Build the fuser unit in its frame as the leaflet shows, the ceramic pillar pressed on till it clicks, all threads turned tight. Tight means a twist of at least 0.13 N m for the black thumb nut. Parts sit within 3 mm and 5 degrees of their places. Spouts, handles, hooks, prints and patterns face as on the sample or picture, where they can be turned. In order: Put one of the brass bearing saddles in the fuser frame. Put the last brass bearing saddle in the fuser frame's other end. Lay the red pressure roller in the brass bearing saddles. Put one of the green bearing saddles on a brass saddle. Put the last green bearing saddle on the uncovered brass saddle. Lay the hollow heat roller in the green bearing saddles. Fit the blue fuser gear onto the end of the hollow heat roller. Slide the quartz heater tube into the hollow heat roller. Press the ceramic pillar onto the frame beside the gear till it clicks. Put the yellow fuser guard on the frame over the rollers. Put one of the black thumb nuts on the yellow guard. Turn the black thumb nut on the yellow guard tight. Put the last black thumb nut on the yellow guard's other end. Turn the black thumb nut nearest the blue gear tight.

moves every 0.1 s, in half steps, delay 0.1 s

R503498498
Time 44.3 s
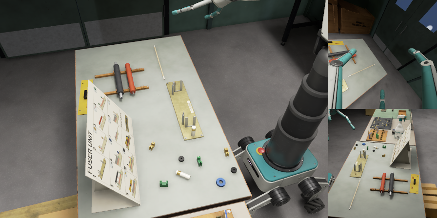C549 R525640511441550564571495570175t500404700i583548700m417548700e540542521

hold
R501502502
R499508506496502498500e511494517
R496516512494504494500e517488523
R494524516490506492500e521482529
R491530523487508491500e527482535
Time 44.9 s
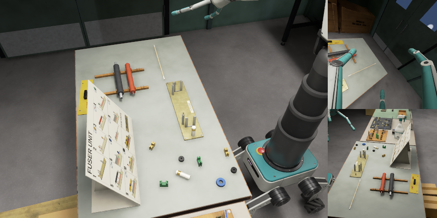C549 R525642512442551564572495569175t500404700i583548700m417548700e541541522

R486538526484508489500e533480541
R483544530481510488500e537476547
R481550533475510487500e544476555
R479552537471510488500e550476561
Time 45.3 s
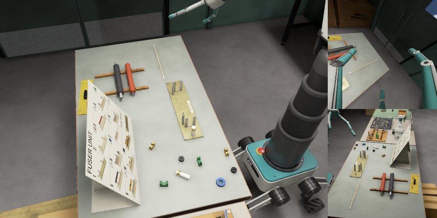C549 R523649516449560562575496566175t500404700i583548700m417548700e545537527

R475554539466510488500e558476565
R472556539461508491500e562480567
R471556537457508492500e566484567
R468552535455506496500e569488572
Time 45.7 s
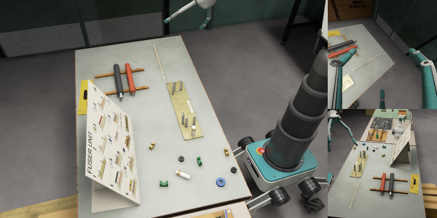C549 R519660522457574552579502561175t500404700i583548700m417548700e553533536

R466548533451504498500e572494573
R464542530447500503500e575500571
R465536527448498507500e575508571
R466530524445496511500e573516567
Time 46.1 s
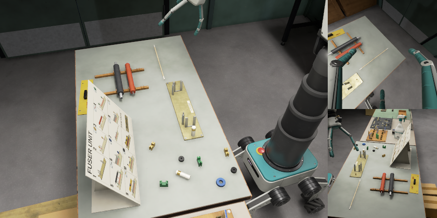C549 R513670527460586530581517556175t500404700i583548700m417548700e565532548

R468522520446494515500e571522564
R470514517448492519500e566528560
R477506512449490520500e563534555
R483500511451488524500
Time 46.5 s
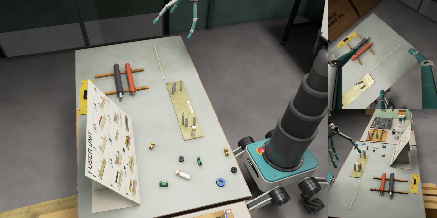C549 R506675529453588501577540550175t500404700i583548700m417548700e577535559

R488494510453488527500
R494490506456488528500
R500486504461488527500e536544534
R506484501465488527500
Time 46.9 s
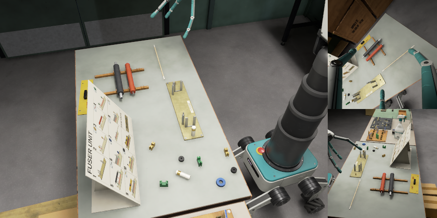C549 R502674530442577474566563540175t500404700i583548700m417548700e588541568

R510482501468488528500
R513482499471488525500
R516482499474490523500
R515482498478490521500
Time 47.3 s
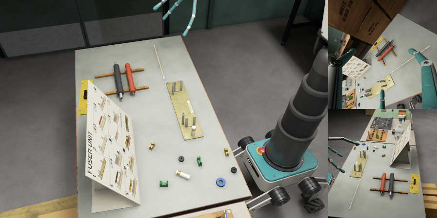C549 R502670529434560456553580530175t500404700i583548700m417548700e593548572

R515484498481492519500e511532514
R515486498485494514500e510530512
R512488497490496511500e508524509
R508492497493496507500e504518507
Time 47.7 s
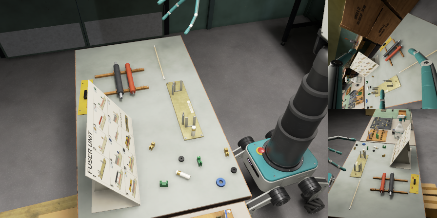C549 R504667529430547446542588522175t500404700i583548700m417548700e596552575

hold
hold
hold
R503496498
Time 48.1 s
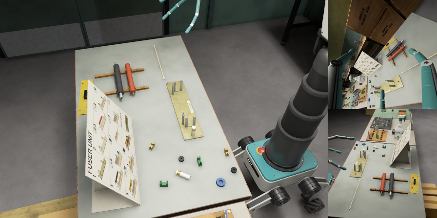C549 R505666528430543443539590520175t500404700i583548700m417548700e597554575

hold
hold
R505494497
hold
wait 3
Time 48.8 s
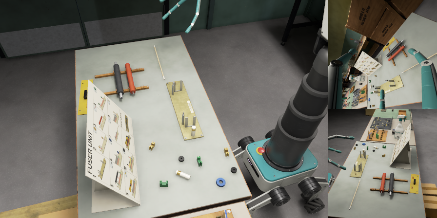C549 R505666528430543443539590520175t500404700i583548700m417548700e597553575

R494490487494504502500t500505500i495497500m505497500
R486482474486508504500t500511500i490495500m509495500
R471470450474512507500t500512500i490494500m510494500
R455458433463518509500t500511500i491495500m509495500
R438440416449524509500t500511500i491494500m510495500
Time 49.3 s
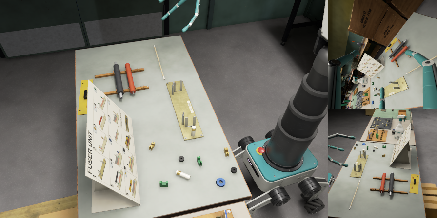C549 R503663525427538443538592512157t500415700i573543700m426543700e597556576

R425426408437532509500t500511500i491494500m509495500
R413414408427538508500t500511500i490495500m509494500
R406408415422542507500t500511500i490495500m509494500
R402412432418546505500t500511500i490495500m510494500
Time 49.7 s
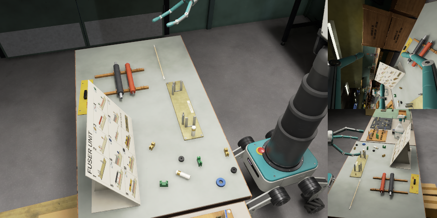C549 R490651510416516447533591475129t500430700i562535700m438536700e595567577

R404422445416550499500t500511500i490494500m510495500
R408442456418552490500t500511500i490494500m510495500
R414462465420552482500t500511500i490494500m510494500
R424494463422550471500t500512500i490494500m510494500
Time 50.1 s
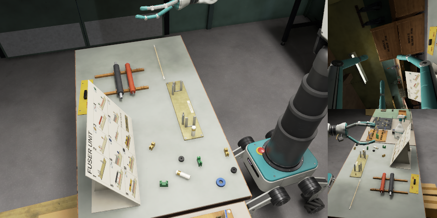C549 R472636501405496470519567428099t500445700i548528700m451528700e588585576

R435522454426546462500t500512500i490494500m510494500
R454554435430542450500t500512500i490494500m510494500
R471574414436536441500t500512500i489494500m511494500e434602430
R495590392445526435500t500512500i489494500m511494500e434588426
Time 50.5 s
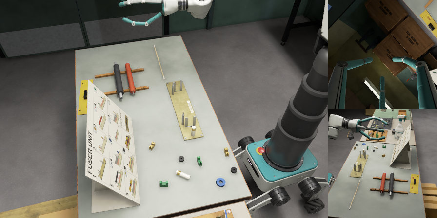C549 R459639496400509497505526404068t500461700i535520700m464521700e579604568

R516592379455516433500t500513500i489494500m511494500e436570425
R536588370465508437500t500506500i495497500m510494500e443558429
R551578368473500439500t500504500i495497500m505497500
R566568368480494442500t500505499i495497499m504498499
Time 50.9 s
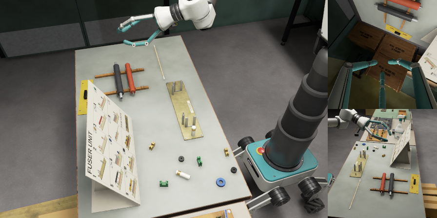C549 R461657477411545501497497400038t500476700i523513700m478513700e568618555

R576558369484490444500t500512497i486492496m511494496
R585548373487486449500t500499500i499499500m501500500
R590542377491482452500t500495501
R589532389494482457500m494503502
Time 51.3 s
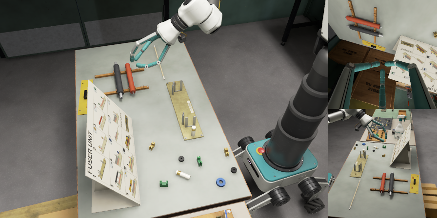C549 R474670454430571492498487401019t500484698i513508698m486508698e560625543

R580524406495482463500
R564514429496486472500m499500500
R547508451497490481500e484498479
R526502474500494488500
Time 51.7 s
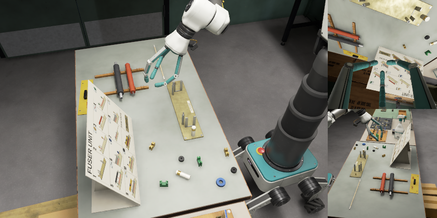C549 R489676437449584483505483402031t500478699i519511700m481511700e555629534

R513502487
hold
hold
hold
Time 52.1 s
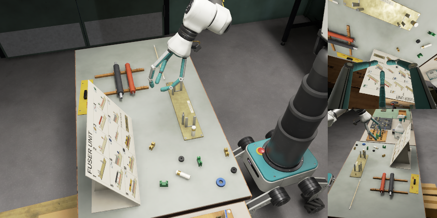C549 R492677433454587482507483402031t500478699i519511700m481511699e553628532

hold
hold
hold
R501498502
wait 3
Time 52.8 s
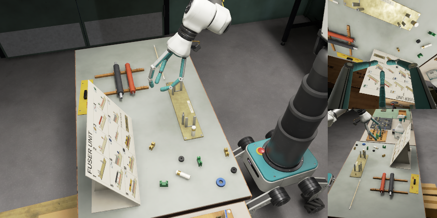C549 R492677434454587482507483402031t500478699i519511700m481511699e553628532

hold
B503497500
B511488500
B522476500
B531467499
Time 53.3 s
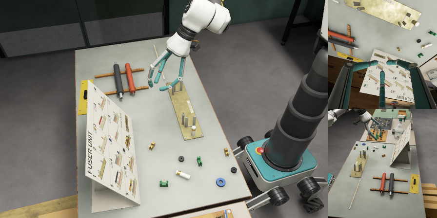C549 R490677434454587482507483402031t500478699i519511700m481511699e551628533

B535464499
R500500507497500499500 B532467499
B524475500
B512488500
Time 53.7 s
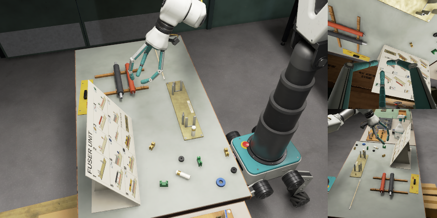C549 R472678446454587481506482402031t500478699i519511700m481511699e534628544

R510492486
hold
hold
hold
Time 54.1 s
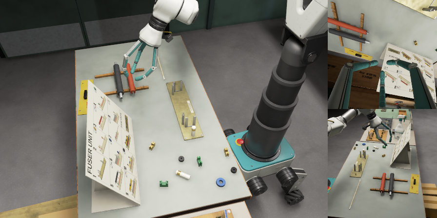C549 R469677447454587481506482402031t500478699i519511700m481511699e530629544

hold
hold
hold
hold
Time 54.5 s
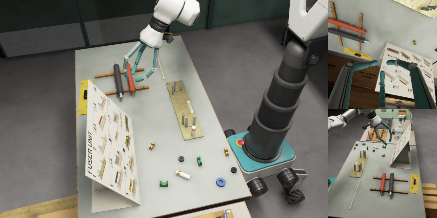C549 R469677446454587481506482402031t500478699i519511700m481511699e530628545

hold
hold
R506500491504490500500
R510508482510478496500
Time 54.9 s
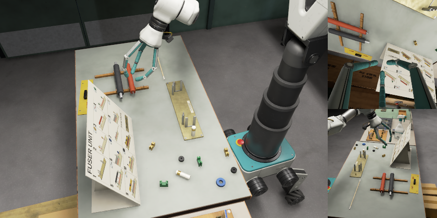C549 R469677447454587481506482402031t500478699i519511700m481511699e530628546

R516524462516464495500
R525540442519454493500
R534562419522446493500
R543578404521442492500
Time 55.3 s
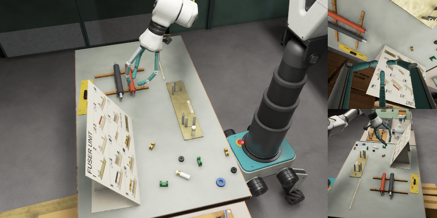C549 R471681442460589480523489403031t500478699i519511700m481511699e528628542

R547590395519442493500
R549592393517442494500
R549594393515442493500
R546594397515440493500
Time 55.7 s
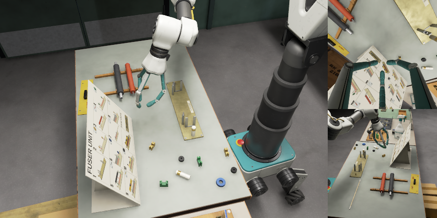C549 R479696425471593479554498416031t500478699i519511700m481511699e524632528

R539582409512440493500
R533568425510444494500
R523548447506452494500
R516530466504464495500
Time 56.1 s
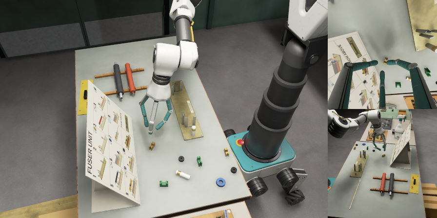C549 R486711409483596479579501439031t500478699i519511700m481511699e521634513

R508514483502478499500
R506504491
R503500498500496500500
hold
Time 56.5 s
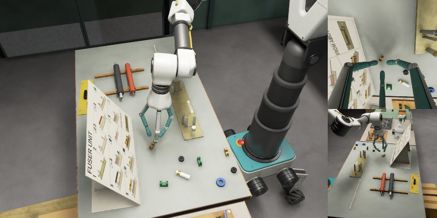C549 R489715405488597478588500453031t500478699i519511700m481511699e520634508

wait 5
R503498501
hold
hold
hold
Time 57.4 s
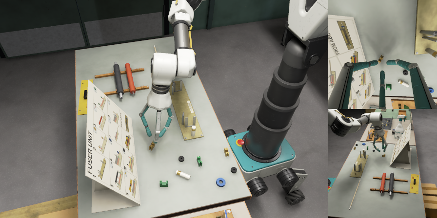C549 R489715405488597478589500454031t500478699i519511700m481511699e520634509

R498516497
R494536494
R492548491
R494548490
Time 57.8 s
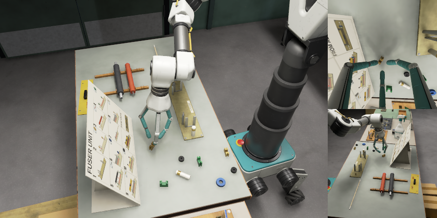C549 R488719405489597478589500454031t500478699i519511700m481511699e521635508

R495542489
R497536492
R498522494
R501510497
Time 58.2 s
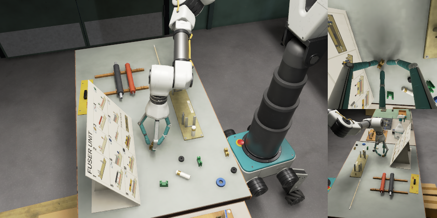C549 R487726403489597478589500454031t500478699i519511700m481511699e522637505

hold
Rt500503500i498499500m502499500
Rt500505500i496498500m504498500
R502498499t500505500i496498500m504498500
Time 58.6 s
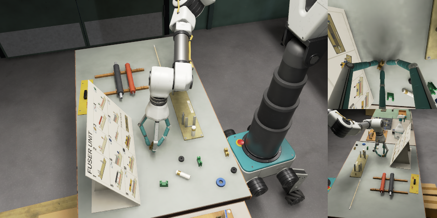C549 R487727403488597478589500454028t500480699i518510700m482511699e523638504

Rt500505500i496498500m504498500
Rt500505500i496497500m504497500
Rt500505500i496497500m504497500
Rt500501500i496497500m504497500
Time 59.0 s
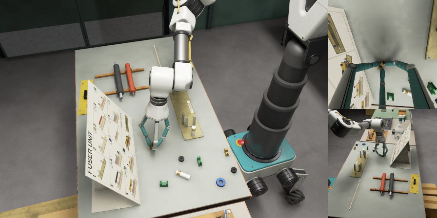C549 R487727403488597478589500454016t500486700i513507700m487508700e523638504

Ri500500499m505497500
Ri501500500m505497500
Rt500506498i495497498m503498498
Rt500510497i489494497m506495496
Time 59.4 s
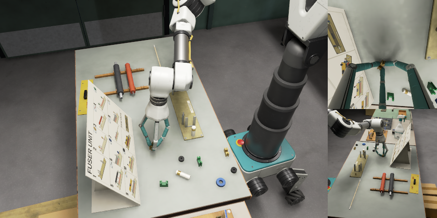C549 R487727403488597478589500454014t500485700i512507700m491506700e523638504

hold
Ri495494498m505494497
Rt500507498i499494499
Rm504494498
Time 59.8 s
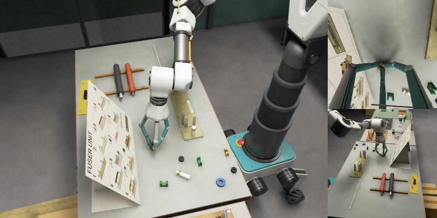C549 R487727403488597478589500454008t500487699i506506699m492506698e523638504

hold
hold
R502484499i499494498m502493498
R504468500500502500500
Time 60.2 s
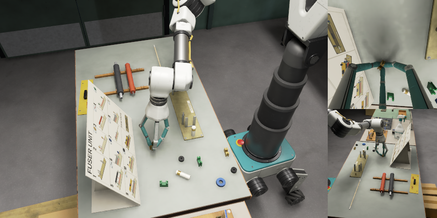C549 R487727403488597478589500454008t500487699i507506699m492506698e523638504

R512456504499512503500
R524456511499524503500
R548454524499538506500i500494499m502494499
R571450538497548507500
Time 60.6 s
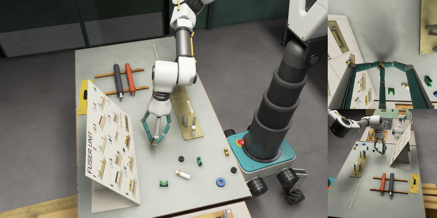C549 R489721404486597479584501446008t500486700i507505698m492505698e522637506

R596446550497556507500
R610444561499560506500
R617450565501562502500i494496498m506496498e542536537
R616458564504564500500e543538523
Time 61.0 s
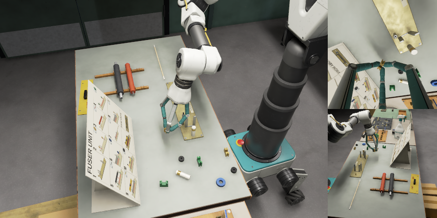C549 R504712413476596484563503422009t500486700i508505698m492505699e528643515

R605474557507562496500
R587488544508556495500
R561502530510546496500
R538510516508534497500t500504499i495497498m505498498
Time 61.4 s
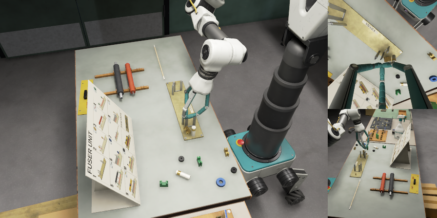C549 R520708424474596495533504406000t500492698i505503698m495502698e536649517

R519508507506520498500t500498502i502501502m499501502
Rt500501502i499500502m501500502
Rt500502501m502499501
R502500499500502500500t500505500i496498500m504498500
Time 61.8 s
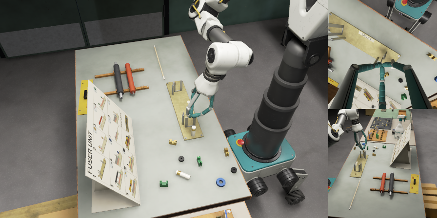C549 R524709426474597501521507403001t500492700i506503700m494503700e539653514

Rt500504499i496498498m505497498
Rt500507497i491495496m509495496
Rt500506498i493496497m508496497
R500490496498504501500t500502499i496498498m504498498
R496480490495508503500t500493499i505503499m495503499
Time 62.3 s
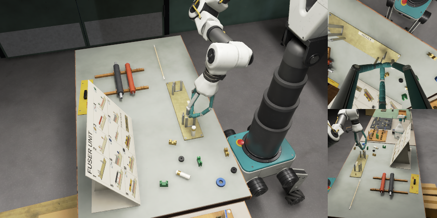C549 R524710426475597501520507402000t500495699i505503700m495503700e539653514

R485474476492518505500t500485500i512507500m487507500
R472472459488526507500t500485500i514508500m486508500
R455486436487532506500
R441506419489536502500i504502500
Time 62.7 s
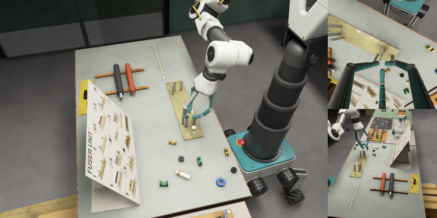C549 R521706422472596500512503401024t500480699i516509699m484509700e539654511

R442528416493536497500
R448542426497534495500
R464544447501528494500
R480538468502522496500
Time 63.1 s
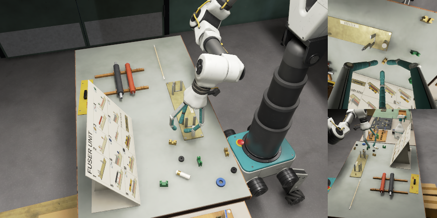C549 R511710409473596501491499400032t500478699i519511699m480511699e540655497

R490526485
R498512494499506498500
hold
hold
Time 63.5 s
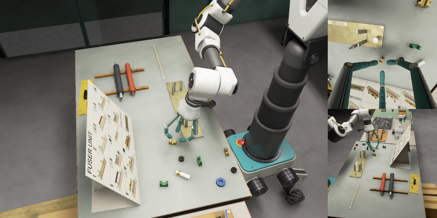C549 R509715405476597505481500402032t500478699i519511699m480511699e541655491

R497512499
R493524500501500502500
R491538501
R491542501
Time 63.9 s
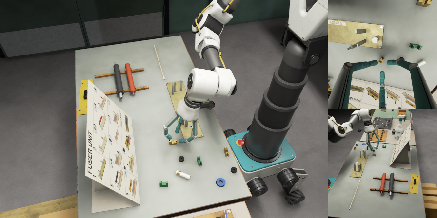C549 R508717405476597505481500402032t500478699i519511699m480511699e541656491

R491540501
R491534501
R494528502
R496524500
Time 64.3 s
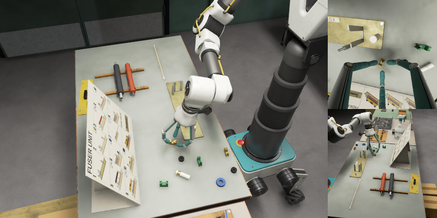C549 R506724406475597505481500402032t500478699i519511699m480511699e542656491

hold
R499506498
hold
Rt500502500i498499500m502499500
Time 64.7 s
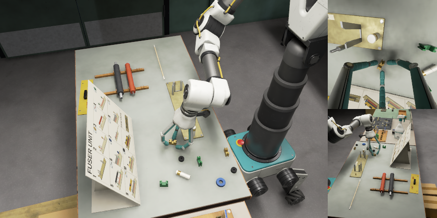C549 R505727406475597505481500402032t500478699i519511699m480511699e542657491

Rt500504500i496498500m504498500
Rm504498500
Rt500504500i496498500m504498500
Rt500504500i496498500m504498500
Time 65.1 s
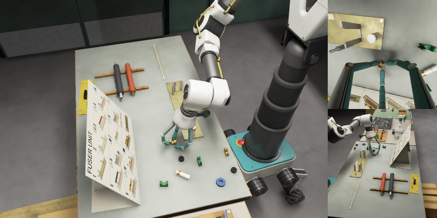C549 R505727406475597505481500402025t500481699i516509699m484509699e542657491

Rt500504500i496498500m504498500
Rt500504500i496498500m504498500
Rt500504500i496498500m504498500
Rt500499500i496497500m504497500
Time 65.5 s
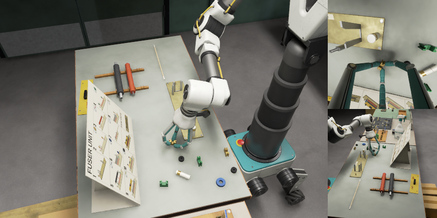C549 R505727406475597505481500402015t500486699i511507699m489507700e542657491

Ri496497500m499500500
Ri500499500
Rt500506499i496497498m505496498
Rt500509497i492495496m510494496
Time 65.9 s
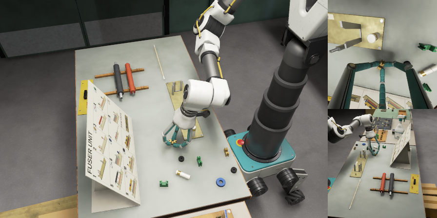C549 R505727406475597505481500402014t500484699i509506700m489507700e542657491

Rt500508498
Rt500508498i494494498m505495498
Rt500507498i497494498
hold
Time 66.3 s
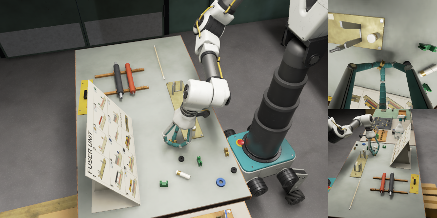C549 R505727406475597505481500402007t500486699i506506698m494505698e542657491

Ri497494498
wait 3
Ri498493498m502495498
R503500498
hold
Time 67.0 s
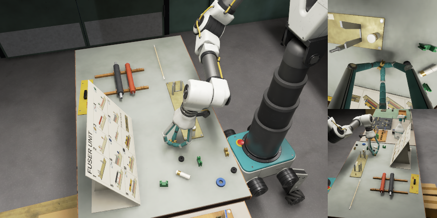C549 R505727406475597505481500402007t500486699i506505698m494505698e542657491

hold
R502486499
R503472501
R506458506499496503500t500508497m501495499
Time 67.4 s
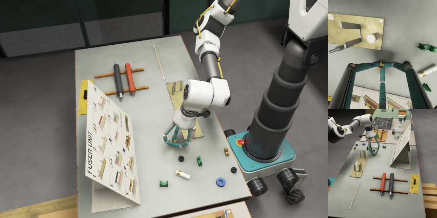C549 R505727406475597505481500402007t500486699i506505698m494505698e542657491

R515452512498488504500e486492530
R530446528497480507500e488492555
R545440545498472508500
R562436565500468507500
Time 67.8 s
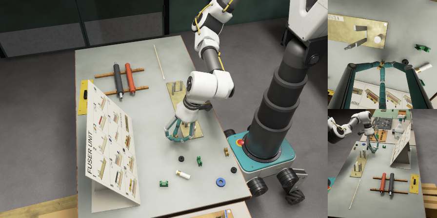C549 R507720408473596502486499401007t500486699i506505698m493504698e541656495

R571436575505466504500
R570450574510464501500
R561470563514466496500
R544492543515472493500i499494499m500495500
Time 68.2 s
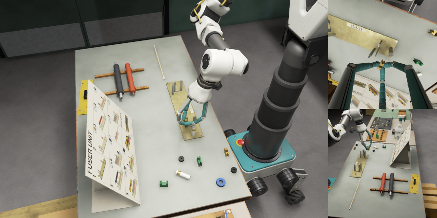C549 R517709419470595498506500400007t500486699i506505698m493504698e540655510

R529506527514480491500
R515508512508488495500
hold
hold
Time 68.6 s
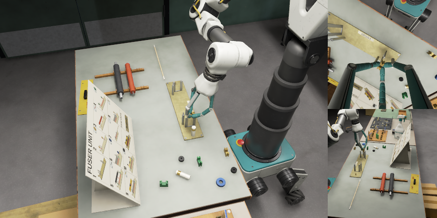C549 R524709425474597501520506402007t500486699i506505698m493504699e540653514

hold
hold
R502502499501498502500
R503506501500496504500
R504510500
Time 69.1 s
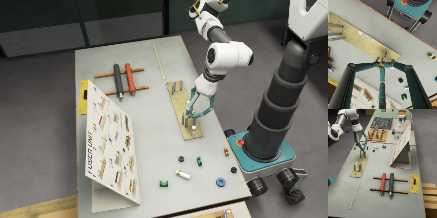C549 R524710426474596501522507403007t500486699i506505698m493504699e540653514

R503512501
R502512499
R502510499
Rm501494499
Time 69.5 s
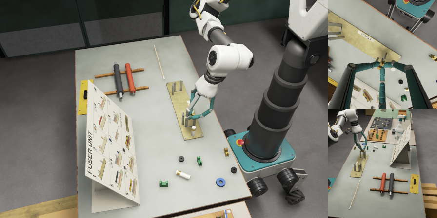C549 R524712426472596501523507403007t500486699i506505698m493504699e540653515

hold
hold
R502516499
R502534499
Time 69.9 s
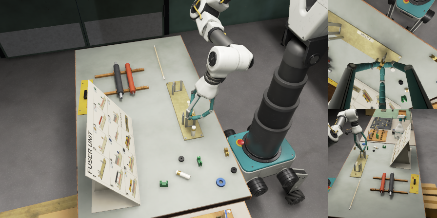C549 R524713426472596501523507403007t500486699i506505698m493504699e540654515

R503552501
R502556499
R502548499
R503536498t500507498i499496499m501496499
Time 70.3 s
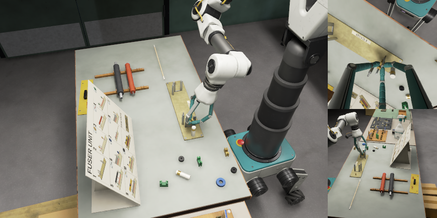C549 R524721426472596501522507403007t500486699i506504698m493504699e542655516

R503520498t500502500i500499500m500499500
Rt500499500i501500500m499500500
Rt500499500i501501500m499501500
Rt500498500i502501500m498501500
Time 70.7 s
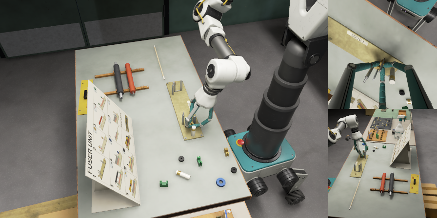C549 R524725426472596501523507403009t500484700i507505699m492505699e543656516

Rt500498500i503501500m497501500
Rt500498500i503501500m497501500
Ri505502500m495503500
Rt500501500i505502501
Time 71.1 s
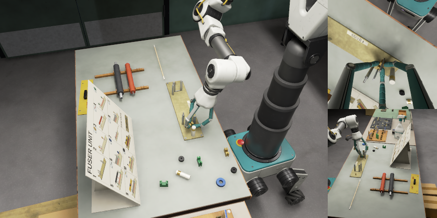C549 R524725426472596501523507403015t500482700i510507699m489506699e543656516

hold
hold
Rm499500500
Ri501500500
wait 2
R502480499
R502460499
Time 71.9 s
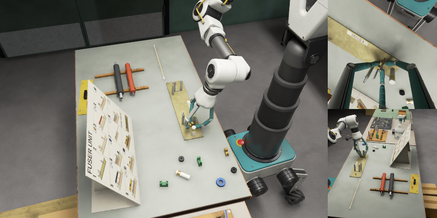C549 R524725426472596501523507403021t500483700i515508699m485508699e543656516

R500434500e479484504
R503420498497498499500t500497500i503502500m497502500
R517418489492490498500t500495500i505503500m495503500
R535428473484480494500
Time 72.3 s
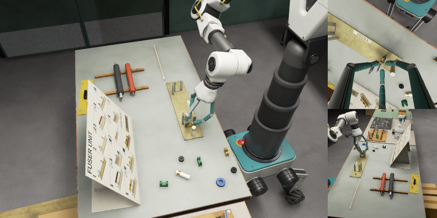C549 R524716426472596500523507403023t500482700i515509699m484509699e541654516

R562458449480472491500i502501500
R583486429478466488500
R597514415481464486500
R600528411484464482500
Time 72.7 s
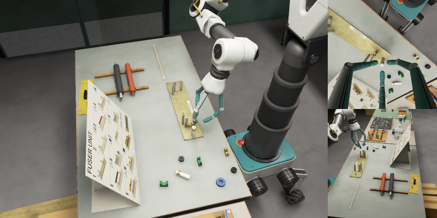C549 R532708418478597487536495407032t500478700i519511700m480511699e540653516

R591534416490466480500
R574532427493470478500
R556524446497474481500
R536514463498478482500
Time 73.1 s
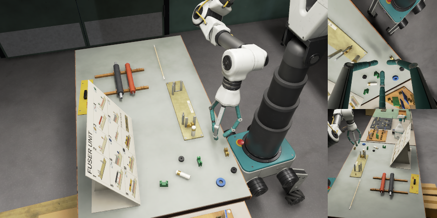C549 R549713403492597477553484417032t500478700i519511700m480511699e543656509

R519506481
hold
hold
hold
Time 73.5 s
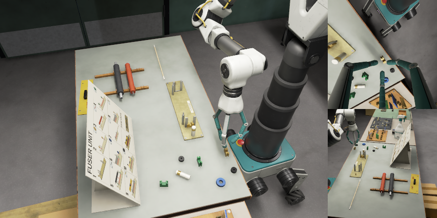C549 R554715398502597476559479422032t500478700i519511700m480511699e542656505

R502518496
R504536491499498498500
R504548488
R504548488
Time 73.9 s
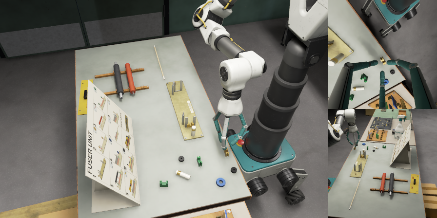C549 R554719398503597475560478423032t500478700i519511700m480511699e542657505

R504544488
R504538488
R504524491
hold
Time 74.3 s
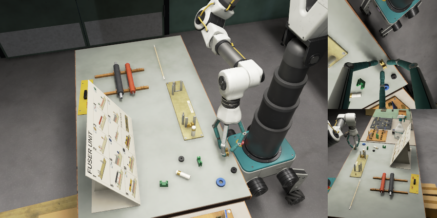C549 R554727396503597475560478423032t500478700i519511700m480511699e544658504

R502502499
Rt500503500i497499500m502499500
Rt500505500i496498500m504498500
Rt500505500i496498500
Rt500505500i496497500m504498500
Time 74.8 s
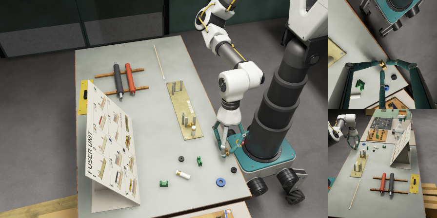C549 R554727395503597475560478423027t500481700i517510700m482510699e545659504

Rt500505500i496497500m504498500
Rt500505500i496497500
Rt500505500i496498500m504498500
Rt500501500i499500500m504498500
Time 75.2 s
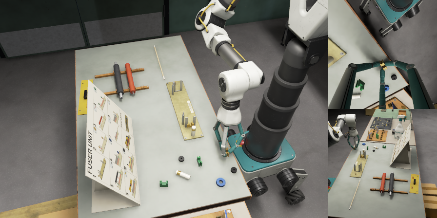C549 R554727395503597475560478423016t500487700i513507700m487508699e545659504

Rm504498500
Rt500499499m504498500
Rm505497500
Ri499499499m505497500
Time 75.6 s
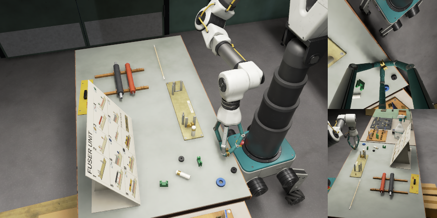C549 R554727395503597475560478423014t500487700i513508700m490506700e545659504

Rm506497499
Rt500503499i493496497m505498497
Rt500506498i489494496m509496496
hold
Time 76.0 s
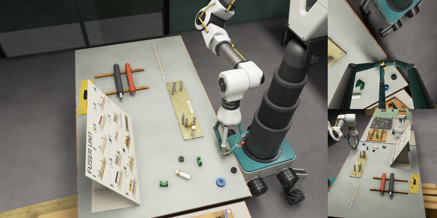C549 R554727395503597475560478423011t500488699i514507700m493503700e545659504

Ri489495497
Rm508499497
hold
hold
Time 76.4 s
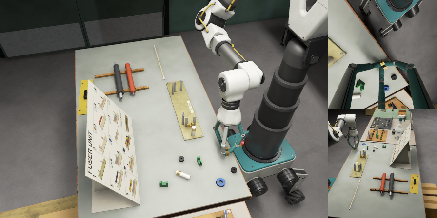C549 R554727395503597475560478423007t500490698i513506699m494501699e545659504

R502484499
R501470502500502500500
R498458508498510501500m508500498
R494456520498522504500m508501498
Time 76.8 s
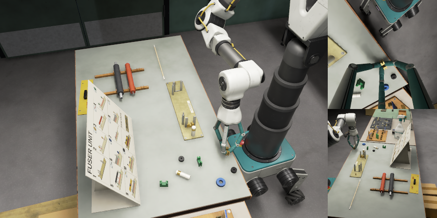C549 R554725396503597475560478423007t500490698i513506700m494501698e545658504

R483456544496536505500
R472460568494548506500
R458464595492558505500
R450470612490560504500
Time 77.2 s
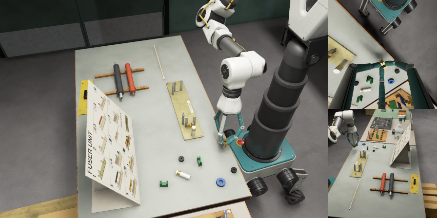C549 R551718402496596473546477414007t500491698i513506700m494501699e547659511

R445474622490558504500e534480632
R443478626491554501500
R441482627493552500500
R440484626493550497500i489495496
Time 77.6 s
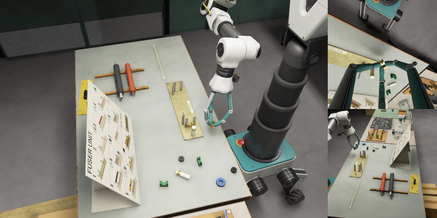C549 R541714422485594471514473405007t500491698i513506700m494502699e553657533

R440486626495550496500m508501498
R440488626497550495500t500502500
R440490626497550492500
R439490624497552492500
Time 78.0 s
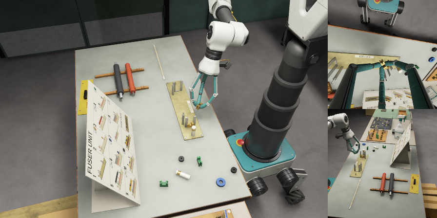C549 R530712444479594473485469406007t500491698i513506700m494502699e558648553

R439492621499556491500e516422585
R442492617501558490500
R448492601502558489500
R458492583502554489500
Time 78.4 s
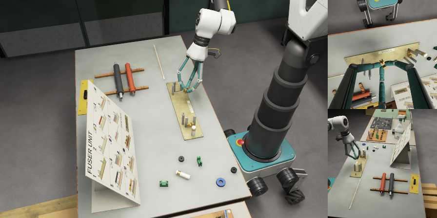C549 R519710465476595479454470416007t500491698i513506700m494502699e561636567

R472494556504544491500i488494495
R482494535503534493500
R492496517502520496500
R497496507502510499500t500501500i490495496m507502498
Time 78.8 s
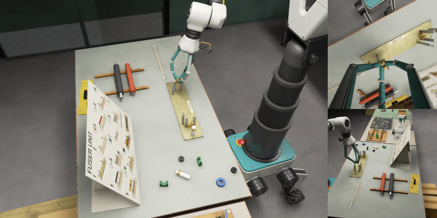C549 R513710477477596487431474432007t500491698i513506700m494502699e562631571

Rt500499500i491496497m505502499
hold
R503498498t500501499i492497497m505499498
Rt500502499i493497498m505499498
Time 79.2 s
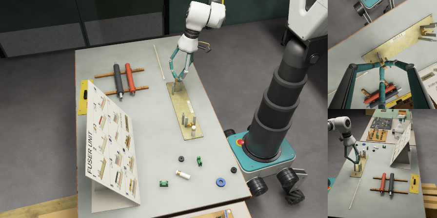C549 R512710479477597488428475435008t500489699i513506700m493502699e562631571

R502500499499500498500
R500502500498498494500i492496498
R498504501498496494500i491496497
R500506500
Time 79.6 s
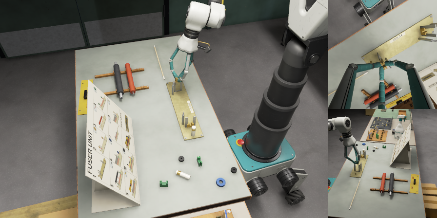C549 R512710479478597488428476435008t500490698i513506700m494501699e562631571

R502508499m506500498
R502508499
R502508499t500502500
Ri491495497m507500498
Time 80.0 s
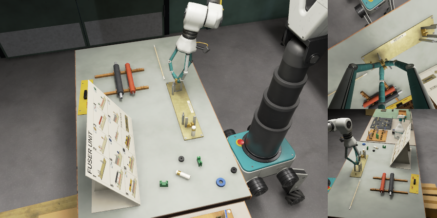C549 R512711479480597487429477434007t500490698i513507700m494501699e561630571

R502498499i490493496m508500497
R503496498t500502499
Ri491492496
Rm508501498
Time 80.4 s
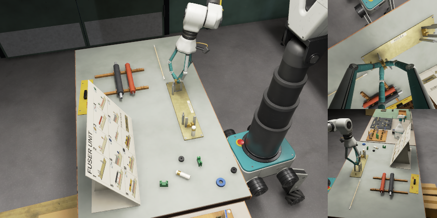C549 R512712479480597487429477434007t500491698i513507700m494501698e561631571

hold
Ri490495496m507498498
Rt500501500i492496497m505500499
R504494500m504500499
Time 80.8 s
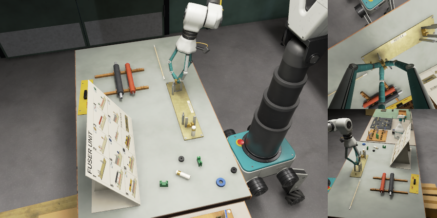C549 R512712479480597487429477434007t500491698i513507700m494501698e561631571

R504490500i493496498
R504488500t500501500
hold
hold
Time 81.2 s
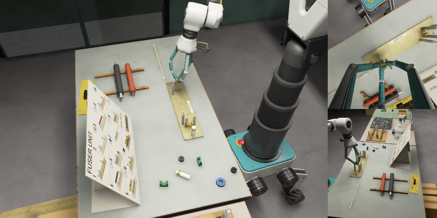C549 R512711479480597487429477434007t500490698i513507700m494501699e561630571

Ri493495497m505500498
Rt500502499
hold
R502498499498498501500i492496497
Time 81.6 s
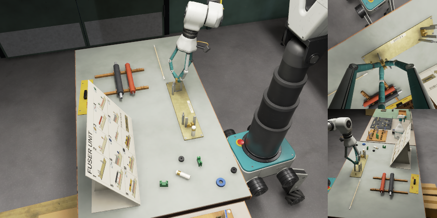C549 R512710479480597487429477434007t500490698i513506700m494501698e561630571

R503498501492494510500
R504500502487490517500m505500499
R507502503486490519500
R506504501490492514500t500503499i491495497m506500498
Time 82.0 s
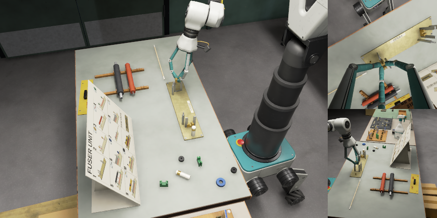C549 R512711479477596483432471433007t500490698i513507700m494501698e564628574

R504508500494496509500
R502510499
R502508499
Ri490495496m507499498
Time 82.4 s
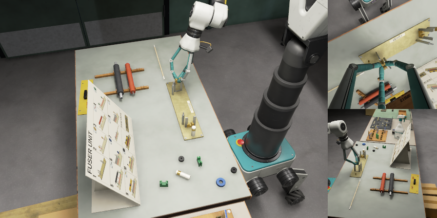C549 R512712479471593478436464432007t500491698i513507700m494501698e567625577

R502496499
hold
hold
hold
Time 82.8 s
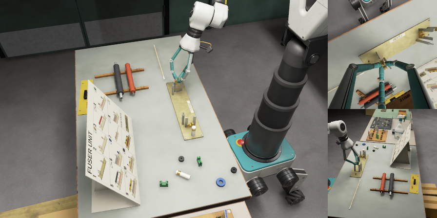C549 R512712479471593477436464432006t500491698i512507699m494500698e567625577

hold
hold
R503494498
R503490498
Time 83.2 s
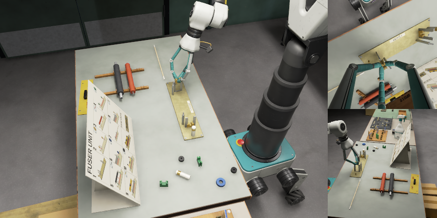C549 R512712479471593477436464432007t500491698i512507699m494500698e567625577

R502490499
R502492499
hold
hold
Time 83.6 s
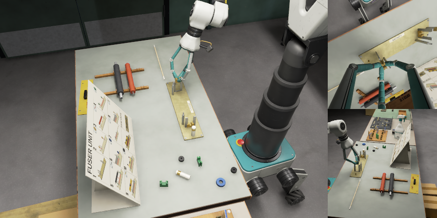C549 R512711479471593477436464432007t500491698i512507699m494500698e567625577

hold
R502498499500498504500
R504498500499498510500
R507502500498498515500
R507504500
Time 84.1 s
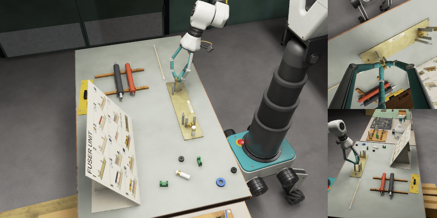C549 R512710479468592477438462432007t500491698i512507699m494500698e567625577

R504508500
R502510499499500503500
R502510499i491494497
hold
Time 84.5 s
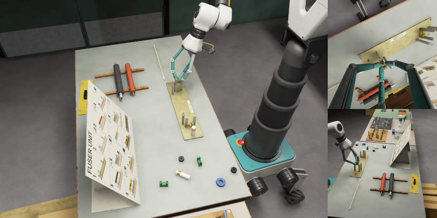C549 R512712479464590476440458432007t500491698i512507699m494500698e570625578

hold
R502498499
R503496498
hold
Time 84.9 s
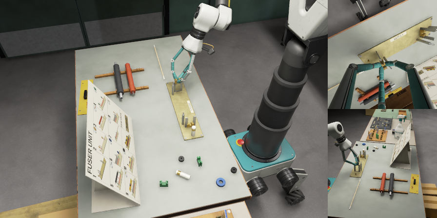C549 R512712479464590476440458432007t500491698i512507699m494500698e570626578

hold
hold
hold
R505502497i493494498m506500498
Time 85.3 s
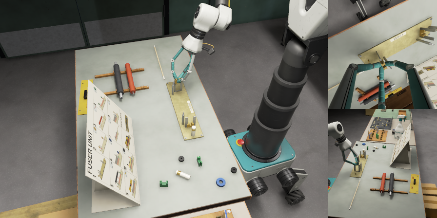C549 R512712479464590476440458432007t500491698i512507699m494500698e570626578

R504516495t500501500i495495498m505501499
R504534495i494494497m506500498
R504552495t500502499i493494497m507500498
R507558496t500504498i493494497m508500497
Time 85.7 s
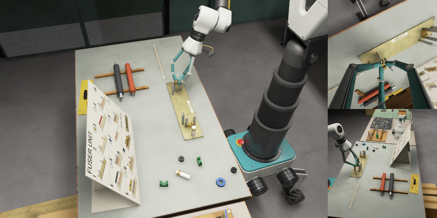C549 R512716479464590476440458432007t500490698i512507699m493500698e570627577

R507552496
R507538496t500503499i495495498m506500498
R506522494t500501500i498498499m502500499
Rt500499500i501500500m499500500
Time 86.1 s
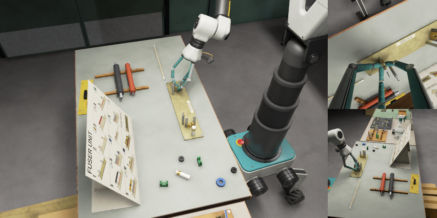C549 R512724479464590476440458432007t500491698i512507699m493500698e572631575

Rt500498500m499501500
Rt500498500i502501500m499501500
R505500497t500497500i503501500m498502500
R505500497t500496500i503501500m498503500
Ri501500500m498503500
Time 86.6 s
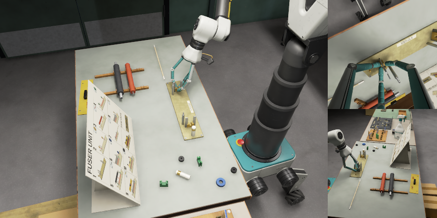C549 R512725479464590476440458432012t500488698i514508699m491500698e573632575

Rt500498500
hold
Rt500499501m500502501
Rt500500501
hold
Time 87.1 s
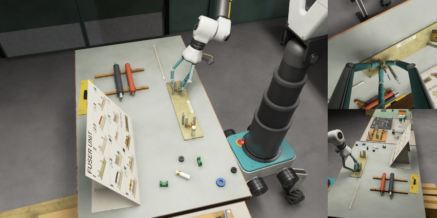C549 R513725479464590476440458432017t500484698i515508699m488502698e573632575

Rm501501500
Rm502501500
Rt500501499
Rt500502499
R502488499m502501499
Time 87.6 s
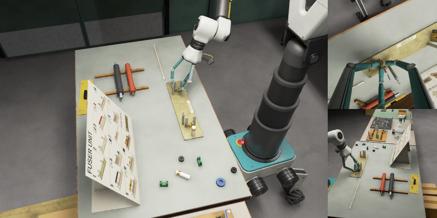C549 R513725479464590476440458432017t500484698i515508699m488503699e573632575

R502468499
R502444499
R501420497501498502500
R497416499507486503500t500494501i504503500m491506501
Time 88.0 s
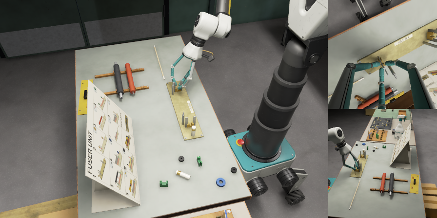C549 R513720479464590476440458432015t500486698i515508699m490504698e572630576

R489426502517466508500t500486501i509506500m486509501
R481446507525446513500t500482501i513508500m483511501
R471462511531434516500t500486501i512507500m487509501
R460472516535428518500
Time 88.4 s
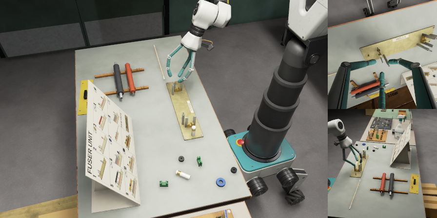C549 R510708480465591477458463417048t500469699i526515700m474514699e567623578

R454476517537424517500t500497500m497503500
R446482520536424515500
R441486523536424515500
R438490525536424515500
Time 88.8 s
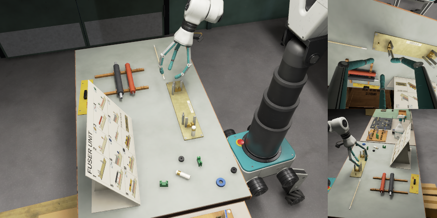C549 R502705483465592481501480402059t500464699i531518700m469518700e561618578

R436492526536424515500
R433494526535424514500
R432498527535424514500
R432502527535422511500
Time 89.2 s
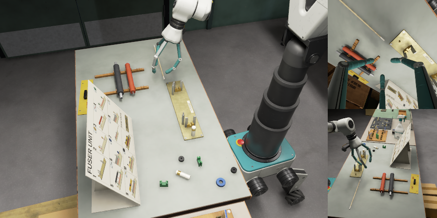C549 R491704488465592484545501411059t500464699i531518700m469518700e556614578

R432506527535422511500
R435508525535422511500
R437510524535422511500
R443512522535422511500
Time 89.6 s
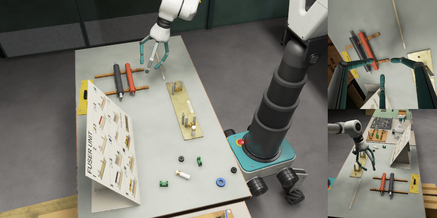C549 R479705493466593487579520442059t500464699i531518700m469518700e551612576

R447514522534422509500
R455518519534424509500
R464520514533426507500
R473518510529436508500
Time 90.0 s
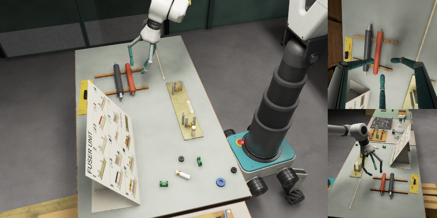C549 R470709497467594490594532488059t500464699i531518700m469518700e547612573

R483514506522450505500
R492508503514466503500
R497504499508482502500
hold
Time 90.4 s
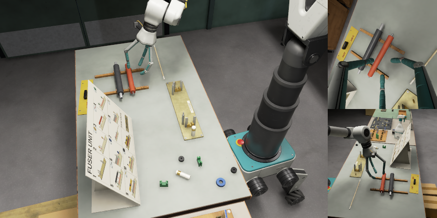C549 R466711498467594492592534519059t500464699i531518700m469518700e544612571

R502498499
hold
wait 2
R494514499
R488530500
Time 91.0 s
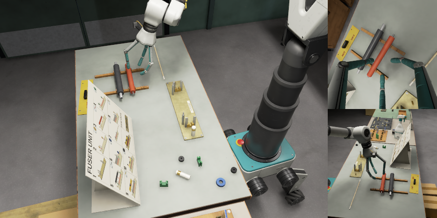C549 R466711498467594493592534520059t500464699i531518700m469518700e544613571

R485544498
R483544499
R486540497
R487536499
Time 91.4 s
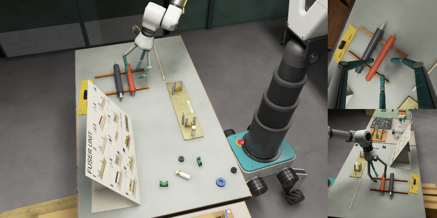C549 R463718498467594493592534520059t500464699i531518700m469518700e543616568

R491534496
R491530496
R495520496
R498508497
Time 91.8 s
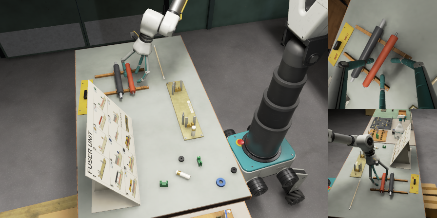C549 R461724498467594493592534520059t500464699i531518700m469518700e542619565

hold
Rt500503500i498498500m502498500
Rt500505500i496497500m504497500
Rt500505500i496498500m504497500
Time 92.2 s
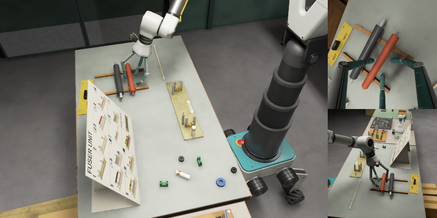C549 R461726498467594493592534520056t500466699i530517700m470517700e542620564

Rt500505500i495498500m505498500
Rt500505500i495498500m505498500
Rt500499500i496497500m505498500
Rt500499500i496497500m504497500
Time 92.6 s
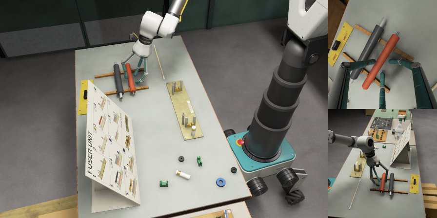C549 R461726498466594493592534520044t500471700i524514700m476514700e542620564

Rt500499500i496497500m504497500
Ri496498500m504497500
R502498499i496498500m504498500
Ri496498500m504498500
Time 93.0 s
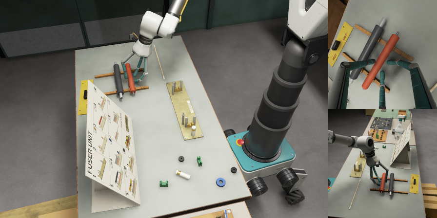C549 R461726498467594493592534520037t500469700i519511699m481511700e542620564

Ri496498500m504498500
Ri496498500m504497500
Ri496498500m504497500
Ri496498500m504498500
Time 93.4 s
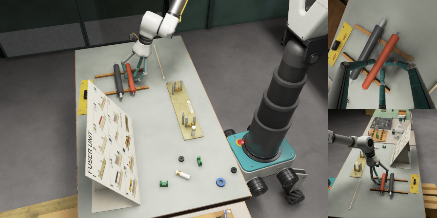C549 R461726498467594493592534520029t500469700i514508699m486508700e542620564

Ri496497500m505498500
Ri496497500m505498500
Ri496497500m504497500
Ri496498500m504497500
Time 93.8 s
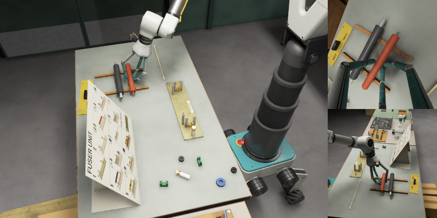C549 R461726498467594493592534520021t500469700i509505700m492505700e542620564

Ri495498500m505497500
Ri495497500m500500499
Rt500502500i498499499m503498499
Rt500508498i492495496m510494496
Rt500514496i485491492m517490492
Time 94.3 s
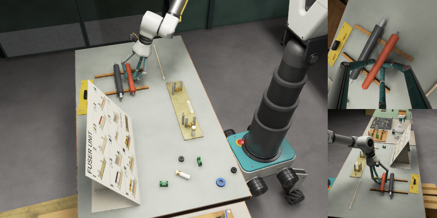C549 R461726498467594493592534520017t500469700i506504700m494504700e542620564

Rt500516495i481489490m520488490
Rt500515496
Ri482489491
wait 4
R503494498
hold
hold
R504478500
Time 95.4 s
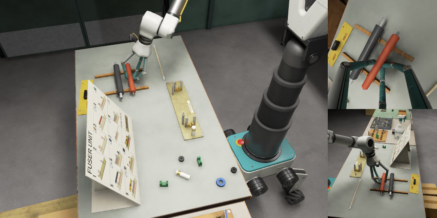C549 R461726498467594493592534520013t500472699i504503699m496503699e541620564

R504464500
R507450496
R514448491
R533446477
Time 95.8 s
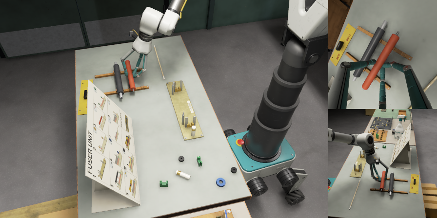C549 R461721497467594493592534520013t500472699i504503699m496503699e542618566

R554446461499500503500
R577442442
R595438430
R603436423
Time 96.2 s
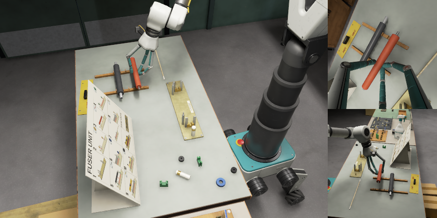C549 R470712490465594492591535520013t500472699i504503699m496503699e543616568

R608438420499502498500e496504493
R610444419501502497500e490512485
R610448416500500496500t500514497m519487490e486522474
R612458415501500494500e482534464
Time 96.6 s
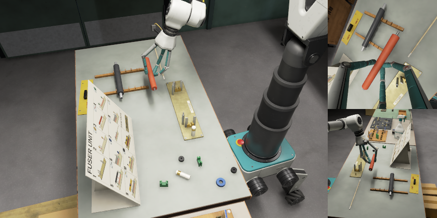C549 R488702477466594493592535519013t500472699i504503699m496503699e543617567

R614470414501500494500
R614488414502500492500
R612508415502500489500
R596534427502500489500
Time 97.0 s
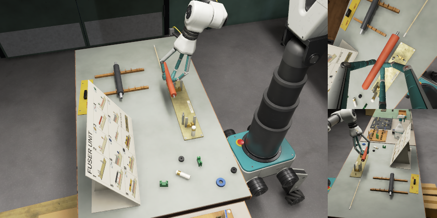C549 R507698463470595493593531520013t500472699i504503699m496503699e539625559

R577556442502500489500
R551560461502500492500
R533550477
R514530489501500497500
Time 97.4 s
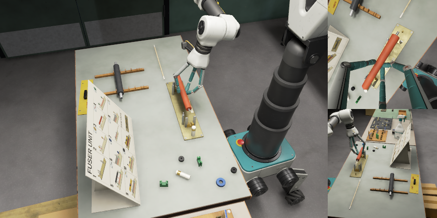C549 R520707454475597495595525520013t500472699i504503699m496503699e539636548

hold
hold
hold
hold
hold
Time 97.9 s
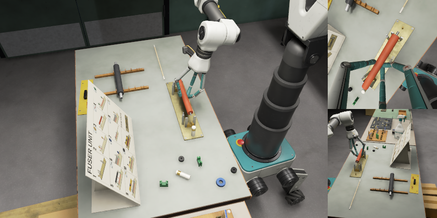C549 R521710453476597495595524520013t500471699i504503699m496503699e539638546

hold
R502498499
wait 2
R502514499
R503530501
R504546500500498500500
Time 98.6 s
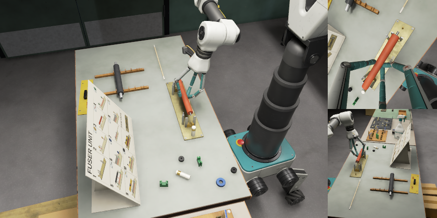C549 R521711453476597495595524520013t500471699i504503699m496503699e540638547

R503552501m519486490
R503552498
R503548498
R503538498t500515496m519489491
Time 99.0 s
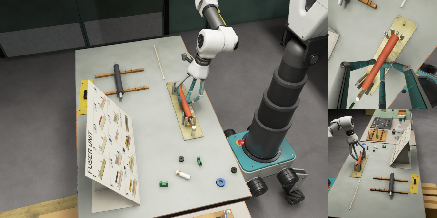C549 R521720453477597495595524521013t500471699i504503699m496503699e541640546

R502528499t500511498i486492494m514491494
Rt500504499i495497498m505497498
R502506499t500499500i501500500m499500500
Rt500499500i501500500
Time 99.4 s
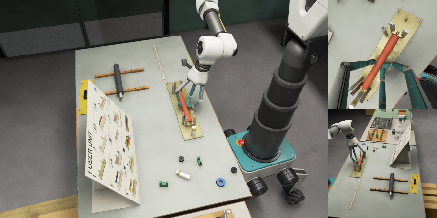C549 R521726453477597495595524521014t500471699i505503699m496503699e543642546

Rt500498500i501501500m499500500
Rt500498500i502501500m498501500
Rt500494500i506503500m493503500
Rt500489500i516509500m482510499
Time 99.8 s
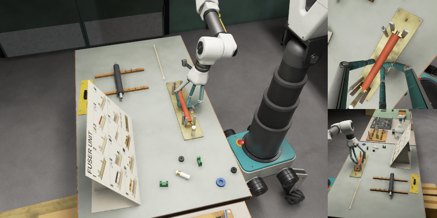C549 R521726453476597495595524521019t500468699i507505699m494504700e543642546

Ri519510500m480511500
Rt500497500m486508500
Rt500502500
Rt500504500i503502500
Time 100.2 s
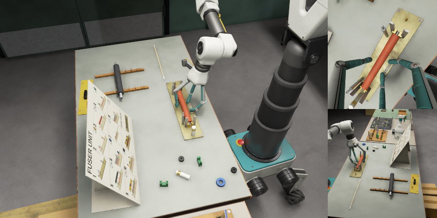C549 R521726453476597495595524521054t500458699i525514699m474515699e543642546

Rt500504500i502502500
Rt500504500m499501500
Rt500504501
Rt500504501
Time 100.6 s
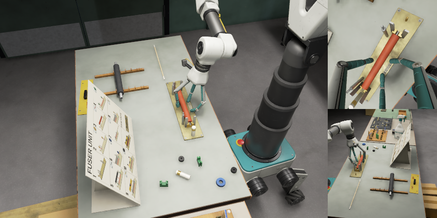C549 R521726453476597495595524521054t500463699i528516699m473516699e543642546

Rt500504501i501501501m499500501
Rt500503500
hold
hold
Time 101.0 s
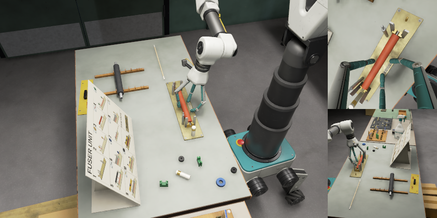C549 R521726453476597495595524521051t500468700i528516700m473516700e543642546

R506484501
R510468501
R513452501
R514444500i499500500m501500500
R512438500
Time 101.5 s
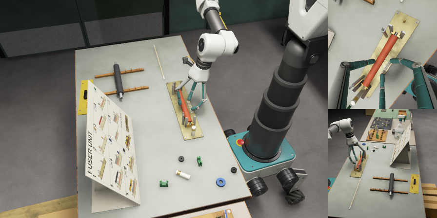C549 R522722453476597495595524521052t500469700i528517700m472516700e542641547

R508432497497504499500t500504500i497498500m504498500
R506434480487518499500t500506500i495497500m505497500
R507440455475534497500t500506500i495497500m505497500
R507454417465546494500t500505500i495497500m505497500
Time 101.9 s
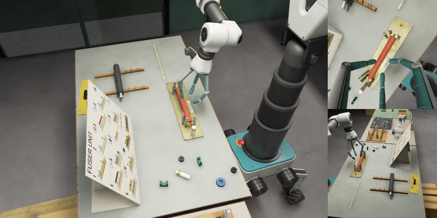C549 R523711452476597493595524518044t500472700i525515700m475514700e541639548

R508468386460554490500t500503499i496497499m504497499
R508484363464554485500t500508498i490494497m511494497
R508496353469552482500t500501500i499499500m501500500
R506506349476550477500
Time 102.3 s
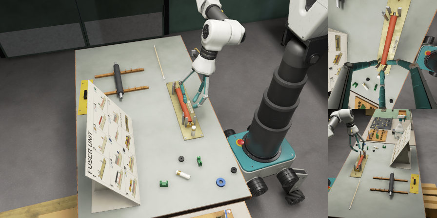C549 R524705435478595480597519484028t500479699i518510699m483510699e543646539

R506512349481548474500
R506520352487550468500
R506528356491550463500
R503532375496550460500
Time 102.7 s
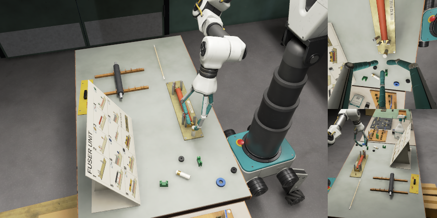C549 R526707409485595474589502455031t500478699i519511700m481511700e544656516

R502534399501546461500
R502530432503538467500
R502524458504528476500
R502514480501516487500
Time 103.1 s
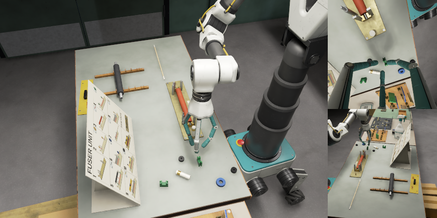C549 R527713390500597476572483433031t500478699i519511700m481511700e546660495

R502504492500508493500
hold
hold
hold
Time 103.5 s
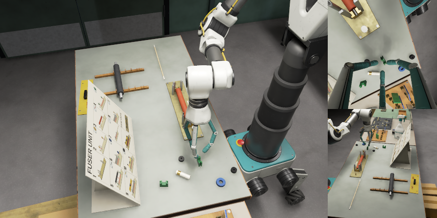C549 R527715388505597476565479427031t500478699i519511700m481511700e547660492

R504518495499500503500
R505536490
R506548487
R505548485
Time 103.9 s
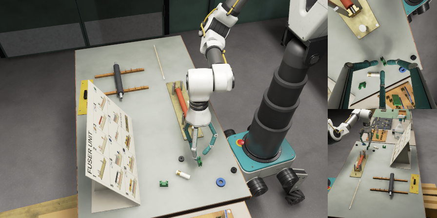C549 R527719387504597476565479427031t500478699i519511700m481511700e548660492

R504544488
R505536490
R503524493
hold
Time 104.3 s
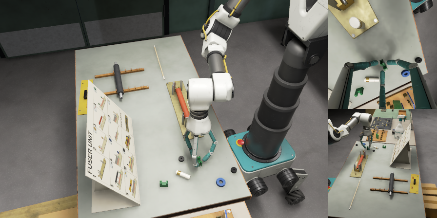C549 R528726385504597476565479427031t500478699i519511700m481511700e550661490

hold
Rt500503500i497498500m503498500
Rt500505500i495497500m505497500
Rt500505500
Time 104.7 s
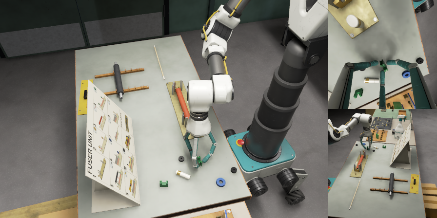C549 R528728385504597476565479427027t500480699i518510700m483510700e550662490

Rt500505500i495497500m505497500
Rt500505500i495497500m505497500
Rt500505500i495497500m505497500
Rt500505500i500500499m501499500
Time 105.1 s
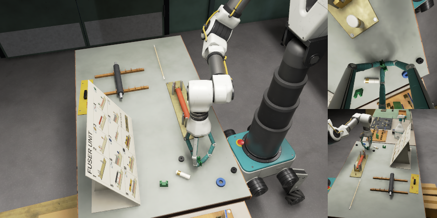C549 R528727385504597476565479427015t500486700i513507700m488507700e550662490

Rt500502499i495497498m504498498
Rt500505497i489493495m509495496
Rt500506497i487492495m510496496
Ri489493496m508498497
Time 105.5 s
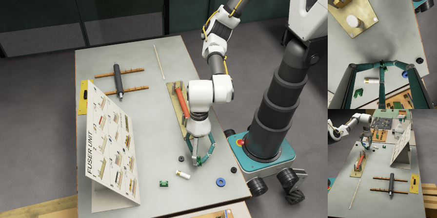C549 R528728385504597476565479427011t500489699i512507699m491504699e550662490

Rt500505499i490494497m507500498
hold
Rt500504499m507500498
Ri490493496
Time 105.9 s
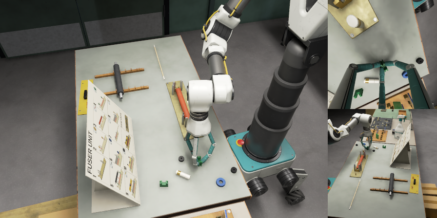C549 R528728385504597476565479427010t500490699i513507700m491504698e550662490

hold
hold
R502482499
R503466501500502500500i489494496m507496497
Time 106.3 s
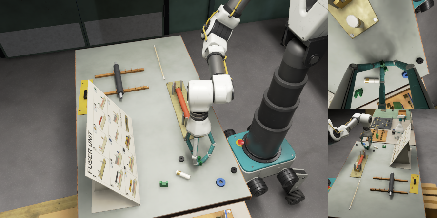C549 R528727385504597476565479427010t500490699i513507700m492504698e550662490

R502448506499508503500
R501440516499516503500
R499426536496530505500t500505498m507499498e517512534
R495420560494544506500
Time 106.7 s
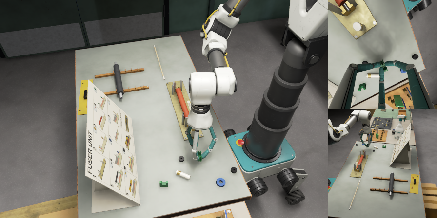C549 R528719387502597475561480424009t500490699i512507700m492502698e550661491

R492424592493556507500
R488432619490562506500t500504499i490492496m507500498
R483450638489562505500
R482466647489560502500
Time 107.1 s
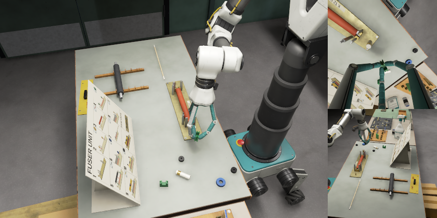C549 R525707402490595472535477409009t500490698i513507700m492503698e556665504

R482482647493558500500
R482494647493556497500
R479502646493554497500e576488615
R480508648494554494500
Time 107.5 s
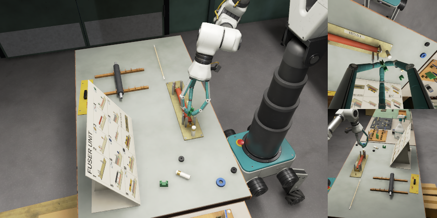C549 R521704428480594471503471404009t500490698i513507700m492503698e567666525

R479512646496554493500i490492496m507501498
R479516646498556489500
R478520644500558488500
R479520639500562486500i489494496m506497498
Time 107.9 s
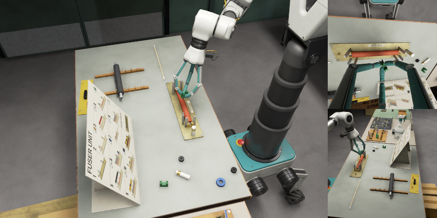C549 R516706453477594476471469410009t500490698i513507700m492504698e579662543

R482518621501562487500
R485512600501560487500
R490508570504550491500
R495502544505538492500
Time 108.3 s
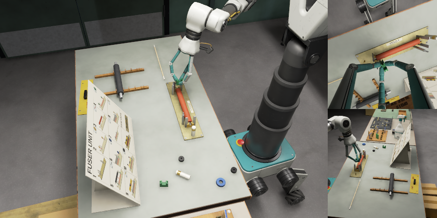C549 R513709474477596484438473426009t500490698i513507700m492502698e588658552

R498500520504524495500m507500498
hold
hold
hold
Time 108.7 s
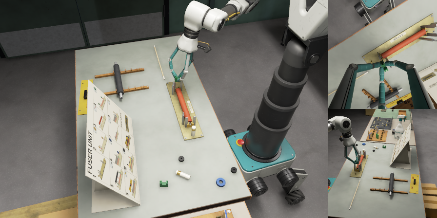C549 R512710479478597489428476435009t500490698i513507700m492502698e590660551

hold
R502500499499496498500
R498502501497490495500
R497506502496488493500i490492496
R497508502497490495500
R500510500498494497500
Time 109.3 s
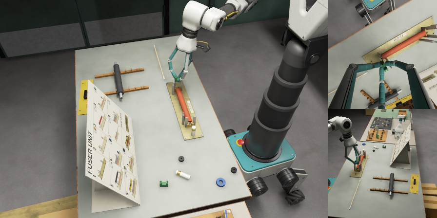C549 R512710479480597487430477432009t500490698i513507700m492502698e589659552

R503510498
R503508498
hold
R502502499
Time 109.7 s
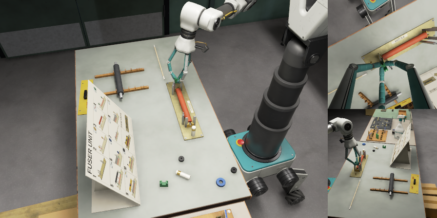C549 R512712479482597485431477431009t500490698i513507700m493502698e588658552

hold
Rm507501498
hold
R502500499
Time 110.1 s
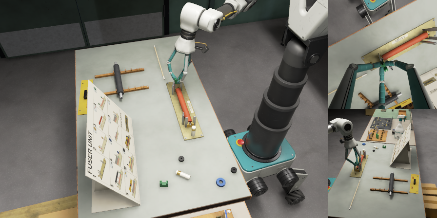C549 R512713479482597485432477431009t500490698i513507700m493503698e589658552

R502508499
R502520499
R502528499
R502532499
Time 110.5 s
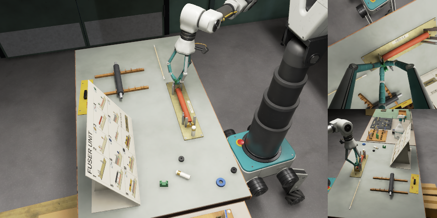C549 R512715479482597485431477431009t500490698i513507700m493503698e589658552

R502528499
R502522499t500503499i492494497m505500499
Rt500501500i497498499m502500500
Rt500499500i501500500m499500500
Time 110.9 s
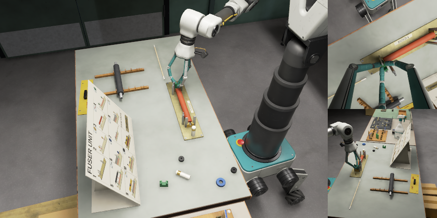C549 R512720479483597485431477431009t500490698i513507700m493503698e590659552

Rt500499500i501501500m499501500
Rt500498500i502501500m499502500
Rt500498500i502501500m498502500
Rt500497500i504502500m497502500
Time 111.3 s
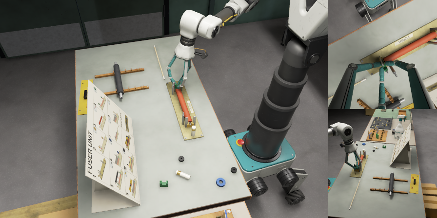C549 R512720479482597485431477431012t500488699i514508700m491503698e591659552

hold
Ri504502501
hold
hold
hold
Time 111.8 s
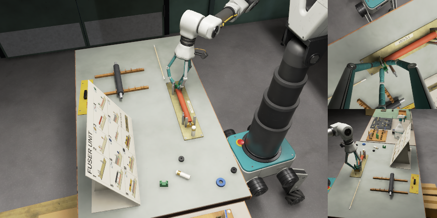C549 R512720479482597485431477431019t500485699i518510700m488505698e591659552

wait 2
R503480498e500500500
R503458498500498500500e494498502
R502434492502488503500t500499500i499499500m499502500
R501424483505474508500t500496500i499500499m496504500
R500432462509454514500t500493500i501501499m493505501
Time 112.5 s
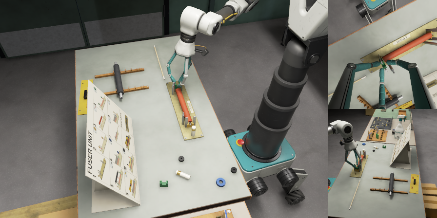C549 R512715479482597485433477430020t500485699i519510700m488506698e590659552

R497446443512436519500
R496460422514426522500t500497501i501501500
R494470404515422524500
R493480388518420524500
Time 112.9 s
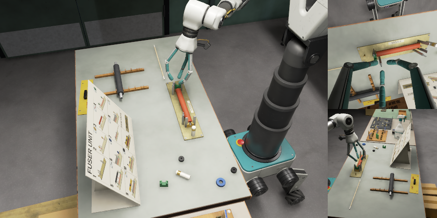C549 R511705470478596484462477411031t500478699i520511699m481510699e580656552

R492488375519420523500
R490496364521420522500
R489502355523422521500
R488508351525422520500
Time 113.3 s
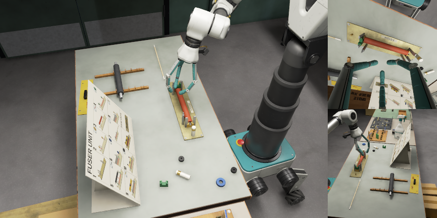C549 R509703450472595483509485402031t500478700i520511700m481511699e565658542

R487510349525424520500
R488514347525426517500
R486516348526426514500
R488518347529426512500e430478367
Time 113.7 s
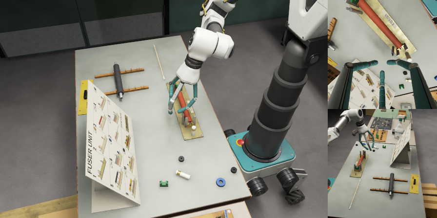C549 R506705425469594484553503415031t500478700i519511700m481511699e550659521

R487520349531426511500
R488522351533424510500
R486522355531422508500
R488522361532422506500
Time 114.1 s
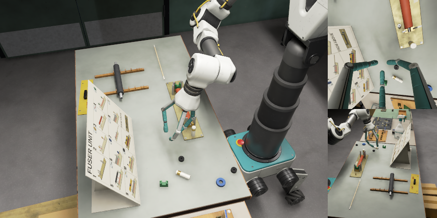C549 R504709399469594488583521448031t500478700i519511700m481511699e538654497

R489520370533422503500
R489518382533422500500
R490514395532422499500
R492510413529426498500
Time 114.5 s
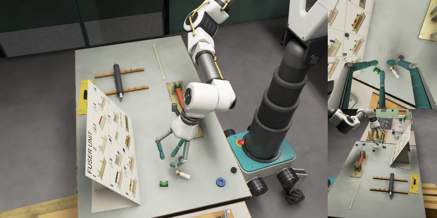C549 R501713377472596493596528495031t500478700i519511700m481511699e532643472

R494508431528430496500
R495504451522442498500
R499500468518458498500
R499498484509476499500
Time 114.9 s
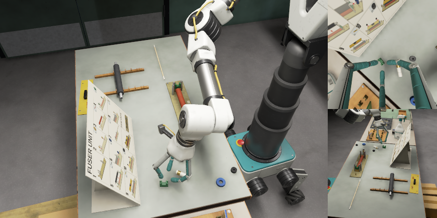C549 R500715364475597499589523538031t500478700i519511700m481511699e532633455

hold
R501498497500496500500
hold
hold
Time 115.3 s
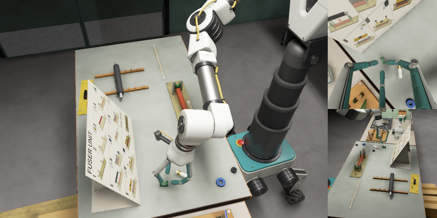C549 R500715362476597500585521549031t500478700i519511700m481511699e532631452

hold
R498516501
R494536502
R491550501
R492550498501500502500
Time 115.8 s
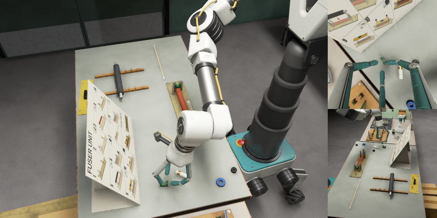C549 R499718362476597500585521549031t500478700i519511700m481511699e533631451

R493544500
R493536500
R496522500
hold
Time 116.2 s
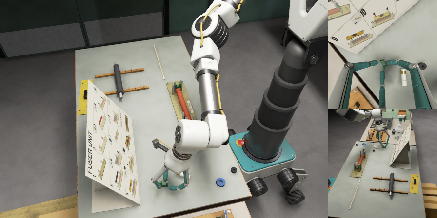C549 R498726362476597501585521549031t500478700i519511700m481511699e537633448

hold
Rt500504500i497499500m502499501
Rt500506500i496498500m504498501
R502498499t500506500i496497500m504498500
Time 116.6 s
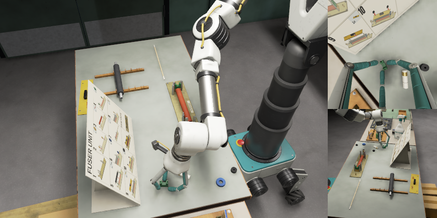C549 R497727362475597500585521549030t500479700i519511700m481510699e537633448

Rt500506500i496497500m505497500
Rt500506500i496497500m505497500
Rt500506500i495498500m505497500
Rt500502500i499500500m505497500
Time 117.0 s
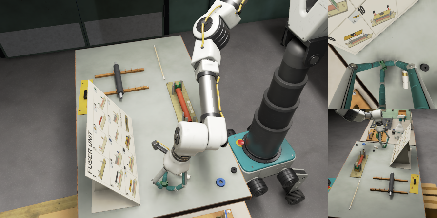C549 R497728362475597500585521549016t500487700i514508700m487507700e538633448

Rt500500499m506497499
Rm506497499
Rm506497499
Rm506497499
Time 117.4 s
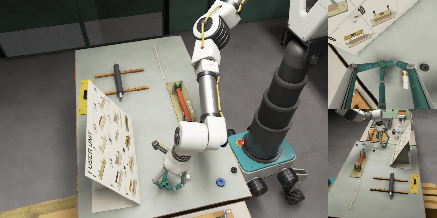C549 R497727362475597500585521549012t500488699i515508700m492504700e538633448

Rt500501500i496498499m503499499
Rt500505498i490495496m508497496
Rt500506498i488494496m509496496
Rt500505498m510496496
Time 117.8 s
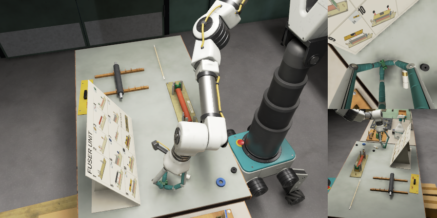C549 R497728362475597500585521549009t500490699i515507700m494502700e538633448

hold
Rm509498497
Rt500504499
hold
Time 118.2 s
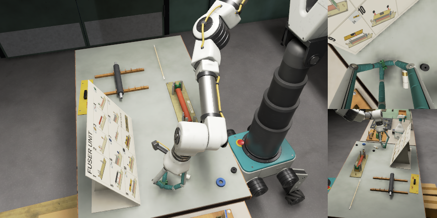C549 R497728362475597500585521549007t500491698i514507700m494501699e538633448

hold
R501482502
R503466505498500501500
R509456518494498506500
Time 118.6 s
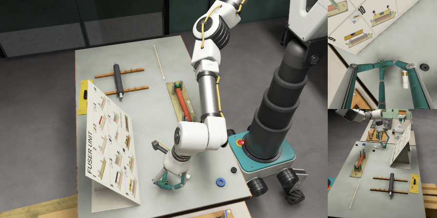C549 R497727362475597500585521549007t500491698i514507700m494501699e537633448

R518456540490494511500
R534456573488490515500
R548456605486488516500
R557456627490488514500m510499497
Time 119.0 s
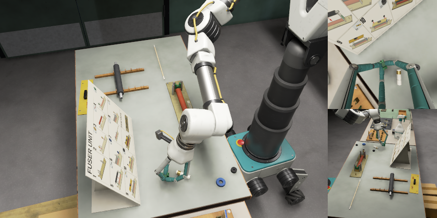C549 R499720367470595495582528550007t500491698i514507700m494501699e530636461

R562458636492490510500
R563460637499490506500
R563464637504490502500
R562468638511488498500
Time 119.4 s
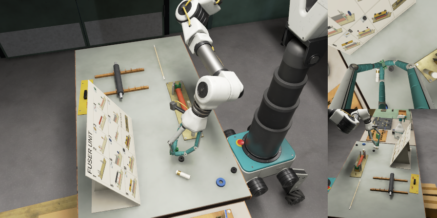C549 R508713389464593488576537554007t500492698i514507700m495502699e524640488

R561472637515488493500
R555482628520488490500
R550492613522488486500
R538504582522490486500
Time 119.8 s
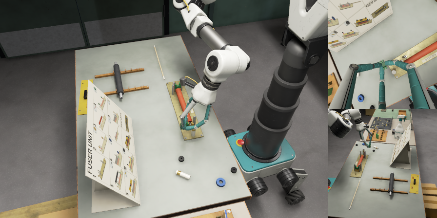C549 R518708413467594491573531561007t500492698i514507700m495502699e523638508

R524508553520492487500
R513508527
R506504510508498495500
hold
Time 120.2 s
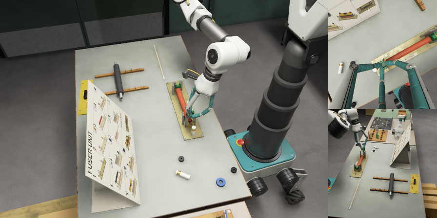C549 R523709425474597500571519567007t500492698i514507700m495502699e522636514

hold
hold
hold
R503502498499500503500
R508506497498502504500
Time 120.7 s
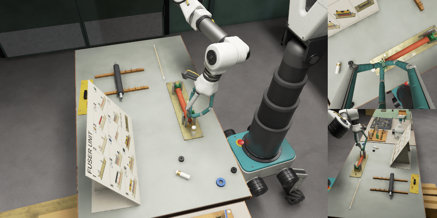C549 R524710426475597501571517568007t500492698i514507700m495502699e522636513

R509510499498502504500
R506512498t500503499i488495496m509499497
R503512501
R502512499
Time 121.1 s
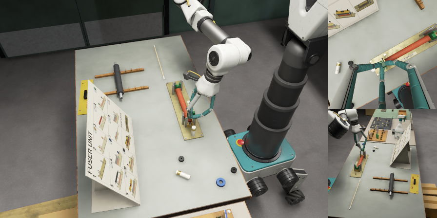C549 R524711426473596501572519567007t500492698i514507700m495502699e523637513

hold
hold
hold
R502510499
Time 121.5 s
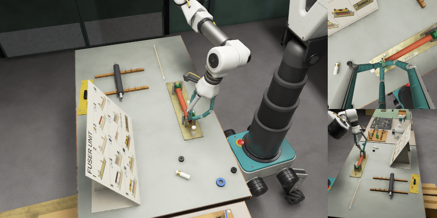C549 R524713426473596501572519567007t500492698i514507700m495502699e524637513

R502522499
R502532499
R502532499
R502528499
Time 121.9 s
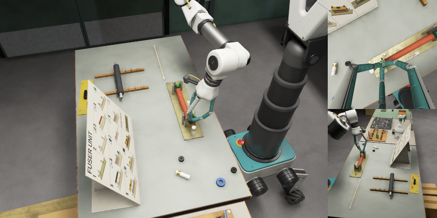C549 R524716426473596501572519567007t500492698i514507700m495502699e524638513

R502520499t500502500i491496497m507500498
R502512499t500501500i497499499m502500499
R503506498t500499500i501500500m499500500
Ri501501500m499501500
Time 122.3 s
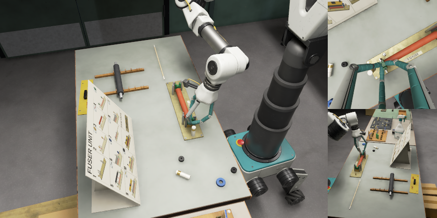C549 R524720426473596501572519567008t500491699i515507700m494502699e525640513

Rt500498500i501501500m499501500
Rt500497500i502502500m498502500
Rt500494500i505504500m494504500
Rt500494500i505505500m491506500
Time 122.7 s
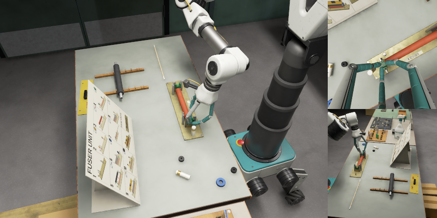C549 R524721426473596501572520567012t500489698i516507699m492503699e525640513

Rt500495501i505505501m493505500
Rt500497501i504504501
Ri503503501
hold
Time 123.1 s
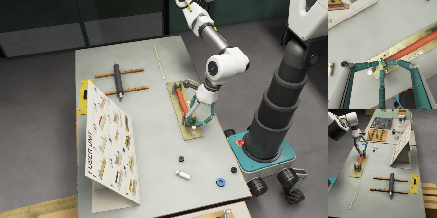C549 R524721426473596501572519567027t500482699i520511699m484509699e525640513

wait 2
R502480499
R501458502498500501500i501502501
R498430504498502501500i499499500
R490412511498504504500t500495500i501500500m496502500
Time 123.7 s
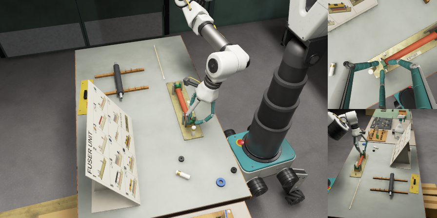C549 R524717426473596500572520567029t500482699i522514700m484509699e525639514

R470402531494510506500t500490500i505502499m492505500
R449406554493516507500t500486500i510506500m488508500
R424424579490520506500t500484500i513507500m486509500
R411446592490520506500i509505500m490506500
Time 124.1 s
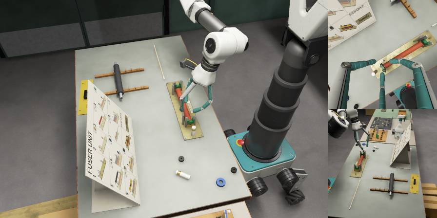C549 R518701432470595498575524562051t500468700i529517700m473516699e522633520

R401470601490520506500i504502500
R397488603490518506500
R397502606492516505500
R397512606492516503500
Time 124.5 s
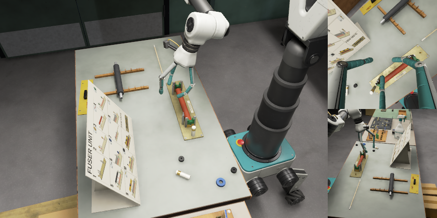C549 R501697449467594496581531551067t500460699i535520700m466520699e524624540

R397520603492516503500
R397524603492516503500
R397530603492516503500
R397532603491516501500
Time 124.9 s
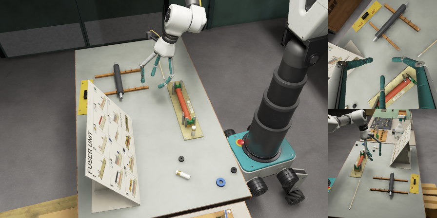C549 R483700466466594495585533542067t500460699i535520700m466520699e530616555

R399536602493516500500
R401536601493516500500
R406534595492518498500
R415530587492518498500
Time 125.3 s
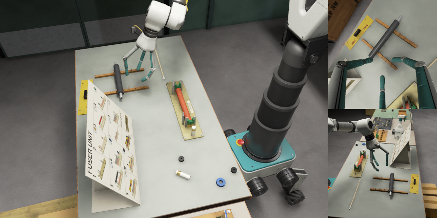C549 R465707484466594494588535532067t500460699i535520700m466520699e534612563

R435520565492518498500
R453512546494516499500
R476504525
hold
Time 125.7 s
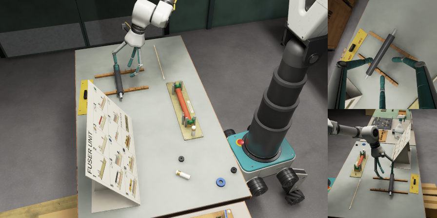C549 R454711495466594493592534521067t500460699i535520700m466520699e535610564

hold
R502496499500500500500
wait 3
R498514497
R492532495
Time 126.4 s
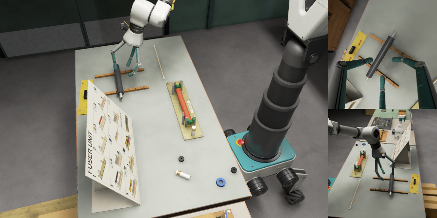C549 R453711496467594493592534520067t500460699i535520700m466520699e535610564

R489546493
R487546494
R488540496
R488536496
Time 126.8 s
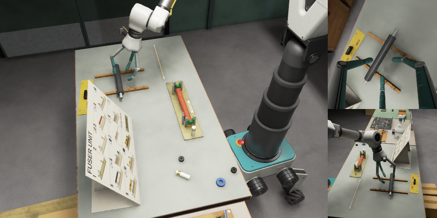C549 R451717495467594493592534520067t500460699i535520700m466520699e534614561

R488534496
R491530496
R495520496
R499508498
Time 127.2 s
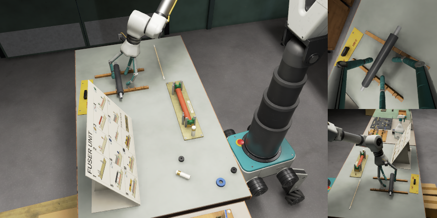C549 R448724495467594493592534520067t500460699i535520700m466520699e533617558

hold
Rt500503500i497498500m502498500
Rt500505500i495497500m504497500
Rt500505500
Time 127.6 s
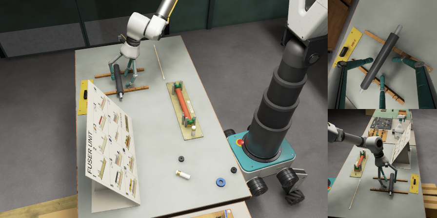C549 R448725495467594493592534520064t500462699i534519700m467519699e533618557

Rt500505500i495497500m504498500
Rt500505500i495497500m504498500
Rt500499500i495497500m504498500
Rt500499500i495497500m504498500
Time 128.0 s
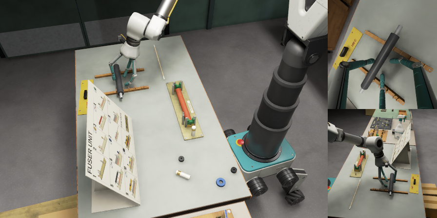C549 R448725495466594493592534520052t500466700i527516700m472516699e533618557

Ri495497500m504498500
Ri495497500m504498500
Ri495497500m504497500
Ri495497500m504497500
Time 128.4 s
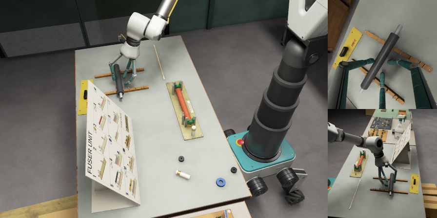C549 R448725495466594493592534520044t500465700i521512700m477513699e533618557

Ri495497500m504498500
Ri495497500m504498500
Ri495497500m504498500
Ri495497500m504498500
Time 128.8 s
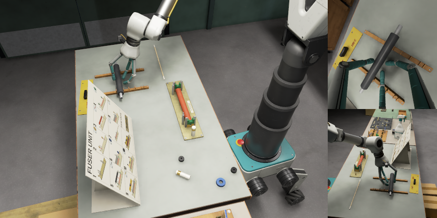C549 R448725495466594493592534520035t500465700i514508700m482510699e533618557

Ri495497500m504498500
Ri495497500m504498500
Ri495497500m504498500
Ri495497500m504498500
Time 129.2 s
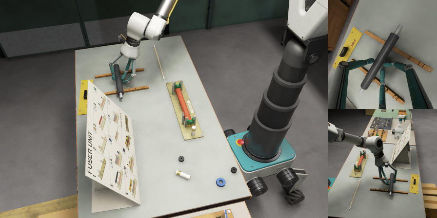C549 R448725495466594493592534520027t500465700i508505700m487508699e533618557

Ri495497500m504497500
Rm504497500
R502498499m504497500
Rm504498500
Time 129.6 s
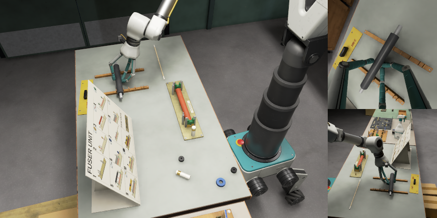C549 R448725495467594493592534520020t500465700i504503700m492504699e533618557

Rm505498500
Rm502499500
Rt500507498i490495495m508496496
Rt500513497i483491492m514492493
Rt500517496i479488489m519490490
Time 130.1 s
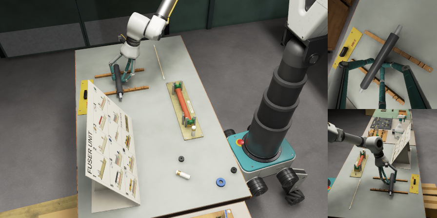C549 R448725495466594493592534520017t500465699i504502700m494503700e533618557

hold
Ri479488490
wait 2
R503480498
R503464498
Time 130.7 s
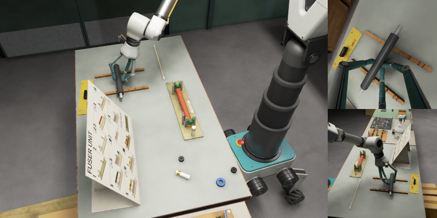C549 R448725495467594493592534520015t500467699i503502700m495502699e533618557

R508450495
R518446491
R546444476
R571444459
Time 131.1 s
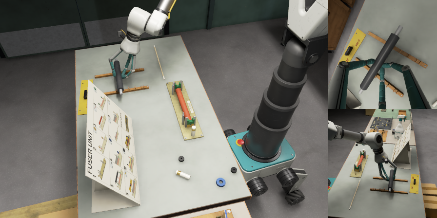C549 R450718494467594493592534520015t500467699i503502700m495502699e533615559

R598440445
R615440434
R624440431
R628442426
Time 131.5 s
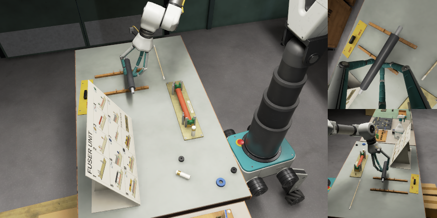C549 R466709485466594493592534520015t500467699i503502700m495502699e536613563

R628446426
R630452425
R633462425
R634472424
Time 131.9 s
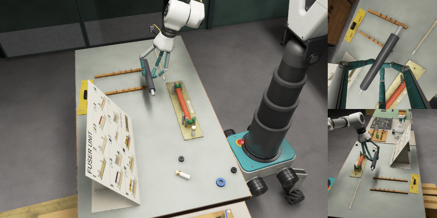C549 R487700472466594493592535520015t500467699i503502700m495502699e537615563

R633488423
R632508424e492560450
R618534432
R600556444
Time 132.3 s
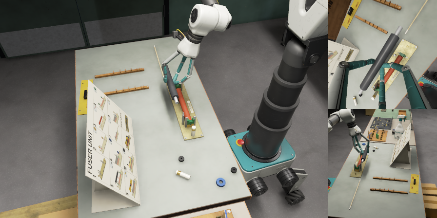C549 R510699460466594493592534520015t500467699i503502700m495502699e535624556

R570562461
R543554475499500498500
R521534489
hold
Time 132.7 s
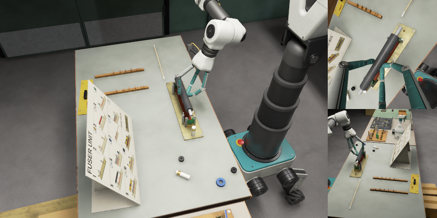C549 R521709453467594493592534520015t500467699i503502700m495502699e537634548

R503502498498500501500
R502498499
hold
hold
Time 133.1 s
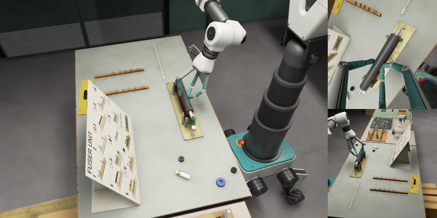C549 R521711453467594492592534520015t500467699i503502700m495502699e538635548

R503512498506500501500
R503526498508498502500
R503538498508498502500
R502538499
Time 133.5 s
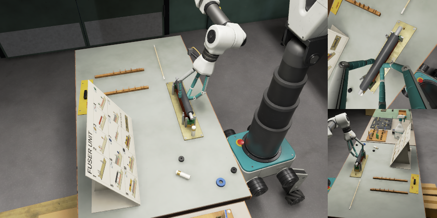C549 R521714453466594495592534521015t500467699i503502700m495502699e538636546

R503532501
R503524498t500511498i485491493m514492494
R503514498t500504499i495497498m505497498
Rt500499500i501500500m499500500
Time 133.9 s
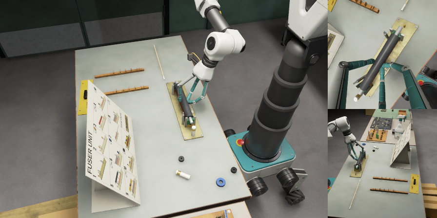C549 R521719453466594496591534522015t500467699i503502700m495502699e538638545

R502500499t500499500i501500500m499500500
Rt500499500i501501500m499501500
Rt500498500i502501500m499501500
Rt500494500i506503499m494503499
Rt500489500i516509499m485509500
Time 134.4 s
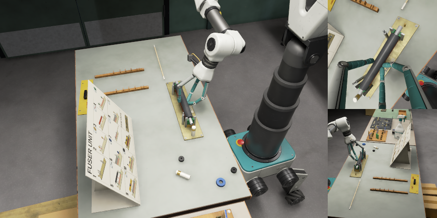C549 R521720453466594496591534522021t500464699i505504700m492504699e539638545

Rt500487500i522512499m478513500
Rt500493501i520511500
Rt500499501m491506500
Rt500503500
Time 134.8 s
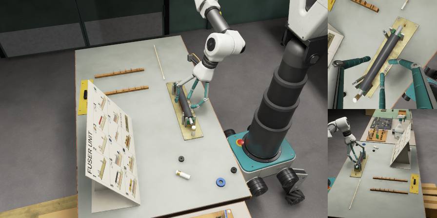C549 R521720453466594496591534522062t500451699i527516699m472516699e539638545

Rt500504500
Rt500504500
Rt500504500
Rt500504500
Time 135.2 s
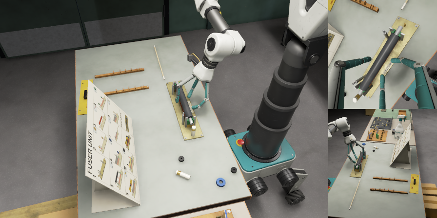C549 R521720453466594496591534522065t500455700i531518699m469518699e539638545

Rt500504500
Rt500504500
Rt500504500
Rt500503500
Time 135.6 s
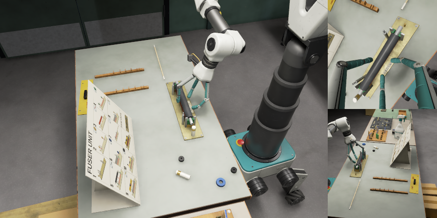C549 R521720453466594496591534522061t500460700i531518699m469518699e539638545

Rt500502500
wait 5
R507484500
R513470501
R517456501
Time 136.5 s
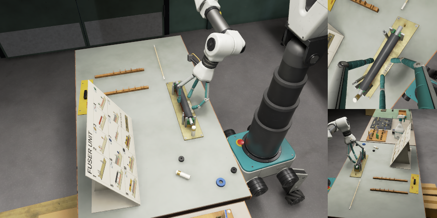C549 R522720453466594496591534522059t500463700i531518699m469518699e539638545

R519450500
R517446501
R515444498t500503500i498499500m502499500
R514444484500488500500t500505500i496497500m504497500
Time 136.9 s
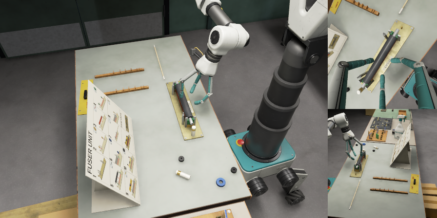C549 R524712454466594496591534522059t500463700i531518699m469518699e538637546

R514452463498474501500t500505500
R521472428498460501500t500505500i496497500m504498500
R529492396496452500500t500502500i498499500m502499500
R533506373497450502500t500506498i492496498m507496498
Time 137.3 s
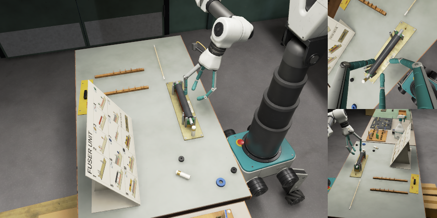C549 R527704448466594491588535532049t500469700i527515699m473515699e535636543

R535512364498452501500t500502500i498499500m501499500
R535514362500454500500t500504499i496498499m504497499
R535518362500456500500t500499501i502501501m499501501
R535518362502458499500m499501501
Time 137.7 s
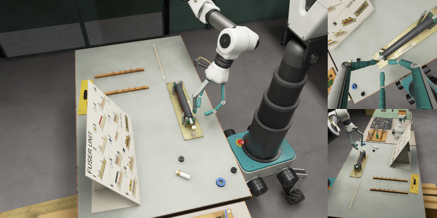C549 R532706425470594481575535556039t500474699i522513699m477513699e530640526

R535520362502460499500
R535518362503460498500
R535520362505458497500
R533518361507456496500
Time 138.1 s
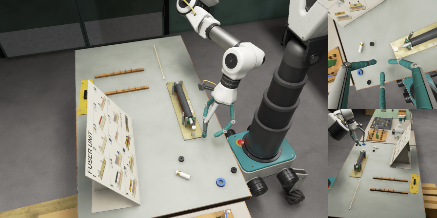C549 R538710402476594476560534573042t500473699i524513699m476514700e526642504

R530518365506454494500
R527516379507452493500
R523512398506454491500
R518508427505460492500
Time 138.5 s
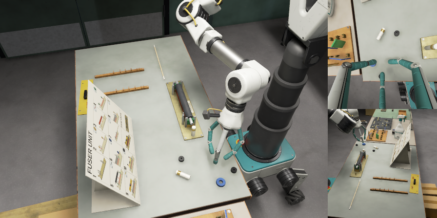C549 R544713378486596475539529587042t500473700i524513699m476514700e525639482

R511504453503470493500
R506502475502482496500
hold
hold
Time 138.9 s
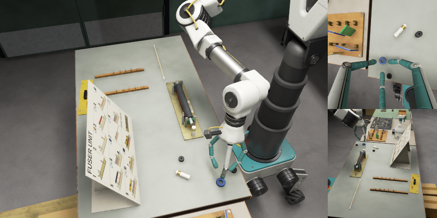C549 R547715368495597476522525594042t500473700i524513699m476514700e524635473

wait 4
R503500501
hold
hold
R501510494508500497500
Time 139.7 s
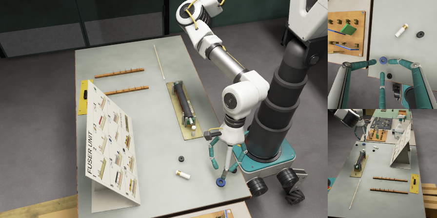C549 R547715368495597476521525595042t500473700i524513699m476514700e524635473

R498522489516500495500e514500463
R495536482525500491500
R497544476530500488500
R499544479527500490500
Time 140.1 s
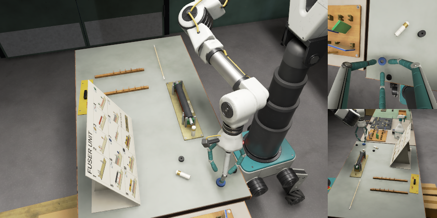C549 R546720367499599485522515596042t500473700i524513699m476514700e526634467

R500540486519500493500
R502534492511500495500
R502530496
R502520499
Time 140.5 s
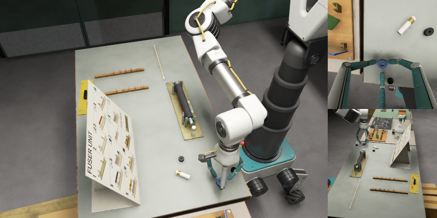C549 R546727366504600497523502597042t500473700i524513699m476514700e531634457

hold
hold
Rt500503500i498499500m503498500
Rt500505500i496498501m504497500
Rt500505500m505497500
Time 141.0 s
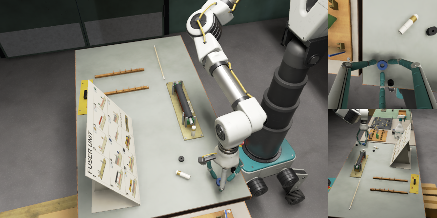C549 R546728366504600497522502597040t500473699i523513699m477513700e532635456

Rt500505500i496498500m505498500
Rt500505500i495497500m505498500
Rt500505500m504497500
Rt500501500i500499500m500499500
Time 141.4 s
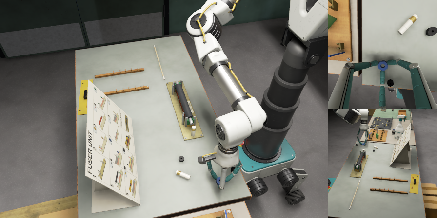C549 R546728366503600497523502597029t500480700i520512699m483510700e532635456

Rt500504499i495497499m506496498
Rt500508497i490494497m511493496
Rt500512496i485492495m515491494
Rt500511496m514492495
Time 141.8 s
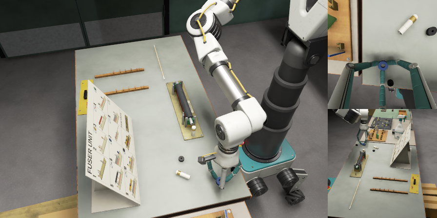C549 R546728366504600497522502597026t500482699i519511699m484510700e532635456

Rt500510497
hold
Rm513491495
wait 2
R502484499
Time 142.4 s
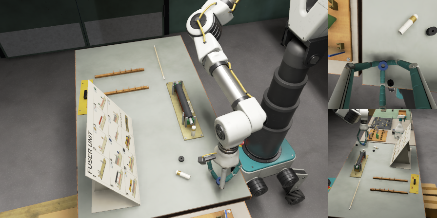C549 R546729366504600497523502597025t500483699i519511699m485510699e532635456

R501468502498504501500
R498458508492520498500
R495460522487538494500
R491466539482556490500
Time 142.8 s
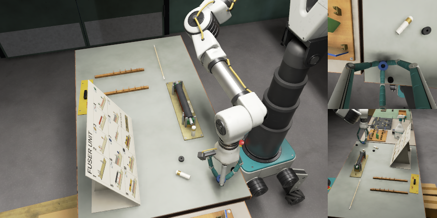C549 R546724366504600494528505596025t500483699i518511699m485510699e531634458

R488468555479568485500
R483470570475574480500
R479470582475576476500
R475470594476576473500
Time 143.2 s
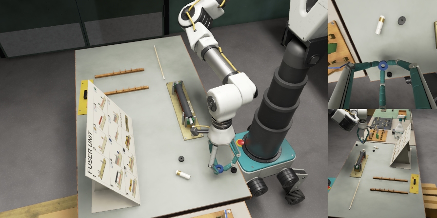C549 R544719375507598479564511576025t500483699i518511699m485510699e527639477

R474470601476576470500
R472470610477574467500
R470470614479574463500
R467472620480572461500
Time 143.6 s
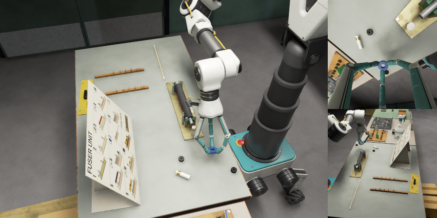C549 R539713391511592461592505539025t500483699i518511699m485510699e530646506

R466474626480570458500
R465474631481568455500
R464476634481566451500
R464478637481562448500
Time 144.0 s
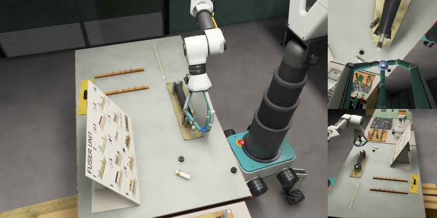C549 R533708412514583446599483499025t500483699i518511699m485510699e539644537

R464480637482560445500e562418646
R464482637482558442500
R465486636483556440500
R464490634484554437500
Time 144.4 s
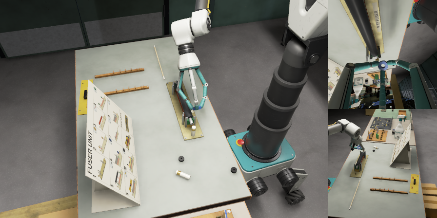C549 R527704435517571432582451470025t500483699i518511699m485510699e549632562

R464492630484552434500
R464496627485548431500t500509497m514492495
R467496620485546431500
R469500612484542430500
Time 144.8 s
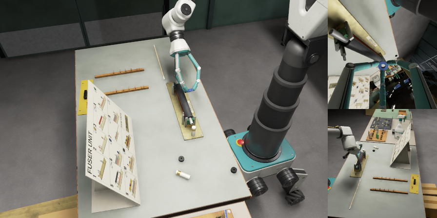C549 R520703457519558420545423455025t500482699i518511699m485510699e555617576

R472504605483540425500
R474510597482536424500
R474514590484532423500
R478522578484528423500
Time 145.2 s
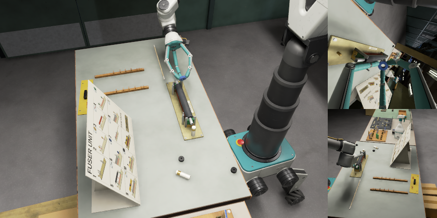C549 R515704475520541411497409458025t500482699i518511699m485510699e559615579

R480528569486526421500
R485538555485522420500e497586447
R487544544486518419500e502604432
R492550529486514421500e503616415
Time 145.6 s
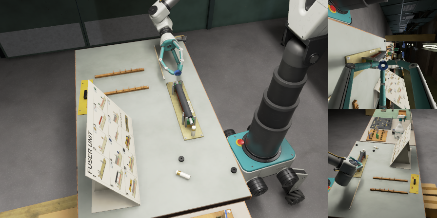C549 R511708486521523405450419469025t500482699i518511699m485510699e559624574

R497552518489512427500e492606405
R503544508490508440500e482580412
R503532501494504457500
R503518498496502474500
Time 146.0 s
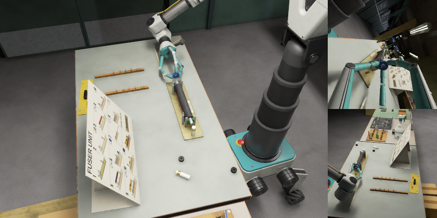C549 R510715489521507403420444479025t500482699i518511699m485510699e558642560

hold
hold
hold
hold
hold
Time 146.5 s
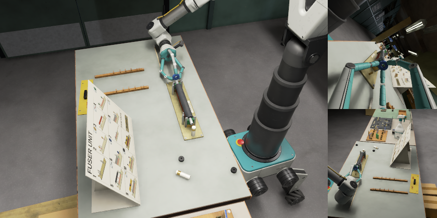C549 R510717489521504402416450480025t500482699i518511699m485510699e556645554

hold
R503494498
hold
R503494498
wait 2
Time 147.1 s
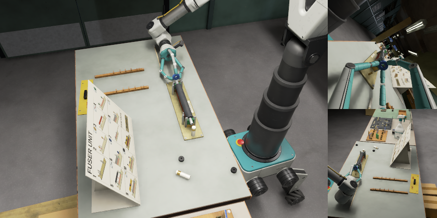C549 R510716489521504402416450480025t500482699i518511699m485510699e556645555

hold
R504500495
R505504492
R505508490500502500500
R504508488
R504508488498502501500t500508498i485493495
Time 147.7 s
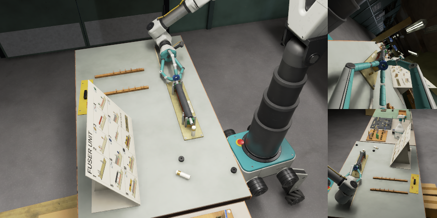C549 R510718488521504402416450480025t500482699i518511699m485510699e556645554

R504506488498502501500
R504506488
R504502488500502500500
R505498485
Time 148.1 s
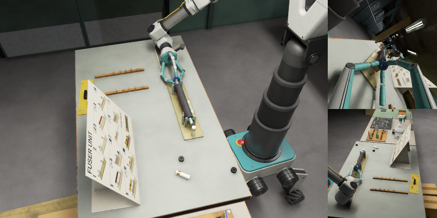C549 R510719486520503402415450481025t500482699i518511699m485510699e556647552

R505496482
R506496484
R506496484
R506496484
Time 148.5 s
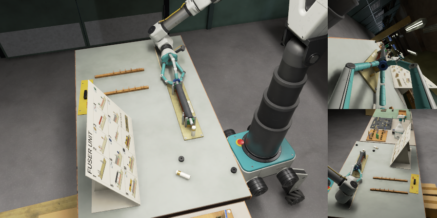C549 R511720484519503402415450482025t500482699i518511699m485509699e557647552

R505496482
R505496482
hold
hold
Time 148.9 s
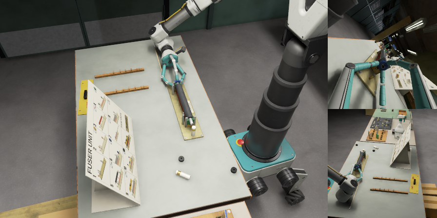C549 R511720482519503402415450482025t500482699i518511699m485509699e558648553

hold
R502496499
R500496504
R500498504
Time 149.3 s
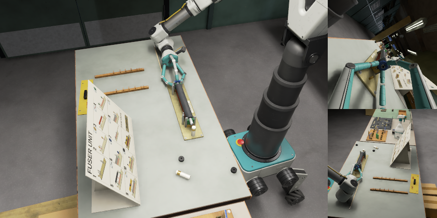C549 R511720482519503402415450482025t500482699i518511699m485509699e558648553

hold
hold
R503496501i486492496
hold
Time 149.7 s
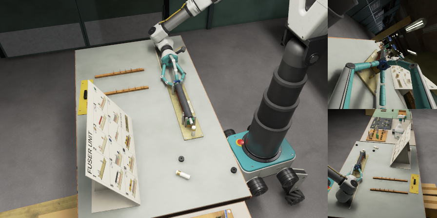C549 R511720482519503402415450482025t500482699i518511699m485509699e558648552

Rt500507498i490494496m511494496
Rt500502500i496498499m504498499
Rt500499500i500501500m499500500
Rt500499500i501501500m499501500
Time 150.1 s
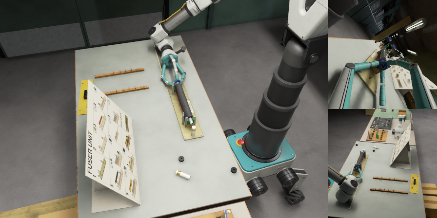C549 R511720482519503402415450482027t500481699i519511699m484510699e558648553

R502498499t500498500i501501500m499501500
Rt500498500i502501500m498501500
Rt500497500i503502500m497501500
Ri502501500m497501500
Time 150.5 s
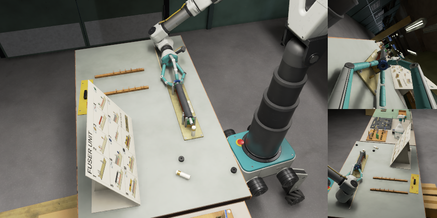C549 R511720483519503402415450482032t500479699i521512699m482511700e558648552

Rt500498500m497501500
Rt500498500i499499500
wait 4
R500492514
R497484528
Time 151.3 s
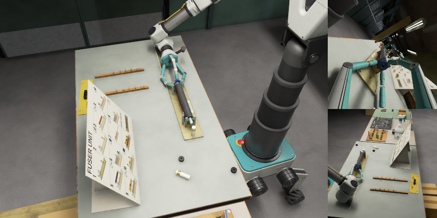C549 R511720483519503402415450482037t500475699i521512699m478512700e558648552

R495464536
R495444534503500501500
R498432530512504504500e545454578
R497428528525508510500t500503500i498499500m503499500e561430601
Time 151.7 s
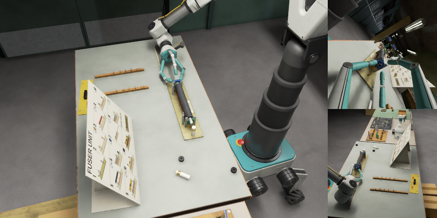C549 R510715488519504402415450482037t500475699i521512699m478512700e559645557

R495442534547514518500t500505500i496498500m505497500e566394619
R490460540563520524500t500505500i496498500e549354623
R486478549571526526500t500504500i496498500m503498500e527324610
R483488556573530525500t500504499i495497499m506497498
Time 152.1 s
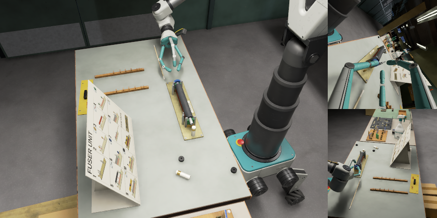C549 R508708494511528404418448476028t500480699i518511699m483510700e569628576

R480496565574534519500t500501500i499499500m501500500
R479502568572538516500
R480500558557532511500
R484498541540524508500
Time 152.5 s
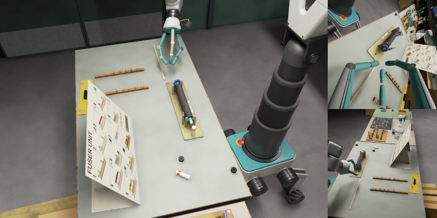C549 R503710507490566426419451468022t500482699i515509699m485509699e568596588

R486498530528518503500
R488500526523516502500
R488500522523516502500
R490500518523516502500
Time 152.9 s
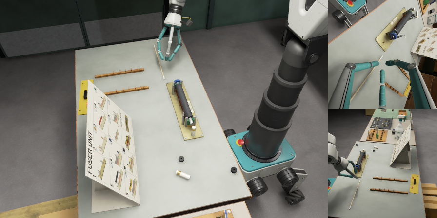C549 R499711515479579443416455468023t500482699i516509699m484509700e565584589

R492500517526518500500
R490502521531520500500
R487504527537524498500
R481504533541526498500
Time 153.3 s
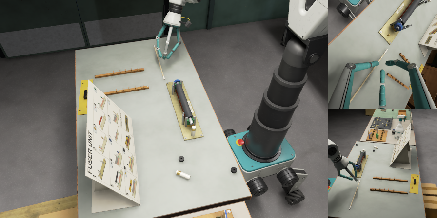C549 R497713520475587458413461470023t500482699i516509699m484509700e565582589

R476504537551530494500
R476504534556532491500
R484502524551528491500
R490500514540520491500
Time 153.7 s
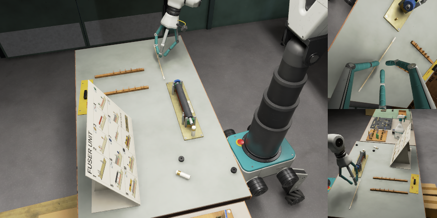C549 R493715528474596487407471475023t500482699i516509699m484509700e567593589

R497498507525512494500
hold
hold
hold
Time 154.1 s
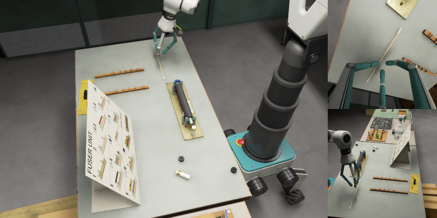C549 R492715531477597507404479480023t500482699i516509699m484509700e568607585

R503498498
hold
hold
R496508500498500494500
R490520504495500484500
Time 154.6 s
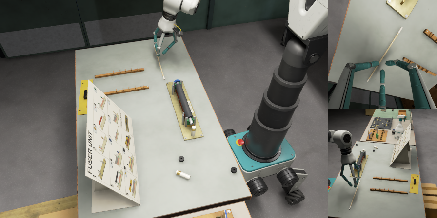C549 R492715531478597507404480480023t500482699i516509699m484509700e568608585

R482534505493500474500
R477542505490498469500
R482544502491498470500
R488540500493498478500
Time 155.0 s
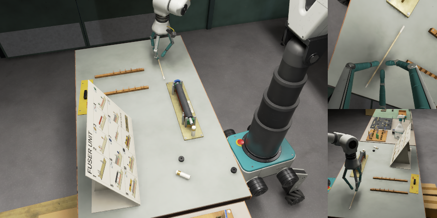C549 R490722532492600503402493480023t500482699i516509699m484509700e565614582

R496536498
R500530500
R502520499
hold
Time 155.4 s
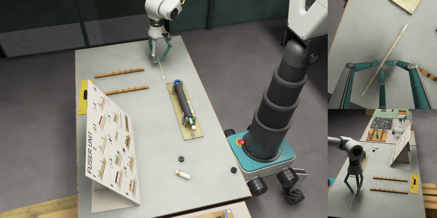C549 R489728532500600500402500479023t500482699i516509699m484509700e562621577

hold
Rt500502500i498499500m502499500
Rt500504500i496498500m504498500
hold
Rt500504500i497498500m504498500
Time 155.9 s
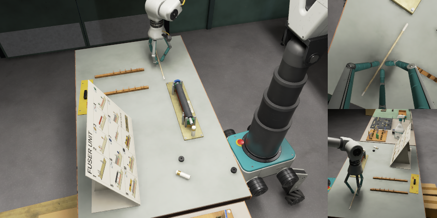C549 R489728532500600501402500479018t500484699i513508699m487508699e562622577

Rt500504500i497498500m504498500
Rt500504500i497498500m504498500
Rt500504500i497498500m504498500
Rt500504500i497498500m504498500
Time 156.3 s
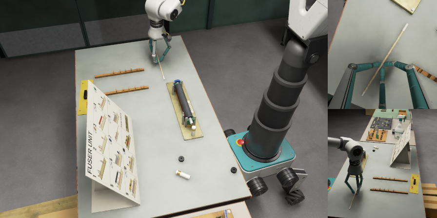C549 R489728532500600501402500479010t500487699i510505699m491506699e562622577

Rt500504500i497498500m504498500
Rt500499500i496498500m504497500
Rt500499500i496498500m504497500
Ri496497500m505497500
Ri496497500
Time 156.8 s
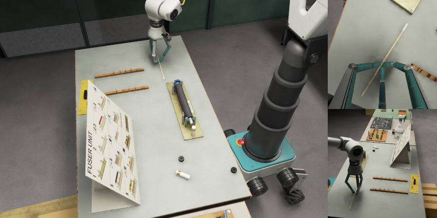C549 R489728532499600501402500479005t500487700i506504699m494503700e562622577

Rt500505499i495497498m506497498
Rt500508497i492496496m509495496
hold
Rt500508497i491495496m509495496
hold
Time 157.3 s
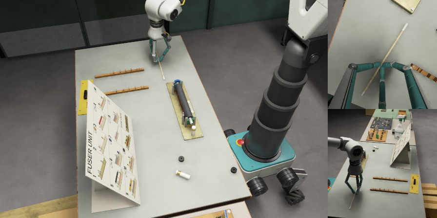C549 R489728532499600501402499479002t500489699i505503699m495502699e562622577

Rt500507498
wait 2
R504498500
R504494500
R504488500
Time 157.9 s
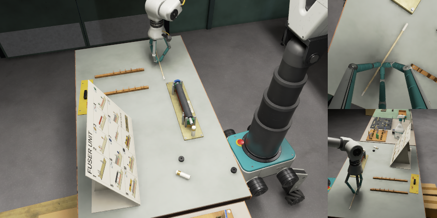C549 R489728532499600501402499479001t500489699i505503699m495503699e562621577

R502482499
R502476499
R501476497
R502482499
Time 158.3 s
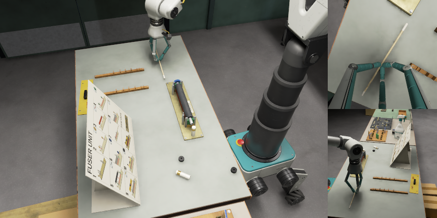C549 R489726532499600500402499479001t500489699i505503699m496503699e562620578

hold
hold
hold
R503484498500492500500
R503472498499482503500
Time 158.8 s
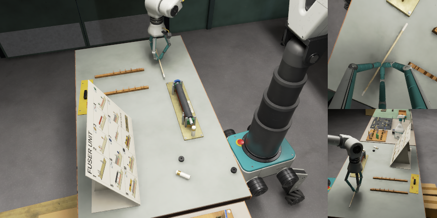C549 R489725532499600500402499479001t500489699i505503699m496503699e562619578

R507466496499462506500
R510472494501442509500
R512476493502426511500
R514480491505418511500
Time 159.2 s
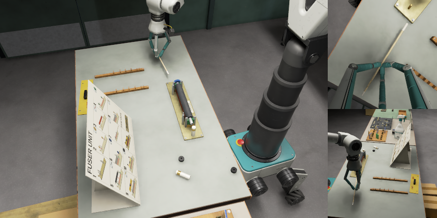C549 R490720532497600500408497462001t500489699i505503699m496503699e562614581

R515480490506416513500
R518484487506416513500
R518486487507416512500
R518488487510416512500
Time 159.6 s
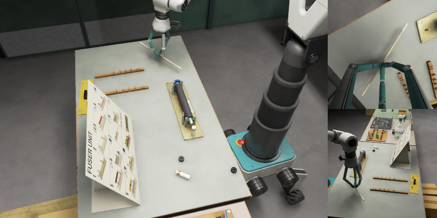C549 R491717530490599499437493423001t500489699i505503699m496503699e564607584

R519492485510416512500
R521494484510418512500
R521496484512418511500
R521496484515418512500
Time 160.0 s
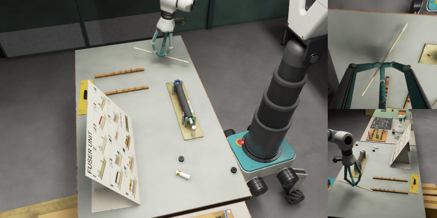C549 R494716528483599498482495402001t500489699i505503699m496503699e564602586

R521498484516418511500
R521500484516418511500
R521500484516418511500
R520502483517416513500
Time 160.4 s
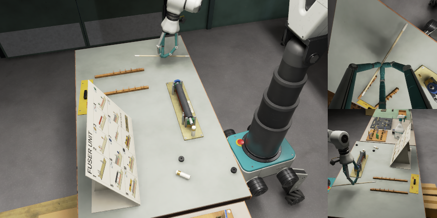C549 R496716526478597498530504405001t500489699i505503699m496503699e565600587

R520502483519418512500
R519502485521418510500
R518502487521418510500
R516502488521418510500
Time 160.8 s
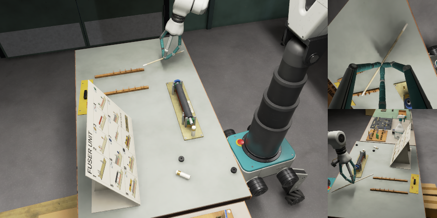C549 R499717523473596496570517431001t500489699i505503699m496503699e566599587

R516500488522418512500
R514500489524420511500
R512500490524422511500
R511500491523426509500
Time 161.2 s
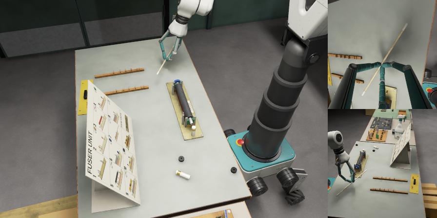C549 R501717521469595494592528474001t500489699i505503699m496503699e566598587

R508498495517438508500
R507498496513454506500
R503498498508472505500
hold
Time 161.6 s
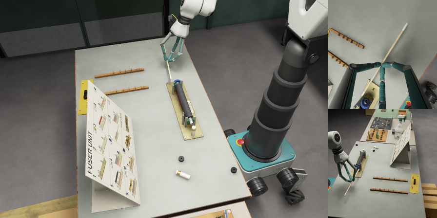C549 R502718520467594493593534514001t500489699i505503699m496503699e566597588

hold
hold
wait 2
R505498497
R508498495
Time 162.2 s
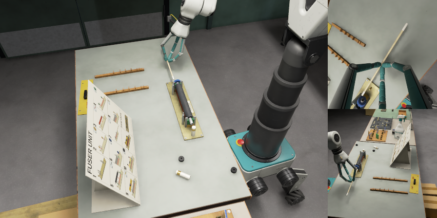C549 R502718520467594492592534520001t500489699i505503699m496503699e566597588

R512498493
R514498491
R514498491
R514498489
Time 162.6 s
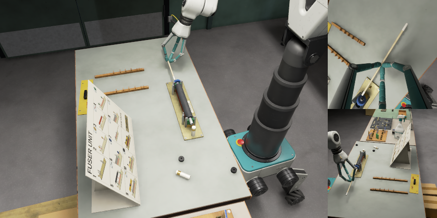C549 R504718519467594492592534520001t500489699i505503699m496503699e567597588

R513498487
R510498486
R508496486
R506496484
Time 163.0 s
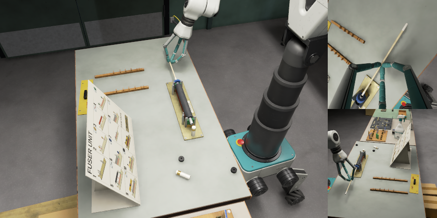C549 R505718518467594492592534520001t500489699i505503699m496503699e567598588

R504496483
R503498486
hold
R502498496
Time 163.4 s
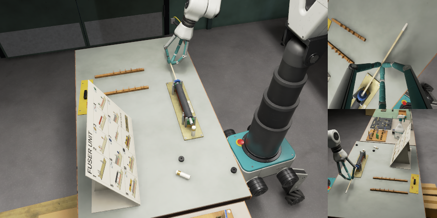C549 R506718515467594492592534520001t500489699i505503699m496503699e567600587

hold
hold
R506496480503500501500
R510496460
R514498439
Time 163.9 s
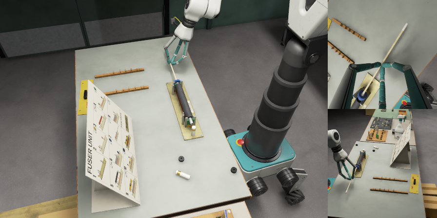C549 R506718515467594493592534520001t500489699i505503699m496503699e567601587

R515498431
R518498427
R518496427
R515496434
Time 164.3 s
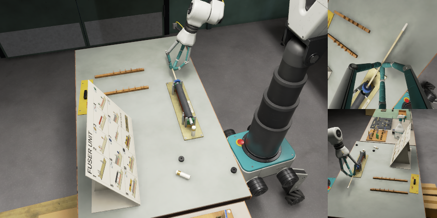C549 R509718504467594493592534520001t500489699i505503699m496503699e566611583

R515496441
R512498452
R510498460i492495497
R506498472t500503499i496498498m504498498
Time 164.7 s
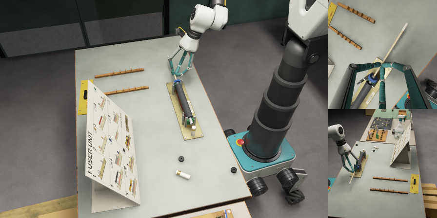C549 R511718494467594493592534520001t500489699i505503699m496503699e565621578

R505498485t500497500i505503499m495503499
Rt500493500i510506500m490506500
Rt500493501i510505501m490505501
Rt500496501
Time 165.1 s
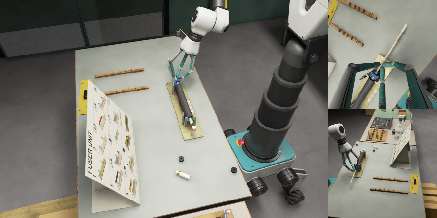C549 R511718490467594493592534520011t500486699i509506698m491506699e565624577

hold
hold
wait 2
R507482507
R511468517
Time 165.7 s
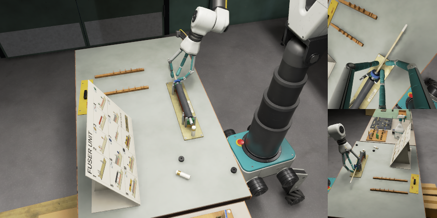C549 R511718490467594493592534520023t500482700i515509699m485509700e565624577

R507464541
R499472562502496499500t500503500i498499500m503499500
R487486580505484497500t500505500i496498500m505497500
R476496586509472492500t500505500i496498500
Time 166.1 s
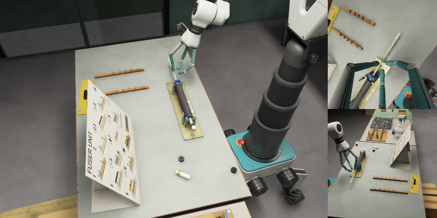C549 R512713498467594493592534522020t500484700i514508700m486508700e566616581

R470502588512462490500t500505500i496498500m505497500
R467504587514458489500t500505500i496497500m505497500
R469504586514456489500t500505500i496497500m505497500
R470506583514456489500t500505500i496497500m505497500
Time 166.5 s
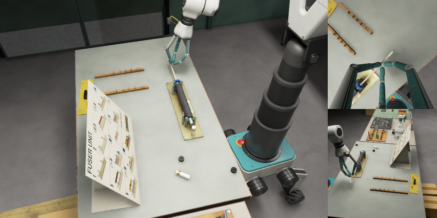C549 R507714513474596494586526543006t500491700i509505700m493504700e565600586

R471510578514458489500t500505500i495498500m504498500
R475516568512464490500t500505500i495498500
R483524551509476492500t500504498i495498498m506497497
R490530530t500506498i493496497m509495497
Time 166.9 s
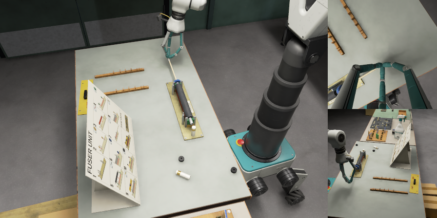C549 R502716526482598496575517564000t500495700i506504700m495503701e564594587

R499524513502494499500t500506498
Rm508495497
Rt500506498
hold
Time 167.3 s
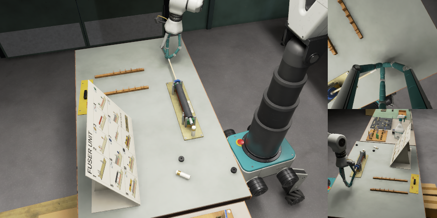C549 R502720529483598496573515567000t500495700i505503700m496503701e564595587

hold
R504496488
R507494477
R508492471
R508494471
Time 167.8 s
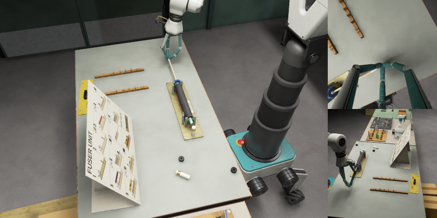C549 R502720528483598496573515567000t500495700i505503700m496503701e564596587

R507496467t500505498m507496497
R510496460
R511494450
R514494444
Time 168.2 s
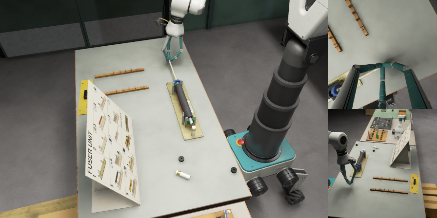C549 R503719522483598496573515567000t500495700i505503700m496503701e563599586

R514494439
R514494437
R514496432
R516496428
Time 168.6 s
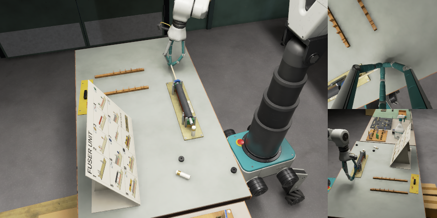C549 R505719513483598496573515567000t500495700i505503700m496503701e562606583

R518498424
R518496424
R518498427
R515496431t500504498
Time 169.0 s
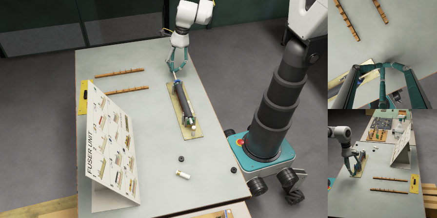C549 R508719501483598496573515567000t500495700i505503700m496503701e560616579

R512498445
R509498459m506497497
R508498471
R507498477
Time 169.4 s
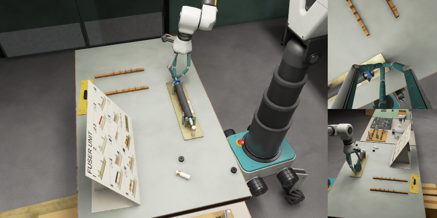C549 R510719491483598496573515567000t500495700i505503700m496503700e558624573

hold
hold
R502498496t500506498i492495497m509495497
Rt500504498i494496497m507496497
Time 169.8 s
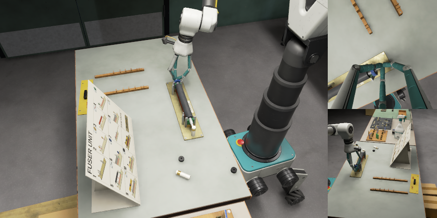C549 R510719488483598496573515567000t500495699i506503700m496503700e557626572

hold
Ri493496497
R502490503t500506499m507495497
R500480514i492495497m508494497
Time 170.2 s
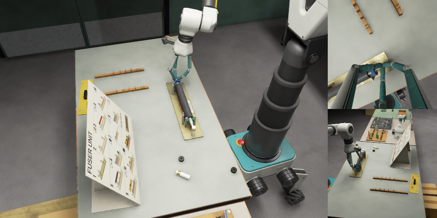C549 R510719488483598496573515567000t500495699i506503700m496504700e557626572

R498462520t500507498i491495497m509493496
R497442521t500506498i492496497m508494497
R499430506497508502500t500504498i494497497m506496497
R499426484489518505500t500496500i502501499m498500499
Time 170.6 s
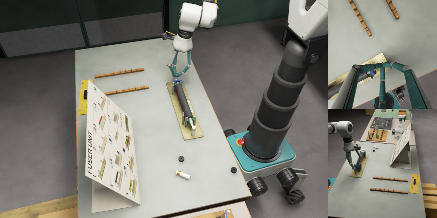C549 R510714491483598496573515567000t500495700i505503700m496503700e557621574

R502438447481528507500t500486500i511506500m489506499
R504454410473538510500t500484500i513507500m486508499
R505474376470542509500
R503486359471542507500m495503500
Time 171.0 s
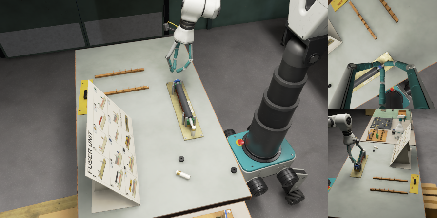C549 R509703484478597490580524554021t500482700i515508699m486508699e557620575

R502494350475540502500i501501500
R501500348478536499500
R501504348482534495500
R498506347486530492500e480594364
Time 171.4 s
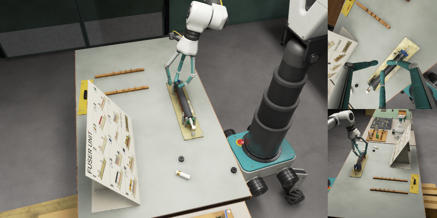C549 R509702459473594481590532529030t500478699i519511699m482511699e554639559

R500508346488530489500e481584354
R500510346490530488500
R498512347492530484500
R498512347494530483500
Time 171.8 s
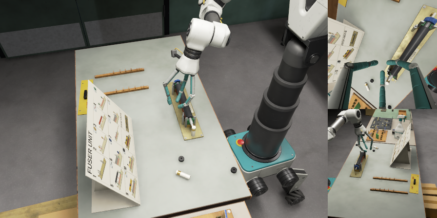C549 R509704432475594478596528510030t500478699i519511699m482511699e550655533

R496516348496530479500
R498518347500532474500e489514329
R496522348504536469500e491500321
R494526348506538465500e493482313
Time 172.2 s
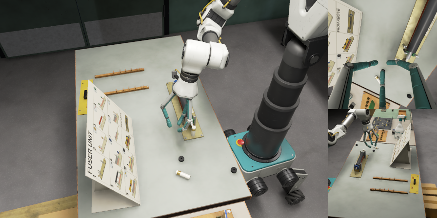C549 R508707407483597480598516492030t500478699i519511699m482511699e547660505

R494530359511540465500
R494530378514540463500
R496526408515536467500
R498522440513528473500
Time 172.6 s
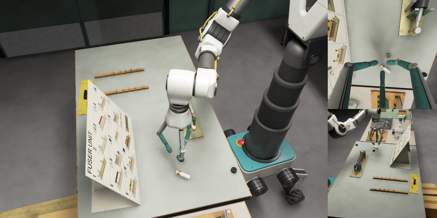C549 R508712383500599488595496469030t500478699i519511699m482511699e546655473

R500516467508520483500
hold
R501502494501504497500
R502498499
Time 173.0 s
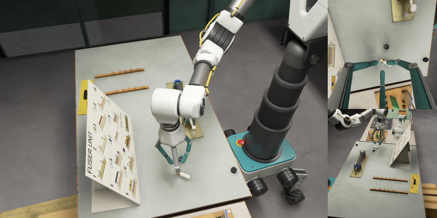C549 R508716375512599494589486456030t500478699i519511699m482511699e545648459

hold
hold
hold
hold
R503500501
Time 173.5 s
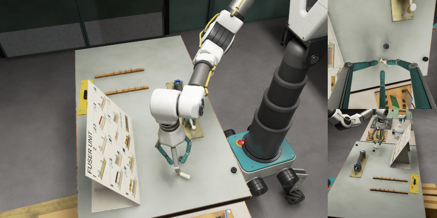C549 R508716375513599494589486456030t500478699i519511699m482511699e545648459

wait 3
R503518498
R505536497501500502500
R510550496
R510550496
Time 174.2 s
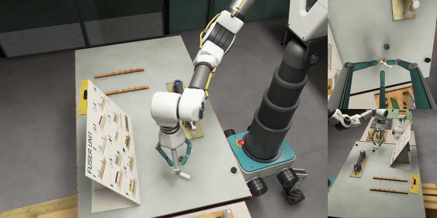C549 R509720375512599494589486456030t500478699i519511699m482511699e545649459

R508544497
R505536497
R505524497
hold
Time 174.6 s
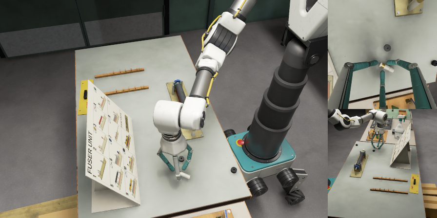C549 R510727375512599494589486456030t500478699i519511699m482511699e547649458

hold
Rt500502500i498499500m501499500
Rt500505500i496498500m503498500
Ri496498500
Rt500504500i496498500m503498500
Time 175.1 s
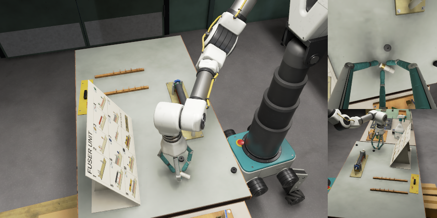C549 R510728374512599494589487456026t500481699i517510699m483510699e548649458

Rt500504500i496498500m503498500
Rt500504500i496498500m503498500
Rt500504500i496497500m503498500
Rt500501499i498498499m501499499
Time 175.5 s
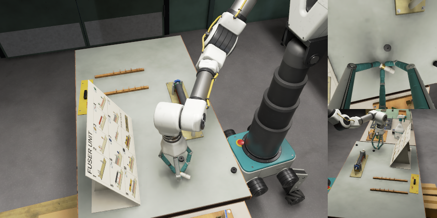C549 R510728374512599494589487456017t500486700i512508700m486508699e548649458

Rt500505498i493496497m507496497
Rt500509497i488493495m512493496
Rt500511496i487492494m513493495
Rt500510497
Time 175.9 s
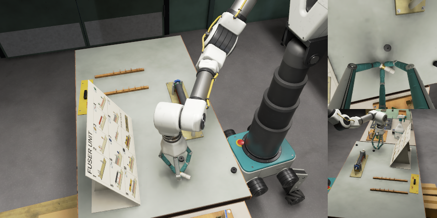C549 R510728374512599494589486456014t500487699i511507699m487507699e548649458

Rt500509497i487493495
Rm513493495
hold
hold
R502482499500502500500
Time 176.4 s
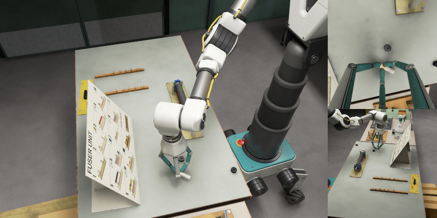C549 R510728374512599494589487456013t500488698i511507699m487507699e548649458

R501466502500506500500
R502458511494520499500
R501460521491538496500
R502466537484558494500
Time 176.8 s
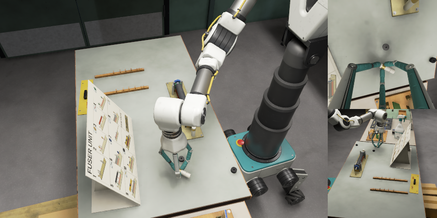C549 R510723375512599492586485450013t500488698i511507699m487507699e547650459

R499468548482570490500
R500470564479576485500
R499470574478578481500
R500470583478578476500
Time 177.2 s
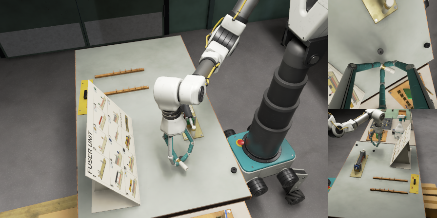C549 R510718382512596476558474423013t500488698i511507699m487507699e554659471

R500470590478578473500e580550563
R500470597481576470500
R499470603481574467500
R499470607481572462500
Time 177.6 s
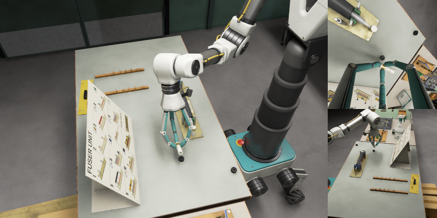C549 R509713397511590458513457411013t500488698i511507699m487507699e567669484

R500472612479570459500
R500472616481568455500e568518525
R501474620482564452500e554514537
R501476620481562448500e531508568
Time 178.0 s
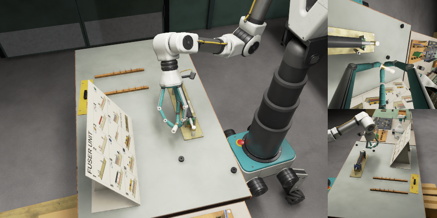C549 R509707415512581443465449421013t500488698i511507699m487507699e580673491

R499478621482560445500e517502605
R498480624484558441500e508496628
R499480621485556439500m514494495e505486639
R499482619484552437500e506482629
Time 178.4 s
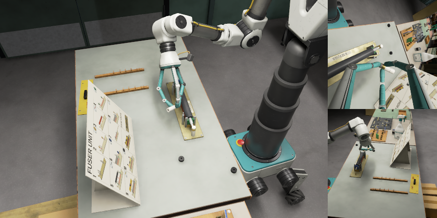C549 R508703435514570430426461446013t500488698i511507699m487507699e585674505

R500486616485550436500e509476620
R501490613486548433500e510476598
R500492609487546430500e506470596
R501498606488544429500e504472578
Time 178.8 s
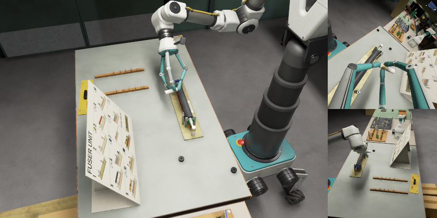C549 R508700455516558420404491474013t500488698i511507699m488507699e587671526

R500500602489540427500e500474564
R502506596491538425500e495470567
R502510589492534424500e489470561
R502516582492532424500e486474549
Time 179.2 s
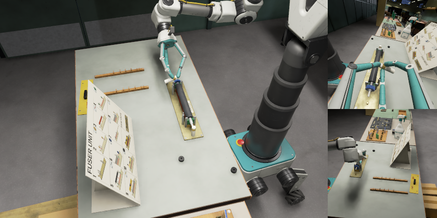C549 R508700471519545413405533497013t500488698i511507699m488507699e587666538

R504520573493530422500e482472547
R503526564493528422500e477468546
R504530559495526421500e471472537
R505536549496524419500
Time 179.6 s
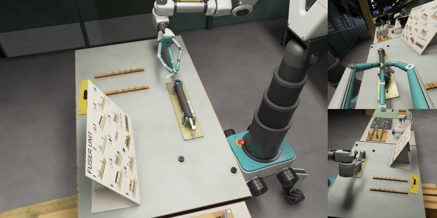C549 R508703484521532408431572509013t500488698i511507699m488507699e585661547

R506542539497522421500
R507546526497518424500
R506546517497516428500
R505538508499512442500e455494493
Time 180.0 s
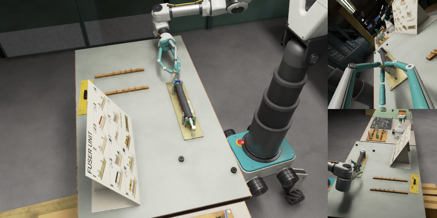C549 R509710490521520404472595513013t500488698i511507699m488507699e579659549

R505528504498508456500t500508498i486494495e461486501
R506516501e471486507
R504506502501502490500e482492505
hold
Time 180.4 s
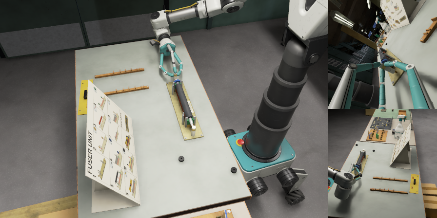C549 R509714491521513403497599513013t500488699i511507699m488507699e573657548

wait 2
R503498498500500500500
R502498496
R503496493501500502500
R502494489
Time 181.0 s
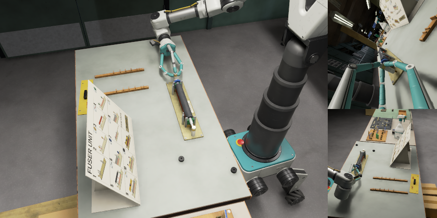C549 R509715491521514403497599513013t500488699i511507699m488507699e573657548

R502498489500500504500
R502502492
R501508494
R501510497500500500500
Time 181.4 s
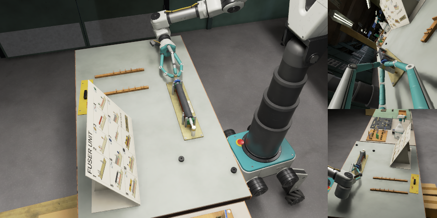C549 R509715490521514403496599514013t500488699i511507699m488507699e574658548

R503512498
R503510498
R503508498
hold
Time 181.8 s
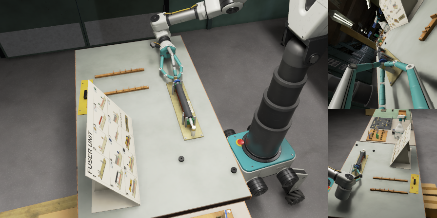C549 R509717490521514403496599513013t500488699i511507699m488507699e572658547

hold
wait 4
R503496498
hold
hold
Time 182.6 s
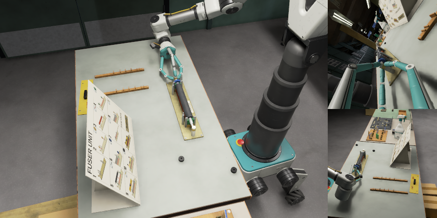C549 R509718490521514403496599513013t500488699i511507699m488507699e572658546

hold
Rt500520492i472485487m529486487
Rt500534483i456475473m545476473
Rt500540479i449471465m552472465
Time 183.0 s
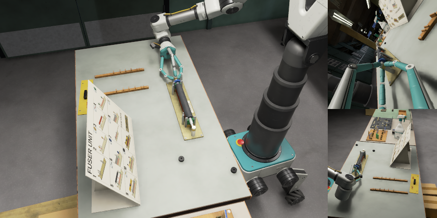C549 R509718490521514403496599513011t500489698i510506699m488507698e572658546

Ri448472465
R502502496
R502506496
R503510498
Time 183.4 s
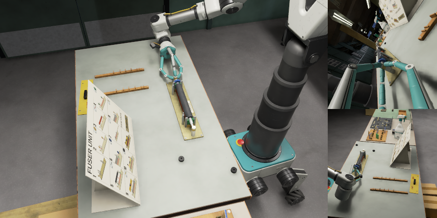C549 R509718490521514403496599513009t500490697i510506698m489506698e572658547

R503514498
R505516497m552475466
R505518497i449475466m552477466
R505520497
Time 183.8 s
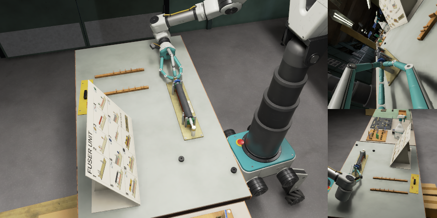C549 R509719490520513403495599513010t500488698i509503698m489503697e571658546

R505522497t500542478i450474465m550475467
R505526497
R505528497
R505528497
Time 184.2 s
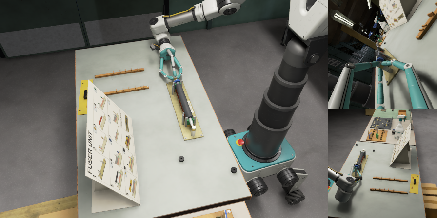C549 R509720490521513403495599512013t500482698i509498697m489498697e569658544

R507528496t500549477i451480467m550481468
R507526496
hold
hold
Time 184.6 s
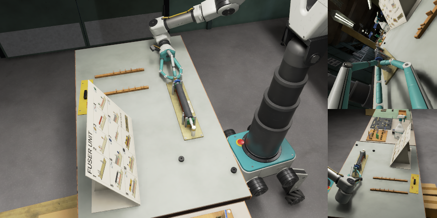C549 R509721490520512403495599511019t500477698i509493696m489493696e567658543

hold
R507514496
R507508496
R507502496
R507496496
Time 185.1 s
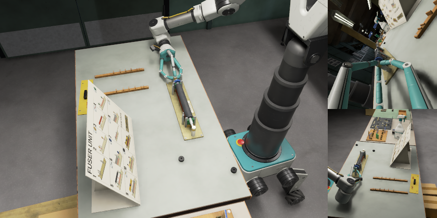C549 R509721490520512403495599512018t500478698i509494696m489494696e567658543

R507492496
R507488496
R505486497t500547479i450479467m550479467
R504484495t500535487i461481477m539482477
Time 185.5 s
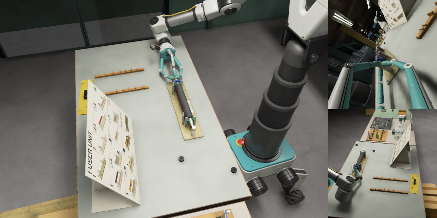C549 R509720490520514403496599513011t500484697i509499696m489500697e570658545

Rt500510497i485491494m514491494
Rt500495500i500497499m500496500
hold
hold
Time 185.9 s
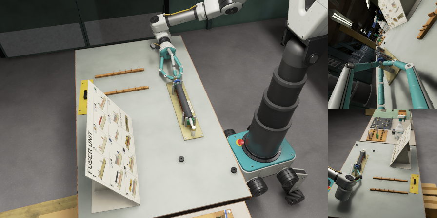C549 R509719490521514403496599514014t500484697i512502698m487502698e572658546

Rt500500501m502497499
Rt500502500i497497499m503498499
Rt500503500i496496499m503498499
Rt500504500m504497499
Rt500503500i496495498m504497498
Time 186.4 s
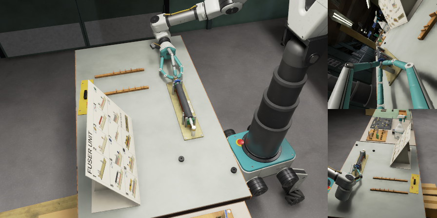C549 R509718490521514403496599514015t500484697i512500698m486500698e572658546

Ri495495498
Rm505497498
Ri494495497m505496498
R502492506
R499488517i493495497m506496498
R497472525t500501500
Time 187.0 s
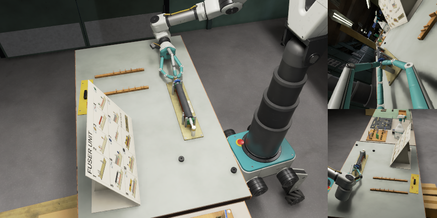C549 R509718490521514403496599513013t500486697i512499697m487499698e572658546

R497452528i493496497m506497498
R499432524
R500420519t500498501i507508502m493508502
R500422512t500496502i509511504m492511503
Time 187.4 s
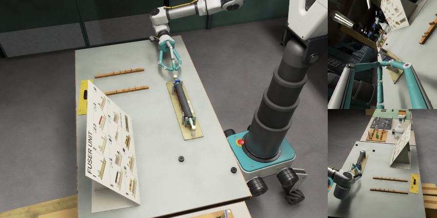C549 R508710495521514403496599514007t500486697i507495695m492496696e574656550

R502432506i508511504m493510503
R501452502t500497501i504506502m497506502
R502472499i502503501
Ri501502500
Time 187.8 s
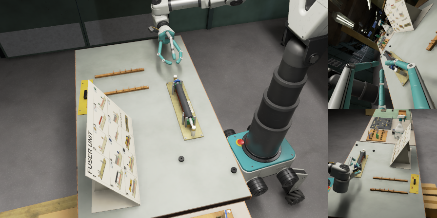C549 R508700496521514403496599514022t500482699i515508699m484508699e578653556

hold
hold
Rm499501500 B501499500
B505492500
B514480500
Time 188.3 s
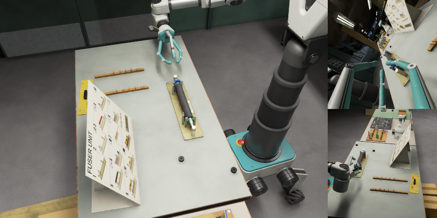C549 R508699496521514403496599514024t500482699i516509699m484509700e578653556

B522467500
B527460500
B526461499
B521470499
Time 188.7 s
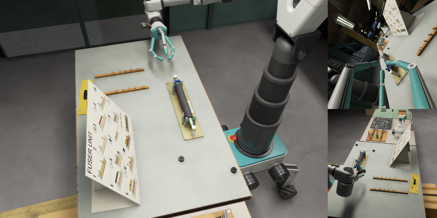C549 R497699504521514403496599514025t500482699i516509699m483510700e566653565

B511484500
hold
hold
hold
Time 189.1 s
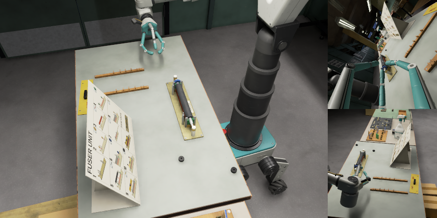C549 R488700514521513403496599513025t500482699i516509699m483510700e559653572

hold
hold
hold
hold
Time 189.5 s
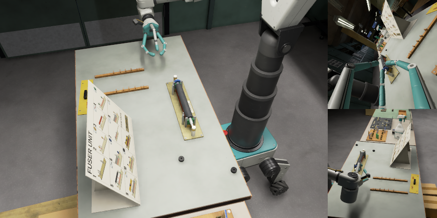C549 R489699510521514403496599514025t500482699i516509699m483510700e560653571

hold
hold
hold
R501496497501500513500t500496500i503502500m497502500
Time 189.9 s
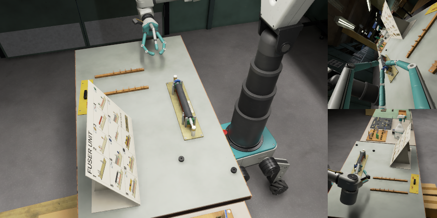C549 R489699512521514403496599513025t500482699i516509699m483510700e559653572

R498496497501498528500t500494500i505503500m496503500
R494494494502496548500
R490494492505494563500m498501500
R487492487505490575500
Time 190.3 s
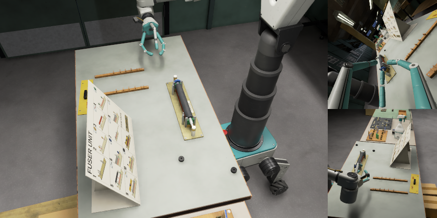C549 R488699511519517403482597514035t500476699i520512699m480512700e561654572

R481492486506490581500
R480494484508488583500
R476496484509486582500
R475496483509484582500
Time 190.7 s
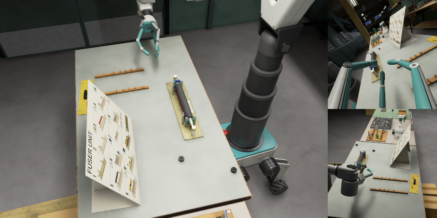C549 R485699509514528405440579514036t500476699i521512699m479512700e564655571

R471498480511482581500
R467498478514480581500
R464498478515478580500
R463500476515476580500
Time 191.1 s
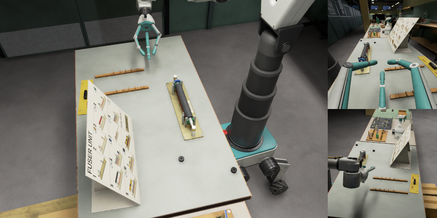C549 R479700506508539408410541510036t500476699i521512699m479512700e565657569

R462500474517474579500
R458502472519472578500
R456500471520470577500
R456502471521468574500
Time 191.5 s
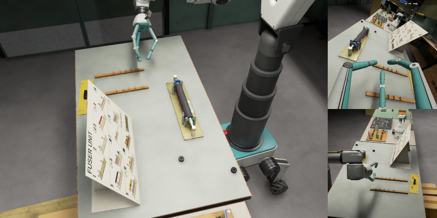C549 R472701503500550413400495497036t500476699i521512699m479512700e564658567

R455502470523466573500
R452504469524466572500
R449504468526464571500
R448504467529462569500
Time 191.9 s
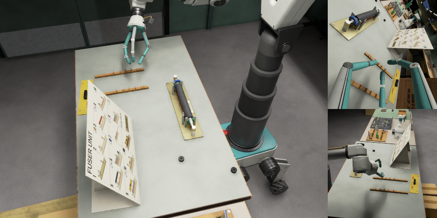C549 R463703498493559420414456475036t500476699i521512699m479512700e561659564

R448504467531460568500
R448504467533458567500e463498486
R448506467533456564500
R446506463536454560500
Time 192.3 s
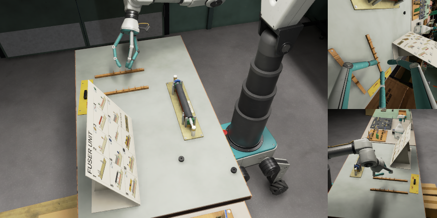C549 R453705493485568428446433448036t500476699i521512699m479512700e555658563

R446508463539452558500
R444506464540450555500
R447506465540448553500
R447506465541446550500
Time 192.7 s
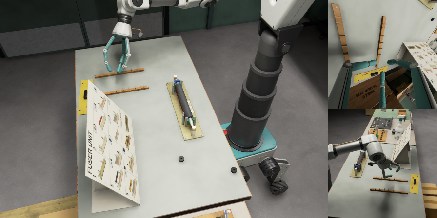C549 R443707488479576439488436424036t500476699i521512699m479512700e547657560

R448506467542444547500
R448506467544442543500
R451506467545440540500
R451504467546440535500
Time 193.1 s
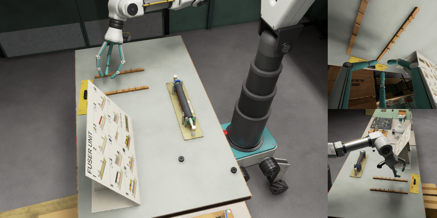C549 R434709483475583450531458415036t500476699i521512699m479512700e536653557

R454504468546438532500e434474459
R456504468546436528500
R460504471545436526500
R461502472546434523500
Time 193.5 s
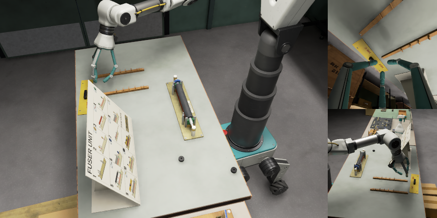C549 R425711479474590464566490426036t500476699i521512699m479512700e524649550

R465504475546432520500
R468502475547432515500
R472502478545432512500
R475500480543432508500
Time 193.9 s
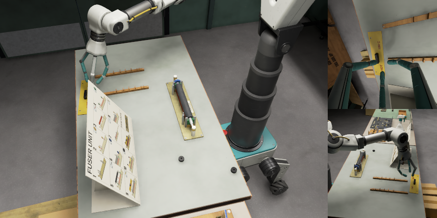C549 R418713475474594479590515458036t500476699i521512699m479512700e513643542

R480500484542434507500
R485498488535446504500
R492498491525460503500
R497496495514478500500
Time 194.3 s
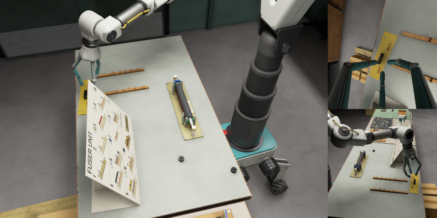C549 R414714474476597493597524500036t500476699i521512699m479512700e505637534

hold
hold
hold
R502498499
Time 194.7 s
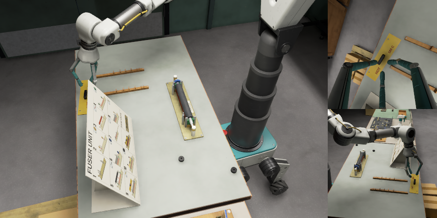C549 R414713473476597497597524511036t500476699i521512699m479512700e504635532

hold
R499504498
R496516498501498497500
R493532497503498493500
R491544496504500491500
R490546495502500492500
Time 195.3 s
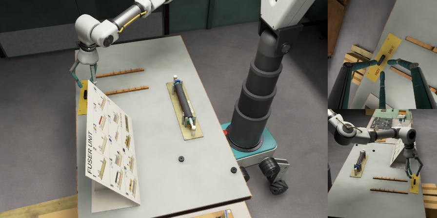C549 R413716473478598497597522512036t500476699i521512699m479512700e503635529

R492542498501500494500
R494534499501500497500
R496528498
R497520499
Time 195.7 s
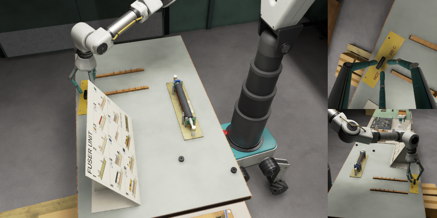C549 R411724473482598498598518512036t500476699i521512699m479512700e502635521

R499510498
hold
hold
Rt500505500i496498500m505497500
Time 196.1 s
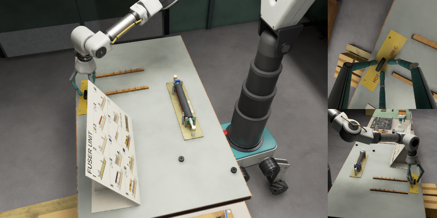C549 R411727473482598498598518512036t500476699i521512699m479512700e502635519

hold
R504498500t500505500i496498500m505497500
Rt500505500i496498500m505497500
R503498498i496498500m505497500
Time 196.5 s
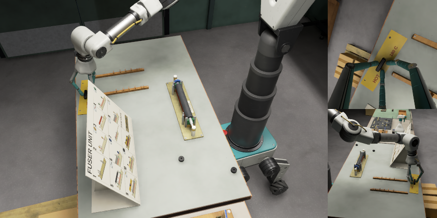C549 R411727473482598498598518512024t500481699i517510699m485509700e502635519

R502498499t500505500i496498500m505497500
Rt500499500i496498500m505497500
Rt500499500i496497500m505497500
Ri496497500m505496499
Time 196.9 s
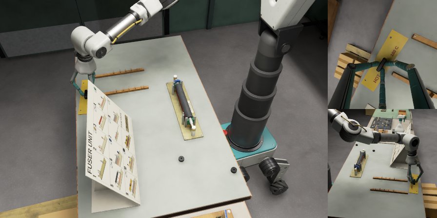C549 R411727473482598498598518512016t500483700i512508699m489507700e502635519

Ri496497500m505496499
Ri496497500m505497500
Ri496497500m505497500
Ri495497500m505497500
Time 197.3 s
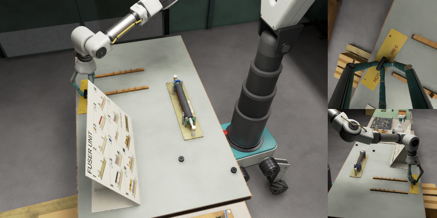C549 R411727473482598498598518512011t500481700i508505700m493504700e502635519

Ri495497499m504497499
Rt500510497i492495496m510494495
Rt500517494i484490491m519489490
Rt500523491i477486487m525485486
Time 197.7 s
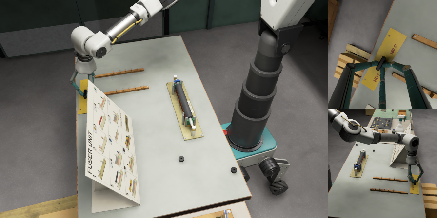C549 R411727473482598498598518511007t500481700i505503699m496503700e502635519

Rt500521492
Rt500520493
hold
hold
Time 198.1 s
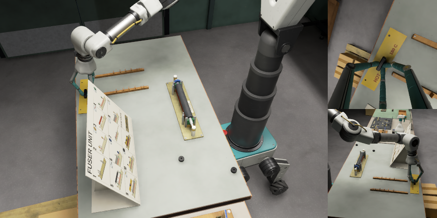C549 R411727473483598498598518512006t500483699i504504699m497504699e502635519

hold
R504482500
R504464500
R504446500
R508434497498500501500
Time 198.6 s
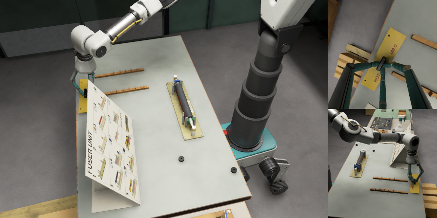C549 R411725473483598498598518512005t500483699i504504699m497504699e501635520

R521418496498498504500
R536400494497498507500
R558384491496498509500
R577374487495498510500
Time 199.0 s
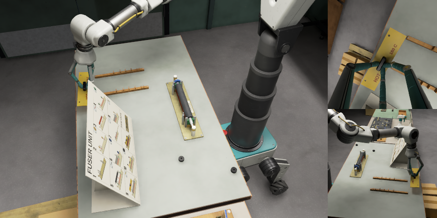C549 R413713472481598497597520512005t500483699i504504699m497504699e502634529

R595378485495498510500
R607386482495498508500
R622400480497496507500e529508557
R630410477496496505500
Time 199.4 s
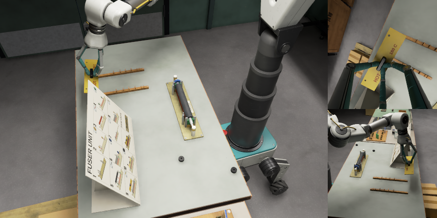C549 R427693470474596494596526512005t500483699i504504699m497504699e506633543

R638424474
R642434474498498501500
R647450471500498500500
R650462471500496500500e514508515
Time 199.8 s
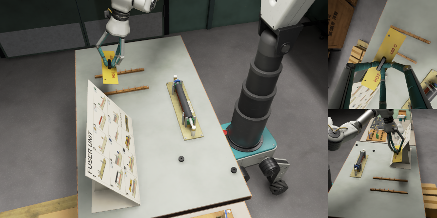C549 R449679466471595491595530514005t500483699i504504699m497504699e510635550

R652474470501496497500e501492516
R653486472501496494500e488476515
R652502470504498491500e480470506
R652516470504498488500e476472496
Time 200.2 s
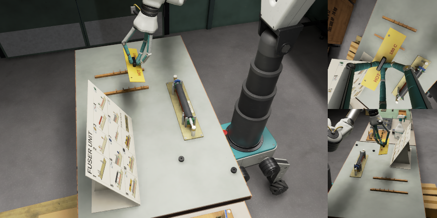C549 R474674462471595491594530516005t500483699i504504699m497504699e511635552

R647534471506496487500e485492484
R643550471505496485500e488502477
R632572473505496482500e502520473
R617586476507496481500
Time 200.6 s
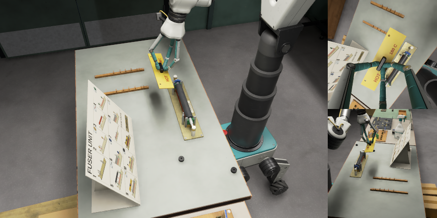C549 R500679457478597493596523518005t500483699i504504699m497504699e508633549

R596600479507496481500
R576602485506498484500
R550588490504498488500
R533566493504498491500
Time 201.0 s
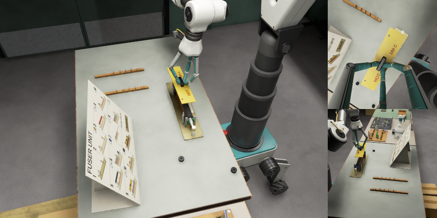C549 R518695454488599497597513520005t500483699i504504699m497504699e511640544

R517536497
R508516497
hold
hold
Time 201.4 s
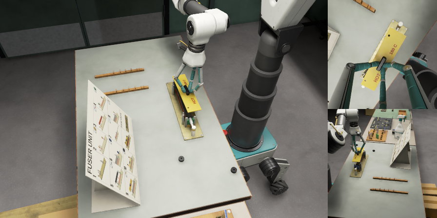C549 R522704453492600498597508521005t500483699i504504699m497504699e514643543

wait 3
R501498497
R497500495500502500500
R493502493502504499500
R492502491
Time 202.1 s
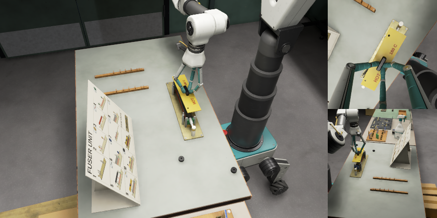C549 R522705453492600498597508521005t500483699i504504699m497504699e514643543

R492502491502504499500
R492504491502504499500
R490504492502504499500
R490504492502504499500
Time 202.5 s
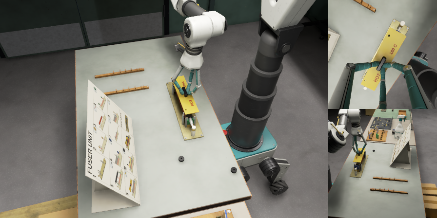C549 R520706452493600499598507519005t500483699i504504699m497504699e513643542

R494506494
R498510497
R501512497
R503512498
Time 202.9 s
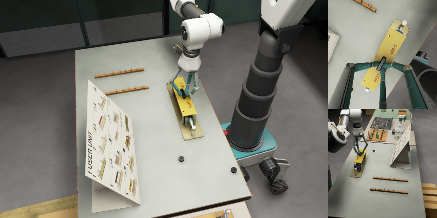C549 R518707451494600500598506517005t500483699i504504699m497504699e513643541

R503512498
R502512499
R502512499
R502508499
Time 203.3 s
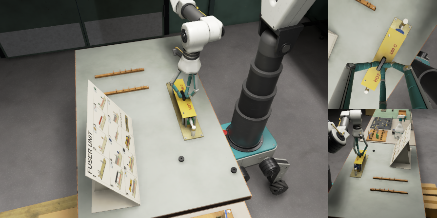C549 R518710451494600500598506517005t500483699i504504699m497504699e514644541

hold
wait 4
R503498501
hold
hold
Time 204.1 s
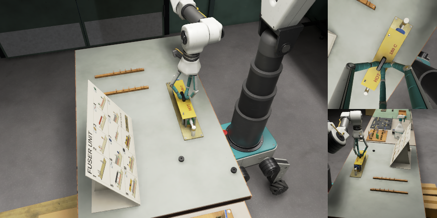C549 R518711451494600500598506517005t500483699i504504699m497504699e514644541

hold
R502498499t500513496i485491493m515490492
Rt500503499i496498498m504498498
R502500499t500499500i501500500m499500500
Rt500498500i501500500m499500500
Rt500498500i501500500m499500500
Rt500498500i502501500m498501500
Rt500494500i508504500m492504500
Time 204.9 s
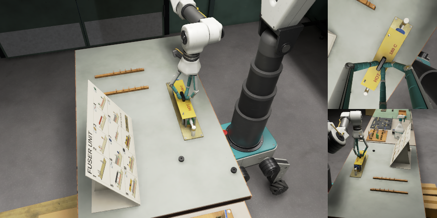C549 R518711451494600500598506517010t500480699i506505699m495505700e514644541

Rt500494500i510505500m488505500
Rt500497500i508504500m489504500
Rt500501500i504502500m492503500
R502498499t500503500m495502500
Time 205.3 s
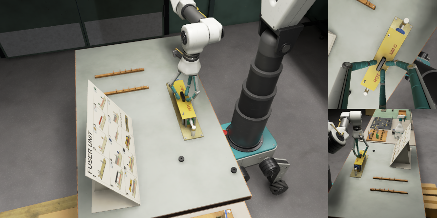C549 R518711451494600500598506517029t500474699i516510699m484510699e514644541

Rt500504500i501500500
hold
hold
Rm501499500
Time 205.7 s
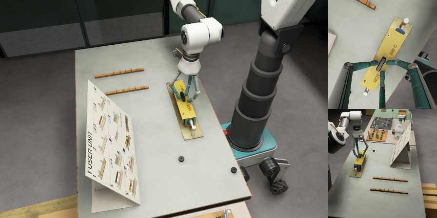C549 R518711451494600500598506517029t500479699i518510699m481511699e514644541

Rm502499500
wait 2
R504480500
R506460498
R506438491495494503500
R506430480488488507500t500499500i502501500m499501500
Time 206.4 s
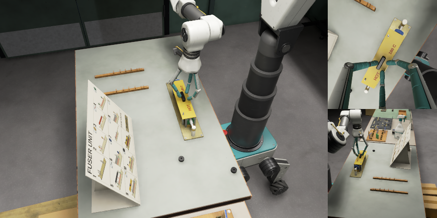C549 R519707451494600500598506517029t500479699i518510699m482510699e514644541

R503442448481476515500
R499464413474466519500
R496490382473460522500
R493508365477460519500
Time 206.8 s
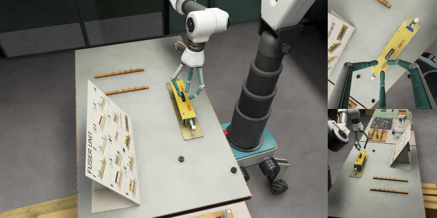C549 R518699441486598487594517530031t500478699i519511700m481511699e511642539

R492522361485464517500
R491530359491466513500e492510401
R491538359498466508500
R490546362503466505500
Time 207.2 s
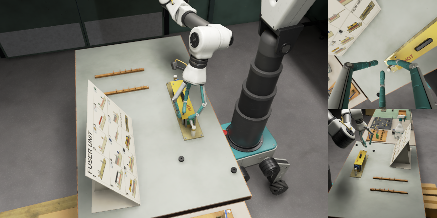C549 R516703416482595475583528548031t500478699i519511700m481511699e509644524

R490548376507466503500
R492550394509466499500
R494542423509472499500
R498534452508478497500
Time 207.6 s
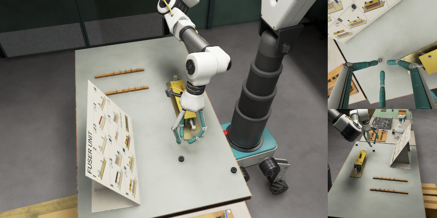C549 R515711396486596477572526565031t500478699i519511700m481511699e508642504

R498518475
R501508490502494499500
hold
hold
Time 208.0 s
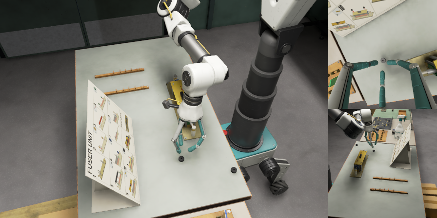C549 R514715391489597478567523570031t500478699i519511700m481511699e508641497

hold
R500508496507500496500
R495520489516500492500
R493534481527500487500
R492542477533498484500
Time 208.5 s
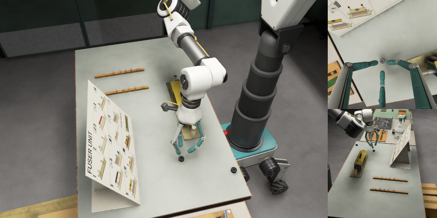C549 R514717391492598484567518572031t500478699i519511700m481511699e508640495

R494544480528498485500
R496540486520500490500
R498536494
R501530497504500500500
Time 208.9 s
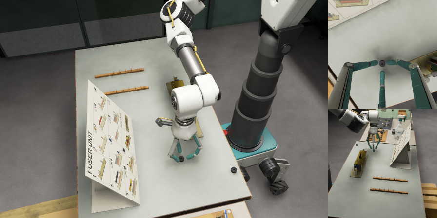C549 R513725389500600499568501573031t500478699i519511700m481511699e511638481

R503522501
R502510499500500500500
hold
Rt500501500i498498500m502499500
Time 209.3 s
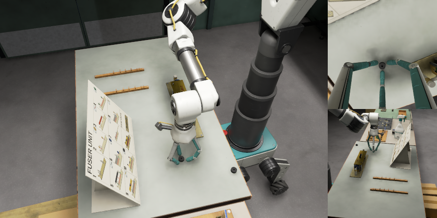C549 R513728389500600500568500573031t500478699i519511700m481511699e513638479

Rt500504500i496497500m504498500
Ri496498500m504498500
Rt500504500i495498500m504498500
Rt500504500i495498500m504498500
Ri496497500m504497500
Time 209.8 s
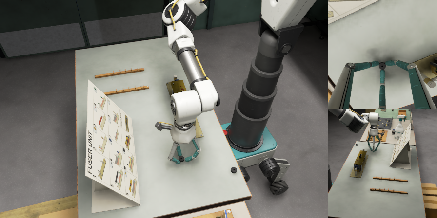C549 R513728389500600500568500573022t500482699i515509700m485509699e513639479

Rt500499500i500499500m504497500
Rt500502499i496497498m503498498
Rt500507498i490495496m507496497
Rt500509498i489495496m508496497
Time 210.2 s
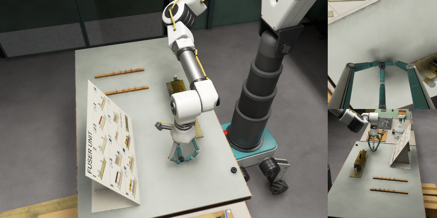C549 R513728389500600500568500573018t500483699i513507700m488507700e513639479

hold
Rt500506498m509495497
Ri491494497
hold
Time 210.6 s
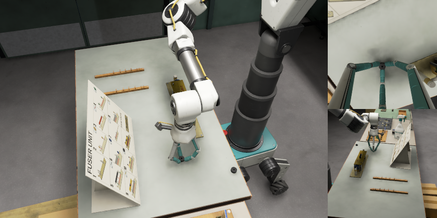C549 R513728389500600500568500573016t500485699i512508699m488508699e513639479

hold
R503484501
R503470501498498501500
R504458510493492504500
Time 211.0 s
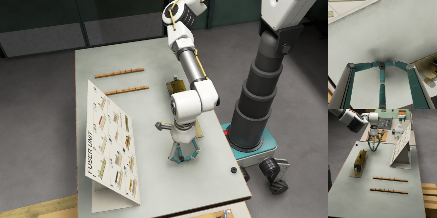C549 R513728389500600500568500573016t500485699i512507699m488507699e512638479

R505456523488484507500
R507450548482472513500
R509444575478464518500
R512438601481458519500
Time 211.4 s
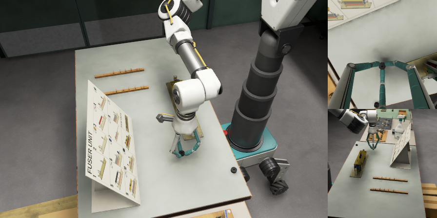C549 R513721392496600494562507578016t500485699i512507699m488507699e508637487

R514436619488454515500
R514438626501452509500t500508498i488493496m510493496e460460624
R512446623511452502500t500509497i487492495m512492495
R512464608523454495500t500510497i487492495
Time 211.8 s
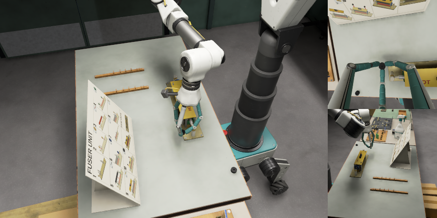C549 R514710410490598483538520590016t500485699i512507699m488507699e500633511

R508478587527458490500m513493495
R504494559527466487500
R503504534521474489500
R502506515514484491500
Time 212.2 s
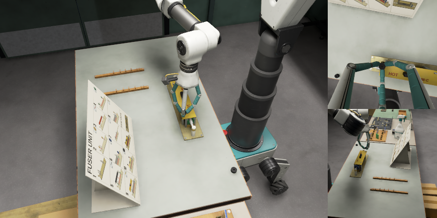C549 R516706427496600494514507599015t500485699i512507699m488507699e495625519

hold
R503500501503498498500
hold
hold
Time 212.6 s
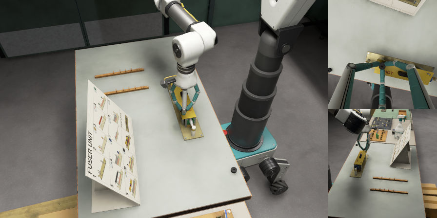C549 R516707430501600500507500600015t500485699i512507699m488507699e494623518

hold
R500502500501500502500
R498508501
R499512503
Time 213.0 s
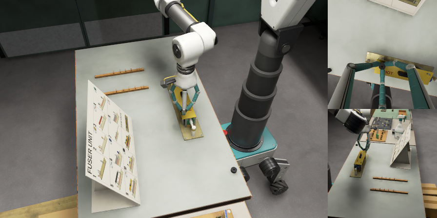C549 R516707430500600500508500600015t500485699i512507699m488507699e494623517

R501514502501500502500
R503512501
R503512498
R502510499
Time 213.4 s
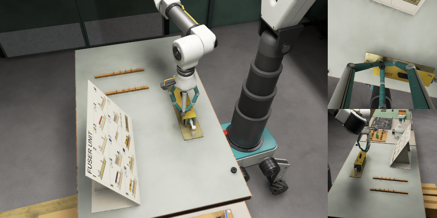C549 R516710430500600501508499600015t500485699i512507699m488507699e495624517

R502506499
hold
hold
R502502499500550500500t500511496i485491494m515491494
R502502499500600500500t500513496i483490493m516490493
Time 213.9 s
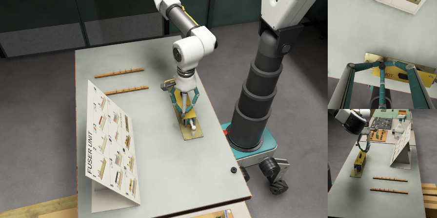C549 R516711430500600501507499600015t500485699i512507699m488507699e495625517

R503502501500638500500m517489493
R503500501500650500500i482490493
R503500501498654501500m516489493
R503502501498654501500e555570515
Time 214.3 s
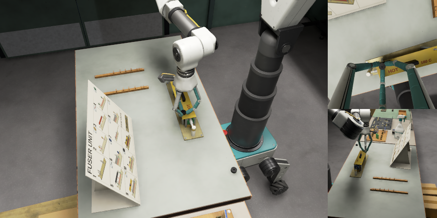C549 R516711430500600501567499574015t500485698i512506699m489507699e500632519

R504502500498654501500
R503502498500654500500
R503502498500654500500
R503502498500656500500
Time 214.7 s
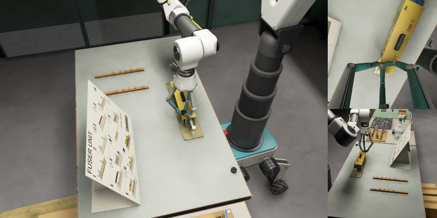C549 R516711430500600500600500495015t500485699i512506699m489507699e509644521

R503500498500656500500
R503500498500656500500
R502502499500654500500
R502502499500654500500e555540489
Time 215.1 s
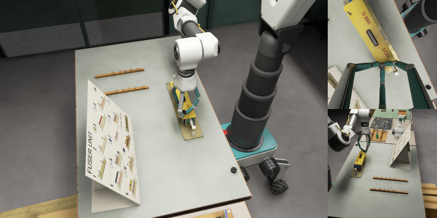C549 R516711430500600500558500418015t500485699i512506699m489507699e520654519

R502502499500654500500i482492493m515489494e532522494
R502502499500654500500e507506500
R502502499499654498500e504502502
R502500499499654498500e504502502
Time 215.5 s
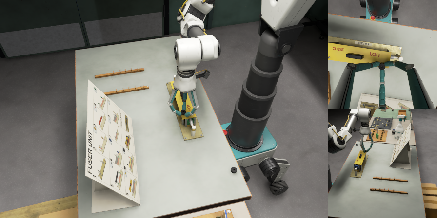C549 R516711430500600500472500404015t500485699i511507699m488506699e527660517

R502502499499654498500e507504500
R502502499500654500500e509506499
R502502499500654500500e509506499
R502502499500656500500t500510497i487493495m513492495e518510498
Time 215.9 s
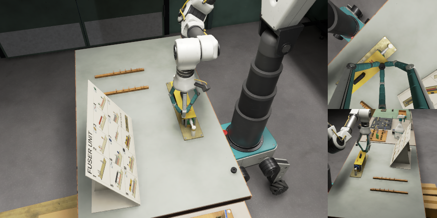C549 R516711430500600500408500461015t500485699i511507699m488506699e528660517

R500502500500656500500t500503499i496497499m505497499e519512497
R500502500500646500500t500499500i501500500m499500500e532518494
R502500499500604500500t500499500i501501500m499500500
R502500499500556500500t500499500i501502500m498501500
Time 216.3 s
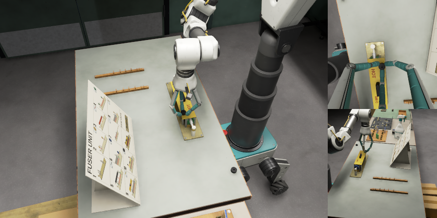C549 R516711430500600500412500547017t500484699i512507699m487507699e531662516

Rt500498500i502502500
Rt500496500i503502500m497501500
Rt500497500
Rt500499500i503502500m498502500
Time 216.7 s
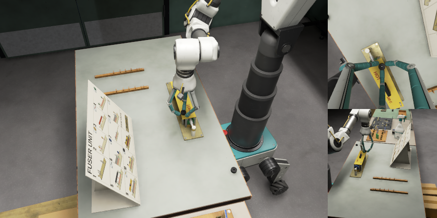C549 R516711430500600500426500567023t500481699i514509699m485508699e534664515

R502498496498474501500m499501500e452474518
R503500498498428501500i502501500m499501500e400436533
R502500499501386502500t500499500i501500500
R502500503502362499500e398420526
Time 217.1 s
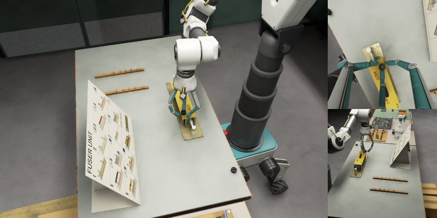C549 R516711429500600500417500556028t500480699i517511699m482510700e527660517

R506500501502354499500t500499501
R504500500502352499500
R504500500500350500500
R503500501500350500500e441434504
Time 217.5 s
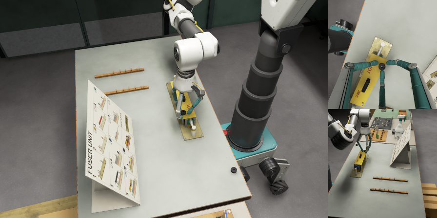C549 R516711430499600500403499477029t500479699i518511699m482510699e512647520

R503500501502350499500
R501500502502352499500t500499500
R502500499502352499500e460446497
R502500499500352500500
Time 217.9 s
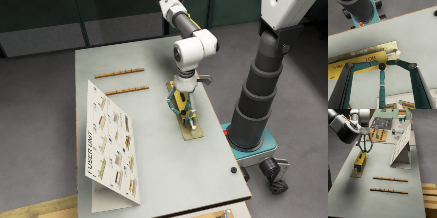C549 R516711430500600500456500410028t500479699i518511699m482510699e503637520

R502500499500350500500i501500500
R502500499500350500500
R502500499500350500500
R502500499500350500500
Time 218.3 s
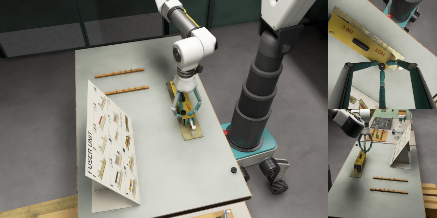C549 R516711430500600500541500409028t500479699i518511699m482510699e497627518

R502500499500350500500i501499501
R504500500500350500500
R507500500500350500500i502499501m503506500
R509500499500350500500m503507500
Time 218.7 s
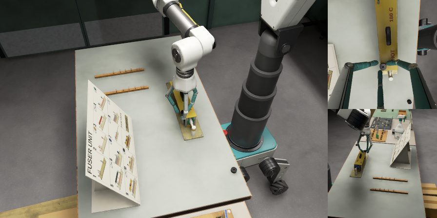C549 R515711430500600500596500473030t500479699i517511699m478503699e491617515

R503500501501352502500m501504500
R502500499501352502500i503500501m501503500e479436471
R502500499500350500500t500505500i497497500m504499500
R502500499500350500500m503497500
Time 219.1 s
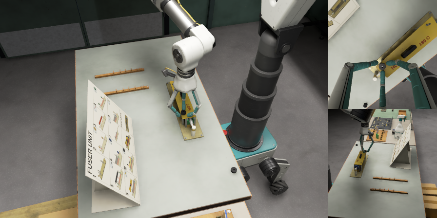C549 R516711430500600500582500557028t500479699i517511699m483512699e488608511

R502500499500376500500t500505500i497497500m503497500
R502500499500424500500t500500501i497498501m503497501
R506500498500466500500t500500499i497498501m499500501
Rt500500499i496498500
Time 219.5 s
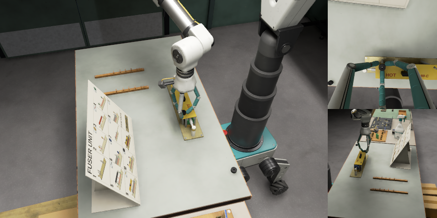C549 R515711430500600500524500597021t500482700i513507699m484508699e486598506

Ri499500500
Rt500506499i491497497m507497498
Rt500512497i484493494m514493495
R504500500500512500500t500515495i478490491m519490493
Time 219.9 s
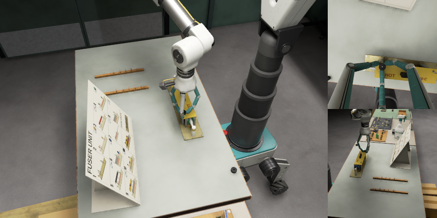C549 R515711430500600500519500598019t500484699i514506700m485507699e485598506

R504500500500556500500m517491493
R504500500500602500500m516490493
R504500500499636498500t500512496i477494492
R504500500499650498500i476497492m513486494
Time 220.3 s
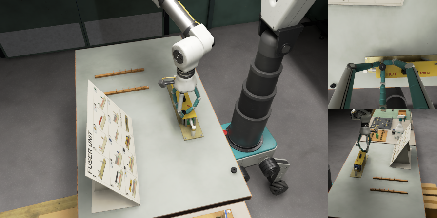C549 R516711430500600500543500590016t500486698i515501700m489509698e486601507

R503500501500654500500i474502492m512485494
R504498500500656500500i474508493m512484494
R504500500500656500500i477511494m512484494e523558528
R506500498499654498500
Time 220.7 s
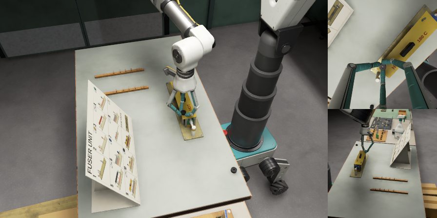C549 R515711430500600500597500525014t500487698i513496698m488508699e489612513

R505500497499654498500
R504500495500654500500i476504493m517490493
R503500493500656500500i478501493m520494493
R502500492500656500500i479499493m521496493
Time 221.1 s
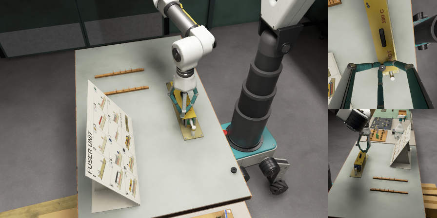C549 R516711431501600500580500440014t500488698i510505699m483501699e493622517

R500500493500656500500e538562516
R500500493498654501500t500509497i479498493m522497493
R497500492499654503500
R497500495499656503500
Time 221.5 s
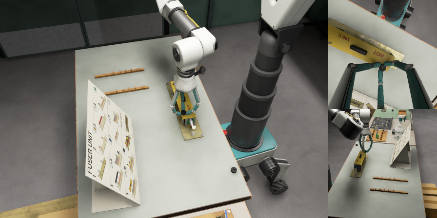C549 R517712431501600500503500400014t500488698i510504699m483503699e500633519

R495500496501656502500e550562508
R495500496500656500500m523495492
R494500499500656500500
R496500500500656500500t500508497i479501494m522492492
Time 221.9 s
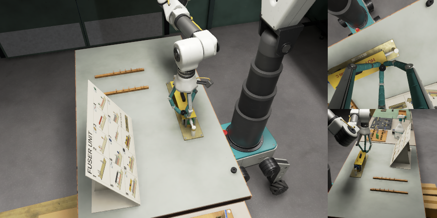C549 R517712430501600500424501435014t500488698i511503699m484507699e508643520

R496500500501656502500i479503494m520487492e569562497
R496500500501656502500t500506498i485502496m512488495
R497500502501656502500t500502500i496501499m501493499
R500500504500644500500t500499500i502501500m495497500e577556484
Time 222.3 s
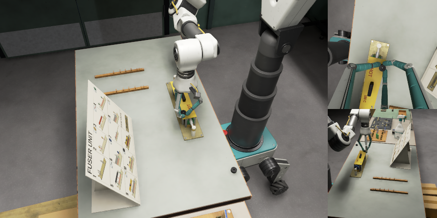C549 R516712429501600499402501519014t500488698i510501698m492516699e520654519

R502500506502600499500m493498501
R503500505503554501500t500499499i502502500m492499501
Rt500498500i501503500m492498501
R501500502501506502500t500497500i502504500m491499501
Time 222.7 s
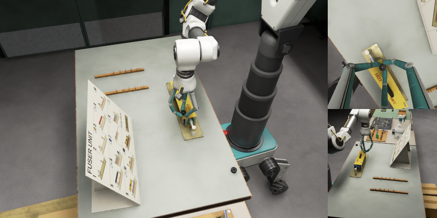C549 R516712430501600500433501574019t500485698i514501699m489515698e530662517

Rt500497500m492501502
Rm493502502
R502500499500470500500t500501500m494502502
R502500499500426500500t500501500m494502502
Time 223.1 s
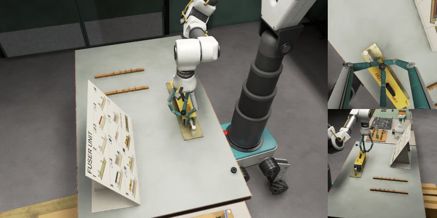C549 R516712430500600500435500576024t500482698i516504699m484513698e530662517

R502500499500386500500m494503502e433452521
R500500500500366500500
R500500500500358500500
R501500502500356500500m498505501
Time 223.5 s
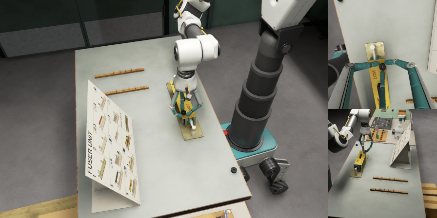C549 R516711430500600500405500532026t500483698i516504699m479512699e522656519

R503500501500356500500m499505501e432436512
R502502499500356500500m500504501
R502500499500356500500t500499500i502502500m502499500
R502500499500356500500m505496499
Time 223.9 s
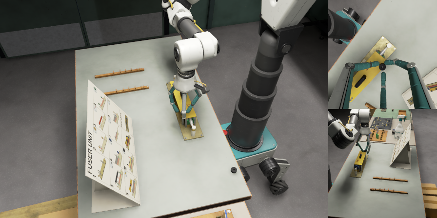C549 R516712430499600500413500451028t500483698i516505698m478517700e510645520

R503498501500358500500i504502501
R502498499502358499500
R502498499502358499500m501499500e454436491
R502500499502356499500
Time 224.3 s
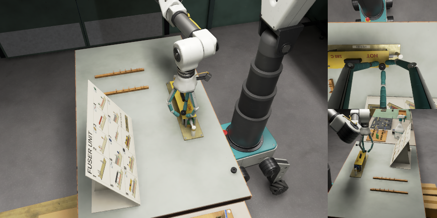C549 R516712430500600500478500402026t500482698i517507698m483513699e502636520

R502500499500356500500
R503500501500358500500
R503500501501358502500i502499501
R503500501501358502500
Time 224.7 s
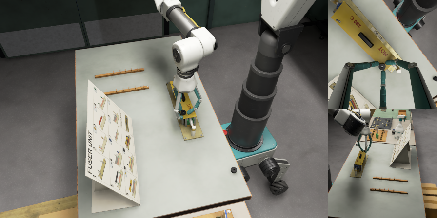C549 R516711430500600500558500419026t500482698i518507698m483513700e495625518

R503500501501358502500e471438480
R502500499500358500500i503499501
R502500499500358500500i503499501
R502500499500356500500i503499501
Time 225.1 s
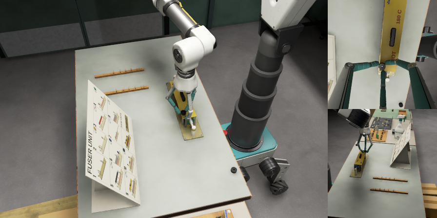C549 R516711430500600500599500489026t500482698i517507699m482513700e490615514

R503500501501356502500i503499501m504500499
R502502503501356502500t500497502i502503502m504500499
R502502503501358502500t500501502i496501501m505502499
R502502506502358499500t500503501i500502501
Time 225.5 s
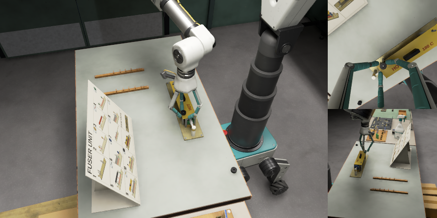C549 R516711429500600499575501566031t500481699i518508699m473506700e487605510

R502502506502386499500t500506500
R502502506502430499500t500506500i502498500
Rt500505500
R504502502500490500500t500502500i499498500m503501500
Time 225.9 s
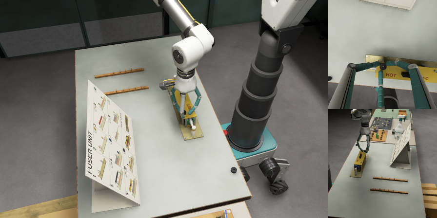C549 R516711430500600500516500599024t500486700i516511699m480509699e485597506

Rt500507497i491494497m509495497
Rt500512495i485491494m516491495
Rt500515494i483491493m516491494
R503502501502512499500i485491494m512493495
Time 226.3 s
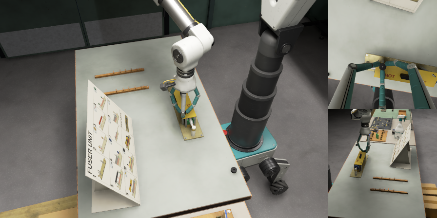C549 R516711430500600499512501599016t500487699i513507698m487508698e485597506

R503500501502556499500
R504500502500604500500
R506500501500638500500m511492495
R506500501500650500500
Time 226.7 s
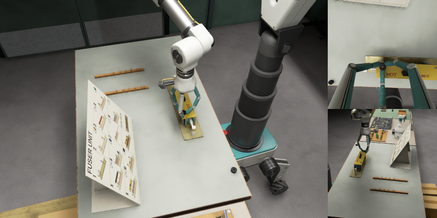C549 R516711430500600500536500593015t500488699i513507698m488508697e486600507

R504500500502654499500e517560527
R504500500502656499500
R504500500500656500500
R504500500500656500500
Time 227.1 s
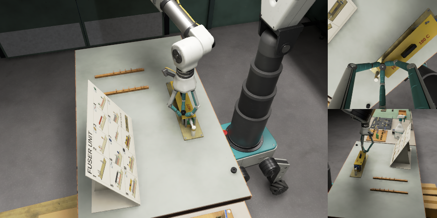C549 R515712430500600500595500532015t500487699i513507698m488508697e488610512

R506500498500656500500
R505500497500656500500
R505500497500656500500e533562522
R505500497500656500500
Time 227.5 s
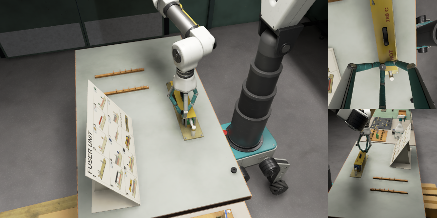C549 R516712430500600500584500446015t500487699i513507698m487508697e493621516

R507500500499656498500m510493496
R514500503499650498500i477497494m506495498
R506498498500484500500i475498494m505496498
Ri482494495m512498496
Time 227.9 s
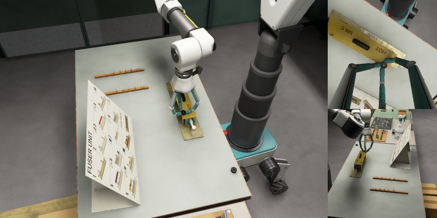C549 R515712430500600500512500401013t500489698i519503698m491503696e499631520

Ri487488495m516501496
Ri487486494m515504496
Ri484487493
R502498496t500509497i485493495m509500497
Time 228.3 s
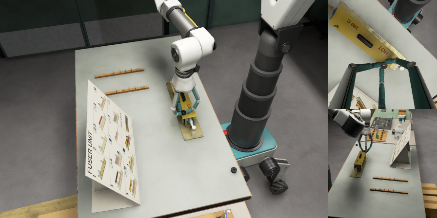C549 R514711430499600500539500408013t500490698i521502699m492504696e497628518

Rt500502499i493500499m502497499
Rt500498500i499504500m497497500
Rt500498500m497498500
Rt500498500i500504500m497500500
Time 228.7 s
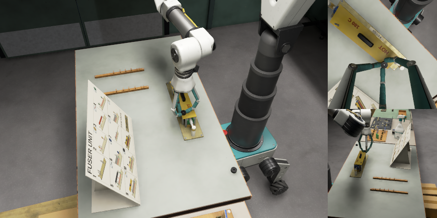C549 R514711430499600500540500408015t500489698i523500698m493505696e497627518

Rt500498500i500503500m497501500
Rt500497500i501504500
hold
hold
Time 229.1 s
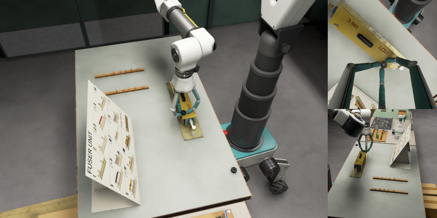C549 R514711429499600500540500408021t500486698i523504698m489505696e497628518

Rt500496501i498503501m497503502
Rt500495501i496503501m495504503
Ri495503501m495504503
hold
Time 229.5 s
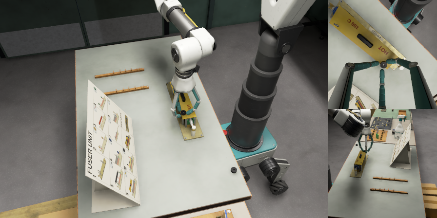C549 R514711429499600500540500408027t500480699i521508699m485508698e497628518

Ri497502500
Ri497502500
hold
Ri496502500
R502500499501490502500t500504500i498503500m504498500
R504500500501468502500
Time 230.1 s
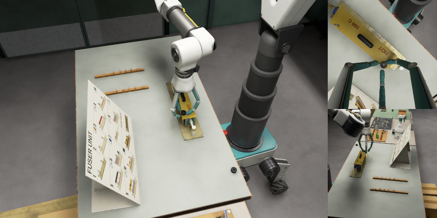C549 R514711430499600500540500408028t500480699i520509699m483509699e497628518

R506500498500458500500t500504500i499502500
R506500498500468500500t500504500m504498500
R503500498500484500500
Rt500504500m503498500
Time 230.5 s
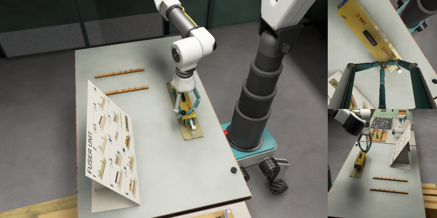C549 R515711430499600500556500417020t500486699i518511699m488506699e496626518

Rt500500501m503498500
Rt500499500m504498500
R504500500500502500500t500502499i498499499m502499499
R503500501500522500500t500509497i491495497m508496496
R504500502500548500500t500511497i487493496m512493495
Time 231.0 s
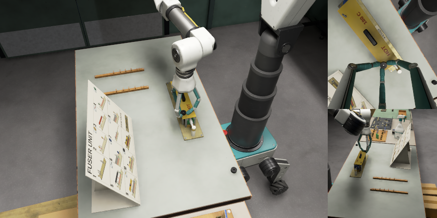C549 R515711429499600500557500418017t500487699i518511699m491505699e496625518

R504498502500566500500t500510497e514522510
R504498502500574500500t500510497i487492496m514492495
R504498502500576500500t500512496i485491495m516492493
R506498501500578500500t500513495i483490494m518492492
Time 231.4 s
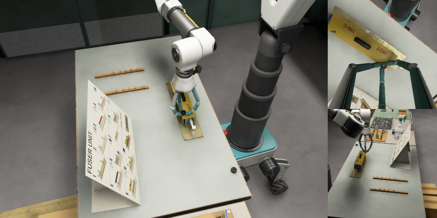C549 R514711430499600500523500403014t500489699i517510699m491504699e498629519

R506498501500578500500
R507498500500578500500m517493493
R507498500500578500500
R506498498500578500500
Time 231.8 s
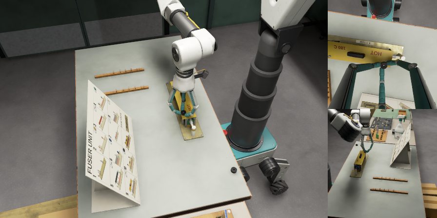C549 R515711431499600501478500402013t500489698i517510699m492503699e501635520

R506498498500576500500e522528505
R506498498500576500500
R508498497500576500500m518494493
R508498497500578500500
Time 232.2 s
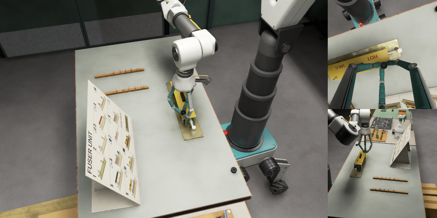C549 R515711431500600501438501421013t500489698i517510699m492504699e506640521

R507498496498578501500
R507498496498578501500
R507498496500578500500e531530500
R506498494500576500500e529528498
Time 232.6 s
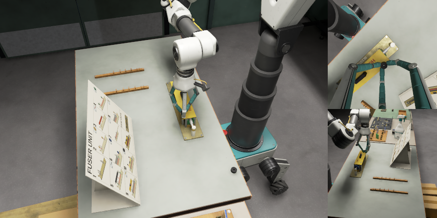C549 R516712432500600501410500456013t500490698i517510699m492504699e511646521

R506498494500562500500
R504498495500546500500
R503498493500534500500
R503498493500528500500
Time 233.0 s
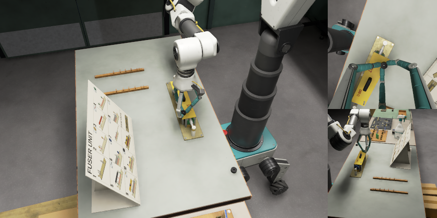C549 R516712432501600501401501489013t500490698i517510699m492504699e515650521

R503498493499526503500i482491494m519494493
R503498493499526503500
R501498494500526500500m518495493
R501498494500526500500
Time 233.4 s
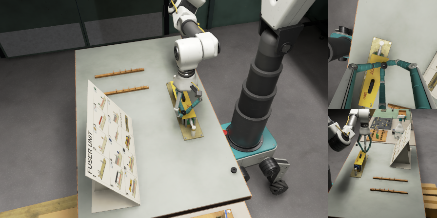C549 R517712431500600501400500505013t500490698i517511699m492505699e518652520

R501498494500526500500
R501498494498526501500
R501498494498526501500
R501498494500528500500
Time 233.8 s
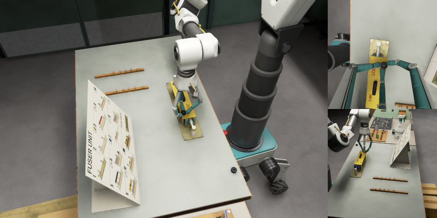C549 R517712431501600501402501520013t500490698i517510699m492505699e520654520

R501498494500540500500e502502499
R500498493500554500500t500511496i481490493m518495493e496498500
R500498493498548501500
hold
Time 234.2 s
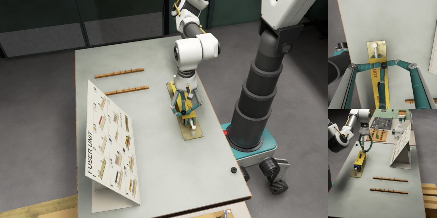C549 R517712431501600501410501543013t500490698i517511699m492505699e521655519

hold
R500498496
hold
hold
R502498499500500500500
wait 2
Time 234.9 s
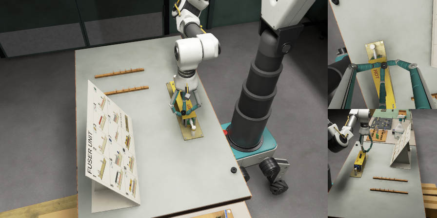C549 R517712431501600501413501550013t500490698i517511699m492505699e522655519

hold
R502498499
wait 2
Rt500510497i481491493m519495493
Rt500507498i485493495m514497495
R501498497t500502499i495498498m505499498
R498498494t500499500i501500500m499500500
Rt500499500i501500500m499500500
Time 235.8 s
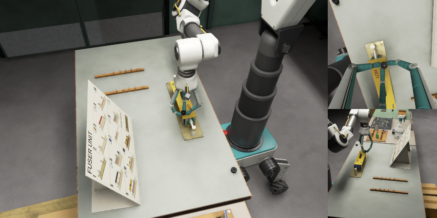C549 R517712431501600501413501550015t500489698i518511699m492506699e522656520

Rt500499500i502501500m499501500
Rt500498500i502501500m499501500
Rt500494500i504502500m496503500
Rt500492500i502501500m493505500
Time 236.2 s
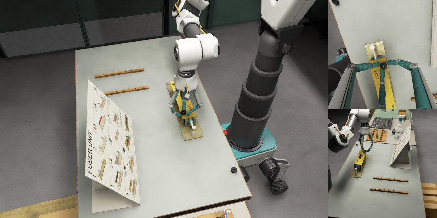C549 R517711430501600501413501550021t500486699i520512699m488507699e522655519

Ri500500501m492505500
Rt500498501i498498501m496502501
Ri497498501
Rt500500501i497498500
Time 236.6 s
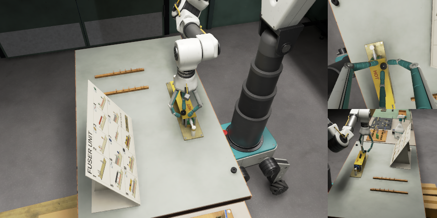C549 R517711430501600501413501550031t500479699i521512700m481511699e522655519

hold
hold
R502500499500454500500
R501500497499406503500
R498500497499370503500e434442511
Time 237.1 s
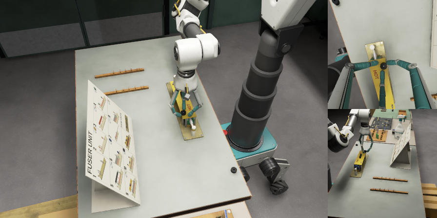C549 R517711430501600501411501545029t500479700i518511700m482510700e521655519

R498500497498358501500
R497500499500356500500t500499500
R499500498500356500500
R500500500500356500500
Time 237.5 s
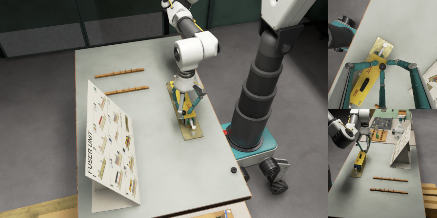C549 R516711430500600500405500468029t500479700i518511700m481510700e510645520

R502500499502356499500t500499500e448436497
R502500499502356499500
R502500499500356500500t500502500m503498500
R503500501500356500500t500505500m505497499
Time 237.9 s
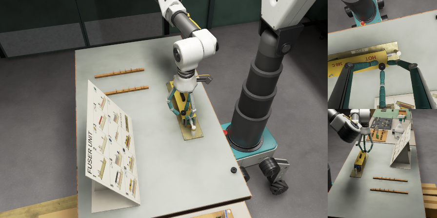C549 R516711430500600500461500408031t500479699i519513700m481511700e502635519

R502500503500364500500i499496499m505497499
R502500503501402502500t500499500i500493499m505497500
Rt500499500i502490499
R502500503m504498500
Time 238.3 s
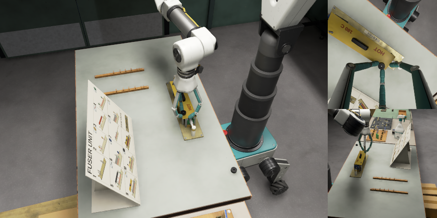C549 R516711429500600499536499407029t500481700i516524700m487507699e496626518

R503500505502494499500m505497500
Rt500503500i501485499m504498499
Rt500508497i494481496m511495495
Rt500514495i487477493m517491492
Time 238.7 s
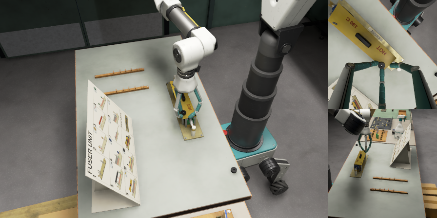C549 R516711429500600499544499410027t500481700i515524700m489505700e495625518

R503500505502514499500t500514495i485476493m519491492e499500503
R503498505502538499500t500514496i488476494m516490493
R507498503502560499500t500511497i494490497m515488493
R507498503500572500500m515486493
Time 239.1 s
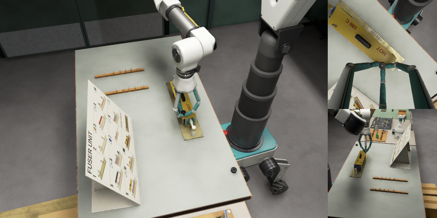C549 R515711429500600499537499407014t500484698i508511697m492507699e495625518

R507498503500578500500i493491496m515485492
R507498503500578500500
R508498502502580499500
R508498502502578499500i493492496m514485492
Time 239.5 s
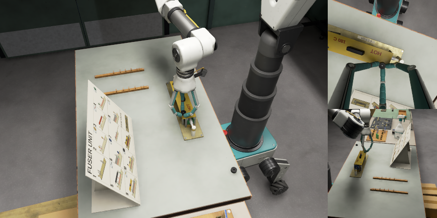C549 R515711430500600499496499400014t500484698i507511697m491506699e499631519

R507498500502580499500e522530505
R507498500500578500500i493492497m513484493
R509498499500580500500
R509498499500578500500i493493497m514484492
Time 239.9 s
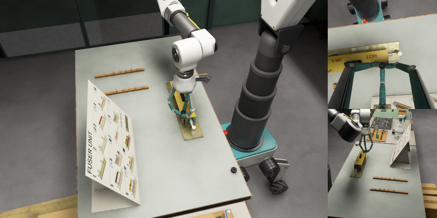C549 R515712430500600500453500412014t500484698i507512696m491506699e502636520

R508498497500580500500
R508498497499578498500
R508496497499580498500e528532503
R508496497500578500500e527530502
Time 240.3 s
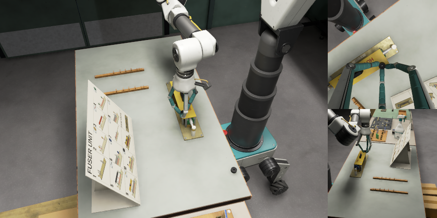C549 R515712430500600500419500441014t500484698i506512696m490505699e507642520

R508498497500580500500i494494497m513484492e529530501
R508498495500580500500
R508498495499570498500i494495497m511480492
R508498495499554498500i494496497m510478492
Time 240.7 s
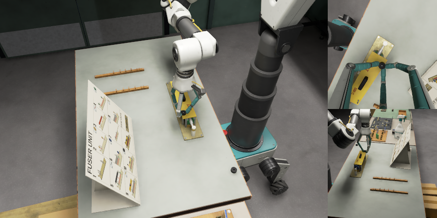C549 R515712430500600501402500482014t500484698i506511696m493509699e512646520

R507496496500540500500
R508496495500532500500i495498498m509476492
R508498495500530500500
R507498496497528499500
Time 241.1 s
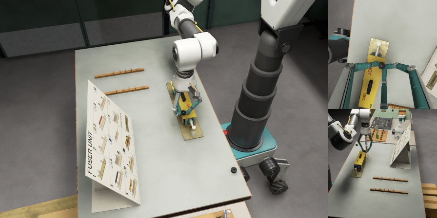C549 R515712430500600501400500509015t500483699i506512696m495511699e515650520

R507498496498528501500
R507498496500528500500
R507498496500530500500i496489497
R502498499500498500500
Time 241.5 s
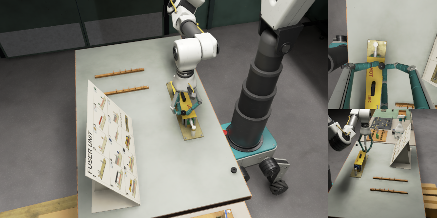C549 R515712430500600500403500523015t500483698i505512696m496512699e517652520

hold
Ri497493498m506478493
hold
hold
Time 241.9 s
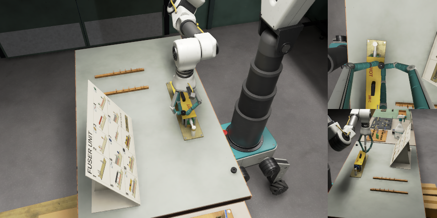C549 R515711431500600500402500522013t500482699i506510696m494507699e517652520

R502498499500500500500
hold
hold
hold
R502498499500500500500
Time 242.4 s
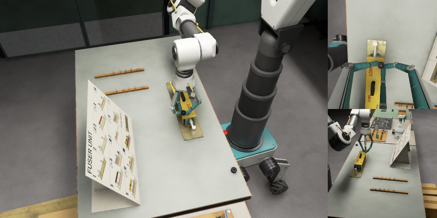C549 R515711431500600500402500521013t500481699i506509696m494507698e517652520

hold
Ri496494498m507481494
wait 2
R503498498t500508498i498497499m505491497
R505500497501502502500t500501500i500499500m500499500
R508500497t500499500i501500500m499500500
Rt500498500i502500500m498500500
R506500498500502500500t500497500i502500500m498499500
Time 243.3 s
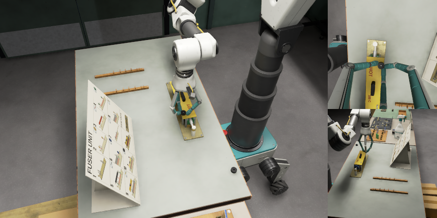C549 R515711430500600501402500522015t500480699i506510696m493509699e517652520

Rt500497500i503500500m497499500
Rt500497500
Rm497498499
Rt500498501
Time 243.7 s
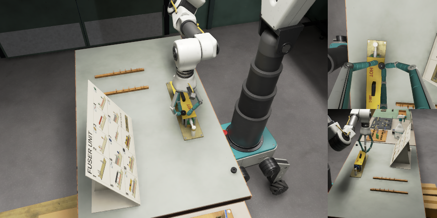C549 R515712430500600500403500522020t500477699i509511696m492510699e518652520

Rm498497500
hold
Rt500498500
hold
Rt500498500m501499500
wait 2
R503498498498458501500m502499500
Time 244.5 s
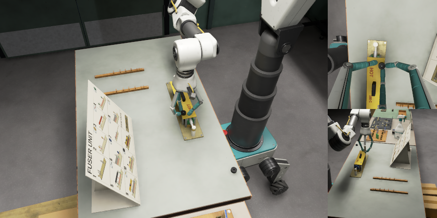C549 R515711430500600500403500523022t500476699i509511696m489508699e518652520

R505498497498416501500
R504498495500384500500
R504498495500374500500m503500499e444444505
R504498495500372500500t500501500i500498499
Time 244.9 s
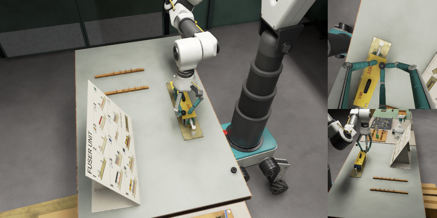C549 R515711430499600500401499485023t500476699i509512696m488507699e513648521

R505498497500372500500t500502500m505502499
R505498497500372500500t500502500
R505498497500372500500t500502500m506502499e456442497
R503498498500372500500i499498500m506501498
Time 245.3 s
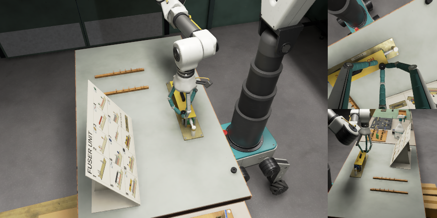C549 R516711430500600500438499422022t500477699i509512696m488508699e505639520

R503498498500372500500t500501501i510498504m501500500
R503500501502372499500t500504501i510499504m499499501
R503500501502380499500t500504500m499499500
R500500500500414500500t500505500
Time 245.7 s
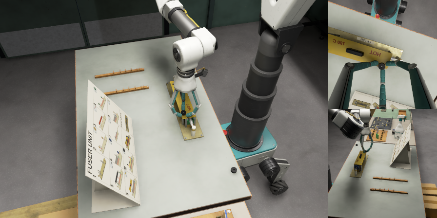C549 R516711430500600499508499400024t500480700i517510699m487509700e498629519

R502500499500454500500t500505500i501501500
R502500499t500501500i499499500
Rt500505498i492495497m508495497
Rt500510496i485491495m515491494
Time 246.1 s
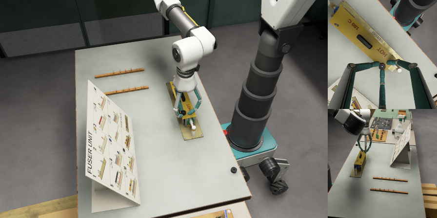C549 R516711430501600500545500411023t500484700i519511699m486508699e495625518

Rt500514495i483491494m519489493
Ri487493495
R503498498500514500500m517490493
R503498498500538500500
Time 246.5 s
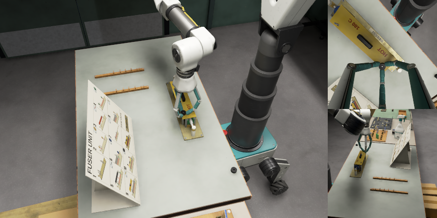C549 R516711430501600500545500411015t500486699i512507697m488506699e495625518

R503498498500560500500
R503498498500572500500e515524509
R503498498500576500500
R503498498500576500500m516488493
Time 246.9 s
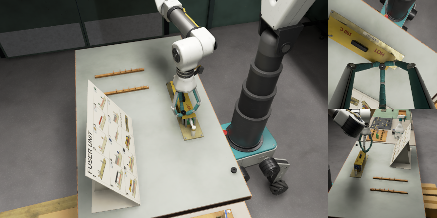C549 R516711430501600500519500402015t500486699i513506697m489507699e497628519

R503498498500578500500
R503498498500578500500
R503498498500578500500
R503498498500578500500
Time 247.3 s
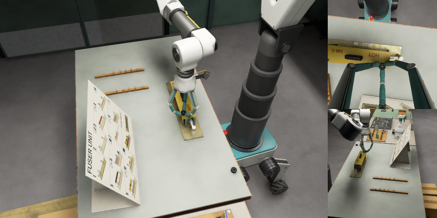C549 R516711430501600500474500403015t500486699i513506697m488507699e501633520

R503498498500578500500t500512496i487495496m515487493e521530508
R503498498500578500500
R503498498498578501500
R503498498498576501500
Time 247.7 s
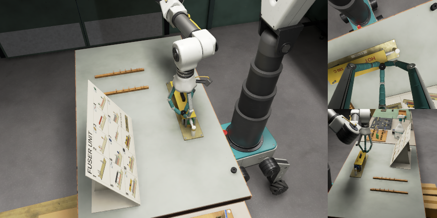C549 R516712430500600500435500424015t500486699i512507698m488506699e505639520

R503498498500576500500
R503498498500576500500i488493495
R503498498500578500500e529528501
R503498498500578500500m515484493
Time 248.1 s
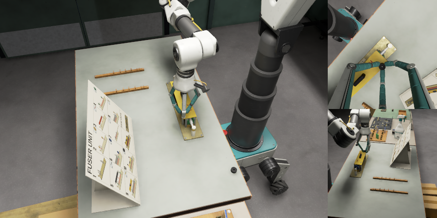C549 R516711430500600500408500460015t500486699i512506698m488508699e510645521

R503498498500568500500
R502498496500552500500
R503498498500538500500
R503498498500530500500
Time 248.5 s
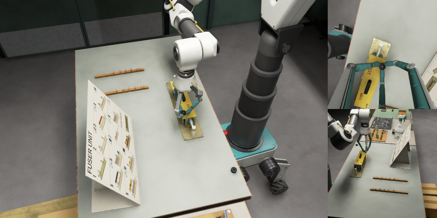C549 R516711430500600500400500500015t500486699i512506698m488506699e515649520

R503498498500526500500
R503498498500524500500
R503498498500534500500
R503498498500550500500e521518499
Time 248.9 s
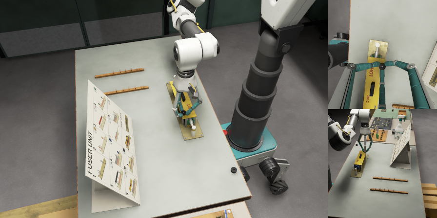C549 R516711430500600500401500516015t500486699i512507698m488506699e517652520

R502498496500566500500
R503498498500572500500
R503498498500562500500
R503498498498540501500
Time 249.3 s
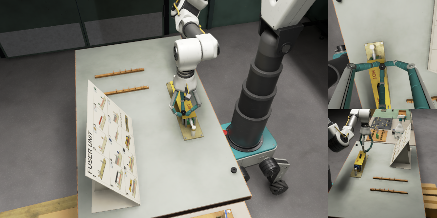C549 R516711430500600500412500548015t500486699i512507698m488506699e522655519

hold
hold
hold
R502498496
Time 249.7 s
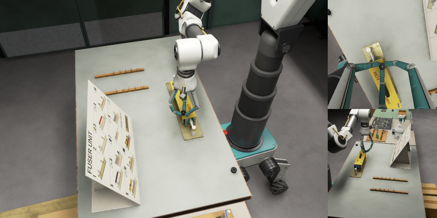C549 R516711430500600500422500563015t500486699i512507698m488506699e525658519

Rt500509497i491495496m511489495
Rt500503499i497498499m504496499
Rt500499500i501500500m499500500
Rt500499500i501501500m499500500
Rt500498500i501501500m499500500
Rt500497500i502501500m498500500
Ri502501500m498500500
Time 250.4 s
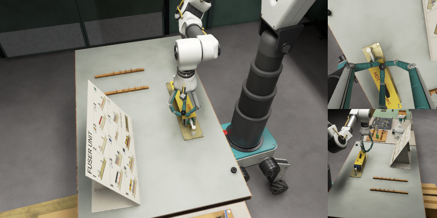C549 R516711430500600499422500562019t500484699i514508698m486508699e525658519

Ri501500500
Rm498500500
hold
Ri499500500
Rm499500500
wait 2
R502498499501450502500e468476509
R502498499501400502500
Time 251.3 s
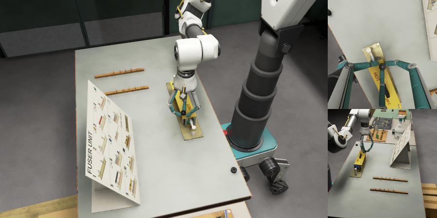C549 R516711430500600499422500562023t500482699i515508698m483508699e525658519

R500498500501364502500
R503498501502352499500t500499500i502501500m499502500e428434513
R503498501502350499500t500498500i503501501
R503498501502348499500i502501501
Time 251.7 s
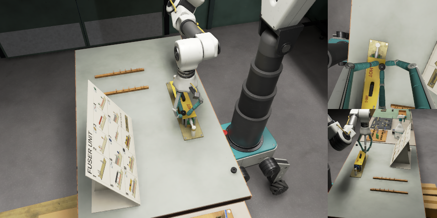C549 R516711430499600500400499501024t500481699i515509698m483509699e515650520

R503498501500350500500t500499501i501501501
R503498501500350500500i501501501e443434500
R503498498500350500500
R502500499500348500500t500502500i498499500m501499500
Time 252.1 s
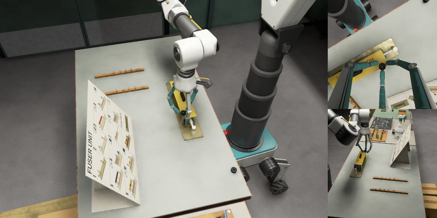C549 R516711430500600499436499423028t500480699i518510699m482510699e505639521

R502500499500348500500t500505500i495497500m503498501
R502500499500356500500t500505500
R502500499500398500500t500505500i496498500m504498500
R502500499500446500500t500499500i496498500m505497500
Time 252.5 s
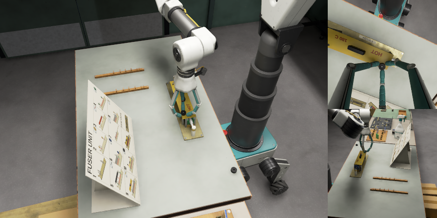C549 R516711430500600499519499402020t500484699i514508699m485509700e497628519

Ri496497500m505497500
R502500499i500499500m501500500
R502500499t500507498i493496497m508497497
Rt500513496i487492494m515493494
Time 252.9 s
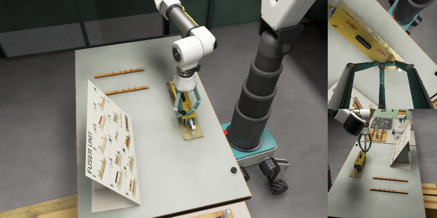C549 R516711430501600499542499409019t500483700i512508700m486507701e495625518

R502500499501514502500t500516495i481488492m520490491e501500502
R502498499501538502500t500510497i487492495m514493494
R502498499500560500500
R502498499500572500500m512492495
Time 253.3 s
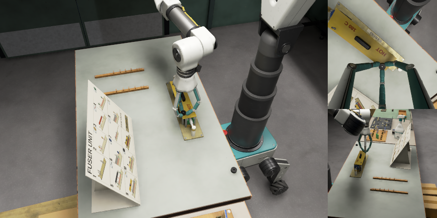C549 R516711430500600499535499406015t500486699i512507699m488507699e496626518

R502498499500576500500
R502498499500576500500
R503498498500576500500
R502498499500576500500i486494495e519528507
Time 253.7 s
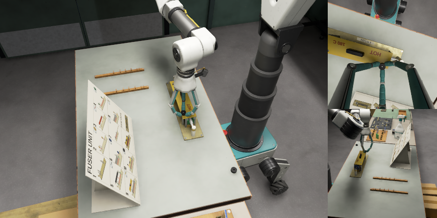C549 R516711430500600499492500400015t500486699i512507699m488507699e499631520

R502498499500576500500
R502498499500576500500
R502498499500576500500
R502498499500576500500
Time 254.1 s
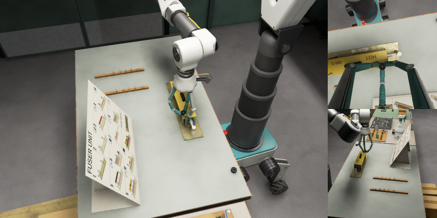C549 R516711430500600499450500414015t500486699i512507699m488507699e503636520

R502498499501576502500
R503498498501576502500e525528503
R503498498501576502500
R502498499500576500500i485494495m512491495
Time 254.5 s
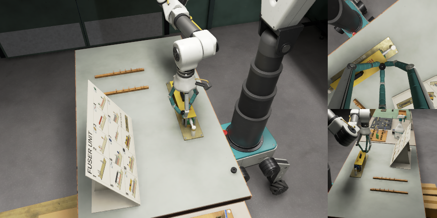C549 R516711430500600500417500444015t500486699i512507699m488507699e507642521

R502498499500576500500
R502498499500576500500t500510497m511488495
R502498499500568500500i485495495m511490495
R502498499500552500500e520518502
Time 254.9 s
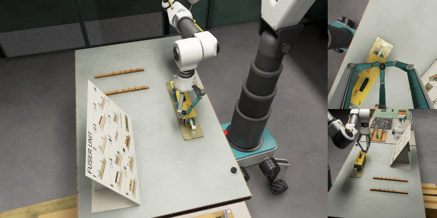C549 R516711430500600500401500486015t500486699i511508699m487507699e513648520

R503498501500538500500i486494495m512492495
R503498501500528500500
R503498501500526500500
R502498499501524502500
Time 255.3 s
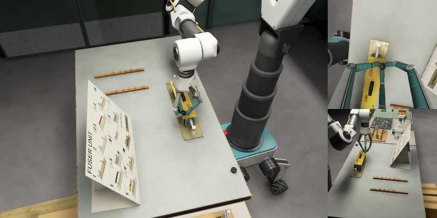C549 R516711430500600500401500513015t500486699i511508699m487507699e516650520

R502498499501526502500
R502498499500526500500
R503498501500526500500
R503498501500524500500
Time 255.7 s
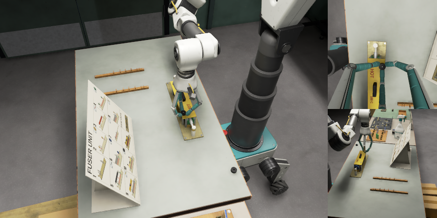C549 R516711430500600500404500527015t500486699i511508699m487507699e518652520

R502498499500524500500i486492494
R502498499500526500500
R503498498500536500500e513512499
R503498498500550500500i486493495m512492496
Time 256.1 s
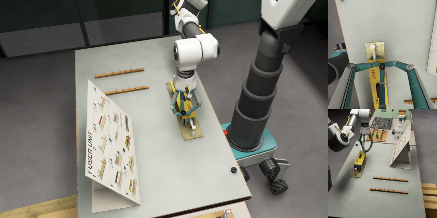C549 R516711430500600500409500541015t500486699i511508699m487507699e521654519

R503498498500552500500
Rm511492496
Rt500511496i484492493m513490494
Rt500512496i481491492m515489494
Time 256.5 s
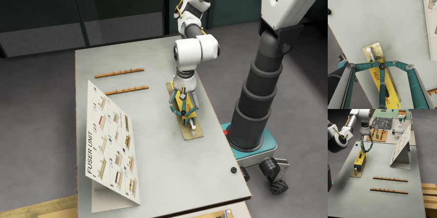C549 R516711430500600500423500563015t500486699i511508699m487508699e524657518

Rt500509497i485493494m511491495
Rm511492496
hold
R503498501
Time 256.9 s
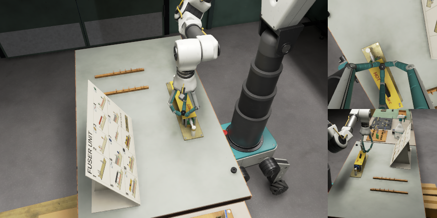C549 R516711430500600500424500564015t500486699i511508699m487507699e524657518

Rt500505498i493496497m506496498
Rt500499500i500499500m501500500
Ri501500500m499500500
Rt500499500i501501500m498501500
Rt500498500m498501500
Rt500497500i501502500m497501500
Rt500497500i502502500m496502500
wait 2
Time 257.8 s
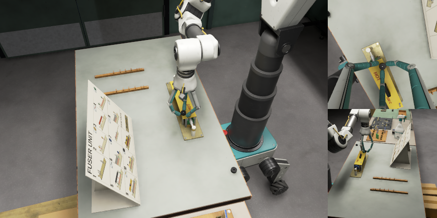C549 R516711430500600500424500565025t500481699i515511700m483510699e525658518

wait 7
R502498496
hold
hold
Ri502500500
Rt500499500
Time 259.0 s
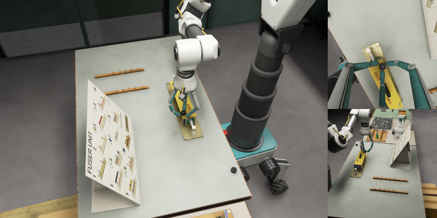C549 R516711430500600500424500565027t500481699i517511700m482510699e525658518

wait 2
R502498499501458502500t500499500
R502498499501416502500i501500499e452462514
R502498499501382502500
R501500502500372500500i501500500
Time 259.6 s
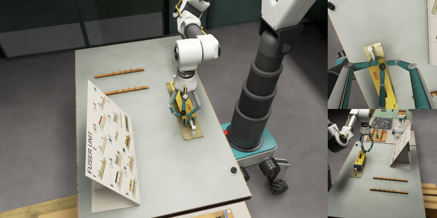C549 R516711430499600500412499548029t500479699i517511699m482510699e521655519

R503498501500370500500
R503498501500370500500e441442511
R502498499500370500500
R502498499502368499500
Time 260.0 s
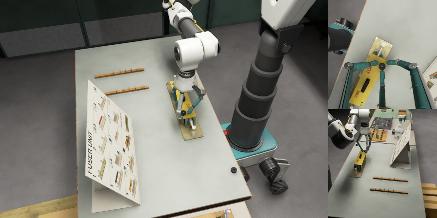C549 R516711430499600500403499475029t500479699i519511699m482510699e511646520

R502498499502368499500
R502498499502368499500
R502498499500370500500e457442496
R502498499500370500500t500501500i498498500m502499500
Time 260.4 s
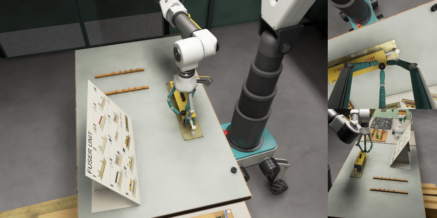C549 R516711430499600500448499414029t500479699i519511699m482510699e503637520

R503498501500370500500t500504500i496497500m504498500
R502498499500376500500
R502498499502412499500t500504500i496498500m504498500
R502498499502452499500t500504500i496498500m504498500
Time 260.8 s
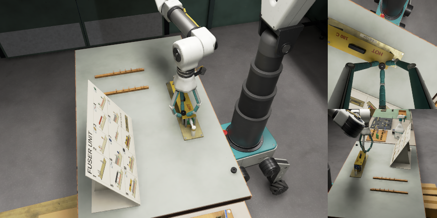C549 R516711430500600499521499402022t500482699i515509699m485509699e497627519

Ri496498500m504498500
Rt500501500i499499500m501499500
Rt500505498i492495497m508495497
Rt500511496i486491494m515492494
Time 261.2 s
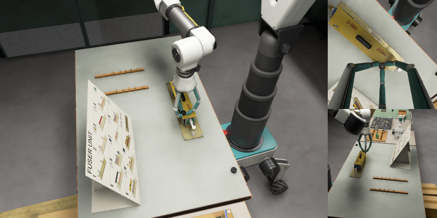C549 R516711430501600500541499409018t500484699i513508700m487507700e495625518

R503500498500514500500t500514495i482489492m519490492
R503498498498538501500
R502498499498560501500
R502498499500572500500i483490493m517490493e515524509
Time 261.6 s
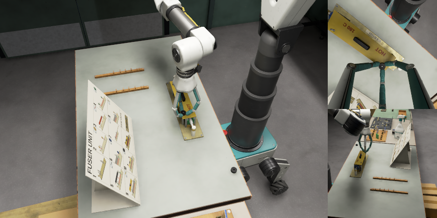C549 R516711430501600499530499405015t500485699i512506699m489507699e496626518

R503498498500576500500
R503498498500576500500
R503498498500576500500
R503498498500576500500
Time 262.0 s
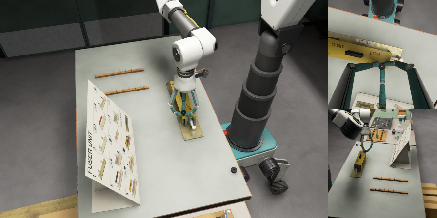C549 R516711430500600499486499401015t500485699i512506699m489507699e499631519

R503498498500576500500
R503498498500576500500
R503498498500576500500i482492493m516488493e522528505
R503498498500576500500
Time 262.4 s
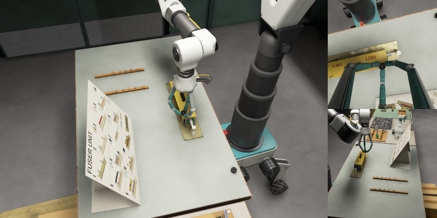C549 R516711430500600499445500417015t500485699i512506699m489507699e503637520

R503498498500576500500
R503498498500576500500
R503498498500576500500
R503498498500576500500
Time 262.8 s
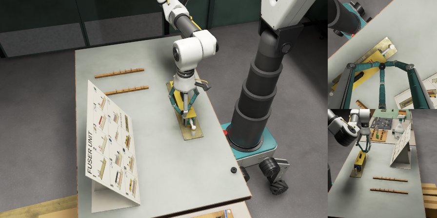C549 R516711430500600500414500449015t500485699i511507699m488507699e507642521

R503498498500576500500e527528502
R503498498500576500500
R503498498500568500500
R503498498500552500500
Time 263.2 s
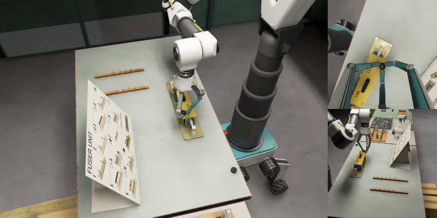C549 R516711430500600500400500492015t500486698i511507699m488507699e512647520

R503498498500536500500
R503498498500528500500
R503498498500526500500
R503498498500524500500
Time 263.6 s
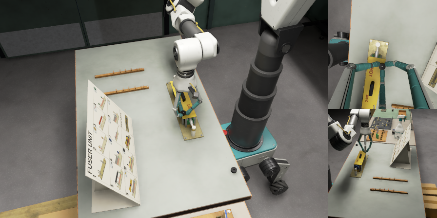C549 R516711430500600500401500515015t500486698i511507699m488507699e516650520

R503498498501524502500
R503498498501524502500
R503498498500524500500t500512496i483490493m517489492
R503498498500524500500e507506503
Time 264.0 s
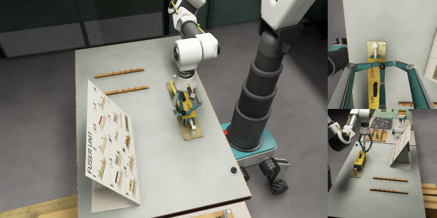C549 R516711430500600500404499529015t500486698i511507699m488507699e518652519

R503498498500524500500
R503498498500526500500
R503498498500534500500
R502498496498550501500
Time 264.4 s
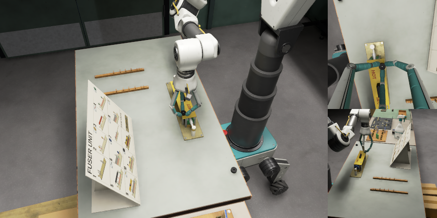C549 R516711430500600500410500544015t500486698i512507699m488507699e520654519

R502498496498550501500
R503498498500536500500
hold
hold
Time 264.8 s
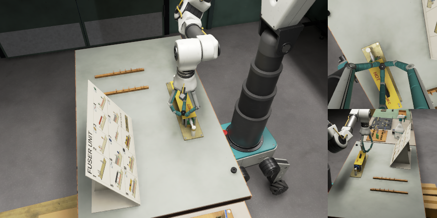C549 R516711430500600500424500565015t500486698i512507699m488507699e524657518

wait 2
Rt500506498i491495497m509494497
Rt500499500i499500500m500500501
Ri501500500m499500500
Rt500498500i501500500m499500500
Rt500498500i501501499m498500499
Rt500497500i502501500m498501500
R502498499t500499500i503501500m497501500
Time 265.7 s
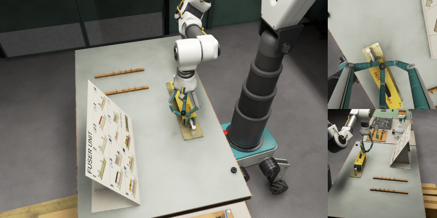C549 R516711430500600500424500565022t500482699i514509699m485509699e525658518

Rt500499500i503501500
Rm497501500
Rm499501500
Rt500499500i501501500m499501500
Rt500498501
Rm499500500
hold
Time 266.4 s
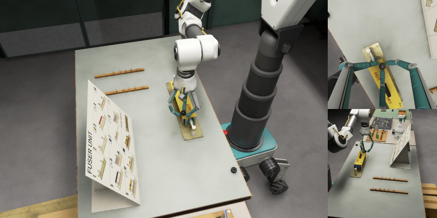C549 R516711430500600500424500565029t500479699i518511699m482511699e525658518

hold
R502498499500456500500e471478511
R502498499500414500500
R502498499499380503500
R502498499500372500500e436444515
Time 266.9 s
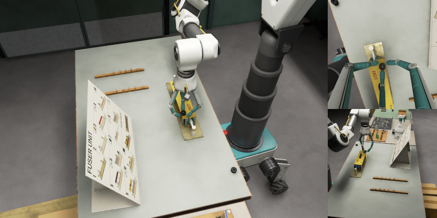C549 R516711430500600500409500541029t500479700i518511699m482511699e521655519

R504498500500370500500
R502498499500368500500
R502498499500368500500
R502498499500368500500e447440503
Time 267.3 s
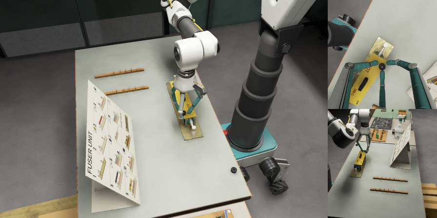C549 R516711430499600499406499465029t500479700i518511699m482511699e511646520

R503498501500368500500
R502498499502368499500
R502498499502368499500
R502498499500370500500t500503500i498498500m502499500
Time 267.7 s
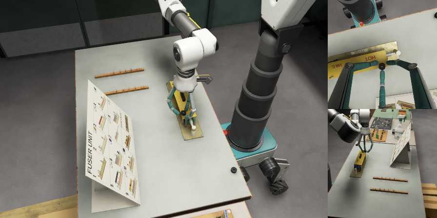C549 R516711430500600499457499410029t500479700i518511699m482511699e503636520

R502498499500370500500t500505500i496497500m504498500e462442493
R503498501500376500500t500505500m504498500
R502498499501410502500t500505500i496498500m504498500
Rt500500499i496498500m504498500
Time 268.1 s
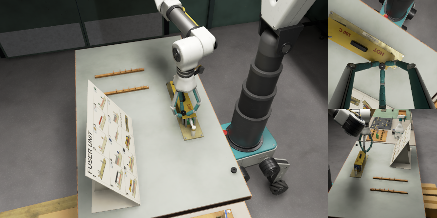C549 R516711430500600500530499405020t500484700i514508699m486509699e496627518

Rt500499500i496498500m504498500
Rt500505499i497498499m503498499
Rt500512497i491494496m510495496
R502500499500500500500t500516495i484490493m516491493
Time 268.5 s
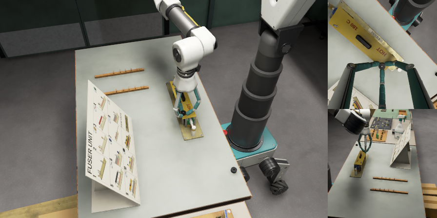C549 R516711430500600500542500409017t500484700i512507700m487507700e495624517

Rt500516494i483489492m518491492
R502498499500514500500
R502498499500538500500m517491493
R502498499500560500500
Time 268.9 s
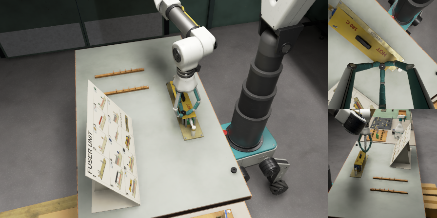C549 R516711430500600500538500408015t500486699i512507699m488507699e495625518

R503498498500572500500
R503498498500574500500i482491492m515488493
R503498498500576500500e518526510
R503498498500576500500
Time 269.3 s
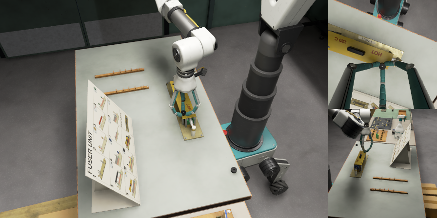C549 R516711430500600500498500400015t500486699i512506699m488508699e498629519

R503498498500576500500
R503498498500576500500
R502498499500576500500
R503498498500576500500
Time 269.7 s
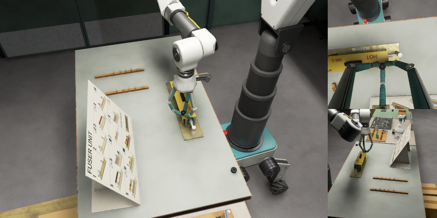C549 R516711430500600500455500411015t500486699i512506699m489508699e501634520

R503498498500576500500t500514495i481493493m514487493
R502496496498576501500e522528505
R502496496498576501500m513485493
R502496496500568500500
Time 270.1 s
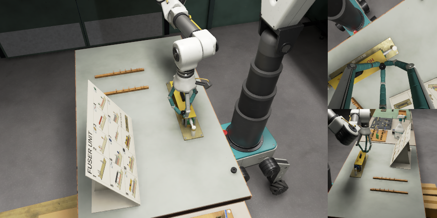C549 R516711430500600500421500439015t500486699i513505699m489509699e506640521

R502498496500552500500
R503498498500538500500
R502496499501530502500
R502496499501526502500m516488492
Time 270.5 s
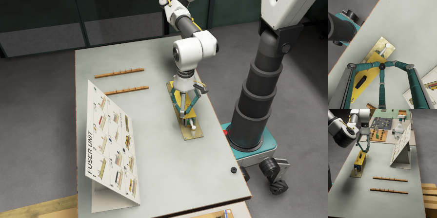C549 R516711430500600500406500466015t500486699i511507699m487506699e509644521

R502498499500526500500
R502498499500524500500
R502496499500524500500
R502496499500526500500
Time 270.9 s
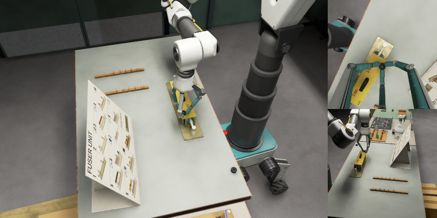C549 R516711430500600500402500480015t500486699i511507699m487507699e511646520

R502496499500526500500
R503498498498526501500
R503498498501526502500e506506501
R503496498501526502500
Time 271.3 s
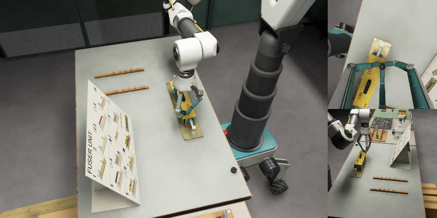C549 R516711430500600500400500495015t500486699i511507699m488507698e513648521

R502496499500526500500
R502496499500526500500
R502496499500526500500
R503498498500526500500
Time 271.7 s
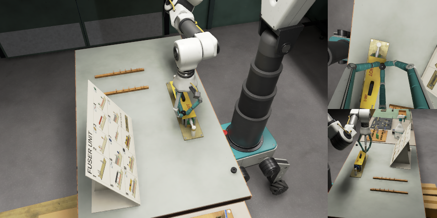C549 R516711430500600500401500510015t500486699i512506699m488508698e515649520

R503498498500526500500
R502496499500524500500m515485493
R502496499500524500500
R502496499500526500500
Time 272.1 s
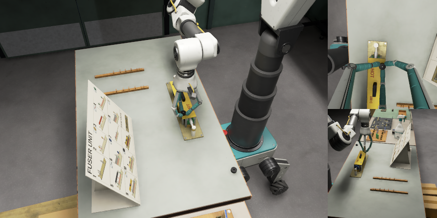C549 R516711430500600500403500524015t500486699i512506699m488508698e517651520

R502498499500526500500
R503498498501526502500
R502496496501526502500t500514496i480494492m514484493
R502496496500526500500
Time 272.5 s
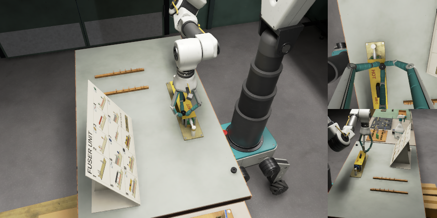C549 R516711430500600500408500539015t500486699i512506699m488508699e519653520

R502496499500526500500
R502498499500526500500e508506502
R502498499500498500500
hold
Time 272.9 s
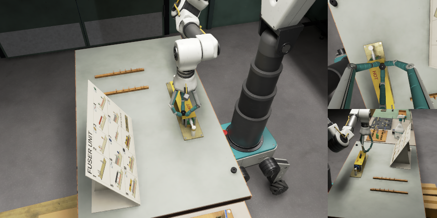C549 R516711430500600500414500551015t500486699i512506699m488508699e521655519

hold
hold
hold
R502498499500512500500
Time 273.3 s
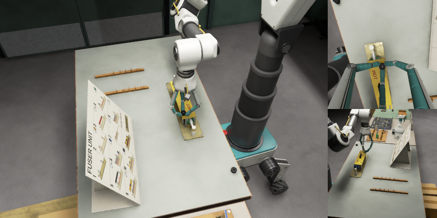C549 R516711430500600500411500546015t500486699i512506699m488508699e520654519

R502498499500524500500
R503498498500532500500i480494492m513484493
R503498498501536502500
R502498499500536500500
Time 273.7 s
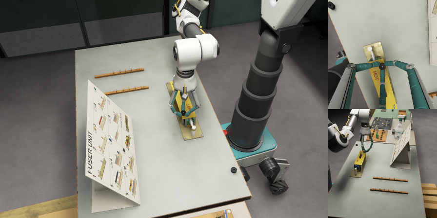C549 R516711430500600500418500557015t500486699i512506699m488508699e522656519

R502498499500536500500
R502498499500536500500i479496492m512482492
R502498499501534502500
R504498500501524502500i479498493m512480493
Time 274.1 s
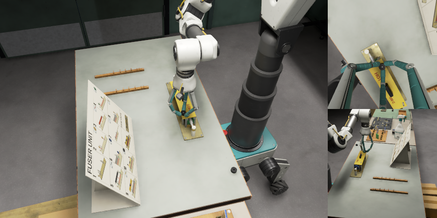C549 R516711430500600500431500573015t500486699i512505698m488509699e526658518

R504498500500514500500
R504498500500506500500i479500493m511478492
hold
hold
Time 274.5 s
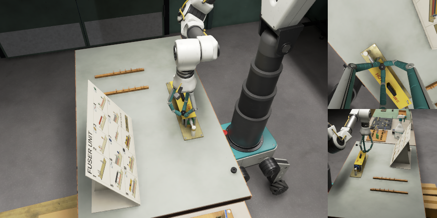C549 R516711430500600500438500578015t500486699i512505698m489509699e528660518

Rt500510497i485497496m509484495
Rt500504499i495500499m503494499
Rt500499500i501500500m499500500
Rt500499500m498500500
Rt500498500i500502500m497500500
Rt500498500i501502500m497500500
Rt500496500i502503500m496501500
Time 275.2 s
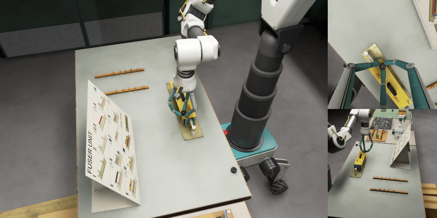C549 R516711430500600500438500578020t500484699i515505699m487511699e528660518

Ri502503499m497501500
hold
hold
hold
hold
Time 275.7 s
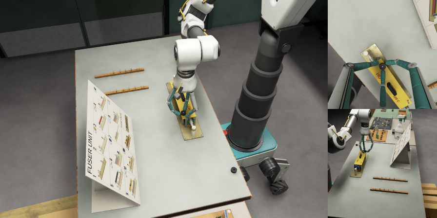C549 R516711430500600500438500578026t500480699i517508698m484512699e528660518

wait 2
R502478499
R503458498498498501500t500498500i501501501m498500500
R509446492492482503500i501502501m498499500
R518452484484464508500t500498500i501502501e480486520
R535472469477444512500i501502500e482486531
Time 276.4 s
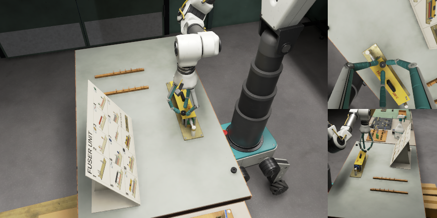C549 R516706429500600499436501577029t500479699i518509699m482512699e527659517

R553492452473432517500e488488529
R569508433473424522500m499500500e492494514
R581516418474422523500e496498493
R591522404478420526500e495500465
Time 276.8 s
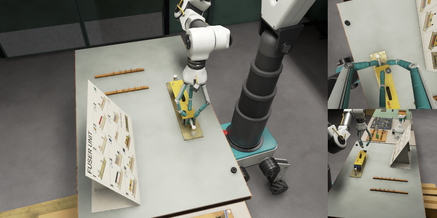C549 R523704421494598483412503548031t500478699i519511699m481511699e524657521

R599526395484418527500e493498440
R602530388491418527500e492494413
R601530386499418524500e492486394
R596530390505418523500e492476379
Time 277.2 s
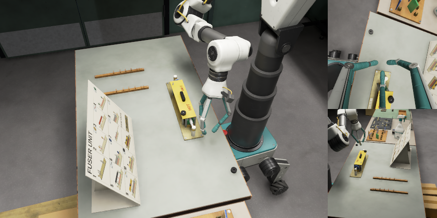C549 R539708404491595470400491502031t500478699i519511699m481511699e523657511

R588528397511418521500e492468375
R575524412513420518500e491460380
R559516429514426515500
R540510451514440510500
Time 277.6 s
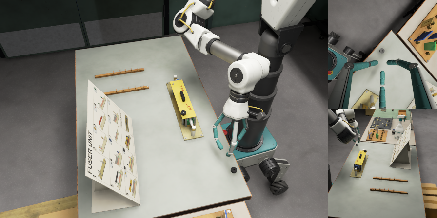C549 R554713386493595471413480455031t500478699i519511699m481511699e523652490

R526504470511456507500
R515502486507474503500
hold
hold
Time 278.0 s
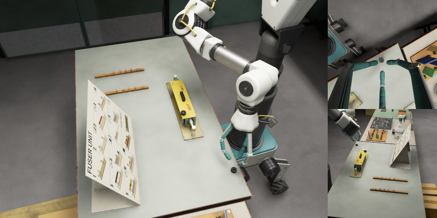C549 R559715380496597476431480431031t500478699i519511699m481511699e522647479

hold
R502498499500500500500
hold
R500504496504500500500
R499514491513500499500
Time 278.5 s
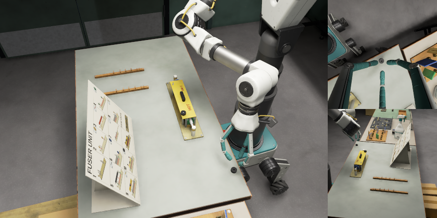C549 R560715379497597476432480429031t500478699i519511699m481511699e521647478

R498528485524500497500
R498540478533500496500
R498544478533500496500
R498544482527500497500
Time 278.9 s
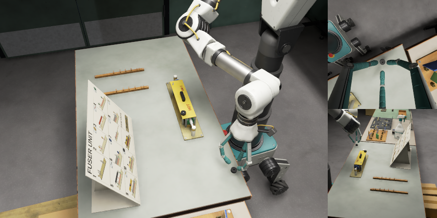C549 R559720378499599490432492427031t500478699i519511699m481511699e524645471

R501540490518500498500
R502536496
R502526499e506498491
R503516501
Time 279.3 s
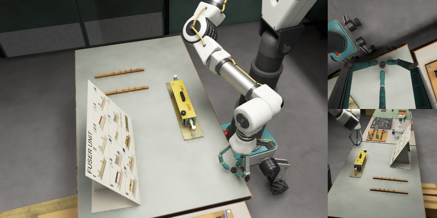C549 R559727377500600500432500427031t500478699i519511699m481511699e530644463

hold
hold
Rt500505500i496498500m503498500
hold
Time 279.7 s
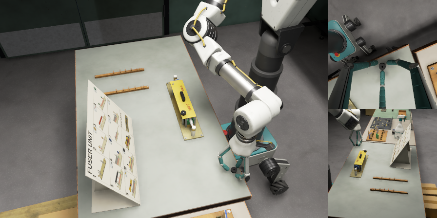C549 R559729377500600500432500427031t500478699i519511699m481511699e530644463

Rt500505500m503498500
Rt500505500i497498500m503498500
Rt500505500i497498500m503498500
Rt500505500i497498500m503498500
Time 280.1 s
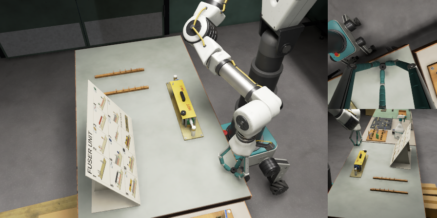C549 R559729377500600500432500427019t500486699i515508699m485509699e530644463

Rt500501500i499500500m501499500
Rt500505498i494496498m506496498
Rt500509496i488493495m512493495
Rt500510496i486492495m514492495
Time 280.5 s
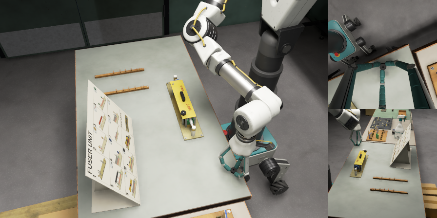C549 R559729377500600500432500427017t500488699i514508699m486508699e530644463

hold
Ri486492495m513493495
Rm513494495
hold
hold
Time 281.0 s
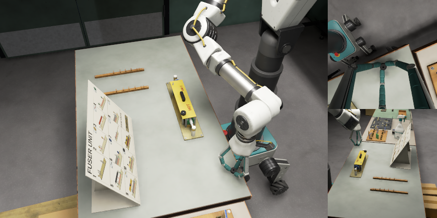C549 R559729377500600500432500427015t500489698i513508699m486507699e530644463

R501482502500498500500
R499468503498494501500
R496460509495478503500
R495466518490460506500
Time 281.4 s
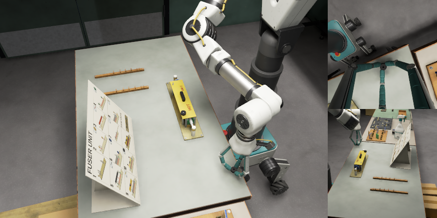C549 R559726377500600500433500426015t500489698i513508699m487508699e529643463

R489472531488442510500
R484478541485430514500i486492494m514495495
R478478552486424519500e426464554
R475476561487420520500
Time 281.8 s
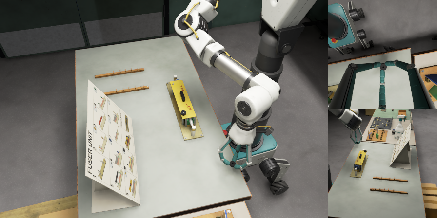C549 R557721381496600492457491410015t500489698i514508699m487508699e521640469

R470474569488420522500
R466474574491420523500
R463472580494420525500t500507498i485494495m513493495
R459470585497420525500e425424564
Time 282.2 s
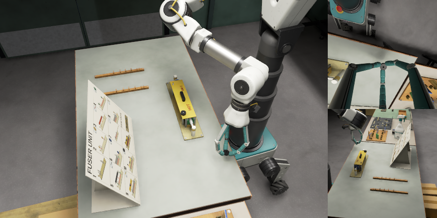C549 R551717391490598481504481402015t500489698i514507699m487509699e508633479

R455470590500420526500e427414565
R452470592503422527500e431408567
R451470595504422526500e440404569
R451468598507422526500e449418584
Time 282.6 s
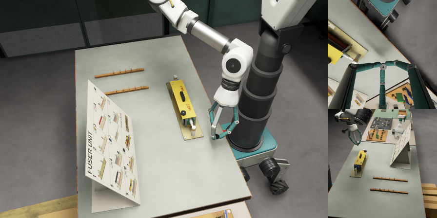C549 R543712405486595473552484416015t500489699i513508699m487508699e496619491

R449468599510422527500e461442607
R450470600512422526500i485493494m514495495e475466629
R447472600513420525500e487476641
R446474598515420524500e496474642
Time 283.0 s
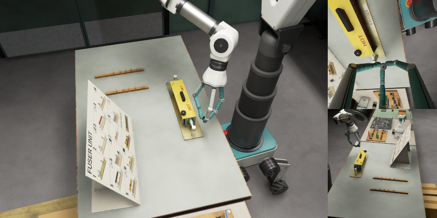C549 R534707422484594470585498448015t500489699i514508699m487508699e488608507

R448476597518420524500e505476639
R448478594519420523500e514474633
R449482591522420519500e520474625
R450484586522420517500e524472617
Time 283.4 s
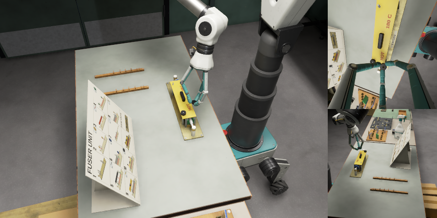C549 R525703439485595472599513493015t500489699i513508699m487508699e488604531

R453490582525420513500e528476603
R455492578525420513500e526472585
R458498572525420510500e521472567
R461502565526420507500e516474551
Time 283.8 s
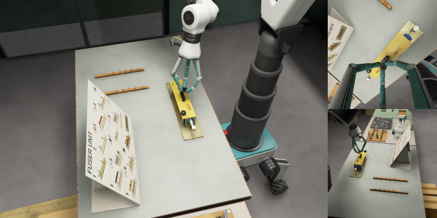C549 R516701454489597478590519540015t500489699i513508699m487508699e492600549

R465508557525418503500e510476531
R468514551526418500500e503476519
R475518542525422498500e498484504
R478522533521428496500e492482491
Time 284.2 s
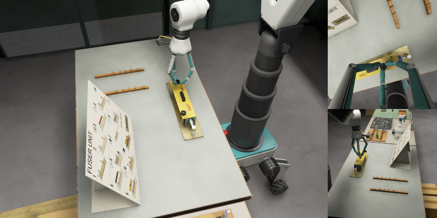C549 R510703466495599489560512579015t500489699i513508699m487508699e494596555

R486520523518440495500e489484486
R491516513514456496500e488484484
R497508507508474497500e493490488
hold
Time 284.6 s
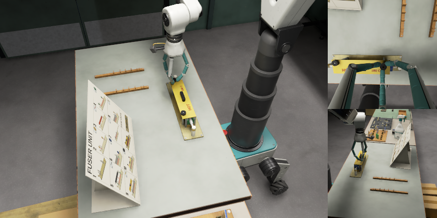C549 R507706471500600499528501596015t500489699i513508699m487508699e492594552

hold
hold
hold
R502500496
R501504494501500502500
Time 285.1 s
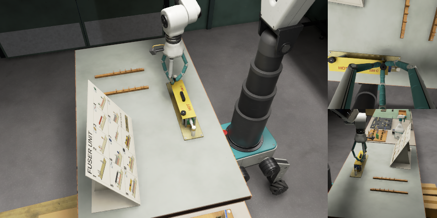C549 R507707472500600500523500597015t500489699i513508699m487508699e492593551

R501510494503500501500
R501512494
R502512496503500501500
R502512499
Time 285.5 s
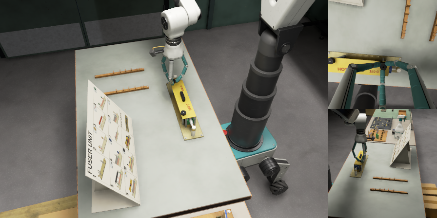C549 R507709471500600501523499597015t500489699i513508699m487508699e491594549

R502512499
hold
hold
Rt501506498i485494494
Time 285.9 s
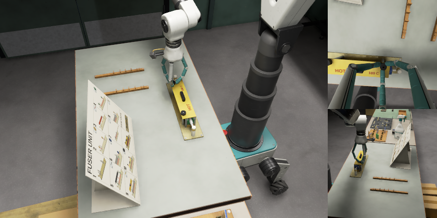C549 R506711471500600502523498597015t500489699i513508699m487508699e491595549

hold
hold
R502500499498550501500t501509497i480491492m518493493
R500500500498600501500i479491492m519493493
R499500503498638501500t501509497m519492493
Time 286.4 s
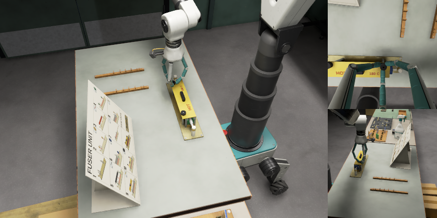C549 R506711471500600502536499593015t500489698i514507698m488510699e491596549

R500500504498650501500t501509497i479495493m517489493
R500500504498652501500t501509497i478496493m516487493
R503500505498654501500e529538534
R505500504498654501500t501509497i478497493
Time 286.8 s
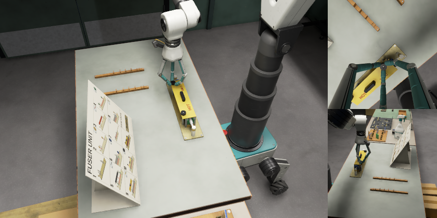C549 R506711472500600500594500534015t500489698i514506698m488510699e496603555

R505500504500654500500
R507500503500654500500
R508500502500654500500
R508500502500654500500e530540521
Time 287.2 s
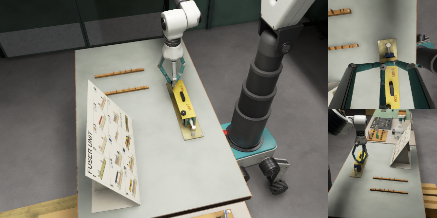C549 R506711473500600500586500448015t500489699i513507698m487508699e500610559

R507500500500654500500t501510497i478495492
R509500499500654500500
R508500497500654500500e530540514
R508500497500654500500e529536512
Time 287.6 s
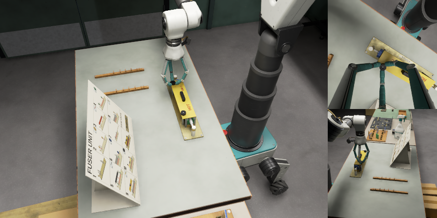C549 R507711473500600500513500401015t500488699i512507698m486508699e505617561

R507500496500654500500e528536511
R507500496500654500500e530538510
R506500494498654501500e531540508
R504500495498654501500t501509497i481493493m520491492
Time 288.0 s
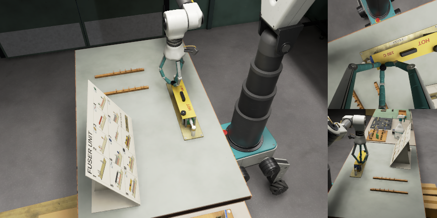C549 R508711472500600500430500428015t500489699i511508698m485508699e509624562

R503500493500654500500
R503500493499654498500
R501500494499652498500t500507498i485495495m515494495e536542501
R501500494500652500500t500502500i495498499m505498499
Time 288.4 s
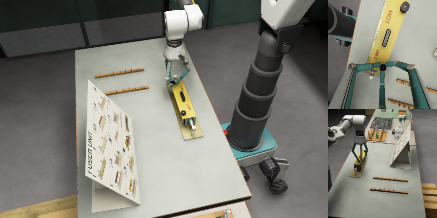C549 R508711472500600500401500510015t500489698i511508698m485508699e515632562

R500500496500644500500t500499500i501500500m500499500
R501502497500604500500t500498500i501501500m499500500
Rt500498500m498500500
R502500499501520502500t500497500i501502500m498500500
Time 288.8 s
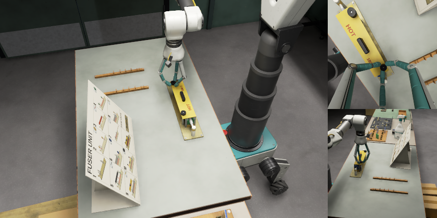C549 R507711471501600500434501575019t500488699i514509699m484510699e521639561

Rt500496500i502503500m497501500
hold
hold
R502498499500452500500i499499500e483474511
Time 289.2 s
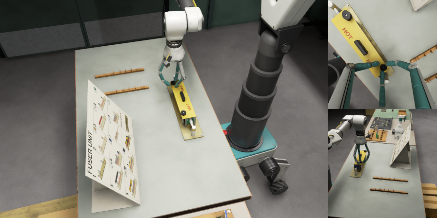C549 R507711471500600500438500578026t500483699i516511699m481511699e522640561

R501498502500406500500
R499498503500370500500
R501498502500360500500t500497500i501500500
R501498502500356500500m501500500e467454511
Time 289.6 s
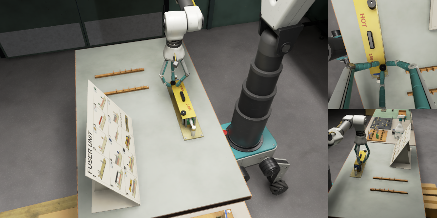C549 R507711471500600500407500536025t500483699i515510699m481511699e518636561

R501498502500356500500t500497500i502500500
R501498502500356500500
R502498499500356500500t500499501i501500501e472456504
R503498501500356500500
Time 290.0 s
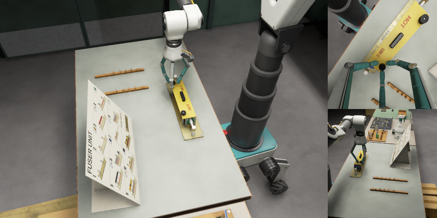C549 R507711472500600500411500454028t500480699i517510699m482510699e513629562

R503498498500356500500
R502500499500356500500
R502500499501356502500e473460496
R502500499501356502500i501500500
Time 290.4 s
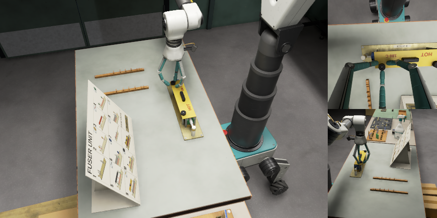C549 R507711472500600500475500403028t500480700i517511699m482511699e508622561

R502500499501356502500t500499500
R502500499502356499500
R503500501502356499500
R502500499500356500500e476458492
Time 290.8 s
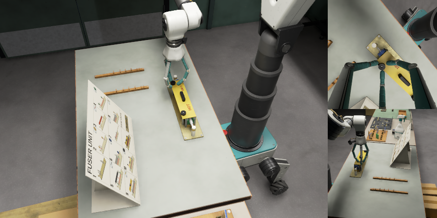C549 R507711472500600500556500417028t500479699i517511699m482511699e503616560

R502498499500356500500
R502498499500356500500i502499500
R504498500501356502500
R503498498500356500500e479458485
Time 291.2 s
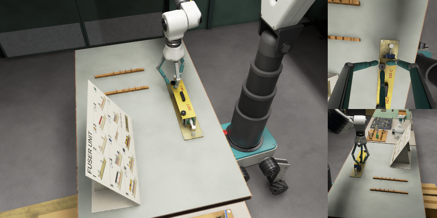C549 R507711472500600500599500487029t500479699i518510699m482510699e499609557

R503498498500356500500i501500501
R502500499500356500500
R502500499500356500500t500503500i498499500m502499500e479454482
R503500501500356500500t500505500i496498500m503498500
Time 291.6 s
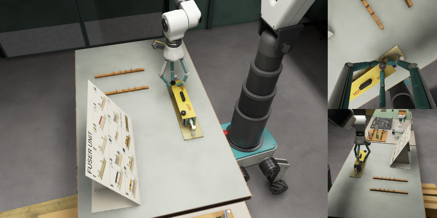C549 R507711472500600500575500566029t500479699i517511699m482510699e495602554

R502500499500364500500t500505500i497497500m503498500
R502498499500404500500t500501500i497498500m503498500
R504500500500448500500t500498500i497498500m503498500
Rt500498500i501500500m503498500
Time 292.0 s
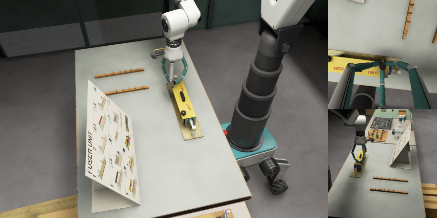C549 R507711472500600500515500599020t500483699i514509699m486508699e492595550

Rm503498500
Rm504498500
Rt500502500i498498500m502499500
R501500497500528500500t500507498i491494497m508496497
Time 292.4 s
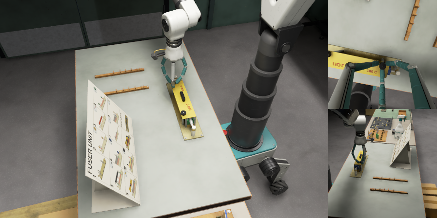C549 R507711472500600500510500600020t500482699i515510699m488507699e491594550

R501500497500576500500t500512496i484490494m515492494
R501500497500620500500t500512496i482489493m517490493e520538528
R502498499500644500500t500511496m516490493
R500498500500652500500
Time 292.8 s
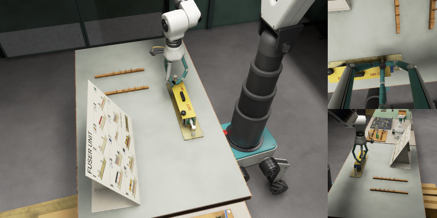C549 R507711472501600500552500585015t500486698i514508699m490506699e493597552

R500498500500652500500t500509497i485492495m513493495
R502498499501652502500t500507498i488494496m510495496e525542524
R502498499501652502500t500509497i487493495m512494495
R503498501500654500500t500511496i485492494m514493494
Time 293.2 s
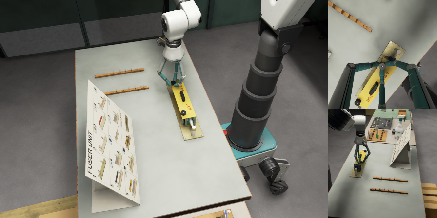C549 R507711472500600500599500513015t500485698i513508699m489505699e497605556

R503498501500654500500t500512496i484490493m516492493
R503498501500652500500e526538519
R506498501500652500500i484490494m517493493
R506498501500652500500
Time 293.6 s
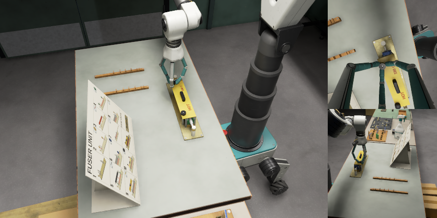C549 R507711472500600500572500431015t500485698i512508698m489505699e501613559

R506498501500654500500e529536515
R507498500499652498500
R506500498499652498500
R506500498499652498500
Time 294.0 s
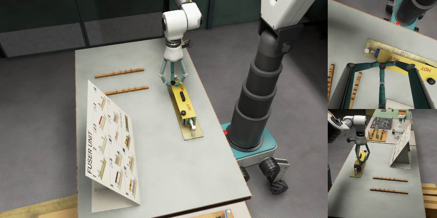C549 R506711472500600500491500400015t500485698i512508699m489505699e506619561

R508500497500652500500e529538508
R508498497500654500500e528536506
R507498496500654500500e529536505
R507500496499652498500e534540505
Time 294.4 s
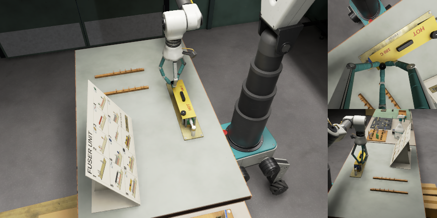C549 R506711472500600500416500445015t500485698i513507699m489507699e511626562

R506500494499652498500i483492494m516489493e536542505
R506500494500652500500t500505498i491496497m508494497e537542503
R504500495500652500500t500499500i500501500m500499500e539544501
R504500495500626500500m499500500
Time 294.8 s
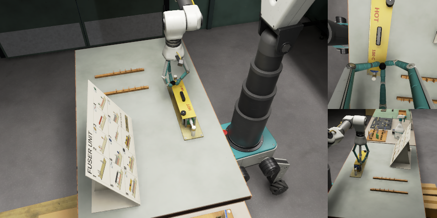C549 R507711473500600500405500531016t500485698i514507699m490508699e516633562

R504500495498578501500t500499500i501501500m498500500
Rt500498500i501502500m497499500
R502500496500510500500t500497500i502502500m496499500
R504500495500502500500
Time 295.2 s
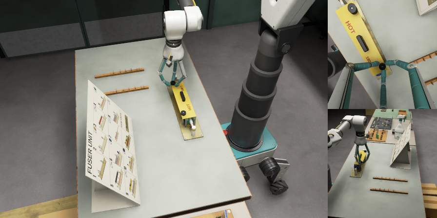C549 R507712472500600500428500569021t500483698i516508699m489511698e521638562

Rt500499500m496499501
R503498498t500501500
R503498498500492500500t500501500m497498501
R503498498500450500500m497498501
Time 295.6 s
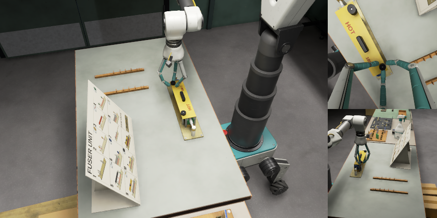C549 R507712472500600500428500570023t500482698i517509699m487510698e521638562

R502498499500402500500m497499501e475464509
R502498499500366500500
R500500500500352500500
R502500499500350500500e465454505
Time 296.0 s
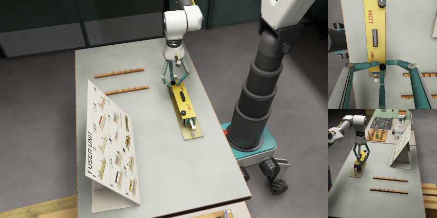C549 R507711472500600500402500521024t500482698i517509699m484508699e517634562

R502498499500348500500m500502501
R503498498500348500500
R506500498500346500500i502495500m501502501
R503500498500348500500m501502500e471456499
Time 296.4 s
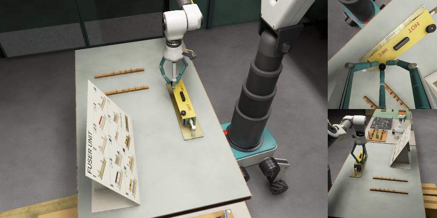C549 R507711472500600500422500438024t500482698i517510699m484509700e511627562

R502498499500348500500m502500499
R502498499500348500500i501499500
R503498501501346502500i501499500
R503498501501346502500e472456494
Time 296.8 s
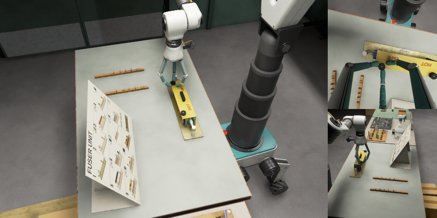C549 R507711472500600500500500400023t500482698i517509699m486510699e506620561

R502498499501348502500i501500500m499500500
R502500499500348500500
R502500499500348500500i501501500m499501500
R502498499501346502500e475456487
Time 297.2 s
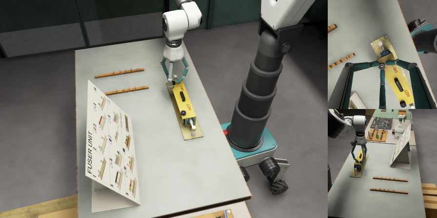C549 R507711472500600500578500438023t500482698i517508698m486509699e502613559

R503498498501348502500i501501501
R503498498501348502500m499502500
R502500499502348499500m500501500
R503500501500346500500
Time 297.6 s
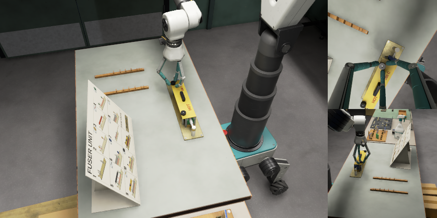C549 R507711472500600500598500522024t500482698i517510699m484511699e497606556

R500500500501348502500t500500501i500500501m500498501e477450479
R502500499501348502500t500502501i498498501m502497501
R502500499500356500500i498498501
R502500499500396500500t500504500i497497500m504498500
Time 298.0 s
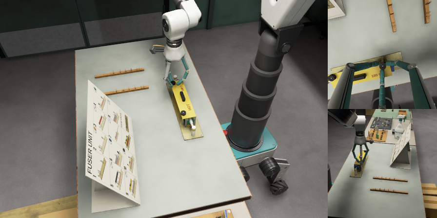C549 R507711472500600500544500590021t500483699i515510699m484507699e493598552

R500500500500444500500t500504500i501499500m505500500
R502500499t500500501m504499500
Rt500502499i498496499m503500499
Rt500507497i488492496m510495496
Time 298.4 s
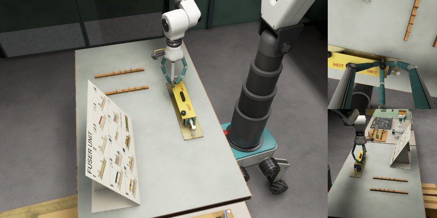C549 R507711472500600500510500599019t500485700i515510699m487506700e491594550

Rt500513495i481490493m516492493
R502500499500528500500t500510497i485492495m514493495
R502500499500576500500t500510497
R502500499500618500500i487492495m513494495
R502500499500644500500t500511496i485491494m515493494
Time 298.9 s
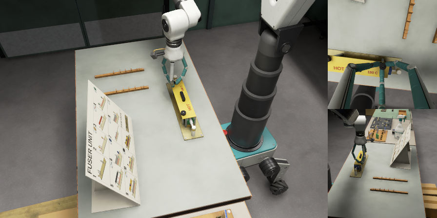C549 R507711472500600500525500597015t500486699i513509699m488505699e492595550

R502500499500650500500t500513496i483491494m516492494
R503500501500654500500i482491493m517491493e525544529
R503500501500654500500
R503500501500654500500t500513495
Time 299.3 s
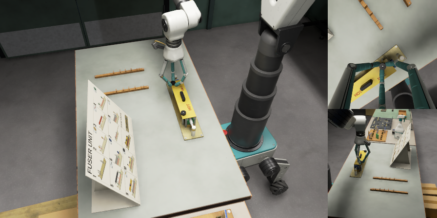C549 R507711472500600500589500545015t500486699i512509699m488505699e496603555

R503500501500654500500
R504500500500652500500
R504500500500652500500e526538519
R504500500500652500500
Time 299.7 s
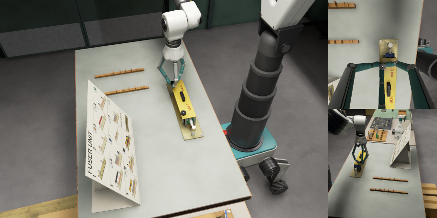C549 R507711472500600500591500458015t500486698i512509698m488504699e500611558

R504500500500654500500
R506500498500654500500
R506500498500654500500e530538514
R506500498500652500500m519493493
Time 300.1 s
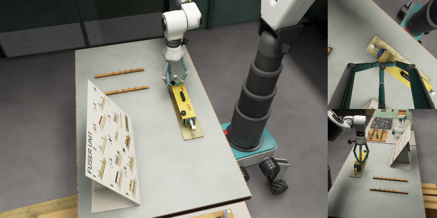C549 R506712472500600500524500403015t500486698i511509698m488504699e505618560

R506500498500652500500
R505500497498652501500e531538511
R505500497498654501500
R505500497498654501500
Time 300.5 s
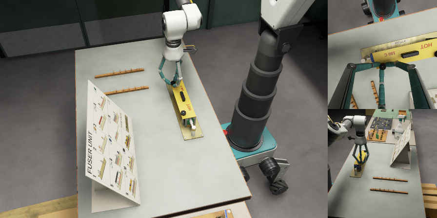C549 R507712472500600500439500421015t500487698i511510698m488505699e509624562

R504500495499654498500
R504500495499652498500t500513496m516486493e536540505
R504500495499652498500t500507498i491496497m507491497
R504500495500654500500t500501500i501500500m497496500e537538503
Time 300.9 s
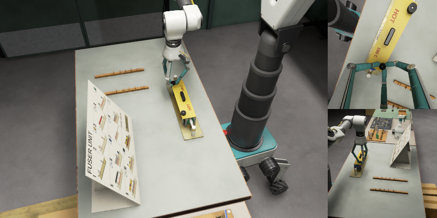C549 R507712472500600500400500498016t500486698i511509698m493513699e515632562

R505500497500628500500t500499500i502500500m495497500
R504500500500580500500t500499500i503500500m494498501
R503500498t500498500i503500500m494498501
Rt500497500i503501500m493498501
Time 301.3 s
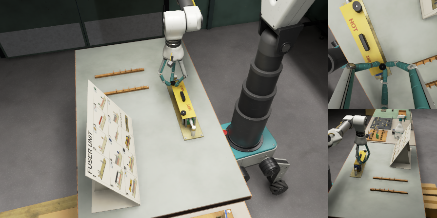C549 R507712472501600500426501567019t500485698i513511699m493514698e520637562

Rt500497500i502501500m492498501
Rm492497501
R503500498501492502500m493497501
R503500498501450502500i499500500m494498501
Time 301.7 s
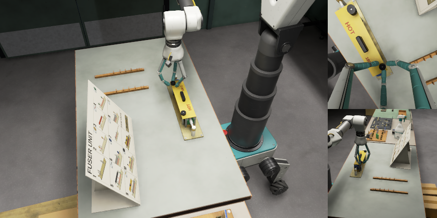C549 R507712472500600500429500570024t500481698i516511699m487512698e521638562

R503500498500402500500
R503500498500364500500e466456510
R502500499500350500500m498502502
R500500500500346500500m500504502
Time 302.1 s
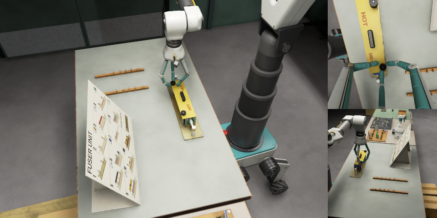C549 R507712472500600500406500533025t500481698i515511699m483507698e518635562

R502500499500346500500t500501500m500505502
R502500499500346500500m501506502e467454504
R502500499500346500500m500506501
R501500497500346500500i501500500m500503500
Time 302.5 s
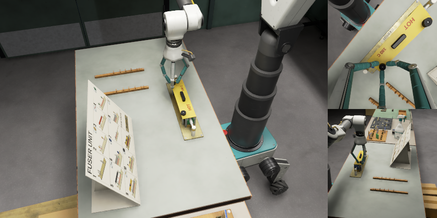C549 R507711472500600500415500447024t500482698i515511698m484510700e512627562

R502500499500346500500t500499500m501499499
R503500498500346500500e472456497
R503500498500346500500i502499500
R502498499500348500500i502499501
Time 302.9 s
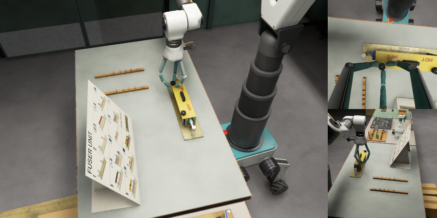C549 R507712472500600500489500401024t500482698i514512698m484512699e507621561

R503498501501348502500
R502498499501348502500e475456490
R504500500501346502500
R504500500502346499500m505503499
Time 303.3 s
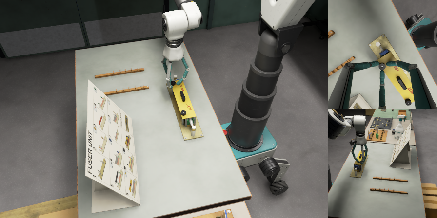C549 R507711472500600500570500429026t500482698i515512699m481508700e502614559

R507500500502346499500m506505499
R509500499502346499500i502498501m506506499
R512500500500346500500m505508500e477454482
R503500498500348500500m503507500
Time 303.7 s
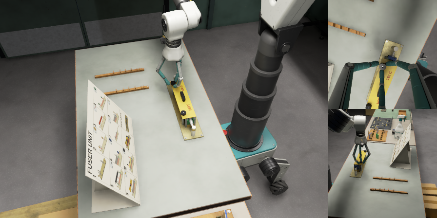C549 R507711472500600500599500511023t500482698i515510698m485509698e498607556

R500500500500348500500t500500501i501498501m501501501
R502500499500348500500t500502501i499497501m501496501
R502500499500356500500i498497501
R502500499500396500500t500504501i502500501m502497501
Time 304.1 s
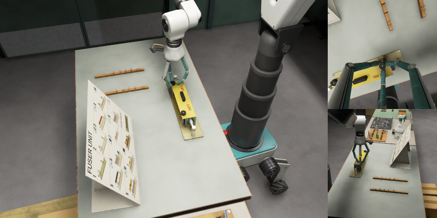C549 R507711472500600500554500584021t500482699i514510699m486509699e493598552

R501502497500444500500t500499500m503498500
Rm504498500
Rt500504499i496495499m504499499
Rt500511497i489491496m510495496
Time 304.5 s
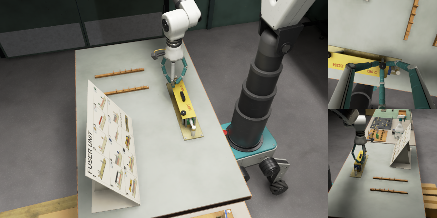C549 R507711472500600500511500599019t500483699i514511699m488506699e491594550

Rt500515495i483488493m517492493
R501502497500528500500t500515495i483488493m518490492
R501500497500576500500
R501500497500620500500
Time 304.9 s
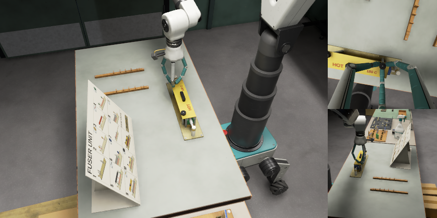C549 R507711472500600500513500599015t500486699i512510699m490506698e492594550

R501500497500644500500
R500500500500652500500e526546531
R500500500500656500500
R500500500500656500500
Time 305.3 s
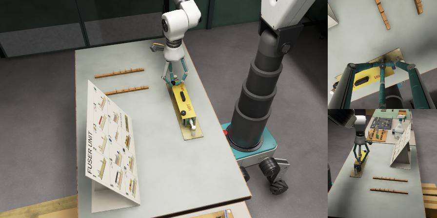C549 R507711472501600500576500565015t500486699i512509699m490506698e495601554

R501500502501656502500
R503500501500656500500e528542522
R503500501500656500500
R504500502500656500500i484490494m516489493
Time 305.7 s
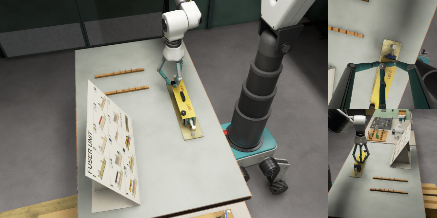C549 R507711472500600500598500480015t500486699i512509698m490506698e499609557

R504502502500656500500
R506502501500656500500e530542517
R506502501499656498500
R507502500499656498500
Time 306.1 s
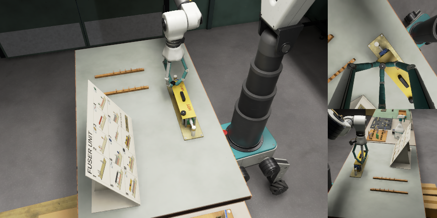C549 R506711472500600500546500411015t500486699i511510698m489505699e504616560

R507502500499656498500e529538512
R508502497499654498500
R508502497499654498500i486488494
R508502497499656498500
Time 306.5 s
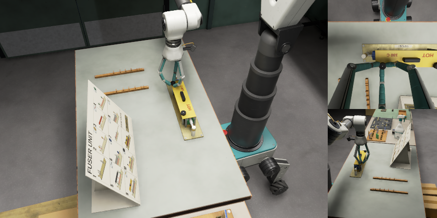C549 R506711472500600500459500409015t500486699i511510698m489505699e508622561

R507502496500656500500e535540506
R507502496500656500500e535540506
R507502496500656500500e536540505
R506502494497656499500t500507498i492495497m506491497e541544505
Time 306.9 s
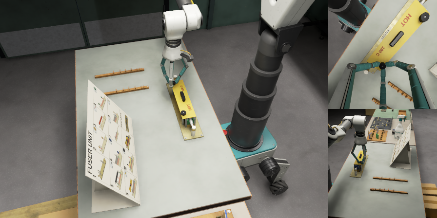C549 R506711473500600500403500475015t500486699i512509699m491510699e513629562

R506502494497656499500t500501500i500501500m497496500e543544504
R504502495498628501500t500499500i501500500m496497501
R504502495500580500500t500498500i502500500m496497501
R502502496500538500500t500497500i502500500m496497501
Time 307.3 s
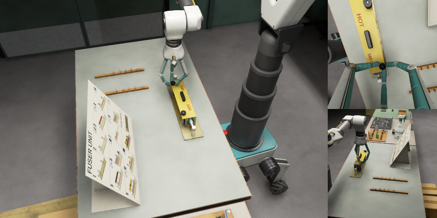C549 R507711472500600500418500558018t500485699i512511699m491512699e519636562

Rt500497500i503501500m495497500
Rt500497500m494497500
Rm493497501
R504502500500494500500m494497501
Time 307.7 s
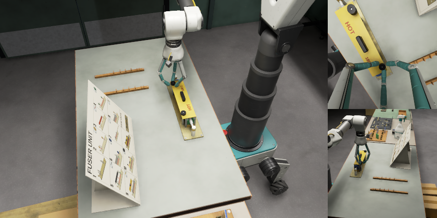C549 R507712472500600500428500570023t500482698i515512699m488511698e521638562

R504502500500452500500t500498500m495498501
R504502500500404500500
R504500500500368500500e468458509
R502500499500352500500
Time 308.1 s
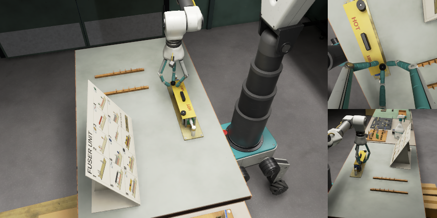C549 R507712472500600500414500551025t500480698i516512699m485508698e519636562

R500500500501348502500m498503502
R502500499500348500500m499504502e467454504
R502500499500348500500m500505502
R502500499500346500500t500501501
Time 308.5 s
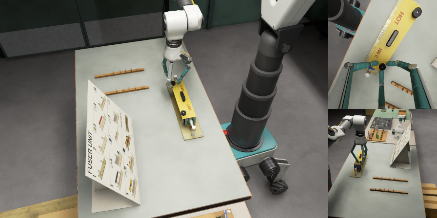C549 R507711472500600500405500467026t500480698i515514699m483507699e513629562

R504500500500346500500t500501500i503495500m502501500
R507500500500346500500i504495500m502499499e473456498
R503500501500348500500i502498500m502499499
R502500499501348502500
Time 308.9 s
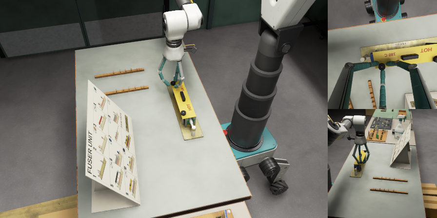C549 R507712472500600500467500406024t500482698i515511698m484511700e508622561

R502500499501348502500t500500501
R503500501501348502500e473456491
R502500499502348499500t500499501i502500501
R502500499502346499500i501501501
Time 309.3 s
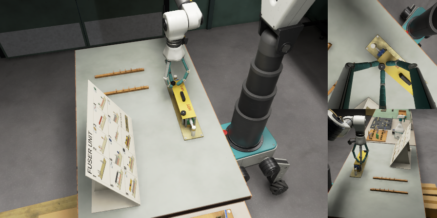C549 R507711472500600500553500415024t500482699i516510698m484509699e503616560

R503502498500346500500
R507502500500346500500
R510500501500346500500m505506499e477454486
R512502500502346499500i503498501m507514500
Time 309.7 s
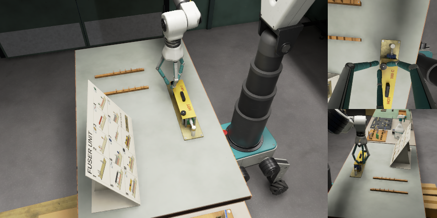C549 R506711472500600500599500488026t500481699i514513698m481499699e499608557

R503500498501348502500t500500499m503508500
R502500499500348500500t500502500i503497502m501502501
R502500499500348500500t500504500i500496501m500496501
R502502499500354500500t500503501i499497501m500495501
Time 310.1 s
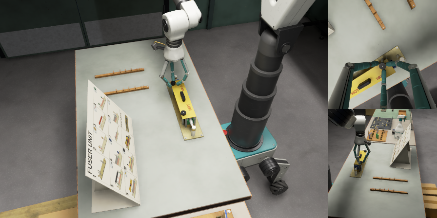C549 R507711472500600500571500570023t500481699i514511698m488512698e494601553

R500502500500396500500t500500501i502499501m502496501
R502502499500444500500t500498500
Rt500503499i497495499m504499499
Rt500509497i490491496m511496496
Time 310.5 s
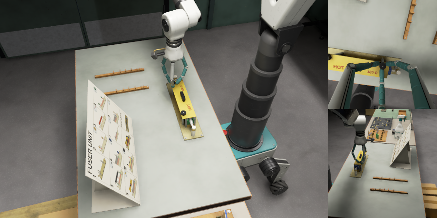C549 R507711472500600500513500599019t500483699i514511699m487505699e492594550

Rt500515495i483488493m517493493
Rm517492493
R501502497500528500500
R501502497500576500500i485488494
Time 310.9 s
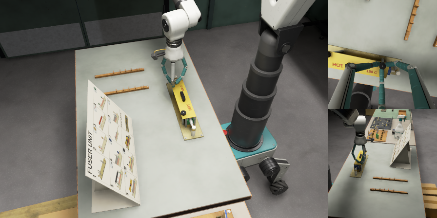C549 R507711472500600500511500599015t500486698i512510698m489504698e492594550

R501500497500620500500e519536526
R501502497500644500500i484489494
R499502498500652500500
R500502500500656500500
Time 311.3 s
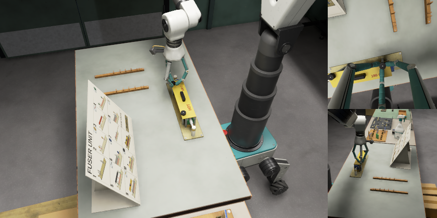C549 R507711472500600500561500579015t500486698i513509698m489504698e494599553

R501502502500656500500
R501502502500656500500e528544525
R503502501500656500500i483490494m515491494
R503502501500656500500
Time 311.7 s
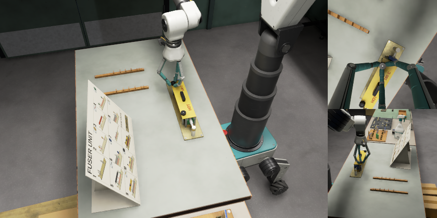C549 R507712472500600500600500503015t500486698i512509698m489504698e498607557

R504502502500656500500
R506502501500656500500e529540520
R506502501500658500500
R506502501500656500500
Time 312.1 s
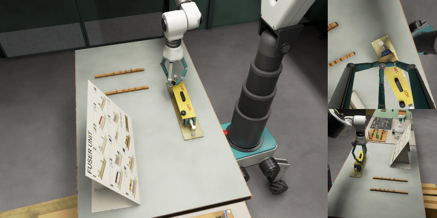C549 R506712472500600500565500424015t500486698i511509698m488503698e502614559

R507502500499656498500
R506502498499656498500i486489494m517493493e532540513
R506502498499656498500
R508502497500656500500
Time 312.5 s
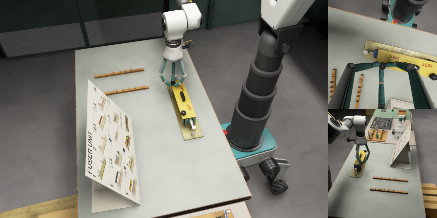C549 R506712472500600500480500402015t500486698i511510698m488503698e507621561

R508502497500656500500e534542509
R507502496500656500500e533540507
R507502496499656498500e536540508
R507502496499656498500m515488493e539542506
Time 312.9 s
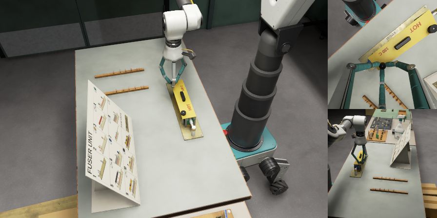C549 R506712472500600500411500454015t500486698i511509698m489507699e512628562

R507502496497656499500t500507498i493495497m506491497e541544505
R506502494498658501500t500500501i501500500m497496500e543546504
R504502495500630500500t500499500m495497501
R504502495500582500500t500498500i502500500m495497501
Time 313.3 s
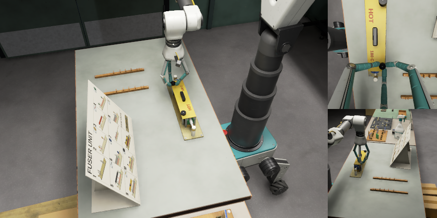C549 R507712472500600500409500541017t500485698i511510698m492512698e518635562

R502502496500538500500t500497500i502500500
Rt500497500i502501500m495497501
Rt500497500m494496501
Rm493496501
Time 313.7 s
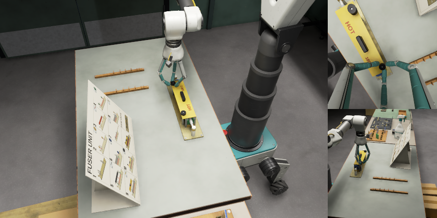C549 R507712472500600500428500569021t500483698i514511699m490513698e521638561

R504502500500496500500m492495501
R504502500500460500500t500499500
R504502500500418500500m493495501
R504502500500386500500
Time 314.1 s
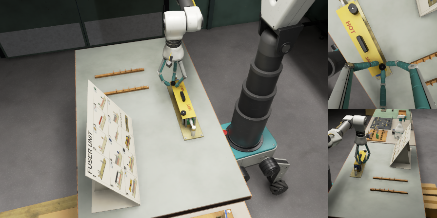C549 R507712472500600500424500565023t500481698i515511699m486510698e520638562

R504502500500372500500e469458508
R503502501500368500500m498501501
R500502500500368500500
R500502500500368500500
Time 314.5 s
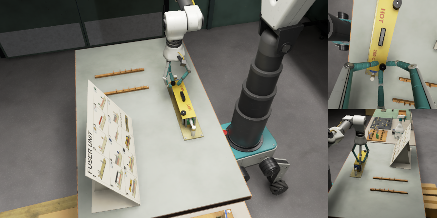C549 R507712472500600500400500501025t500481698i515511699m482504698e515632562

R502502499500368500500t500500501m500504502e473460503
R504502500500368500500m501505502
R506502501500368500500i503495500m502504501
R503502501501368502500i503497500m503501499
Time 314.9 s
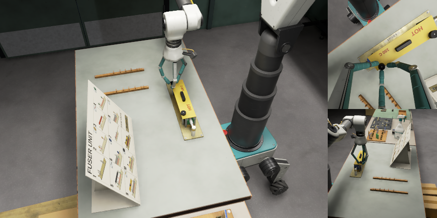C549 R507712472500600500428500430024t500482698i513513698m482509700e510626562

R501502502501368502500t500499501i502496501m503498499
R500502500501368502500t500502501i500497501m504497500e475462497
R500502500500374500500i499498501
R500502500500410500500t500497501i498498501m500500501
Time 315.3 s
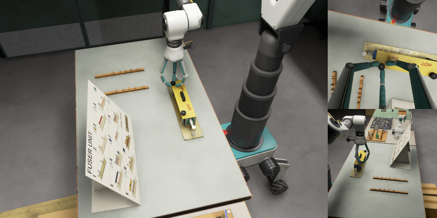C549 R507711472500600500497500400021t500483699i514509698m486508699e506620561

Ri498498501m500501500
Ri497498501
Rm500500499
Ri496498500
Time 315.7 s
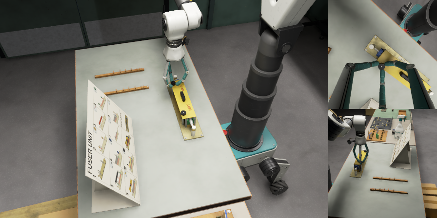C549 R507711472500600500536500407020t500482699i512507699m485509700e504617560

Rt500503499i496498499m506496498
R500504500501514502500t500509498i489494496m513493496
R500504500501538502500t500514496i483490493m519489493
R501502502500560500500t500513496i482490493m519490493
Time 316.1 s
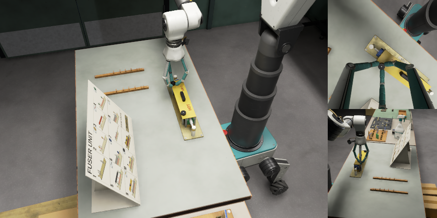C549 R507711472500600500533500406016t500483699i510506699m487507699e504617560

R500502500500574500500i483491493
R501502502500578500500i482492493m516489493
R503502501500580500500i481493493m514486493
R503502501500580500500i480495493e514514508
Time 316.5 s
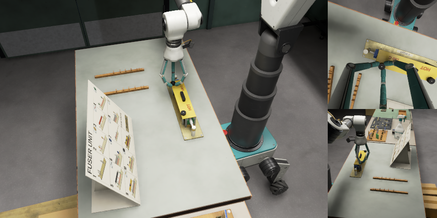C549 R507711472500600500494500400015t500484698i512504699m490509699e506620561

R503502501500580500500
R500502500502580499500i480497493m513483493
R501502502500580500500i479499494m512482493
R503502501500572500500
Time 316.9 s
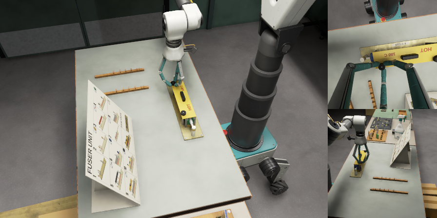C549 R507712472500600500451500413014t500485698i512502698m491511699e508623561

R503502501501556502500i479500493m511480492
R503502501503540501500i478501493
R501502502502532499500i478502493m511478492
R501502502500528500500
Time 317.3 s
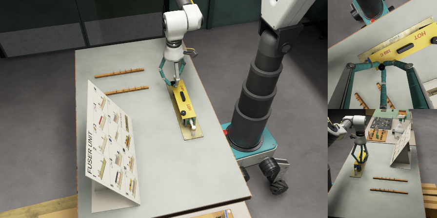C549 R507712472500600500427500432014t500485698i511502698m490511699e510626562

R502502503500528500500i477503493m510477492
R502500503500528500500
R504502502500530500500
R504502502500530500500i481496493
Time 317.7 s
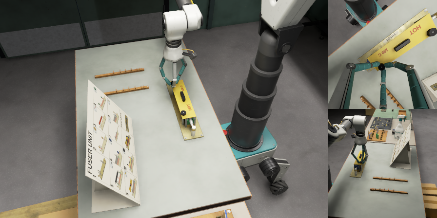C549 R507712471500600499418500443014t500485698i508508698m490510699e511627562

R504502502500530500500
R504502502502528499500
R504502502502528499500
R502498499500496500500t501511496i482495493
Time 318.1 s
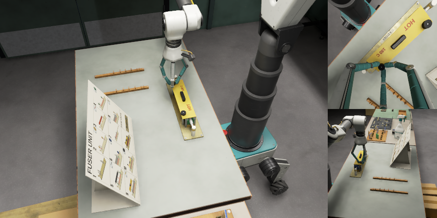C549 R507712471500600499410500456014t500485698i508508698m490510699e512628562

hold
hold
hold
hold
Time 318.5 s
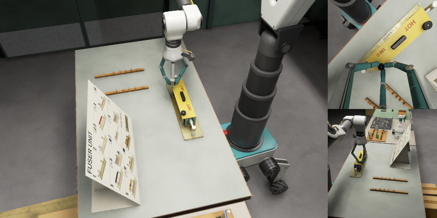C549 R507712471500600499412500452014t500484698i507507698m489509699e512628562

R503498501500512500500t501512496i484495494
R503498501500522500500
R503498501500530500500
R504498502500534500500
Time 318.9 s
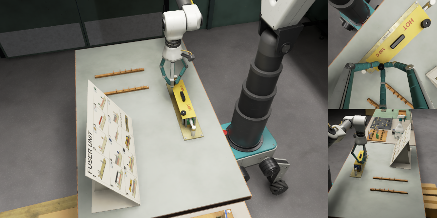C549 R506712471500600499409500458014t500484698i508506698m490509698e513628562

R504498502500536500500
R504498502500534500500
R503498501500524500500
hold
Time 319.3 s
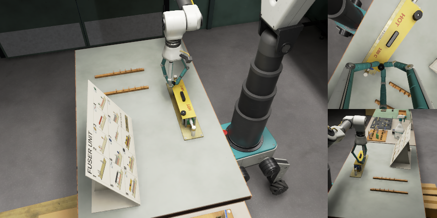C549 R506712471500600499403500474014t500484698i509505698m490510698e514630562

R504498502
hold
hold
R505498504503516501500
R503498505503530501500
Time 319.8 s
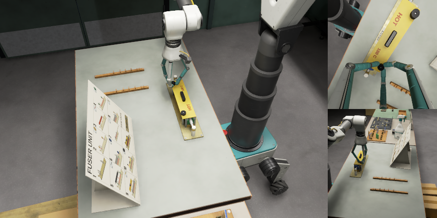C549 R506712471500600498403500477013t500484698i508505698m490510698e514631562

R503498505502540499500e508504505
R503498505500540500500
R505498504500530500500t501512496i482499494m509478493
R505498504
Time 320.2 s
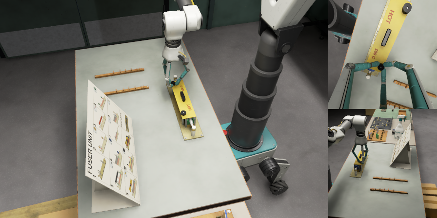C549 R506712471500600499400500494013t500484698i509504698m491510698e515632562

hold
hold
hold
R505498504502514499500
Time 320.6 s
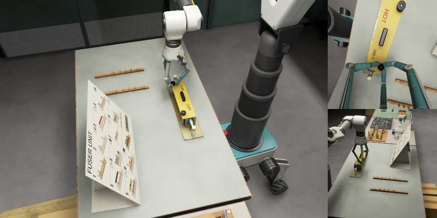C549 R506712471499600499400499501013t500484698i508505698m491510698e516632562

R505498504502524499500
R505498504502532499500
R505498504500532500500
R507498503500524500500t501513496i485495494
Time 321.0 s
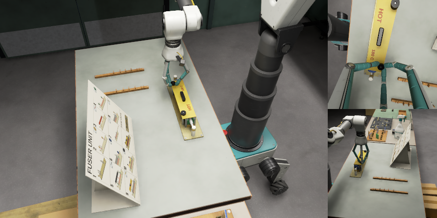C549 R506712471499600499401500512013t500483698i507507698m493510698e516633562

R507498503
R507498503502508499500
Rt501513496i485495494m505478494
Rt501513496i485494494
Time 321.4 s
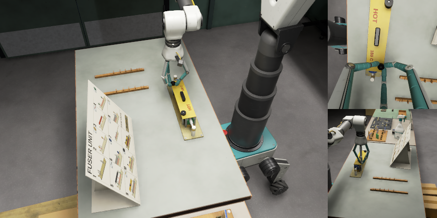C549 R506712472499600499402500520013t500483698i507507698m494510698e517634563

Rt501513496
R506498501500510500500t501513496
R507498503500520500500t501513496m505479494
R507498503500530500500t501513496
R507498503502536499500t501513496i485494494
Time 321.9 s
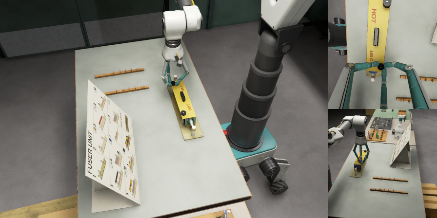C549 R506712472499600499403500523013t500483698i507506698m494510698e518634563

R507498503502532499500t501513496m504479495
Rt501513496
Rt501513496
Rt501513496i483495493m502479495
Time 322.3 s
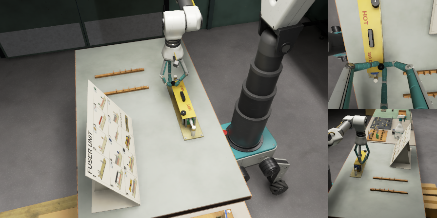C549 R506712472499600499408500539013t500483698i509505698m496510698e519636562

Rt501513496
Rt501513496
R502498499500500500500t501513496
Rt501513496
Rt501513496i484495494
Rt501513496
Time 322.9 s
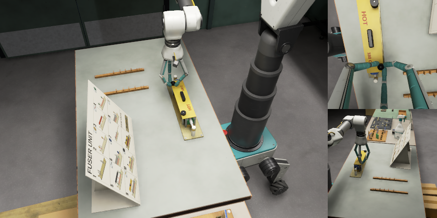C549 R506712472499600499408500539012t500483698i508504698m495510698e519636562

R502498499500500500500t501514496
Rt501514496
Rt501514496
Rt501515495i486496495
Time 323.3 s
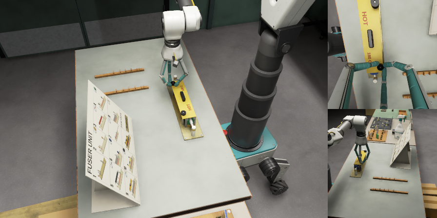C549 R505712471500600499407500537011t500483698i506504698m494509698e519635562

Rt501514496i488496496
Rt501515495
R507498503t501508498i493498498m504492498
R510498505503506501500t500501500i499500500m500499500
R510498505503508501500t500499500i501500500m499500500
Rt500498500i500500499m498499500
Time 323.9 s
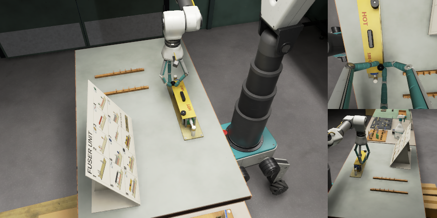C549 R506711471499600499408500539014t500482699i508505699m495512698e519636562

Rt500498500i499500499m496499500
Rt500497500i500501499
Rt500497500m495499500
Rt500497500i499501499m496499500
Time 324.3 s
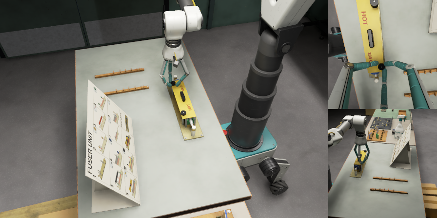C549 R506712472499600500408499540020t500479698i512506699m491512698e519636562

Rt500499500i498500499m497499500
Rm500499500
Ri497500499m501500500
Ri496500498
Rm501500500
hold
Ri496500499
Ri495500499m501500500
hold
Ri495499499
R503498501500496500500m502500500
R503498501500462500500t500501500i494499499
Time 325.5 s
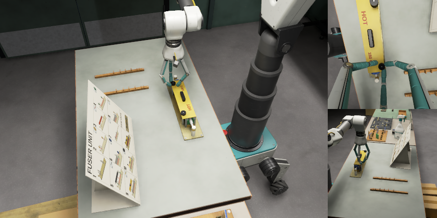C549 R506712472499600500409500541021t500478698i511507698m489512698e519636562

R504498500500418500500
R504498500500386500500t500501500i494498498m501500499
R506498498500372500500t500502500i494497498e470458505
R506496498502368499500t500503500
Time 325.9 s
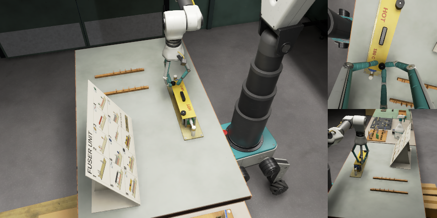C549 R506711472500600499400500496020t500479698i510509698m490512698e517633563

R507496500502366499500i496494498m499500500
R507496500502366499500i497492498
R507498500500366500500
R507498500500366500500i498491498e473462498
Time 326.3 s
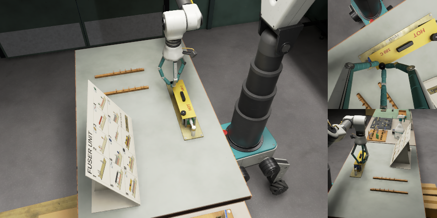C549 R507711472500600500432500426019t500482698i506512698m490512698e512627562

R507498500500366500500t500499501i505492501m496497502
R507498500503366501500t500502501i508494502m499495502
R506498501501372502500i508495502
R503498501500406500500t500504501m500499500
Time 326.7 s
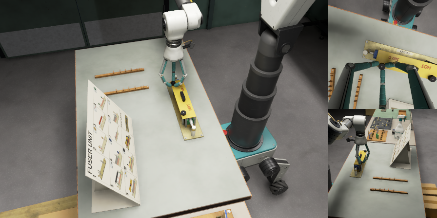C549 R507711472500600500504500400019t500483699i511509699m486508700e507621561

R503498501500448500500t500504500
Rt500501500i500498500m503499499
Rt500504498i492495497m512495496
Rt500510496i485491494m519491493
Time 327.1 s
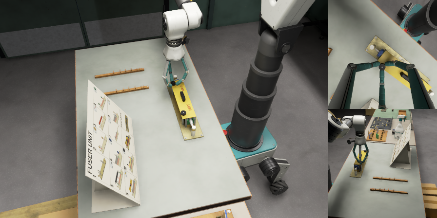C549 R507711472500600500535500406018t500485700i512508699m485507700e505618561

Rt500509497i487493495m517493494
R503498498500508500500
R503498498500522500500t500509497m518493494
R502498499500536500500i488493495e505502504
R502498499500544500500t500510497i486493495m519492494
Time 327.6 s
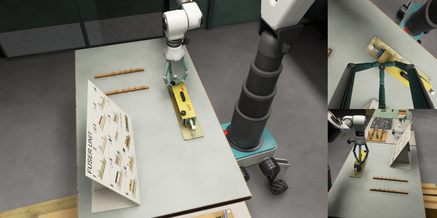C549 R507711472500600500531500405016t500486699i511507699m486507700e505619561

R503498498500546500500t500511496i484493494m519491493
R503498498500546500500
R503498498500548500500i482495493m517488492
R503498498500548500500t500512496i479495493m518486492
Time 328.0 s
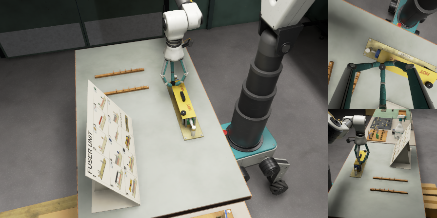C549 R507711472500600500506500400015t500486699i512505699m488509700e506620561

R503498498500548500500i478496492m517485492
R503498498500548500500i478497493m516483492
R502498499500542500500i479499493
R502498499500532500500i478500493m515481492
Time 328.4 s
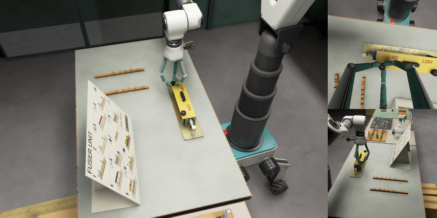C549 R507711472500600500478500403014t500486698i512504699m489511699e508623561

R502496499500524500500i478502493m514479492
R502496499500518500500
R502498499500498500500i478503493m513477492
hold
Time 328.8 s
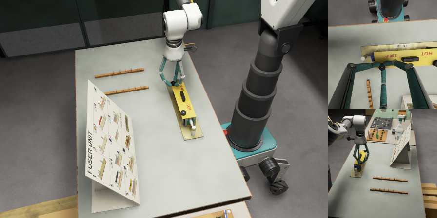C549 R507711472500600500462500407014t500486698i511503699m490511700e509624562

Rm512476491
hold
hold
Rt500509497i484502495m510482494
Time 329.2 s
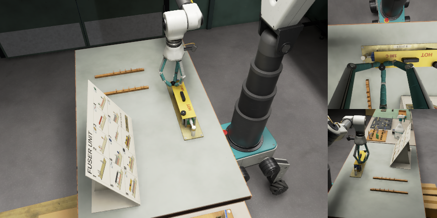C549 R507711472501600500466500406014t500486698i511503699m489511700e509624562

Rt500503499i495501498m503494498
Rt500499500i500501500m499500500
Rt500499500i501501500m499500500
Rt500498500i501502500m498500500
Rt500498500i501502500m497500500
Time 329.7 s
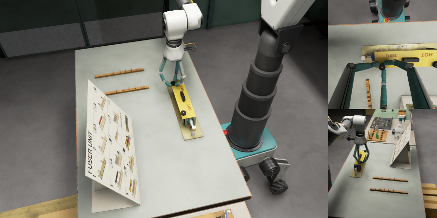C549 R507711472500600500465500406018t500484699i513503699m488513700e509624562

Rt500495500i504505500m494501500
Ri505506501m495500500
Rt500498501i503505501m497499500
Rt500499501m499498500
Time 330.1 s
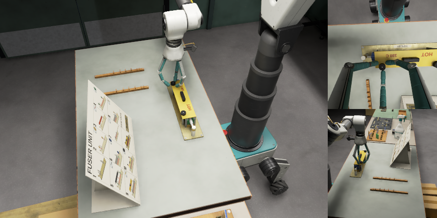C549 R507711472500600500465500406028t500480699i517508699m482513700e509624562

hold
Ri501502500
hold
Rt500499500i502502500
Ri501500500
hold
Ri500499500
hold
Ri499499500
R502490499
R502476499
R502454499
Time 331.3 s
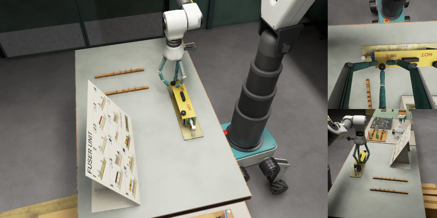C549 R507711472501600500465500406029t500479699i518510699m482511700e509624562

R502434499
R502418499t500494500i505503500m495502500
R503412498t500489500i510506500m490505500
R502418499t500485500i514508500m487507500
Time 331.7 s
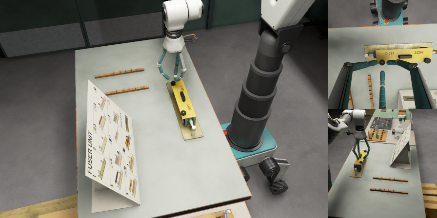C549 R507700472500600499465500406036t500475699i521512699m479512700e508620563

R503434498t500486500i513508500m488507500
R502454499i508505500
hold
hold
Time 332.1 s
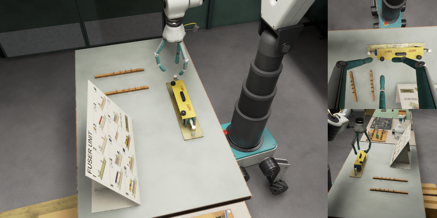C549 R507689472500600500465500406068t500459699i535520699m465520700e505616563

hold
hold
hold
hold
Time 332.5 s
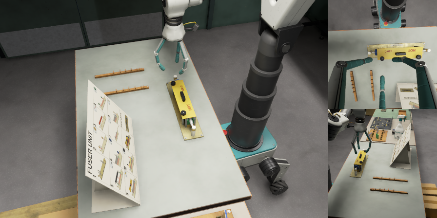C549 R507689472500600500465500406069t500458699i535521699m465520700e505615563

hold
hold
hold
hold
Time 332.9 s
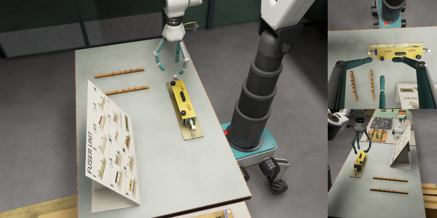C549 R507689472501600500465500406069t500458699i535521699m465520700e505615563

done
